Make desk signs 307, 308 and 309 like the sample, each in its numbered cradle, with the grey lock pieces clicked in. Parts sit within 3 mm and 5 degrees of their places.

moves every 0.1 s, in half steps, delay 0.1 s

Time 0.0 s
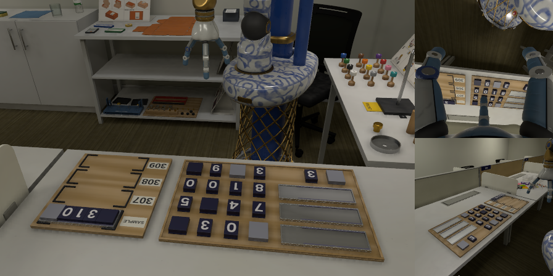C532 R500597521500600499587500450142t500418647i571541647m429541647e544498580

hold
B502500500
B508500500
B516500500
B524499500
B531499500
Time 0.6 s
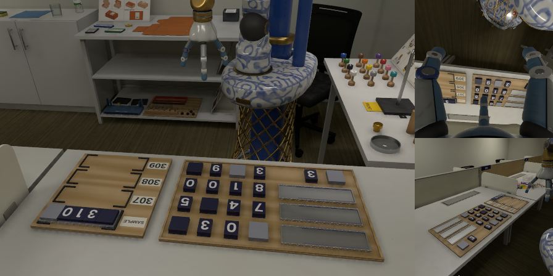C532 R498597517500600499587500450142t500418647i571541647m429541647e542498577

B536499500
B541499500
B544499500
B545499500
B546499500
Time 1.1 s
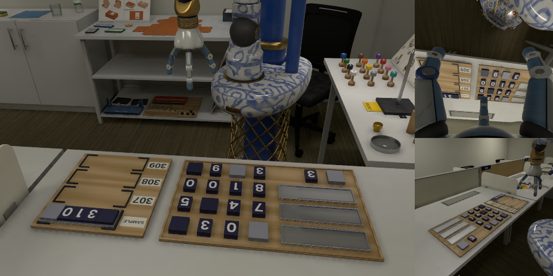C532 R487597499500600499587500450142t500418647i571541647m429541647e532498560

B544499500
B541499500
B537499500
B531500500
B523500500
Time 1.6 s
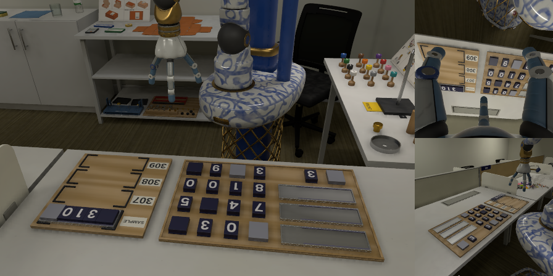C532 R475597481500600499587500450142t500418647i571541647m429541647e520498541

B516500500
hold
hold
hold
hold
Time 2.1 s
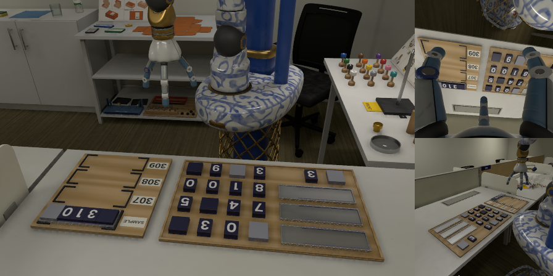C532 R473597476500600499587500450142t500418647i571541647m429541647e517498535

hold
hold
hold
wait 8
R508504497500502500500t500502500i499499500m501499500
R517508492500506500500t500507500i494497500m506497500
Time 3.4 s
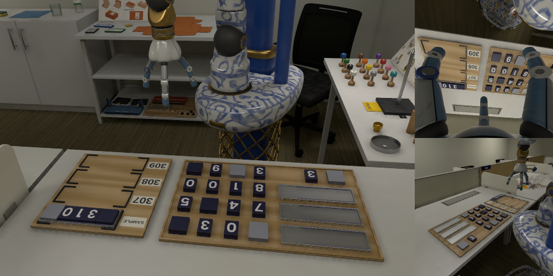C532 R473597476500600499587500450142t500418647i571541647m429541647e517498535

R532516486499518502500t500512500i490494500m510494500
R546522478497530501500t500511500i490495500m509495500
R560530471497536501500t500508499i491495499m509495499
R571534467497538501500t500506500i491495500m509495500
R576538465497538501500t500505500i491494500m509494500
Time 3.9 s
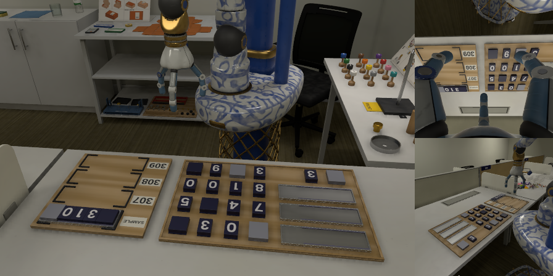C532 R482602472499600498575500434119t500432647i558534647m441534647e517499534

R576538465497536501500t500506500i490494500m510494500
R576538465498536499500t500507500i490494500m510494500
R577538463496538498500t500508500i490494500m510495500
R577538463496538500500t500508500i490495498m510495498
R577538463496536500500t500508500i496498500m504498500
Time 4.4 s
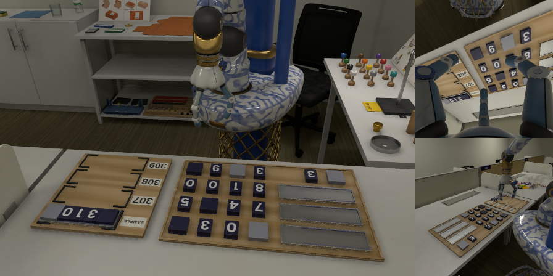C532 R503613462497600498548499412089t500442647i544525647m456525647e517499526

R577538463496536500500t500508500i496498499m504498499
R577538463497536501500t500508500i498499499
R577536463497536501500t500502500i494496498m506496498
R575538462496538500500t500510498i485491495m516491495
R574538464496538500500t500504498i501500500m499500500
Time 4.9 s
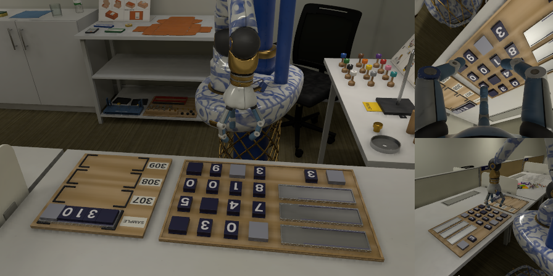C532 R523623452495600497516498401070t500454647i536521645m464521645e520503512

R577538463496536498500t500508499i496498499m504497499
R577538463496536500500t500498500i508505502m492504502
R575538462496538500500t500498500m495503501
R577538463496538500500
R575538462496536500500
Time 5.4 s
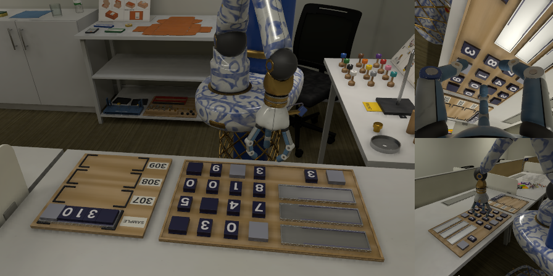C532 R543633442493600497482496402064t500459645i534520645m466520645e530511496

R575540462496536500500
R571542465496536500500
R564540468496538500500
R554538475496536500500
R536532481496526498500
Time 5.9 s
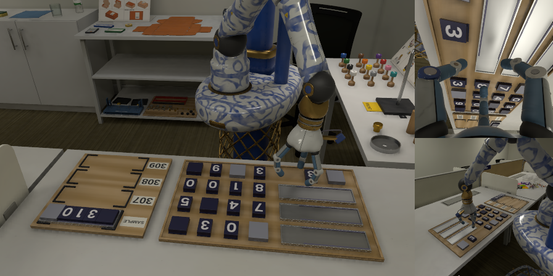C532 R564645432491600498447493416068t500458645i537521645m464521645e547525484

R522526490498514499500
R509518495498506499500
R503512497
hold
R500500500500500500500
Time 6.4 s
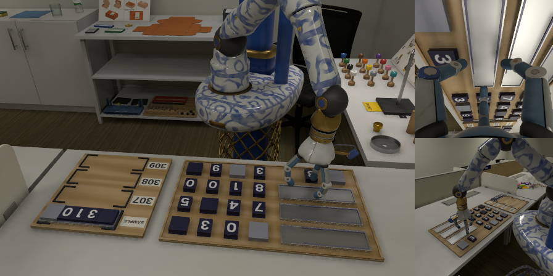C532 R568651430491600498439493421068t500458645i537521645m464521645e550529482

hold
hold
hold
R503506499501500498500
R505512498500500496500
R505512498
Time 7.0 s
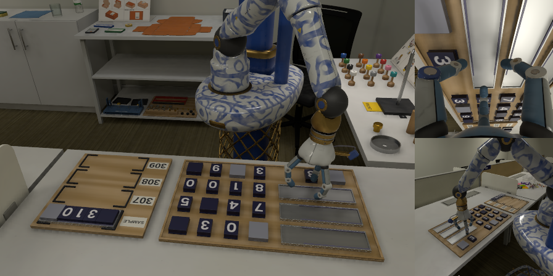C532 R569652430492600498438494421068t500458645i537521645m464521645e550530481

R503508499
R501514498
R500520500
R500516500
R500508500
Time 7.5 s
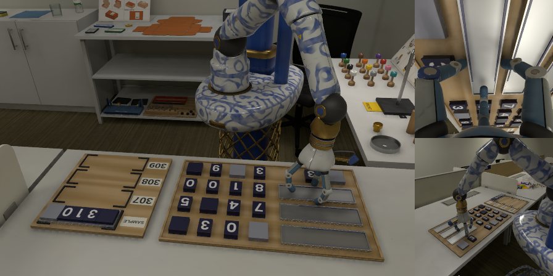C532 R570656430493600498438494422068t500458645i537521645m464521645e551532480

R498506499
Rt500499500
hold
hold
Rt500505495i495497493m504498493
Rt500509491i490494488m509495488
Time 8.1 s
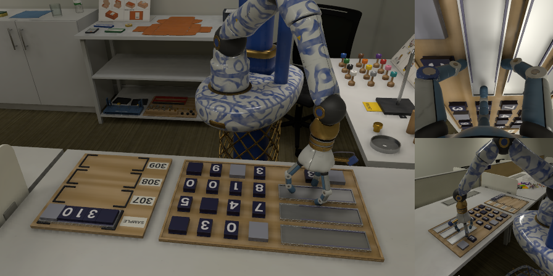C532 R570656429493600498438494421068t500458644i537522645m464521645e550532479

Rt500512491i497498498m510494489
Rt500505500i503501505m509495494
Rt500495506m509495498
Rm505497499
Rt500494504i501499501m504497500
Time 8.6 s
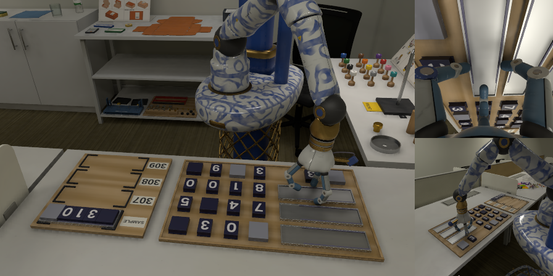C532 R569656430493600498438494422053t500465639i535522643m477513633e551532479

Rt500505497i497497499m501499499
Rt500510494i492494497m504498497
Ri491494497m504498497
Rt500506496i493494498m503499499
hold
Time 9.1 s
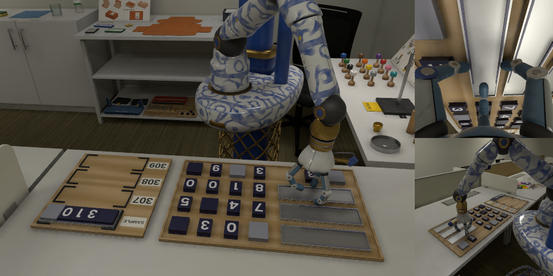C532 R570656429493600498438494422048t500464638i534522643m483510630e551532479

Ri494493498
hold
hold
R500494500t500507498i493492497m501499499
R500484500t500508498i492492497m502499499
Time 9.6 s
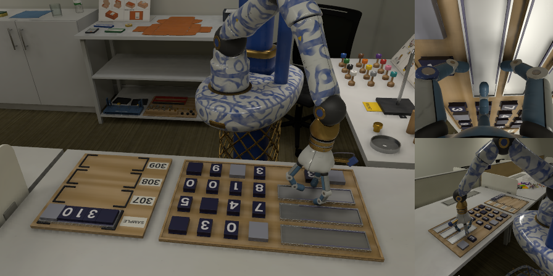C532 R569656429493600498438494421048t500463638i534522643m484510630e551532479

R496468500501500498500t500509495i491491495m504497498
R488456502503500499500t500510494i490490494
R462452501
R435456500503502499500t500509496i490487494m502499499
R410470501503502499500
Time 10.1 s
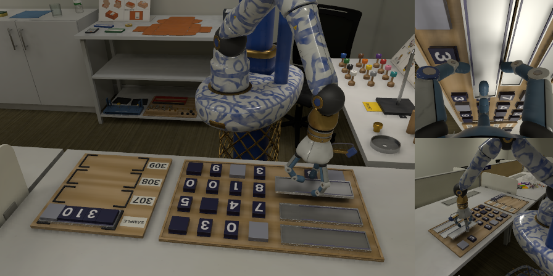C532 R566648430493600498439495421043t500465636i533524641m488507628e547527482

R397482502504500500500
R395492501
R393498502504500500500
R393500502t500508497i491486495
R393498502
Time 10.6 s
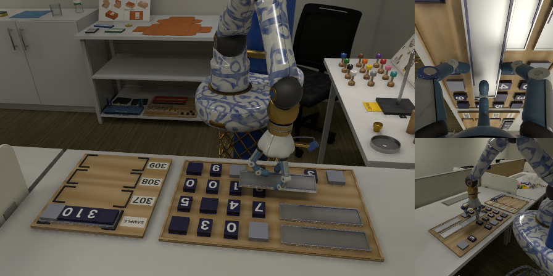C532 R540644430494600501438497421043t500465636i532524641m489506628e532521483

R394498503502500501500
R393498500504500500500
R393500500
R393500502
R394498503502500501500
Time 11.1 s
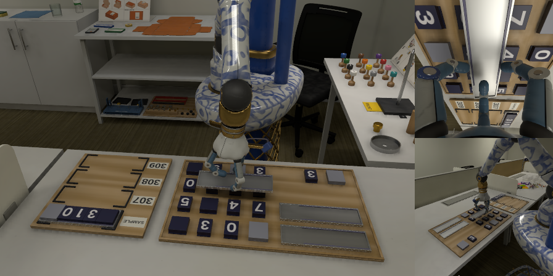C532 R511644430494600503438499421043t500464636i533523641m489506628e517521483

R393498500504500502500t500509497i491485495
R393500500504500500500
R393500502
R393500502502500501500
R393498502502500501500
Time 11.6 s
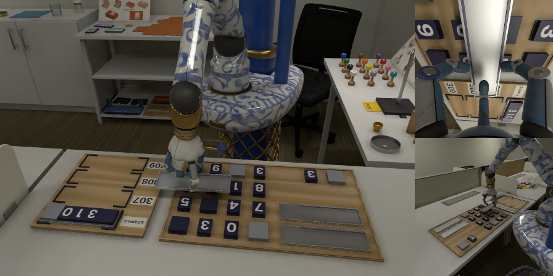C532 R482644431495600506438501421044t500464637i534522641m489506628e503524482

R393498500502500501500
R393500502502500501500
R395500501502500501500
R393498500502500501500
R393498500502500501500
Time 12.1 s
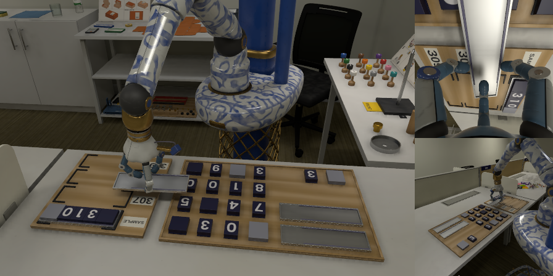C532 R454644432495600508439503421044t500464637i534522641m489506628e489530482

R393500500502500501500
R393504500502500501500
R395508501502500501500
R410514501502500501500
R431520499
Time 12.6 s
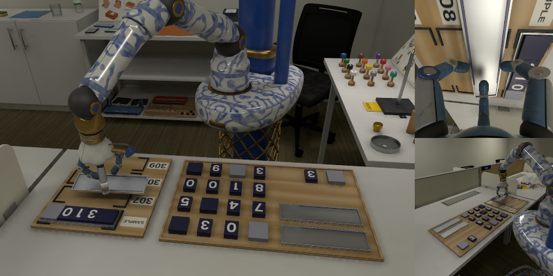C532 R423645432496599511439506421044t500464637i534522641m489506628e471548481

R455524498
R474522500
R489516500
R498510499502500501500
R500504500
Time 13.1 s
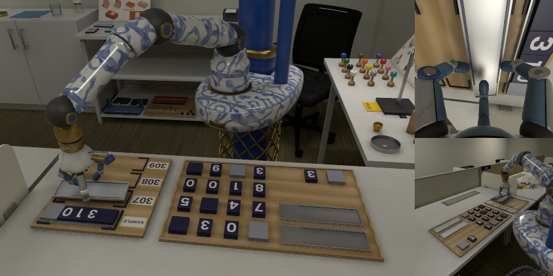C532 R414650433495599511439506421044t500464637i534522641m489506628e468555480

hold
hold
hold
hold
R500506504490502502500
R501512509483506504500
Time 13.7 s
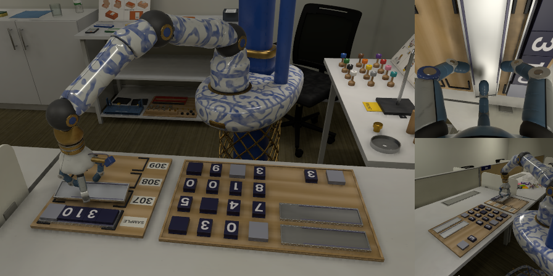C532 R414651433495599512439506421044t500464637i534522641m489506628e468556480

R501512507488504503500
R499508502
R503506499
R507502499
R506502492
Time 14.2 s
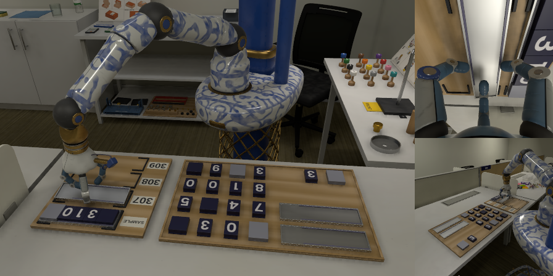C532 R414653433493600504437499423044t500464637i534522641m489506628e467552482

R501502487498500499500
R499502491491500501500
R499504497484502502500
R501508503481502503500
R503508503482500501500
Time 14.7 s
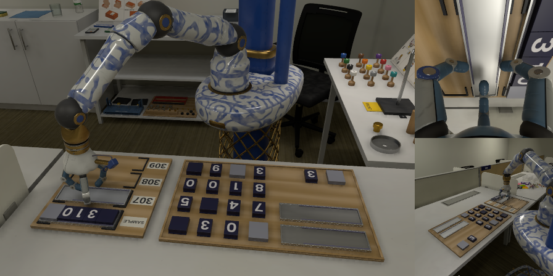C532 R414654432492600499437494423044t500462637i534521640m489506628e467550483

R501506503488500502500
Ri491486496
hold
hold
R500500500
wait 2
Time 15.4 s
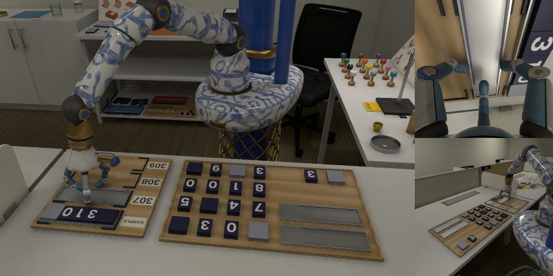C532 R414655432491599490436487424044t500463636i534522641m489506628e466546487

hold
R500498500
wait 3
R500500500t500507497i492492497
R501502498t500502499i498497499
R499504497t500499501i501500501m499500500
Rt500498502i502501502m498501500
Rt500498502i503502503
Rt500497503i503502504m497502500
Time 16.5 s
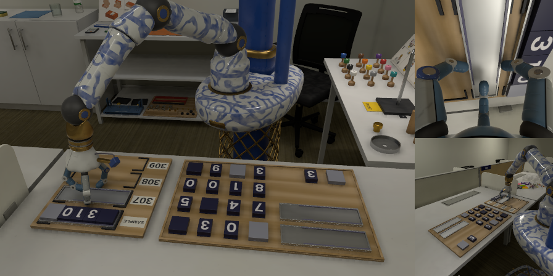C532 R414655432491599490436487424047t500462638i536523642m488507628e466547487

Rt500492506i505502504m492505501
Rt500492508i507503503m483510510
Rt500495506i504501501m480512516
Rt500498503i500499500
R502510501t500499501m492505507
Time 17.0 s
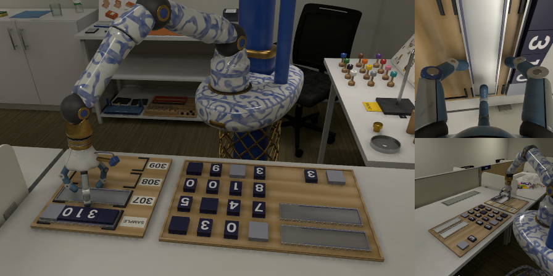C532 R414654432491599491436487424067t500461643i543526647m469518641e466546487

Rt500499500i497498500m497502502
Rt500499500i497498500
Ri496497499m499500500
Rt500497502i496497498
Rt500496503
R501506498t500495504
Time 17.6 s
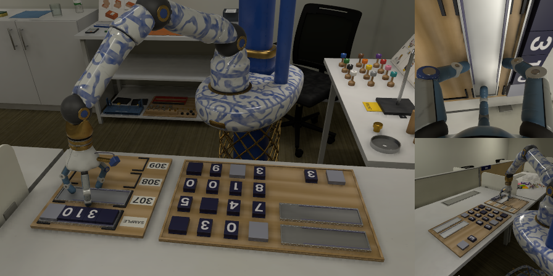C532 R414654432491599491436487424066t500463641i538522646m464521644e466546487

R501504498t500493504
R501504498t500492504
R501504498t500492503
R502500501t500491503
R502494501t500491503
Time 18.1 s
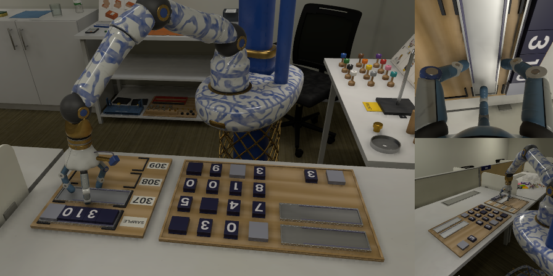C532 R414653432491599491437487424066t500461645i537521644m463521644e466546487

R502488501t500492502
R503482499t500494501
R509480499500500500500t500502499
R529482497t500505497
R551482493
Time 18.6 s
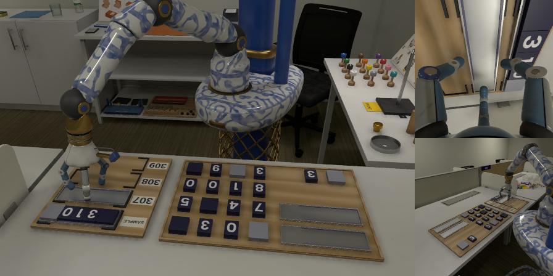C532 R415650432491599490437487424072t500452647i537521644m463521644e467543488

R575486488
R591492487503500499500t500501500
R601496487
R606498487
R608498487503500499500
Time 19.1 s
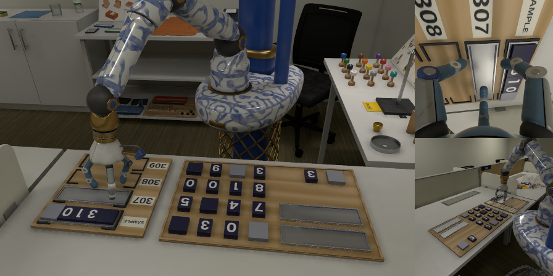C532 R435647429491599491437488424069t500457645i537521644m463521644e479534485

R606498487
R606500487
R607500485503498499500
R607500485
R605498484
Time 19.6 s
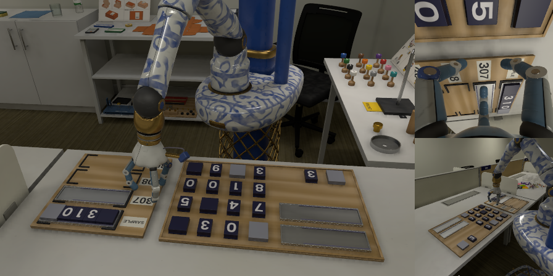C532 R464647425491599493437489423068t500457645i537521644m463521644e495528482

R606498487
R606500487503500499500
R607500485
R607500485
R607498485
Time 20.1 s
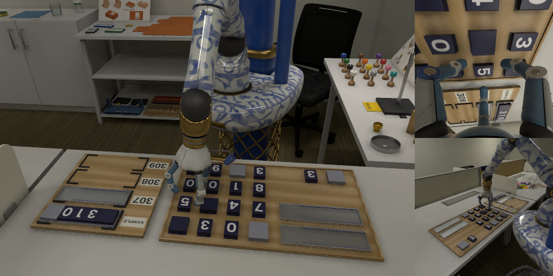C532 R492647421492599494437490423068t500457645i537521644m463521644e511525479

R606500487501498498500
R607500485
R607500485503500499500
R607498485
R605500484
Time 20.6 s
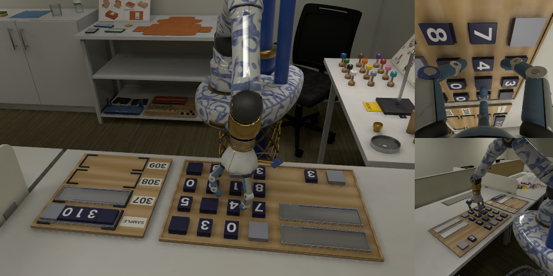C532 R521647417492600495438492422068t500457645i537521644m463521644e526527477

R607500485
R607500485501498498500
R607502485
R602504485
R588510488500500500500
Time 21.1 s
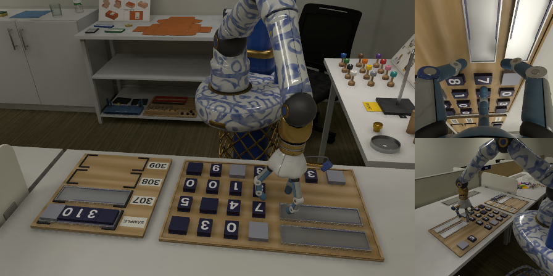C532 R549647413493600497438493422068t500457645i537521644m463521644e541532475

R571514491
R548516494
R528516495
R514514497501500498500
R504510500
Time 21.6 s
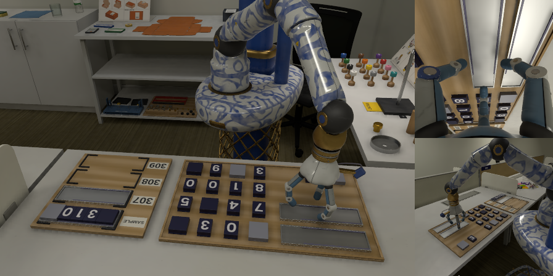C532 R566651410493600497438493422068t500457645i537521644m463521644e550539474

R500504500
hold
hold
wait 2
R500512500500498500500
R500524500
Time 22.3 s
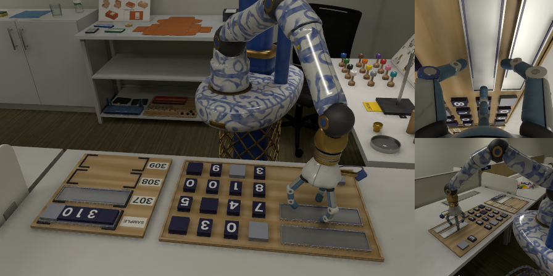C532 R567652410494600498438494422068t500457645i537521644m463521644e550541473

R500522500
R500512500
hold
hold
Ri495497493m505497493
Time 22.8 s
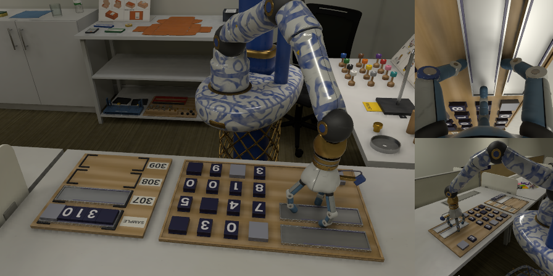C532 R567656410494600498439495421068t500458645i537521644m463521644e550543472

R500504500497500501500i490494488m510495488
Ri490494490m510494490
Ri501500501m509495494
Ri506503506m509495498
Rm505497499
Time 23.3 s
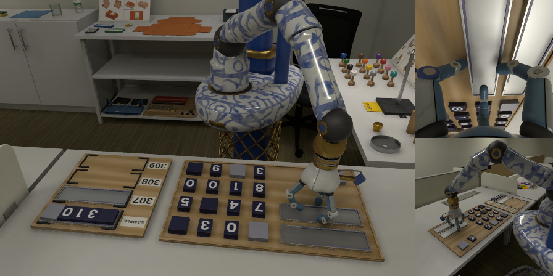C532 R567656410494600498439494421053t500458645i530517637m476514633e550542472

Rm504498500
Rt500507494i497499498m501499499
Rt500512493i493496496m504497498
Rt500513492i489494494m507496495
Rt500506496i494496497m505497498
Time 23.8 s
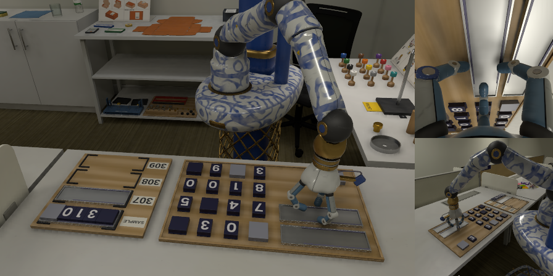C532 R567656410494600497439494421042t500466639i528516637m482510631e550542472

Rt500501498i498499498m502499500
Rt500503495i498499496m502499501
Rt500504494i496498495m503499500
Rt500505495i496498496m503498499
Rt500506498i494496498m503498499
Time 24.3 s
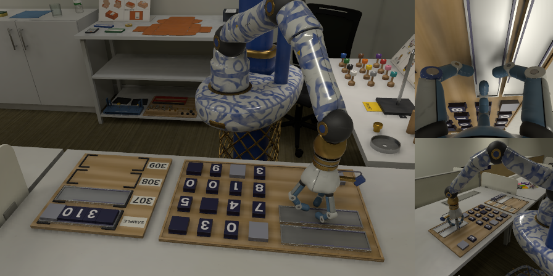C532 R567656410493600497439494421027t500473631i521512630m488507630e550542472

Rt500503502i501501503m494503503
Rt500504502i499499503
Rt500500501i501500502m496502502
Rt500503499i496498498m503499498
Rt500502501i499500501m499501501
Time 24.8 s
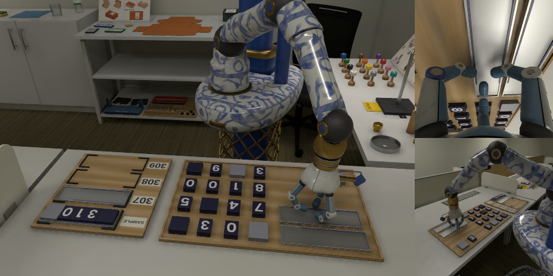C532 R567656410493600497439494421025t500478632i519511632m484509632e550542472

Rt500502501i500500501
hold
hold
R499496502502500501500t500497500i502501500m497502500
R499494502t500492500i507504500m492504500
R500492504504500502500t500488502i511507503m488507503
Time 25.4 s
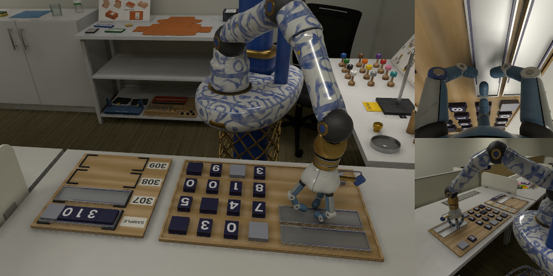C532 R567656410493600498439494421025t500479633i518510633m482510633e550542472

R501492507506500502500t500487506i514508509m485508509
R502490512508498506500t500485511i513508511m487508511
R503490514510498507500t500490509m492505508
R503490514510500507500i504502504
R503488514512500507500
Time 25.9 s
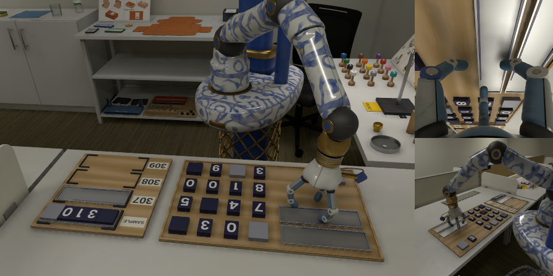C532 R567654413490599503440497420067t500459643i536521643m464521644e551543472

R502488516512498507500
R504488517512498507500
R502490516512498507500
R503492514510498507500
R502494512509500504500
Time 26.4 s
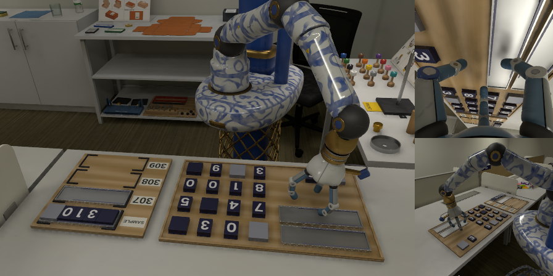C532 R568651417484598513441501420069t500458645i537521645m463521645e553544472

R501496507507500503500
R500498504506500502500
R500500504
R501504503502500501500
R499510502
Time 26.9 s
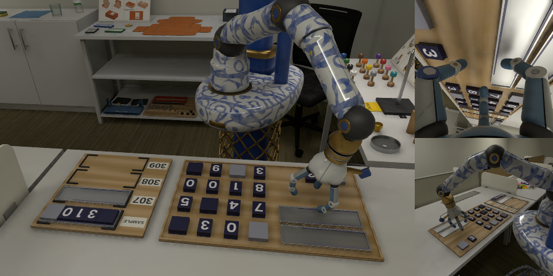C532 R568650419481596519441504419069t500458645i537521645m463521645e554546472

R500512500
R499510502
R500504504
R501502509
R502500516
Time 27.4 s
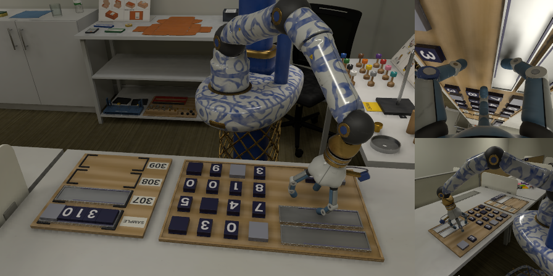C532 R568652420481596520441505419069t500458645i537521645m463521645e555548471

R502498520
R502498520
R502498516
R501494507
R499490497
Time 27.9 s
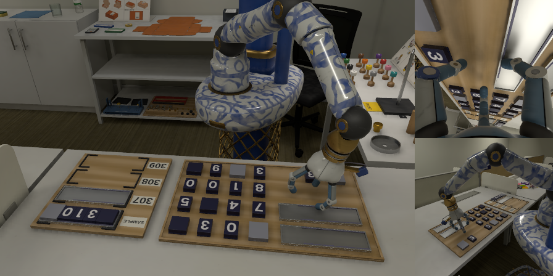C532 R569652424481596519441504419069t500458645i537522645m463521645e555544473

R497490488496500498500
R495494481493500497500
R494496473488500493500
R494498467483502488500
R493500465480502485500
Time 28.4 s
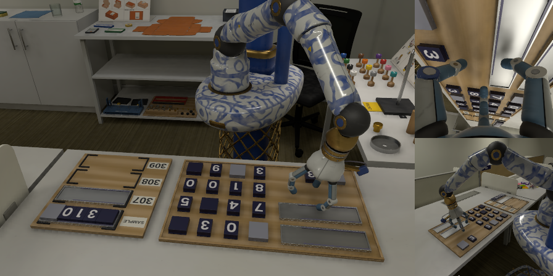C532 R568651419484598513441501419069t500458645i537521645m463521645e553542473

R491502466480502487500
R493502471482500490500
R494504478490500493500
R497506486495500496500
R499506493
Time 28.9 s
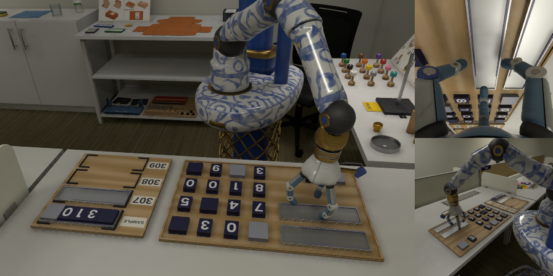C532 R566651411493600500440496420069t500458645i537521645m463521645e549540473

hold
hold
hold
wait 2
R502514501
R502526501
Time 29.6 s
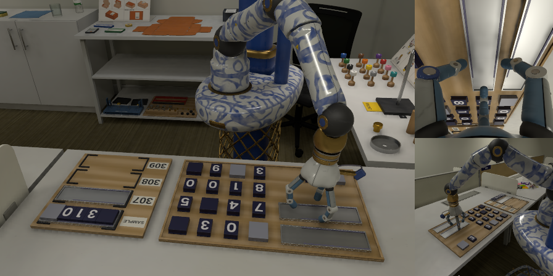C532 R566652411494600499440495420069t500458645i537521645m463521645e549540473

R502524501
R500512500
R500504500498500499500
hold
Rt500500501
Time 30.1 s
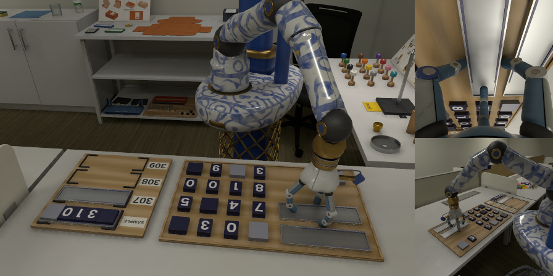C532 R566656411494600499440496420069t500458644i537521645m463521645e550542472

hold
Ri497498497m503498497
R500506500t500503499i496498499m504498499
Rt500507499i492495499m508495499
Rt500508499i492495500m507496500
R498506499t500506499i494495500m504498500
Ri495495498m502499499
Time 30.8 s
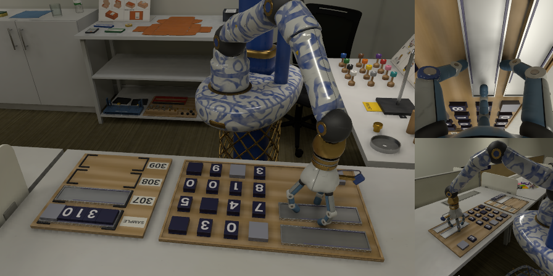C532 R567656411494600499440496420060t500460644i534521644m470517643e550542472

Ri495494498
hold
hold
Rt500505499i496495499m499501500
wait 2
R498498499
R498490499
R496472500502502501500
R488456503t500504499i496497499
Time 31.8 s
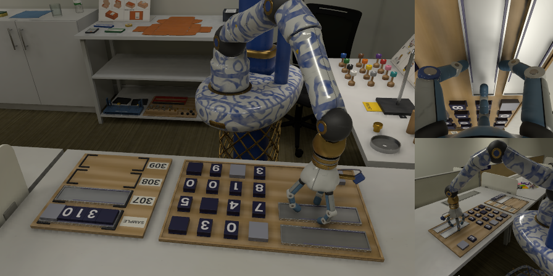C532 R566654411494600499439496421054t500463643i531517643m472517642e549541472

R463450510t500502499i496499499m501499500
R436456518502500501500t500502499i496499499m502498499
R433470519t500498497i502502495m497501495
R463488510t500502493i499499491m502499491
Rt500507491i497498492m504498492
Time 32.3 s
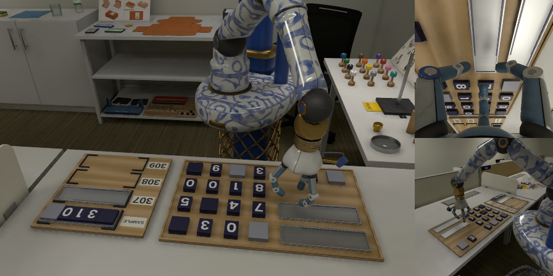C532 R555644414494600500439496421051t500465641i528516639m472516639e543532476

Ri493496495m507496495
R500500500500500500500t500505497i493496498m506496498
hold
Rt500503500i496497500m504498500
Rt500505500
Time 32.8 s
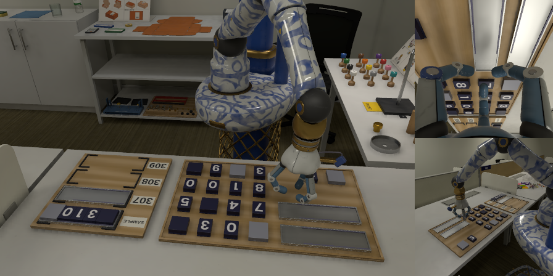C532 R554645414494600500439496421033t500473633i520512632m480511632e542531476

Rt500503499i499500499m501500499
Rt500503498i497499498m502499498
R504500500t500500501i501501501m499500501
R512502498t500491510i510505509m491505509
R524506495t500482512i518510512m485509511
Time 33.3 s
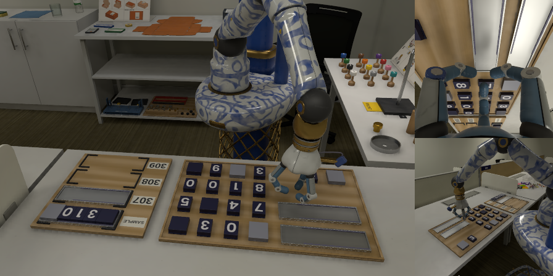C532 R555645414494600500439496421028t500477633i518511633m481511633e542532476

R536508492498500499500i516509510m484509510
R543516490497500501500t500491503i510506505
R541524489497500501500t500495502
R530526491t500498500m498501501
R515522496498500499500t500499500
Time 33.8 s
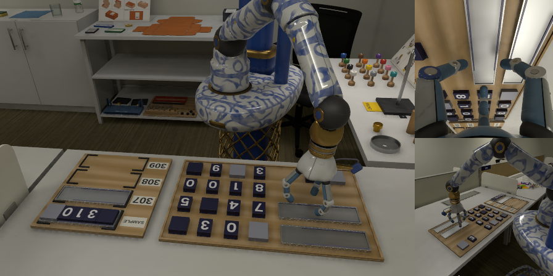C532 R565649412494600499439495421067t500458645i536521645m464521645e548537475

R507516499
R503510499498500499500t500499500
hold
R499502502
hold
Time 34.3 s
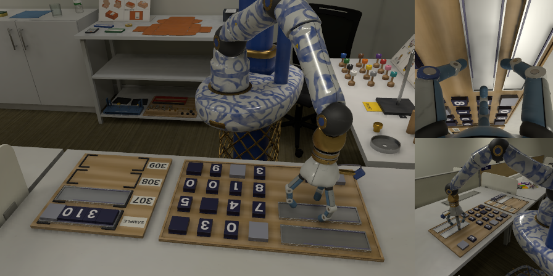C532 R566652411494600498439495421068t500457645i536521645m463521645e549539473

hold
hold
R500512500
R500522500
R500520500
R500510500
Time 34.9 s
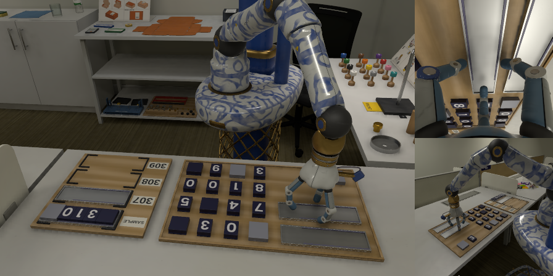C532 R566655411494600498439495421069t500457645i537521645m463521645e550541473

hold
hold
R500504500502500501500t500505495i495497494m505498494
R500506500t500509491i491495488m509495488
R499504502502500501500t500510493i499499499m510495489
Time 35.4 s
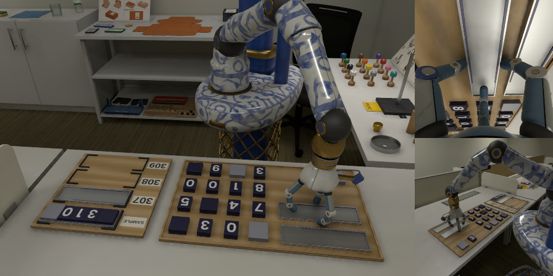C532 R566656411494600499439495421063t500459642i534520642m467519642e550542472

Rt500503502i503501505m509495494
Rt500495507m509495498
Rt500493506i502500503m505497499
Rm505497500
Rt500506495i497497499m502499498
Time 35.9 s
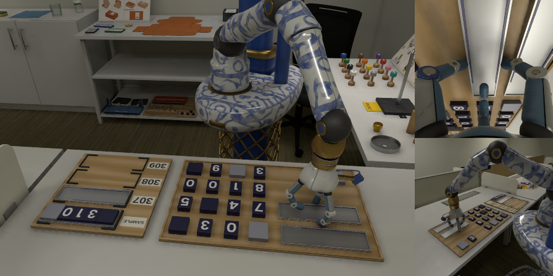C532 R566656411494600500439496421055t500459644i536522644m479512633e550542472

R500504500t500510494i491494498m505497497
Rt500510495i490493498m504497497
Rt500505497i493494497m502498499
R498502499t500504498i493494497
R498500499t500505498i492493497m501499500
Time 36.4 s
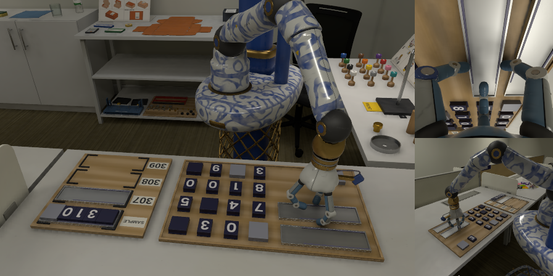C532 R566656411494600500439496421047t500463639i534522643m484509630e550542472

R500498500t500507498i491493497m502499499
R500496500t500509496i490491495m504498499
R500492500t500511494i489489494m504498498
R500492500
R500490500t500511494i490487494m503498498
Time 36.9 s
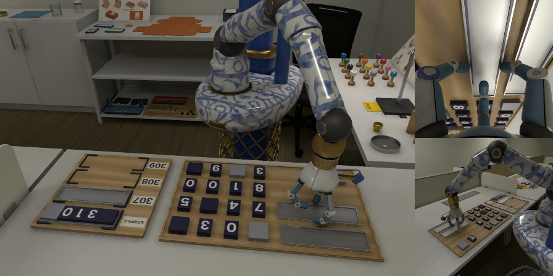C532 R566655411494600499439496421043t500465638i532523641m488507629e550542472

R500488500
Rt500509496i489485494
R500494500
hold
hold
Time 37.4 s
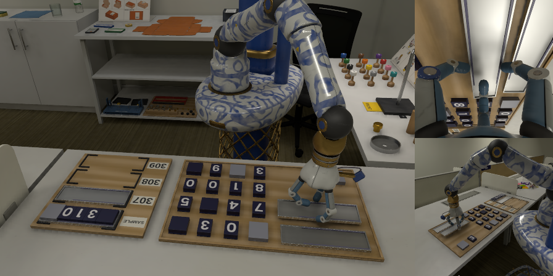C532 R566654411494600499439496421042t500465636i532524641m490505627e549541472

R499492502i490484494m500500501
R497484501
R492470503
R481462505
R456462512503500499500
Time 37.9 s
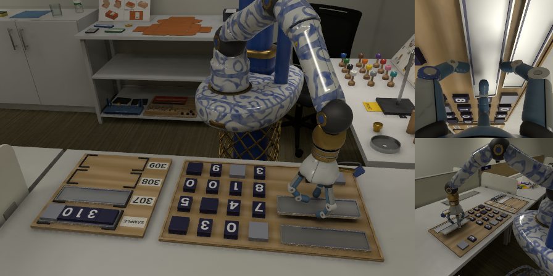C532 R565649412494600499439496421042t500464636i533523641m490505628e549539474

R429470519
R409480524
R401490527
R399496528503500499500
R397498528
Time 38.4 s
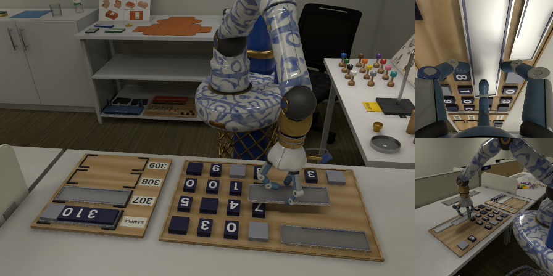C532 R544644418494600500440496420042t500464636i533523641m490505628e538528478

R399498528
R399498528502500501500
R397500528504498502500
R399500527
R399500527i490484494
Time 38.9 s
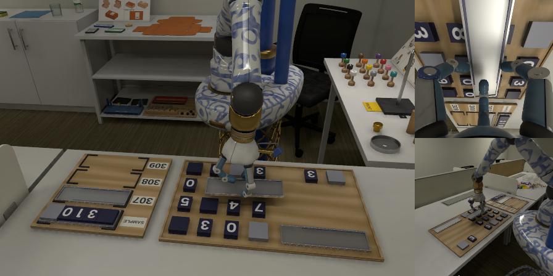C532 R514644426494600502440498420042t500464636i533523641m490505628e522522481

R399498528503500499500
R397498528
R399500528
R399500528502500501500
R399498527
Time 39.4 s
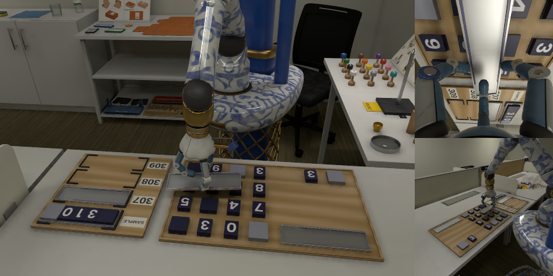C532 R490644433495600503440499420043t500464636i535522641m490505628e510521483

R399498527502500501500
R399500528
R399500528
R397498528502500501500
R397498528
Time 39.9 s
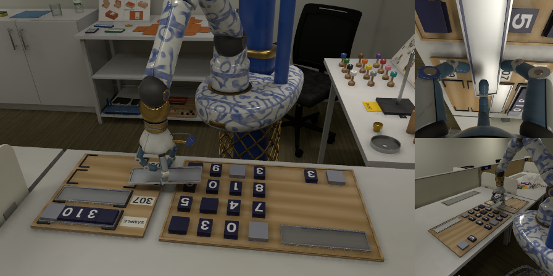C532 R462644440494600504440500420043t500464636i535522641m490505628e496523486

R399500527
R399500527500498500500
R399500527503498499500
R399504527
R402508526
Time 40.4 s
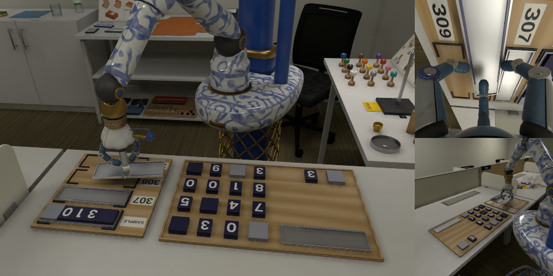C532 R433645448495600506441502419043t500464636i535522641m490505628e479529490

R416514523
R434520517
R457522510
R475522507501500503500
R490516502
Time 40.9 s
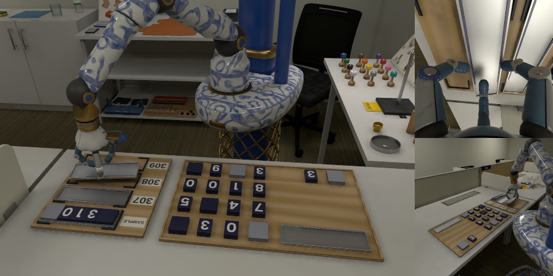C532 R417649452495600506441502419043t500464636i535522641m490505628e470536491

R497510501500500500500
hold
R500500500
hold
hold
hold
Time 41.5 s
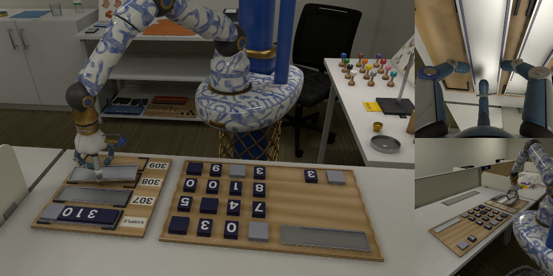C532 R416651453495600506441502419043t500464636i535522641m490505628e469538490

R501498503497508507500
R500500504494516513500t500509497i487485493m500500499
R501502503496512509500
R500506500
R500508500
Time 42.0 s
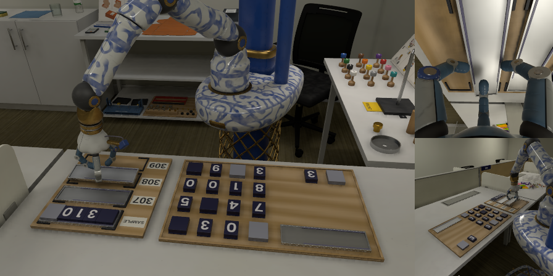C532 R416652453489599504435496424043t500464637i535522641m490505627e471537489

R500508500
R504506500
R507502499
R506500492
R499500487
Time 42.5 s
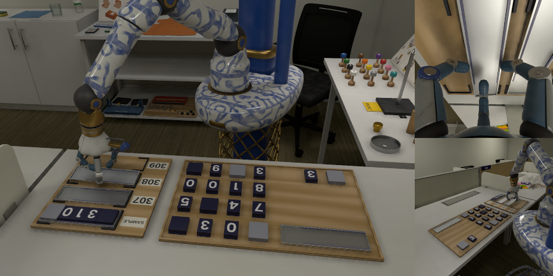C532 R417653453489599504436496424043t500464637i535522641m490505627e472537488

R499502491493500501500
R501504498484500502500
R501508503480500502500
R502508505482500501500
R501504503488502502500t500511496i489487495
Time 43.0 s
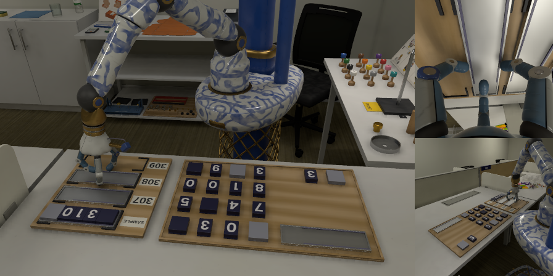C532 R417655452488599494436488424043t500463637i535521640m490505627e470536492

hold
R501502498
hold
R500500500500500500500
hold
hold
hold
R500498500
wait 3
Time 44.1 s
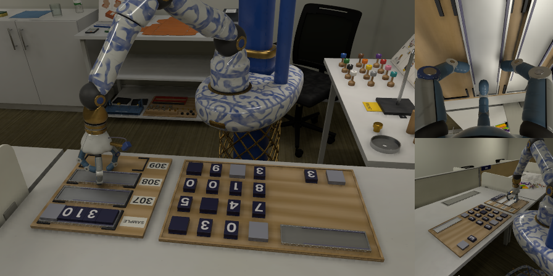C532 R417655452487599491436485425043t500464637i535522641m490505627e469534494

R500500500t500510496i488488495
Rt500505499i494493498
R501502498t500500501i500500501
Rt500499500i501501501m499501500
Rt500498502i502501502m498501500
Rt500496503i503502503m497502500
Rt500495505i504502505m497502501
Rt500492508i508503505m486508505
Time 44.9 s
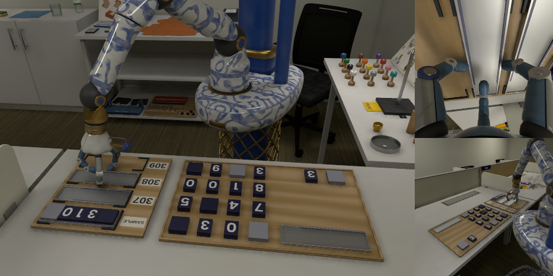C532 R417655452487599491436485425048t500461639i537523643m488506627e469535494

Rt500492507i506502502m480512514
Rt500494504i502500500m480511515
Rt500495502i498498500m487508511
Rt500497500i497497500
R499510502497500501500t500498500i496497500m497502502
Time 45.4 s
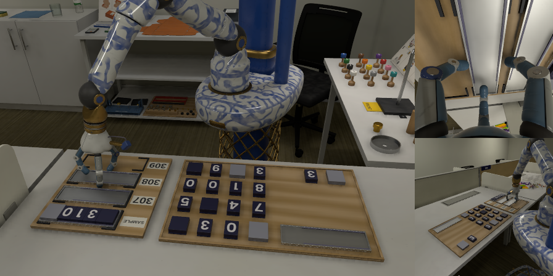C532 R417654452488599492436486425068t500462643i543525647m466519643e469534494

Rt500497500i496497499
R500506500i496498498
Rt500495502
Rt500494503
R500504500t500493504i498499499
R500502500t500492504i498498499
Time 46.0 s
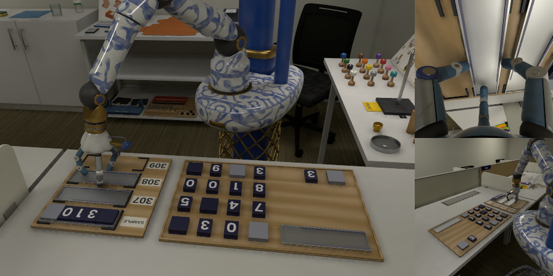C532 R417654452488599491436485425066t500463642i537522645m463521645e469534494

R500502500t500491505i499499500
R500500500t500490504
R502496501i501500501
R502492501t500490502
R504486500t500492501
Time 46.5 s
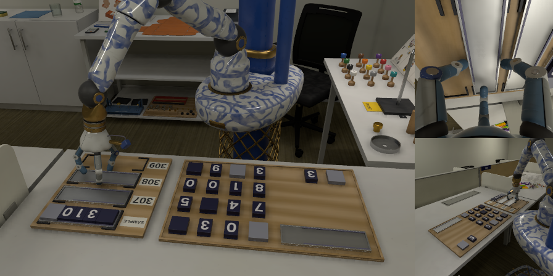C532 R417653452488599491436485425068t500458646i536521645m463521645e469534495

R505482498t500499501
R521482492t500505499
R539484484503500499500t500506498
R561488474
R580492467
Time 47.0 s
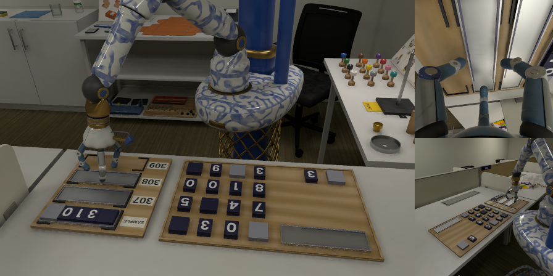C532 R421649450487599491436485425070t500456646i537521645m463521645e473530494

R595494462501498498500t500501499
R600496460
R601498458
R601500458503500499500
R602500459
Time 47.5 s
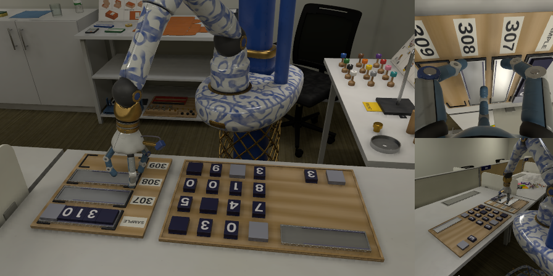C532 R446648440488599492436486424069t500458645i537521645m463521645e487525488

R602500459
R601498458501498498500
R601498456502498496500
R603500457
R603500457
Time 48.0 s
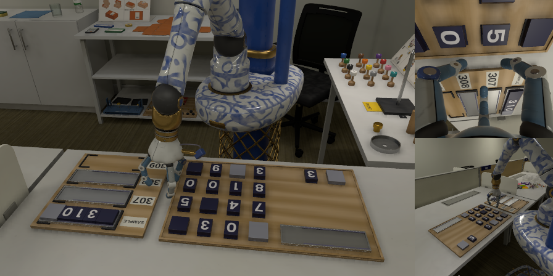C532 R476648427490599494437489424069t500458645i537521645m463521645e506525480

R602500459503500499500
R601500458
R601498456501498498500
R601498456
R603500457501498498500
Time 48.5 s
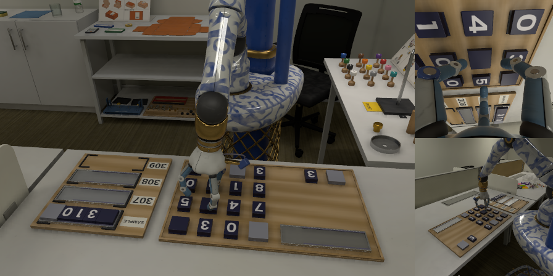C532 R500648417491599495437490423069t500458645i537521645m463521645e519527476

R602500459
R601500458
R601498458501500498500
R601498456
R603500457501498498500
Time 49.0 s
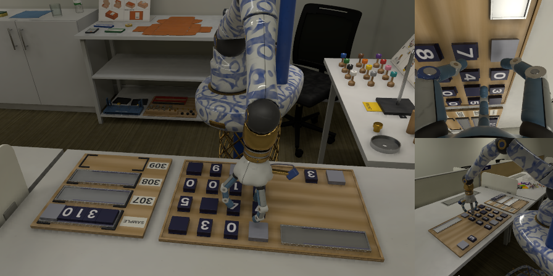C532 R530647405492600497437492423069t500458645i537521645m463521645e535536471

R603502457
R603502457
R593506461
R577512468501498498500
R556516476
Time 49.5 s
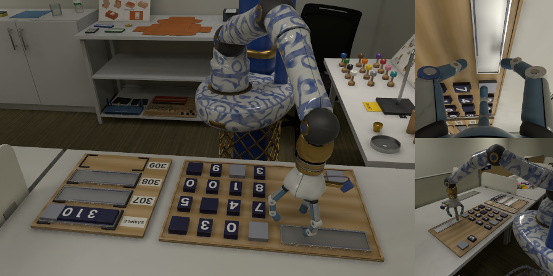C532 R556648394493600498438494422069t500458645i537521645m463521645e546551466

R538516483499500497500
R521514492
R508512497
R503508499
hold
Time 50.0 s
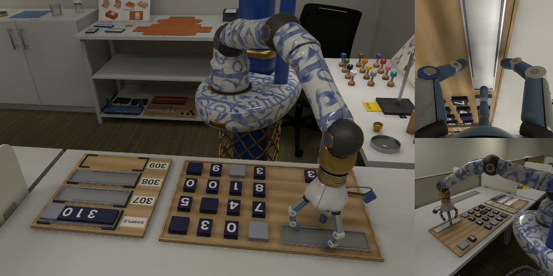C532 R564652391494600498438495422069t500458645i537521645m463521645e548557464

hold
hold
hold
R498512499
R498524499
R500522500502498501500
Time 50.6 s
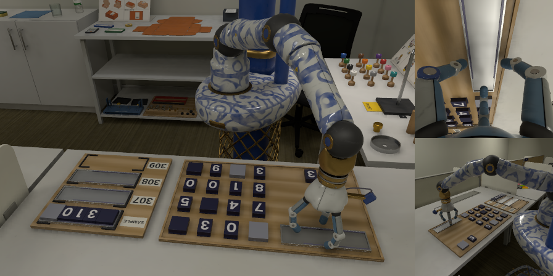C532 R564653391494600498438494422069t500458645i537521645m463521645e548558464

R499510502
R499504502500500500500
Ri500501500
hold
hold
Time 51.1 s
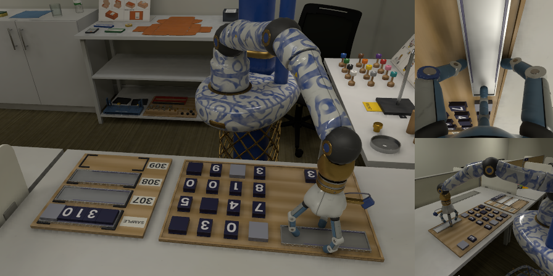C532 R564656391494600498438495421068t500458645i537521645m463521645e548559464

R498504499503500499500t500504495m505497493
R498506499t500509491m509494487
R500506500502500501500t500510492m510494489
Rt500502502m509495494
Rt500493507m509495499
R498504499i501500501m505497500
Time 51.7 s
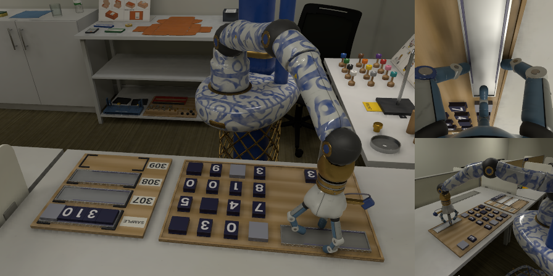C532 R564656391494600499438496421054t500465639i536521644m476514633e548560463

Rm505497500
Rt500505496i497498499m502499498
Rt500511495i494497499m504498497
Rt500510495i494496499m503498497
Rt500508496i494495498m503498499
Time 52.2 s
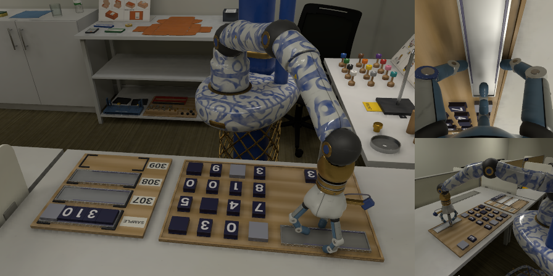C532 R564656391495600499438496421051t500461641i535521644m482511631e548560463

R498502499t500505497i493495497
R498500499i492494497
R497498501t500506497i492493497m502499499
R499496502
R500492500t500510494i491490494m504498498
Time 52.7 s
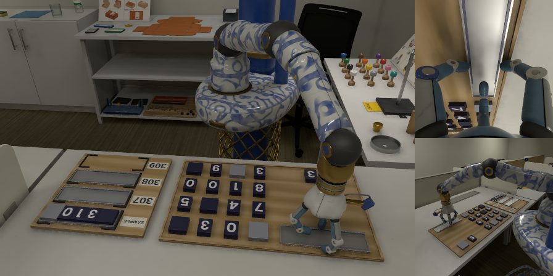C532 R563656391494600500438496421047t500463639i533522643m485509630e548561463

R500492500
R500488500
R500484500t500509496i490488495m502499499
R500478500i488487495m502499499
R497470501
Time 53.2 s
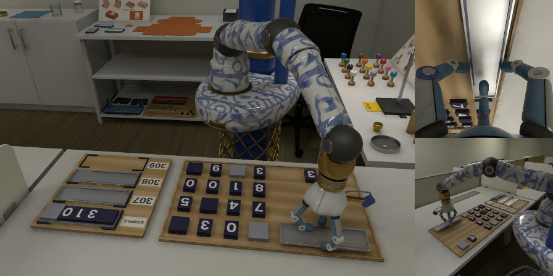C532 R563654391494600500438496421043t500465636i533523641m489507628e548559464

R485460509
R468454519502500501500i489486494
R440462533
R418474545502502501500
R405484553
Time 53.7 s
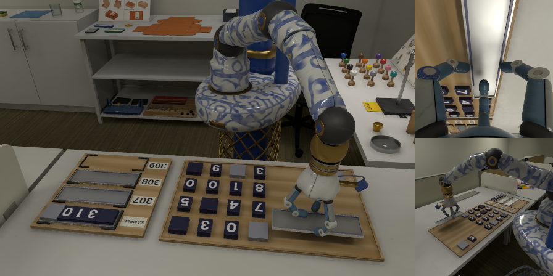C532 R557645395494600500439496421042t500464636i532523641m490506628e545548467

R404492557t500510497i490485495
R403498554503500499500
R403498554504502500500
R403498554
R405498555
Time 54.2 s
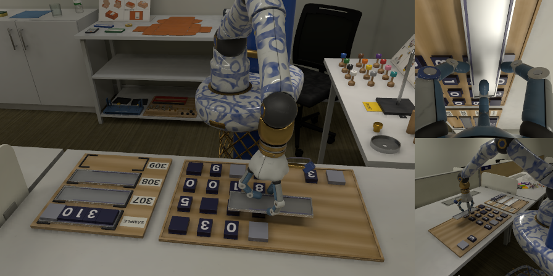C532 R532643409494600501438497422042t500464637i533523641m490506628e533532474

R403500554
R403500554504500502500
R403500554i490484494
R405498555
R405498555502502501500
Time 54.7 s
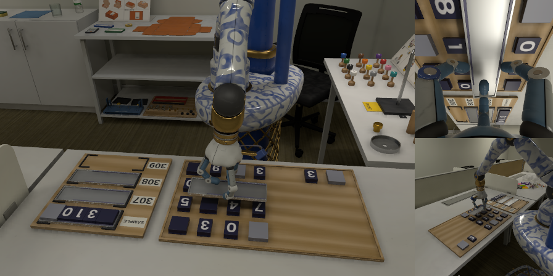C532 R506643423493600502438497422042t500464637i533523641m490506628e520524480

R405500555
R405500553
R405500553
R405498553502500501500
R405498555
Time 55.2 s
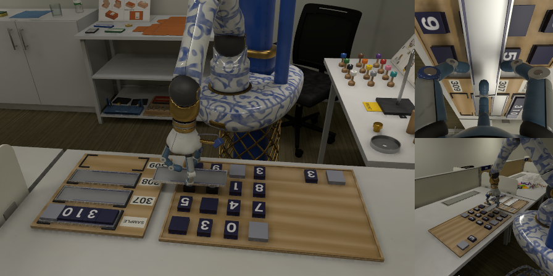C532 R480643438493600502437497422043t500464637i534522641m490506628e508520486

R405500555502502501500
R405500555
R405500553
R405500553502500501500
R405500553
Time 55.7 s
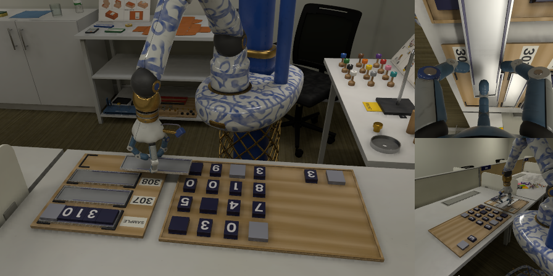C532 R455643453492600503437498423043t500464637i534522641m490506628e494519491

R405500553
R403502554502502501500
R406506551i490484494
R420514544501500503500
R438520534
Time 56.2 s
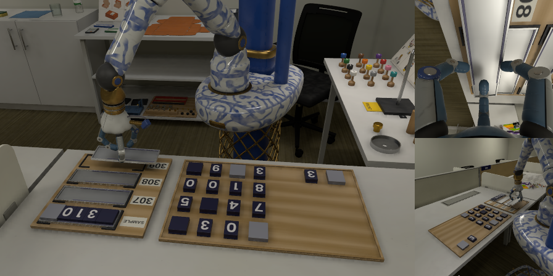C532 R429644467492600505436499423043t500464637i534522641m490506628e480523497

R459522524
R477522514
R489516504
R497512501
hold
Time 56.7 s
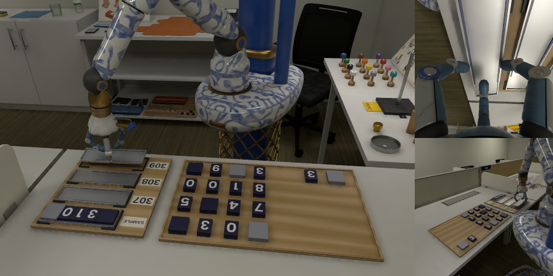C532 R419650473491599505436498423043t500464637i536521641m490506628e472528498

hold
hold
Ri488486494
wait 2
R497504501502502501500
R497510501504504502500
R500514500
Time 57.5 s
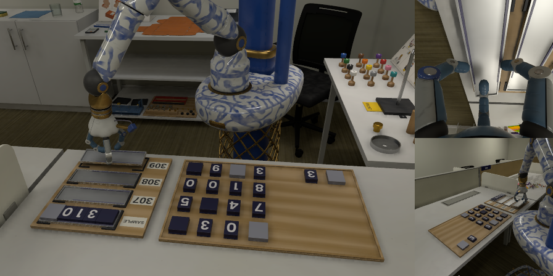C532 R419651473491599506436498423043t500464637i536521641m490506628e472528497

R503512499
R504504500
R505500498
R504500491
R499500487498500499500
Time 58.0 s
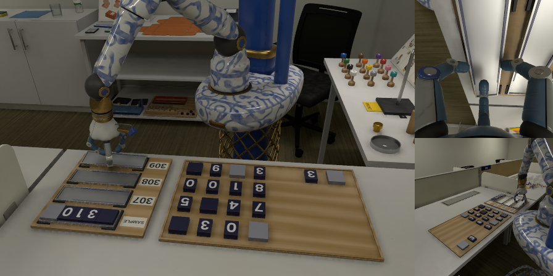C532 R420653473490599507435499424043t500464637i536521641m490506628e472530496

R499502491491500501500
R501504498484500502500
R501508503481500503500i487488495
R501508503482502501500
R501506503488502502500
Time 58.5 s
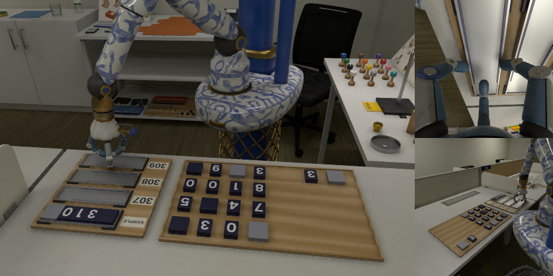C532 R419654472489599498435491424044t500463638i535520640m490506628e470529499

hold
hold
R500500500500500500500
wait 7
Rt500510496i487489495
Rt500505498i494494498
Rt500499500i500500501
R499500497i501501501m499501500
Rt500498502i502501502m498501500
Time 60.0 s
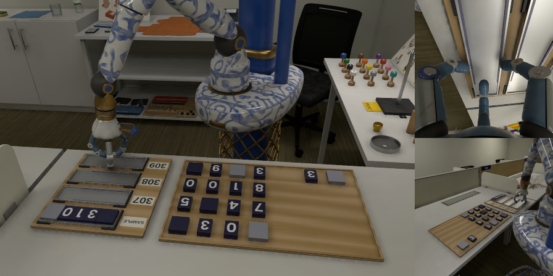C532 R419655472488599493435487425043t500463637i535521641m490506628e469528502

Rt500497503i503502503m497502500
Rt500496505i504502505m497502501
Rt500492507i505502504m487507503
Rt500494505i502501502m482510510
Rt500498502i499499500m483510511
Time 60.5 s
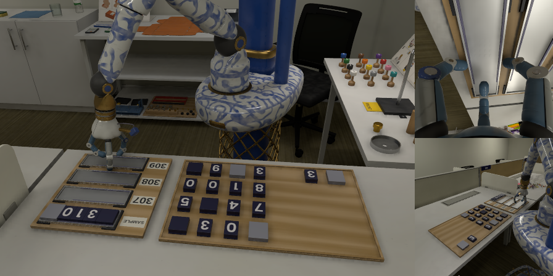C532 R419654472488599493435487425057t500459643i541524646m482511630e469528502

Rt500497501i496498500m488507510
Rt500501498i496497498
Rt500501498i495497497
Rt500501498i496498496
Ri496498496m499500500
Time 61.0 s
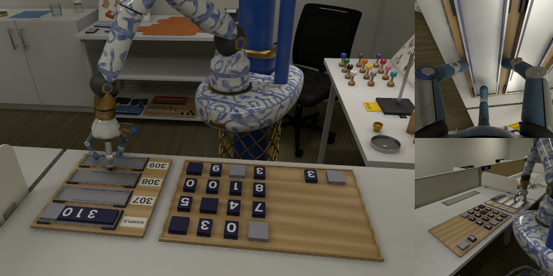C532 R419655472489599493435488425064t500461641i537522644m466520642e469528502

R500500500t500501500
R500498500t500500501i498498498
R500496500t500500502i498498499
R500494500t500500502
R500490500t500500502i499498500
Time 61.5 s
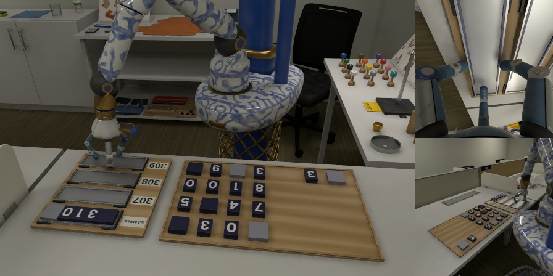C532 R419654472488599493435487425063t500461642i534520641m465520642e469528502

R500484500
R500486500t500498501i501500501
Rt500499499i501501501
hold
hold
R502498501t500501499i500500499m501500499
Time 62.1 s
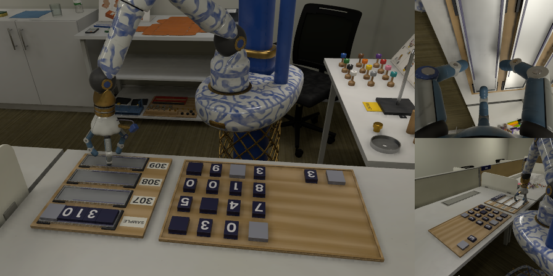C532 R419652472488599493435487425064t500460642i534520642m465520642e470526503

R503492497t500504495i497498495m504498495
R508486491t500504498i496498499m504498499
R522486475502500501500t500501499i499499498m501499498
R535490458504498502500t500501500i499499500m501500500
R549494441503498503500t500503500i495497497m505497497
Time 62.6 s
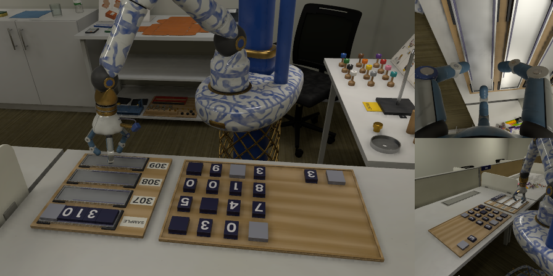C532 R423649468488599494435487425056t500463640i531518639m469518639e473525502

R559494427503500503500t500501498i500500498m500500498
R568496418503500503500t500501499i498499499m502499499
R571498415503498503500t500499498i502502500m498501500
R573500416505498504500
R571500415503498503500
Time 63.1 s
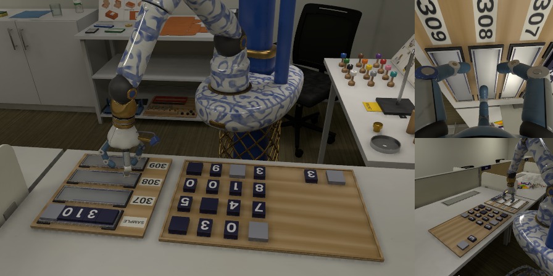C532 R440648448485599497436488424053t500465638i530517637m470517637e486525489

R571498415503498503500
R571498415502498505500
R572498413502498505500
R574500414503498503500
R572502413503498503500
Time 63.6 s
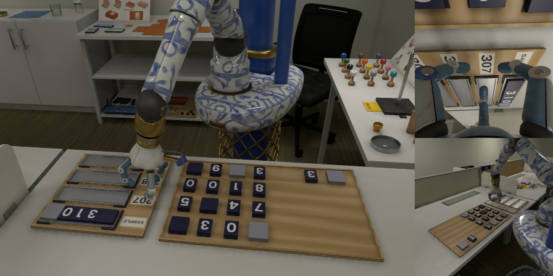C532 R459648425482598500438488422055t500465637i531518637m470517637e501530477

R571504415
R562508426501498503500
R549512442503498503500
R534516460
R522516475499500502500
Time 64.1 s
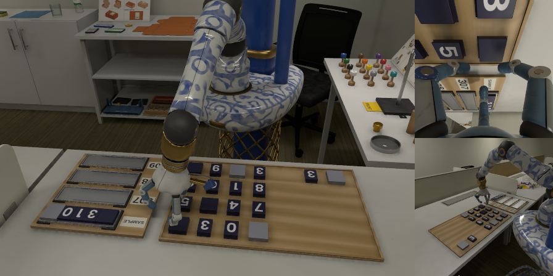C532 R475650406479598503439489421055t500465637i531518637m470517637e512541467

R510514487
R502510494
hold
hold
R500500500
R500500500
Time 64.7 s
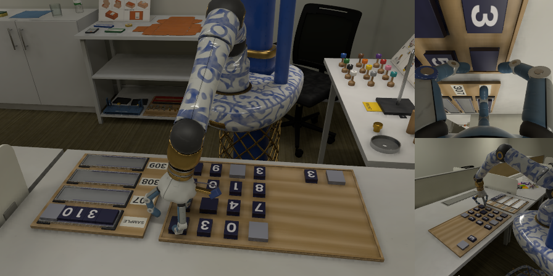C532 R477653403479598502439489422055t500465637i531518637m470517637e513545465

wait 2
R501502498
R503504497502498501500
R503510499
R500512500
R500512500
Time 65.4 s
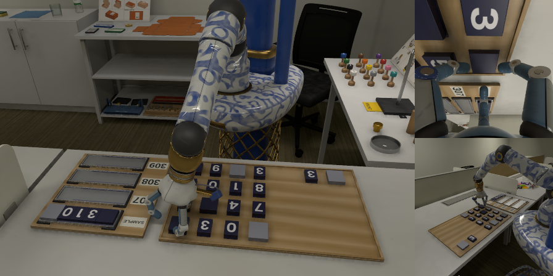C532 R477654403478598503440489421055t500465637i531518637m470517637e514546464

R500508500
R500504500
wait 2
Rt500502498i498498497m502499497
Rt500509495i493496495m506496495
Rt500512496i490494496m510495496
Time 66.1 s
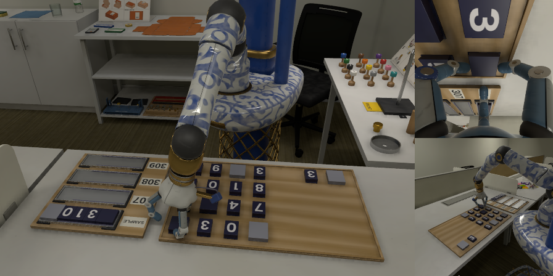C532 R477656403479598503440489421053t500465637i530518636m470517637e513547464

Rt500497502i501500501m509495498
Rm505497499
Rt500497501i502498500m500500499
Rt500502499i498497499m502499499
Rt500505498i495497498m503498498
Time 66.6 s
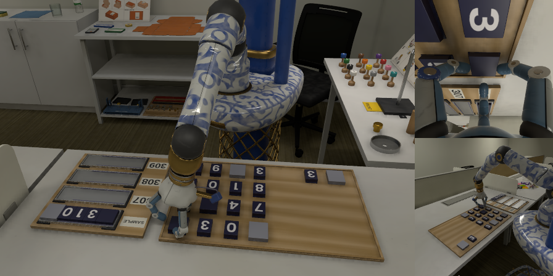C532 R477656403479598503440489421045t500465637i529517635m480512632e513547464

hold
Rt500505497i495496496m504498498
Ri494494496m504498499
Rt500506496i494493495
Rm503498498
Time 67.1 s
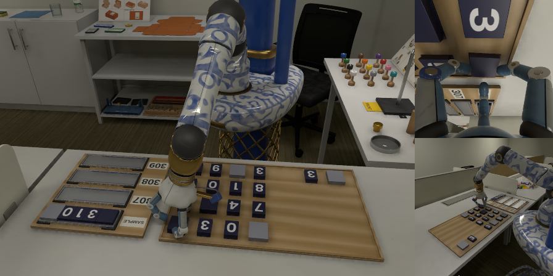C532 R477656403479598503440489421039t500467635i527518634m484509630e513547464

R500498500
R500494500
R500486500
R492472503
R482462507503500499500i494491496m500500501
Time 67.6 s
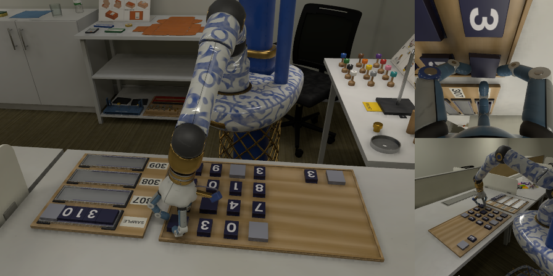C532 R477655403479598503440489421037t500467634i526518633m487507628e514547464

R458462517
R433472526503502499500
R415482531504500500500
R407492534
R404498537
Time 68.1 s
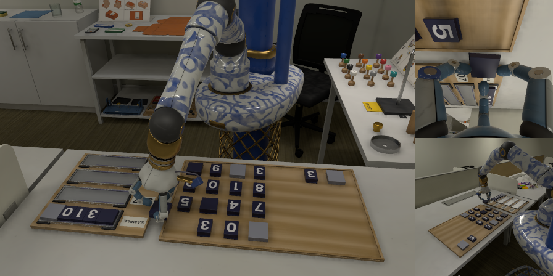C532 R464647408479598505440491421037t500467634i526518633m487508629e506542467

R404498537502502501500
R404500537504502500500i495490496
R404500535
R402500536502500501500
R404500537504500502500
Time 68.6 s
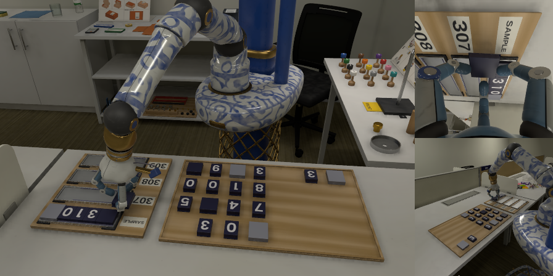C532 R438647418479598507439493421038t500467634i527518633m487508629e492544471

R404500537
R404502535502500501500
R403502534502500501500
R407506534504500500500
R418508530
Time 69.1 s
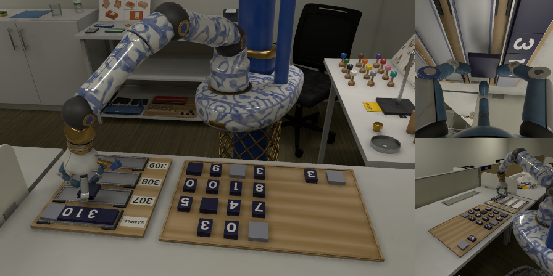C532 R412647428479597510439495421038t500466634i527517633m487508629e477552475

R435512524
R454514517501500503500
R471516512
R484512506
R495508502
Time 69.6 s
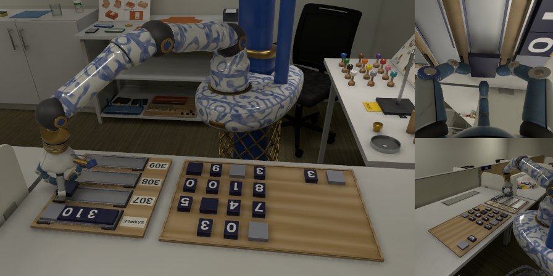C532 R397650434479597512439497421038t500466634i527517633m487508629e467562478

R498504499
hold
hold
hold
Ri496490496
hold
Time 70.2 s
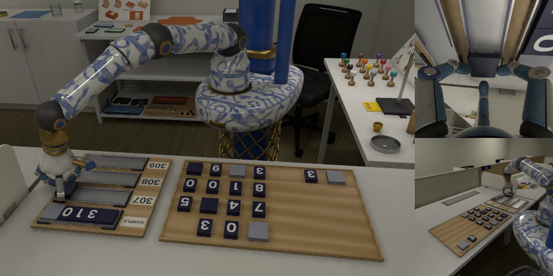C532 R396651434479597512439496421038t500466634i527517633m487508629e467564478

hold
R503502497501494494500
R506506496502488490500
R504510500501492492500
R500508500
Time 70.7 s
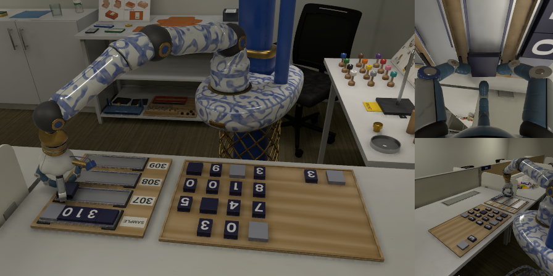C532 R396652434482598512443499418038t500466634i529516633m487508629e466565478

R500504496
R501502494
R501504494494498499500
R503506497488500502500
R504506502486500503500
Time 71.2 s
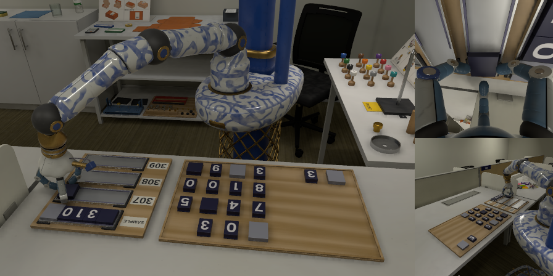C532 R396654433483598510444499417039t500465635i528515633m487508629e465567479

R506506502487500501500
R508504501491500501500
R516504498
R528502497
R541502496
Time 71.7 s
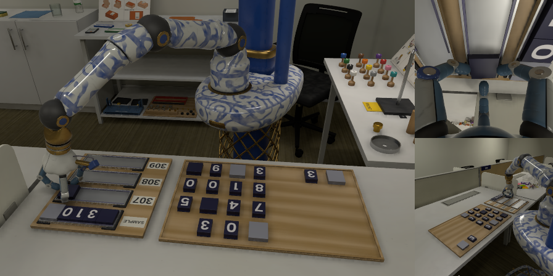C532 R397654434481598502444491418038t500466634i527517633m487508629e466559480

R553500492
R562500492
R569498491t500507497i492496497m502499500
R576498491t500506498i492500498m503498499
R578498490t500502501i500504503m495503503
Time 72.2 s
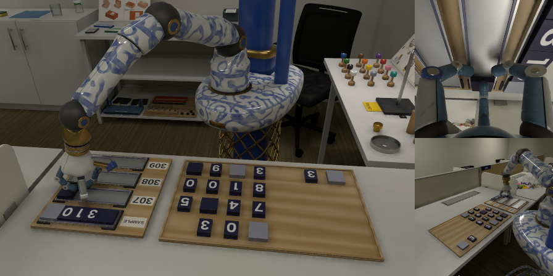C532 R411654431481598502444491418028t500473631i522509630m487507629e474550478

R551500493t500504502i499500504
Rt500500501i502501502m496502502
R500500500t500502499i497498498m502499499
Rt500502500i498499500m499501501
Ri498499500m501500500
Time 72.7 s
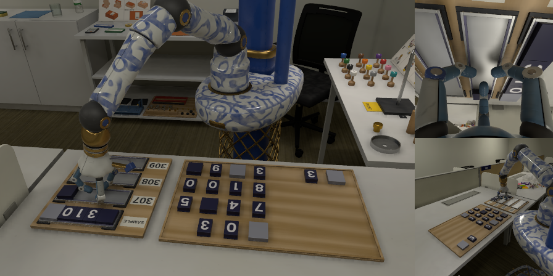C532 R422654430481598502444491418025t500478632i519511631m485509631e480545476

R500494500t500500501i501501501m498501501
R499488502t500493503i507504503m492504503
R488480503498502499500t500487504i512507505m486508505
R470476504499504497500t500488503i511507505m487508505
R445482507500504496500i507504502
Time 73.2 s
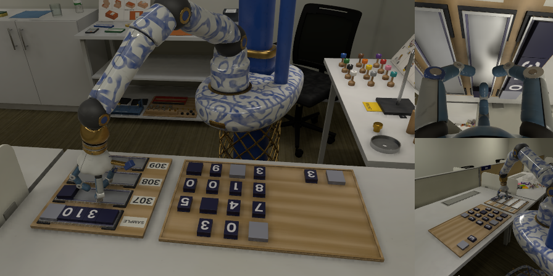C532 R421652430482598501443491418038t500472635i524514635m477513635e479544477

R422492510500504496500m496502501
R415498511498504495500
R423500513498504495500
R440502509499504497500
R456502505499504497500
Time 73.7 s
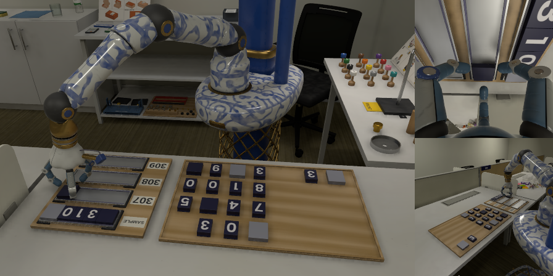C532 R403649433487599501440493420054t500465636i531518637m469518637e467554481

R472504503
R486504503
hold
R498500499
hold
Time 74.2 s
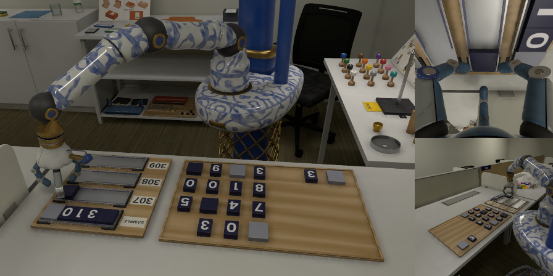C532 R396650434488599501438493422055t500465636i531518637m469518637e463561483

hold
hold
R502508501497500501500
R501516503496500500500
R499514502
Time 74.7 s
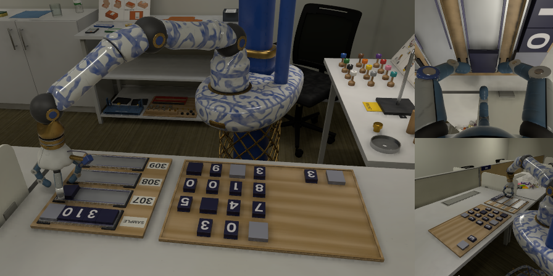C532 R396652434487599500438492422055t500465636i531518637m469518637e463561483

R500508500
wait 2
R500500500
hold
Rt500502499i498499497m502499497
Rt500510496i493496496m507496495
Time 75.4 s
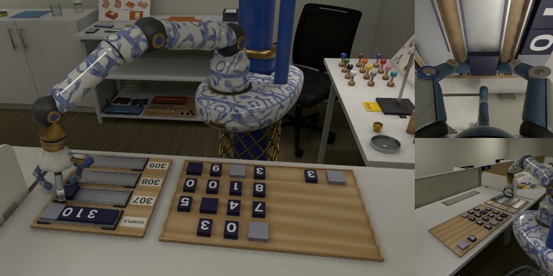C532 R396653434488599499438492422054t500465636i531518637m469518637e462561483

Rt500512497i490494497m510494496
Rt500501500i499499500m510495498
Rt500496501i501499500m505497500
Rt500497500m502499500
Rt500501499i498498499m502499498
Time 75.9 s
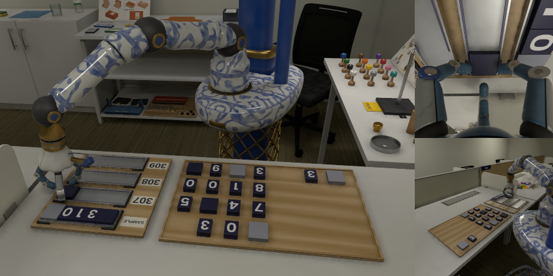C532 R396653434488599499438492422044t500466636i529516635m480512633e462561483

Rt500506496i493496496m506497496
Rt500501498i500501500m502499500
Rt500503497i498498499m501499500
Rt500505497i496496498m502499499
Rt500506498i493494497m505497497
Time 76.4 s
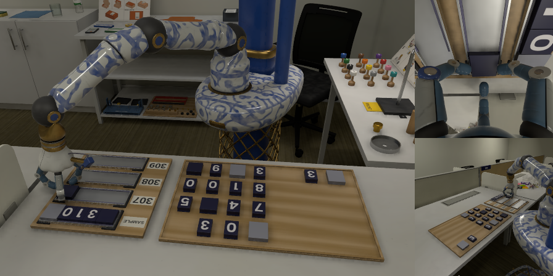C532 R396653434488599499438492422041t500467634i528518635m483510631e462561483

hold
hold
R500496500501500503500
R500492500504500506500i493493496
R501488498508500512500
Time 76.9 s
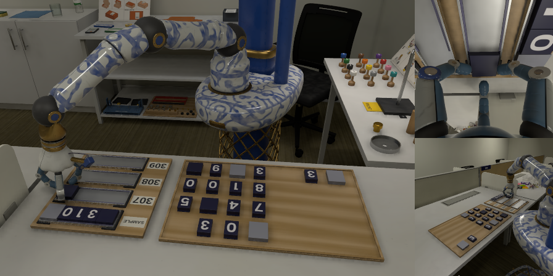C532 R396653434486599500439491421037t500467634i528518635m488507629e463560482

R501488498514500517500
R501488498517500520500
R499492497516500520500
R500494500511500515500
R500496500507500509500
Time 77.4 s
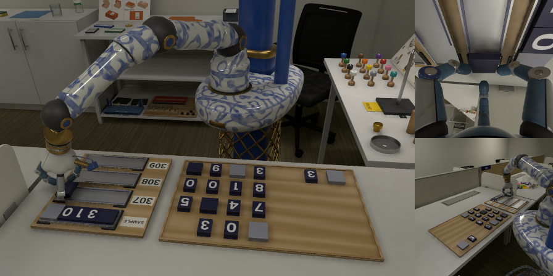C532 R396650434472595511440492420037t500467634i527518634m488507629e469559477

hold
hold
Ri494491496
hold
hold
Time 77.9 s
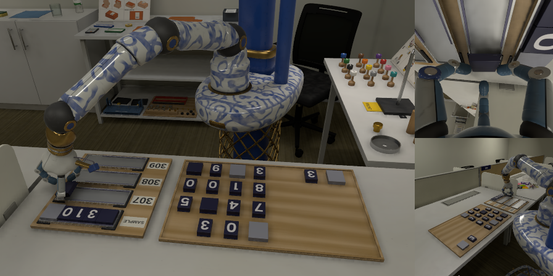C532 R396650434469594513440492420037t500467634i527518634m488507629e471559475

R504494500501500498500
R509490499500500496500
R507496499500500496500
R502508501500500496500
R499510497500500496500
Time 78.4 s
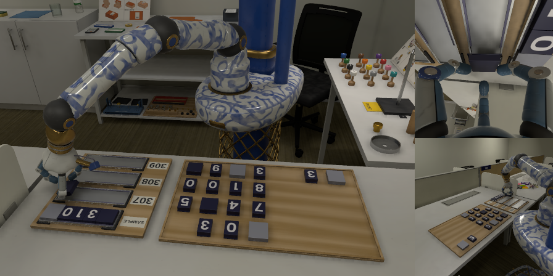C532 R397649434471595513440493420037t500467634i527518634m488507629e471559476

R498506495498500495500
R499506497491498496500
R499508502485498496500
R500508504484500497500
R498508504488500497500i495491497
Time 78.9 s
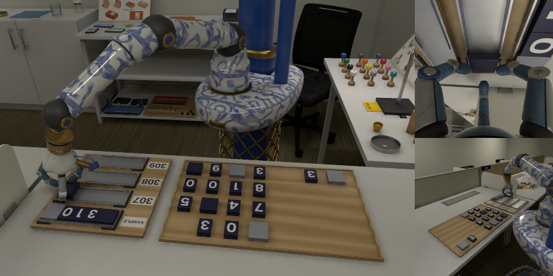C532 R397651434475597506440490420037t500466635i527517634m488507629e469559478

R499508502493500495500
R500510500
R500508500499500497500
hold
R502504501
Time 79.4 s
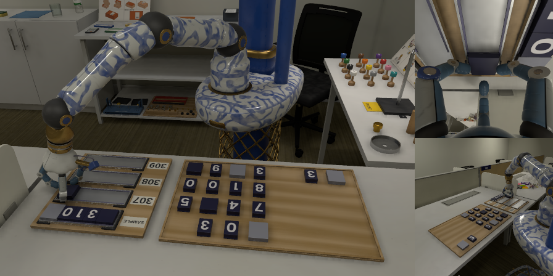C532 R397653434478597502440488421037t500466635i527517634m488507629e467557480

hold
hold
R497504501
R496504500
R496504500501500503500
hold
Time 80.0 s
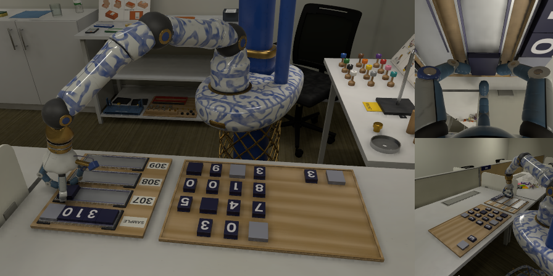C532 R396653434478598502440488421037t500466634i527517634m488507629e467557480

R497506501501500503500
hold
hold
hold
hold
R500504500502502510500
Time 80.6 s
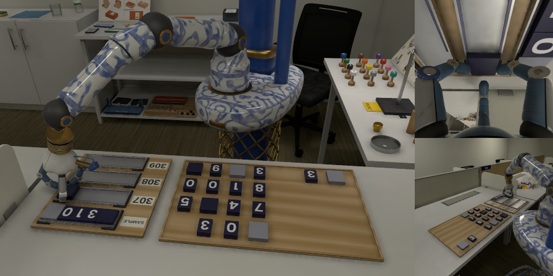C532 R396653434477597502441487421037t500466634i528516634m488507629e467557480

R501500498504502517500
R503502499504500517500
R504502500503500514500
R507502499
R507504499
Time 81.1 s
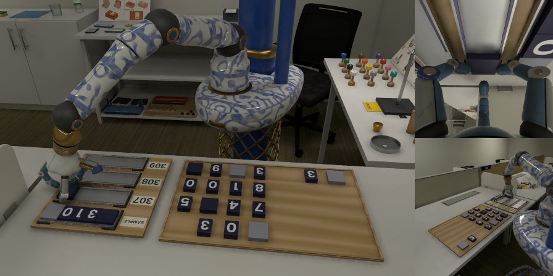C532 R396653434467594504442483421037t500466634i527517634m488507629e472555477

R510504498
R512504498
R510504498
hold
hold
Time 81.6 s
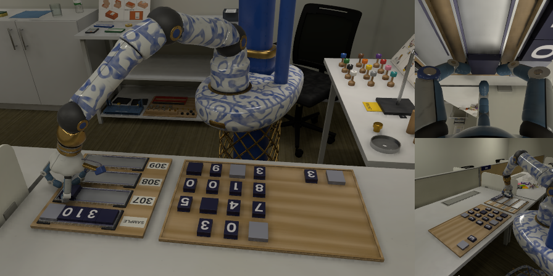C532 R398653434465594504442482421037t500466634i527517634m488507629e474553476

R498502499500500496500
R491500501499498493500
R486502503499498493500i496491497
R486502503499500493500
R490504502499502493500
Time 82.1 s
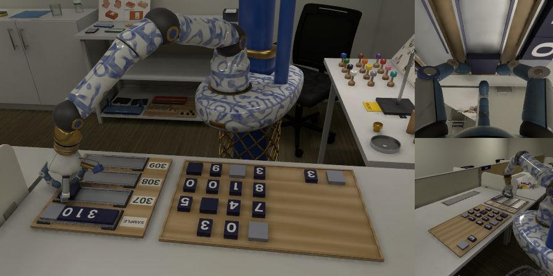C532 R397653434469595503442484420037t500466635i528516634m488507629e471555477

R496506500500500496500
R498508499501500498500
R498506499
hold
R500506500500500500500
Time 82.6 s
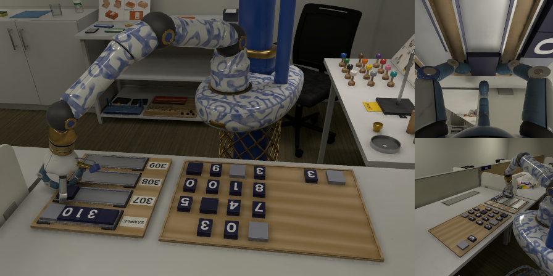C532 R396654434473596503441486420038t500466635i528516634m488507629e469557479

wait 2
R503504499500502500500
R507502499502504501500
R513502499502504501500
R519502497
R526502496
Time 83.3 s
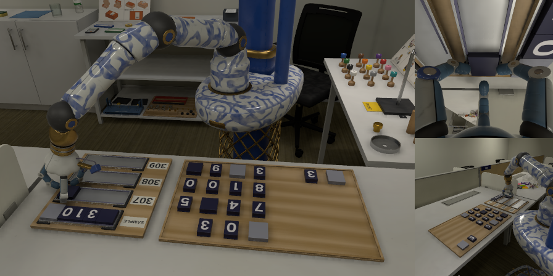C532 R397654434473596504440486421037t500466634i528516634m488507629e470556478

R535502495
R546502494
R556502491
R567502490
R578502490
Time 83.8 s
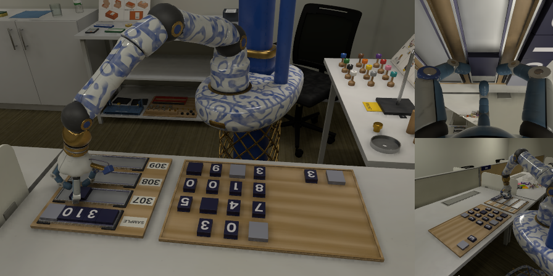C532 R408654432473596504440486421037t500466634i528517634m488507629e478549475

R584502488
R581502489
R574500490
R562500492
R542500494
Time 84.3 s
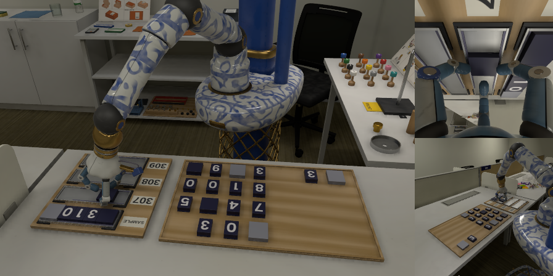C532 R427654429473596504440486421037t500466634i528517634m488507629e488543473

R526502496
R512502497
R507500499
hold
hold
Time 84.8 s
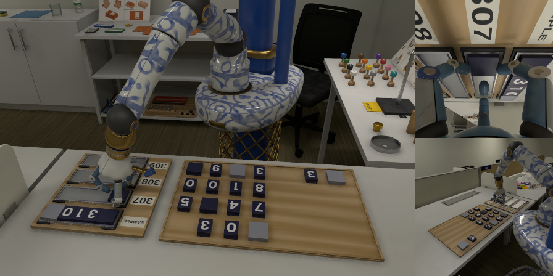C532 R433654428473596504440486421037t500466635i528517634m488507629e492541472

Rt500505498i496494498
R503498499t500502499i499498499
R503496499t500499501i500500501
R500494500t500498502i502501502m499501500
R500490500i503501503m498501500
R500488500t500497503i503501504m496502501
R503484499t500497504i504502505m488507503
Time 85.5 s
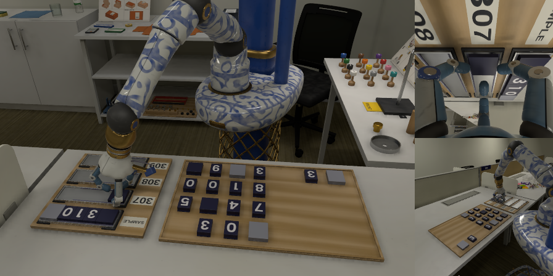C532 R434653428473596504440487421040t500465636i529518636m487508629e493540473

R505482498t500500501i502501502m485509508
R521484492t500502498i499499498m487508507
R540486482499500497500
R560488471t500501498m496502501
R573492466
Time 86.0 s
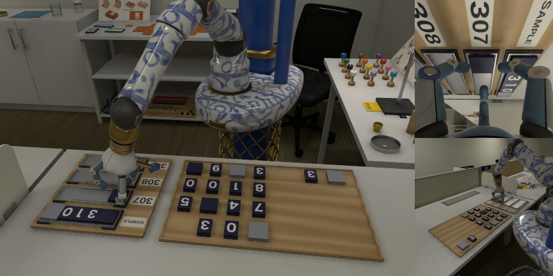C532 R440648425474596504440487421054t500465637i530518637m471517637e498537473

R584496462501500498500t500500501
R586498461
R586500461499500497500
R586500461499500497500
R586500461499500497500
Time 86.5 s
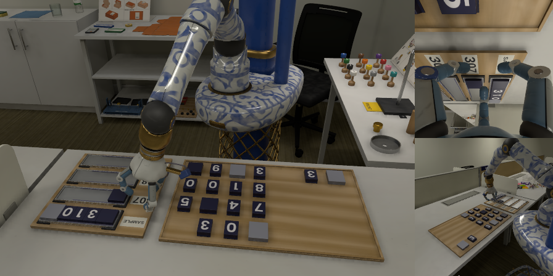C532 R460648416475597504439487421055t500465637i530518637m469518637e508537470

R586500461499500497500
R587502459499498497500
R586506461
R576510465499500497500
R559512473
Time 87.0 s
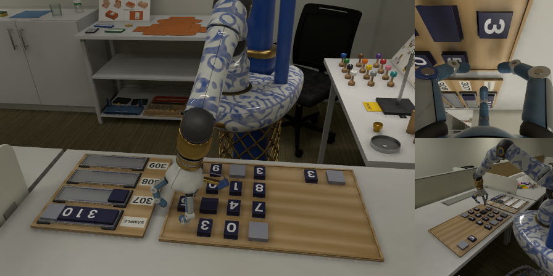C532 R483648405477597503440488421055t500465638i530518637m469518637e519540467

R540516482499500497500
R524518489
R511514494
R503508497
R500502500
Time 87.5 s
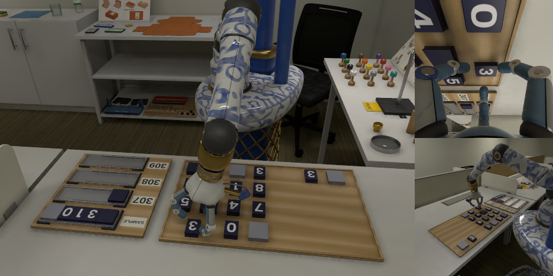C532 R493652401478598503439489421055t500465638i530518637m469518637e523545464

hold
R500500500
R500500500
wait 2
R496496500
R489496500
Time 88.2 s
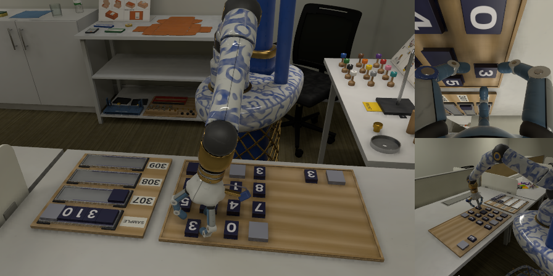C532 R493653401478598503439489421055t500465638i530518637m469518637e523545464

R478496499
R470498500501500498500
R470500500
R477502499
R487504499
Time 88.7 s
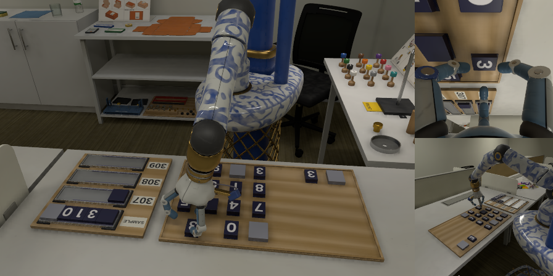C532 R487652401479598503439490421055t500465638i530518637m469518637e519546464

R496504500
hold
hold
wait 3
R498508499
R497518501499500502500
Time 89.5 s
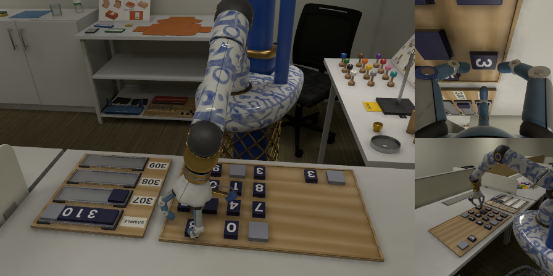C532 R486653400479598503439489421055t500465638i530518637m469518637e518546464

R499518502
R500508500
R500502500
hold
R500500500
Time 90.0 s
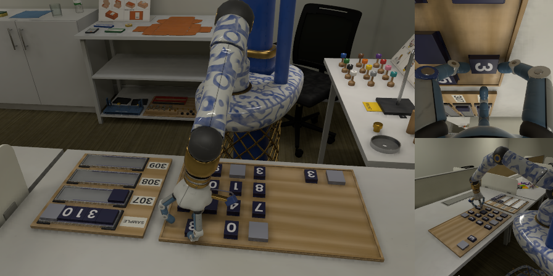C532 R486656401478598503439489421055t500465638i530518637m469518637e518548463

hold
Rt500502498i498499497m503498497
Rt500508495i493496496m507496496
Rt500511496i490494497m510494497
Rt500498501i501500501m509495499
Rm505497499
Rt500498500m501499499
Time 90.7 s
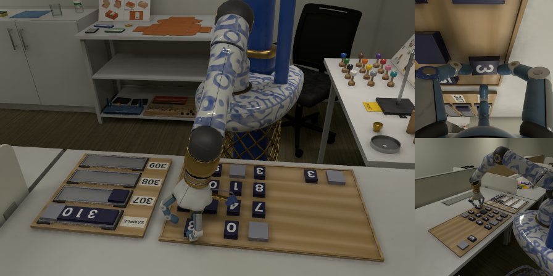C532 R486656401478598502439489421044t500468636i527518636m478513633e518548463

Rt500503499i497497499m502499498
Ri495497498m503498498
Rt500504498i495496496m504498498
Rt500504497i495496496
Rt500505496i495495496m503498499
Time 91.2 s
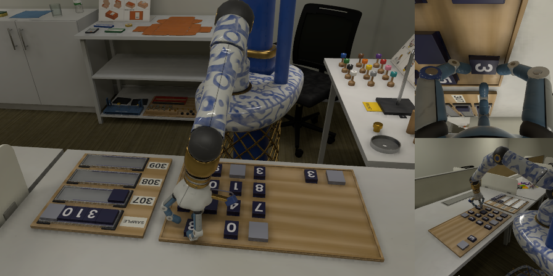C532 R486656401478598503439489421040t500467636i527518634m483510631e518548463

Rt500506496i495494496m503498499
Rt500507497i494492496m503498499
R500498500t500507497m503499499
R500492500
R500486500
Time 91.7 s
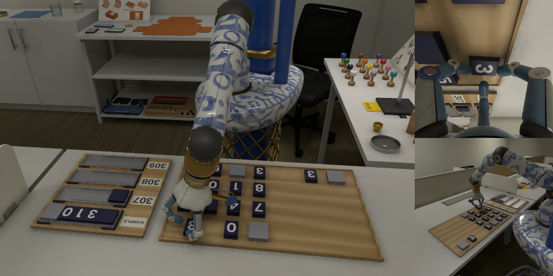C532 R486656401478598503439489421037t500467634i526519634m487508629e518548463

R494472504
R483462508502500501500
R459462515
R434470522504502500500
R416482529i495491496
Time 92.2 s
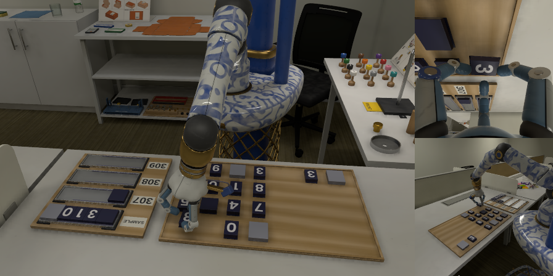C532 R482649402478597503440489421037t500467634i526519634m488508629e517543465

R410490533504500500500
R406494536
R404498535504500502500
R404500535
R404500535504500502500
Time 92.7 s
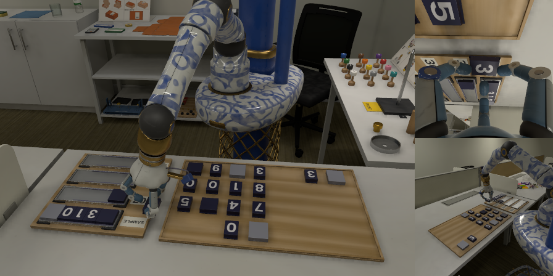C532 R458646411478597506439491421037t500467634i527519634m488508629e504542468

R404500535
R404500535504500502500
R404498535
R405500533502500501500i495490496
R405500533502500501500
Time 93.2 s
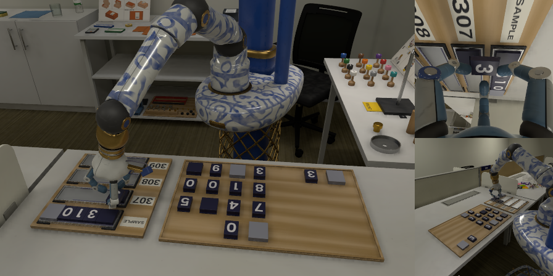C532 R432646421477597509439493421037t500467634i527518634m488508629e490545471

R405500533504500502500
R405502533
R408504532503500503500
R420508529
R436512523502500501500
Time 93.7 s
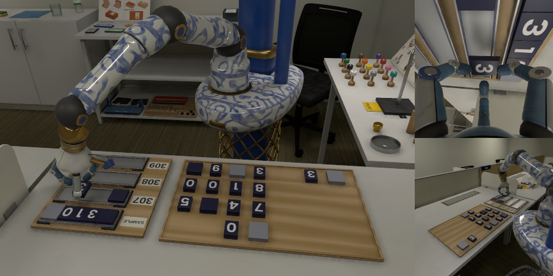C532 R407646430477597512439495421037t500467634i528518634m488508629e475554475

R456514516502500501500
R472514510
R485512504
R495510502
hold
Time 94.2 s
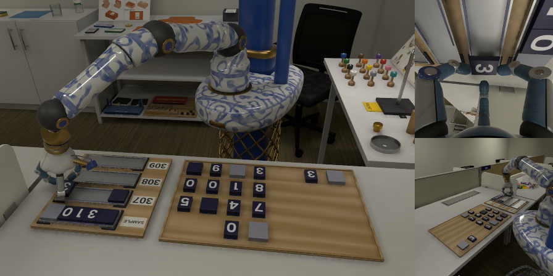C532 R396650434476596513439496421037t500467634i528518634m488508629e468563477

R500500500
hold
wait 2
R502504501499496497500
R502508501498492495500
R499510502
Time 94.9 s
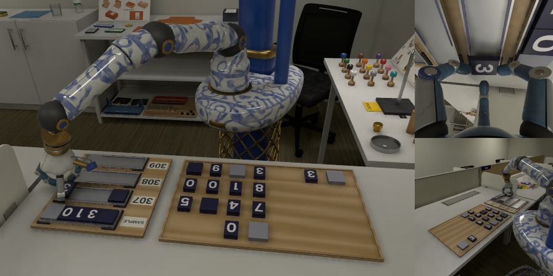C532 R396651434476596512440496420037t500467634i528518634m488508629e468562477

R500508500
R500506496
R499502493498500499500
R500504496494500499500
R503506499488500502500
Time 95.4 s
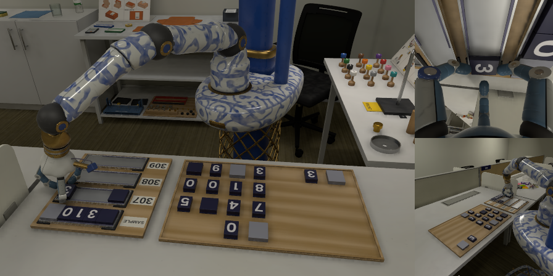C532 R396653434478597511442496419037t500467634i528517634m488508629e467564478

R506506502486500503500
R507504503486500503500
R512502503491500501500t500508496i496491497
R517502501496500498500
R525502498500500496500
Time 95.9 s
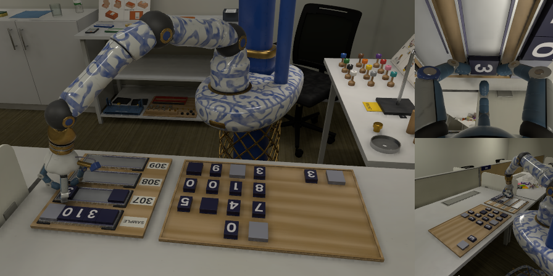C532 R397654434476597501442487419037t500467634i528517633m488508629e468556480

R532500496501500494500
R544500495500500496500
R553500492
R564500493
R569500491
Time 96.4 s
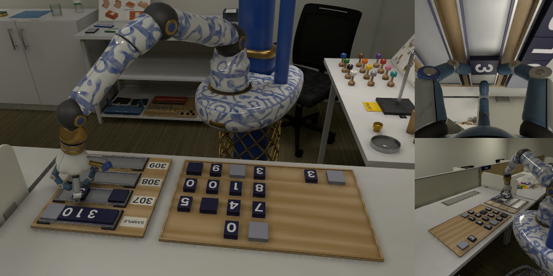C532 R409654432479598500442488420038t500467634i528517634m488508629e474549478

R565500491
R555500493
R537500496
R523500497
R512500498
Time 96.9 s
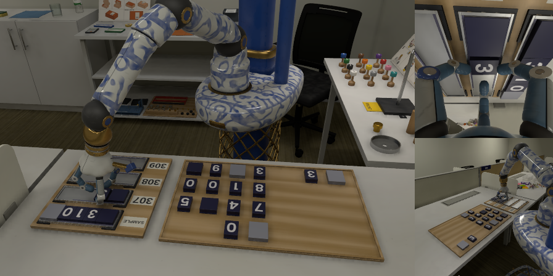C532 R422654430479598500442488420038t500467634i529517634m488508629e481544477

R507500499
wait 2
Ri494492497
R503498499t500503499i498495499
Rt500499500i500500501
R503496499t500499501i502500501m499501500
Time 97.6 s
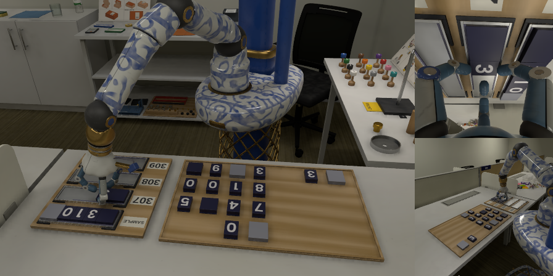C532 R424654430479598500442488420037t500467634i527518634m488508629e482543476

R502492501t500498503i502501503m498501500
R500490500i503502503m497502500
R499488502t500495506i505502506m489506502
R502484501t500498502i503500502m484509507
R507482503t500501498i500498499m486507507
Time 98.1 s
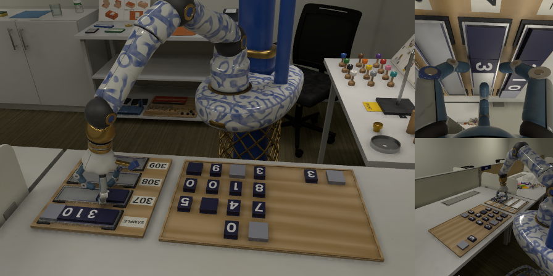C532 R424651430479598500442488419052t500462639i533520639m478513632e483541477

R525482507t500503497
R546484509m496502502
R570488515500502500500
R586492517t500499501
R596496519502502501500
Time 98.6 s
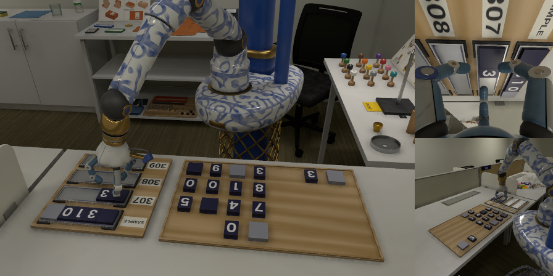C532 R436648432479598500441488420054t500465636i531518637m469518637e489535478

R600498521
R602500522
R601500524502502501500
R600500521
R599504518
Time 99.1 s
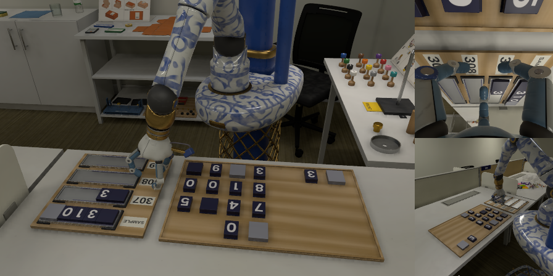C532 R463648438478597501441487421055t500464637i531518637m469518637e506525480

R586508517503502499500
R568512514
R547516512
R530518506
R514514504500502500500
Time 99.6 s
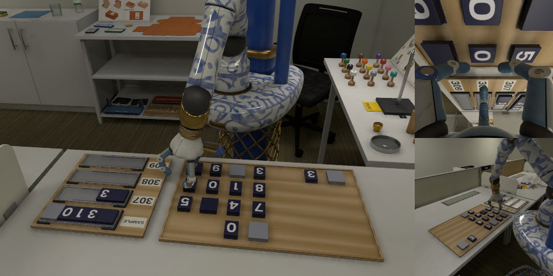C532 R482651441478597502440488421055t500464637i531518637m469518637e519523480

R504510502
R502504501
hold
hold
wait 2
R501510498500498500500
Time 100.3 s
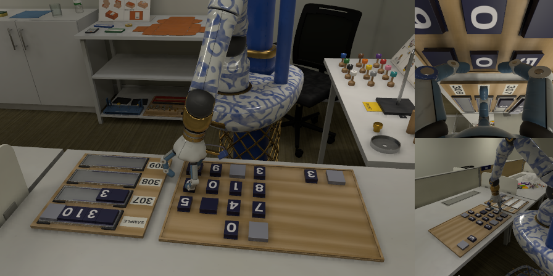C532 R482653442478597502439488422055t500464637i531518637m469518637e520524479

R501520498501498498500
R499518497
R498510499
hold
hold
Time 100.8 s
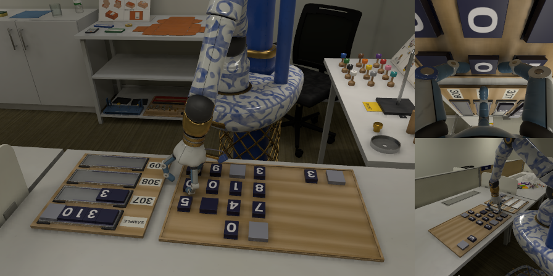C532 R482656441479598503440489421055t500464637i531518637m469518637e519526477

hold
Rt500506496i495497496m505497496
Rt500512496i490494496m510494496
Rt500511496i490494496m510494496
Rt500496502i502500501m506497499
Rm505497499
Rt500498500i500497499m502499499
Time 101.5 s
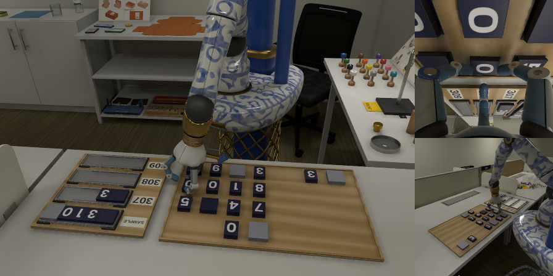C532 R482656441479598503440489421043t500469635i527519635m479512633e519526477

Rt500503499i496496498m503498498
Rm502499498
Rt500505497i495496496m504498498
Rt500505496i494495495
Rt500506496i494494495m503498499
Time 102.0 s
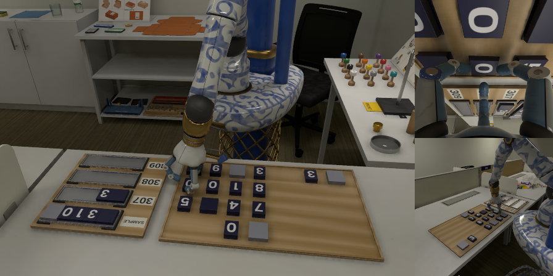C532 R482656441479598503440489421040t500467635i527518634m484509630e519526477

Ri494493496m503498499
Rt500507497i494492496
R500496500
R500490500
R497478501
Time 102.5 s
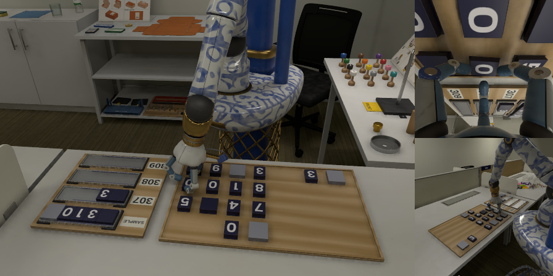C532 R482656441479598503440489421037t500467634i526518633m487507629e519526477

R489466500502500501500
R468460497
R441466495504500502500
R419476491
R404486490504500502500i495491496e454514491
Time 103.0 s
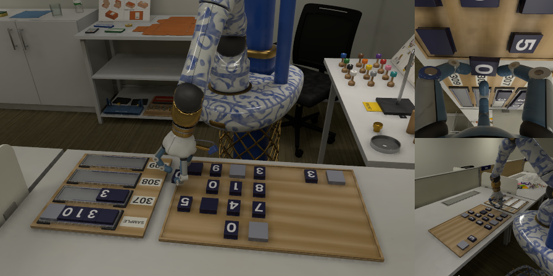C532 R471647440478597504440490421037t500467634i526518633m487507629e513523481

R398494489504500502500e449522487
R397498491504500502500e445526487
R397500491e442530488
R397500491502500501500
R397500491504500502500
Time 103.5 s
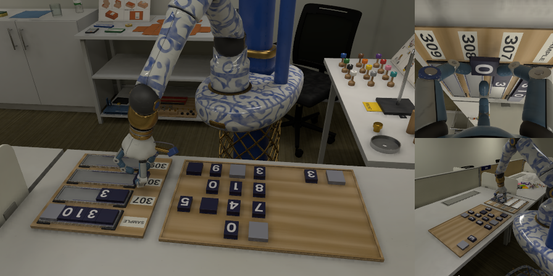C532 R446646438478597507440492420037t500467635i527518633m487507629e502528478

R397498491
R398498489501500503500
R398500489501500503500
R398502489503500503500
R395504490i495490497
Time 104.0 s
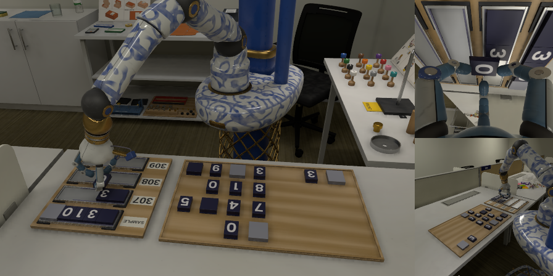C532 R419646436477597510440494420037t500467635i527518633m487507629e485540477

R404506490501500503500
R421510492504500502500
R440512492
R461516494
R477514497
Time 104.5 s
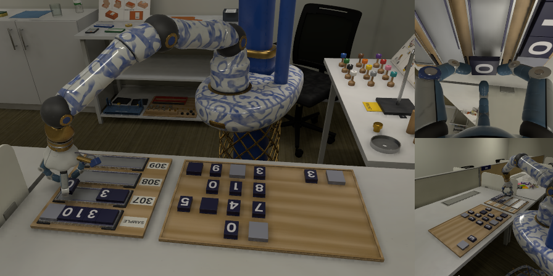C532 R398648434477596513440496420037t500467635i528518634m487507629e471558476

R489512500
R496508498499500502500
hold
hold
hold
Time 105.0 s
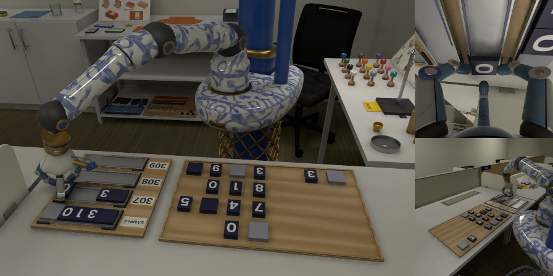C532 R396651434476596513440495420037t500467635i528518634m487507629e469563477

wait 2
R502504501499498497500
R504508502500498496500
R502510501500498496500
R500508500
R499506497
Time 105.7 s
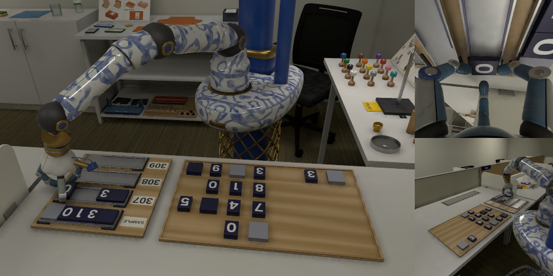C532 R396652434478597512440496420037t500467635i528518634m487507629e468563477

R500502496
R499504497496500500500
R500504500488500502500
R504504502484500502500
R507504503487500501500
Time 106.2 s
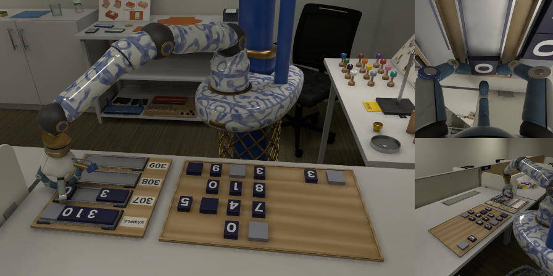C532 R396653434478597509441494420038t500466635i528517634m487507629e468562477

R513504501491500501500
R517502501496500498500
R525500498500500496500
R532500496501500494500
R543500497
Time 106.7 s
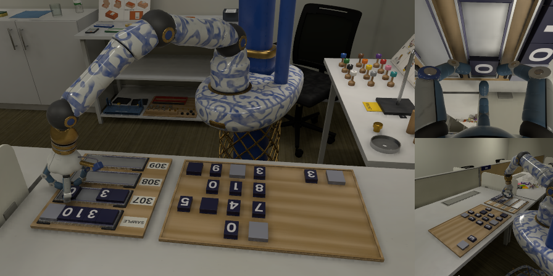C532 R400654433478598502441488420038t500467635i527517634m487507629e469555479

R550500495
R553500492
R549500493
R537500496
R523500497i495490496
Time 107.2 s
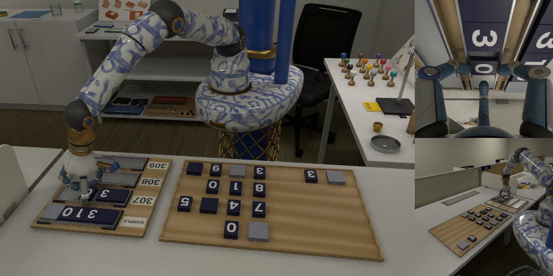C532 R413654432480598502440489420037t500467635i527517634m487507629e476549477

R512500498
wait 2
R503498499t500503499i497495498
Rt500499500i499500500
R503496499i501500501m499501500
R502492501t500498502i502501503m498501500
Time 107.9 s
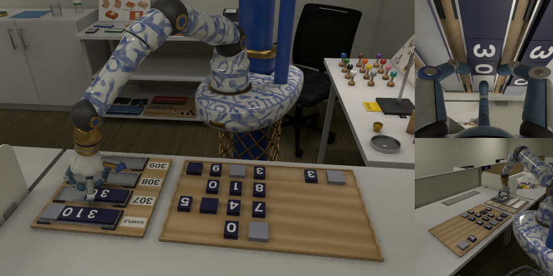C532 R416654431480598502440489420038t500467635i527518634m487507629e478547477

R499490502t500497504i503501504m497502501
R500488500t500496506i505502506m490506502
R503484499t500499501i503501502m485509507
R509482499t500501499i500499499m487508507
R525482498m491505505
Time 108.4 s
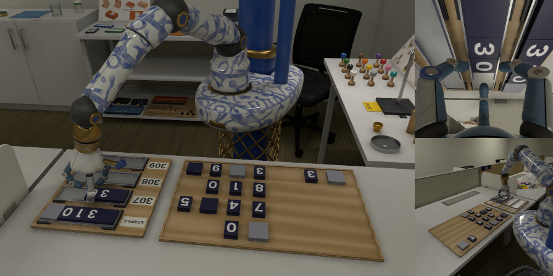C532 R416651431480598502440489420051t500463640i532520640m478513632e478545477

R546484494t500501499
R569488491
R587492489500502500500
R597496487
R601498487
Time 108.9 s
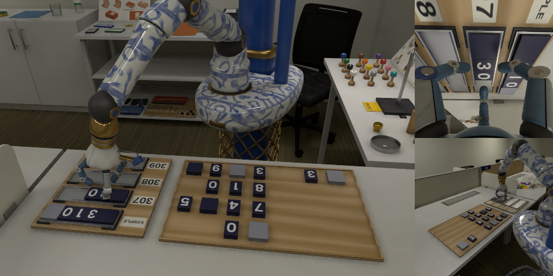C532 R430648429480598502440489421055t500465637i531518637m469518637e488538476

R601500487
R601500487
R601500487
R601500487502500501500
R601498487
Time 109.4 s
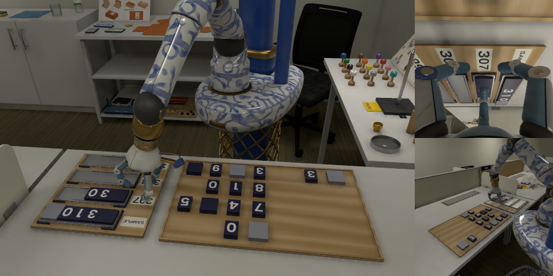C532 R457648425480598502440489421055t500465637i531518637m469518637e504532475

R602498485
R601500487
R601500487
R601500487500500500500
R602500485
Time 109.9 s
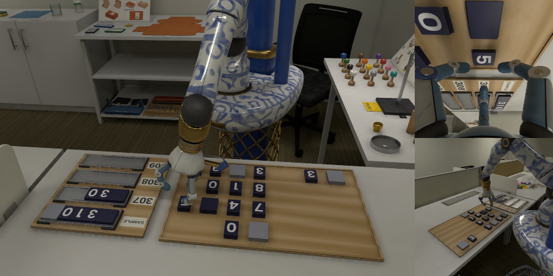C532 R485648421479598502440489421055t500465637i531518637m469518637e520530474

R602500485500502500500
R601500487
R601502487
R598504485
R586510487500500500500
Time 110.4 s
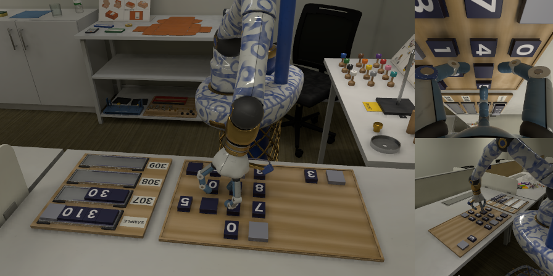C532 R512648418479598503439489421055t500465637i531518637m469518637e535531475

R569512491
R548516494
R530516496
R513514499
R504510500
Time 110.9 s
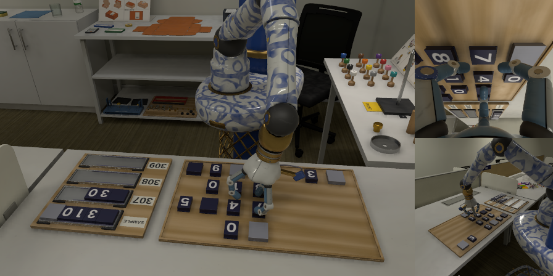C532 R528651415479598503439489421055t500465637i531518637m469518637e544535474

hold
hold
hold
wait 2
R502510501
R501518503
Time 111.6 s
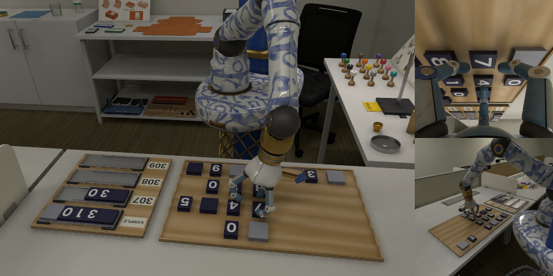C532 R529653415479598503439489421055t500465637i531518637m469518637e544536474

R499518502
R500510500
hold
R500500500
hold
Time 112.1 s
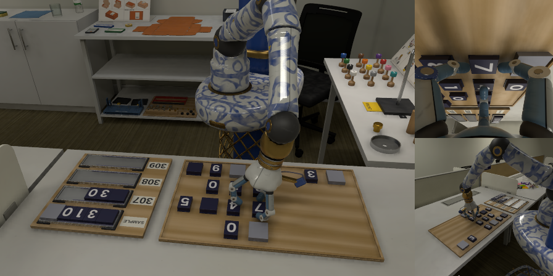C532 R529656415479598503439489421055t500465637i531518637m469518637e545538472

hold
Rt500502498i498499497m502499497
Rt500508495i493496495m507496495
Rt500511496i490494496m510494496
Rt500505499i497498499m509495498
Rt500496502i502499500m505497499
Rm502499500
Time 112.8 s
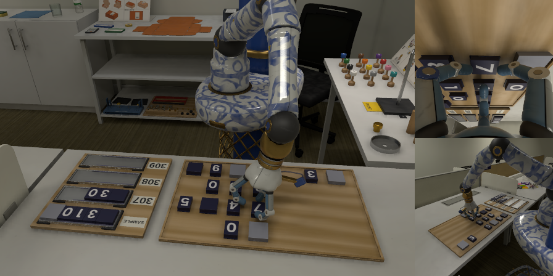C532 R529656415479598503439489421043t500469635i527519635m478513633e545538472

Rt500500499i499497499m502499499
Rt500505496i494496496m505497497
hold
Rt500505497i494495496m504498498
Ri495493496
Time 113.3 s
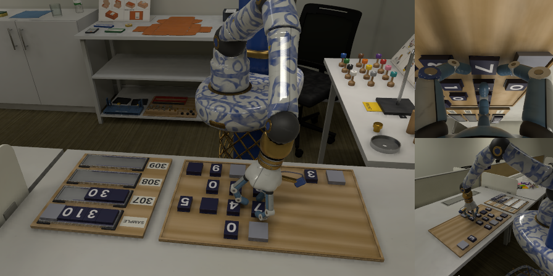C532 R529656415479598503439489421039t500467634i526518634m484509630e545538472

Rt500506497i495492496m502499499
Ri494492496m502498499
hold
R500494500
R500484500
R493470501502500501500
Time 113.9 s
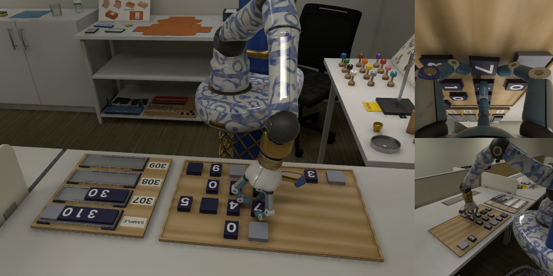C532 R529656415479598503439489421037t500467634i526518633m487507629e544538473

R479462504i495491496
R454462506502500501500
R428470511502500501500
R408482513504500502500
R398492515
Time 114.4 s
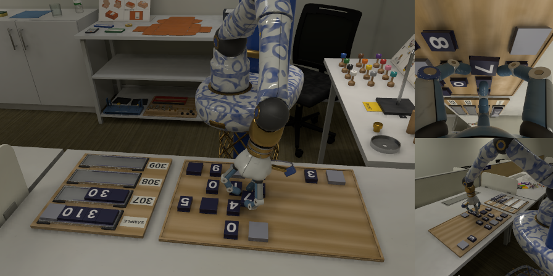C532 R520647417478598504439489421037t500467634i526518633m487507629e539532475

R394496513
R396498514502500501500
R396498514504500502500
R394498513
R394500513502500501500t500507498i495490496e451506492
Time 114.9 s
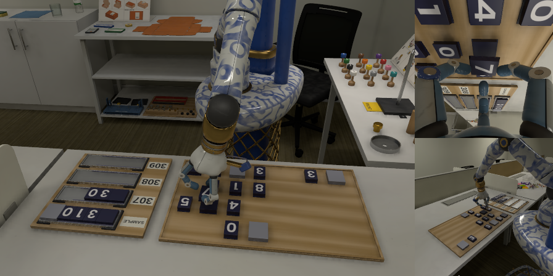C532 R490646421477597506440491421037t500467634i526518633m487507629e522530474

R396500514502500501500
R396500514504500502500
R396500514
R396500514502500501500
R396498514502500501500
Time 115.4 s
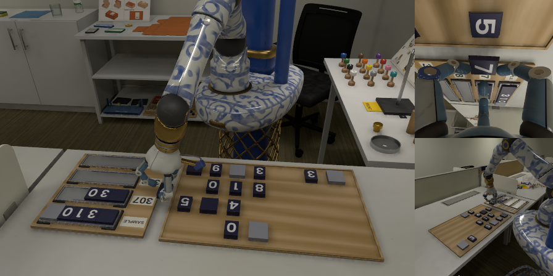C532 R464646424477597508440492421037t500466635i527517633m487507629e511533473

R394498513
R394500513502500501500
R394500513
R396500514501500503500
R396498514501500503500
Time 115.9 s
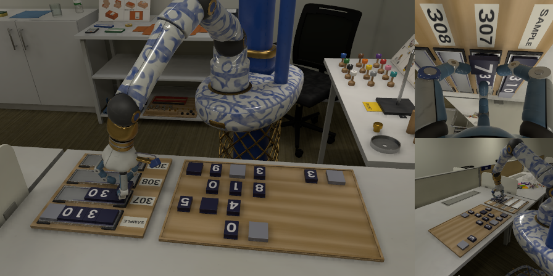C532 R436646428477597510440494421037t500466635i527517633m487507629e494539473

R396500514502500501500
R394502513502500501500
R399504513
R413508511501500503500t500507497i496490496
R428512511501500503500
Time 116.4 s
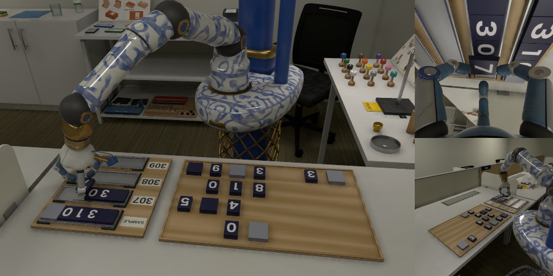C532 R408646432477597512439495421037t500466635i527517633m487507629e477551475

R449514507
R468514504
R485512500
R494510499
hold
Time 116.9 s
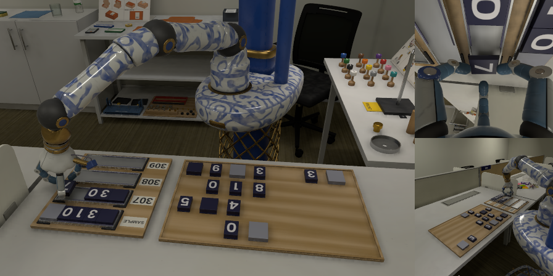C532 R396650434476596513439495421038t500466635i529516633m487507629e469562477

hold
R500498500
Ri493492496
hold
hold
R500504500503502499500
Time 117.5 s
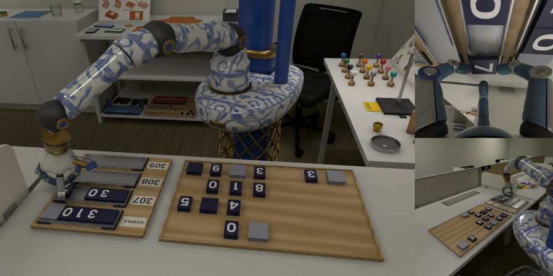C532 R396650434476596512439495421038t500466635i529516633m487507629e469562476

R500508500505504498500
R500510500
R500510500
R500506496
R499502493498500499500
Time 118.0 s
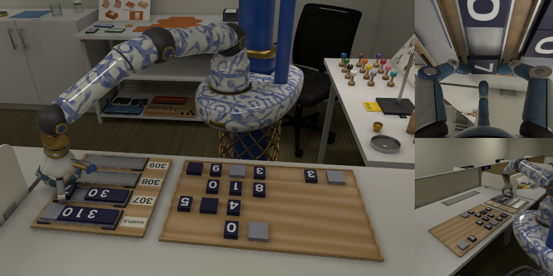C532 R396652434477596515438497422038t500466635i529516633m487507629e468566476

R500504496494500499500
R502504501488500502500
R504504502486500503500
R507504503486500503500
R513504501491500501500
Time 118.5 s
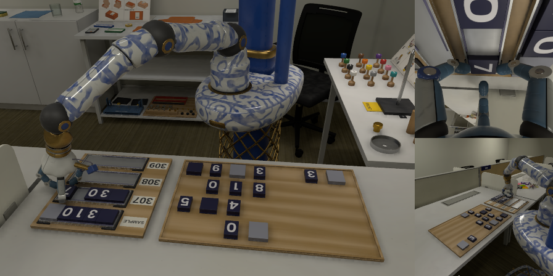C532 R396654434476597507438491422038t500466635i528516633m487507629e468562477

R518502499496500498500
R525502498500500496500
R530502496499500493500
R535500495
R532500496
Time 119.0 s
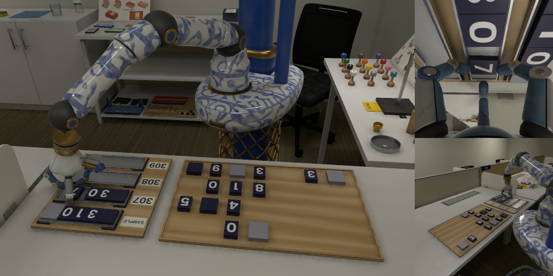C532 R402654433479598504438490422038t500466634i528517633m487507629e470556478

R523500497
R514500497
R507500499
hold
R503500499
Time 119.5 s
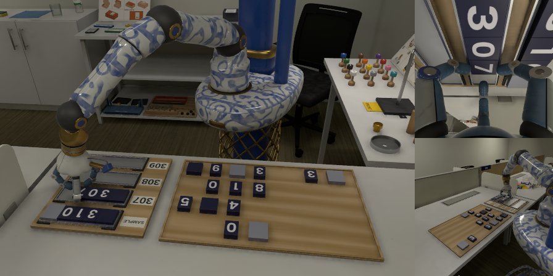C532 R407654432479598504438490422038t500466634i528517633m487507629e473553477

hold
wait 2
Rt500504499i497496499
R502498501t500500501i499500500
R502496501t500499500i501500501m499501500
R500492500t500498502i502501502m498501500
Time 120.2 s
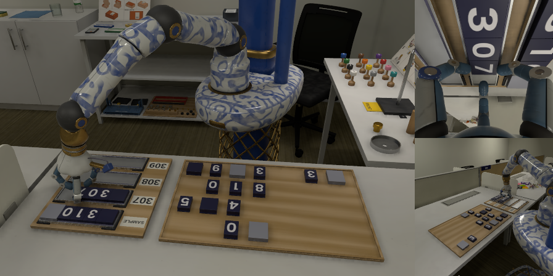C532 R407654432479598504438490422038t500466635i528517633m487507629e474552477

R498490499t500496503i503501503m497502500
R500488500t500494507i506503509m488507503
R502484501t500495507i506503508m482510512
R506480502t500496504i503501504m485509511
R524480506t500500499i499499499m491506507
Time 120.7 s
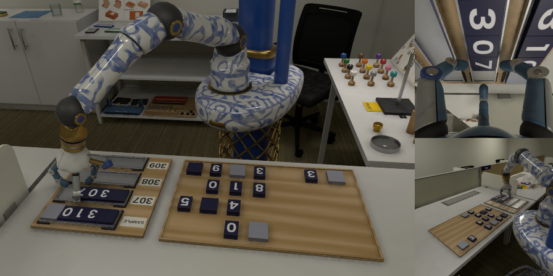C532 R407650432479598504438490422061t500459643i535521642m470517639e475550477

R545480511t500501498m496503502
R569486517t500501499
R585490521t500501499
R594494520
R600496521
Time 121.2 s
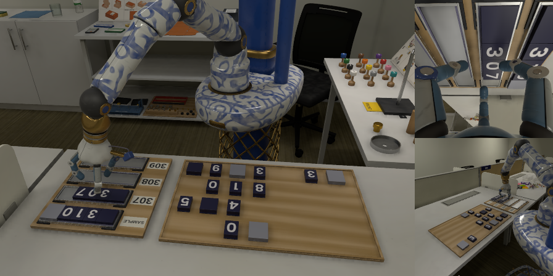C532 R423647436478598504438489422061t500461641i533519641m467519641e483539478

R601500524
R601500524
R599498523
R602498522500498500500
R602500522
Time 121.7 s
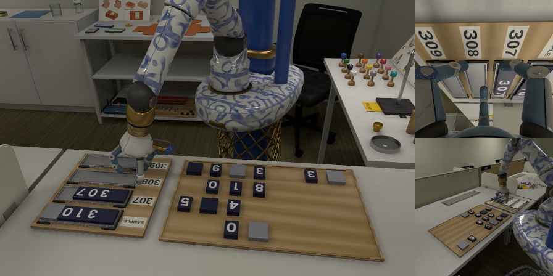C532 R450647441478598504438489422061t500461641i533519641m467519641e499527480

R601500524
R599500523
R600500521
R600500521
R599500523
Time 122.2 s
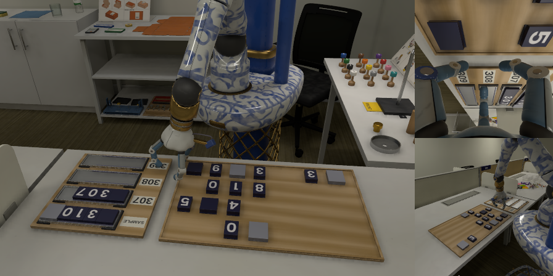C532 R477647447478597503439489422061t500461641i533519641m467519641e516520484

R599500523
R599500523
R600502521
R595504521500498500500
R584508518
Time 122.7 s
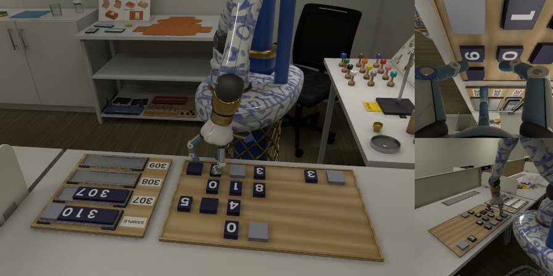C532 R506647453478597503440489421061t500461641i533519641m467519641e536516490

R567512516
R546516509
R528518505
R514514504
R506510502
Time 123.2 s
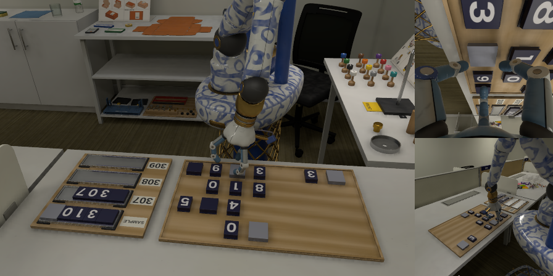C532 R518651456478597503440489421061t500461641i533519641m467519641e543518491

R502504501
hold
hold
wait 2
R500510500
R499518502
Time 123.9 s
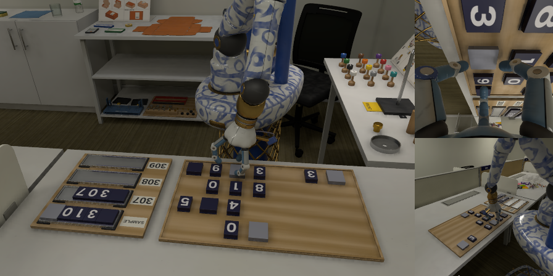C532 R518652456478597503440489421061t500461641i533519641m467519641e543518490

R499518502
R500510500500502500500
hold
hold
hold
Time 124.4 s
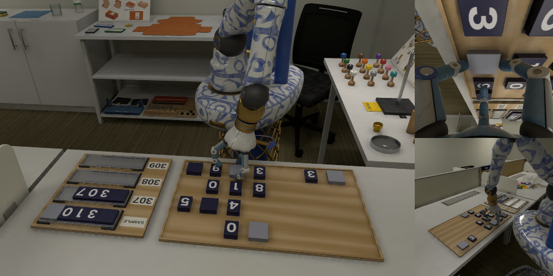C532 R518655456478597504439489422061t500461641i533519641m467519641e544521487

Rt500504496i496497494m505497494
Rt500511492i491494492m509494492
Rt500510494i497498498m510494493
Rt500500502i503501503m509495497
Rt500495505
Rt500494504m505498500
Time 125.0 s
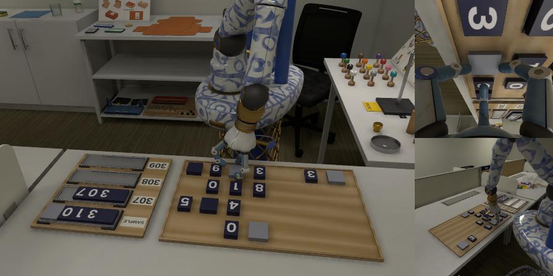C532 R518655456478597504439489422047t500467637i531519638m478512633e544521487

Rt500499499i497498498m501499499
Rt500505497i493496497m503498498
Ri494496497
Rt500506496i494495495m504498498
Rt500506496i494494495m504498499
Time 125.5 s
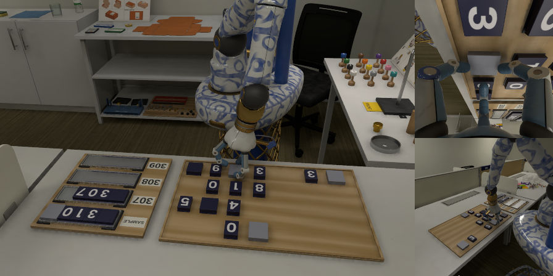C532 R518655456478597504439489422043t500465638i529519637m483510631e544521487

Rt500507496i493492495m504498499
Rm503498498
R500496500
R500490500
R496480500t500508497i493490496
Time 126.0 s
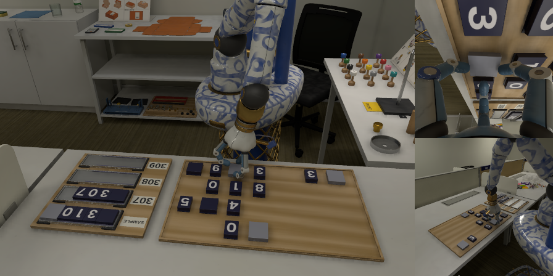C532 R518655456478597504439489422041t500464637i528520636m487507629e543520488

R487466499503500499500
R467460495
R440466487
R416478484502500501500
R401488482504500500500
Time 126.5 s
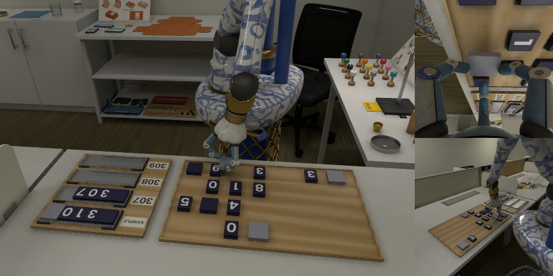C532 R509646454479598505439490421040t500464636i528520636m487507628e538516491

R395494481
R395498481502500501500i494489495
R396498479
R396500479502500501500
R393500480
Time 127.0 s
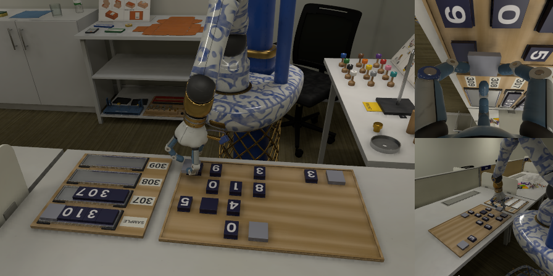C532 R481645449479597507439493421041t500464637i529520635m487507628e522518486

R395500481502498501500
R396498479e448528480
R394498479502500501500e447532482
R395500481
R395500481502500501500
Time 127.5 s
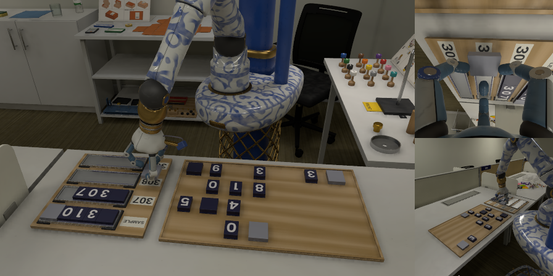C532 R453645444479597510439495421041t500464637i529520635m487507628e506525481

R395500481
R396500479502500501500
R396500479
R394498479501500503500
R393500480
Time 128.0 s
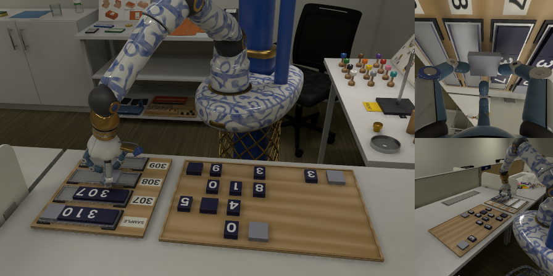C532 R424645439480597512439497421041t500464637i529520635m487507628e488536477

R394502479501500503500i494488496
R404506481502498501500
R418510482
R438514487
R460516492499500502500
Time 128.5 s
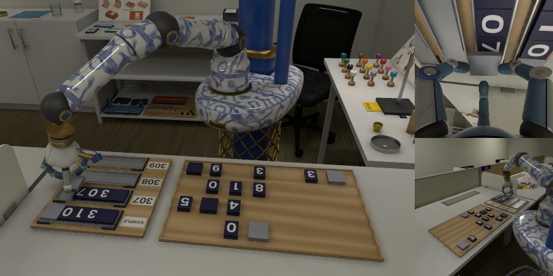C532 R399647435480597513440498420041t500464637i530519636m487507628e472556477

R476514494
R489512495
hold
R498502499
hold
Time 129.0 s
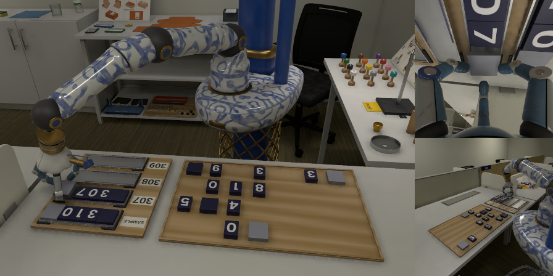C532 R395650434479597513439498420041t500464637i530519636m487507628e467566477

hold
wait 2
R504504500499500497500
R506508501501500494500
R508506501
R509504499
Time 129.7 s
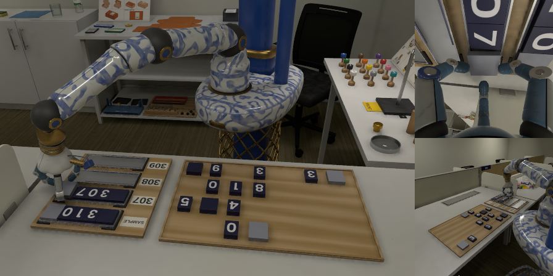C532 R396651434481597513439499420041t500464637i530519636m487507628e466567477

R507504499
R503508499
R502508496
R501504494498500499500
R500502496494500499500
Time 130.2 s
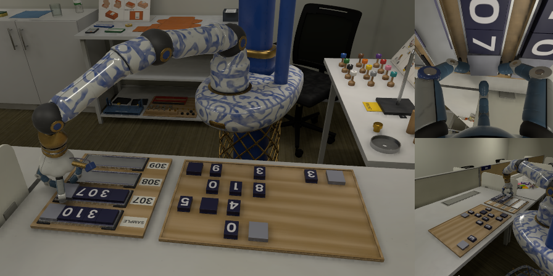C532 R397652434482597513440499420041t500464637i530519636m487507628e467567477

R500504500488500502500
R501506503486500503500
R500506504487500501500
R500506504491500501500
R499508502
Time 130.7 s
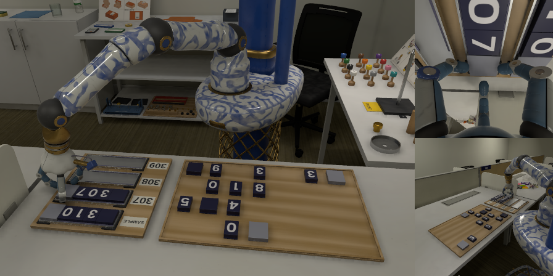C532 R397653434481598503440491421041t500463636i530518635m487507628e467560479

hold
hold
R500510500t500513495i489486494m504498498
Rt500517493i484483490m508495495
R500514500
R500516500i484482490
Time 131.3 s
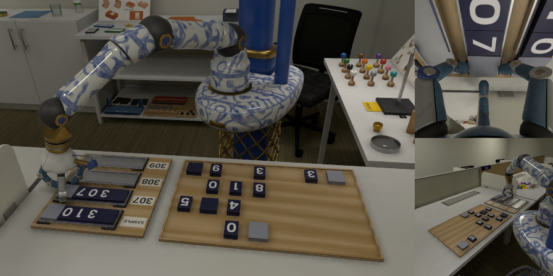C532 R397653434481598503440490421037t500464636i530519635m492504626e467559479

R500520500m502499499
R500522500
R500524500i481486490m500501501
R500524500
hold
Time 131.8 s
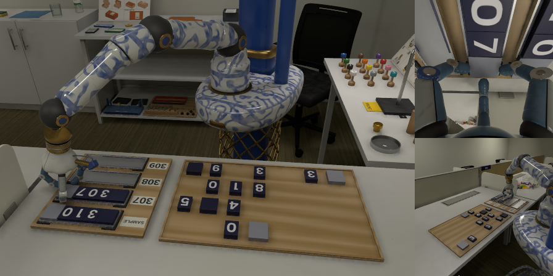C532 R397654434481598502440490420034t500465635i529521634m495503624e467560479

hold
hold
hold
R496510498t500511496i488487495
R496506498t500504499i496495499
R496502498t500499501i500500501
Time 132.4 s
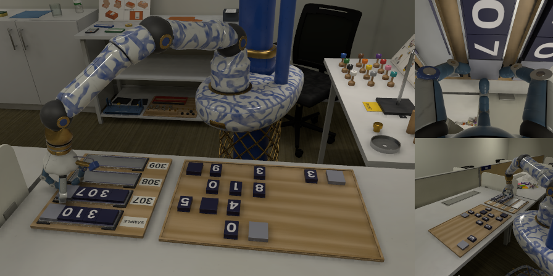C532 R397655434481598502441491420034t500466634i526524633m495503625e467560479

R498500499t500499501i501501502m499501500
R498498499t500498503i502502503m498501500
R498498499t500498503i502502504m497502500
R500496500t500493506i505502506m492504502
R500492500t500492509i508500509m482510506
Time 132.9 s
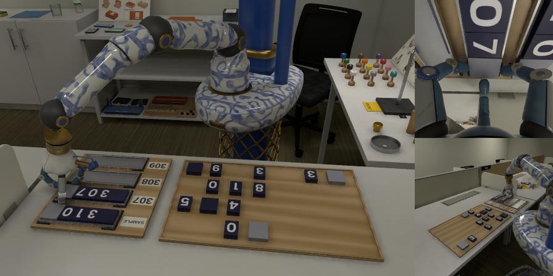C532 R397654434481598503440490421039t500463637i528525636m494504625e467560479

R499488502t500495507i506497505m479512513
R499486502i502495501m483510512
R500490500t500503498i498495497m488507509
Rt500504497
Rt500503496m496502502
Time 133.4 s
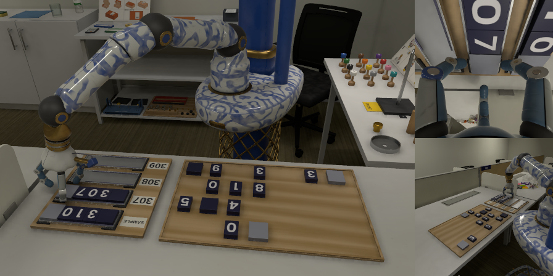C532 R397651434481598503440490421062t500458645i535521642m470518639e467558480

Rt500502497
R500498500t500503497i498498497m502499497
R504492502t500504498i498498500m502499500
R509486504t500507498i492495498m509495498
R527484509t500501497i499499498m501499498
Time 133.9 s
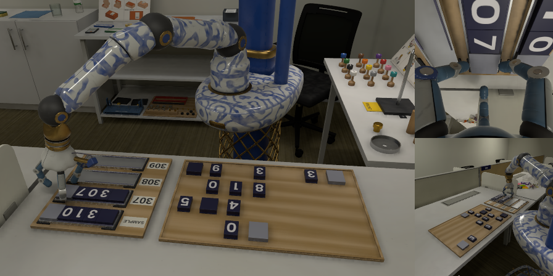C532 R397651434481598503440490421057t500463640i532519639m468519639e468557480

R546486515t500502500i496497498m504497498
R569490521t500496501i503502499m497502499
R584494527t500500501i500500499m500500499
R594496529500502500500t500505498i494497497m506497497
R598496531t500500498i502501500m498501500
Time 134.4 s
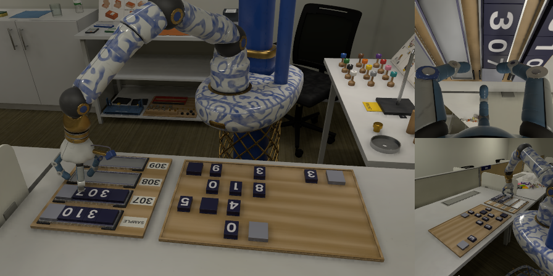C532 R411648438480598502440490421052t500464639i529517638m471517637e477542480

R598498531
R598500531502500501500i505503501
R598500531
R600500532
R598500531
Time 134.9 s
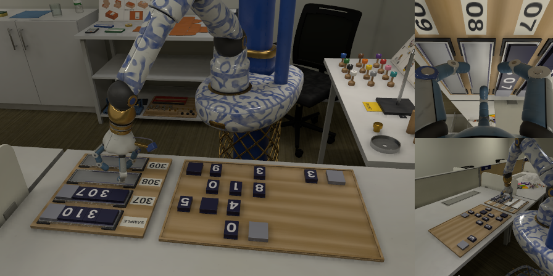C532 R440648447478598502440488421055t500464637i531518637m470518637e496526483

R598500529
R598500529
R598500531
R598502531500502500500
R597504528
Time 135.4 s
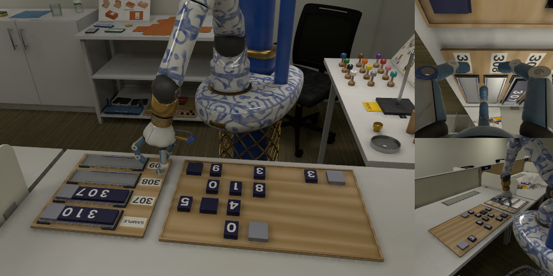C532 R463648454478598502440489421055t500464637i531518637m470518637e509519486

R583508525502500501500
R565512521
R544516514
R528518510
R514514504
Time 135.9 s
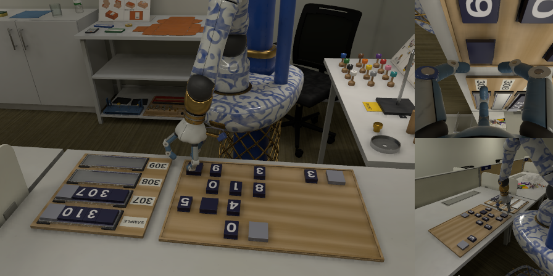C532 R483650460477597503439488421055t500464637i531518637m470518637e523517487

R506510502
hold
hold
hold
hold
hold
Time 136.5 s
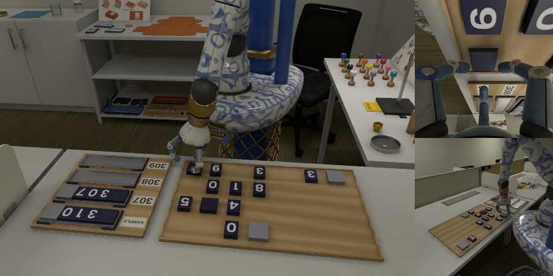C532 R485653461478597503439489421055t500464637i531518637m470518637e523518486

R500510500
R500518500498500499500
R500516500
R499510502
R500504500
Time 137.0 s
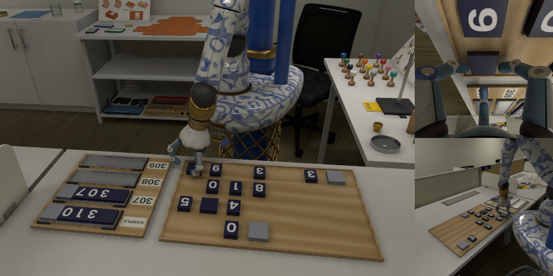C532 R485656460478598502439488421055t500464637i531518637m470518637e523520484

hold
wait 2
Rt500507495i495497495m504498495
Rt500512495i490494495m509495495
Rt500511497i490494497m509494497
Rt500496502i502500500m506497499
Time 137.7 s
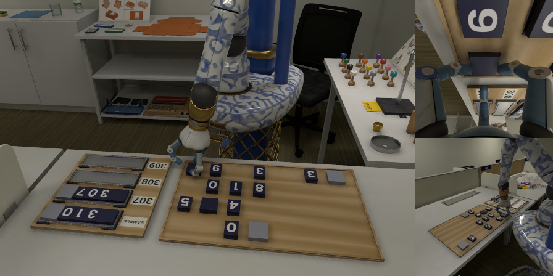C532 R485656460478598502439488421045t500470634i528518635m475514633e522520483

Ri502498500m505497500
Rt500497500i501497499m501499499
Rt500502499i496497499m503498498
Rt500506496i493496496m505497497
Rt500505497i494496496
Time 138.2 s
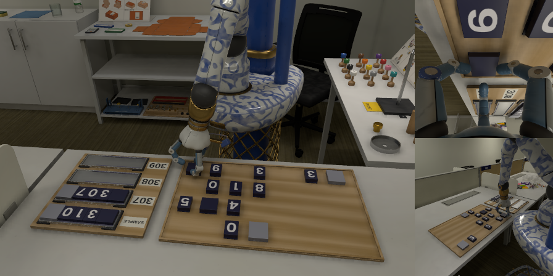C532 R485656460478598502439488421042t500467636i528517635m481511632e522520483

Rt500505497
Rt500506497i495493496m502499499
Ri495492496m502499499
Ri494492496m502499499
R500496500
R500490500
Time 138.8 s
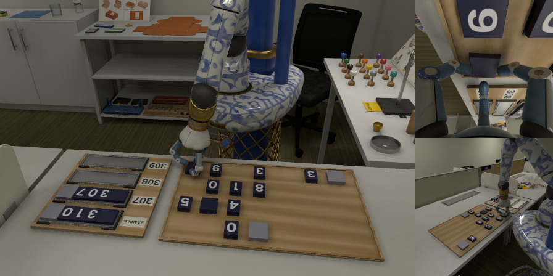C532 R485656460478598502439488421038t500467634i526518633m486508629e522521483

R497478501502500501500
R491464501
R471460496504500502500i495491496
R441464495503500503500
R419474491503500503500
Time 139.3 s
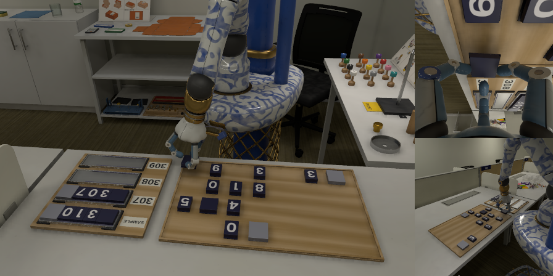C532 R481648460477597504440489421037t500467634i526518633m487508629e522517488

R405484492505500504500
R397494491
R395498490503500503500
R397498491503500503500
R397498491503500503500
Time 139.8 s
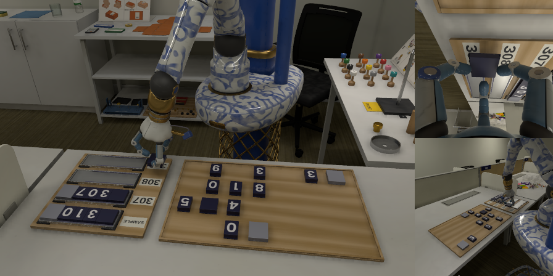C532 R455645458475597507440490421037t500467634i527518633m487508629e509519486

R397500491502500505500
R397500491504500506500
R398500489
R397500491503500503500t500507497i495490496
R397502491503500503500
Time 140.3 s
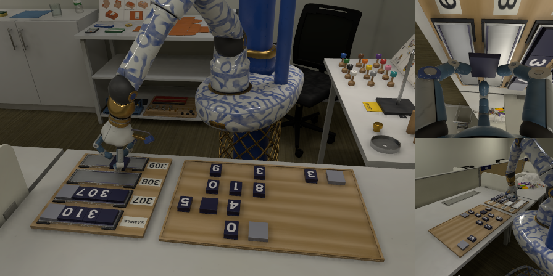C532 R424645456472596511440492421038t500467634i527518633m487508629e490529482

R397502491502500505500
R406506490502500505500
R421510492502500505500
R440512492502500505500
R460514496
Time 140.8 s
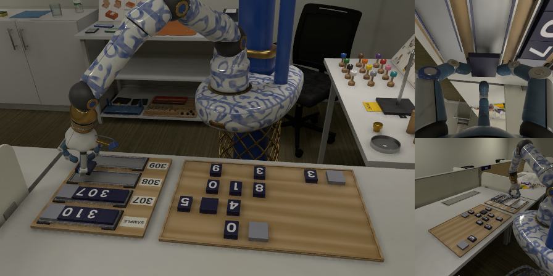C532 R403647454470594514440492421038t500467634i528517634m487508629e479539481

R477514499
R490510498
R496506498
hold
hold
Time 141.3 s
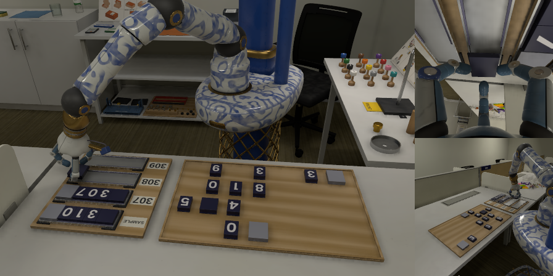C532 R398650454469594514440492420038t500467634i528517634m487508629e475544480

hold
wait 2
R503504499502496496500
R504508500502494494500
R504510502
R503508499
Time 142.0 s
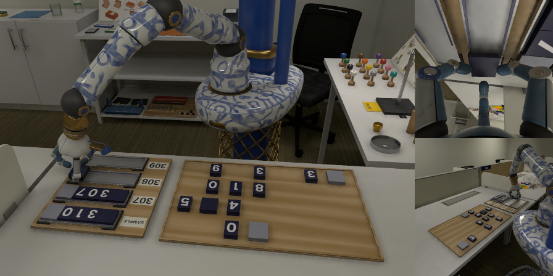C532 R399651454471595514442494419038t500467634i528517634m487508629e474545480

R501504494
R499502493
R500502496494500499500
R502504501488498502500
R503506503486498503500
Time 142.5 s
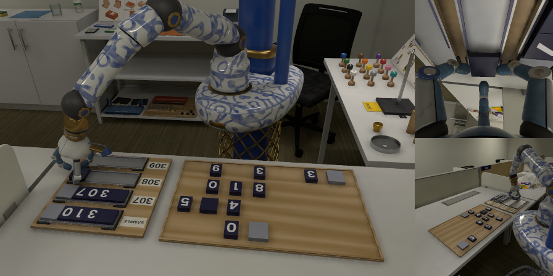C532 R399653453470595510442490419038t500466634i528517633m487508629e474545481

R503506503487500501500
R506506502491500496500
R506504501496500489500i496491497
R509504499498500488500
R513504499498500488500
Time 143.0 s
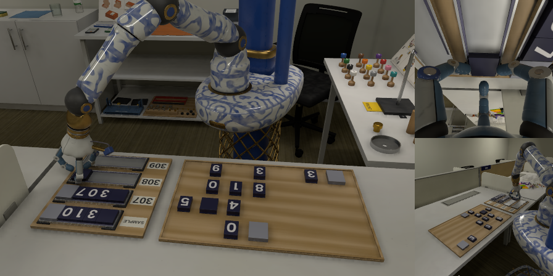C532 R401654453474597503442487420038t500466634i528517633m487508629e471542485

R523504497499500491500
R532502496499500493500
R545502496e524484491
R557502494
R567500490
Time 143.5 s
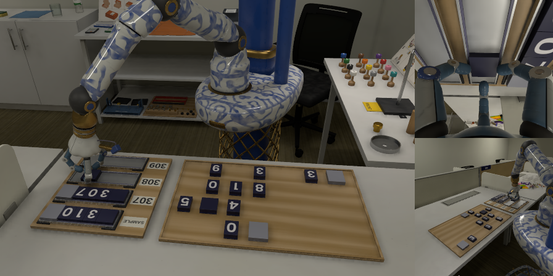C532 R409654452479598502442489420038t500467634i528517633m487508629e473540485

R576500489
R579500488
R578500490
R569502491
R560502491
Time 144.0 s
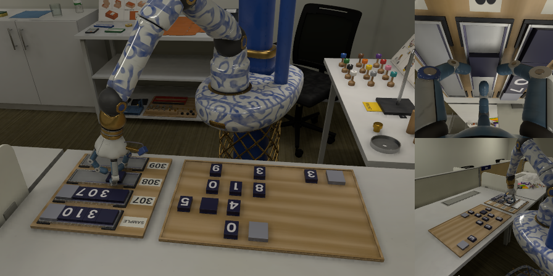C532 R429654449479598502442489420038t500467634i528517633m487508629e485533482

R542500494
R526500496
R512502498
hold
R504500500
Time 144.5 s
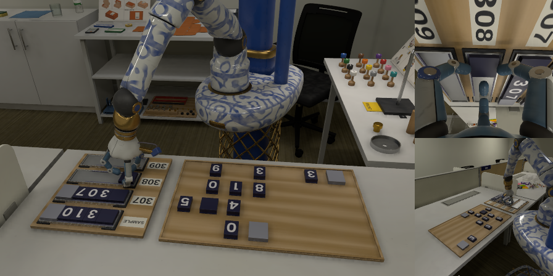C532 R436654448479598502441489420038t500467634i528517633m487508629e491531481

hold
hold
hold
Rt500505498i495494498
R501498498t500502499i499497499
R501496498t500499501i500500501
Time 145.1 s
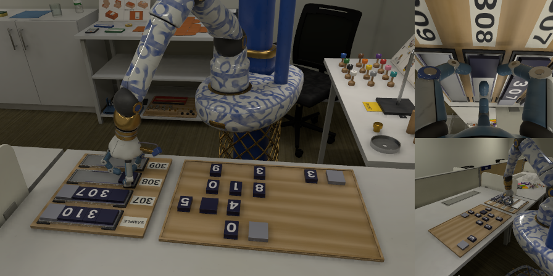C532 R437654448479598502442489420038t500467634i528517633m487508629e491531481

R500494500t500498502i502501502m499501500
R500490500i502502503m498501500
R499488502t500497504i504502505m494503501
R502484501t500497504m487507504
R508482501t500500501i501499501m486508507
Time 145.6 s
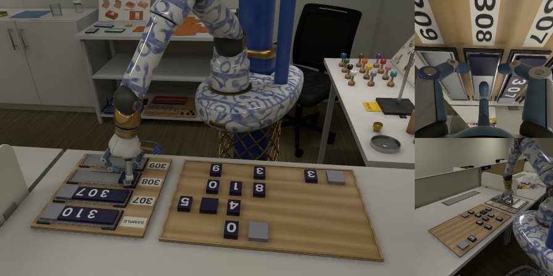C532 R437652448479598502442490420043t500464637i530519637m485509629e492530481

R528482501t500502497i499499498m489507506
R551484502t500502497i499499498m494504504
R576488504
R591492506500502500500
R601496508t500499501
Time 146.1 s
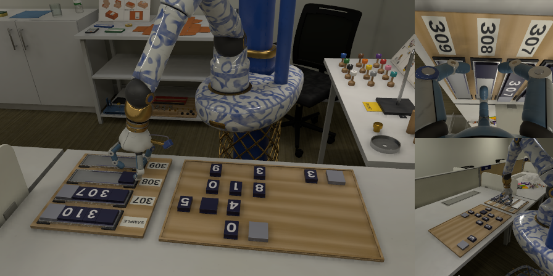C532 R447648448479598502442489420054t500465636i531518637m470517637e499524483

R608498507m499500500
R610500508502502501500
R608500507
R607500509
R607500509
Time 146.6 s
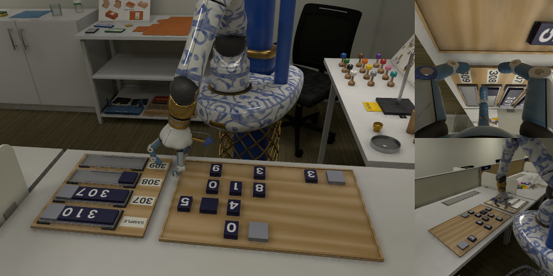C532 R476648450478598502440489420055t500464637i531518637m469517637e518519485

R608500507
R608500507500500500500
R608500507500502500500
R608500507
R608502507
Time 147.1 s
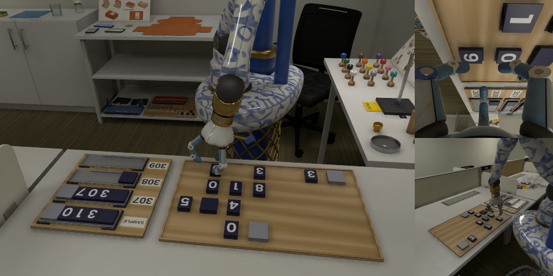C532 R508648452478598503440489421055t500464637i531518637m469517637e540517491

R605506508
R591510506500500500500
R575512504
R551514502
R530516502
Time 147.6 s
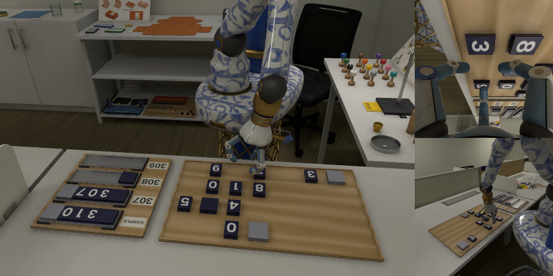C532 R530650453478597503440488421055t500464637i531518637m469517637e551519494

R515514500
R506510501
R500506500
hold
R500500500500502500500
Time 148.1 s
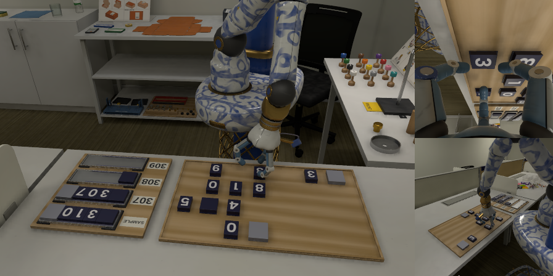C532 R535653454478598503440489421055t500464637i531518637m469517637e554521493

hold
R500498500500500500500
hold
hold
hold
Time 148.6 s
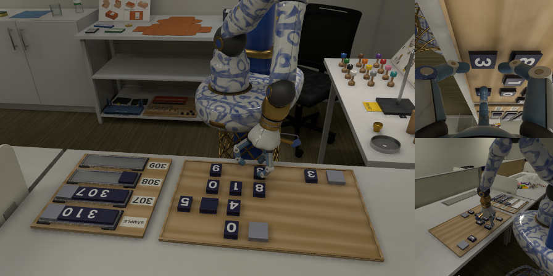C532 R535653454478598503439489421055t500464637i531518637m469517637e554521493

R500510500
R499518502
R499516502500498500500
R499510502
hold
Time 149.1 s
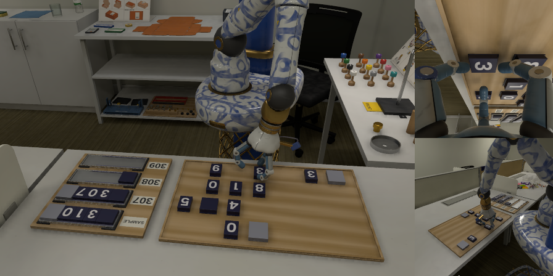C532 R535656454478598503440489421055t500464637i531518637m469517637e554523491

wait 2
Rt500502498i498498497m502499497
Rt500509496i493495496m507496496
Rt500512496i490494496m510494496
Rt500506499i497498499m510495498
Rt500496502i502499500m505497499
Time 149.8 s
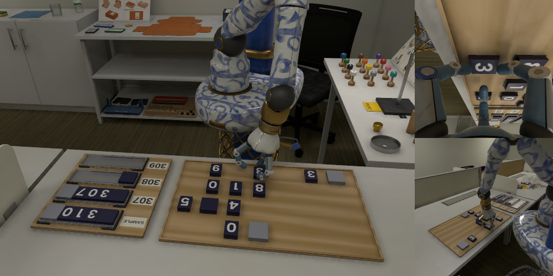C532 R535656454478598503440489421045t500469635i527518635m475514633e555523491

Rt500496501i502498500m501500500
Rt500500499i498497498m502499498
Rt500504497i494496496m505497497
Rt500505496i493496496
Rt500506496i494494496m505497498
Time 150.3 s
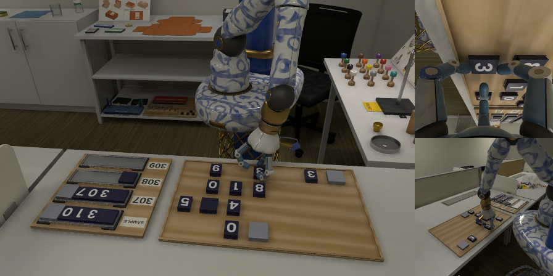C532 R535656454478598503440489421042t500467635i527517634m482511631e555523491

Ri494493496
Rt500507497i494492496m503498499
hold
hold
R500494500
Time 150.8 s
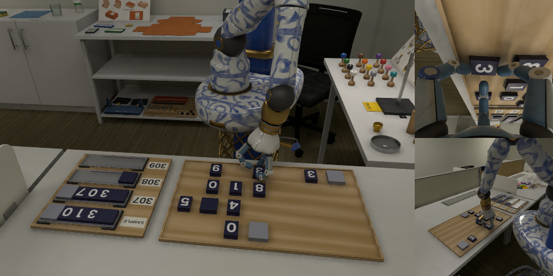C532 R535656454478598503440489421037t500467634i526519633m487507629e555523491

R498484499
R491472501i494491496
R480462500503500499500
R454464500
R426472499504500502500i495490496
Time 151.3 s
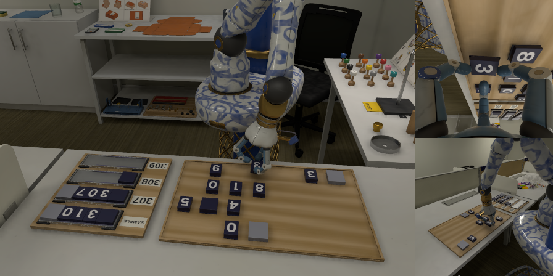C532 R532650454479598504440490421037t500467634i526519633m488507629e552520494

R405482498
R396490499
R393496500502502501500
R393498500504502502500
R395500501504500502500
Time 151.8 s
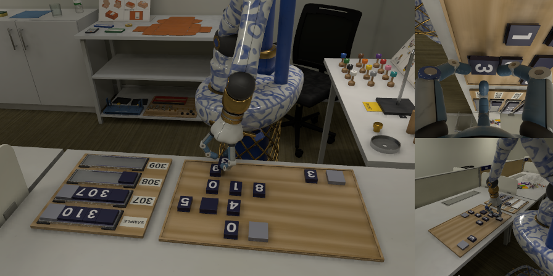C532 R506646454478597506439491421037t500467634i527518633m488507629e538516491

R394500498
R394498498
R393498500502500501500
R393500500
R394500498501500503500
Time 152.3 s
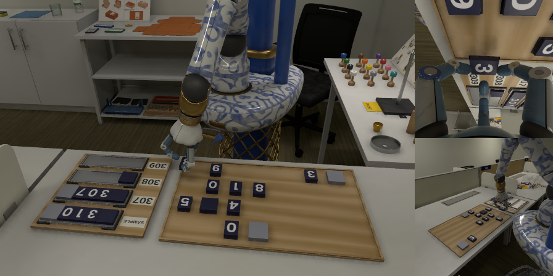C532 R477646454478597508440493421037t500467634i527518633m488507629e522518486

R394498498503500503500
R394498498
R394500498
R393500500502500501500i495489496
R393500500
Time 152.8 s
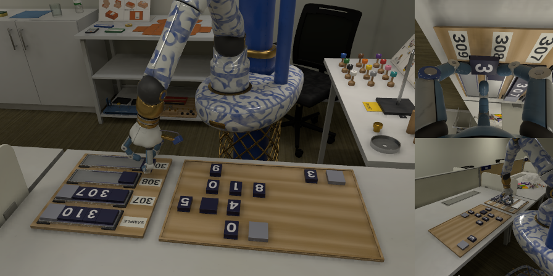C532 R449646454477597510440494421037t500467634i527518633m488507629e505523483

R392498497501500503500
R392498497501500503500
R394500498
R394502498501500503500e442544493
R396504499501500503500
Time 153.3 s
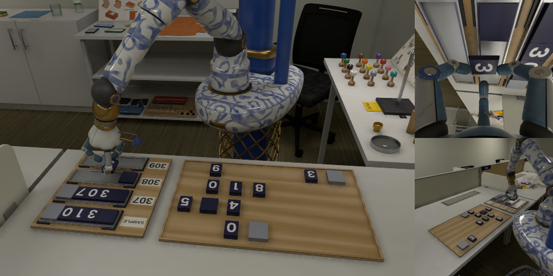C532 R420646454477597512439495421037t500467634i528517634m488507629e487531482

R409508498501500503500
R426510499
R451512498501500503500
R468514499
R483512499
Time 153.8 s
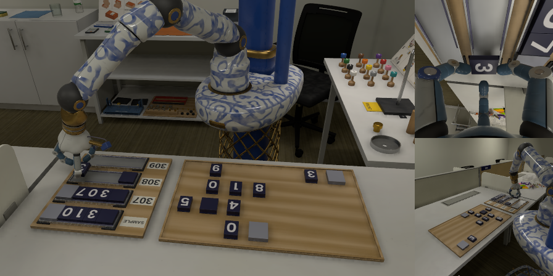C532 R400649454476596513439496421037t500467634i528517634m488507629e474543481

R494510499
hold
hold
hold
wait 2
R499504502499498497500
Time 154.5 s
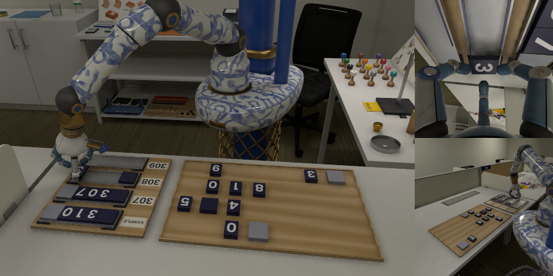C532 R399650454475596513439495421037t500467634i528517634m488507629e473546481

R499510502
R499512502499498497500
R501510498
R500504496
R501502494498500499500
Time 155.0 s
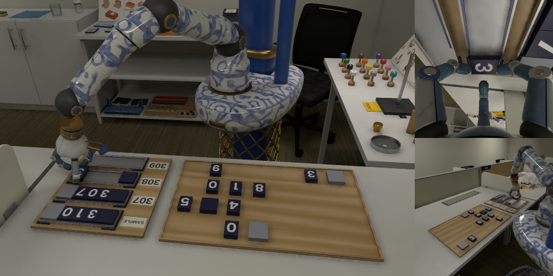C532 R399653453477597512440496420037t500467634i528517634m488507629e471547481

R502502496494500499500
R503504499488500502500
R504506502486500503500
R507506503487500501500
R513504501491500501500
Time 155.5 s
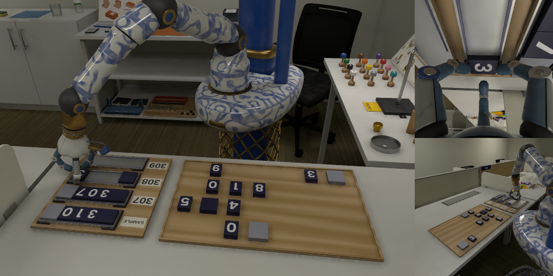C532 R399654453476597504441489420037t500466635i528516633m488507629e471545483

R517502501496500498500
R525502498500500496500
R532502496499500493500
R544502495
R553502494
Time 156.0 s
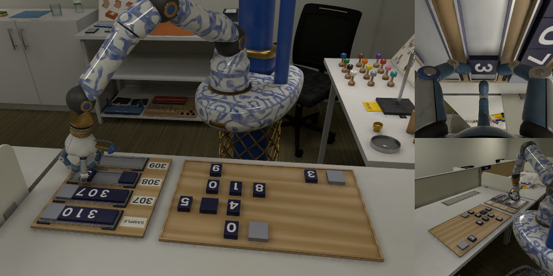C532 R407654452479598501440488421037t500466634i528517633m488507629e473540485

R565502491
R569500491
R565500491
R555502493
R539502495
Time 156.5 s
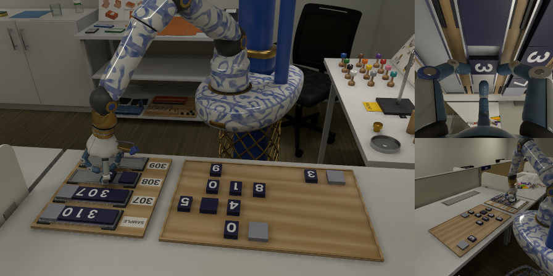C532 R422654450479598501440488421037t500466634i528517633m488507629e481535483

R525500498
R512500498
R505500498
hold
hold
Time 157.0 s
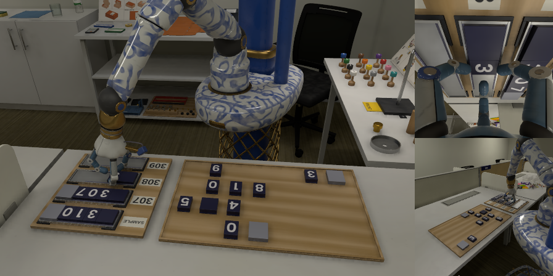C532 R426654449479598501440488421037t500467634i527517633m488507629e485533482

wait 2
Rt500503499i497495498
R500498500t500499500i500500501
R500496500i501501501m499501500
R500494500t500498502i502501502m498501500
R500490500t500497504i503502503m497502500
R500486500t500496505i505502506m492505501
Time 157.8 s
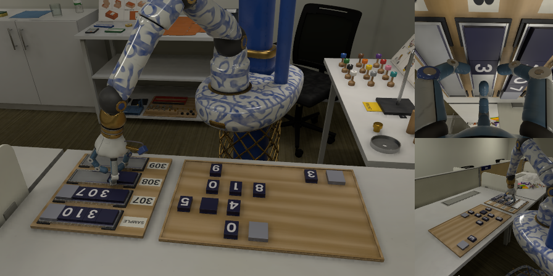C532 R427653449479598501440488421040t500465635i529518635m486508629e485533482

R503484499t500499503i503501504m487508505
R509482499t500501500i500499500m486508507
R528482497t500502498m490506506
R549486493
R572490489i500499499m497501502
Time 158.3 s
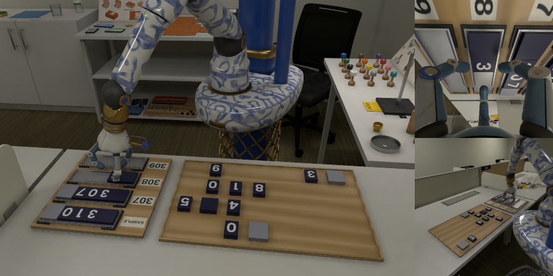C532 R432649448479598501440488421054t500464637i531519638m471517636e490528483

R590494488502502501500
R600496486
R604498486
R606498487
R606500487
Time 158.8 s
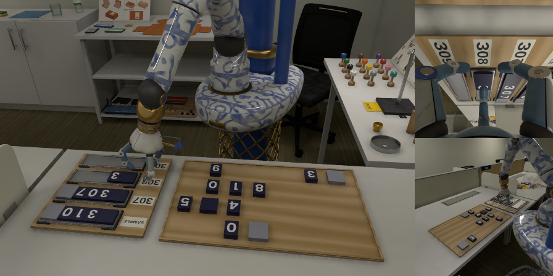C532 R456648445478598502440488421055t500464637i531518637m469517637e504524482

R605500484
R604500486
R606502487
R604506486502500501500
R589510486
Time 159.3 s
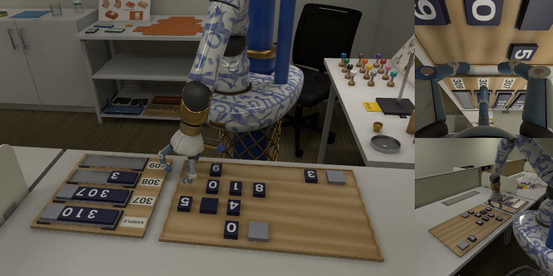C532 R484648441478598502440488421055t500464637i531518637m469517637e522522482

R570512489
R548516494
R532516496
R516514498
R505510498
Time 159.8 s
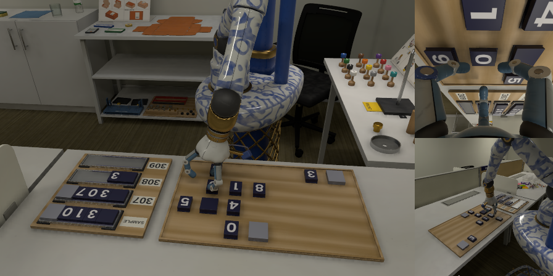C532 R499652439478597503440489421055t500464637i531518637m469517637e533524480

R500506500
hold
hold
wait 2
R499502502
R499504502500502500500
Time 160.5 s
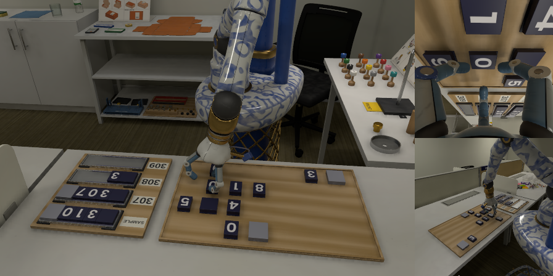C532 R499653439478598503440489421055t500464637i531518637m469517637e533525479

R499510502
R500512500
R500512500
R500508500
hold
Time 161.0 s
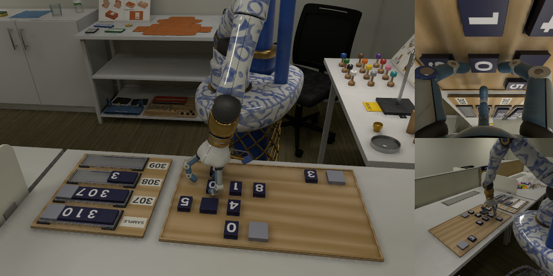C532 R499656439478598503439489421055t500464637i531518637m469517637e533527478

hold
R502500501
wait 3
Rt500506495i495497495m505498495
Rt500511495i491495495m509495495
Rt500510497i490494497m510495497
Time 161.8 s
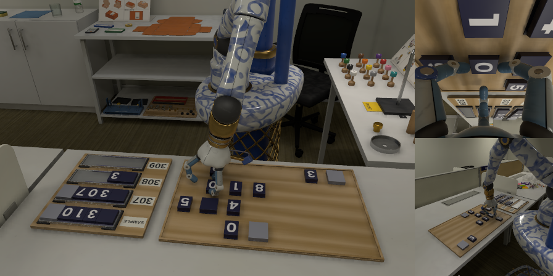C532 R499656439478598503439489421052t500466636i530517636m470517636e533527478

Rt500496503i502500501m506497499
Rt500495502m505497499
Rt500498500i501498499m501499499
Rt500503498i496497498m503498497
Rt500506496i493496496m505497497
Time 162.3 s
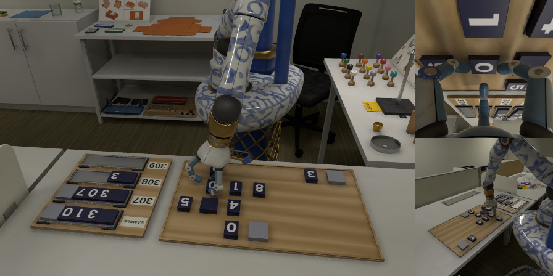C532 R499656439478598503439489421044t500466636i528517635m480511632e533527478

Ri495496496m504498498
Ri495495496m503498499
Rt500505498i495493497m502499500
Rt500506498i494492497m502499499
Ri494492496m502499499
R500496500
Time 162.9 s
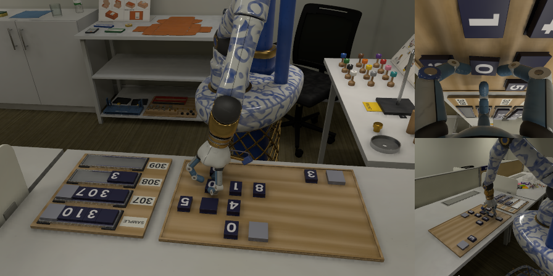C532 R499656439478598503439489421038t500467634i526518634m485508630e533527478

R500490500
R495478502
R486466503
R465462505502500501500
R440466509504500500500i495491497
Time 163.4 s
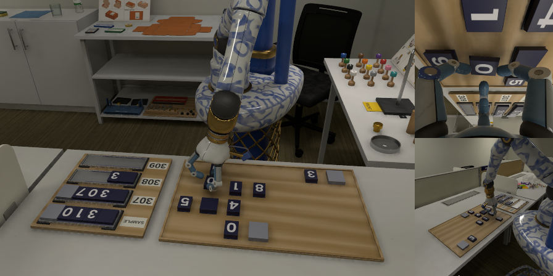C532 R498652439478598503439489421037t500467635i526518633m487508629e532524480

R417476510
R403488513504500502500
R396494514
R394498513504500502500e446510490
R394498513e446514490
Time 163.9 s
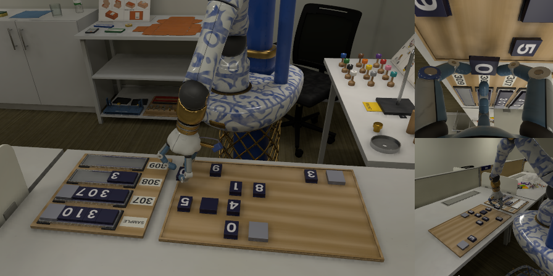C532 R476646443478597506439491421038t500467635i527518634m487508629e520522481

R396500514504500502500
R396500514
R394500513502500501500
R394498513502500501500
R395498516503500503500
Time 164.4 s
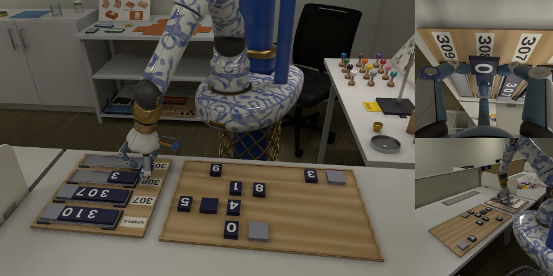C532 R445646447478597509439493421038t500467635i527518634m487508629e500528479

R396498514503500503500
R396500514
R394502513502500501500
R394502513i495491496
R403504513503500503500
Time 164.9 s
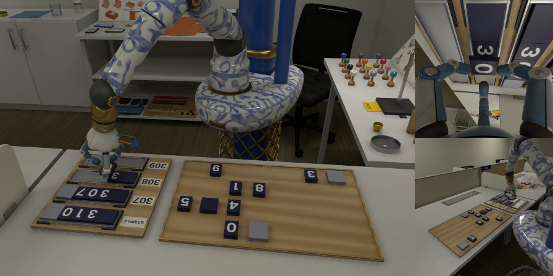C532 R420646451477597511439494421038t500467635i527518634m487508629e487534480

R419508511
R440512507501498503500
R459514504
R477514503
R488512502
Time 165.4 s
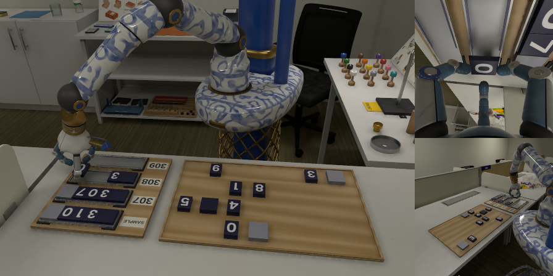C532 R400649453476596513440495420038t500467635i527517634m487508629e474544481

R496506500
hold
hold
hold
hold
Rt500507497i496490497
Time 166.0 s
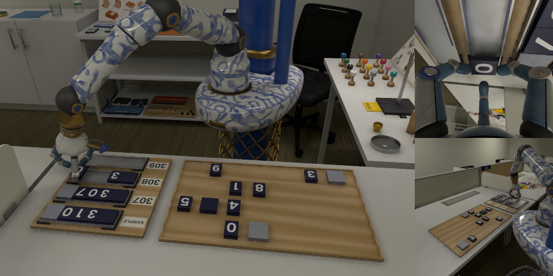C532 R399650454475596512440495420038t500467635i527517634m487508629e473546481

hold
hold
R501504498503498497500
R503510499507496494500i493492496
R502512501
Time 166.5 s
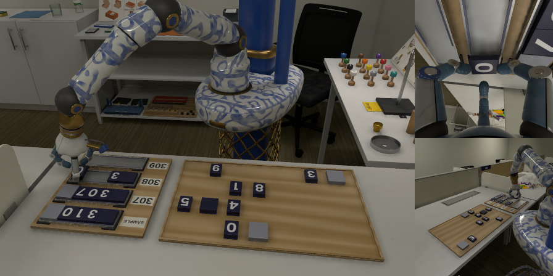C532 R399651453476596514441497419038t500467635i529516634m487508629e473546481

R500508500
R500506496
R499504493
R500504496494500499500
R503504499488500502500
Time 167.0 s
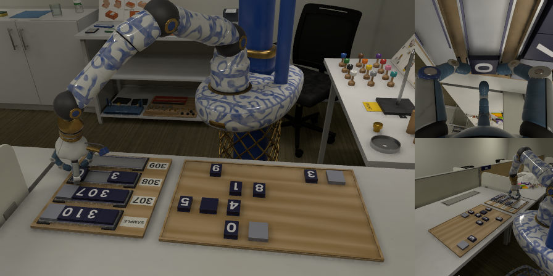C532 R399653453478596514441499419038t500466635i528516634m487508629e472549480

R504506502486498503500
R506506502486498503500
R511504500491500501500
R518502499496500498500
R525502498500500496500
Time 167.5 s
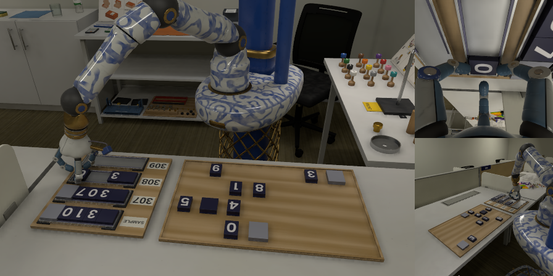C532 R401654453476597504442489419038t500466635i527517633m487508629e472544483

R532502496501500494500
R542502494
R551500493
R555500493
R551500493
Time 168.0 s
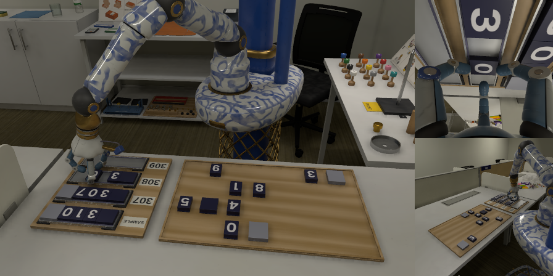C532 R411654451479598504442491419038t500466635i527517633m487508629e476540483

R537500494
R523500497i496491497
R512502498
hold
hold
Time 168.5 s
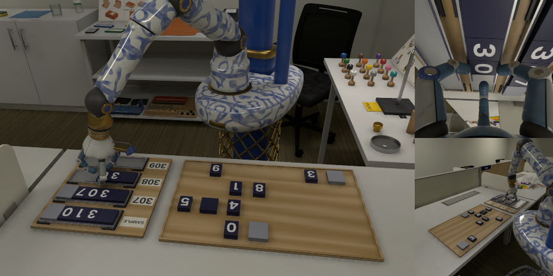C532 R418654450479598504442491419038t500466635i527517634m487508629e481537481

R504500500t500504499i498495499
R504498500t500499500i499500500
R503496499i501500501m499501500
R501494498t500498502i502501502m498501500
R500490500t500497503i503502504m496502500
R500488500t500496505i505502506m491505502
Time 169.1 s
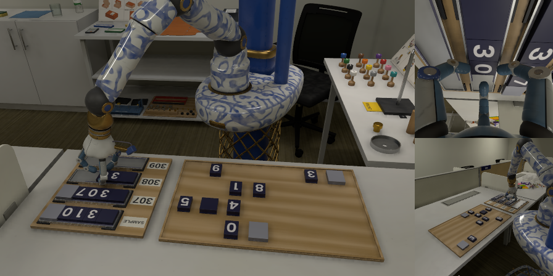C532 R419653450479598504442491419041t500465636i528518635m485508629e481537481

R502484501t500498502i503500503m486508507
R506482501498502499500t500502498i500499499m487507507
R525482498
R548484494m496502502
R572488489
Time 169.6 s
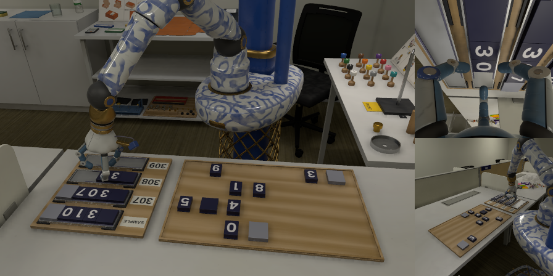C532 R422649450479598504441491420054t500465637i530518637m470517636e483533483

R585492489t500499501m499501501
R594496488i501500500
R600498486500502500500
R603500488
R603500488
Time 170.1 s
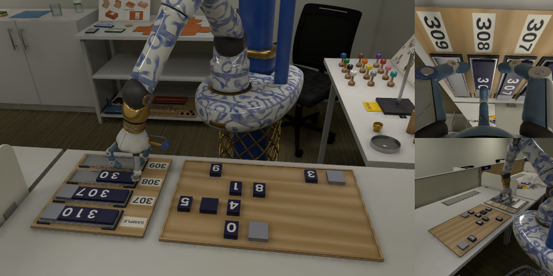C532 R449648446479598504441490420055t500464637i531518637m469518637e502525481

R601500487500500500500
R602500485
R602500485
R601500487
R601500487500502500500
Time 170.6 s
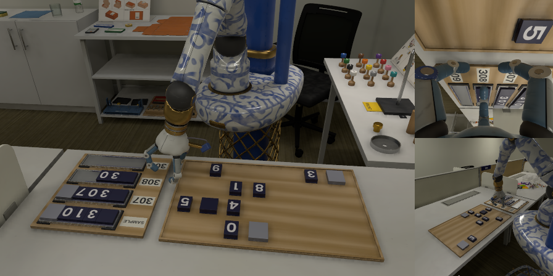C532 R474648442479598503441490420056t500464637i531518637m469518637e516523481

R601500487
R601500487e567500507
R601500487e566502509
R600500484
R601500487498500499500
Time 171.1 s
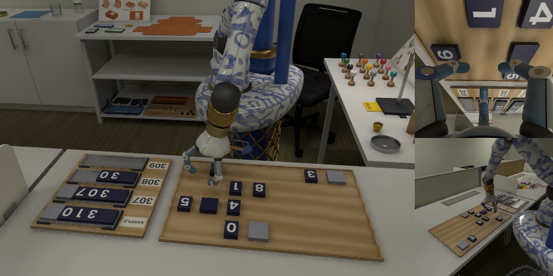C532 R501648439478598504440490421056t500464637i531518637m469518637e534522482

R601502487
R600504486
R586510487500502500500
R569514491
R546516494
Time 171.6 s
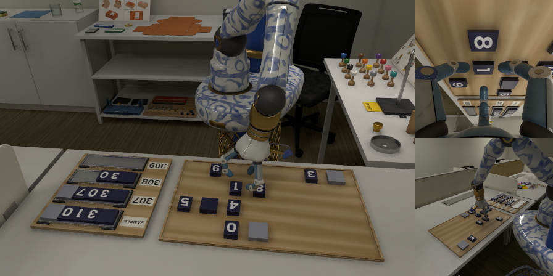C532 R528650435478598503439489421056t500464637i531518637m469518637e550526485

R528516495
R514514497
R506510501
hold
hold
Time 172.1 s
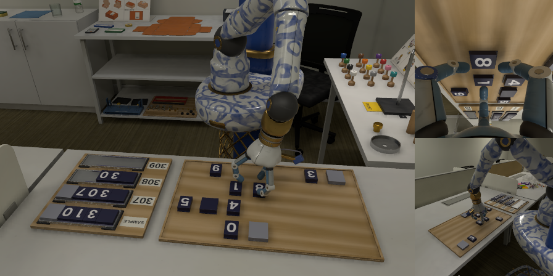C532 R532653434478598503439489421056t500464637i531518637m469518637e552528484

hold
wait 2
R500510500
R500518500500498500500
R500516500
R500508500
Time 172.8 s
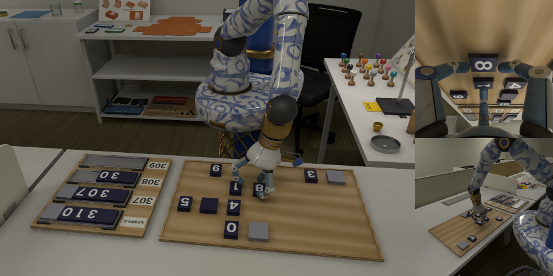C532 R532655434478598503440489421056t500464637i531518637m469518637e553530483

hold
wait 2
Rt500506495i495497495m505497495
Rt500512495i490494495m509495495
Rt500511497i490494497m510494497
Rt500499502i501499500m505497499
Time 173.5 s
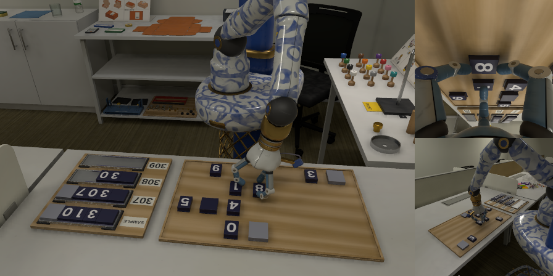C532 R532656434478598503440489421045t500469635i527518634m475514633e553530482

Rt500495502i502498500m505497500
Rt500497500i501497499m501499499
Rt500502499i496497499m504498498
Rt500507495i492495495m507496496
Rt500507496i492495495
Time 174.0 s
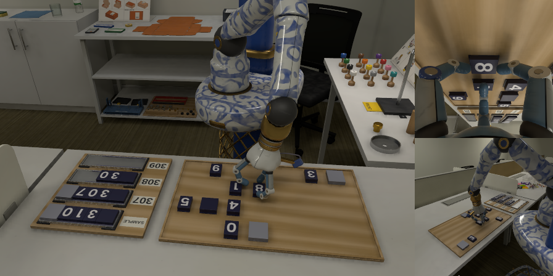C532 R532656434479598503440489421043t500466636i528517635m481511632e553530482

Rt500507496i493493495
hold
Ri495491496
hold
R500498500
R500492500
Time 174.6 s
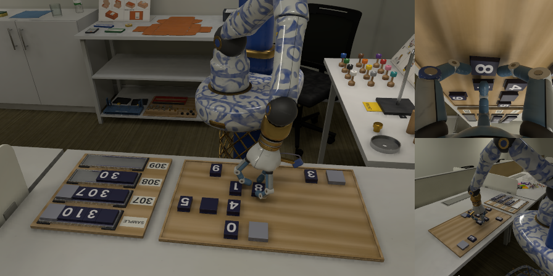C532 R532656434478598503440489421037t500467634i526519634m487507629e553530482

R495478502t500506497i495490496
R486464503
R467460506502500501500
R440468509
R416478512
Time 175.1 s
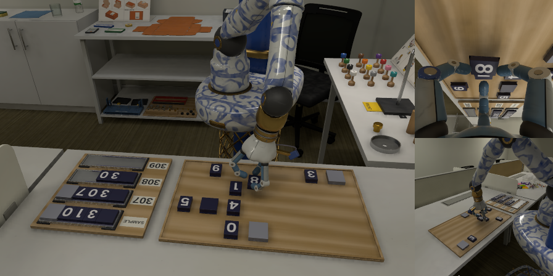C532 R527649435478598503440489421037t500467634i526518634m487507629e550526485

R403486513504500502500
R397494512
R396498514i495490495
R395498516502500501500
R395498516504500502500
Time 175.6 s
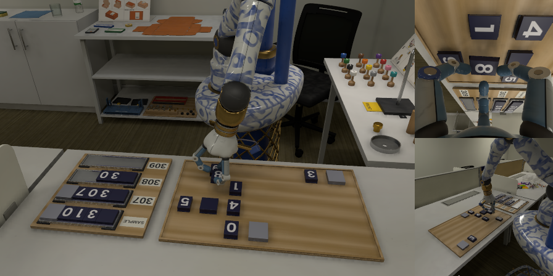C532 R501646439478597505440490421037t500467634i526518633m487507629e537522483

R396500514
R396500514502502501500
R396500514502502501500
R396500514502500501500
R396498514502500501500
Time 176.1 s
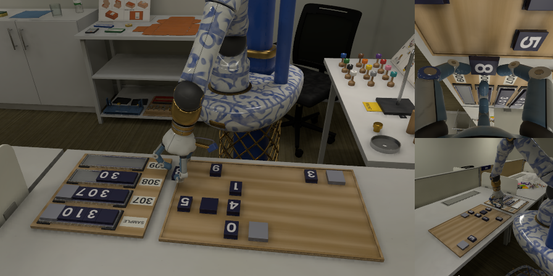C532 R473646443477597508439492421037t500467634i527518633m487507629e521523480

R394498513502500501500
R394498513i495490496
R396500514501500503500
R396498514503500503500
R396500514
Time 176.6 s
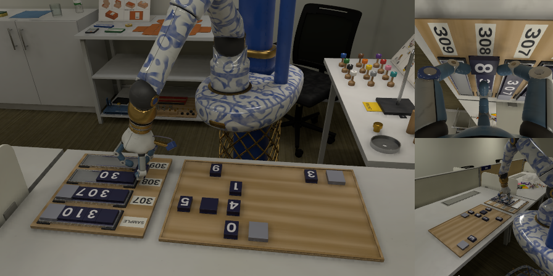C532 R445646447477597509439493421038t500467634i528517633m487507629e504527479

R396500514502500501500e442528497
R396498514
R397500512501500503500
R396502514501500503500
R404506511
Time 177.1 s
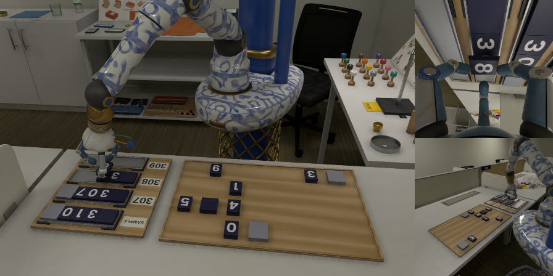C532 R417646451476596512439495421038t500467634i528517633m487507629e487535479

R419510511502500501500
R440512507
R459514504501500503500
R477514503
R490510502
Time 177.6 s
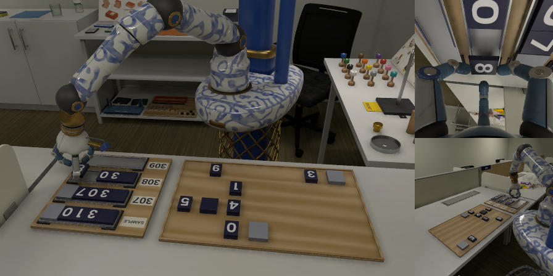C532 R399650454476596513439496421038t500467634i528517633m487507629e474546480

R498506499
hold
R500500500
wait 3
R500506500502498496500
R500510500502496494500
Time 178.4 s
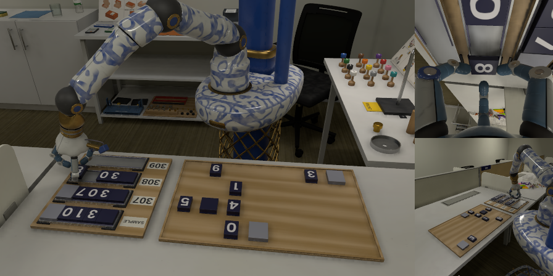C532 R399650454475596513439495421038t500467634i528517633m487507629e474546480

R500512500
R500508500499498497500
R500504496
R499502493
R502504496495500502500
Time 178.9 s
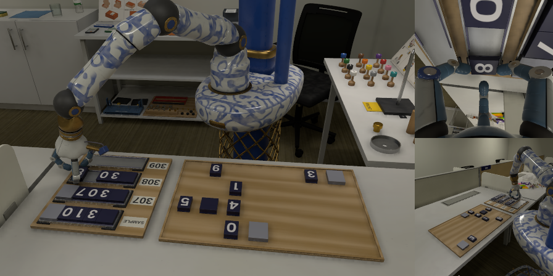C532 R399653453478597513441498419038t500466634i528517633m487507629e472549480

R503506499488500502500
R506506502487500501500
R507504503487500501500
R511504500491500501500
R515502500496500498500
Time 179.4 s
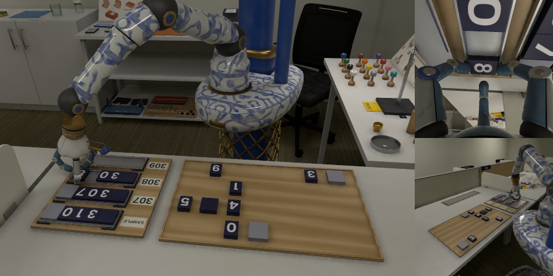C532 R399654453477597505441490420038t500466635i527516633m487507629e471545483

R525502498500500496500
R532502496500500496500
R535502495500500496500
R532502496
R523500497
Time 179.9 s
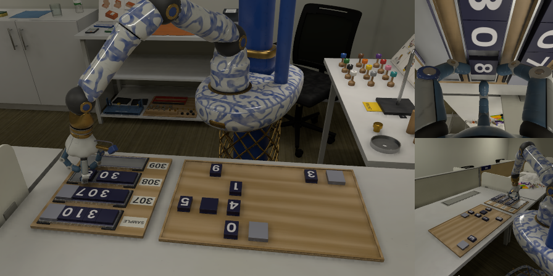C532 R406654452480598503441490420038t500466634i528516633m487507629e473541483

R516500498
hold
R504500500
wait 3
Rt500504499i498495499
R503498499t500499500i499500500
R503496499i501500501m499501500
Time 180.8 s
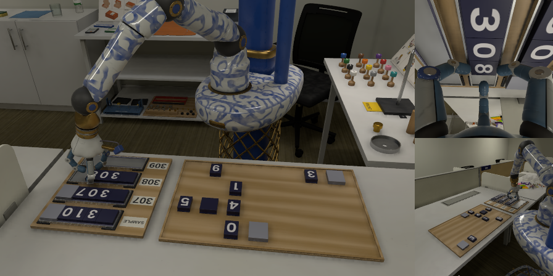C532 R410654452480598503441490420038t500467634i527517633m487507629e475540483

R500492500t500498502i502501502m498501500
R497490501t500497504i503502504m497502500
R500488500t500497505i505502506m493504501
R503484499t500494507i507503508m485509509
R505480498t500496505i504501505m484509512
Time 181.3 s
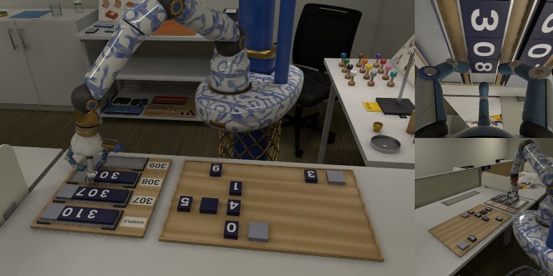C532 R410652452480598503441490420045t500463638i531519637m484509629e476539483

R522478490t500499501i501499501m488507509
R544480479t500502499m494504504
R565484469t500502498m497502501
R579490462
R590494458500502500500
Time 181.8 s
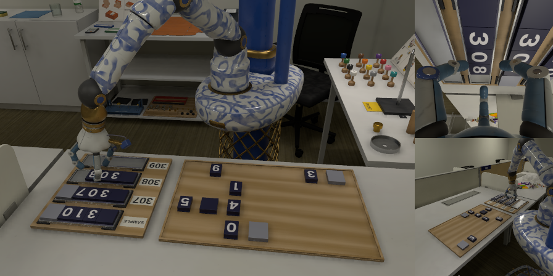C532 R418647448480598503441490420061t500461642i534519641m467519641e482534482

R595496456
R596500454500500500500
R596500454
R596500454500500500500
R596500454
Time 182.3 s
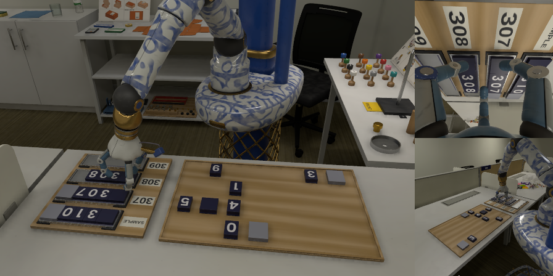C532 R443647436480598503441490420061t500461641i534519641m467520641e498531477

R595500456
R595500456500500500500
R596500454
R596500454
R596500454500502500500e562516487
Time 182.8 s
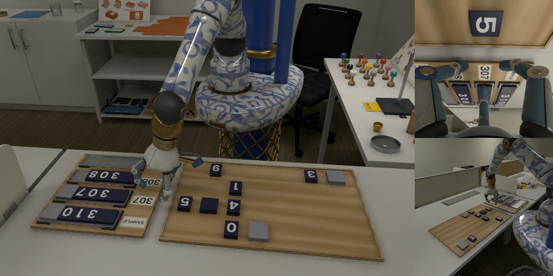C532 R471647422479598503440490420061t500461641i534519641m467520641e517532473

R596500454
R596500454
R596500454
R596500454500500500500
R596500454
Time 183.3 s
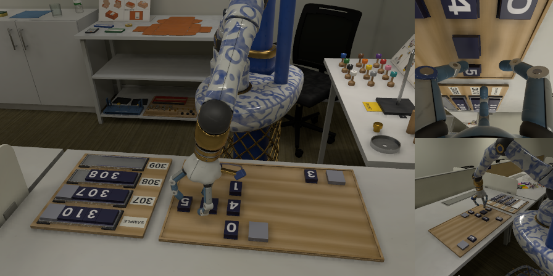C532 R494647411479598503440490421061t500461641i534519641m467520641e529536470

R596502454499500502500
R593506455
R582510461
R565514469
R544516478
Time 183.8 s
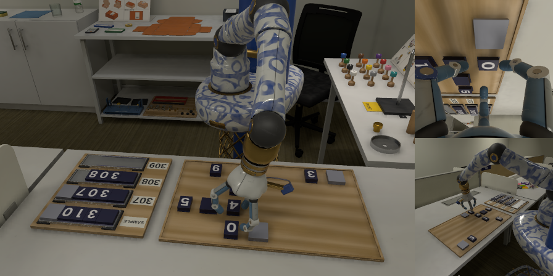C532 R521648398478598504440490421061t500461641i534519641m467520641e542547466

R528516486
R513514495
R505510498
hold
hold
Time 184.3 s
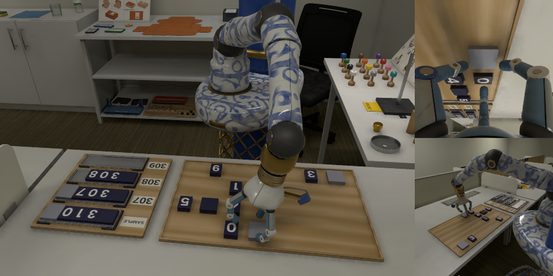C532 R526652396478598504440490421061t500461641i534519641m467520641e543551465

hold
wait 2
R499502502
R498506504500502500500
R498512504
R499514502
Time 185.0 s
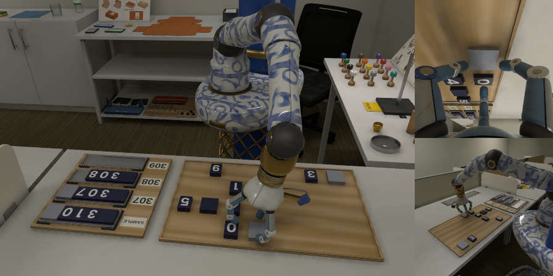C532 R526652396479598504439490421061t500461641i534519641m467520641e543551465

R500512500
R500508500
hold
hold
hold
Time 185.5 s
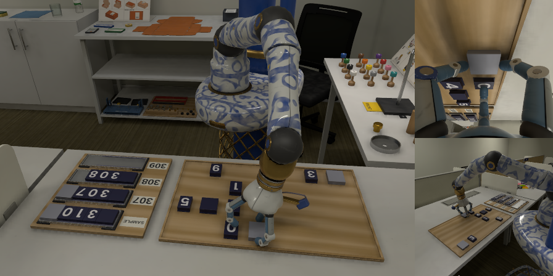C532 R526655396479598504439490422061t500461641i534519641m467520641e543553464

Rt500504496i495498493m505497493
Rt500511492i490495491m509494492
Rt500509495i501500500m510494493
Rt500500502i503500504m509495497
Rt500496504m505497499
Rm504498500
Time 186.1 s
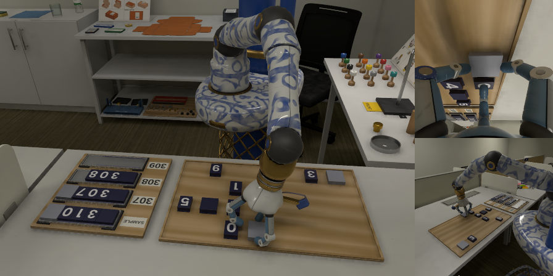C532 R526655396479598504439490421051t500466637i534522639m477513633e543553464

Rt500501499i496497499m501499500
Rt500506496i492495496m504498498
Rt500509495i489493494m507496496
hold
Rt500507496i493493496
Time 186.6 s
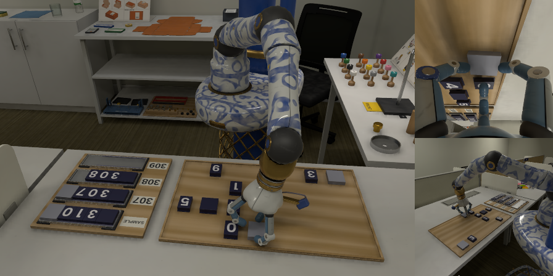C532 R526655396479598504439490421044t500465637i529519638m483510631e543553464

Rt500508496
Ri495491497
Rt500508497
hold
R500496500
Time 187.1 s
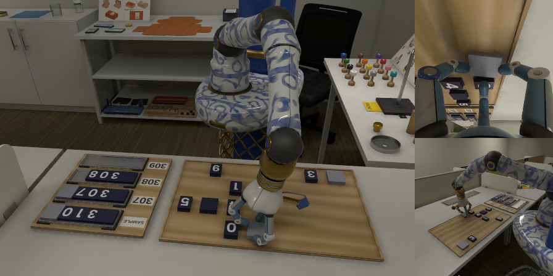C532 R526655396479598504439490421041t500464637i528520637m487508629e543553464

R500490500
R495478502
R487464505i496489497
R466460514502500501500
R439466526
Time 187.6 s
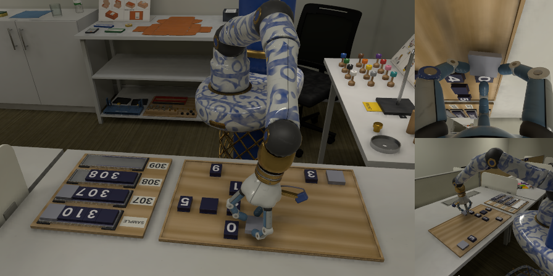C532 R524650397479598503439489421041t500464637i529520637m487508629e543549466

R419478537503500499500
R406488542504500500500
R400494544504500500500
R398498545
R398498545503500499500
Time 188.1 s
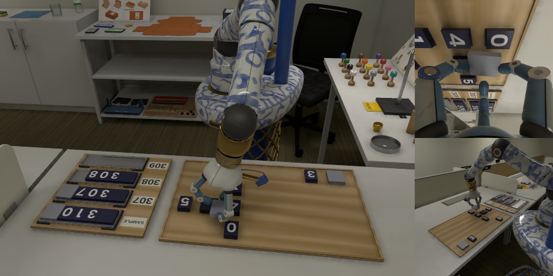C532 R498646409479598506439491421041t500464637i530519637m487508629e530538469

R400498544e458484506
R400498544504500502500e458488506
R400498544504500502500e452490506
R398500545
R398500545503500499500
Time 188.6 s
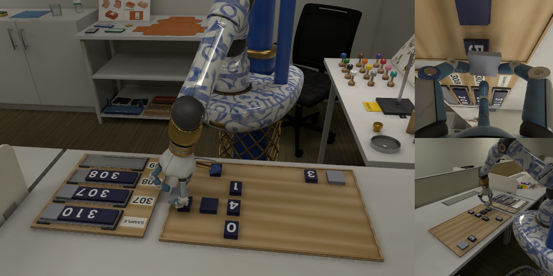C532 R474645419479597507439493421041t500464637i530519637m487508629e520534471

R400498544
R400498544502500501500
R400500544502500501500
R400500544502500501500
R399498544502500501500
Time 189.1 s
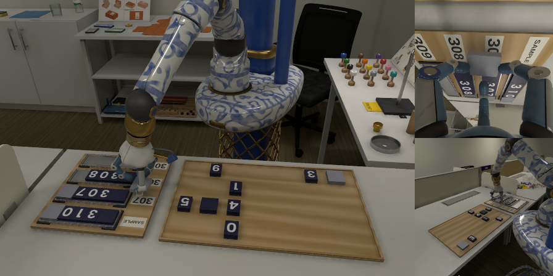C532 R447646431479597509440494421041t500464637i530519637m487508629e505534473

R399498544503500499500i496489497
R400500544503500499500
R400500544502500501500
R399500544502500501500
R399502544502500501500
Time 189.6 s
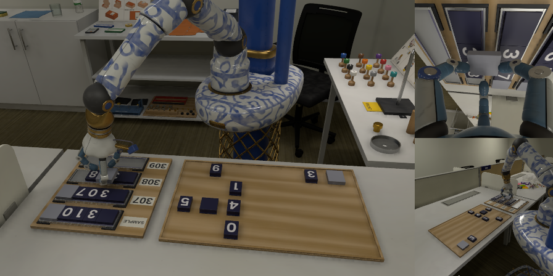C532 R420645443479597511440496420042t500464637i531518637m487508629e488537477

R408506541502500501500
R422508534t500509496i493491497
R441512525502500501500
R461514516
R478514510
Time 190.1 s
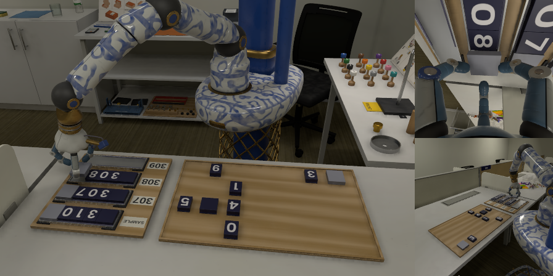C532 R400648453480597513439498420042t500464637i531518637m487508629e473545481

R491512505
R497506501
R500502500499500502500
hold
hold
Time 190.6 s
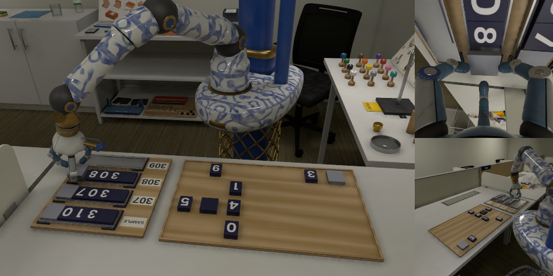C532 R398650454479597513440497420042t500464637i531518637m487508629e471547482

hold
hold
R501504498506502496500
R504510500512504492500
R506508501511502496500
R507502499
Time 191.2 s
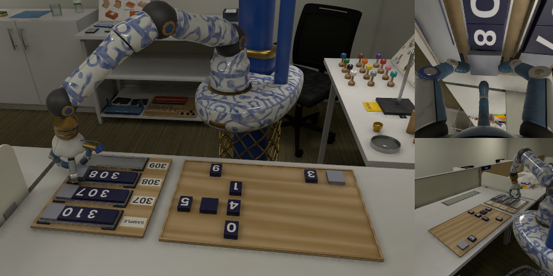C532 R398651454482597518438504421042t500464637i531518637m487508629e470550480

R507504499
R503508499
R502508496
R501504494
R500504496494500499500
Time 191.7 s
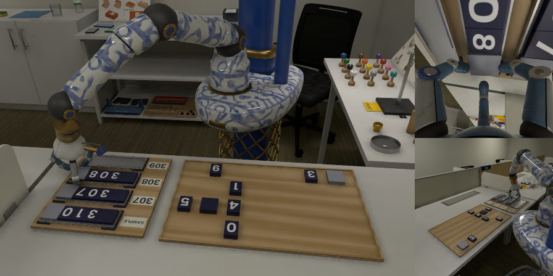C532 R399653453482597519439504421042t500464637i531518637m487508629e471552479

R500504500487500501500
R501506503485502500500
R501506503487500501500
hold
R500506500497500501500
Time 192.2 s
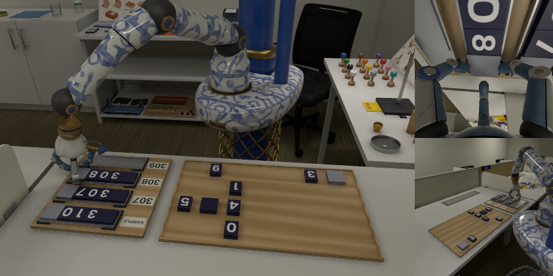C532 R399653454481598509439496421042t500464636i531519637m487508629e470548483

R500506500
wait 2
Rt500513495i489488495m504498497
R501508498t500517493i483485492m508495495
R501512498
R500514500
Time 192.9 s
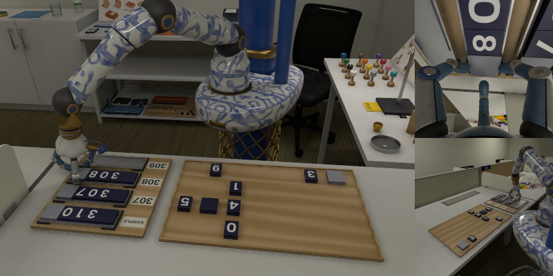C532 R399653454481598509439496421039t500464636i530519637m490506626e470548483

R500516500i484483491
R501520498
R501522498
R501520498t500515495i481485491m500500501
hold
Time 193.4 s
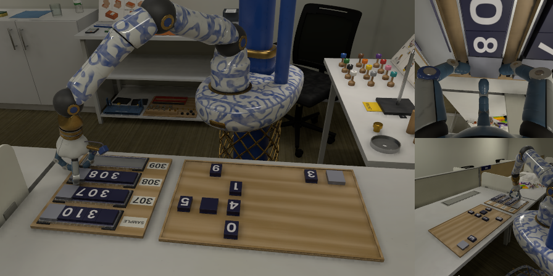C532 R399654454482598508439495421035t500465635i529521636m495503624e469548483

R498520499
hold
R498518499
Rt500511496i487489495
R498512499t500504499i495496499
R498504499t500499501i500500501
R498500499t500498502i501501502m499501500
R498498499t500498502i502501503m498501500
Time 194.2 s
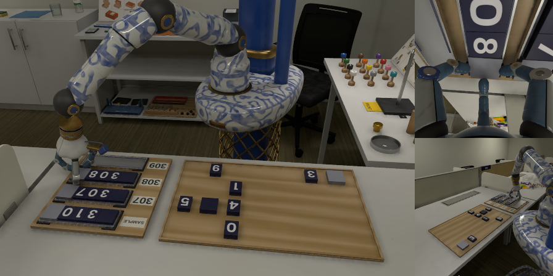C532 R399654454482598508439496421035t500465636i528522635m495503625e469548483

R500496500t500497503i503502504m497502500
R500494500t500494506i506503508m492504502
R500494500t500493508i511503511m483510505
R500494500t500498505i513503511m479513513
R500494500t500501500i514503508m481511513
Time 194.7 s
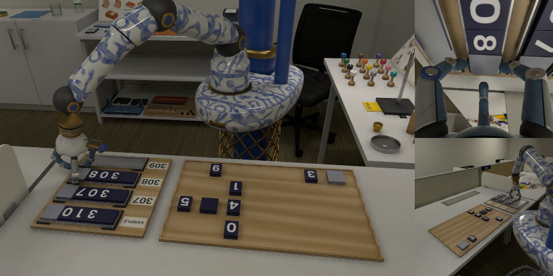C532 R399652454481598508439495421051t500457644i530522643m483510629e470547483

R500494500i514502505m488507509
Rt500502498i500497498
R500496500t500502497i497497496
Rt500501498i494497495m499501501
Ri496498495
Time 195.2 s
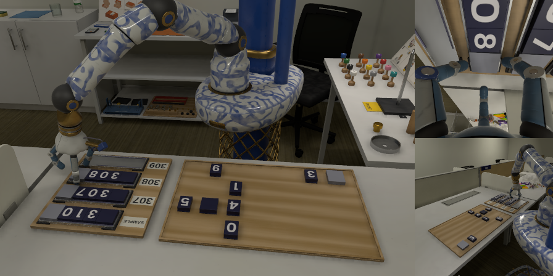C532 R399651454481598509439495421065t500461641i539522647m467519640e470546483

R500498500t500502498i498500498m502499497
R504492500t500503496i496498494
R510486498i496498494
R527486492i496498494
R546488485497500501500t500502502i496498501m505497498
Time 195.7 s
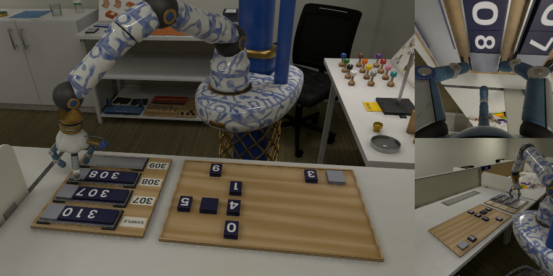C532 R401649453481598509439495421056t500464637i532518639m469518638e471544483

R567492476t500499502i499500499m500500499e548470484
R582494472t500501501i497499498m501499499
R592498468t500504498i493496495m505497498
R596498469498500499500t500500498i502501500m498501501
R597498467497500501500
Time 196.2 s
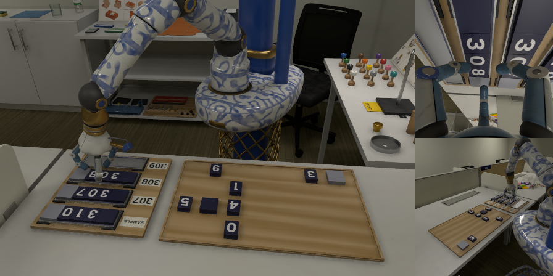C532 R421648446480598507439494421047t500467638i526515635m473516636e484537480

R597500467m496502501
R597500467500500500500i502501500
R597500467498500499500
R595500467
R595500467
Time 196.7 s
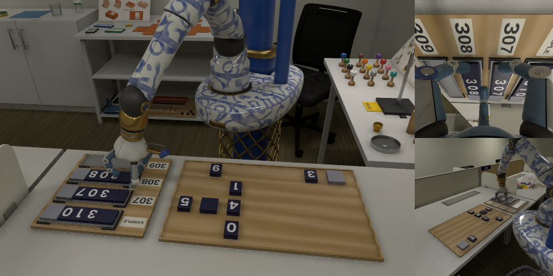C532 R447648437479598505439491421055t500464637i531518637m469518637e500531476

R595500467500500500500
R597500467497500501500
R597500467
R597500467
R595502467498498499500
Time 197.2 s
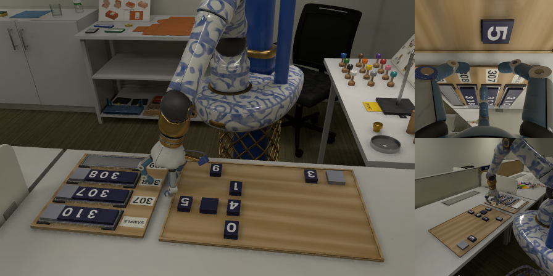C532 R472648428479598504439490422055t500464637i531518637m469518637e516529475

R592504468497498501500
R580510471
R566514478
R543516486
R528516490498500499500
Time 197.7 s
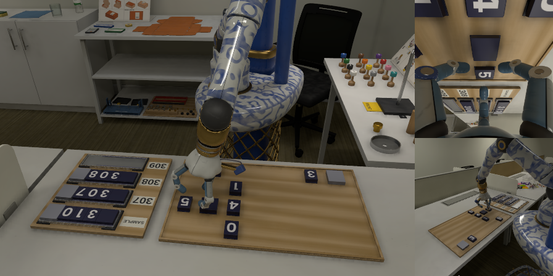C532 R493650421478598503439489421055t500464637i531518637m469518637e529532473

R513514495
R505510498
hold
hold
hold
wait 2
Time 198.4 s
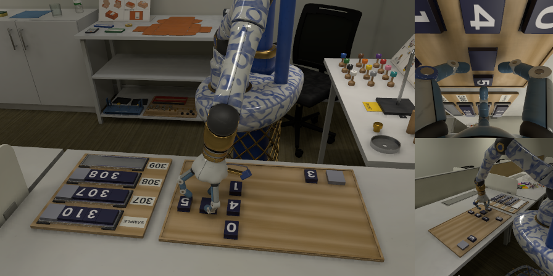C532 R496653420479598502439489421055t500464637i531518637m469518637e531534472

R501502503
R501506503
R501512503
R500514500
R500512500
R500508500
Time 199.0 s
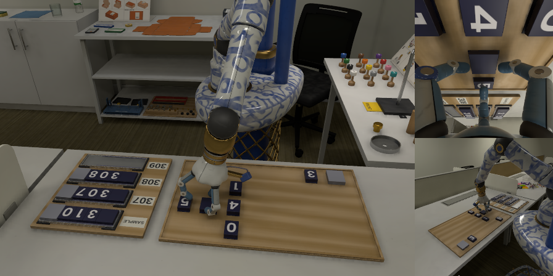C532 R496655420479598503439489421055t500464637i531518637m469518637e531535471

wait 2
R500500500
hold
Rt500502498i497498497m502499497
Rt500509496i492495496m507496496
Rt500512496i490494496m510494496
Rt500503500i500500499m510495498
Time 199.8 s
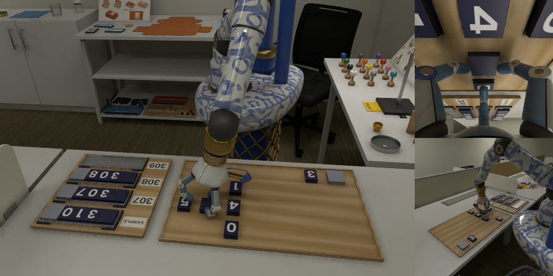C532 R496656420479598502439489421049t500467635i528516635m472516634e531536471

Rt500496502i502499500m505497500
Rt500496501m502499500
Rt500500499i497497499m501499498
Rt500505497i494496496m505497497
Rt500505497
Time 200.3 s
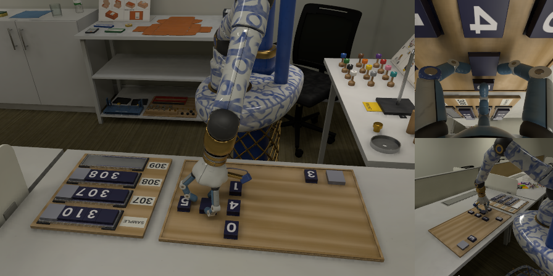C532 R496656420479598502439489421044t500466636i528517635m480511632e531536471

Rt500505497i495495497
Rt500506497i495494497m502499499
Ri494493497m502499499
Ri494492496m503499499
R500498500
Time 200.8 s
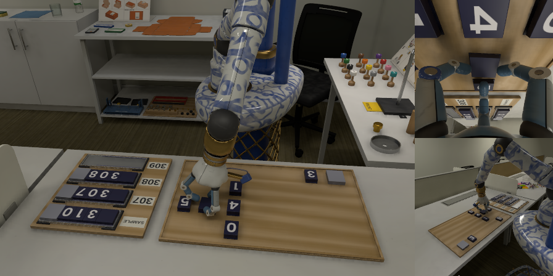C532 R496656420479598502439489421038t500467635i526518633m486508630e531536471

R500492500
R499486502
R494472504502500501500
R485462509
R463462521503500503500
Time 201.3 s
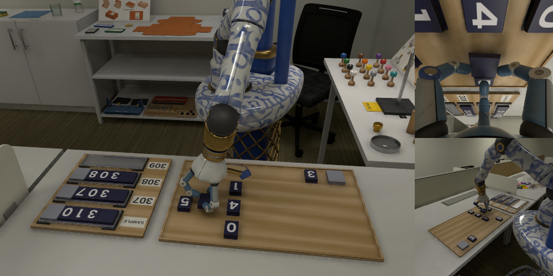C532 R495652420478598503440489421037t500467635i526518633m488508629e531534472

R438468534
R421478542504500502500t500507497i495491496e470480513
R414488548504500502500e466486509
R411496551503500503500e458490506
R410498553503500503500
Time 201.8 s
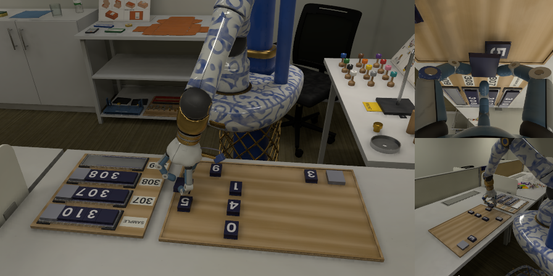C532 R477646431476597505440489421037t500467635i527518633m488508629e525528476

R411498551503500503500
R410500548504500502500
R409500550506500502500
R411500551
R411498551503502503500
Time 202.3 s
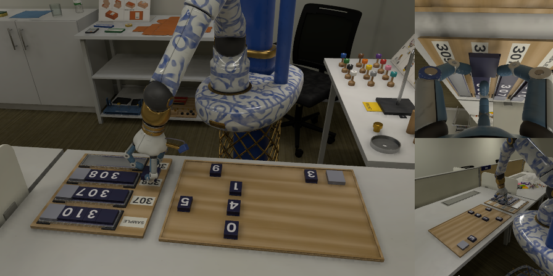C532 R453646444474596508440491420037t500467635i527518633m488508629e511526478

R410498548503500503500
R410500548503500503500i495490496
R412500549503500503500
R412498549503500503500
R411498551503500503500
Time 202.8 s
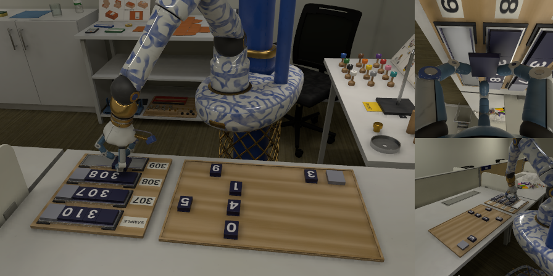C532 R429646458472595511440491420037t500467635i527518633m488508629e497527481

R411502551503500503500
R412504549503500503500
R424506541503500503500
R438510532
R457514523501500503500
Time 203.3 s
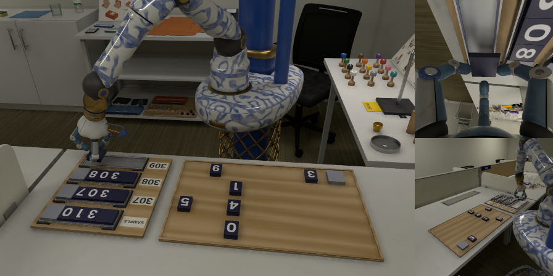C532 R407647470470594513440492420037t500467635i528518633m488508629e482532485

R473516517
R486512507
R495508502
hold
R500500500499500502500
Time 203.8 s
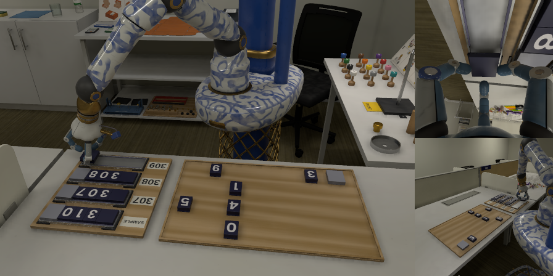C532 R401650473469594514440492420037t500467635i528518633m488508629e477535486

hold
hold
hold
R502504501503500499500
R502508501503500497500
R502508501503500497500
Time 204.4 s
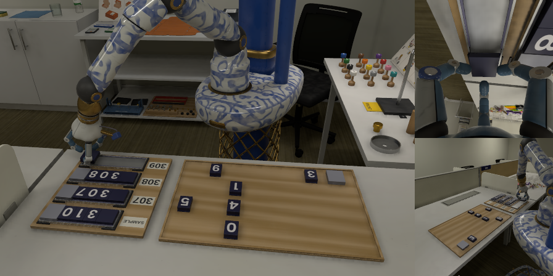C532 R402651473469594515440493420037t500467635i528518633m488508629e477536485

R500506500
R499504497
R500504496
R502504496493498501500
R503504499488498502500
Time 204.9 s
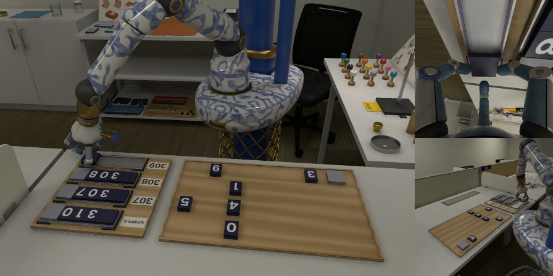C532 R402652473470594514441493420037t500466635i528517633m488508629e476537485

R504504502487498501500
R503506503487500501500
R506504502491500496500
R508504501495500491500i495491497
R509504499497500488500
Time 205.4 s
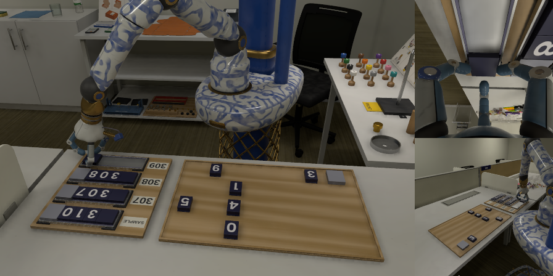C532 R403653473471595505441486420037t500466635i527517633m488508629e474534489

R513504499498500488500
R520502498499500491500
R532502496499500493500
R544502495
R555500493
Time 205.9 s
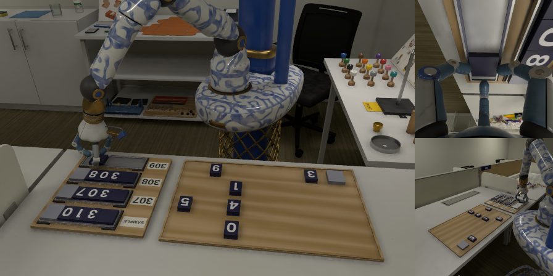C532 R409654472478598503440489421038t500467635i528517633m488508629e472533492

R567500490
R576500489
R581500489
R578500490
R569500491
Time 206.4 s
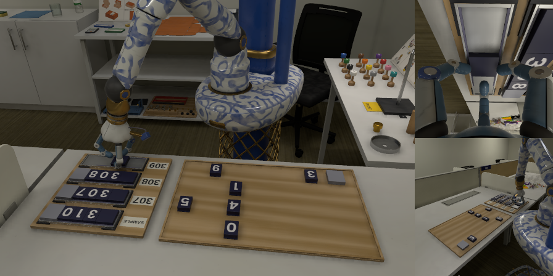C532 R428654469478598503440489421038t500467635i528517633m488508629e482527489

R558500492
R540500493
R526500496
R512500498
R505500498
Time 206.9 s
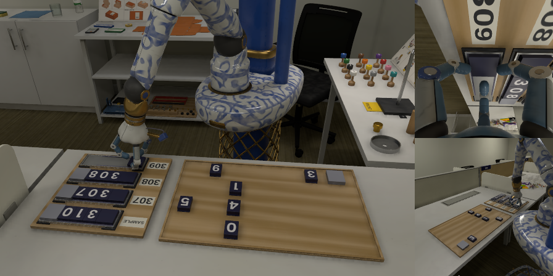C532 R439654468478598503440489421037t500467635i528517633m488508629e491524487

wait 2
R503500499
hold
Rt500505498i496494498
Rt500502499i499497499
R503498499t500499501i501500501
R503496499t500498502i502501502m499501500
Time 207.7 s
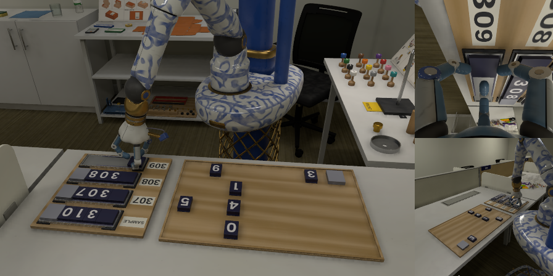C532 R439654468478598504440490421037t500467635i527518633m488508629e491524487

R501492498i502501503m498501500
R498490499t500497503i503502504m497502500
R500488500t500496505i504502505m489506502
R502484501t500499501i502500502m484508507
R509480499t500502497i499498499m486507507
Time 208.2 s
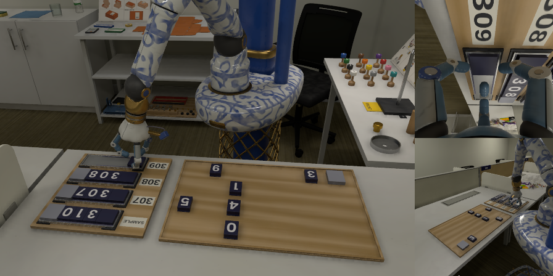C532 R440652467479598503440490421046t500463639i531520638m483510630e492523488

R528480497t500502497i499498498
R549484493t500502498
R574490490
R592492487t500500501
R601496487t500499501
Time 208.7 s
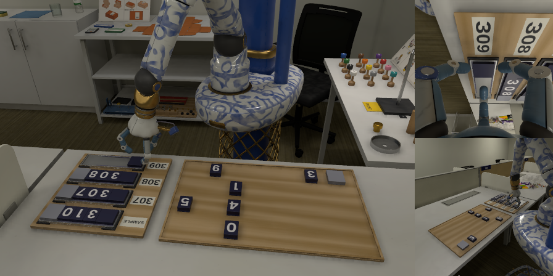C532 R450648466478598503440489421054t500465636i531518637m470517636e501518489

R607498485
R608500485
R608500485500500500500
R608500485
R608500485
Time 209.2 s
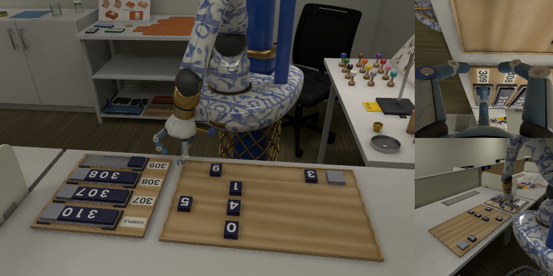C532 R478647462478597503440489421055t500464637i531518637m470517636e521515489

R608500485
R607500485e575506513
R607500485500502500500e574508516
R607500483e566508519
R607500483
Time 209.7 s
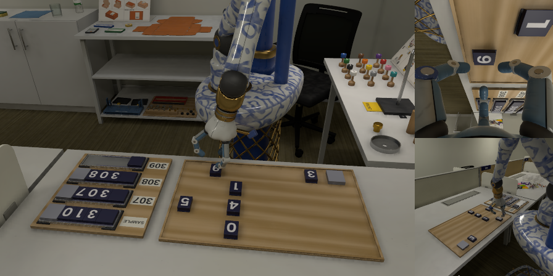C532 R507647458478597504440489421055t500464637i531518637m470517636e541516492

R607502483
R607502485
R608500485
R608500485
R607500483498500499500
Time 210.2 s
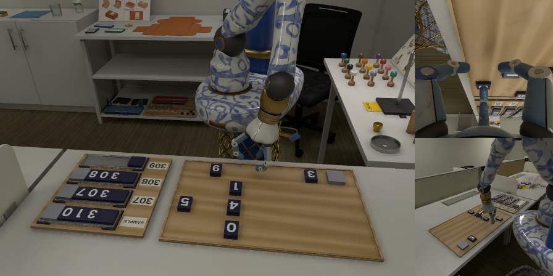C532 R536647453478597504440489421055t500464637i531518637m470517636e557519497

R607502483
R607504485
R592510487
R572514489
R549516493
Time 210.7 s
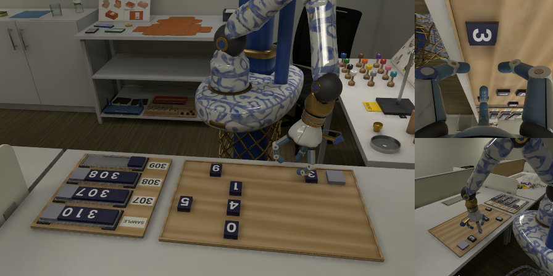C532 R564649449478597504439489421055t500464637i531518637m470517636e569526500

R533516494
R517514496
R505510498
hold
hold
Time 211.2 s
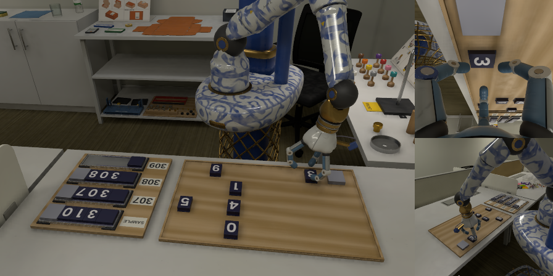C532 R572653448478597504439489421055t500464637i531518637m470517636e573531499

hold
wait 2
R500504504
R499510506
R499514506
R499514502
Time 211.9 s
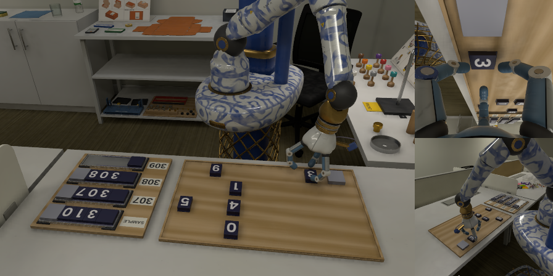C532 R572654449478598503439489421055t500464637i531518637m470517636e573531499

R500510500
R500508500
hold
hold
hold
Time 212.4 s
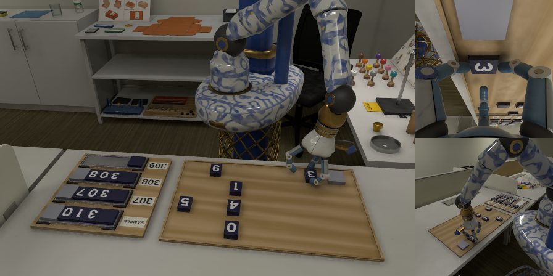C532 R572656449478598503439489421055t500464637i531518637m470517636e574532498

Rt500506495i495497495m504498496
Rt500511495i490495495m509495496
Rt500509497i494496498m510495497
Rt500496502i502500501m506497499
Rm505497500
Rt500498500i500497499m501499499
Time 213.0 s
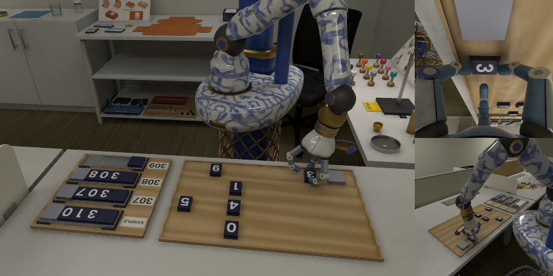C532 R572656449478598503439489421043t500469635i528518635m479512633e574532498

Rt500503499i495496498m503498498
Rt500506496i493495495m505497497
Rt500505497i495496496m504498498
Rt500506497i495495496m503498499
Ri495493497m502499499
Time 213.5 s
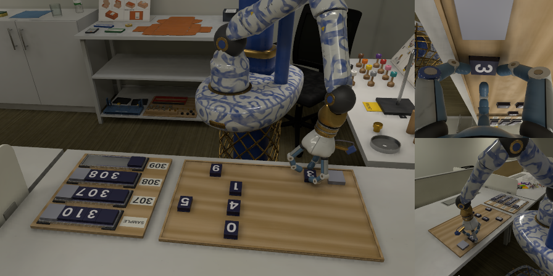C532 R572656449478598503439489421040t500467635i527518634m484509630e574532498

Rt500506497i494493496
Rt500507497i494492496m502499499
R500496500
R500490500
R495478502
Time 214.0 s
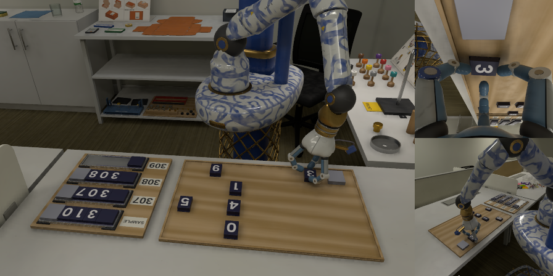C532 R572656449478598503439489421037t500467634i526518633m487508629e574532498

R486466503
R465460505
R438466508502500501500e470466509
R414478513e464468502
R400488514504500502500i495491496e457472493
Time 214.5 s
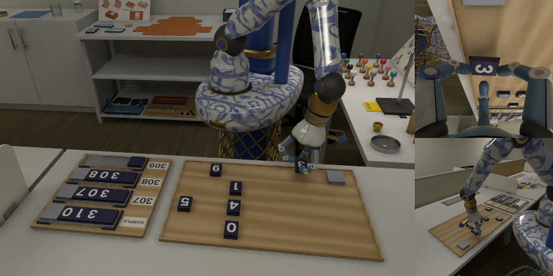C532 R560647451478598504440490421037t500467634i526518633m487508629e567524501

R393492515e455476487
R393496515e454480485
R395498516502500501500e455484483
R393500515504500502500
R393498515
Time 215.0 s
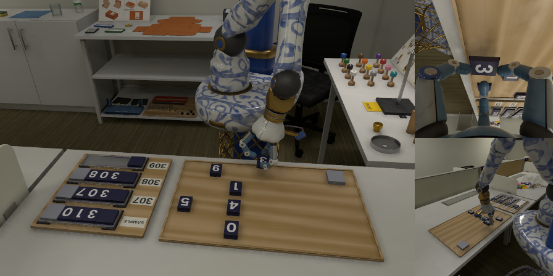C532 R534646454478597505440491421037t500467634i527518633m487508629e557519498

R393498515502500501500
R393498515502500501500
R393500515
R396500514504500502500i495490496
R396498514
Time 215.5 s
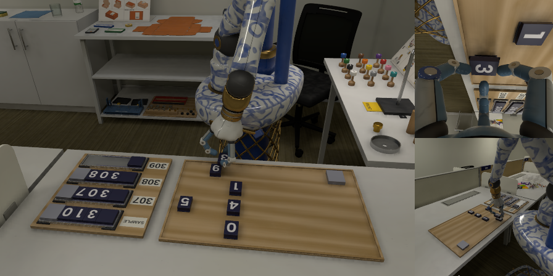C532 R506646459478597507440492421037t500467634i527518633m487508629e542516493

R396498514
R393500515501500503500
R394500513
R394498513
R393498515502500501500
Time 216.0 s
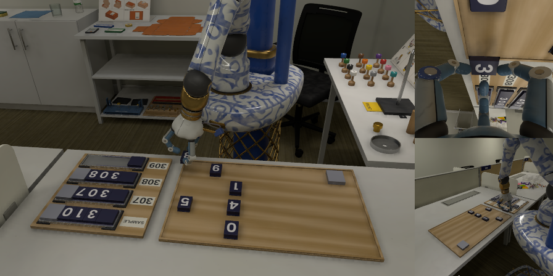C532 R477646462477597508440493420038t500467634i528518633m487508629e525516488

R393500515
R394500513501500503500
R393498515501500503500
R393498515
R394500513502500501500
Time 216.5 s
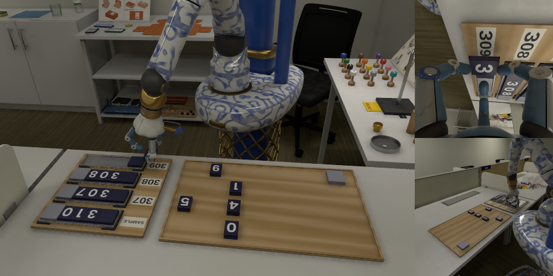C532 R449646467477597510440494420038t500467634i528518633m487508629e506519486

R394500513
R394498513503500503500
R393500515
R393502515e439536500
R401504512e443536502
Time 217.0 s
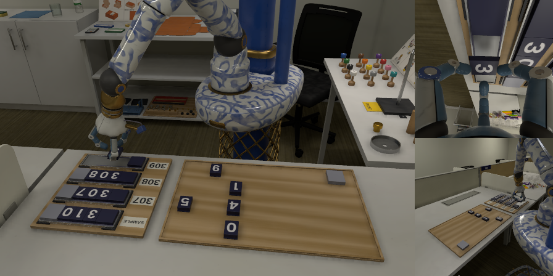C532 R420646471476596512440495420038t500467634i528518633m487508629e488526487

R417508510501500503500e449536502
R438512508
R459514504
R478514501
R491512501
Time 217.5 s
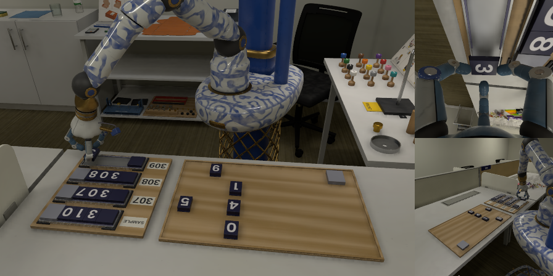C532 R402649473475596513440495421038t500467634i528518633m487508629e476534487

R496506500
hold
hold
R502500501
hold
hold
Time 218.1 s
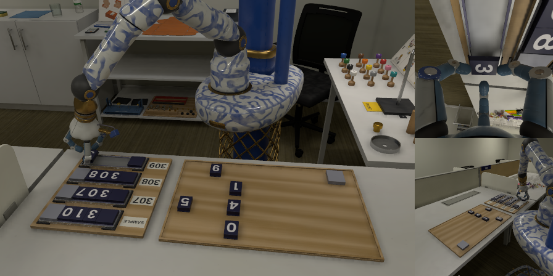C532 R402650473475596513440495420038t500467634i528518633m487508629e475536487

hold
R500506500503498497500
R500512500505496493500
R498512499
R498510499
R500504496
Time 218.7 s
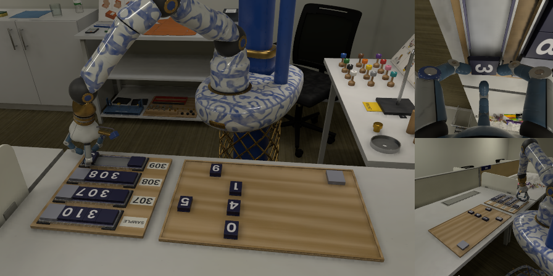C532 R402653473477596514441498419038t500467634i528518633m487508629e473538487

R501502494
R502504496494500499500
R503506499488500502500i495491497
R506506502486500503500
R507504503487500501500
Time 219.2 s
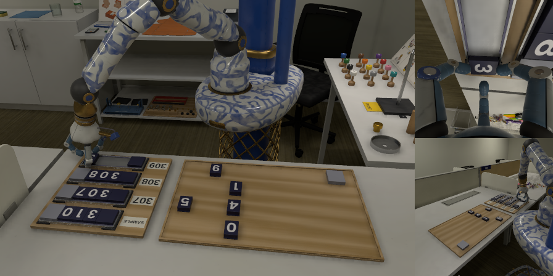C532 R402654473477597509441493419038t500466635i527517633m487508629e472538488

R511504500491500501500
R515502500496500498500
R525502498500500496500
R533502494501500494500
R544502493500500496500
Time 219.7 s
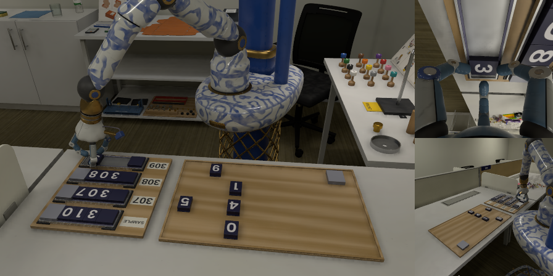C532 R406654472478597504441490420038t500466634i527517633m487508629e472534491

R555502493
R565500491
R571500491
R565500491
R556500491
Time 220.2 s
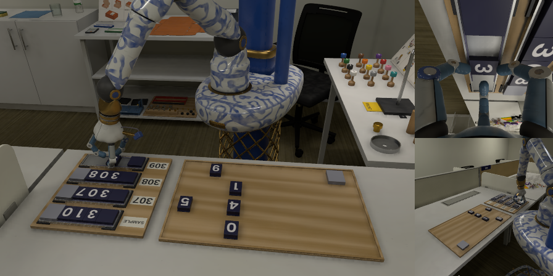C532 R422654470479598503441490420038t500466634i528517633m487508629e480529489

R539500495
R523500497
R512500498
hold
hold
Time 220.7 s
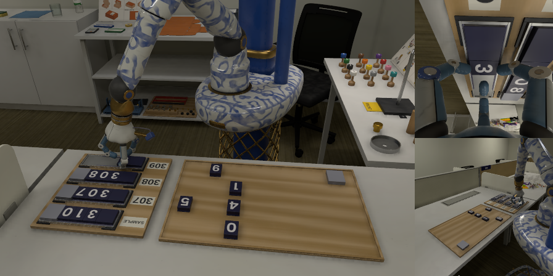C532 R429654469479598504441490420038t500467634i527517634m487508629e485527488

R503502499
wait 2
R503500499t500504499i498495499
R503498499t500499500i500499500
R503496499i501500501m499501500
R503494499t500498502i502501503m498501500
R500490500t500497504i503502504m497502500
R500488500t500497505i504503506m493504501
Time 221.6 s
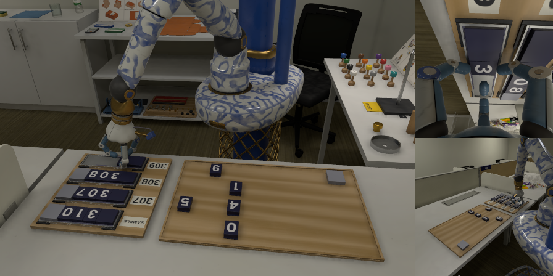C532 R430653469479598504441491420040t500465635i528518635m486508629e486526488

R501484498t500498502i503501503m487507504
R504480495t500502498i500499499m486508507
R520480483t500502498
R538484468m495503504
R555488452
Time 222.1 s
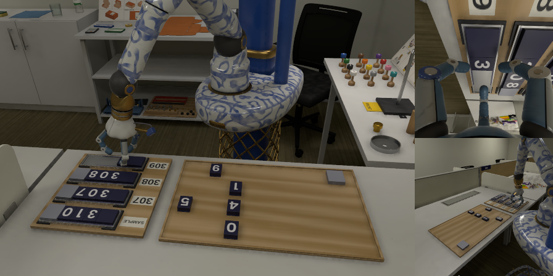C532 R432649467479598504441490420054t500465637i531519638m471517635e489524489

R566492441m499501501
R574496434499502502500
R577498431
R580500430
R580500430
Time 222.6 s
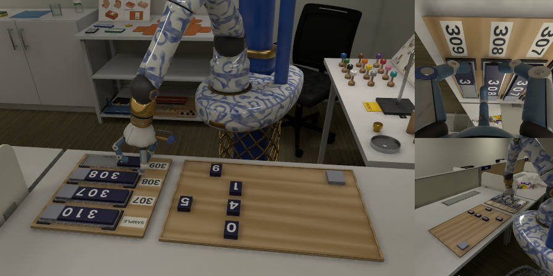C532 R449647451479598504440490420055t500465637i531518637m470518637e503523483

R580500430
R580500430498500499500
R580500430
R580500430e558524477
R581500428499500502500e557526479
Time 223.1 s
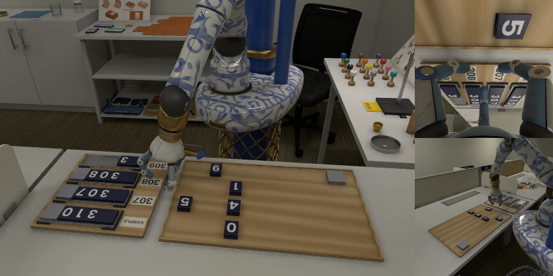C532 R473647431479598503440490421055t500465637i531518637m470518637e521529475

R580500430e548528479
R580500430e543530481
R580500430498500499500e541534481
R581502428
R577506431
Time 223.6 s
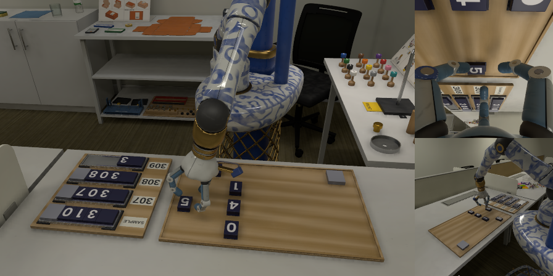C532 R492647414478598503440489421055t500465637i531518637m470518637e531535471

R566510441497500501500
R554512451
R538516466
R524518480
R510514491
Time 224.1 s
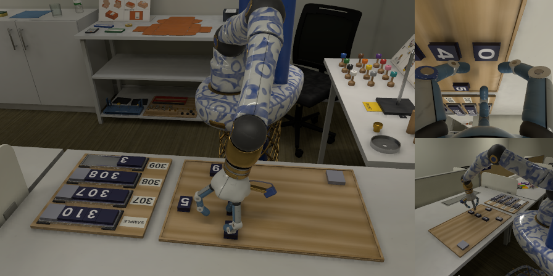C532 R508650399478597503440489421055t500465637i531518637m470518637e537546466

R503508497
R501504498
hold
hold
R497500501
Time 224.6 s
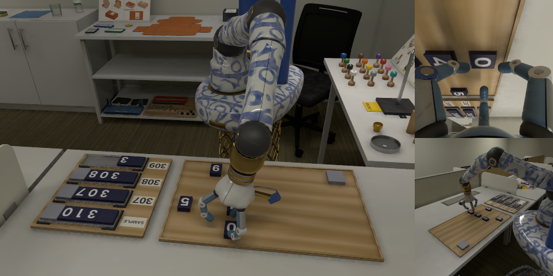C532 R510652398478598503440489421055t500465637i531518637m470518637e538549465

hold
hold
hold
R499504502
R498508504501500498500
R499512502
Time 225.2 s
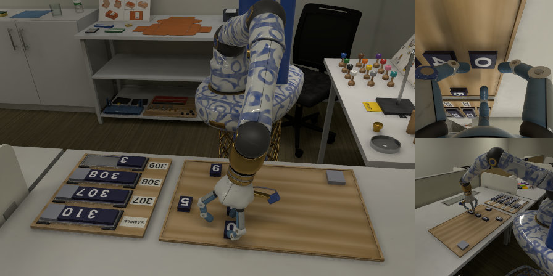C532 R510653398478598503440489421055t500465637i531518637m470518637e538549465

R500514500
R502512501
R500508500
R500504500
hold
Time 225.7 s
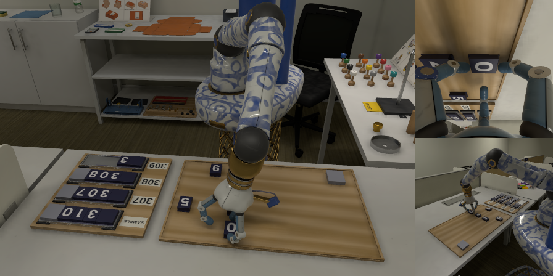C532 R510656398479598503440489421055t500465637i531518637m470518637e537550464

hold
Rt500502498i498498497m502499497
Rt500508495i493495495m507496495
Rt500511496i490494496m510494496
Rt500498501i501500500m509494498
Rt500496502m505497499
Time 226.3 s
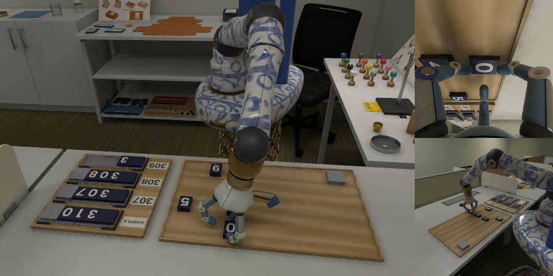C532 R510656398479598503440489421044t500469635i527518635m477514633e537550464

Rt500497501i502499500m500500499
Rt500502500i497498499m502499499
Rt500506496i493496496m505497497
Rt500505497i494496496m504497498
Rt500505497i495495496m504498499
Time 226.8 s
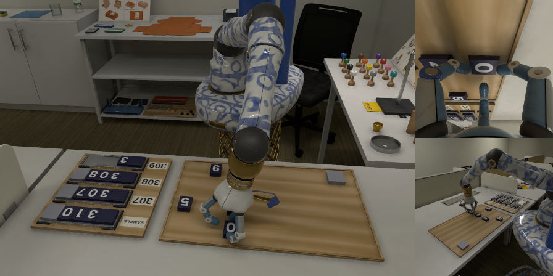C532 R510656398479598503440489421040t500467635i526518634m483510630e537550464

Ri496493496m502499499
Rt500506497i495493496m502499499
Ri494492496m502499499
hold
R500494500
R499484502
R493470506
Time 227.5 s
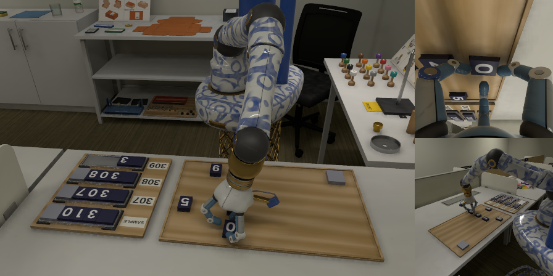C532 R510655398479598503440489421038t500467635i526518633m486508629e537549464

R485462511502502501500
R463464525
R441470540502500501500
R423480552504500502500i495491497
R417488558
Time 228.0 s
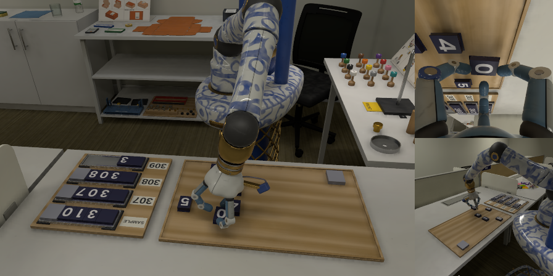C532 R502648404478598503439489421038t500467635i526518633m486508629e535542467

R417496558504500500500
R414498559
R414498559504500502500
R414498559
R416500560504500502500
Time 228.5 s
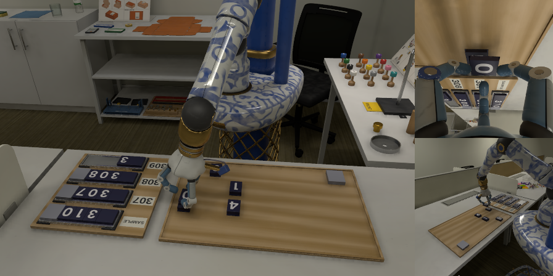C532 R480646419478597506440491421038t500467634i527518633m486508629e524534471

R416500560
R416498560e459490511
R416498560504502502500
R417500558
R415500557504500502500
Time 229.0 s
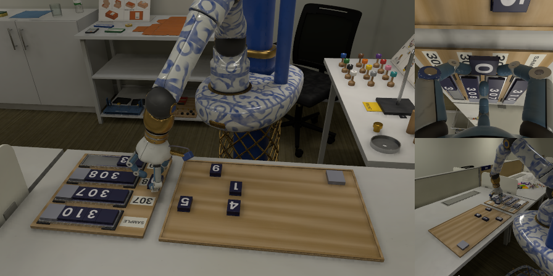C532 R457646435477597508439492421038t500467634i527518633m486508629e512530475

R414498559
R414498559502500501500
R415498557502500501500
R417500558504500502500t500507497i495490496
R416500560
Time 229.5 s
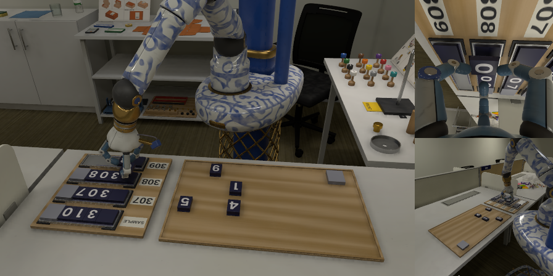C532 R434646451476597510440493421038t500467634i527518633m486508629e498529479

R416500560502500501500
R415500557502500501500
R417504556
R427506549502500501500
R441510540504500502500
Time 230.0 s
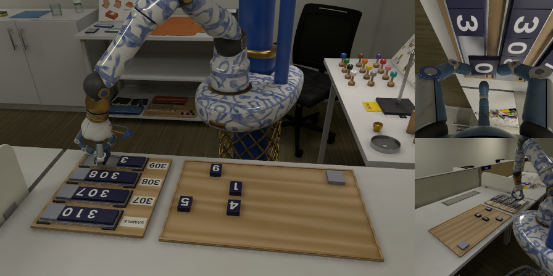C532 R412647466476596512440495421038t500467634i528517633m486508629e482532485

R460514527
R475514518
R487512510
R496508505
R500504500
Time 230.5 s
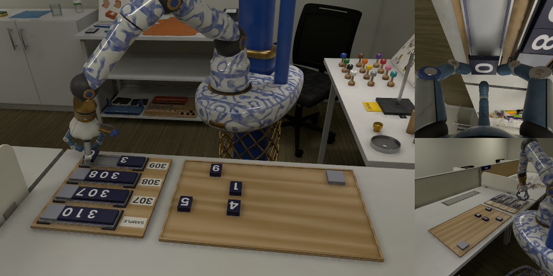C532 R402650473476596514440496420038t500467634i528517633m486508629e475536486

hold
hold
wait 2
R497506501499498497500
R497512501497498497500
R497512501
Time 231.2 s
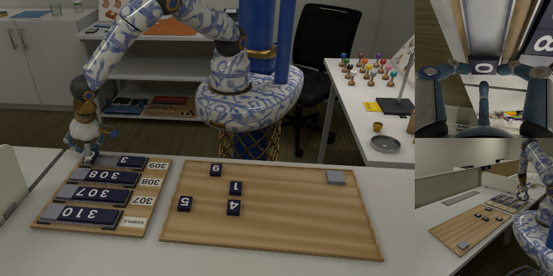C532 R401652473476596513440496420038t500467634i528517633m486508629e473537487

R500508500499500497500
R500504496
R499502493
R501504494493500501500
R503506499488498502500
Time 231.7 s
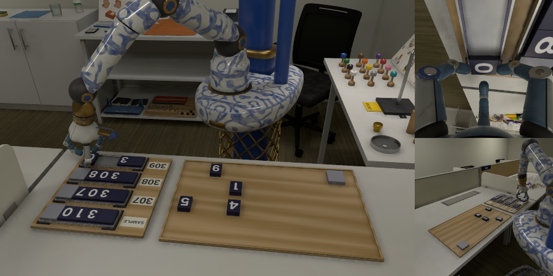C532 R401653473477597511440495420039t500466635i528516633m487508629e472538488

R504506502486500503500
R508506501487500501500
R513504501491500501500
R516502498496500498500
R525502498500500496500
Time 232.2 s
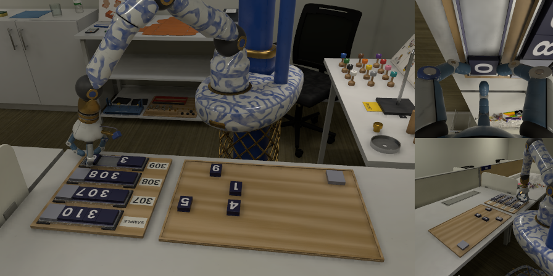C532 R403654473476597502441487421038t500466634i528517633m486508629e471535492

R533502494499500493500
R544502495
R551500493
R553500492
R549500493
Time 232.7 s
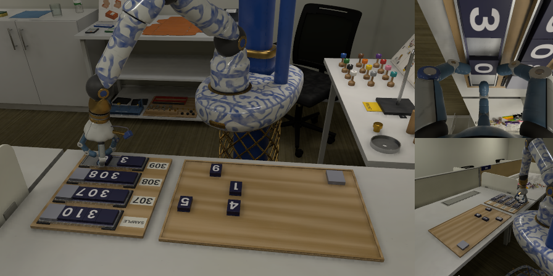C532 R414654471479598501440488421038t500466634i528517633m487508629e475531492

R537500494
R524500495
R512500498
R505500498
hold
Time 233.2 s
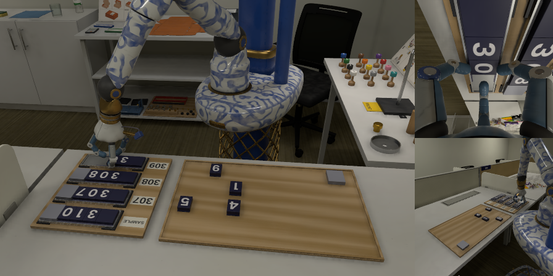C532 R420654470479598501440488421038t500466634i528517633m487508629e479529490

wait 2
Rt500503499i497495498
R503498499t500499500i500500501
R503496499i501501501m499501500
R503494499t500498502i502501502m498501500
R500490500t500497503i503502503m497502500
R500486500t500497505i504502505m495503501
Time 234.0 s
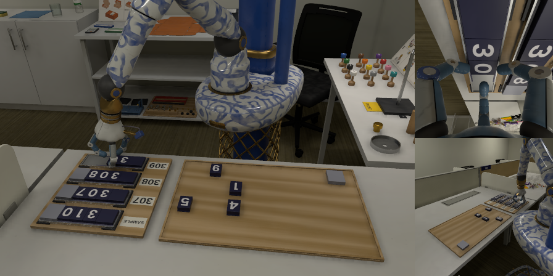C532 R421653470479598501440489421041t500464636i529518635m485509629e480528490

R502484501t500499503m489506504
R506482501t500501500i501499500m487507507
R525482498t500502498i499498498m489506506
R548482494
R570486489
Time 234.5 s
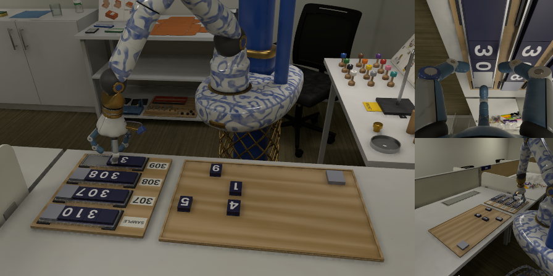C532 R425649470479598501440488421054t500464638i531518637m471517636e483525491

R586492487
R597496487502502501500m499501501
R601498487
R602500485
R602500485
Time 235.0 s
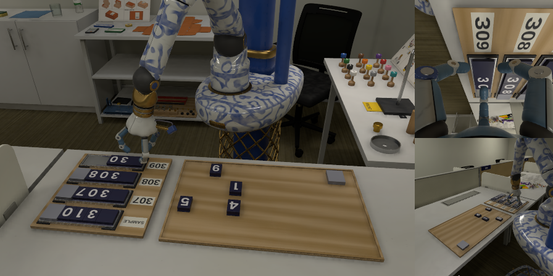C532 R452647466478598502440488421055t500464637i531517637m469518637e503518489

R602500485500500500500
R602500485
R602500485e581496498
R602500485e581498500
R602502485e576500504
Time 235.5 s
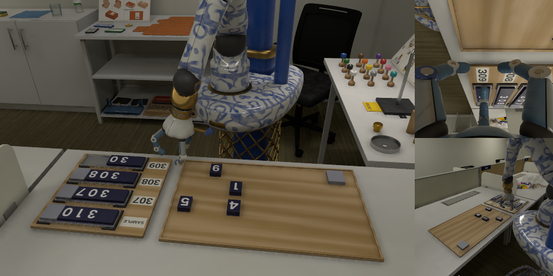C532 R476647462478598502440488421055t500464637i531517637m469518637e519516488

R599506488502500501500e569504506
R585510489e559508504
R567512490
R547516492
R530516496
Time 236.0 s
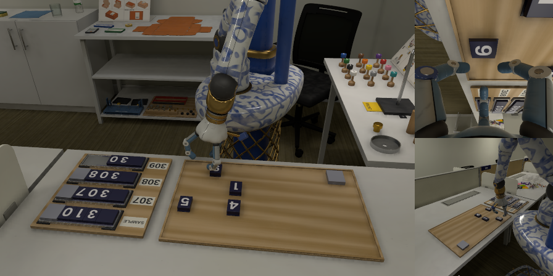C532 R499650459478597503440488421055t500464637i531517637m469518637e537518489

R514514497
R505510498
hold
hold
hold
hold
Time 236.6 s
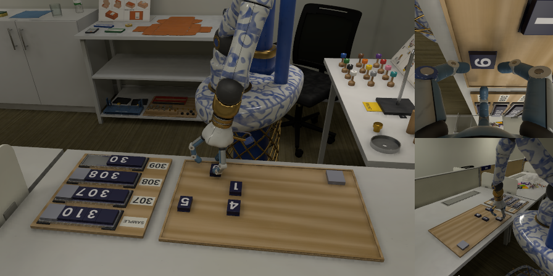C532 R502653458478598503440489421055t500464637i531517637m469518637e539520487

hold
R499504502500502500500
R498508504
R498512504
R501514503
R502512501
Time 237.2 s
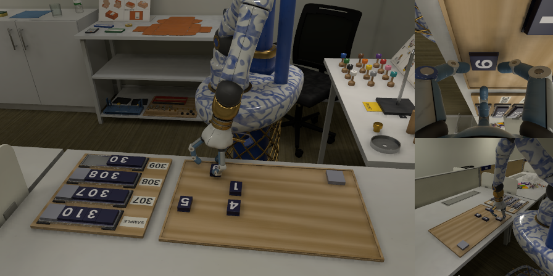C532 R502655459478598503439489421055t500464637i531517637m469518637e539521486

R500508500
hold
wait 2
Rt500506495i495497496m505497495
Rt500512495i490495496m509494495
Ri490494497m510494497
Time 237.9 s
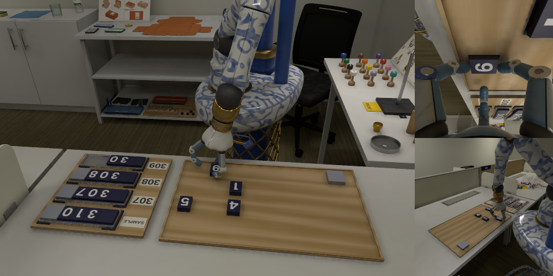C532 R502656459478598503439489421052t500466636i530517636m470517636e539522484

Rt500496502i502500500m506497499
Ri503498500m505497500
Rt500498501i501498500m501499499
Rt500505497i495496497m505497497
Rt500507496i493496496m505497497
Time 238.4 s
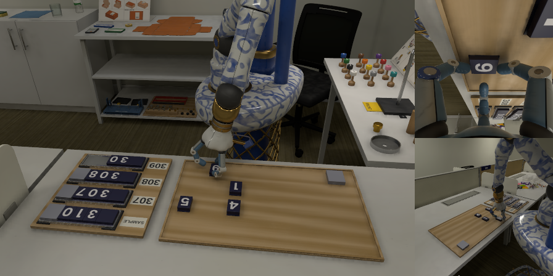C532 R502656459478598503439489421044t500465636i529517635m480511633e539522484

Rt500505497i495496496m504498498
Ri495494496
Rt500505497i495493496m502499499
Rt500506497i494492496m502499499
hold
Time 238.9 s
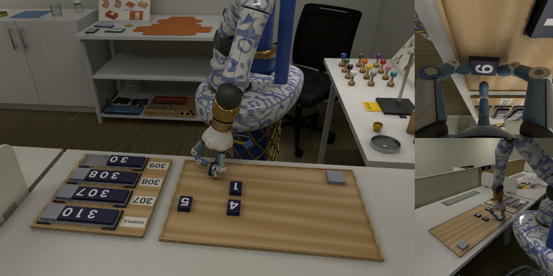C532 R502656459478598503439489421039t500467634i526518633m485509630e539522484

hold
R500494500
R498486499
R491472501
R480462502502500501500
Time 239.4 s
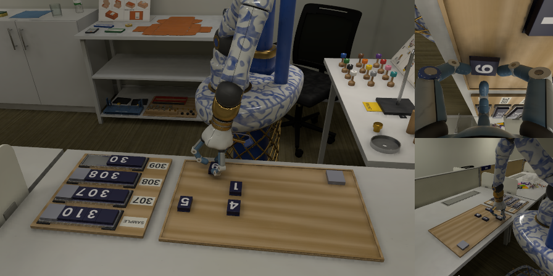C532 R501654459478598503439489421038t500467634i526518633m487508629e539521485

R454462506i495491496
R428472511504500502500
R407482515
R399490513504500500500
R396496514
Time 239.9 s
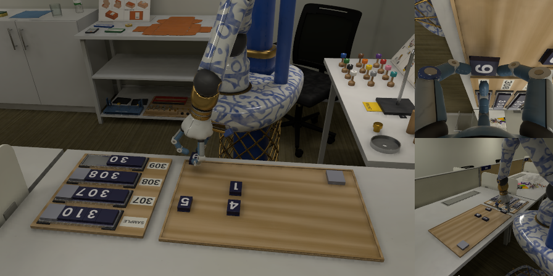C532 R484646461478597505439490421038t500467634i527518633m487508629e530516489

R396500514504500502500
R395500516
R395498516503500503500
R395498516
R396500514504500502500
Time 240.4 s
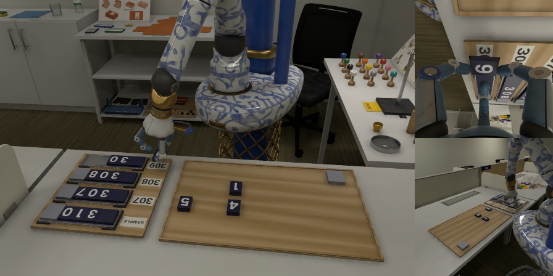C532 R453646466477597508439492421038t500467634i527518633m487508629e508519486

R394500513i495490496
R394498513
R396498514501500503500
R398500515503500503500
R396500514503500503500
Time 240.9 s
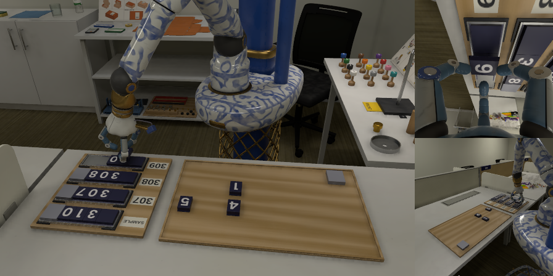C532 R428646470477597510439494421038t500467634i527517633m487508629e494524486

R396502514503500503500
R410506512
R429510509502500501500
R451514507502500501500
R468516504
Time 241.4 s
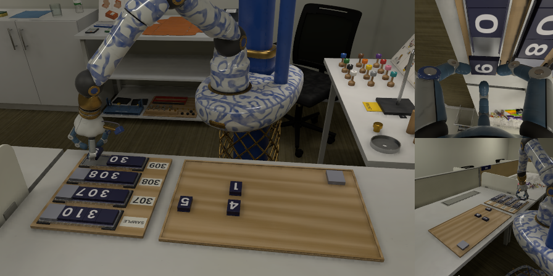C532 R405648473476596513439496421038t500467634i527517633m487508629e478533487

R484512502
R493508501
hold
hold
Ri495490497
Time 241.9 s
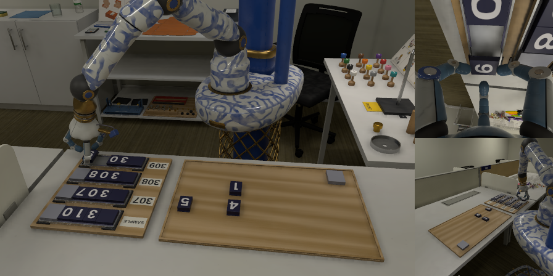C532 R402650474476596513439496421038t500467634i527517633m487508629e475537486

hold
hold
R501506498503496499500
R502512496503492497500e497512492
R502512496502494496500e496512494
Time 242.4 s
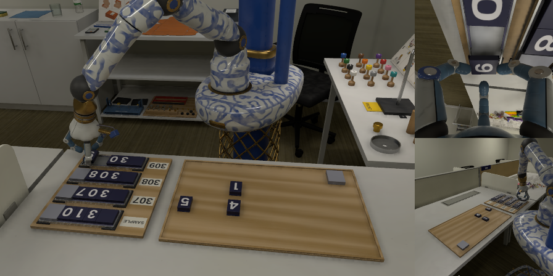C532 R402651473476596514441497420038t500467634i529517634m487508629e475537486

R501508498
R499504497
R501502494
R502504496496500500500
R503506499488498502500
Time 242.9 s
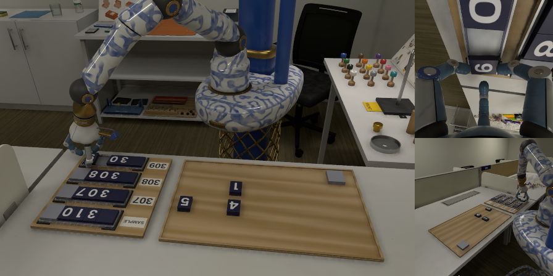C532 R402653472477596513442497419038t500466634i528516634m487508629e474539485

R504506502484498502500
R506506502487500501500
R510506502492500499500
R515504500
R527502498500500496500
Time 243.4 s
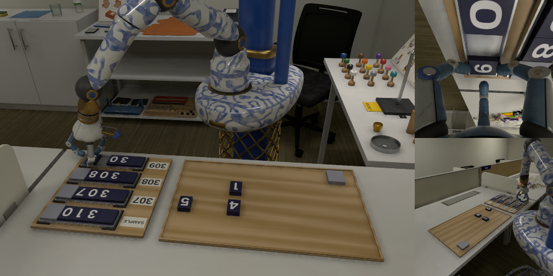C532 R403654473476597503443489419038t500466634i527517634m487508629e472535490

R535502495501500494500
R535502495
R532502496
R525502498
R516502498
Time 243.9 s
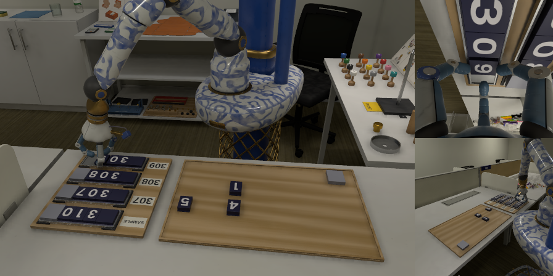C532 R412654471479598503443490419038t500466634i527517634m487508629e476532490

R509502499
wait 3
R503500499t500504499i498495499
R504498500t500499500i499500500
R503496499i501500501m499501500
R501494498t500498502i502501503m498501500
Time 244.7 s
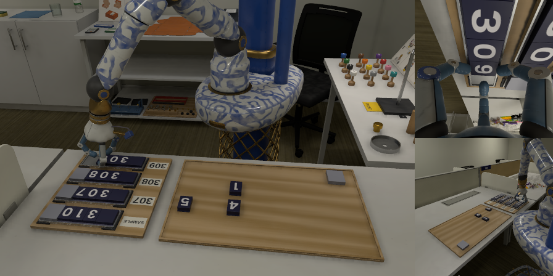C532 R413654471479598503443490419038t500466634i526518634m487508629e476532489

R500490500t500497504i503501504m497502500
R499486502t500496505i504502505m494503501
R500482500t500495508i507503508m485508508
R504480500t500496505i505501505m484509511
R525478498500502500500t500499501i502499501
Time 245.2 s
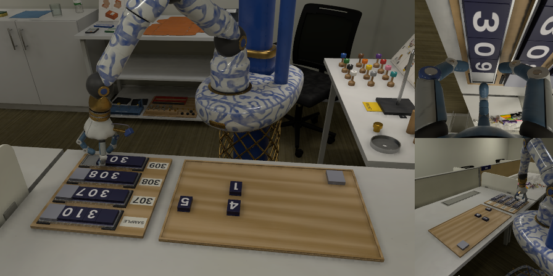C532 R413651471479598503443490419051t500461641i532520641m479512632e478530490

R548478494t500501498i499498498m494504504
R574484490
R590490488t500501499i500500499m498501501
R601494487
R606498487
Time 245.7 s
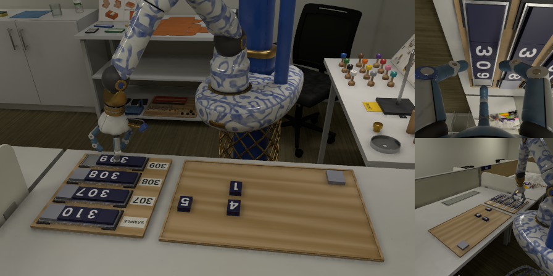C532 R430646469478598503442490419061t500461641i533519641m467519641e492521490

R608500485
R608500485
R606500487500502500500
R606500487
R607500485
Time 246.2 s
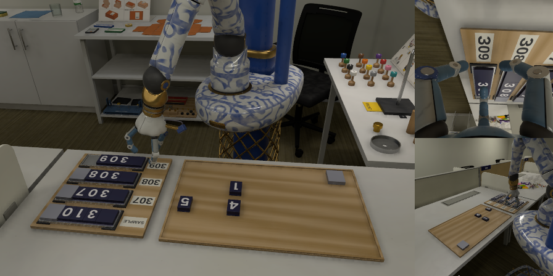C532 R456646465478598503442490419062t500461641i534519641m466519641e508517488

R607500485
R607500485
R606500487
R606500487
R608500485
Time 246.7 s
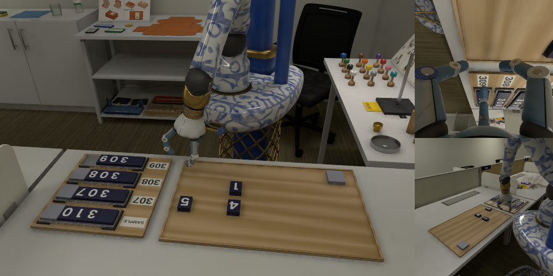C532 R485646461478598504441490420062t500461641i534519641m466519641e527515490

R607500485500502500500e574504516
R607500485e571506517
R607502485e565508521
R606502487e560510521
R607500485e558510523
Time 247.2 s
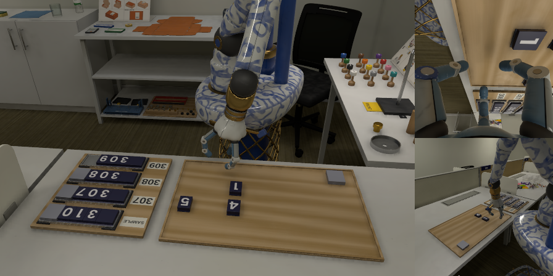C532 R516647457478597504440490420062t500461641i534519641m466519641e550517495

R607500485
R607500485498500499500
R607500485
R607500483
R607502485501502498500
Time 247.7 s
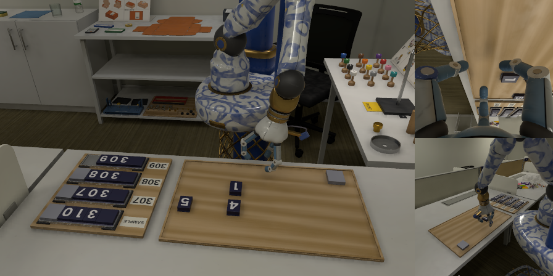C532 R542647453478597504440489420062t500461641i534519641m466519641e562521500

R607500485
R607500485
R607502483498500499500
R605506484
R591510487
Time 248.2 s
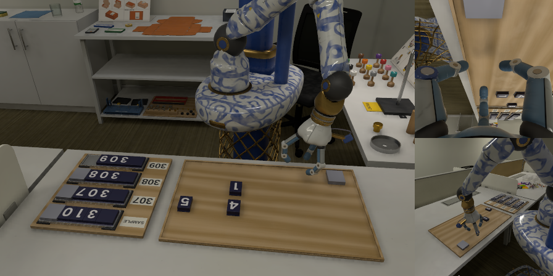C532 R571647449478597504440490421062t500461641i534519641m466519641e573528503

R572514489e533536503
R551516493
R532518496
R514514497
R505510498
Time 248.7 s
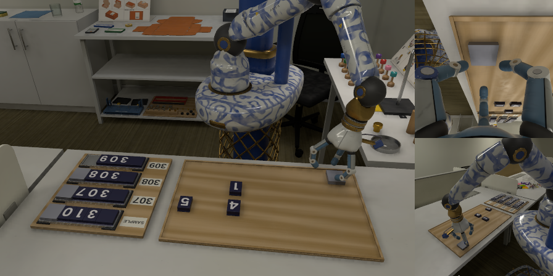C532 R589651446478598504440490421062t500461641i534519641m466519641e582538503

hold
hold
hold
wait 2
R498502504500502500500
R497506503
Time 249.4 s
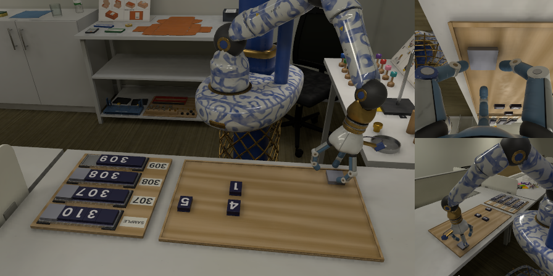C532 R589652446479598504440490421062t500461641i534519641m466519641e582538502

R497510503
R499514502
R500512500
R500508500
R500504500
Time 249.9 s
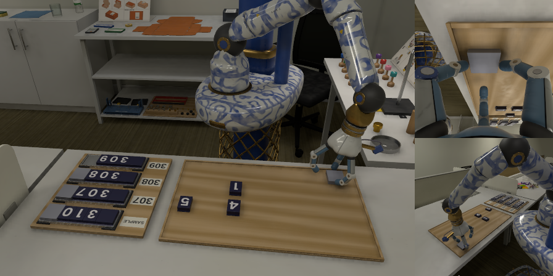C532 R589655447479598504439490422062t500461641i534519641m466519641e582540502

hold
hold
hold
Rt500504495i495497493m505497493
Rt500511492i491494492m510495492
Rt500509495i501500501m510494493
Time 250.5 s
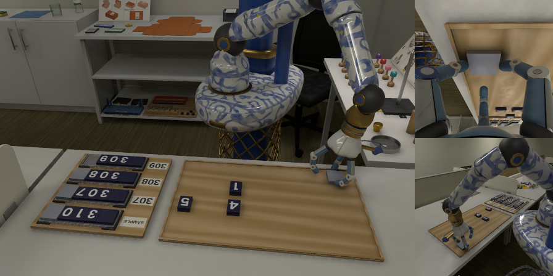C532 R589655447479598504439490422059t500462640i532519639m468518639e583540502

Rt500500502m509495497
Rt500496504
Rm505497499
Rt500501499i496497499m501499499
Rt500507496i492495496m504498498
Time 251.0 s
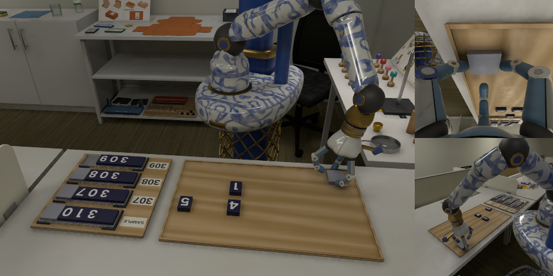C532 R589655447479598504439490422051t500462640i534520640m480511632e583540502

Rt500510494i489493494m506496496
Ri490493495
Ri492492495m504498498
Ri493491496
Ri494490496
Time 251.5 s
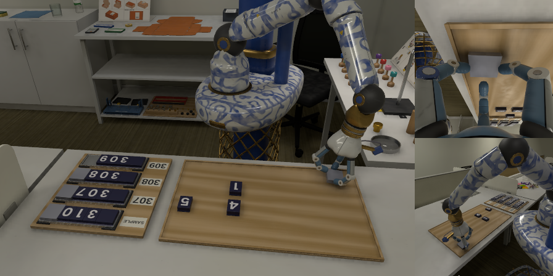C532 R589655447479598504439490422041t500465637i529520638m486508629e583540502

Ri495490497
hold
R500496500
R500488500
R493478501
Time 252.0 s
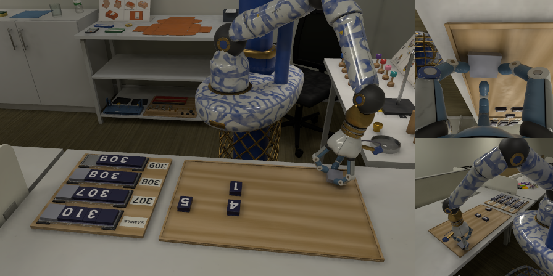C532 R589655447479598504439490422041t500464637i529520637m487507628e582540502

R481466503
R461462505
R433468510502500501500
R409480513i495489497
R396488514504500500500
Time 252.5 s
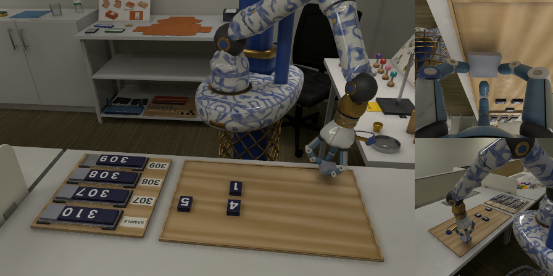C532 R581648448479598504439490421041t500464637i529520637m487507628e577532504

R391494516
R389498516
R389498516
R389498516504500502500
R391498516
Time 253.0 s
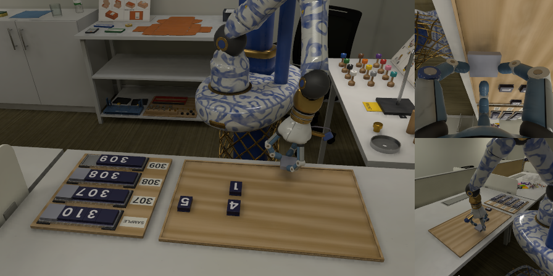C532 R549646452479598506439492421041t500464637i530519637m487507628e562521500

R391500516e460486483
R391500516502500501500
R391498516
R391498516502502501500
R391498516504500502500i495489496
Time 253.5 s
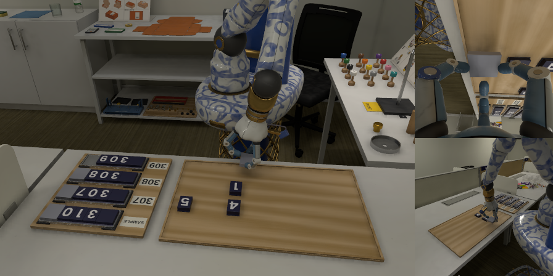C532 R523646456479598507439493421041t500464637i530519637m487507628e552518496

R392498515
R391498516
R391500516
R390500514502502501500
R390498514
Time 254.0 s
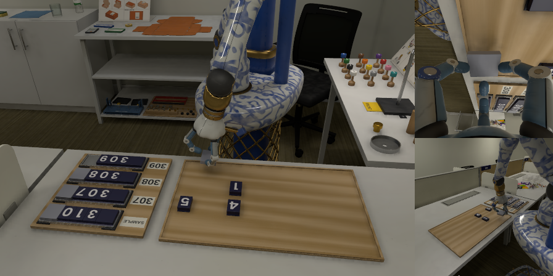C532 R494646461479597509439494421042t500464637i531518637m487507628e535516490

R392498515502500501500
R391498516
R389498516502500501500
R390498514
R390500514501500503500
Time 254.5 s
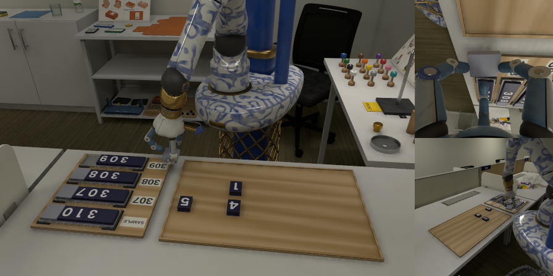C532 R464646465479597510439495421042t500464637i531518637m487507628e515518486

R390500514501500503500
R390498514
R391498516502500501500e436526497
R391498516e436530497
R392500515502500501500
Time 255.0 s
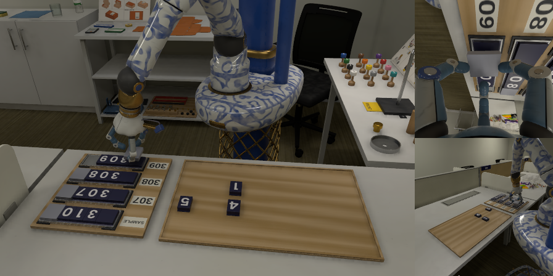C532 R434645469479597512439497421042t500464637i531518637m487507628e497524485

R392502515
R399504513
R413508511501500503500
R436512507
R458514506
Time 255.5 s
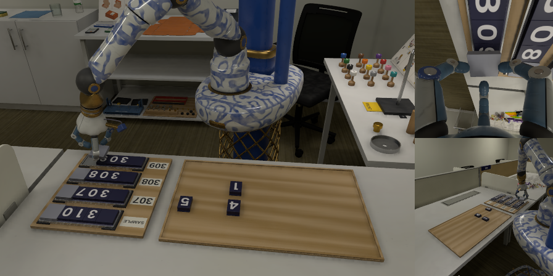C532 R407646473479597514439498421042t500464637i531518637m487507628e479533485

R476512505
R489510500
R496508498
hold
hold
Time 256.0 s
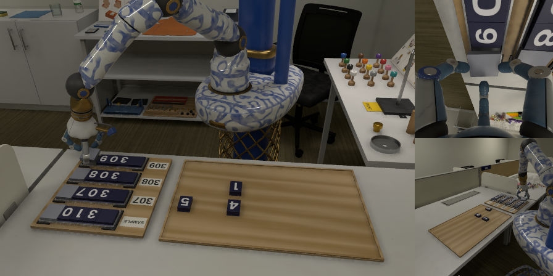C532 R401650474479597514439498421042t500464637i531518637m487507628e475538485

hold
hold
hold
R499504502495500491500
R499510502493502482500
R497512503493502480500
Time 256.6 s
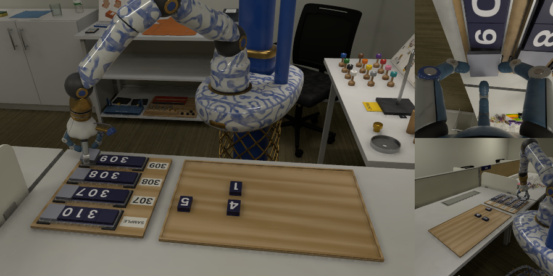C532 R401651474484598511438499421042t500464637i531518637m487507628e471538488

R500510500496500485500
R504506500498500490500
R507504499
R504504500
R503506499
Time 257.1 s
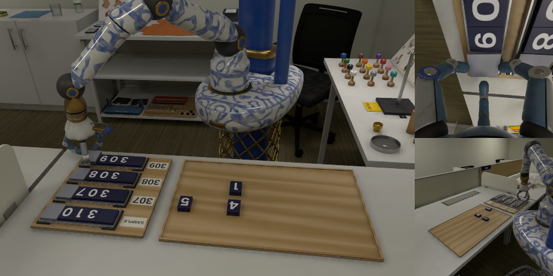C532 R402652474492599509438502422042t500464637i531518637m487507628e468540490

R502506496
R501504494498500499500
R502504496493500501500
R502506501488500502500
R502506501486500503500
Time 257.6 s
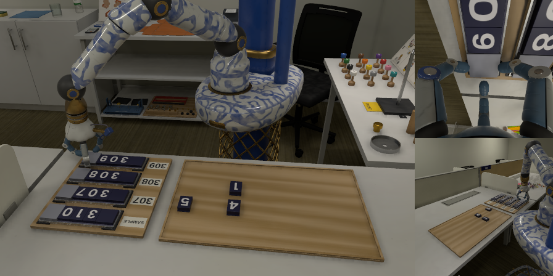C532 R401654473491599506438499421042t500464637i531518637m487507628e467541490

R501506503487500501500
R501506503491500501500
R502506501
R502506501
hold
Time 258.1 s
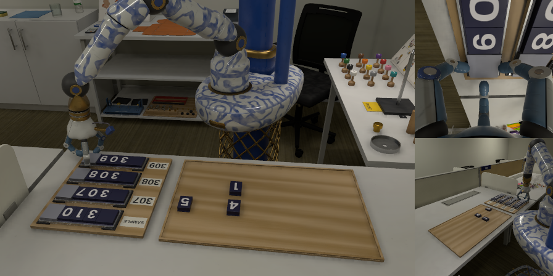C532 R401654473491600498438493422042t500464636i531519637m487507628e465538495

hold
R503508499t500512497i488486494m504498498
Rt500515495i483483491m508495495
R503512499t500516495i483483490
R502516501
R502518501m501499500
R502520501
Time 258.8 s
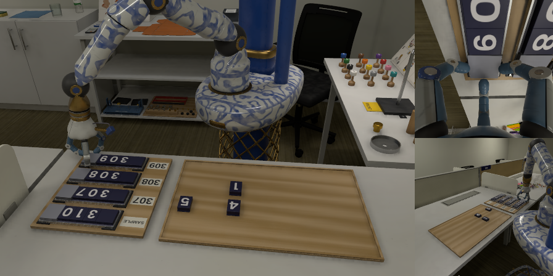C532 R402655474491600498438493422035t500465636i530520636m495503624e465538495

R500520500t500516494i481486492
R501522498
hold
hold
R499512497t500511495i486488495
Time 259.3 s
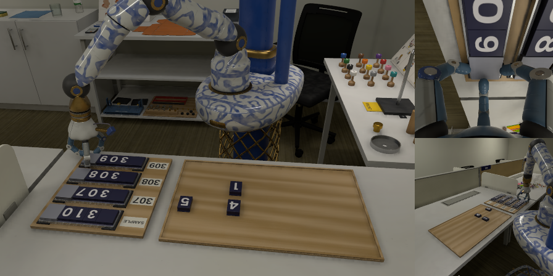C532 R402655474491600498439493421035t500467635i529523635m495503625e464539495

R499506497t500504499i495495499
R499500497t500499501i500500501
R501496498i501501502m499501500
R501496498t500498503i501501503m498501500
R501494498i502501504m497502501
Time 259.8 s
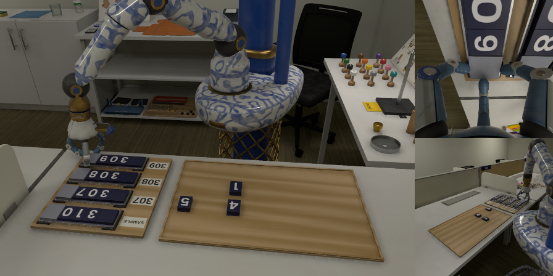C532 R402655474491600498439493421037t500465636i530523636m494503625e465538495

R500492500t500494506i505502507m492504502
R500492500t500491509i508502508m482511508
R500488500t500494507i506499506m479512513
R500484500t500499503i501497502m481511514
R500480500t500502498i498496498m487507509
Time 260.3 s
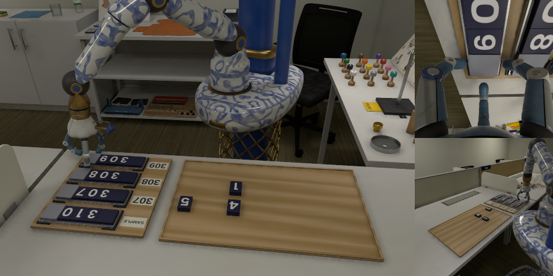C532 R402652474490600498438493422063t500456646i539525646m475514636e466536496

R500474500t500501498i497496496
R500462500t500500498m497502502
R499446502t500502498
R500426504
R501412507
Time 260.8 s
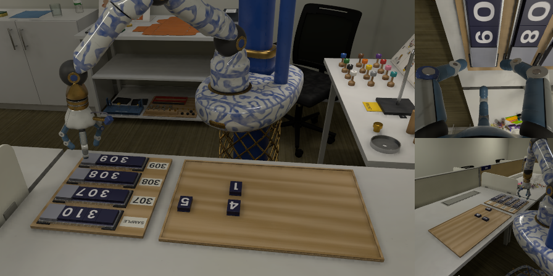C532 R402644474490600498438492422065t500458644i535520643m465520643e469532497

R504408517
R506416531
R506442546
R508472553
R508494547
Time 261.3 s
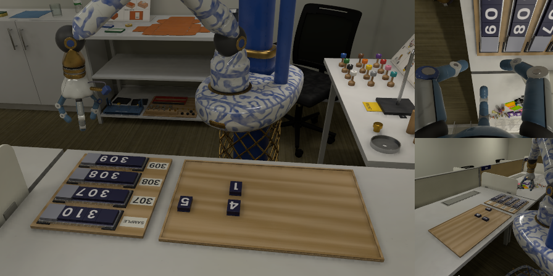C532 R403622480490599498438492422065t500460643i535520643m465520643e476520505

R505500535
R502500520
R502500512
hold
R499500502
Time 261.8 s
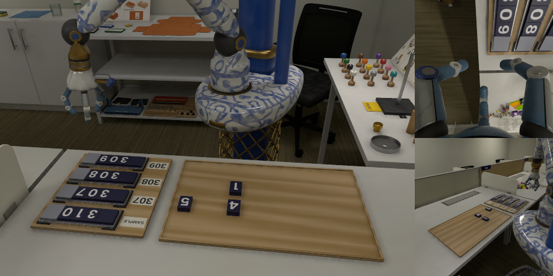C532 R404622488490599498438492422064t500460643i535520643m465520643e478517509

hold
hold
hold
hold
hold
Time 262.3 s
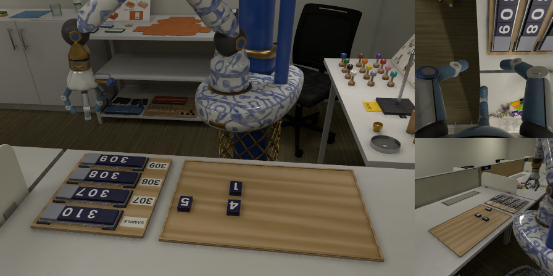C532 R404622488490600498438493422064t500460643i535520643m465520643e478517509

hold
hold
hold
hold
hold
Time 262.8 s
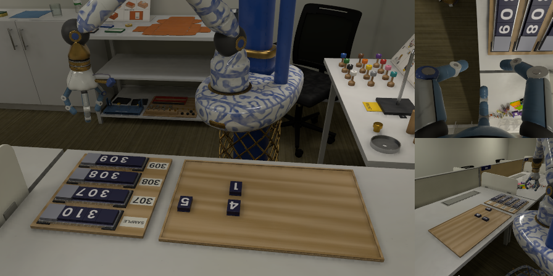C532 R404622488490600498438493422064t500460643i535520643m465520643e478517509

done
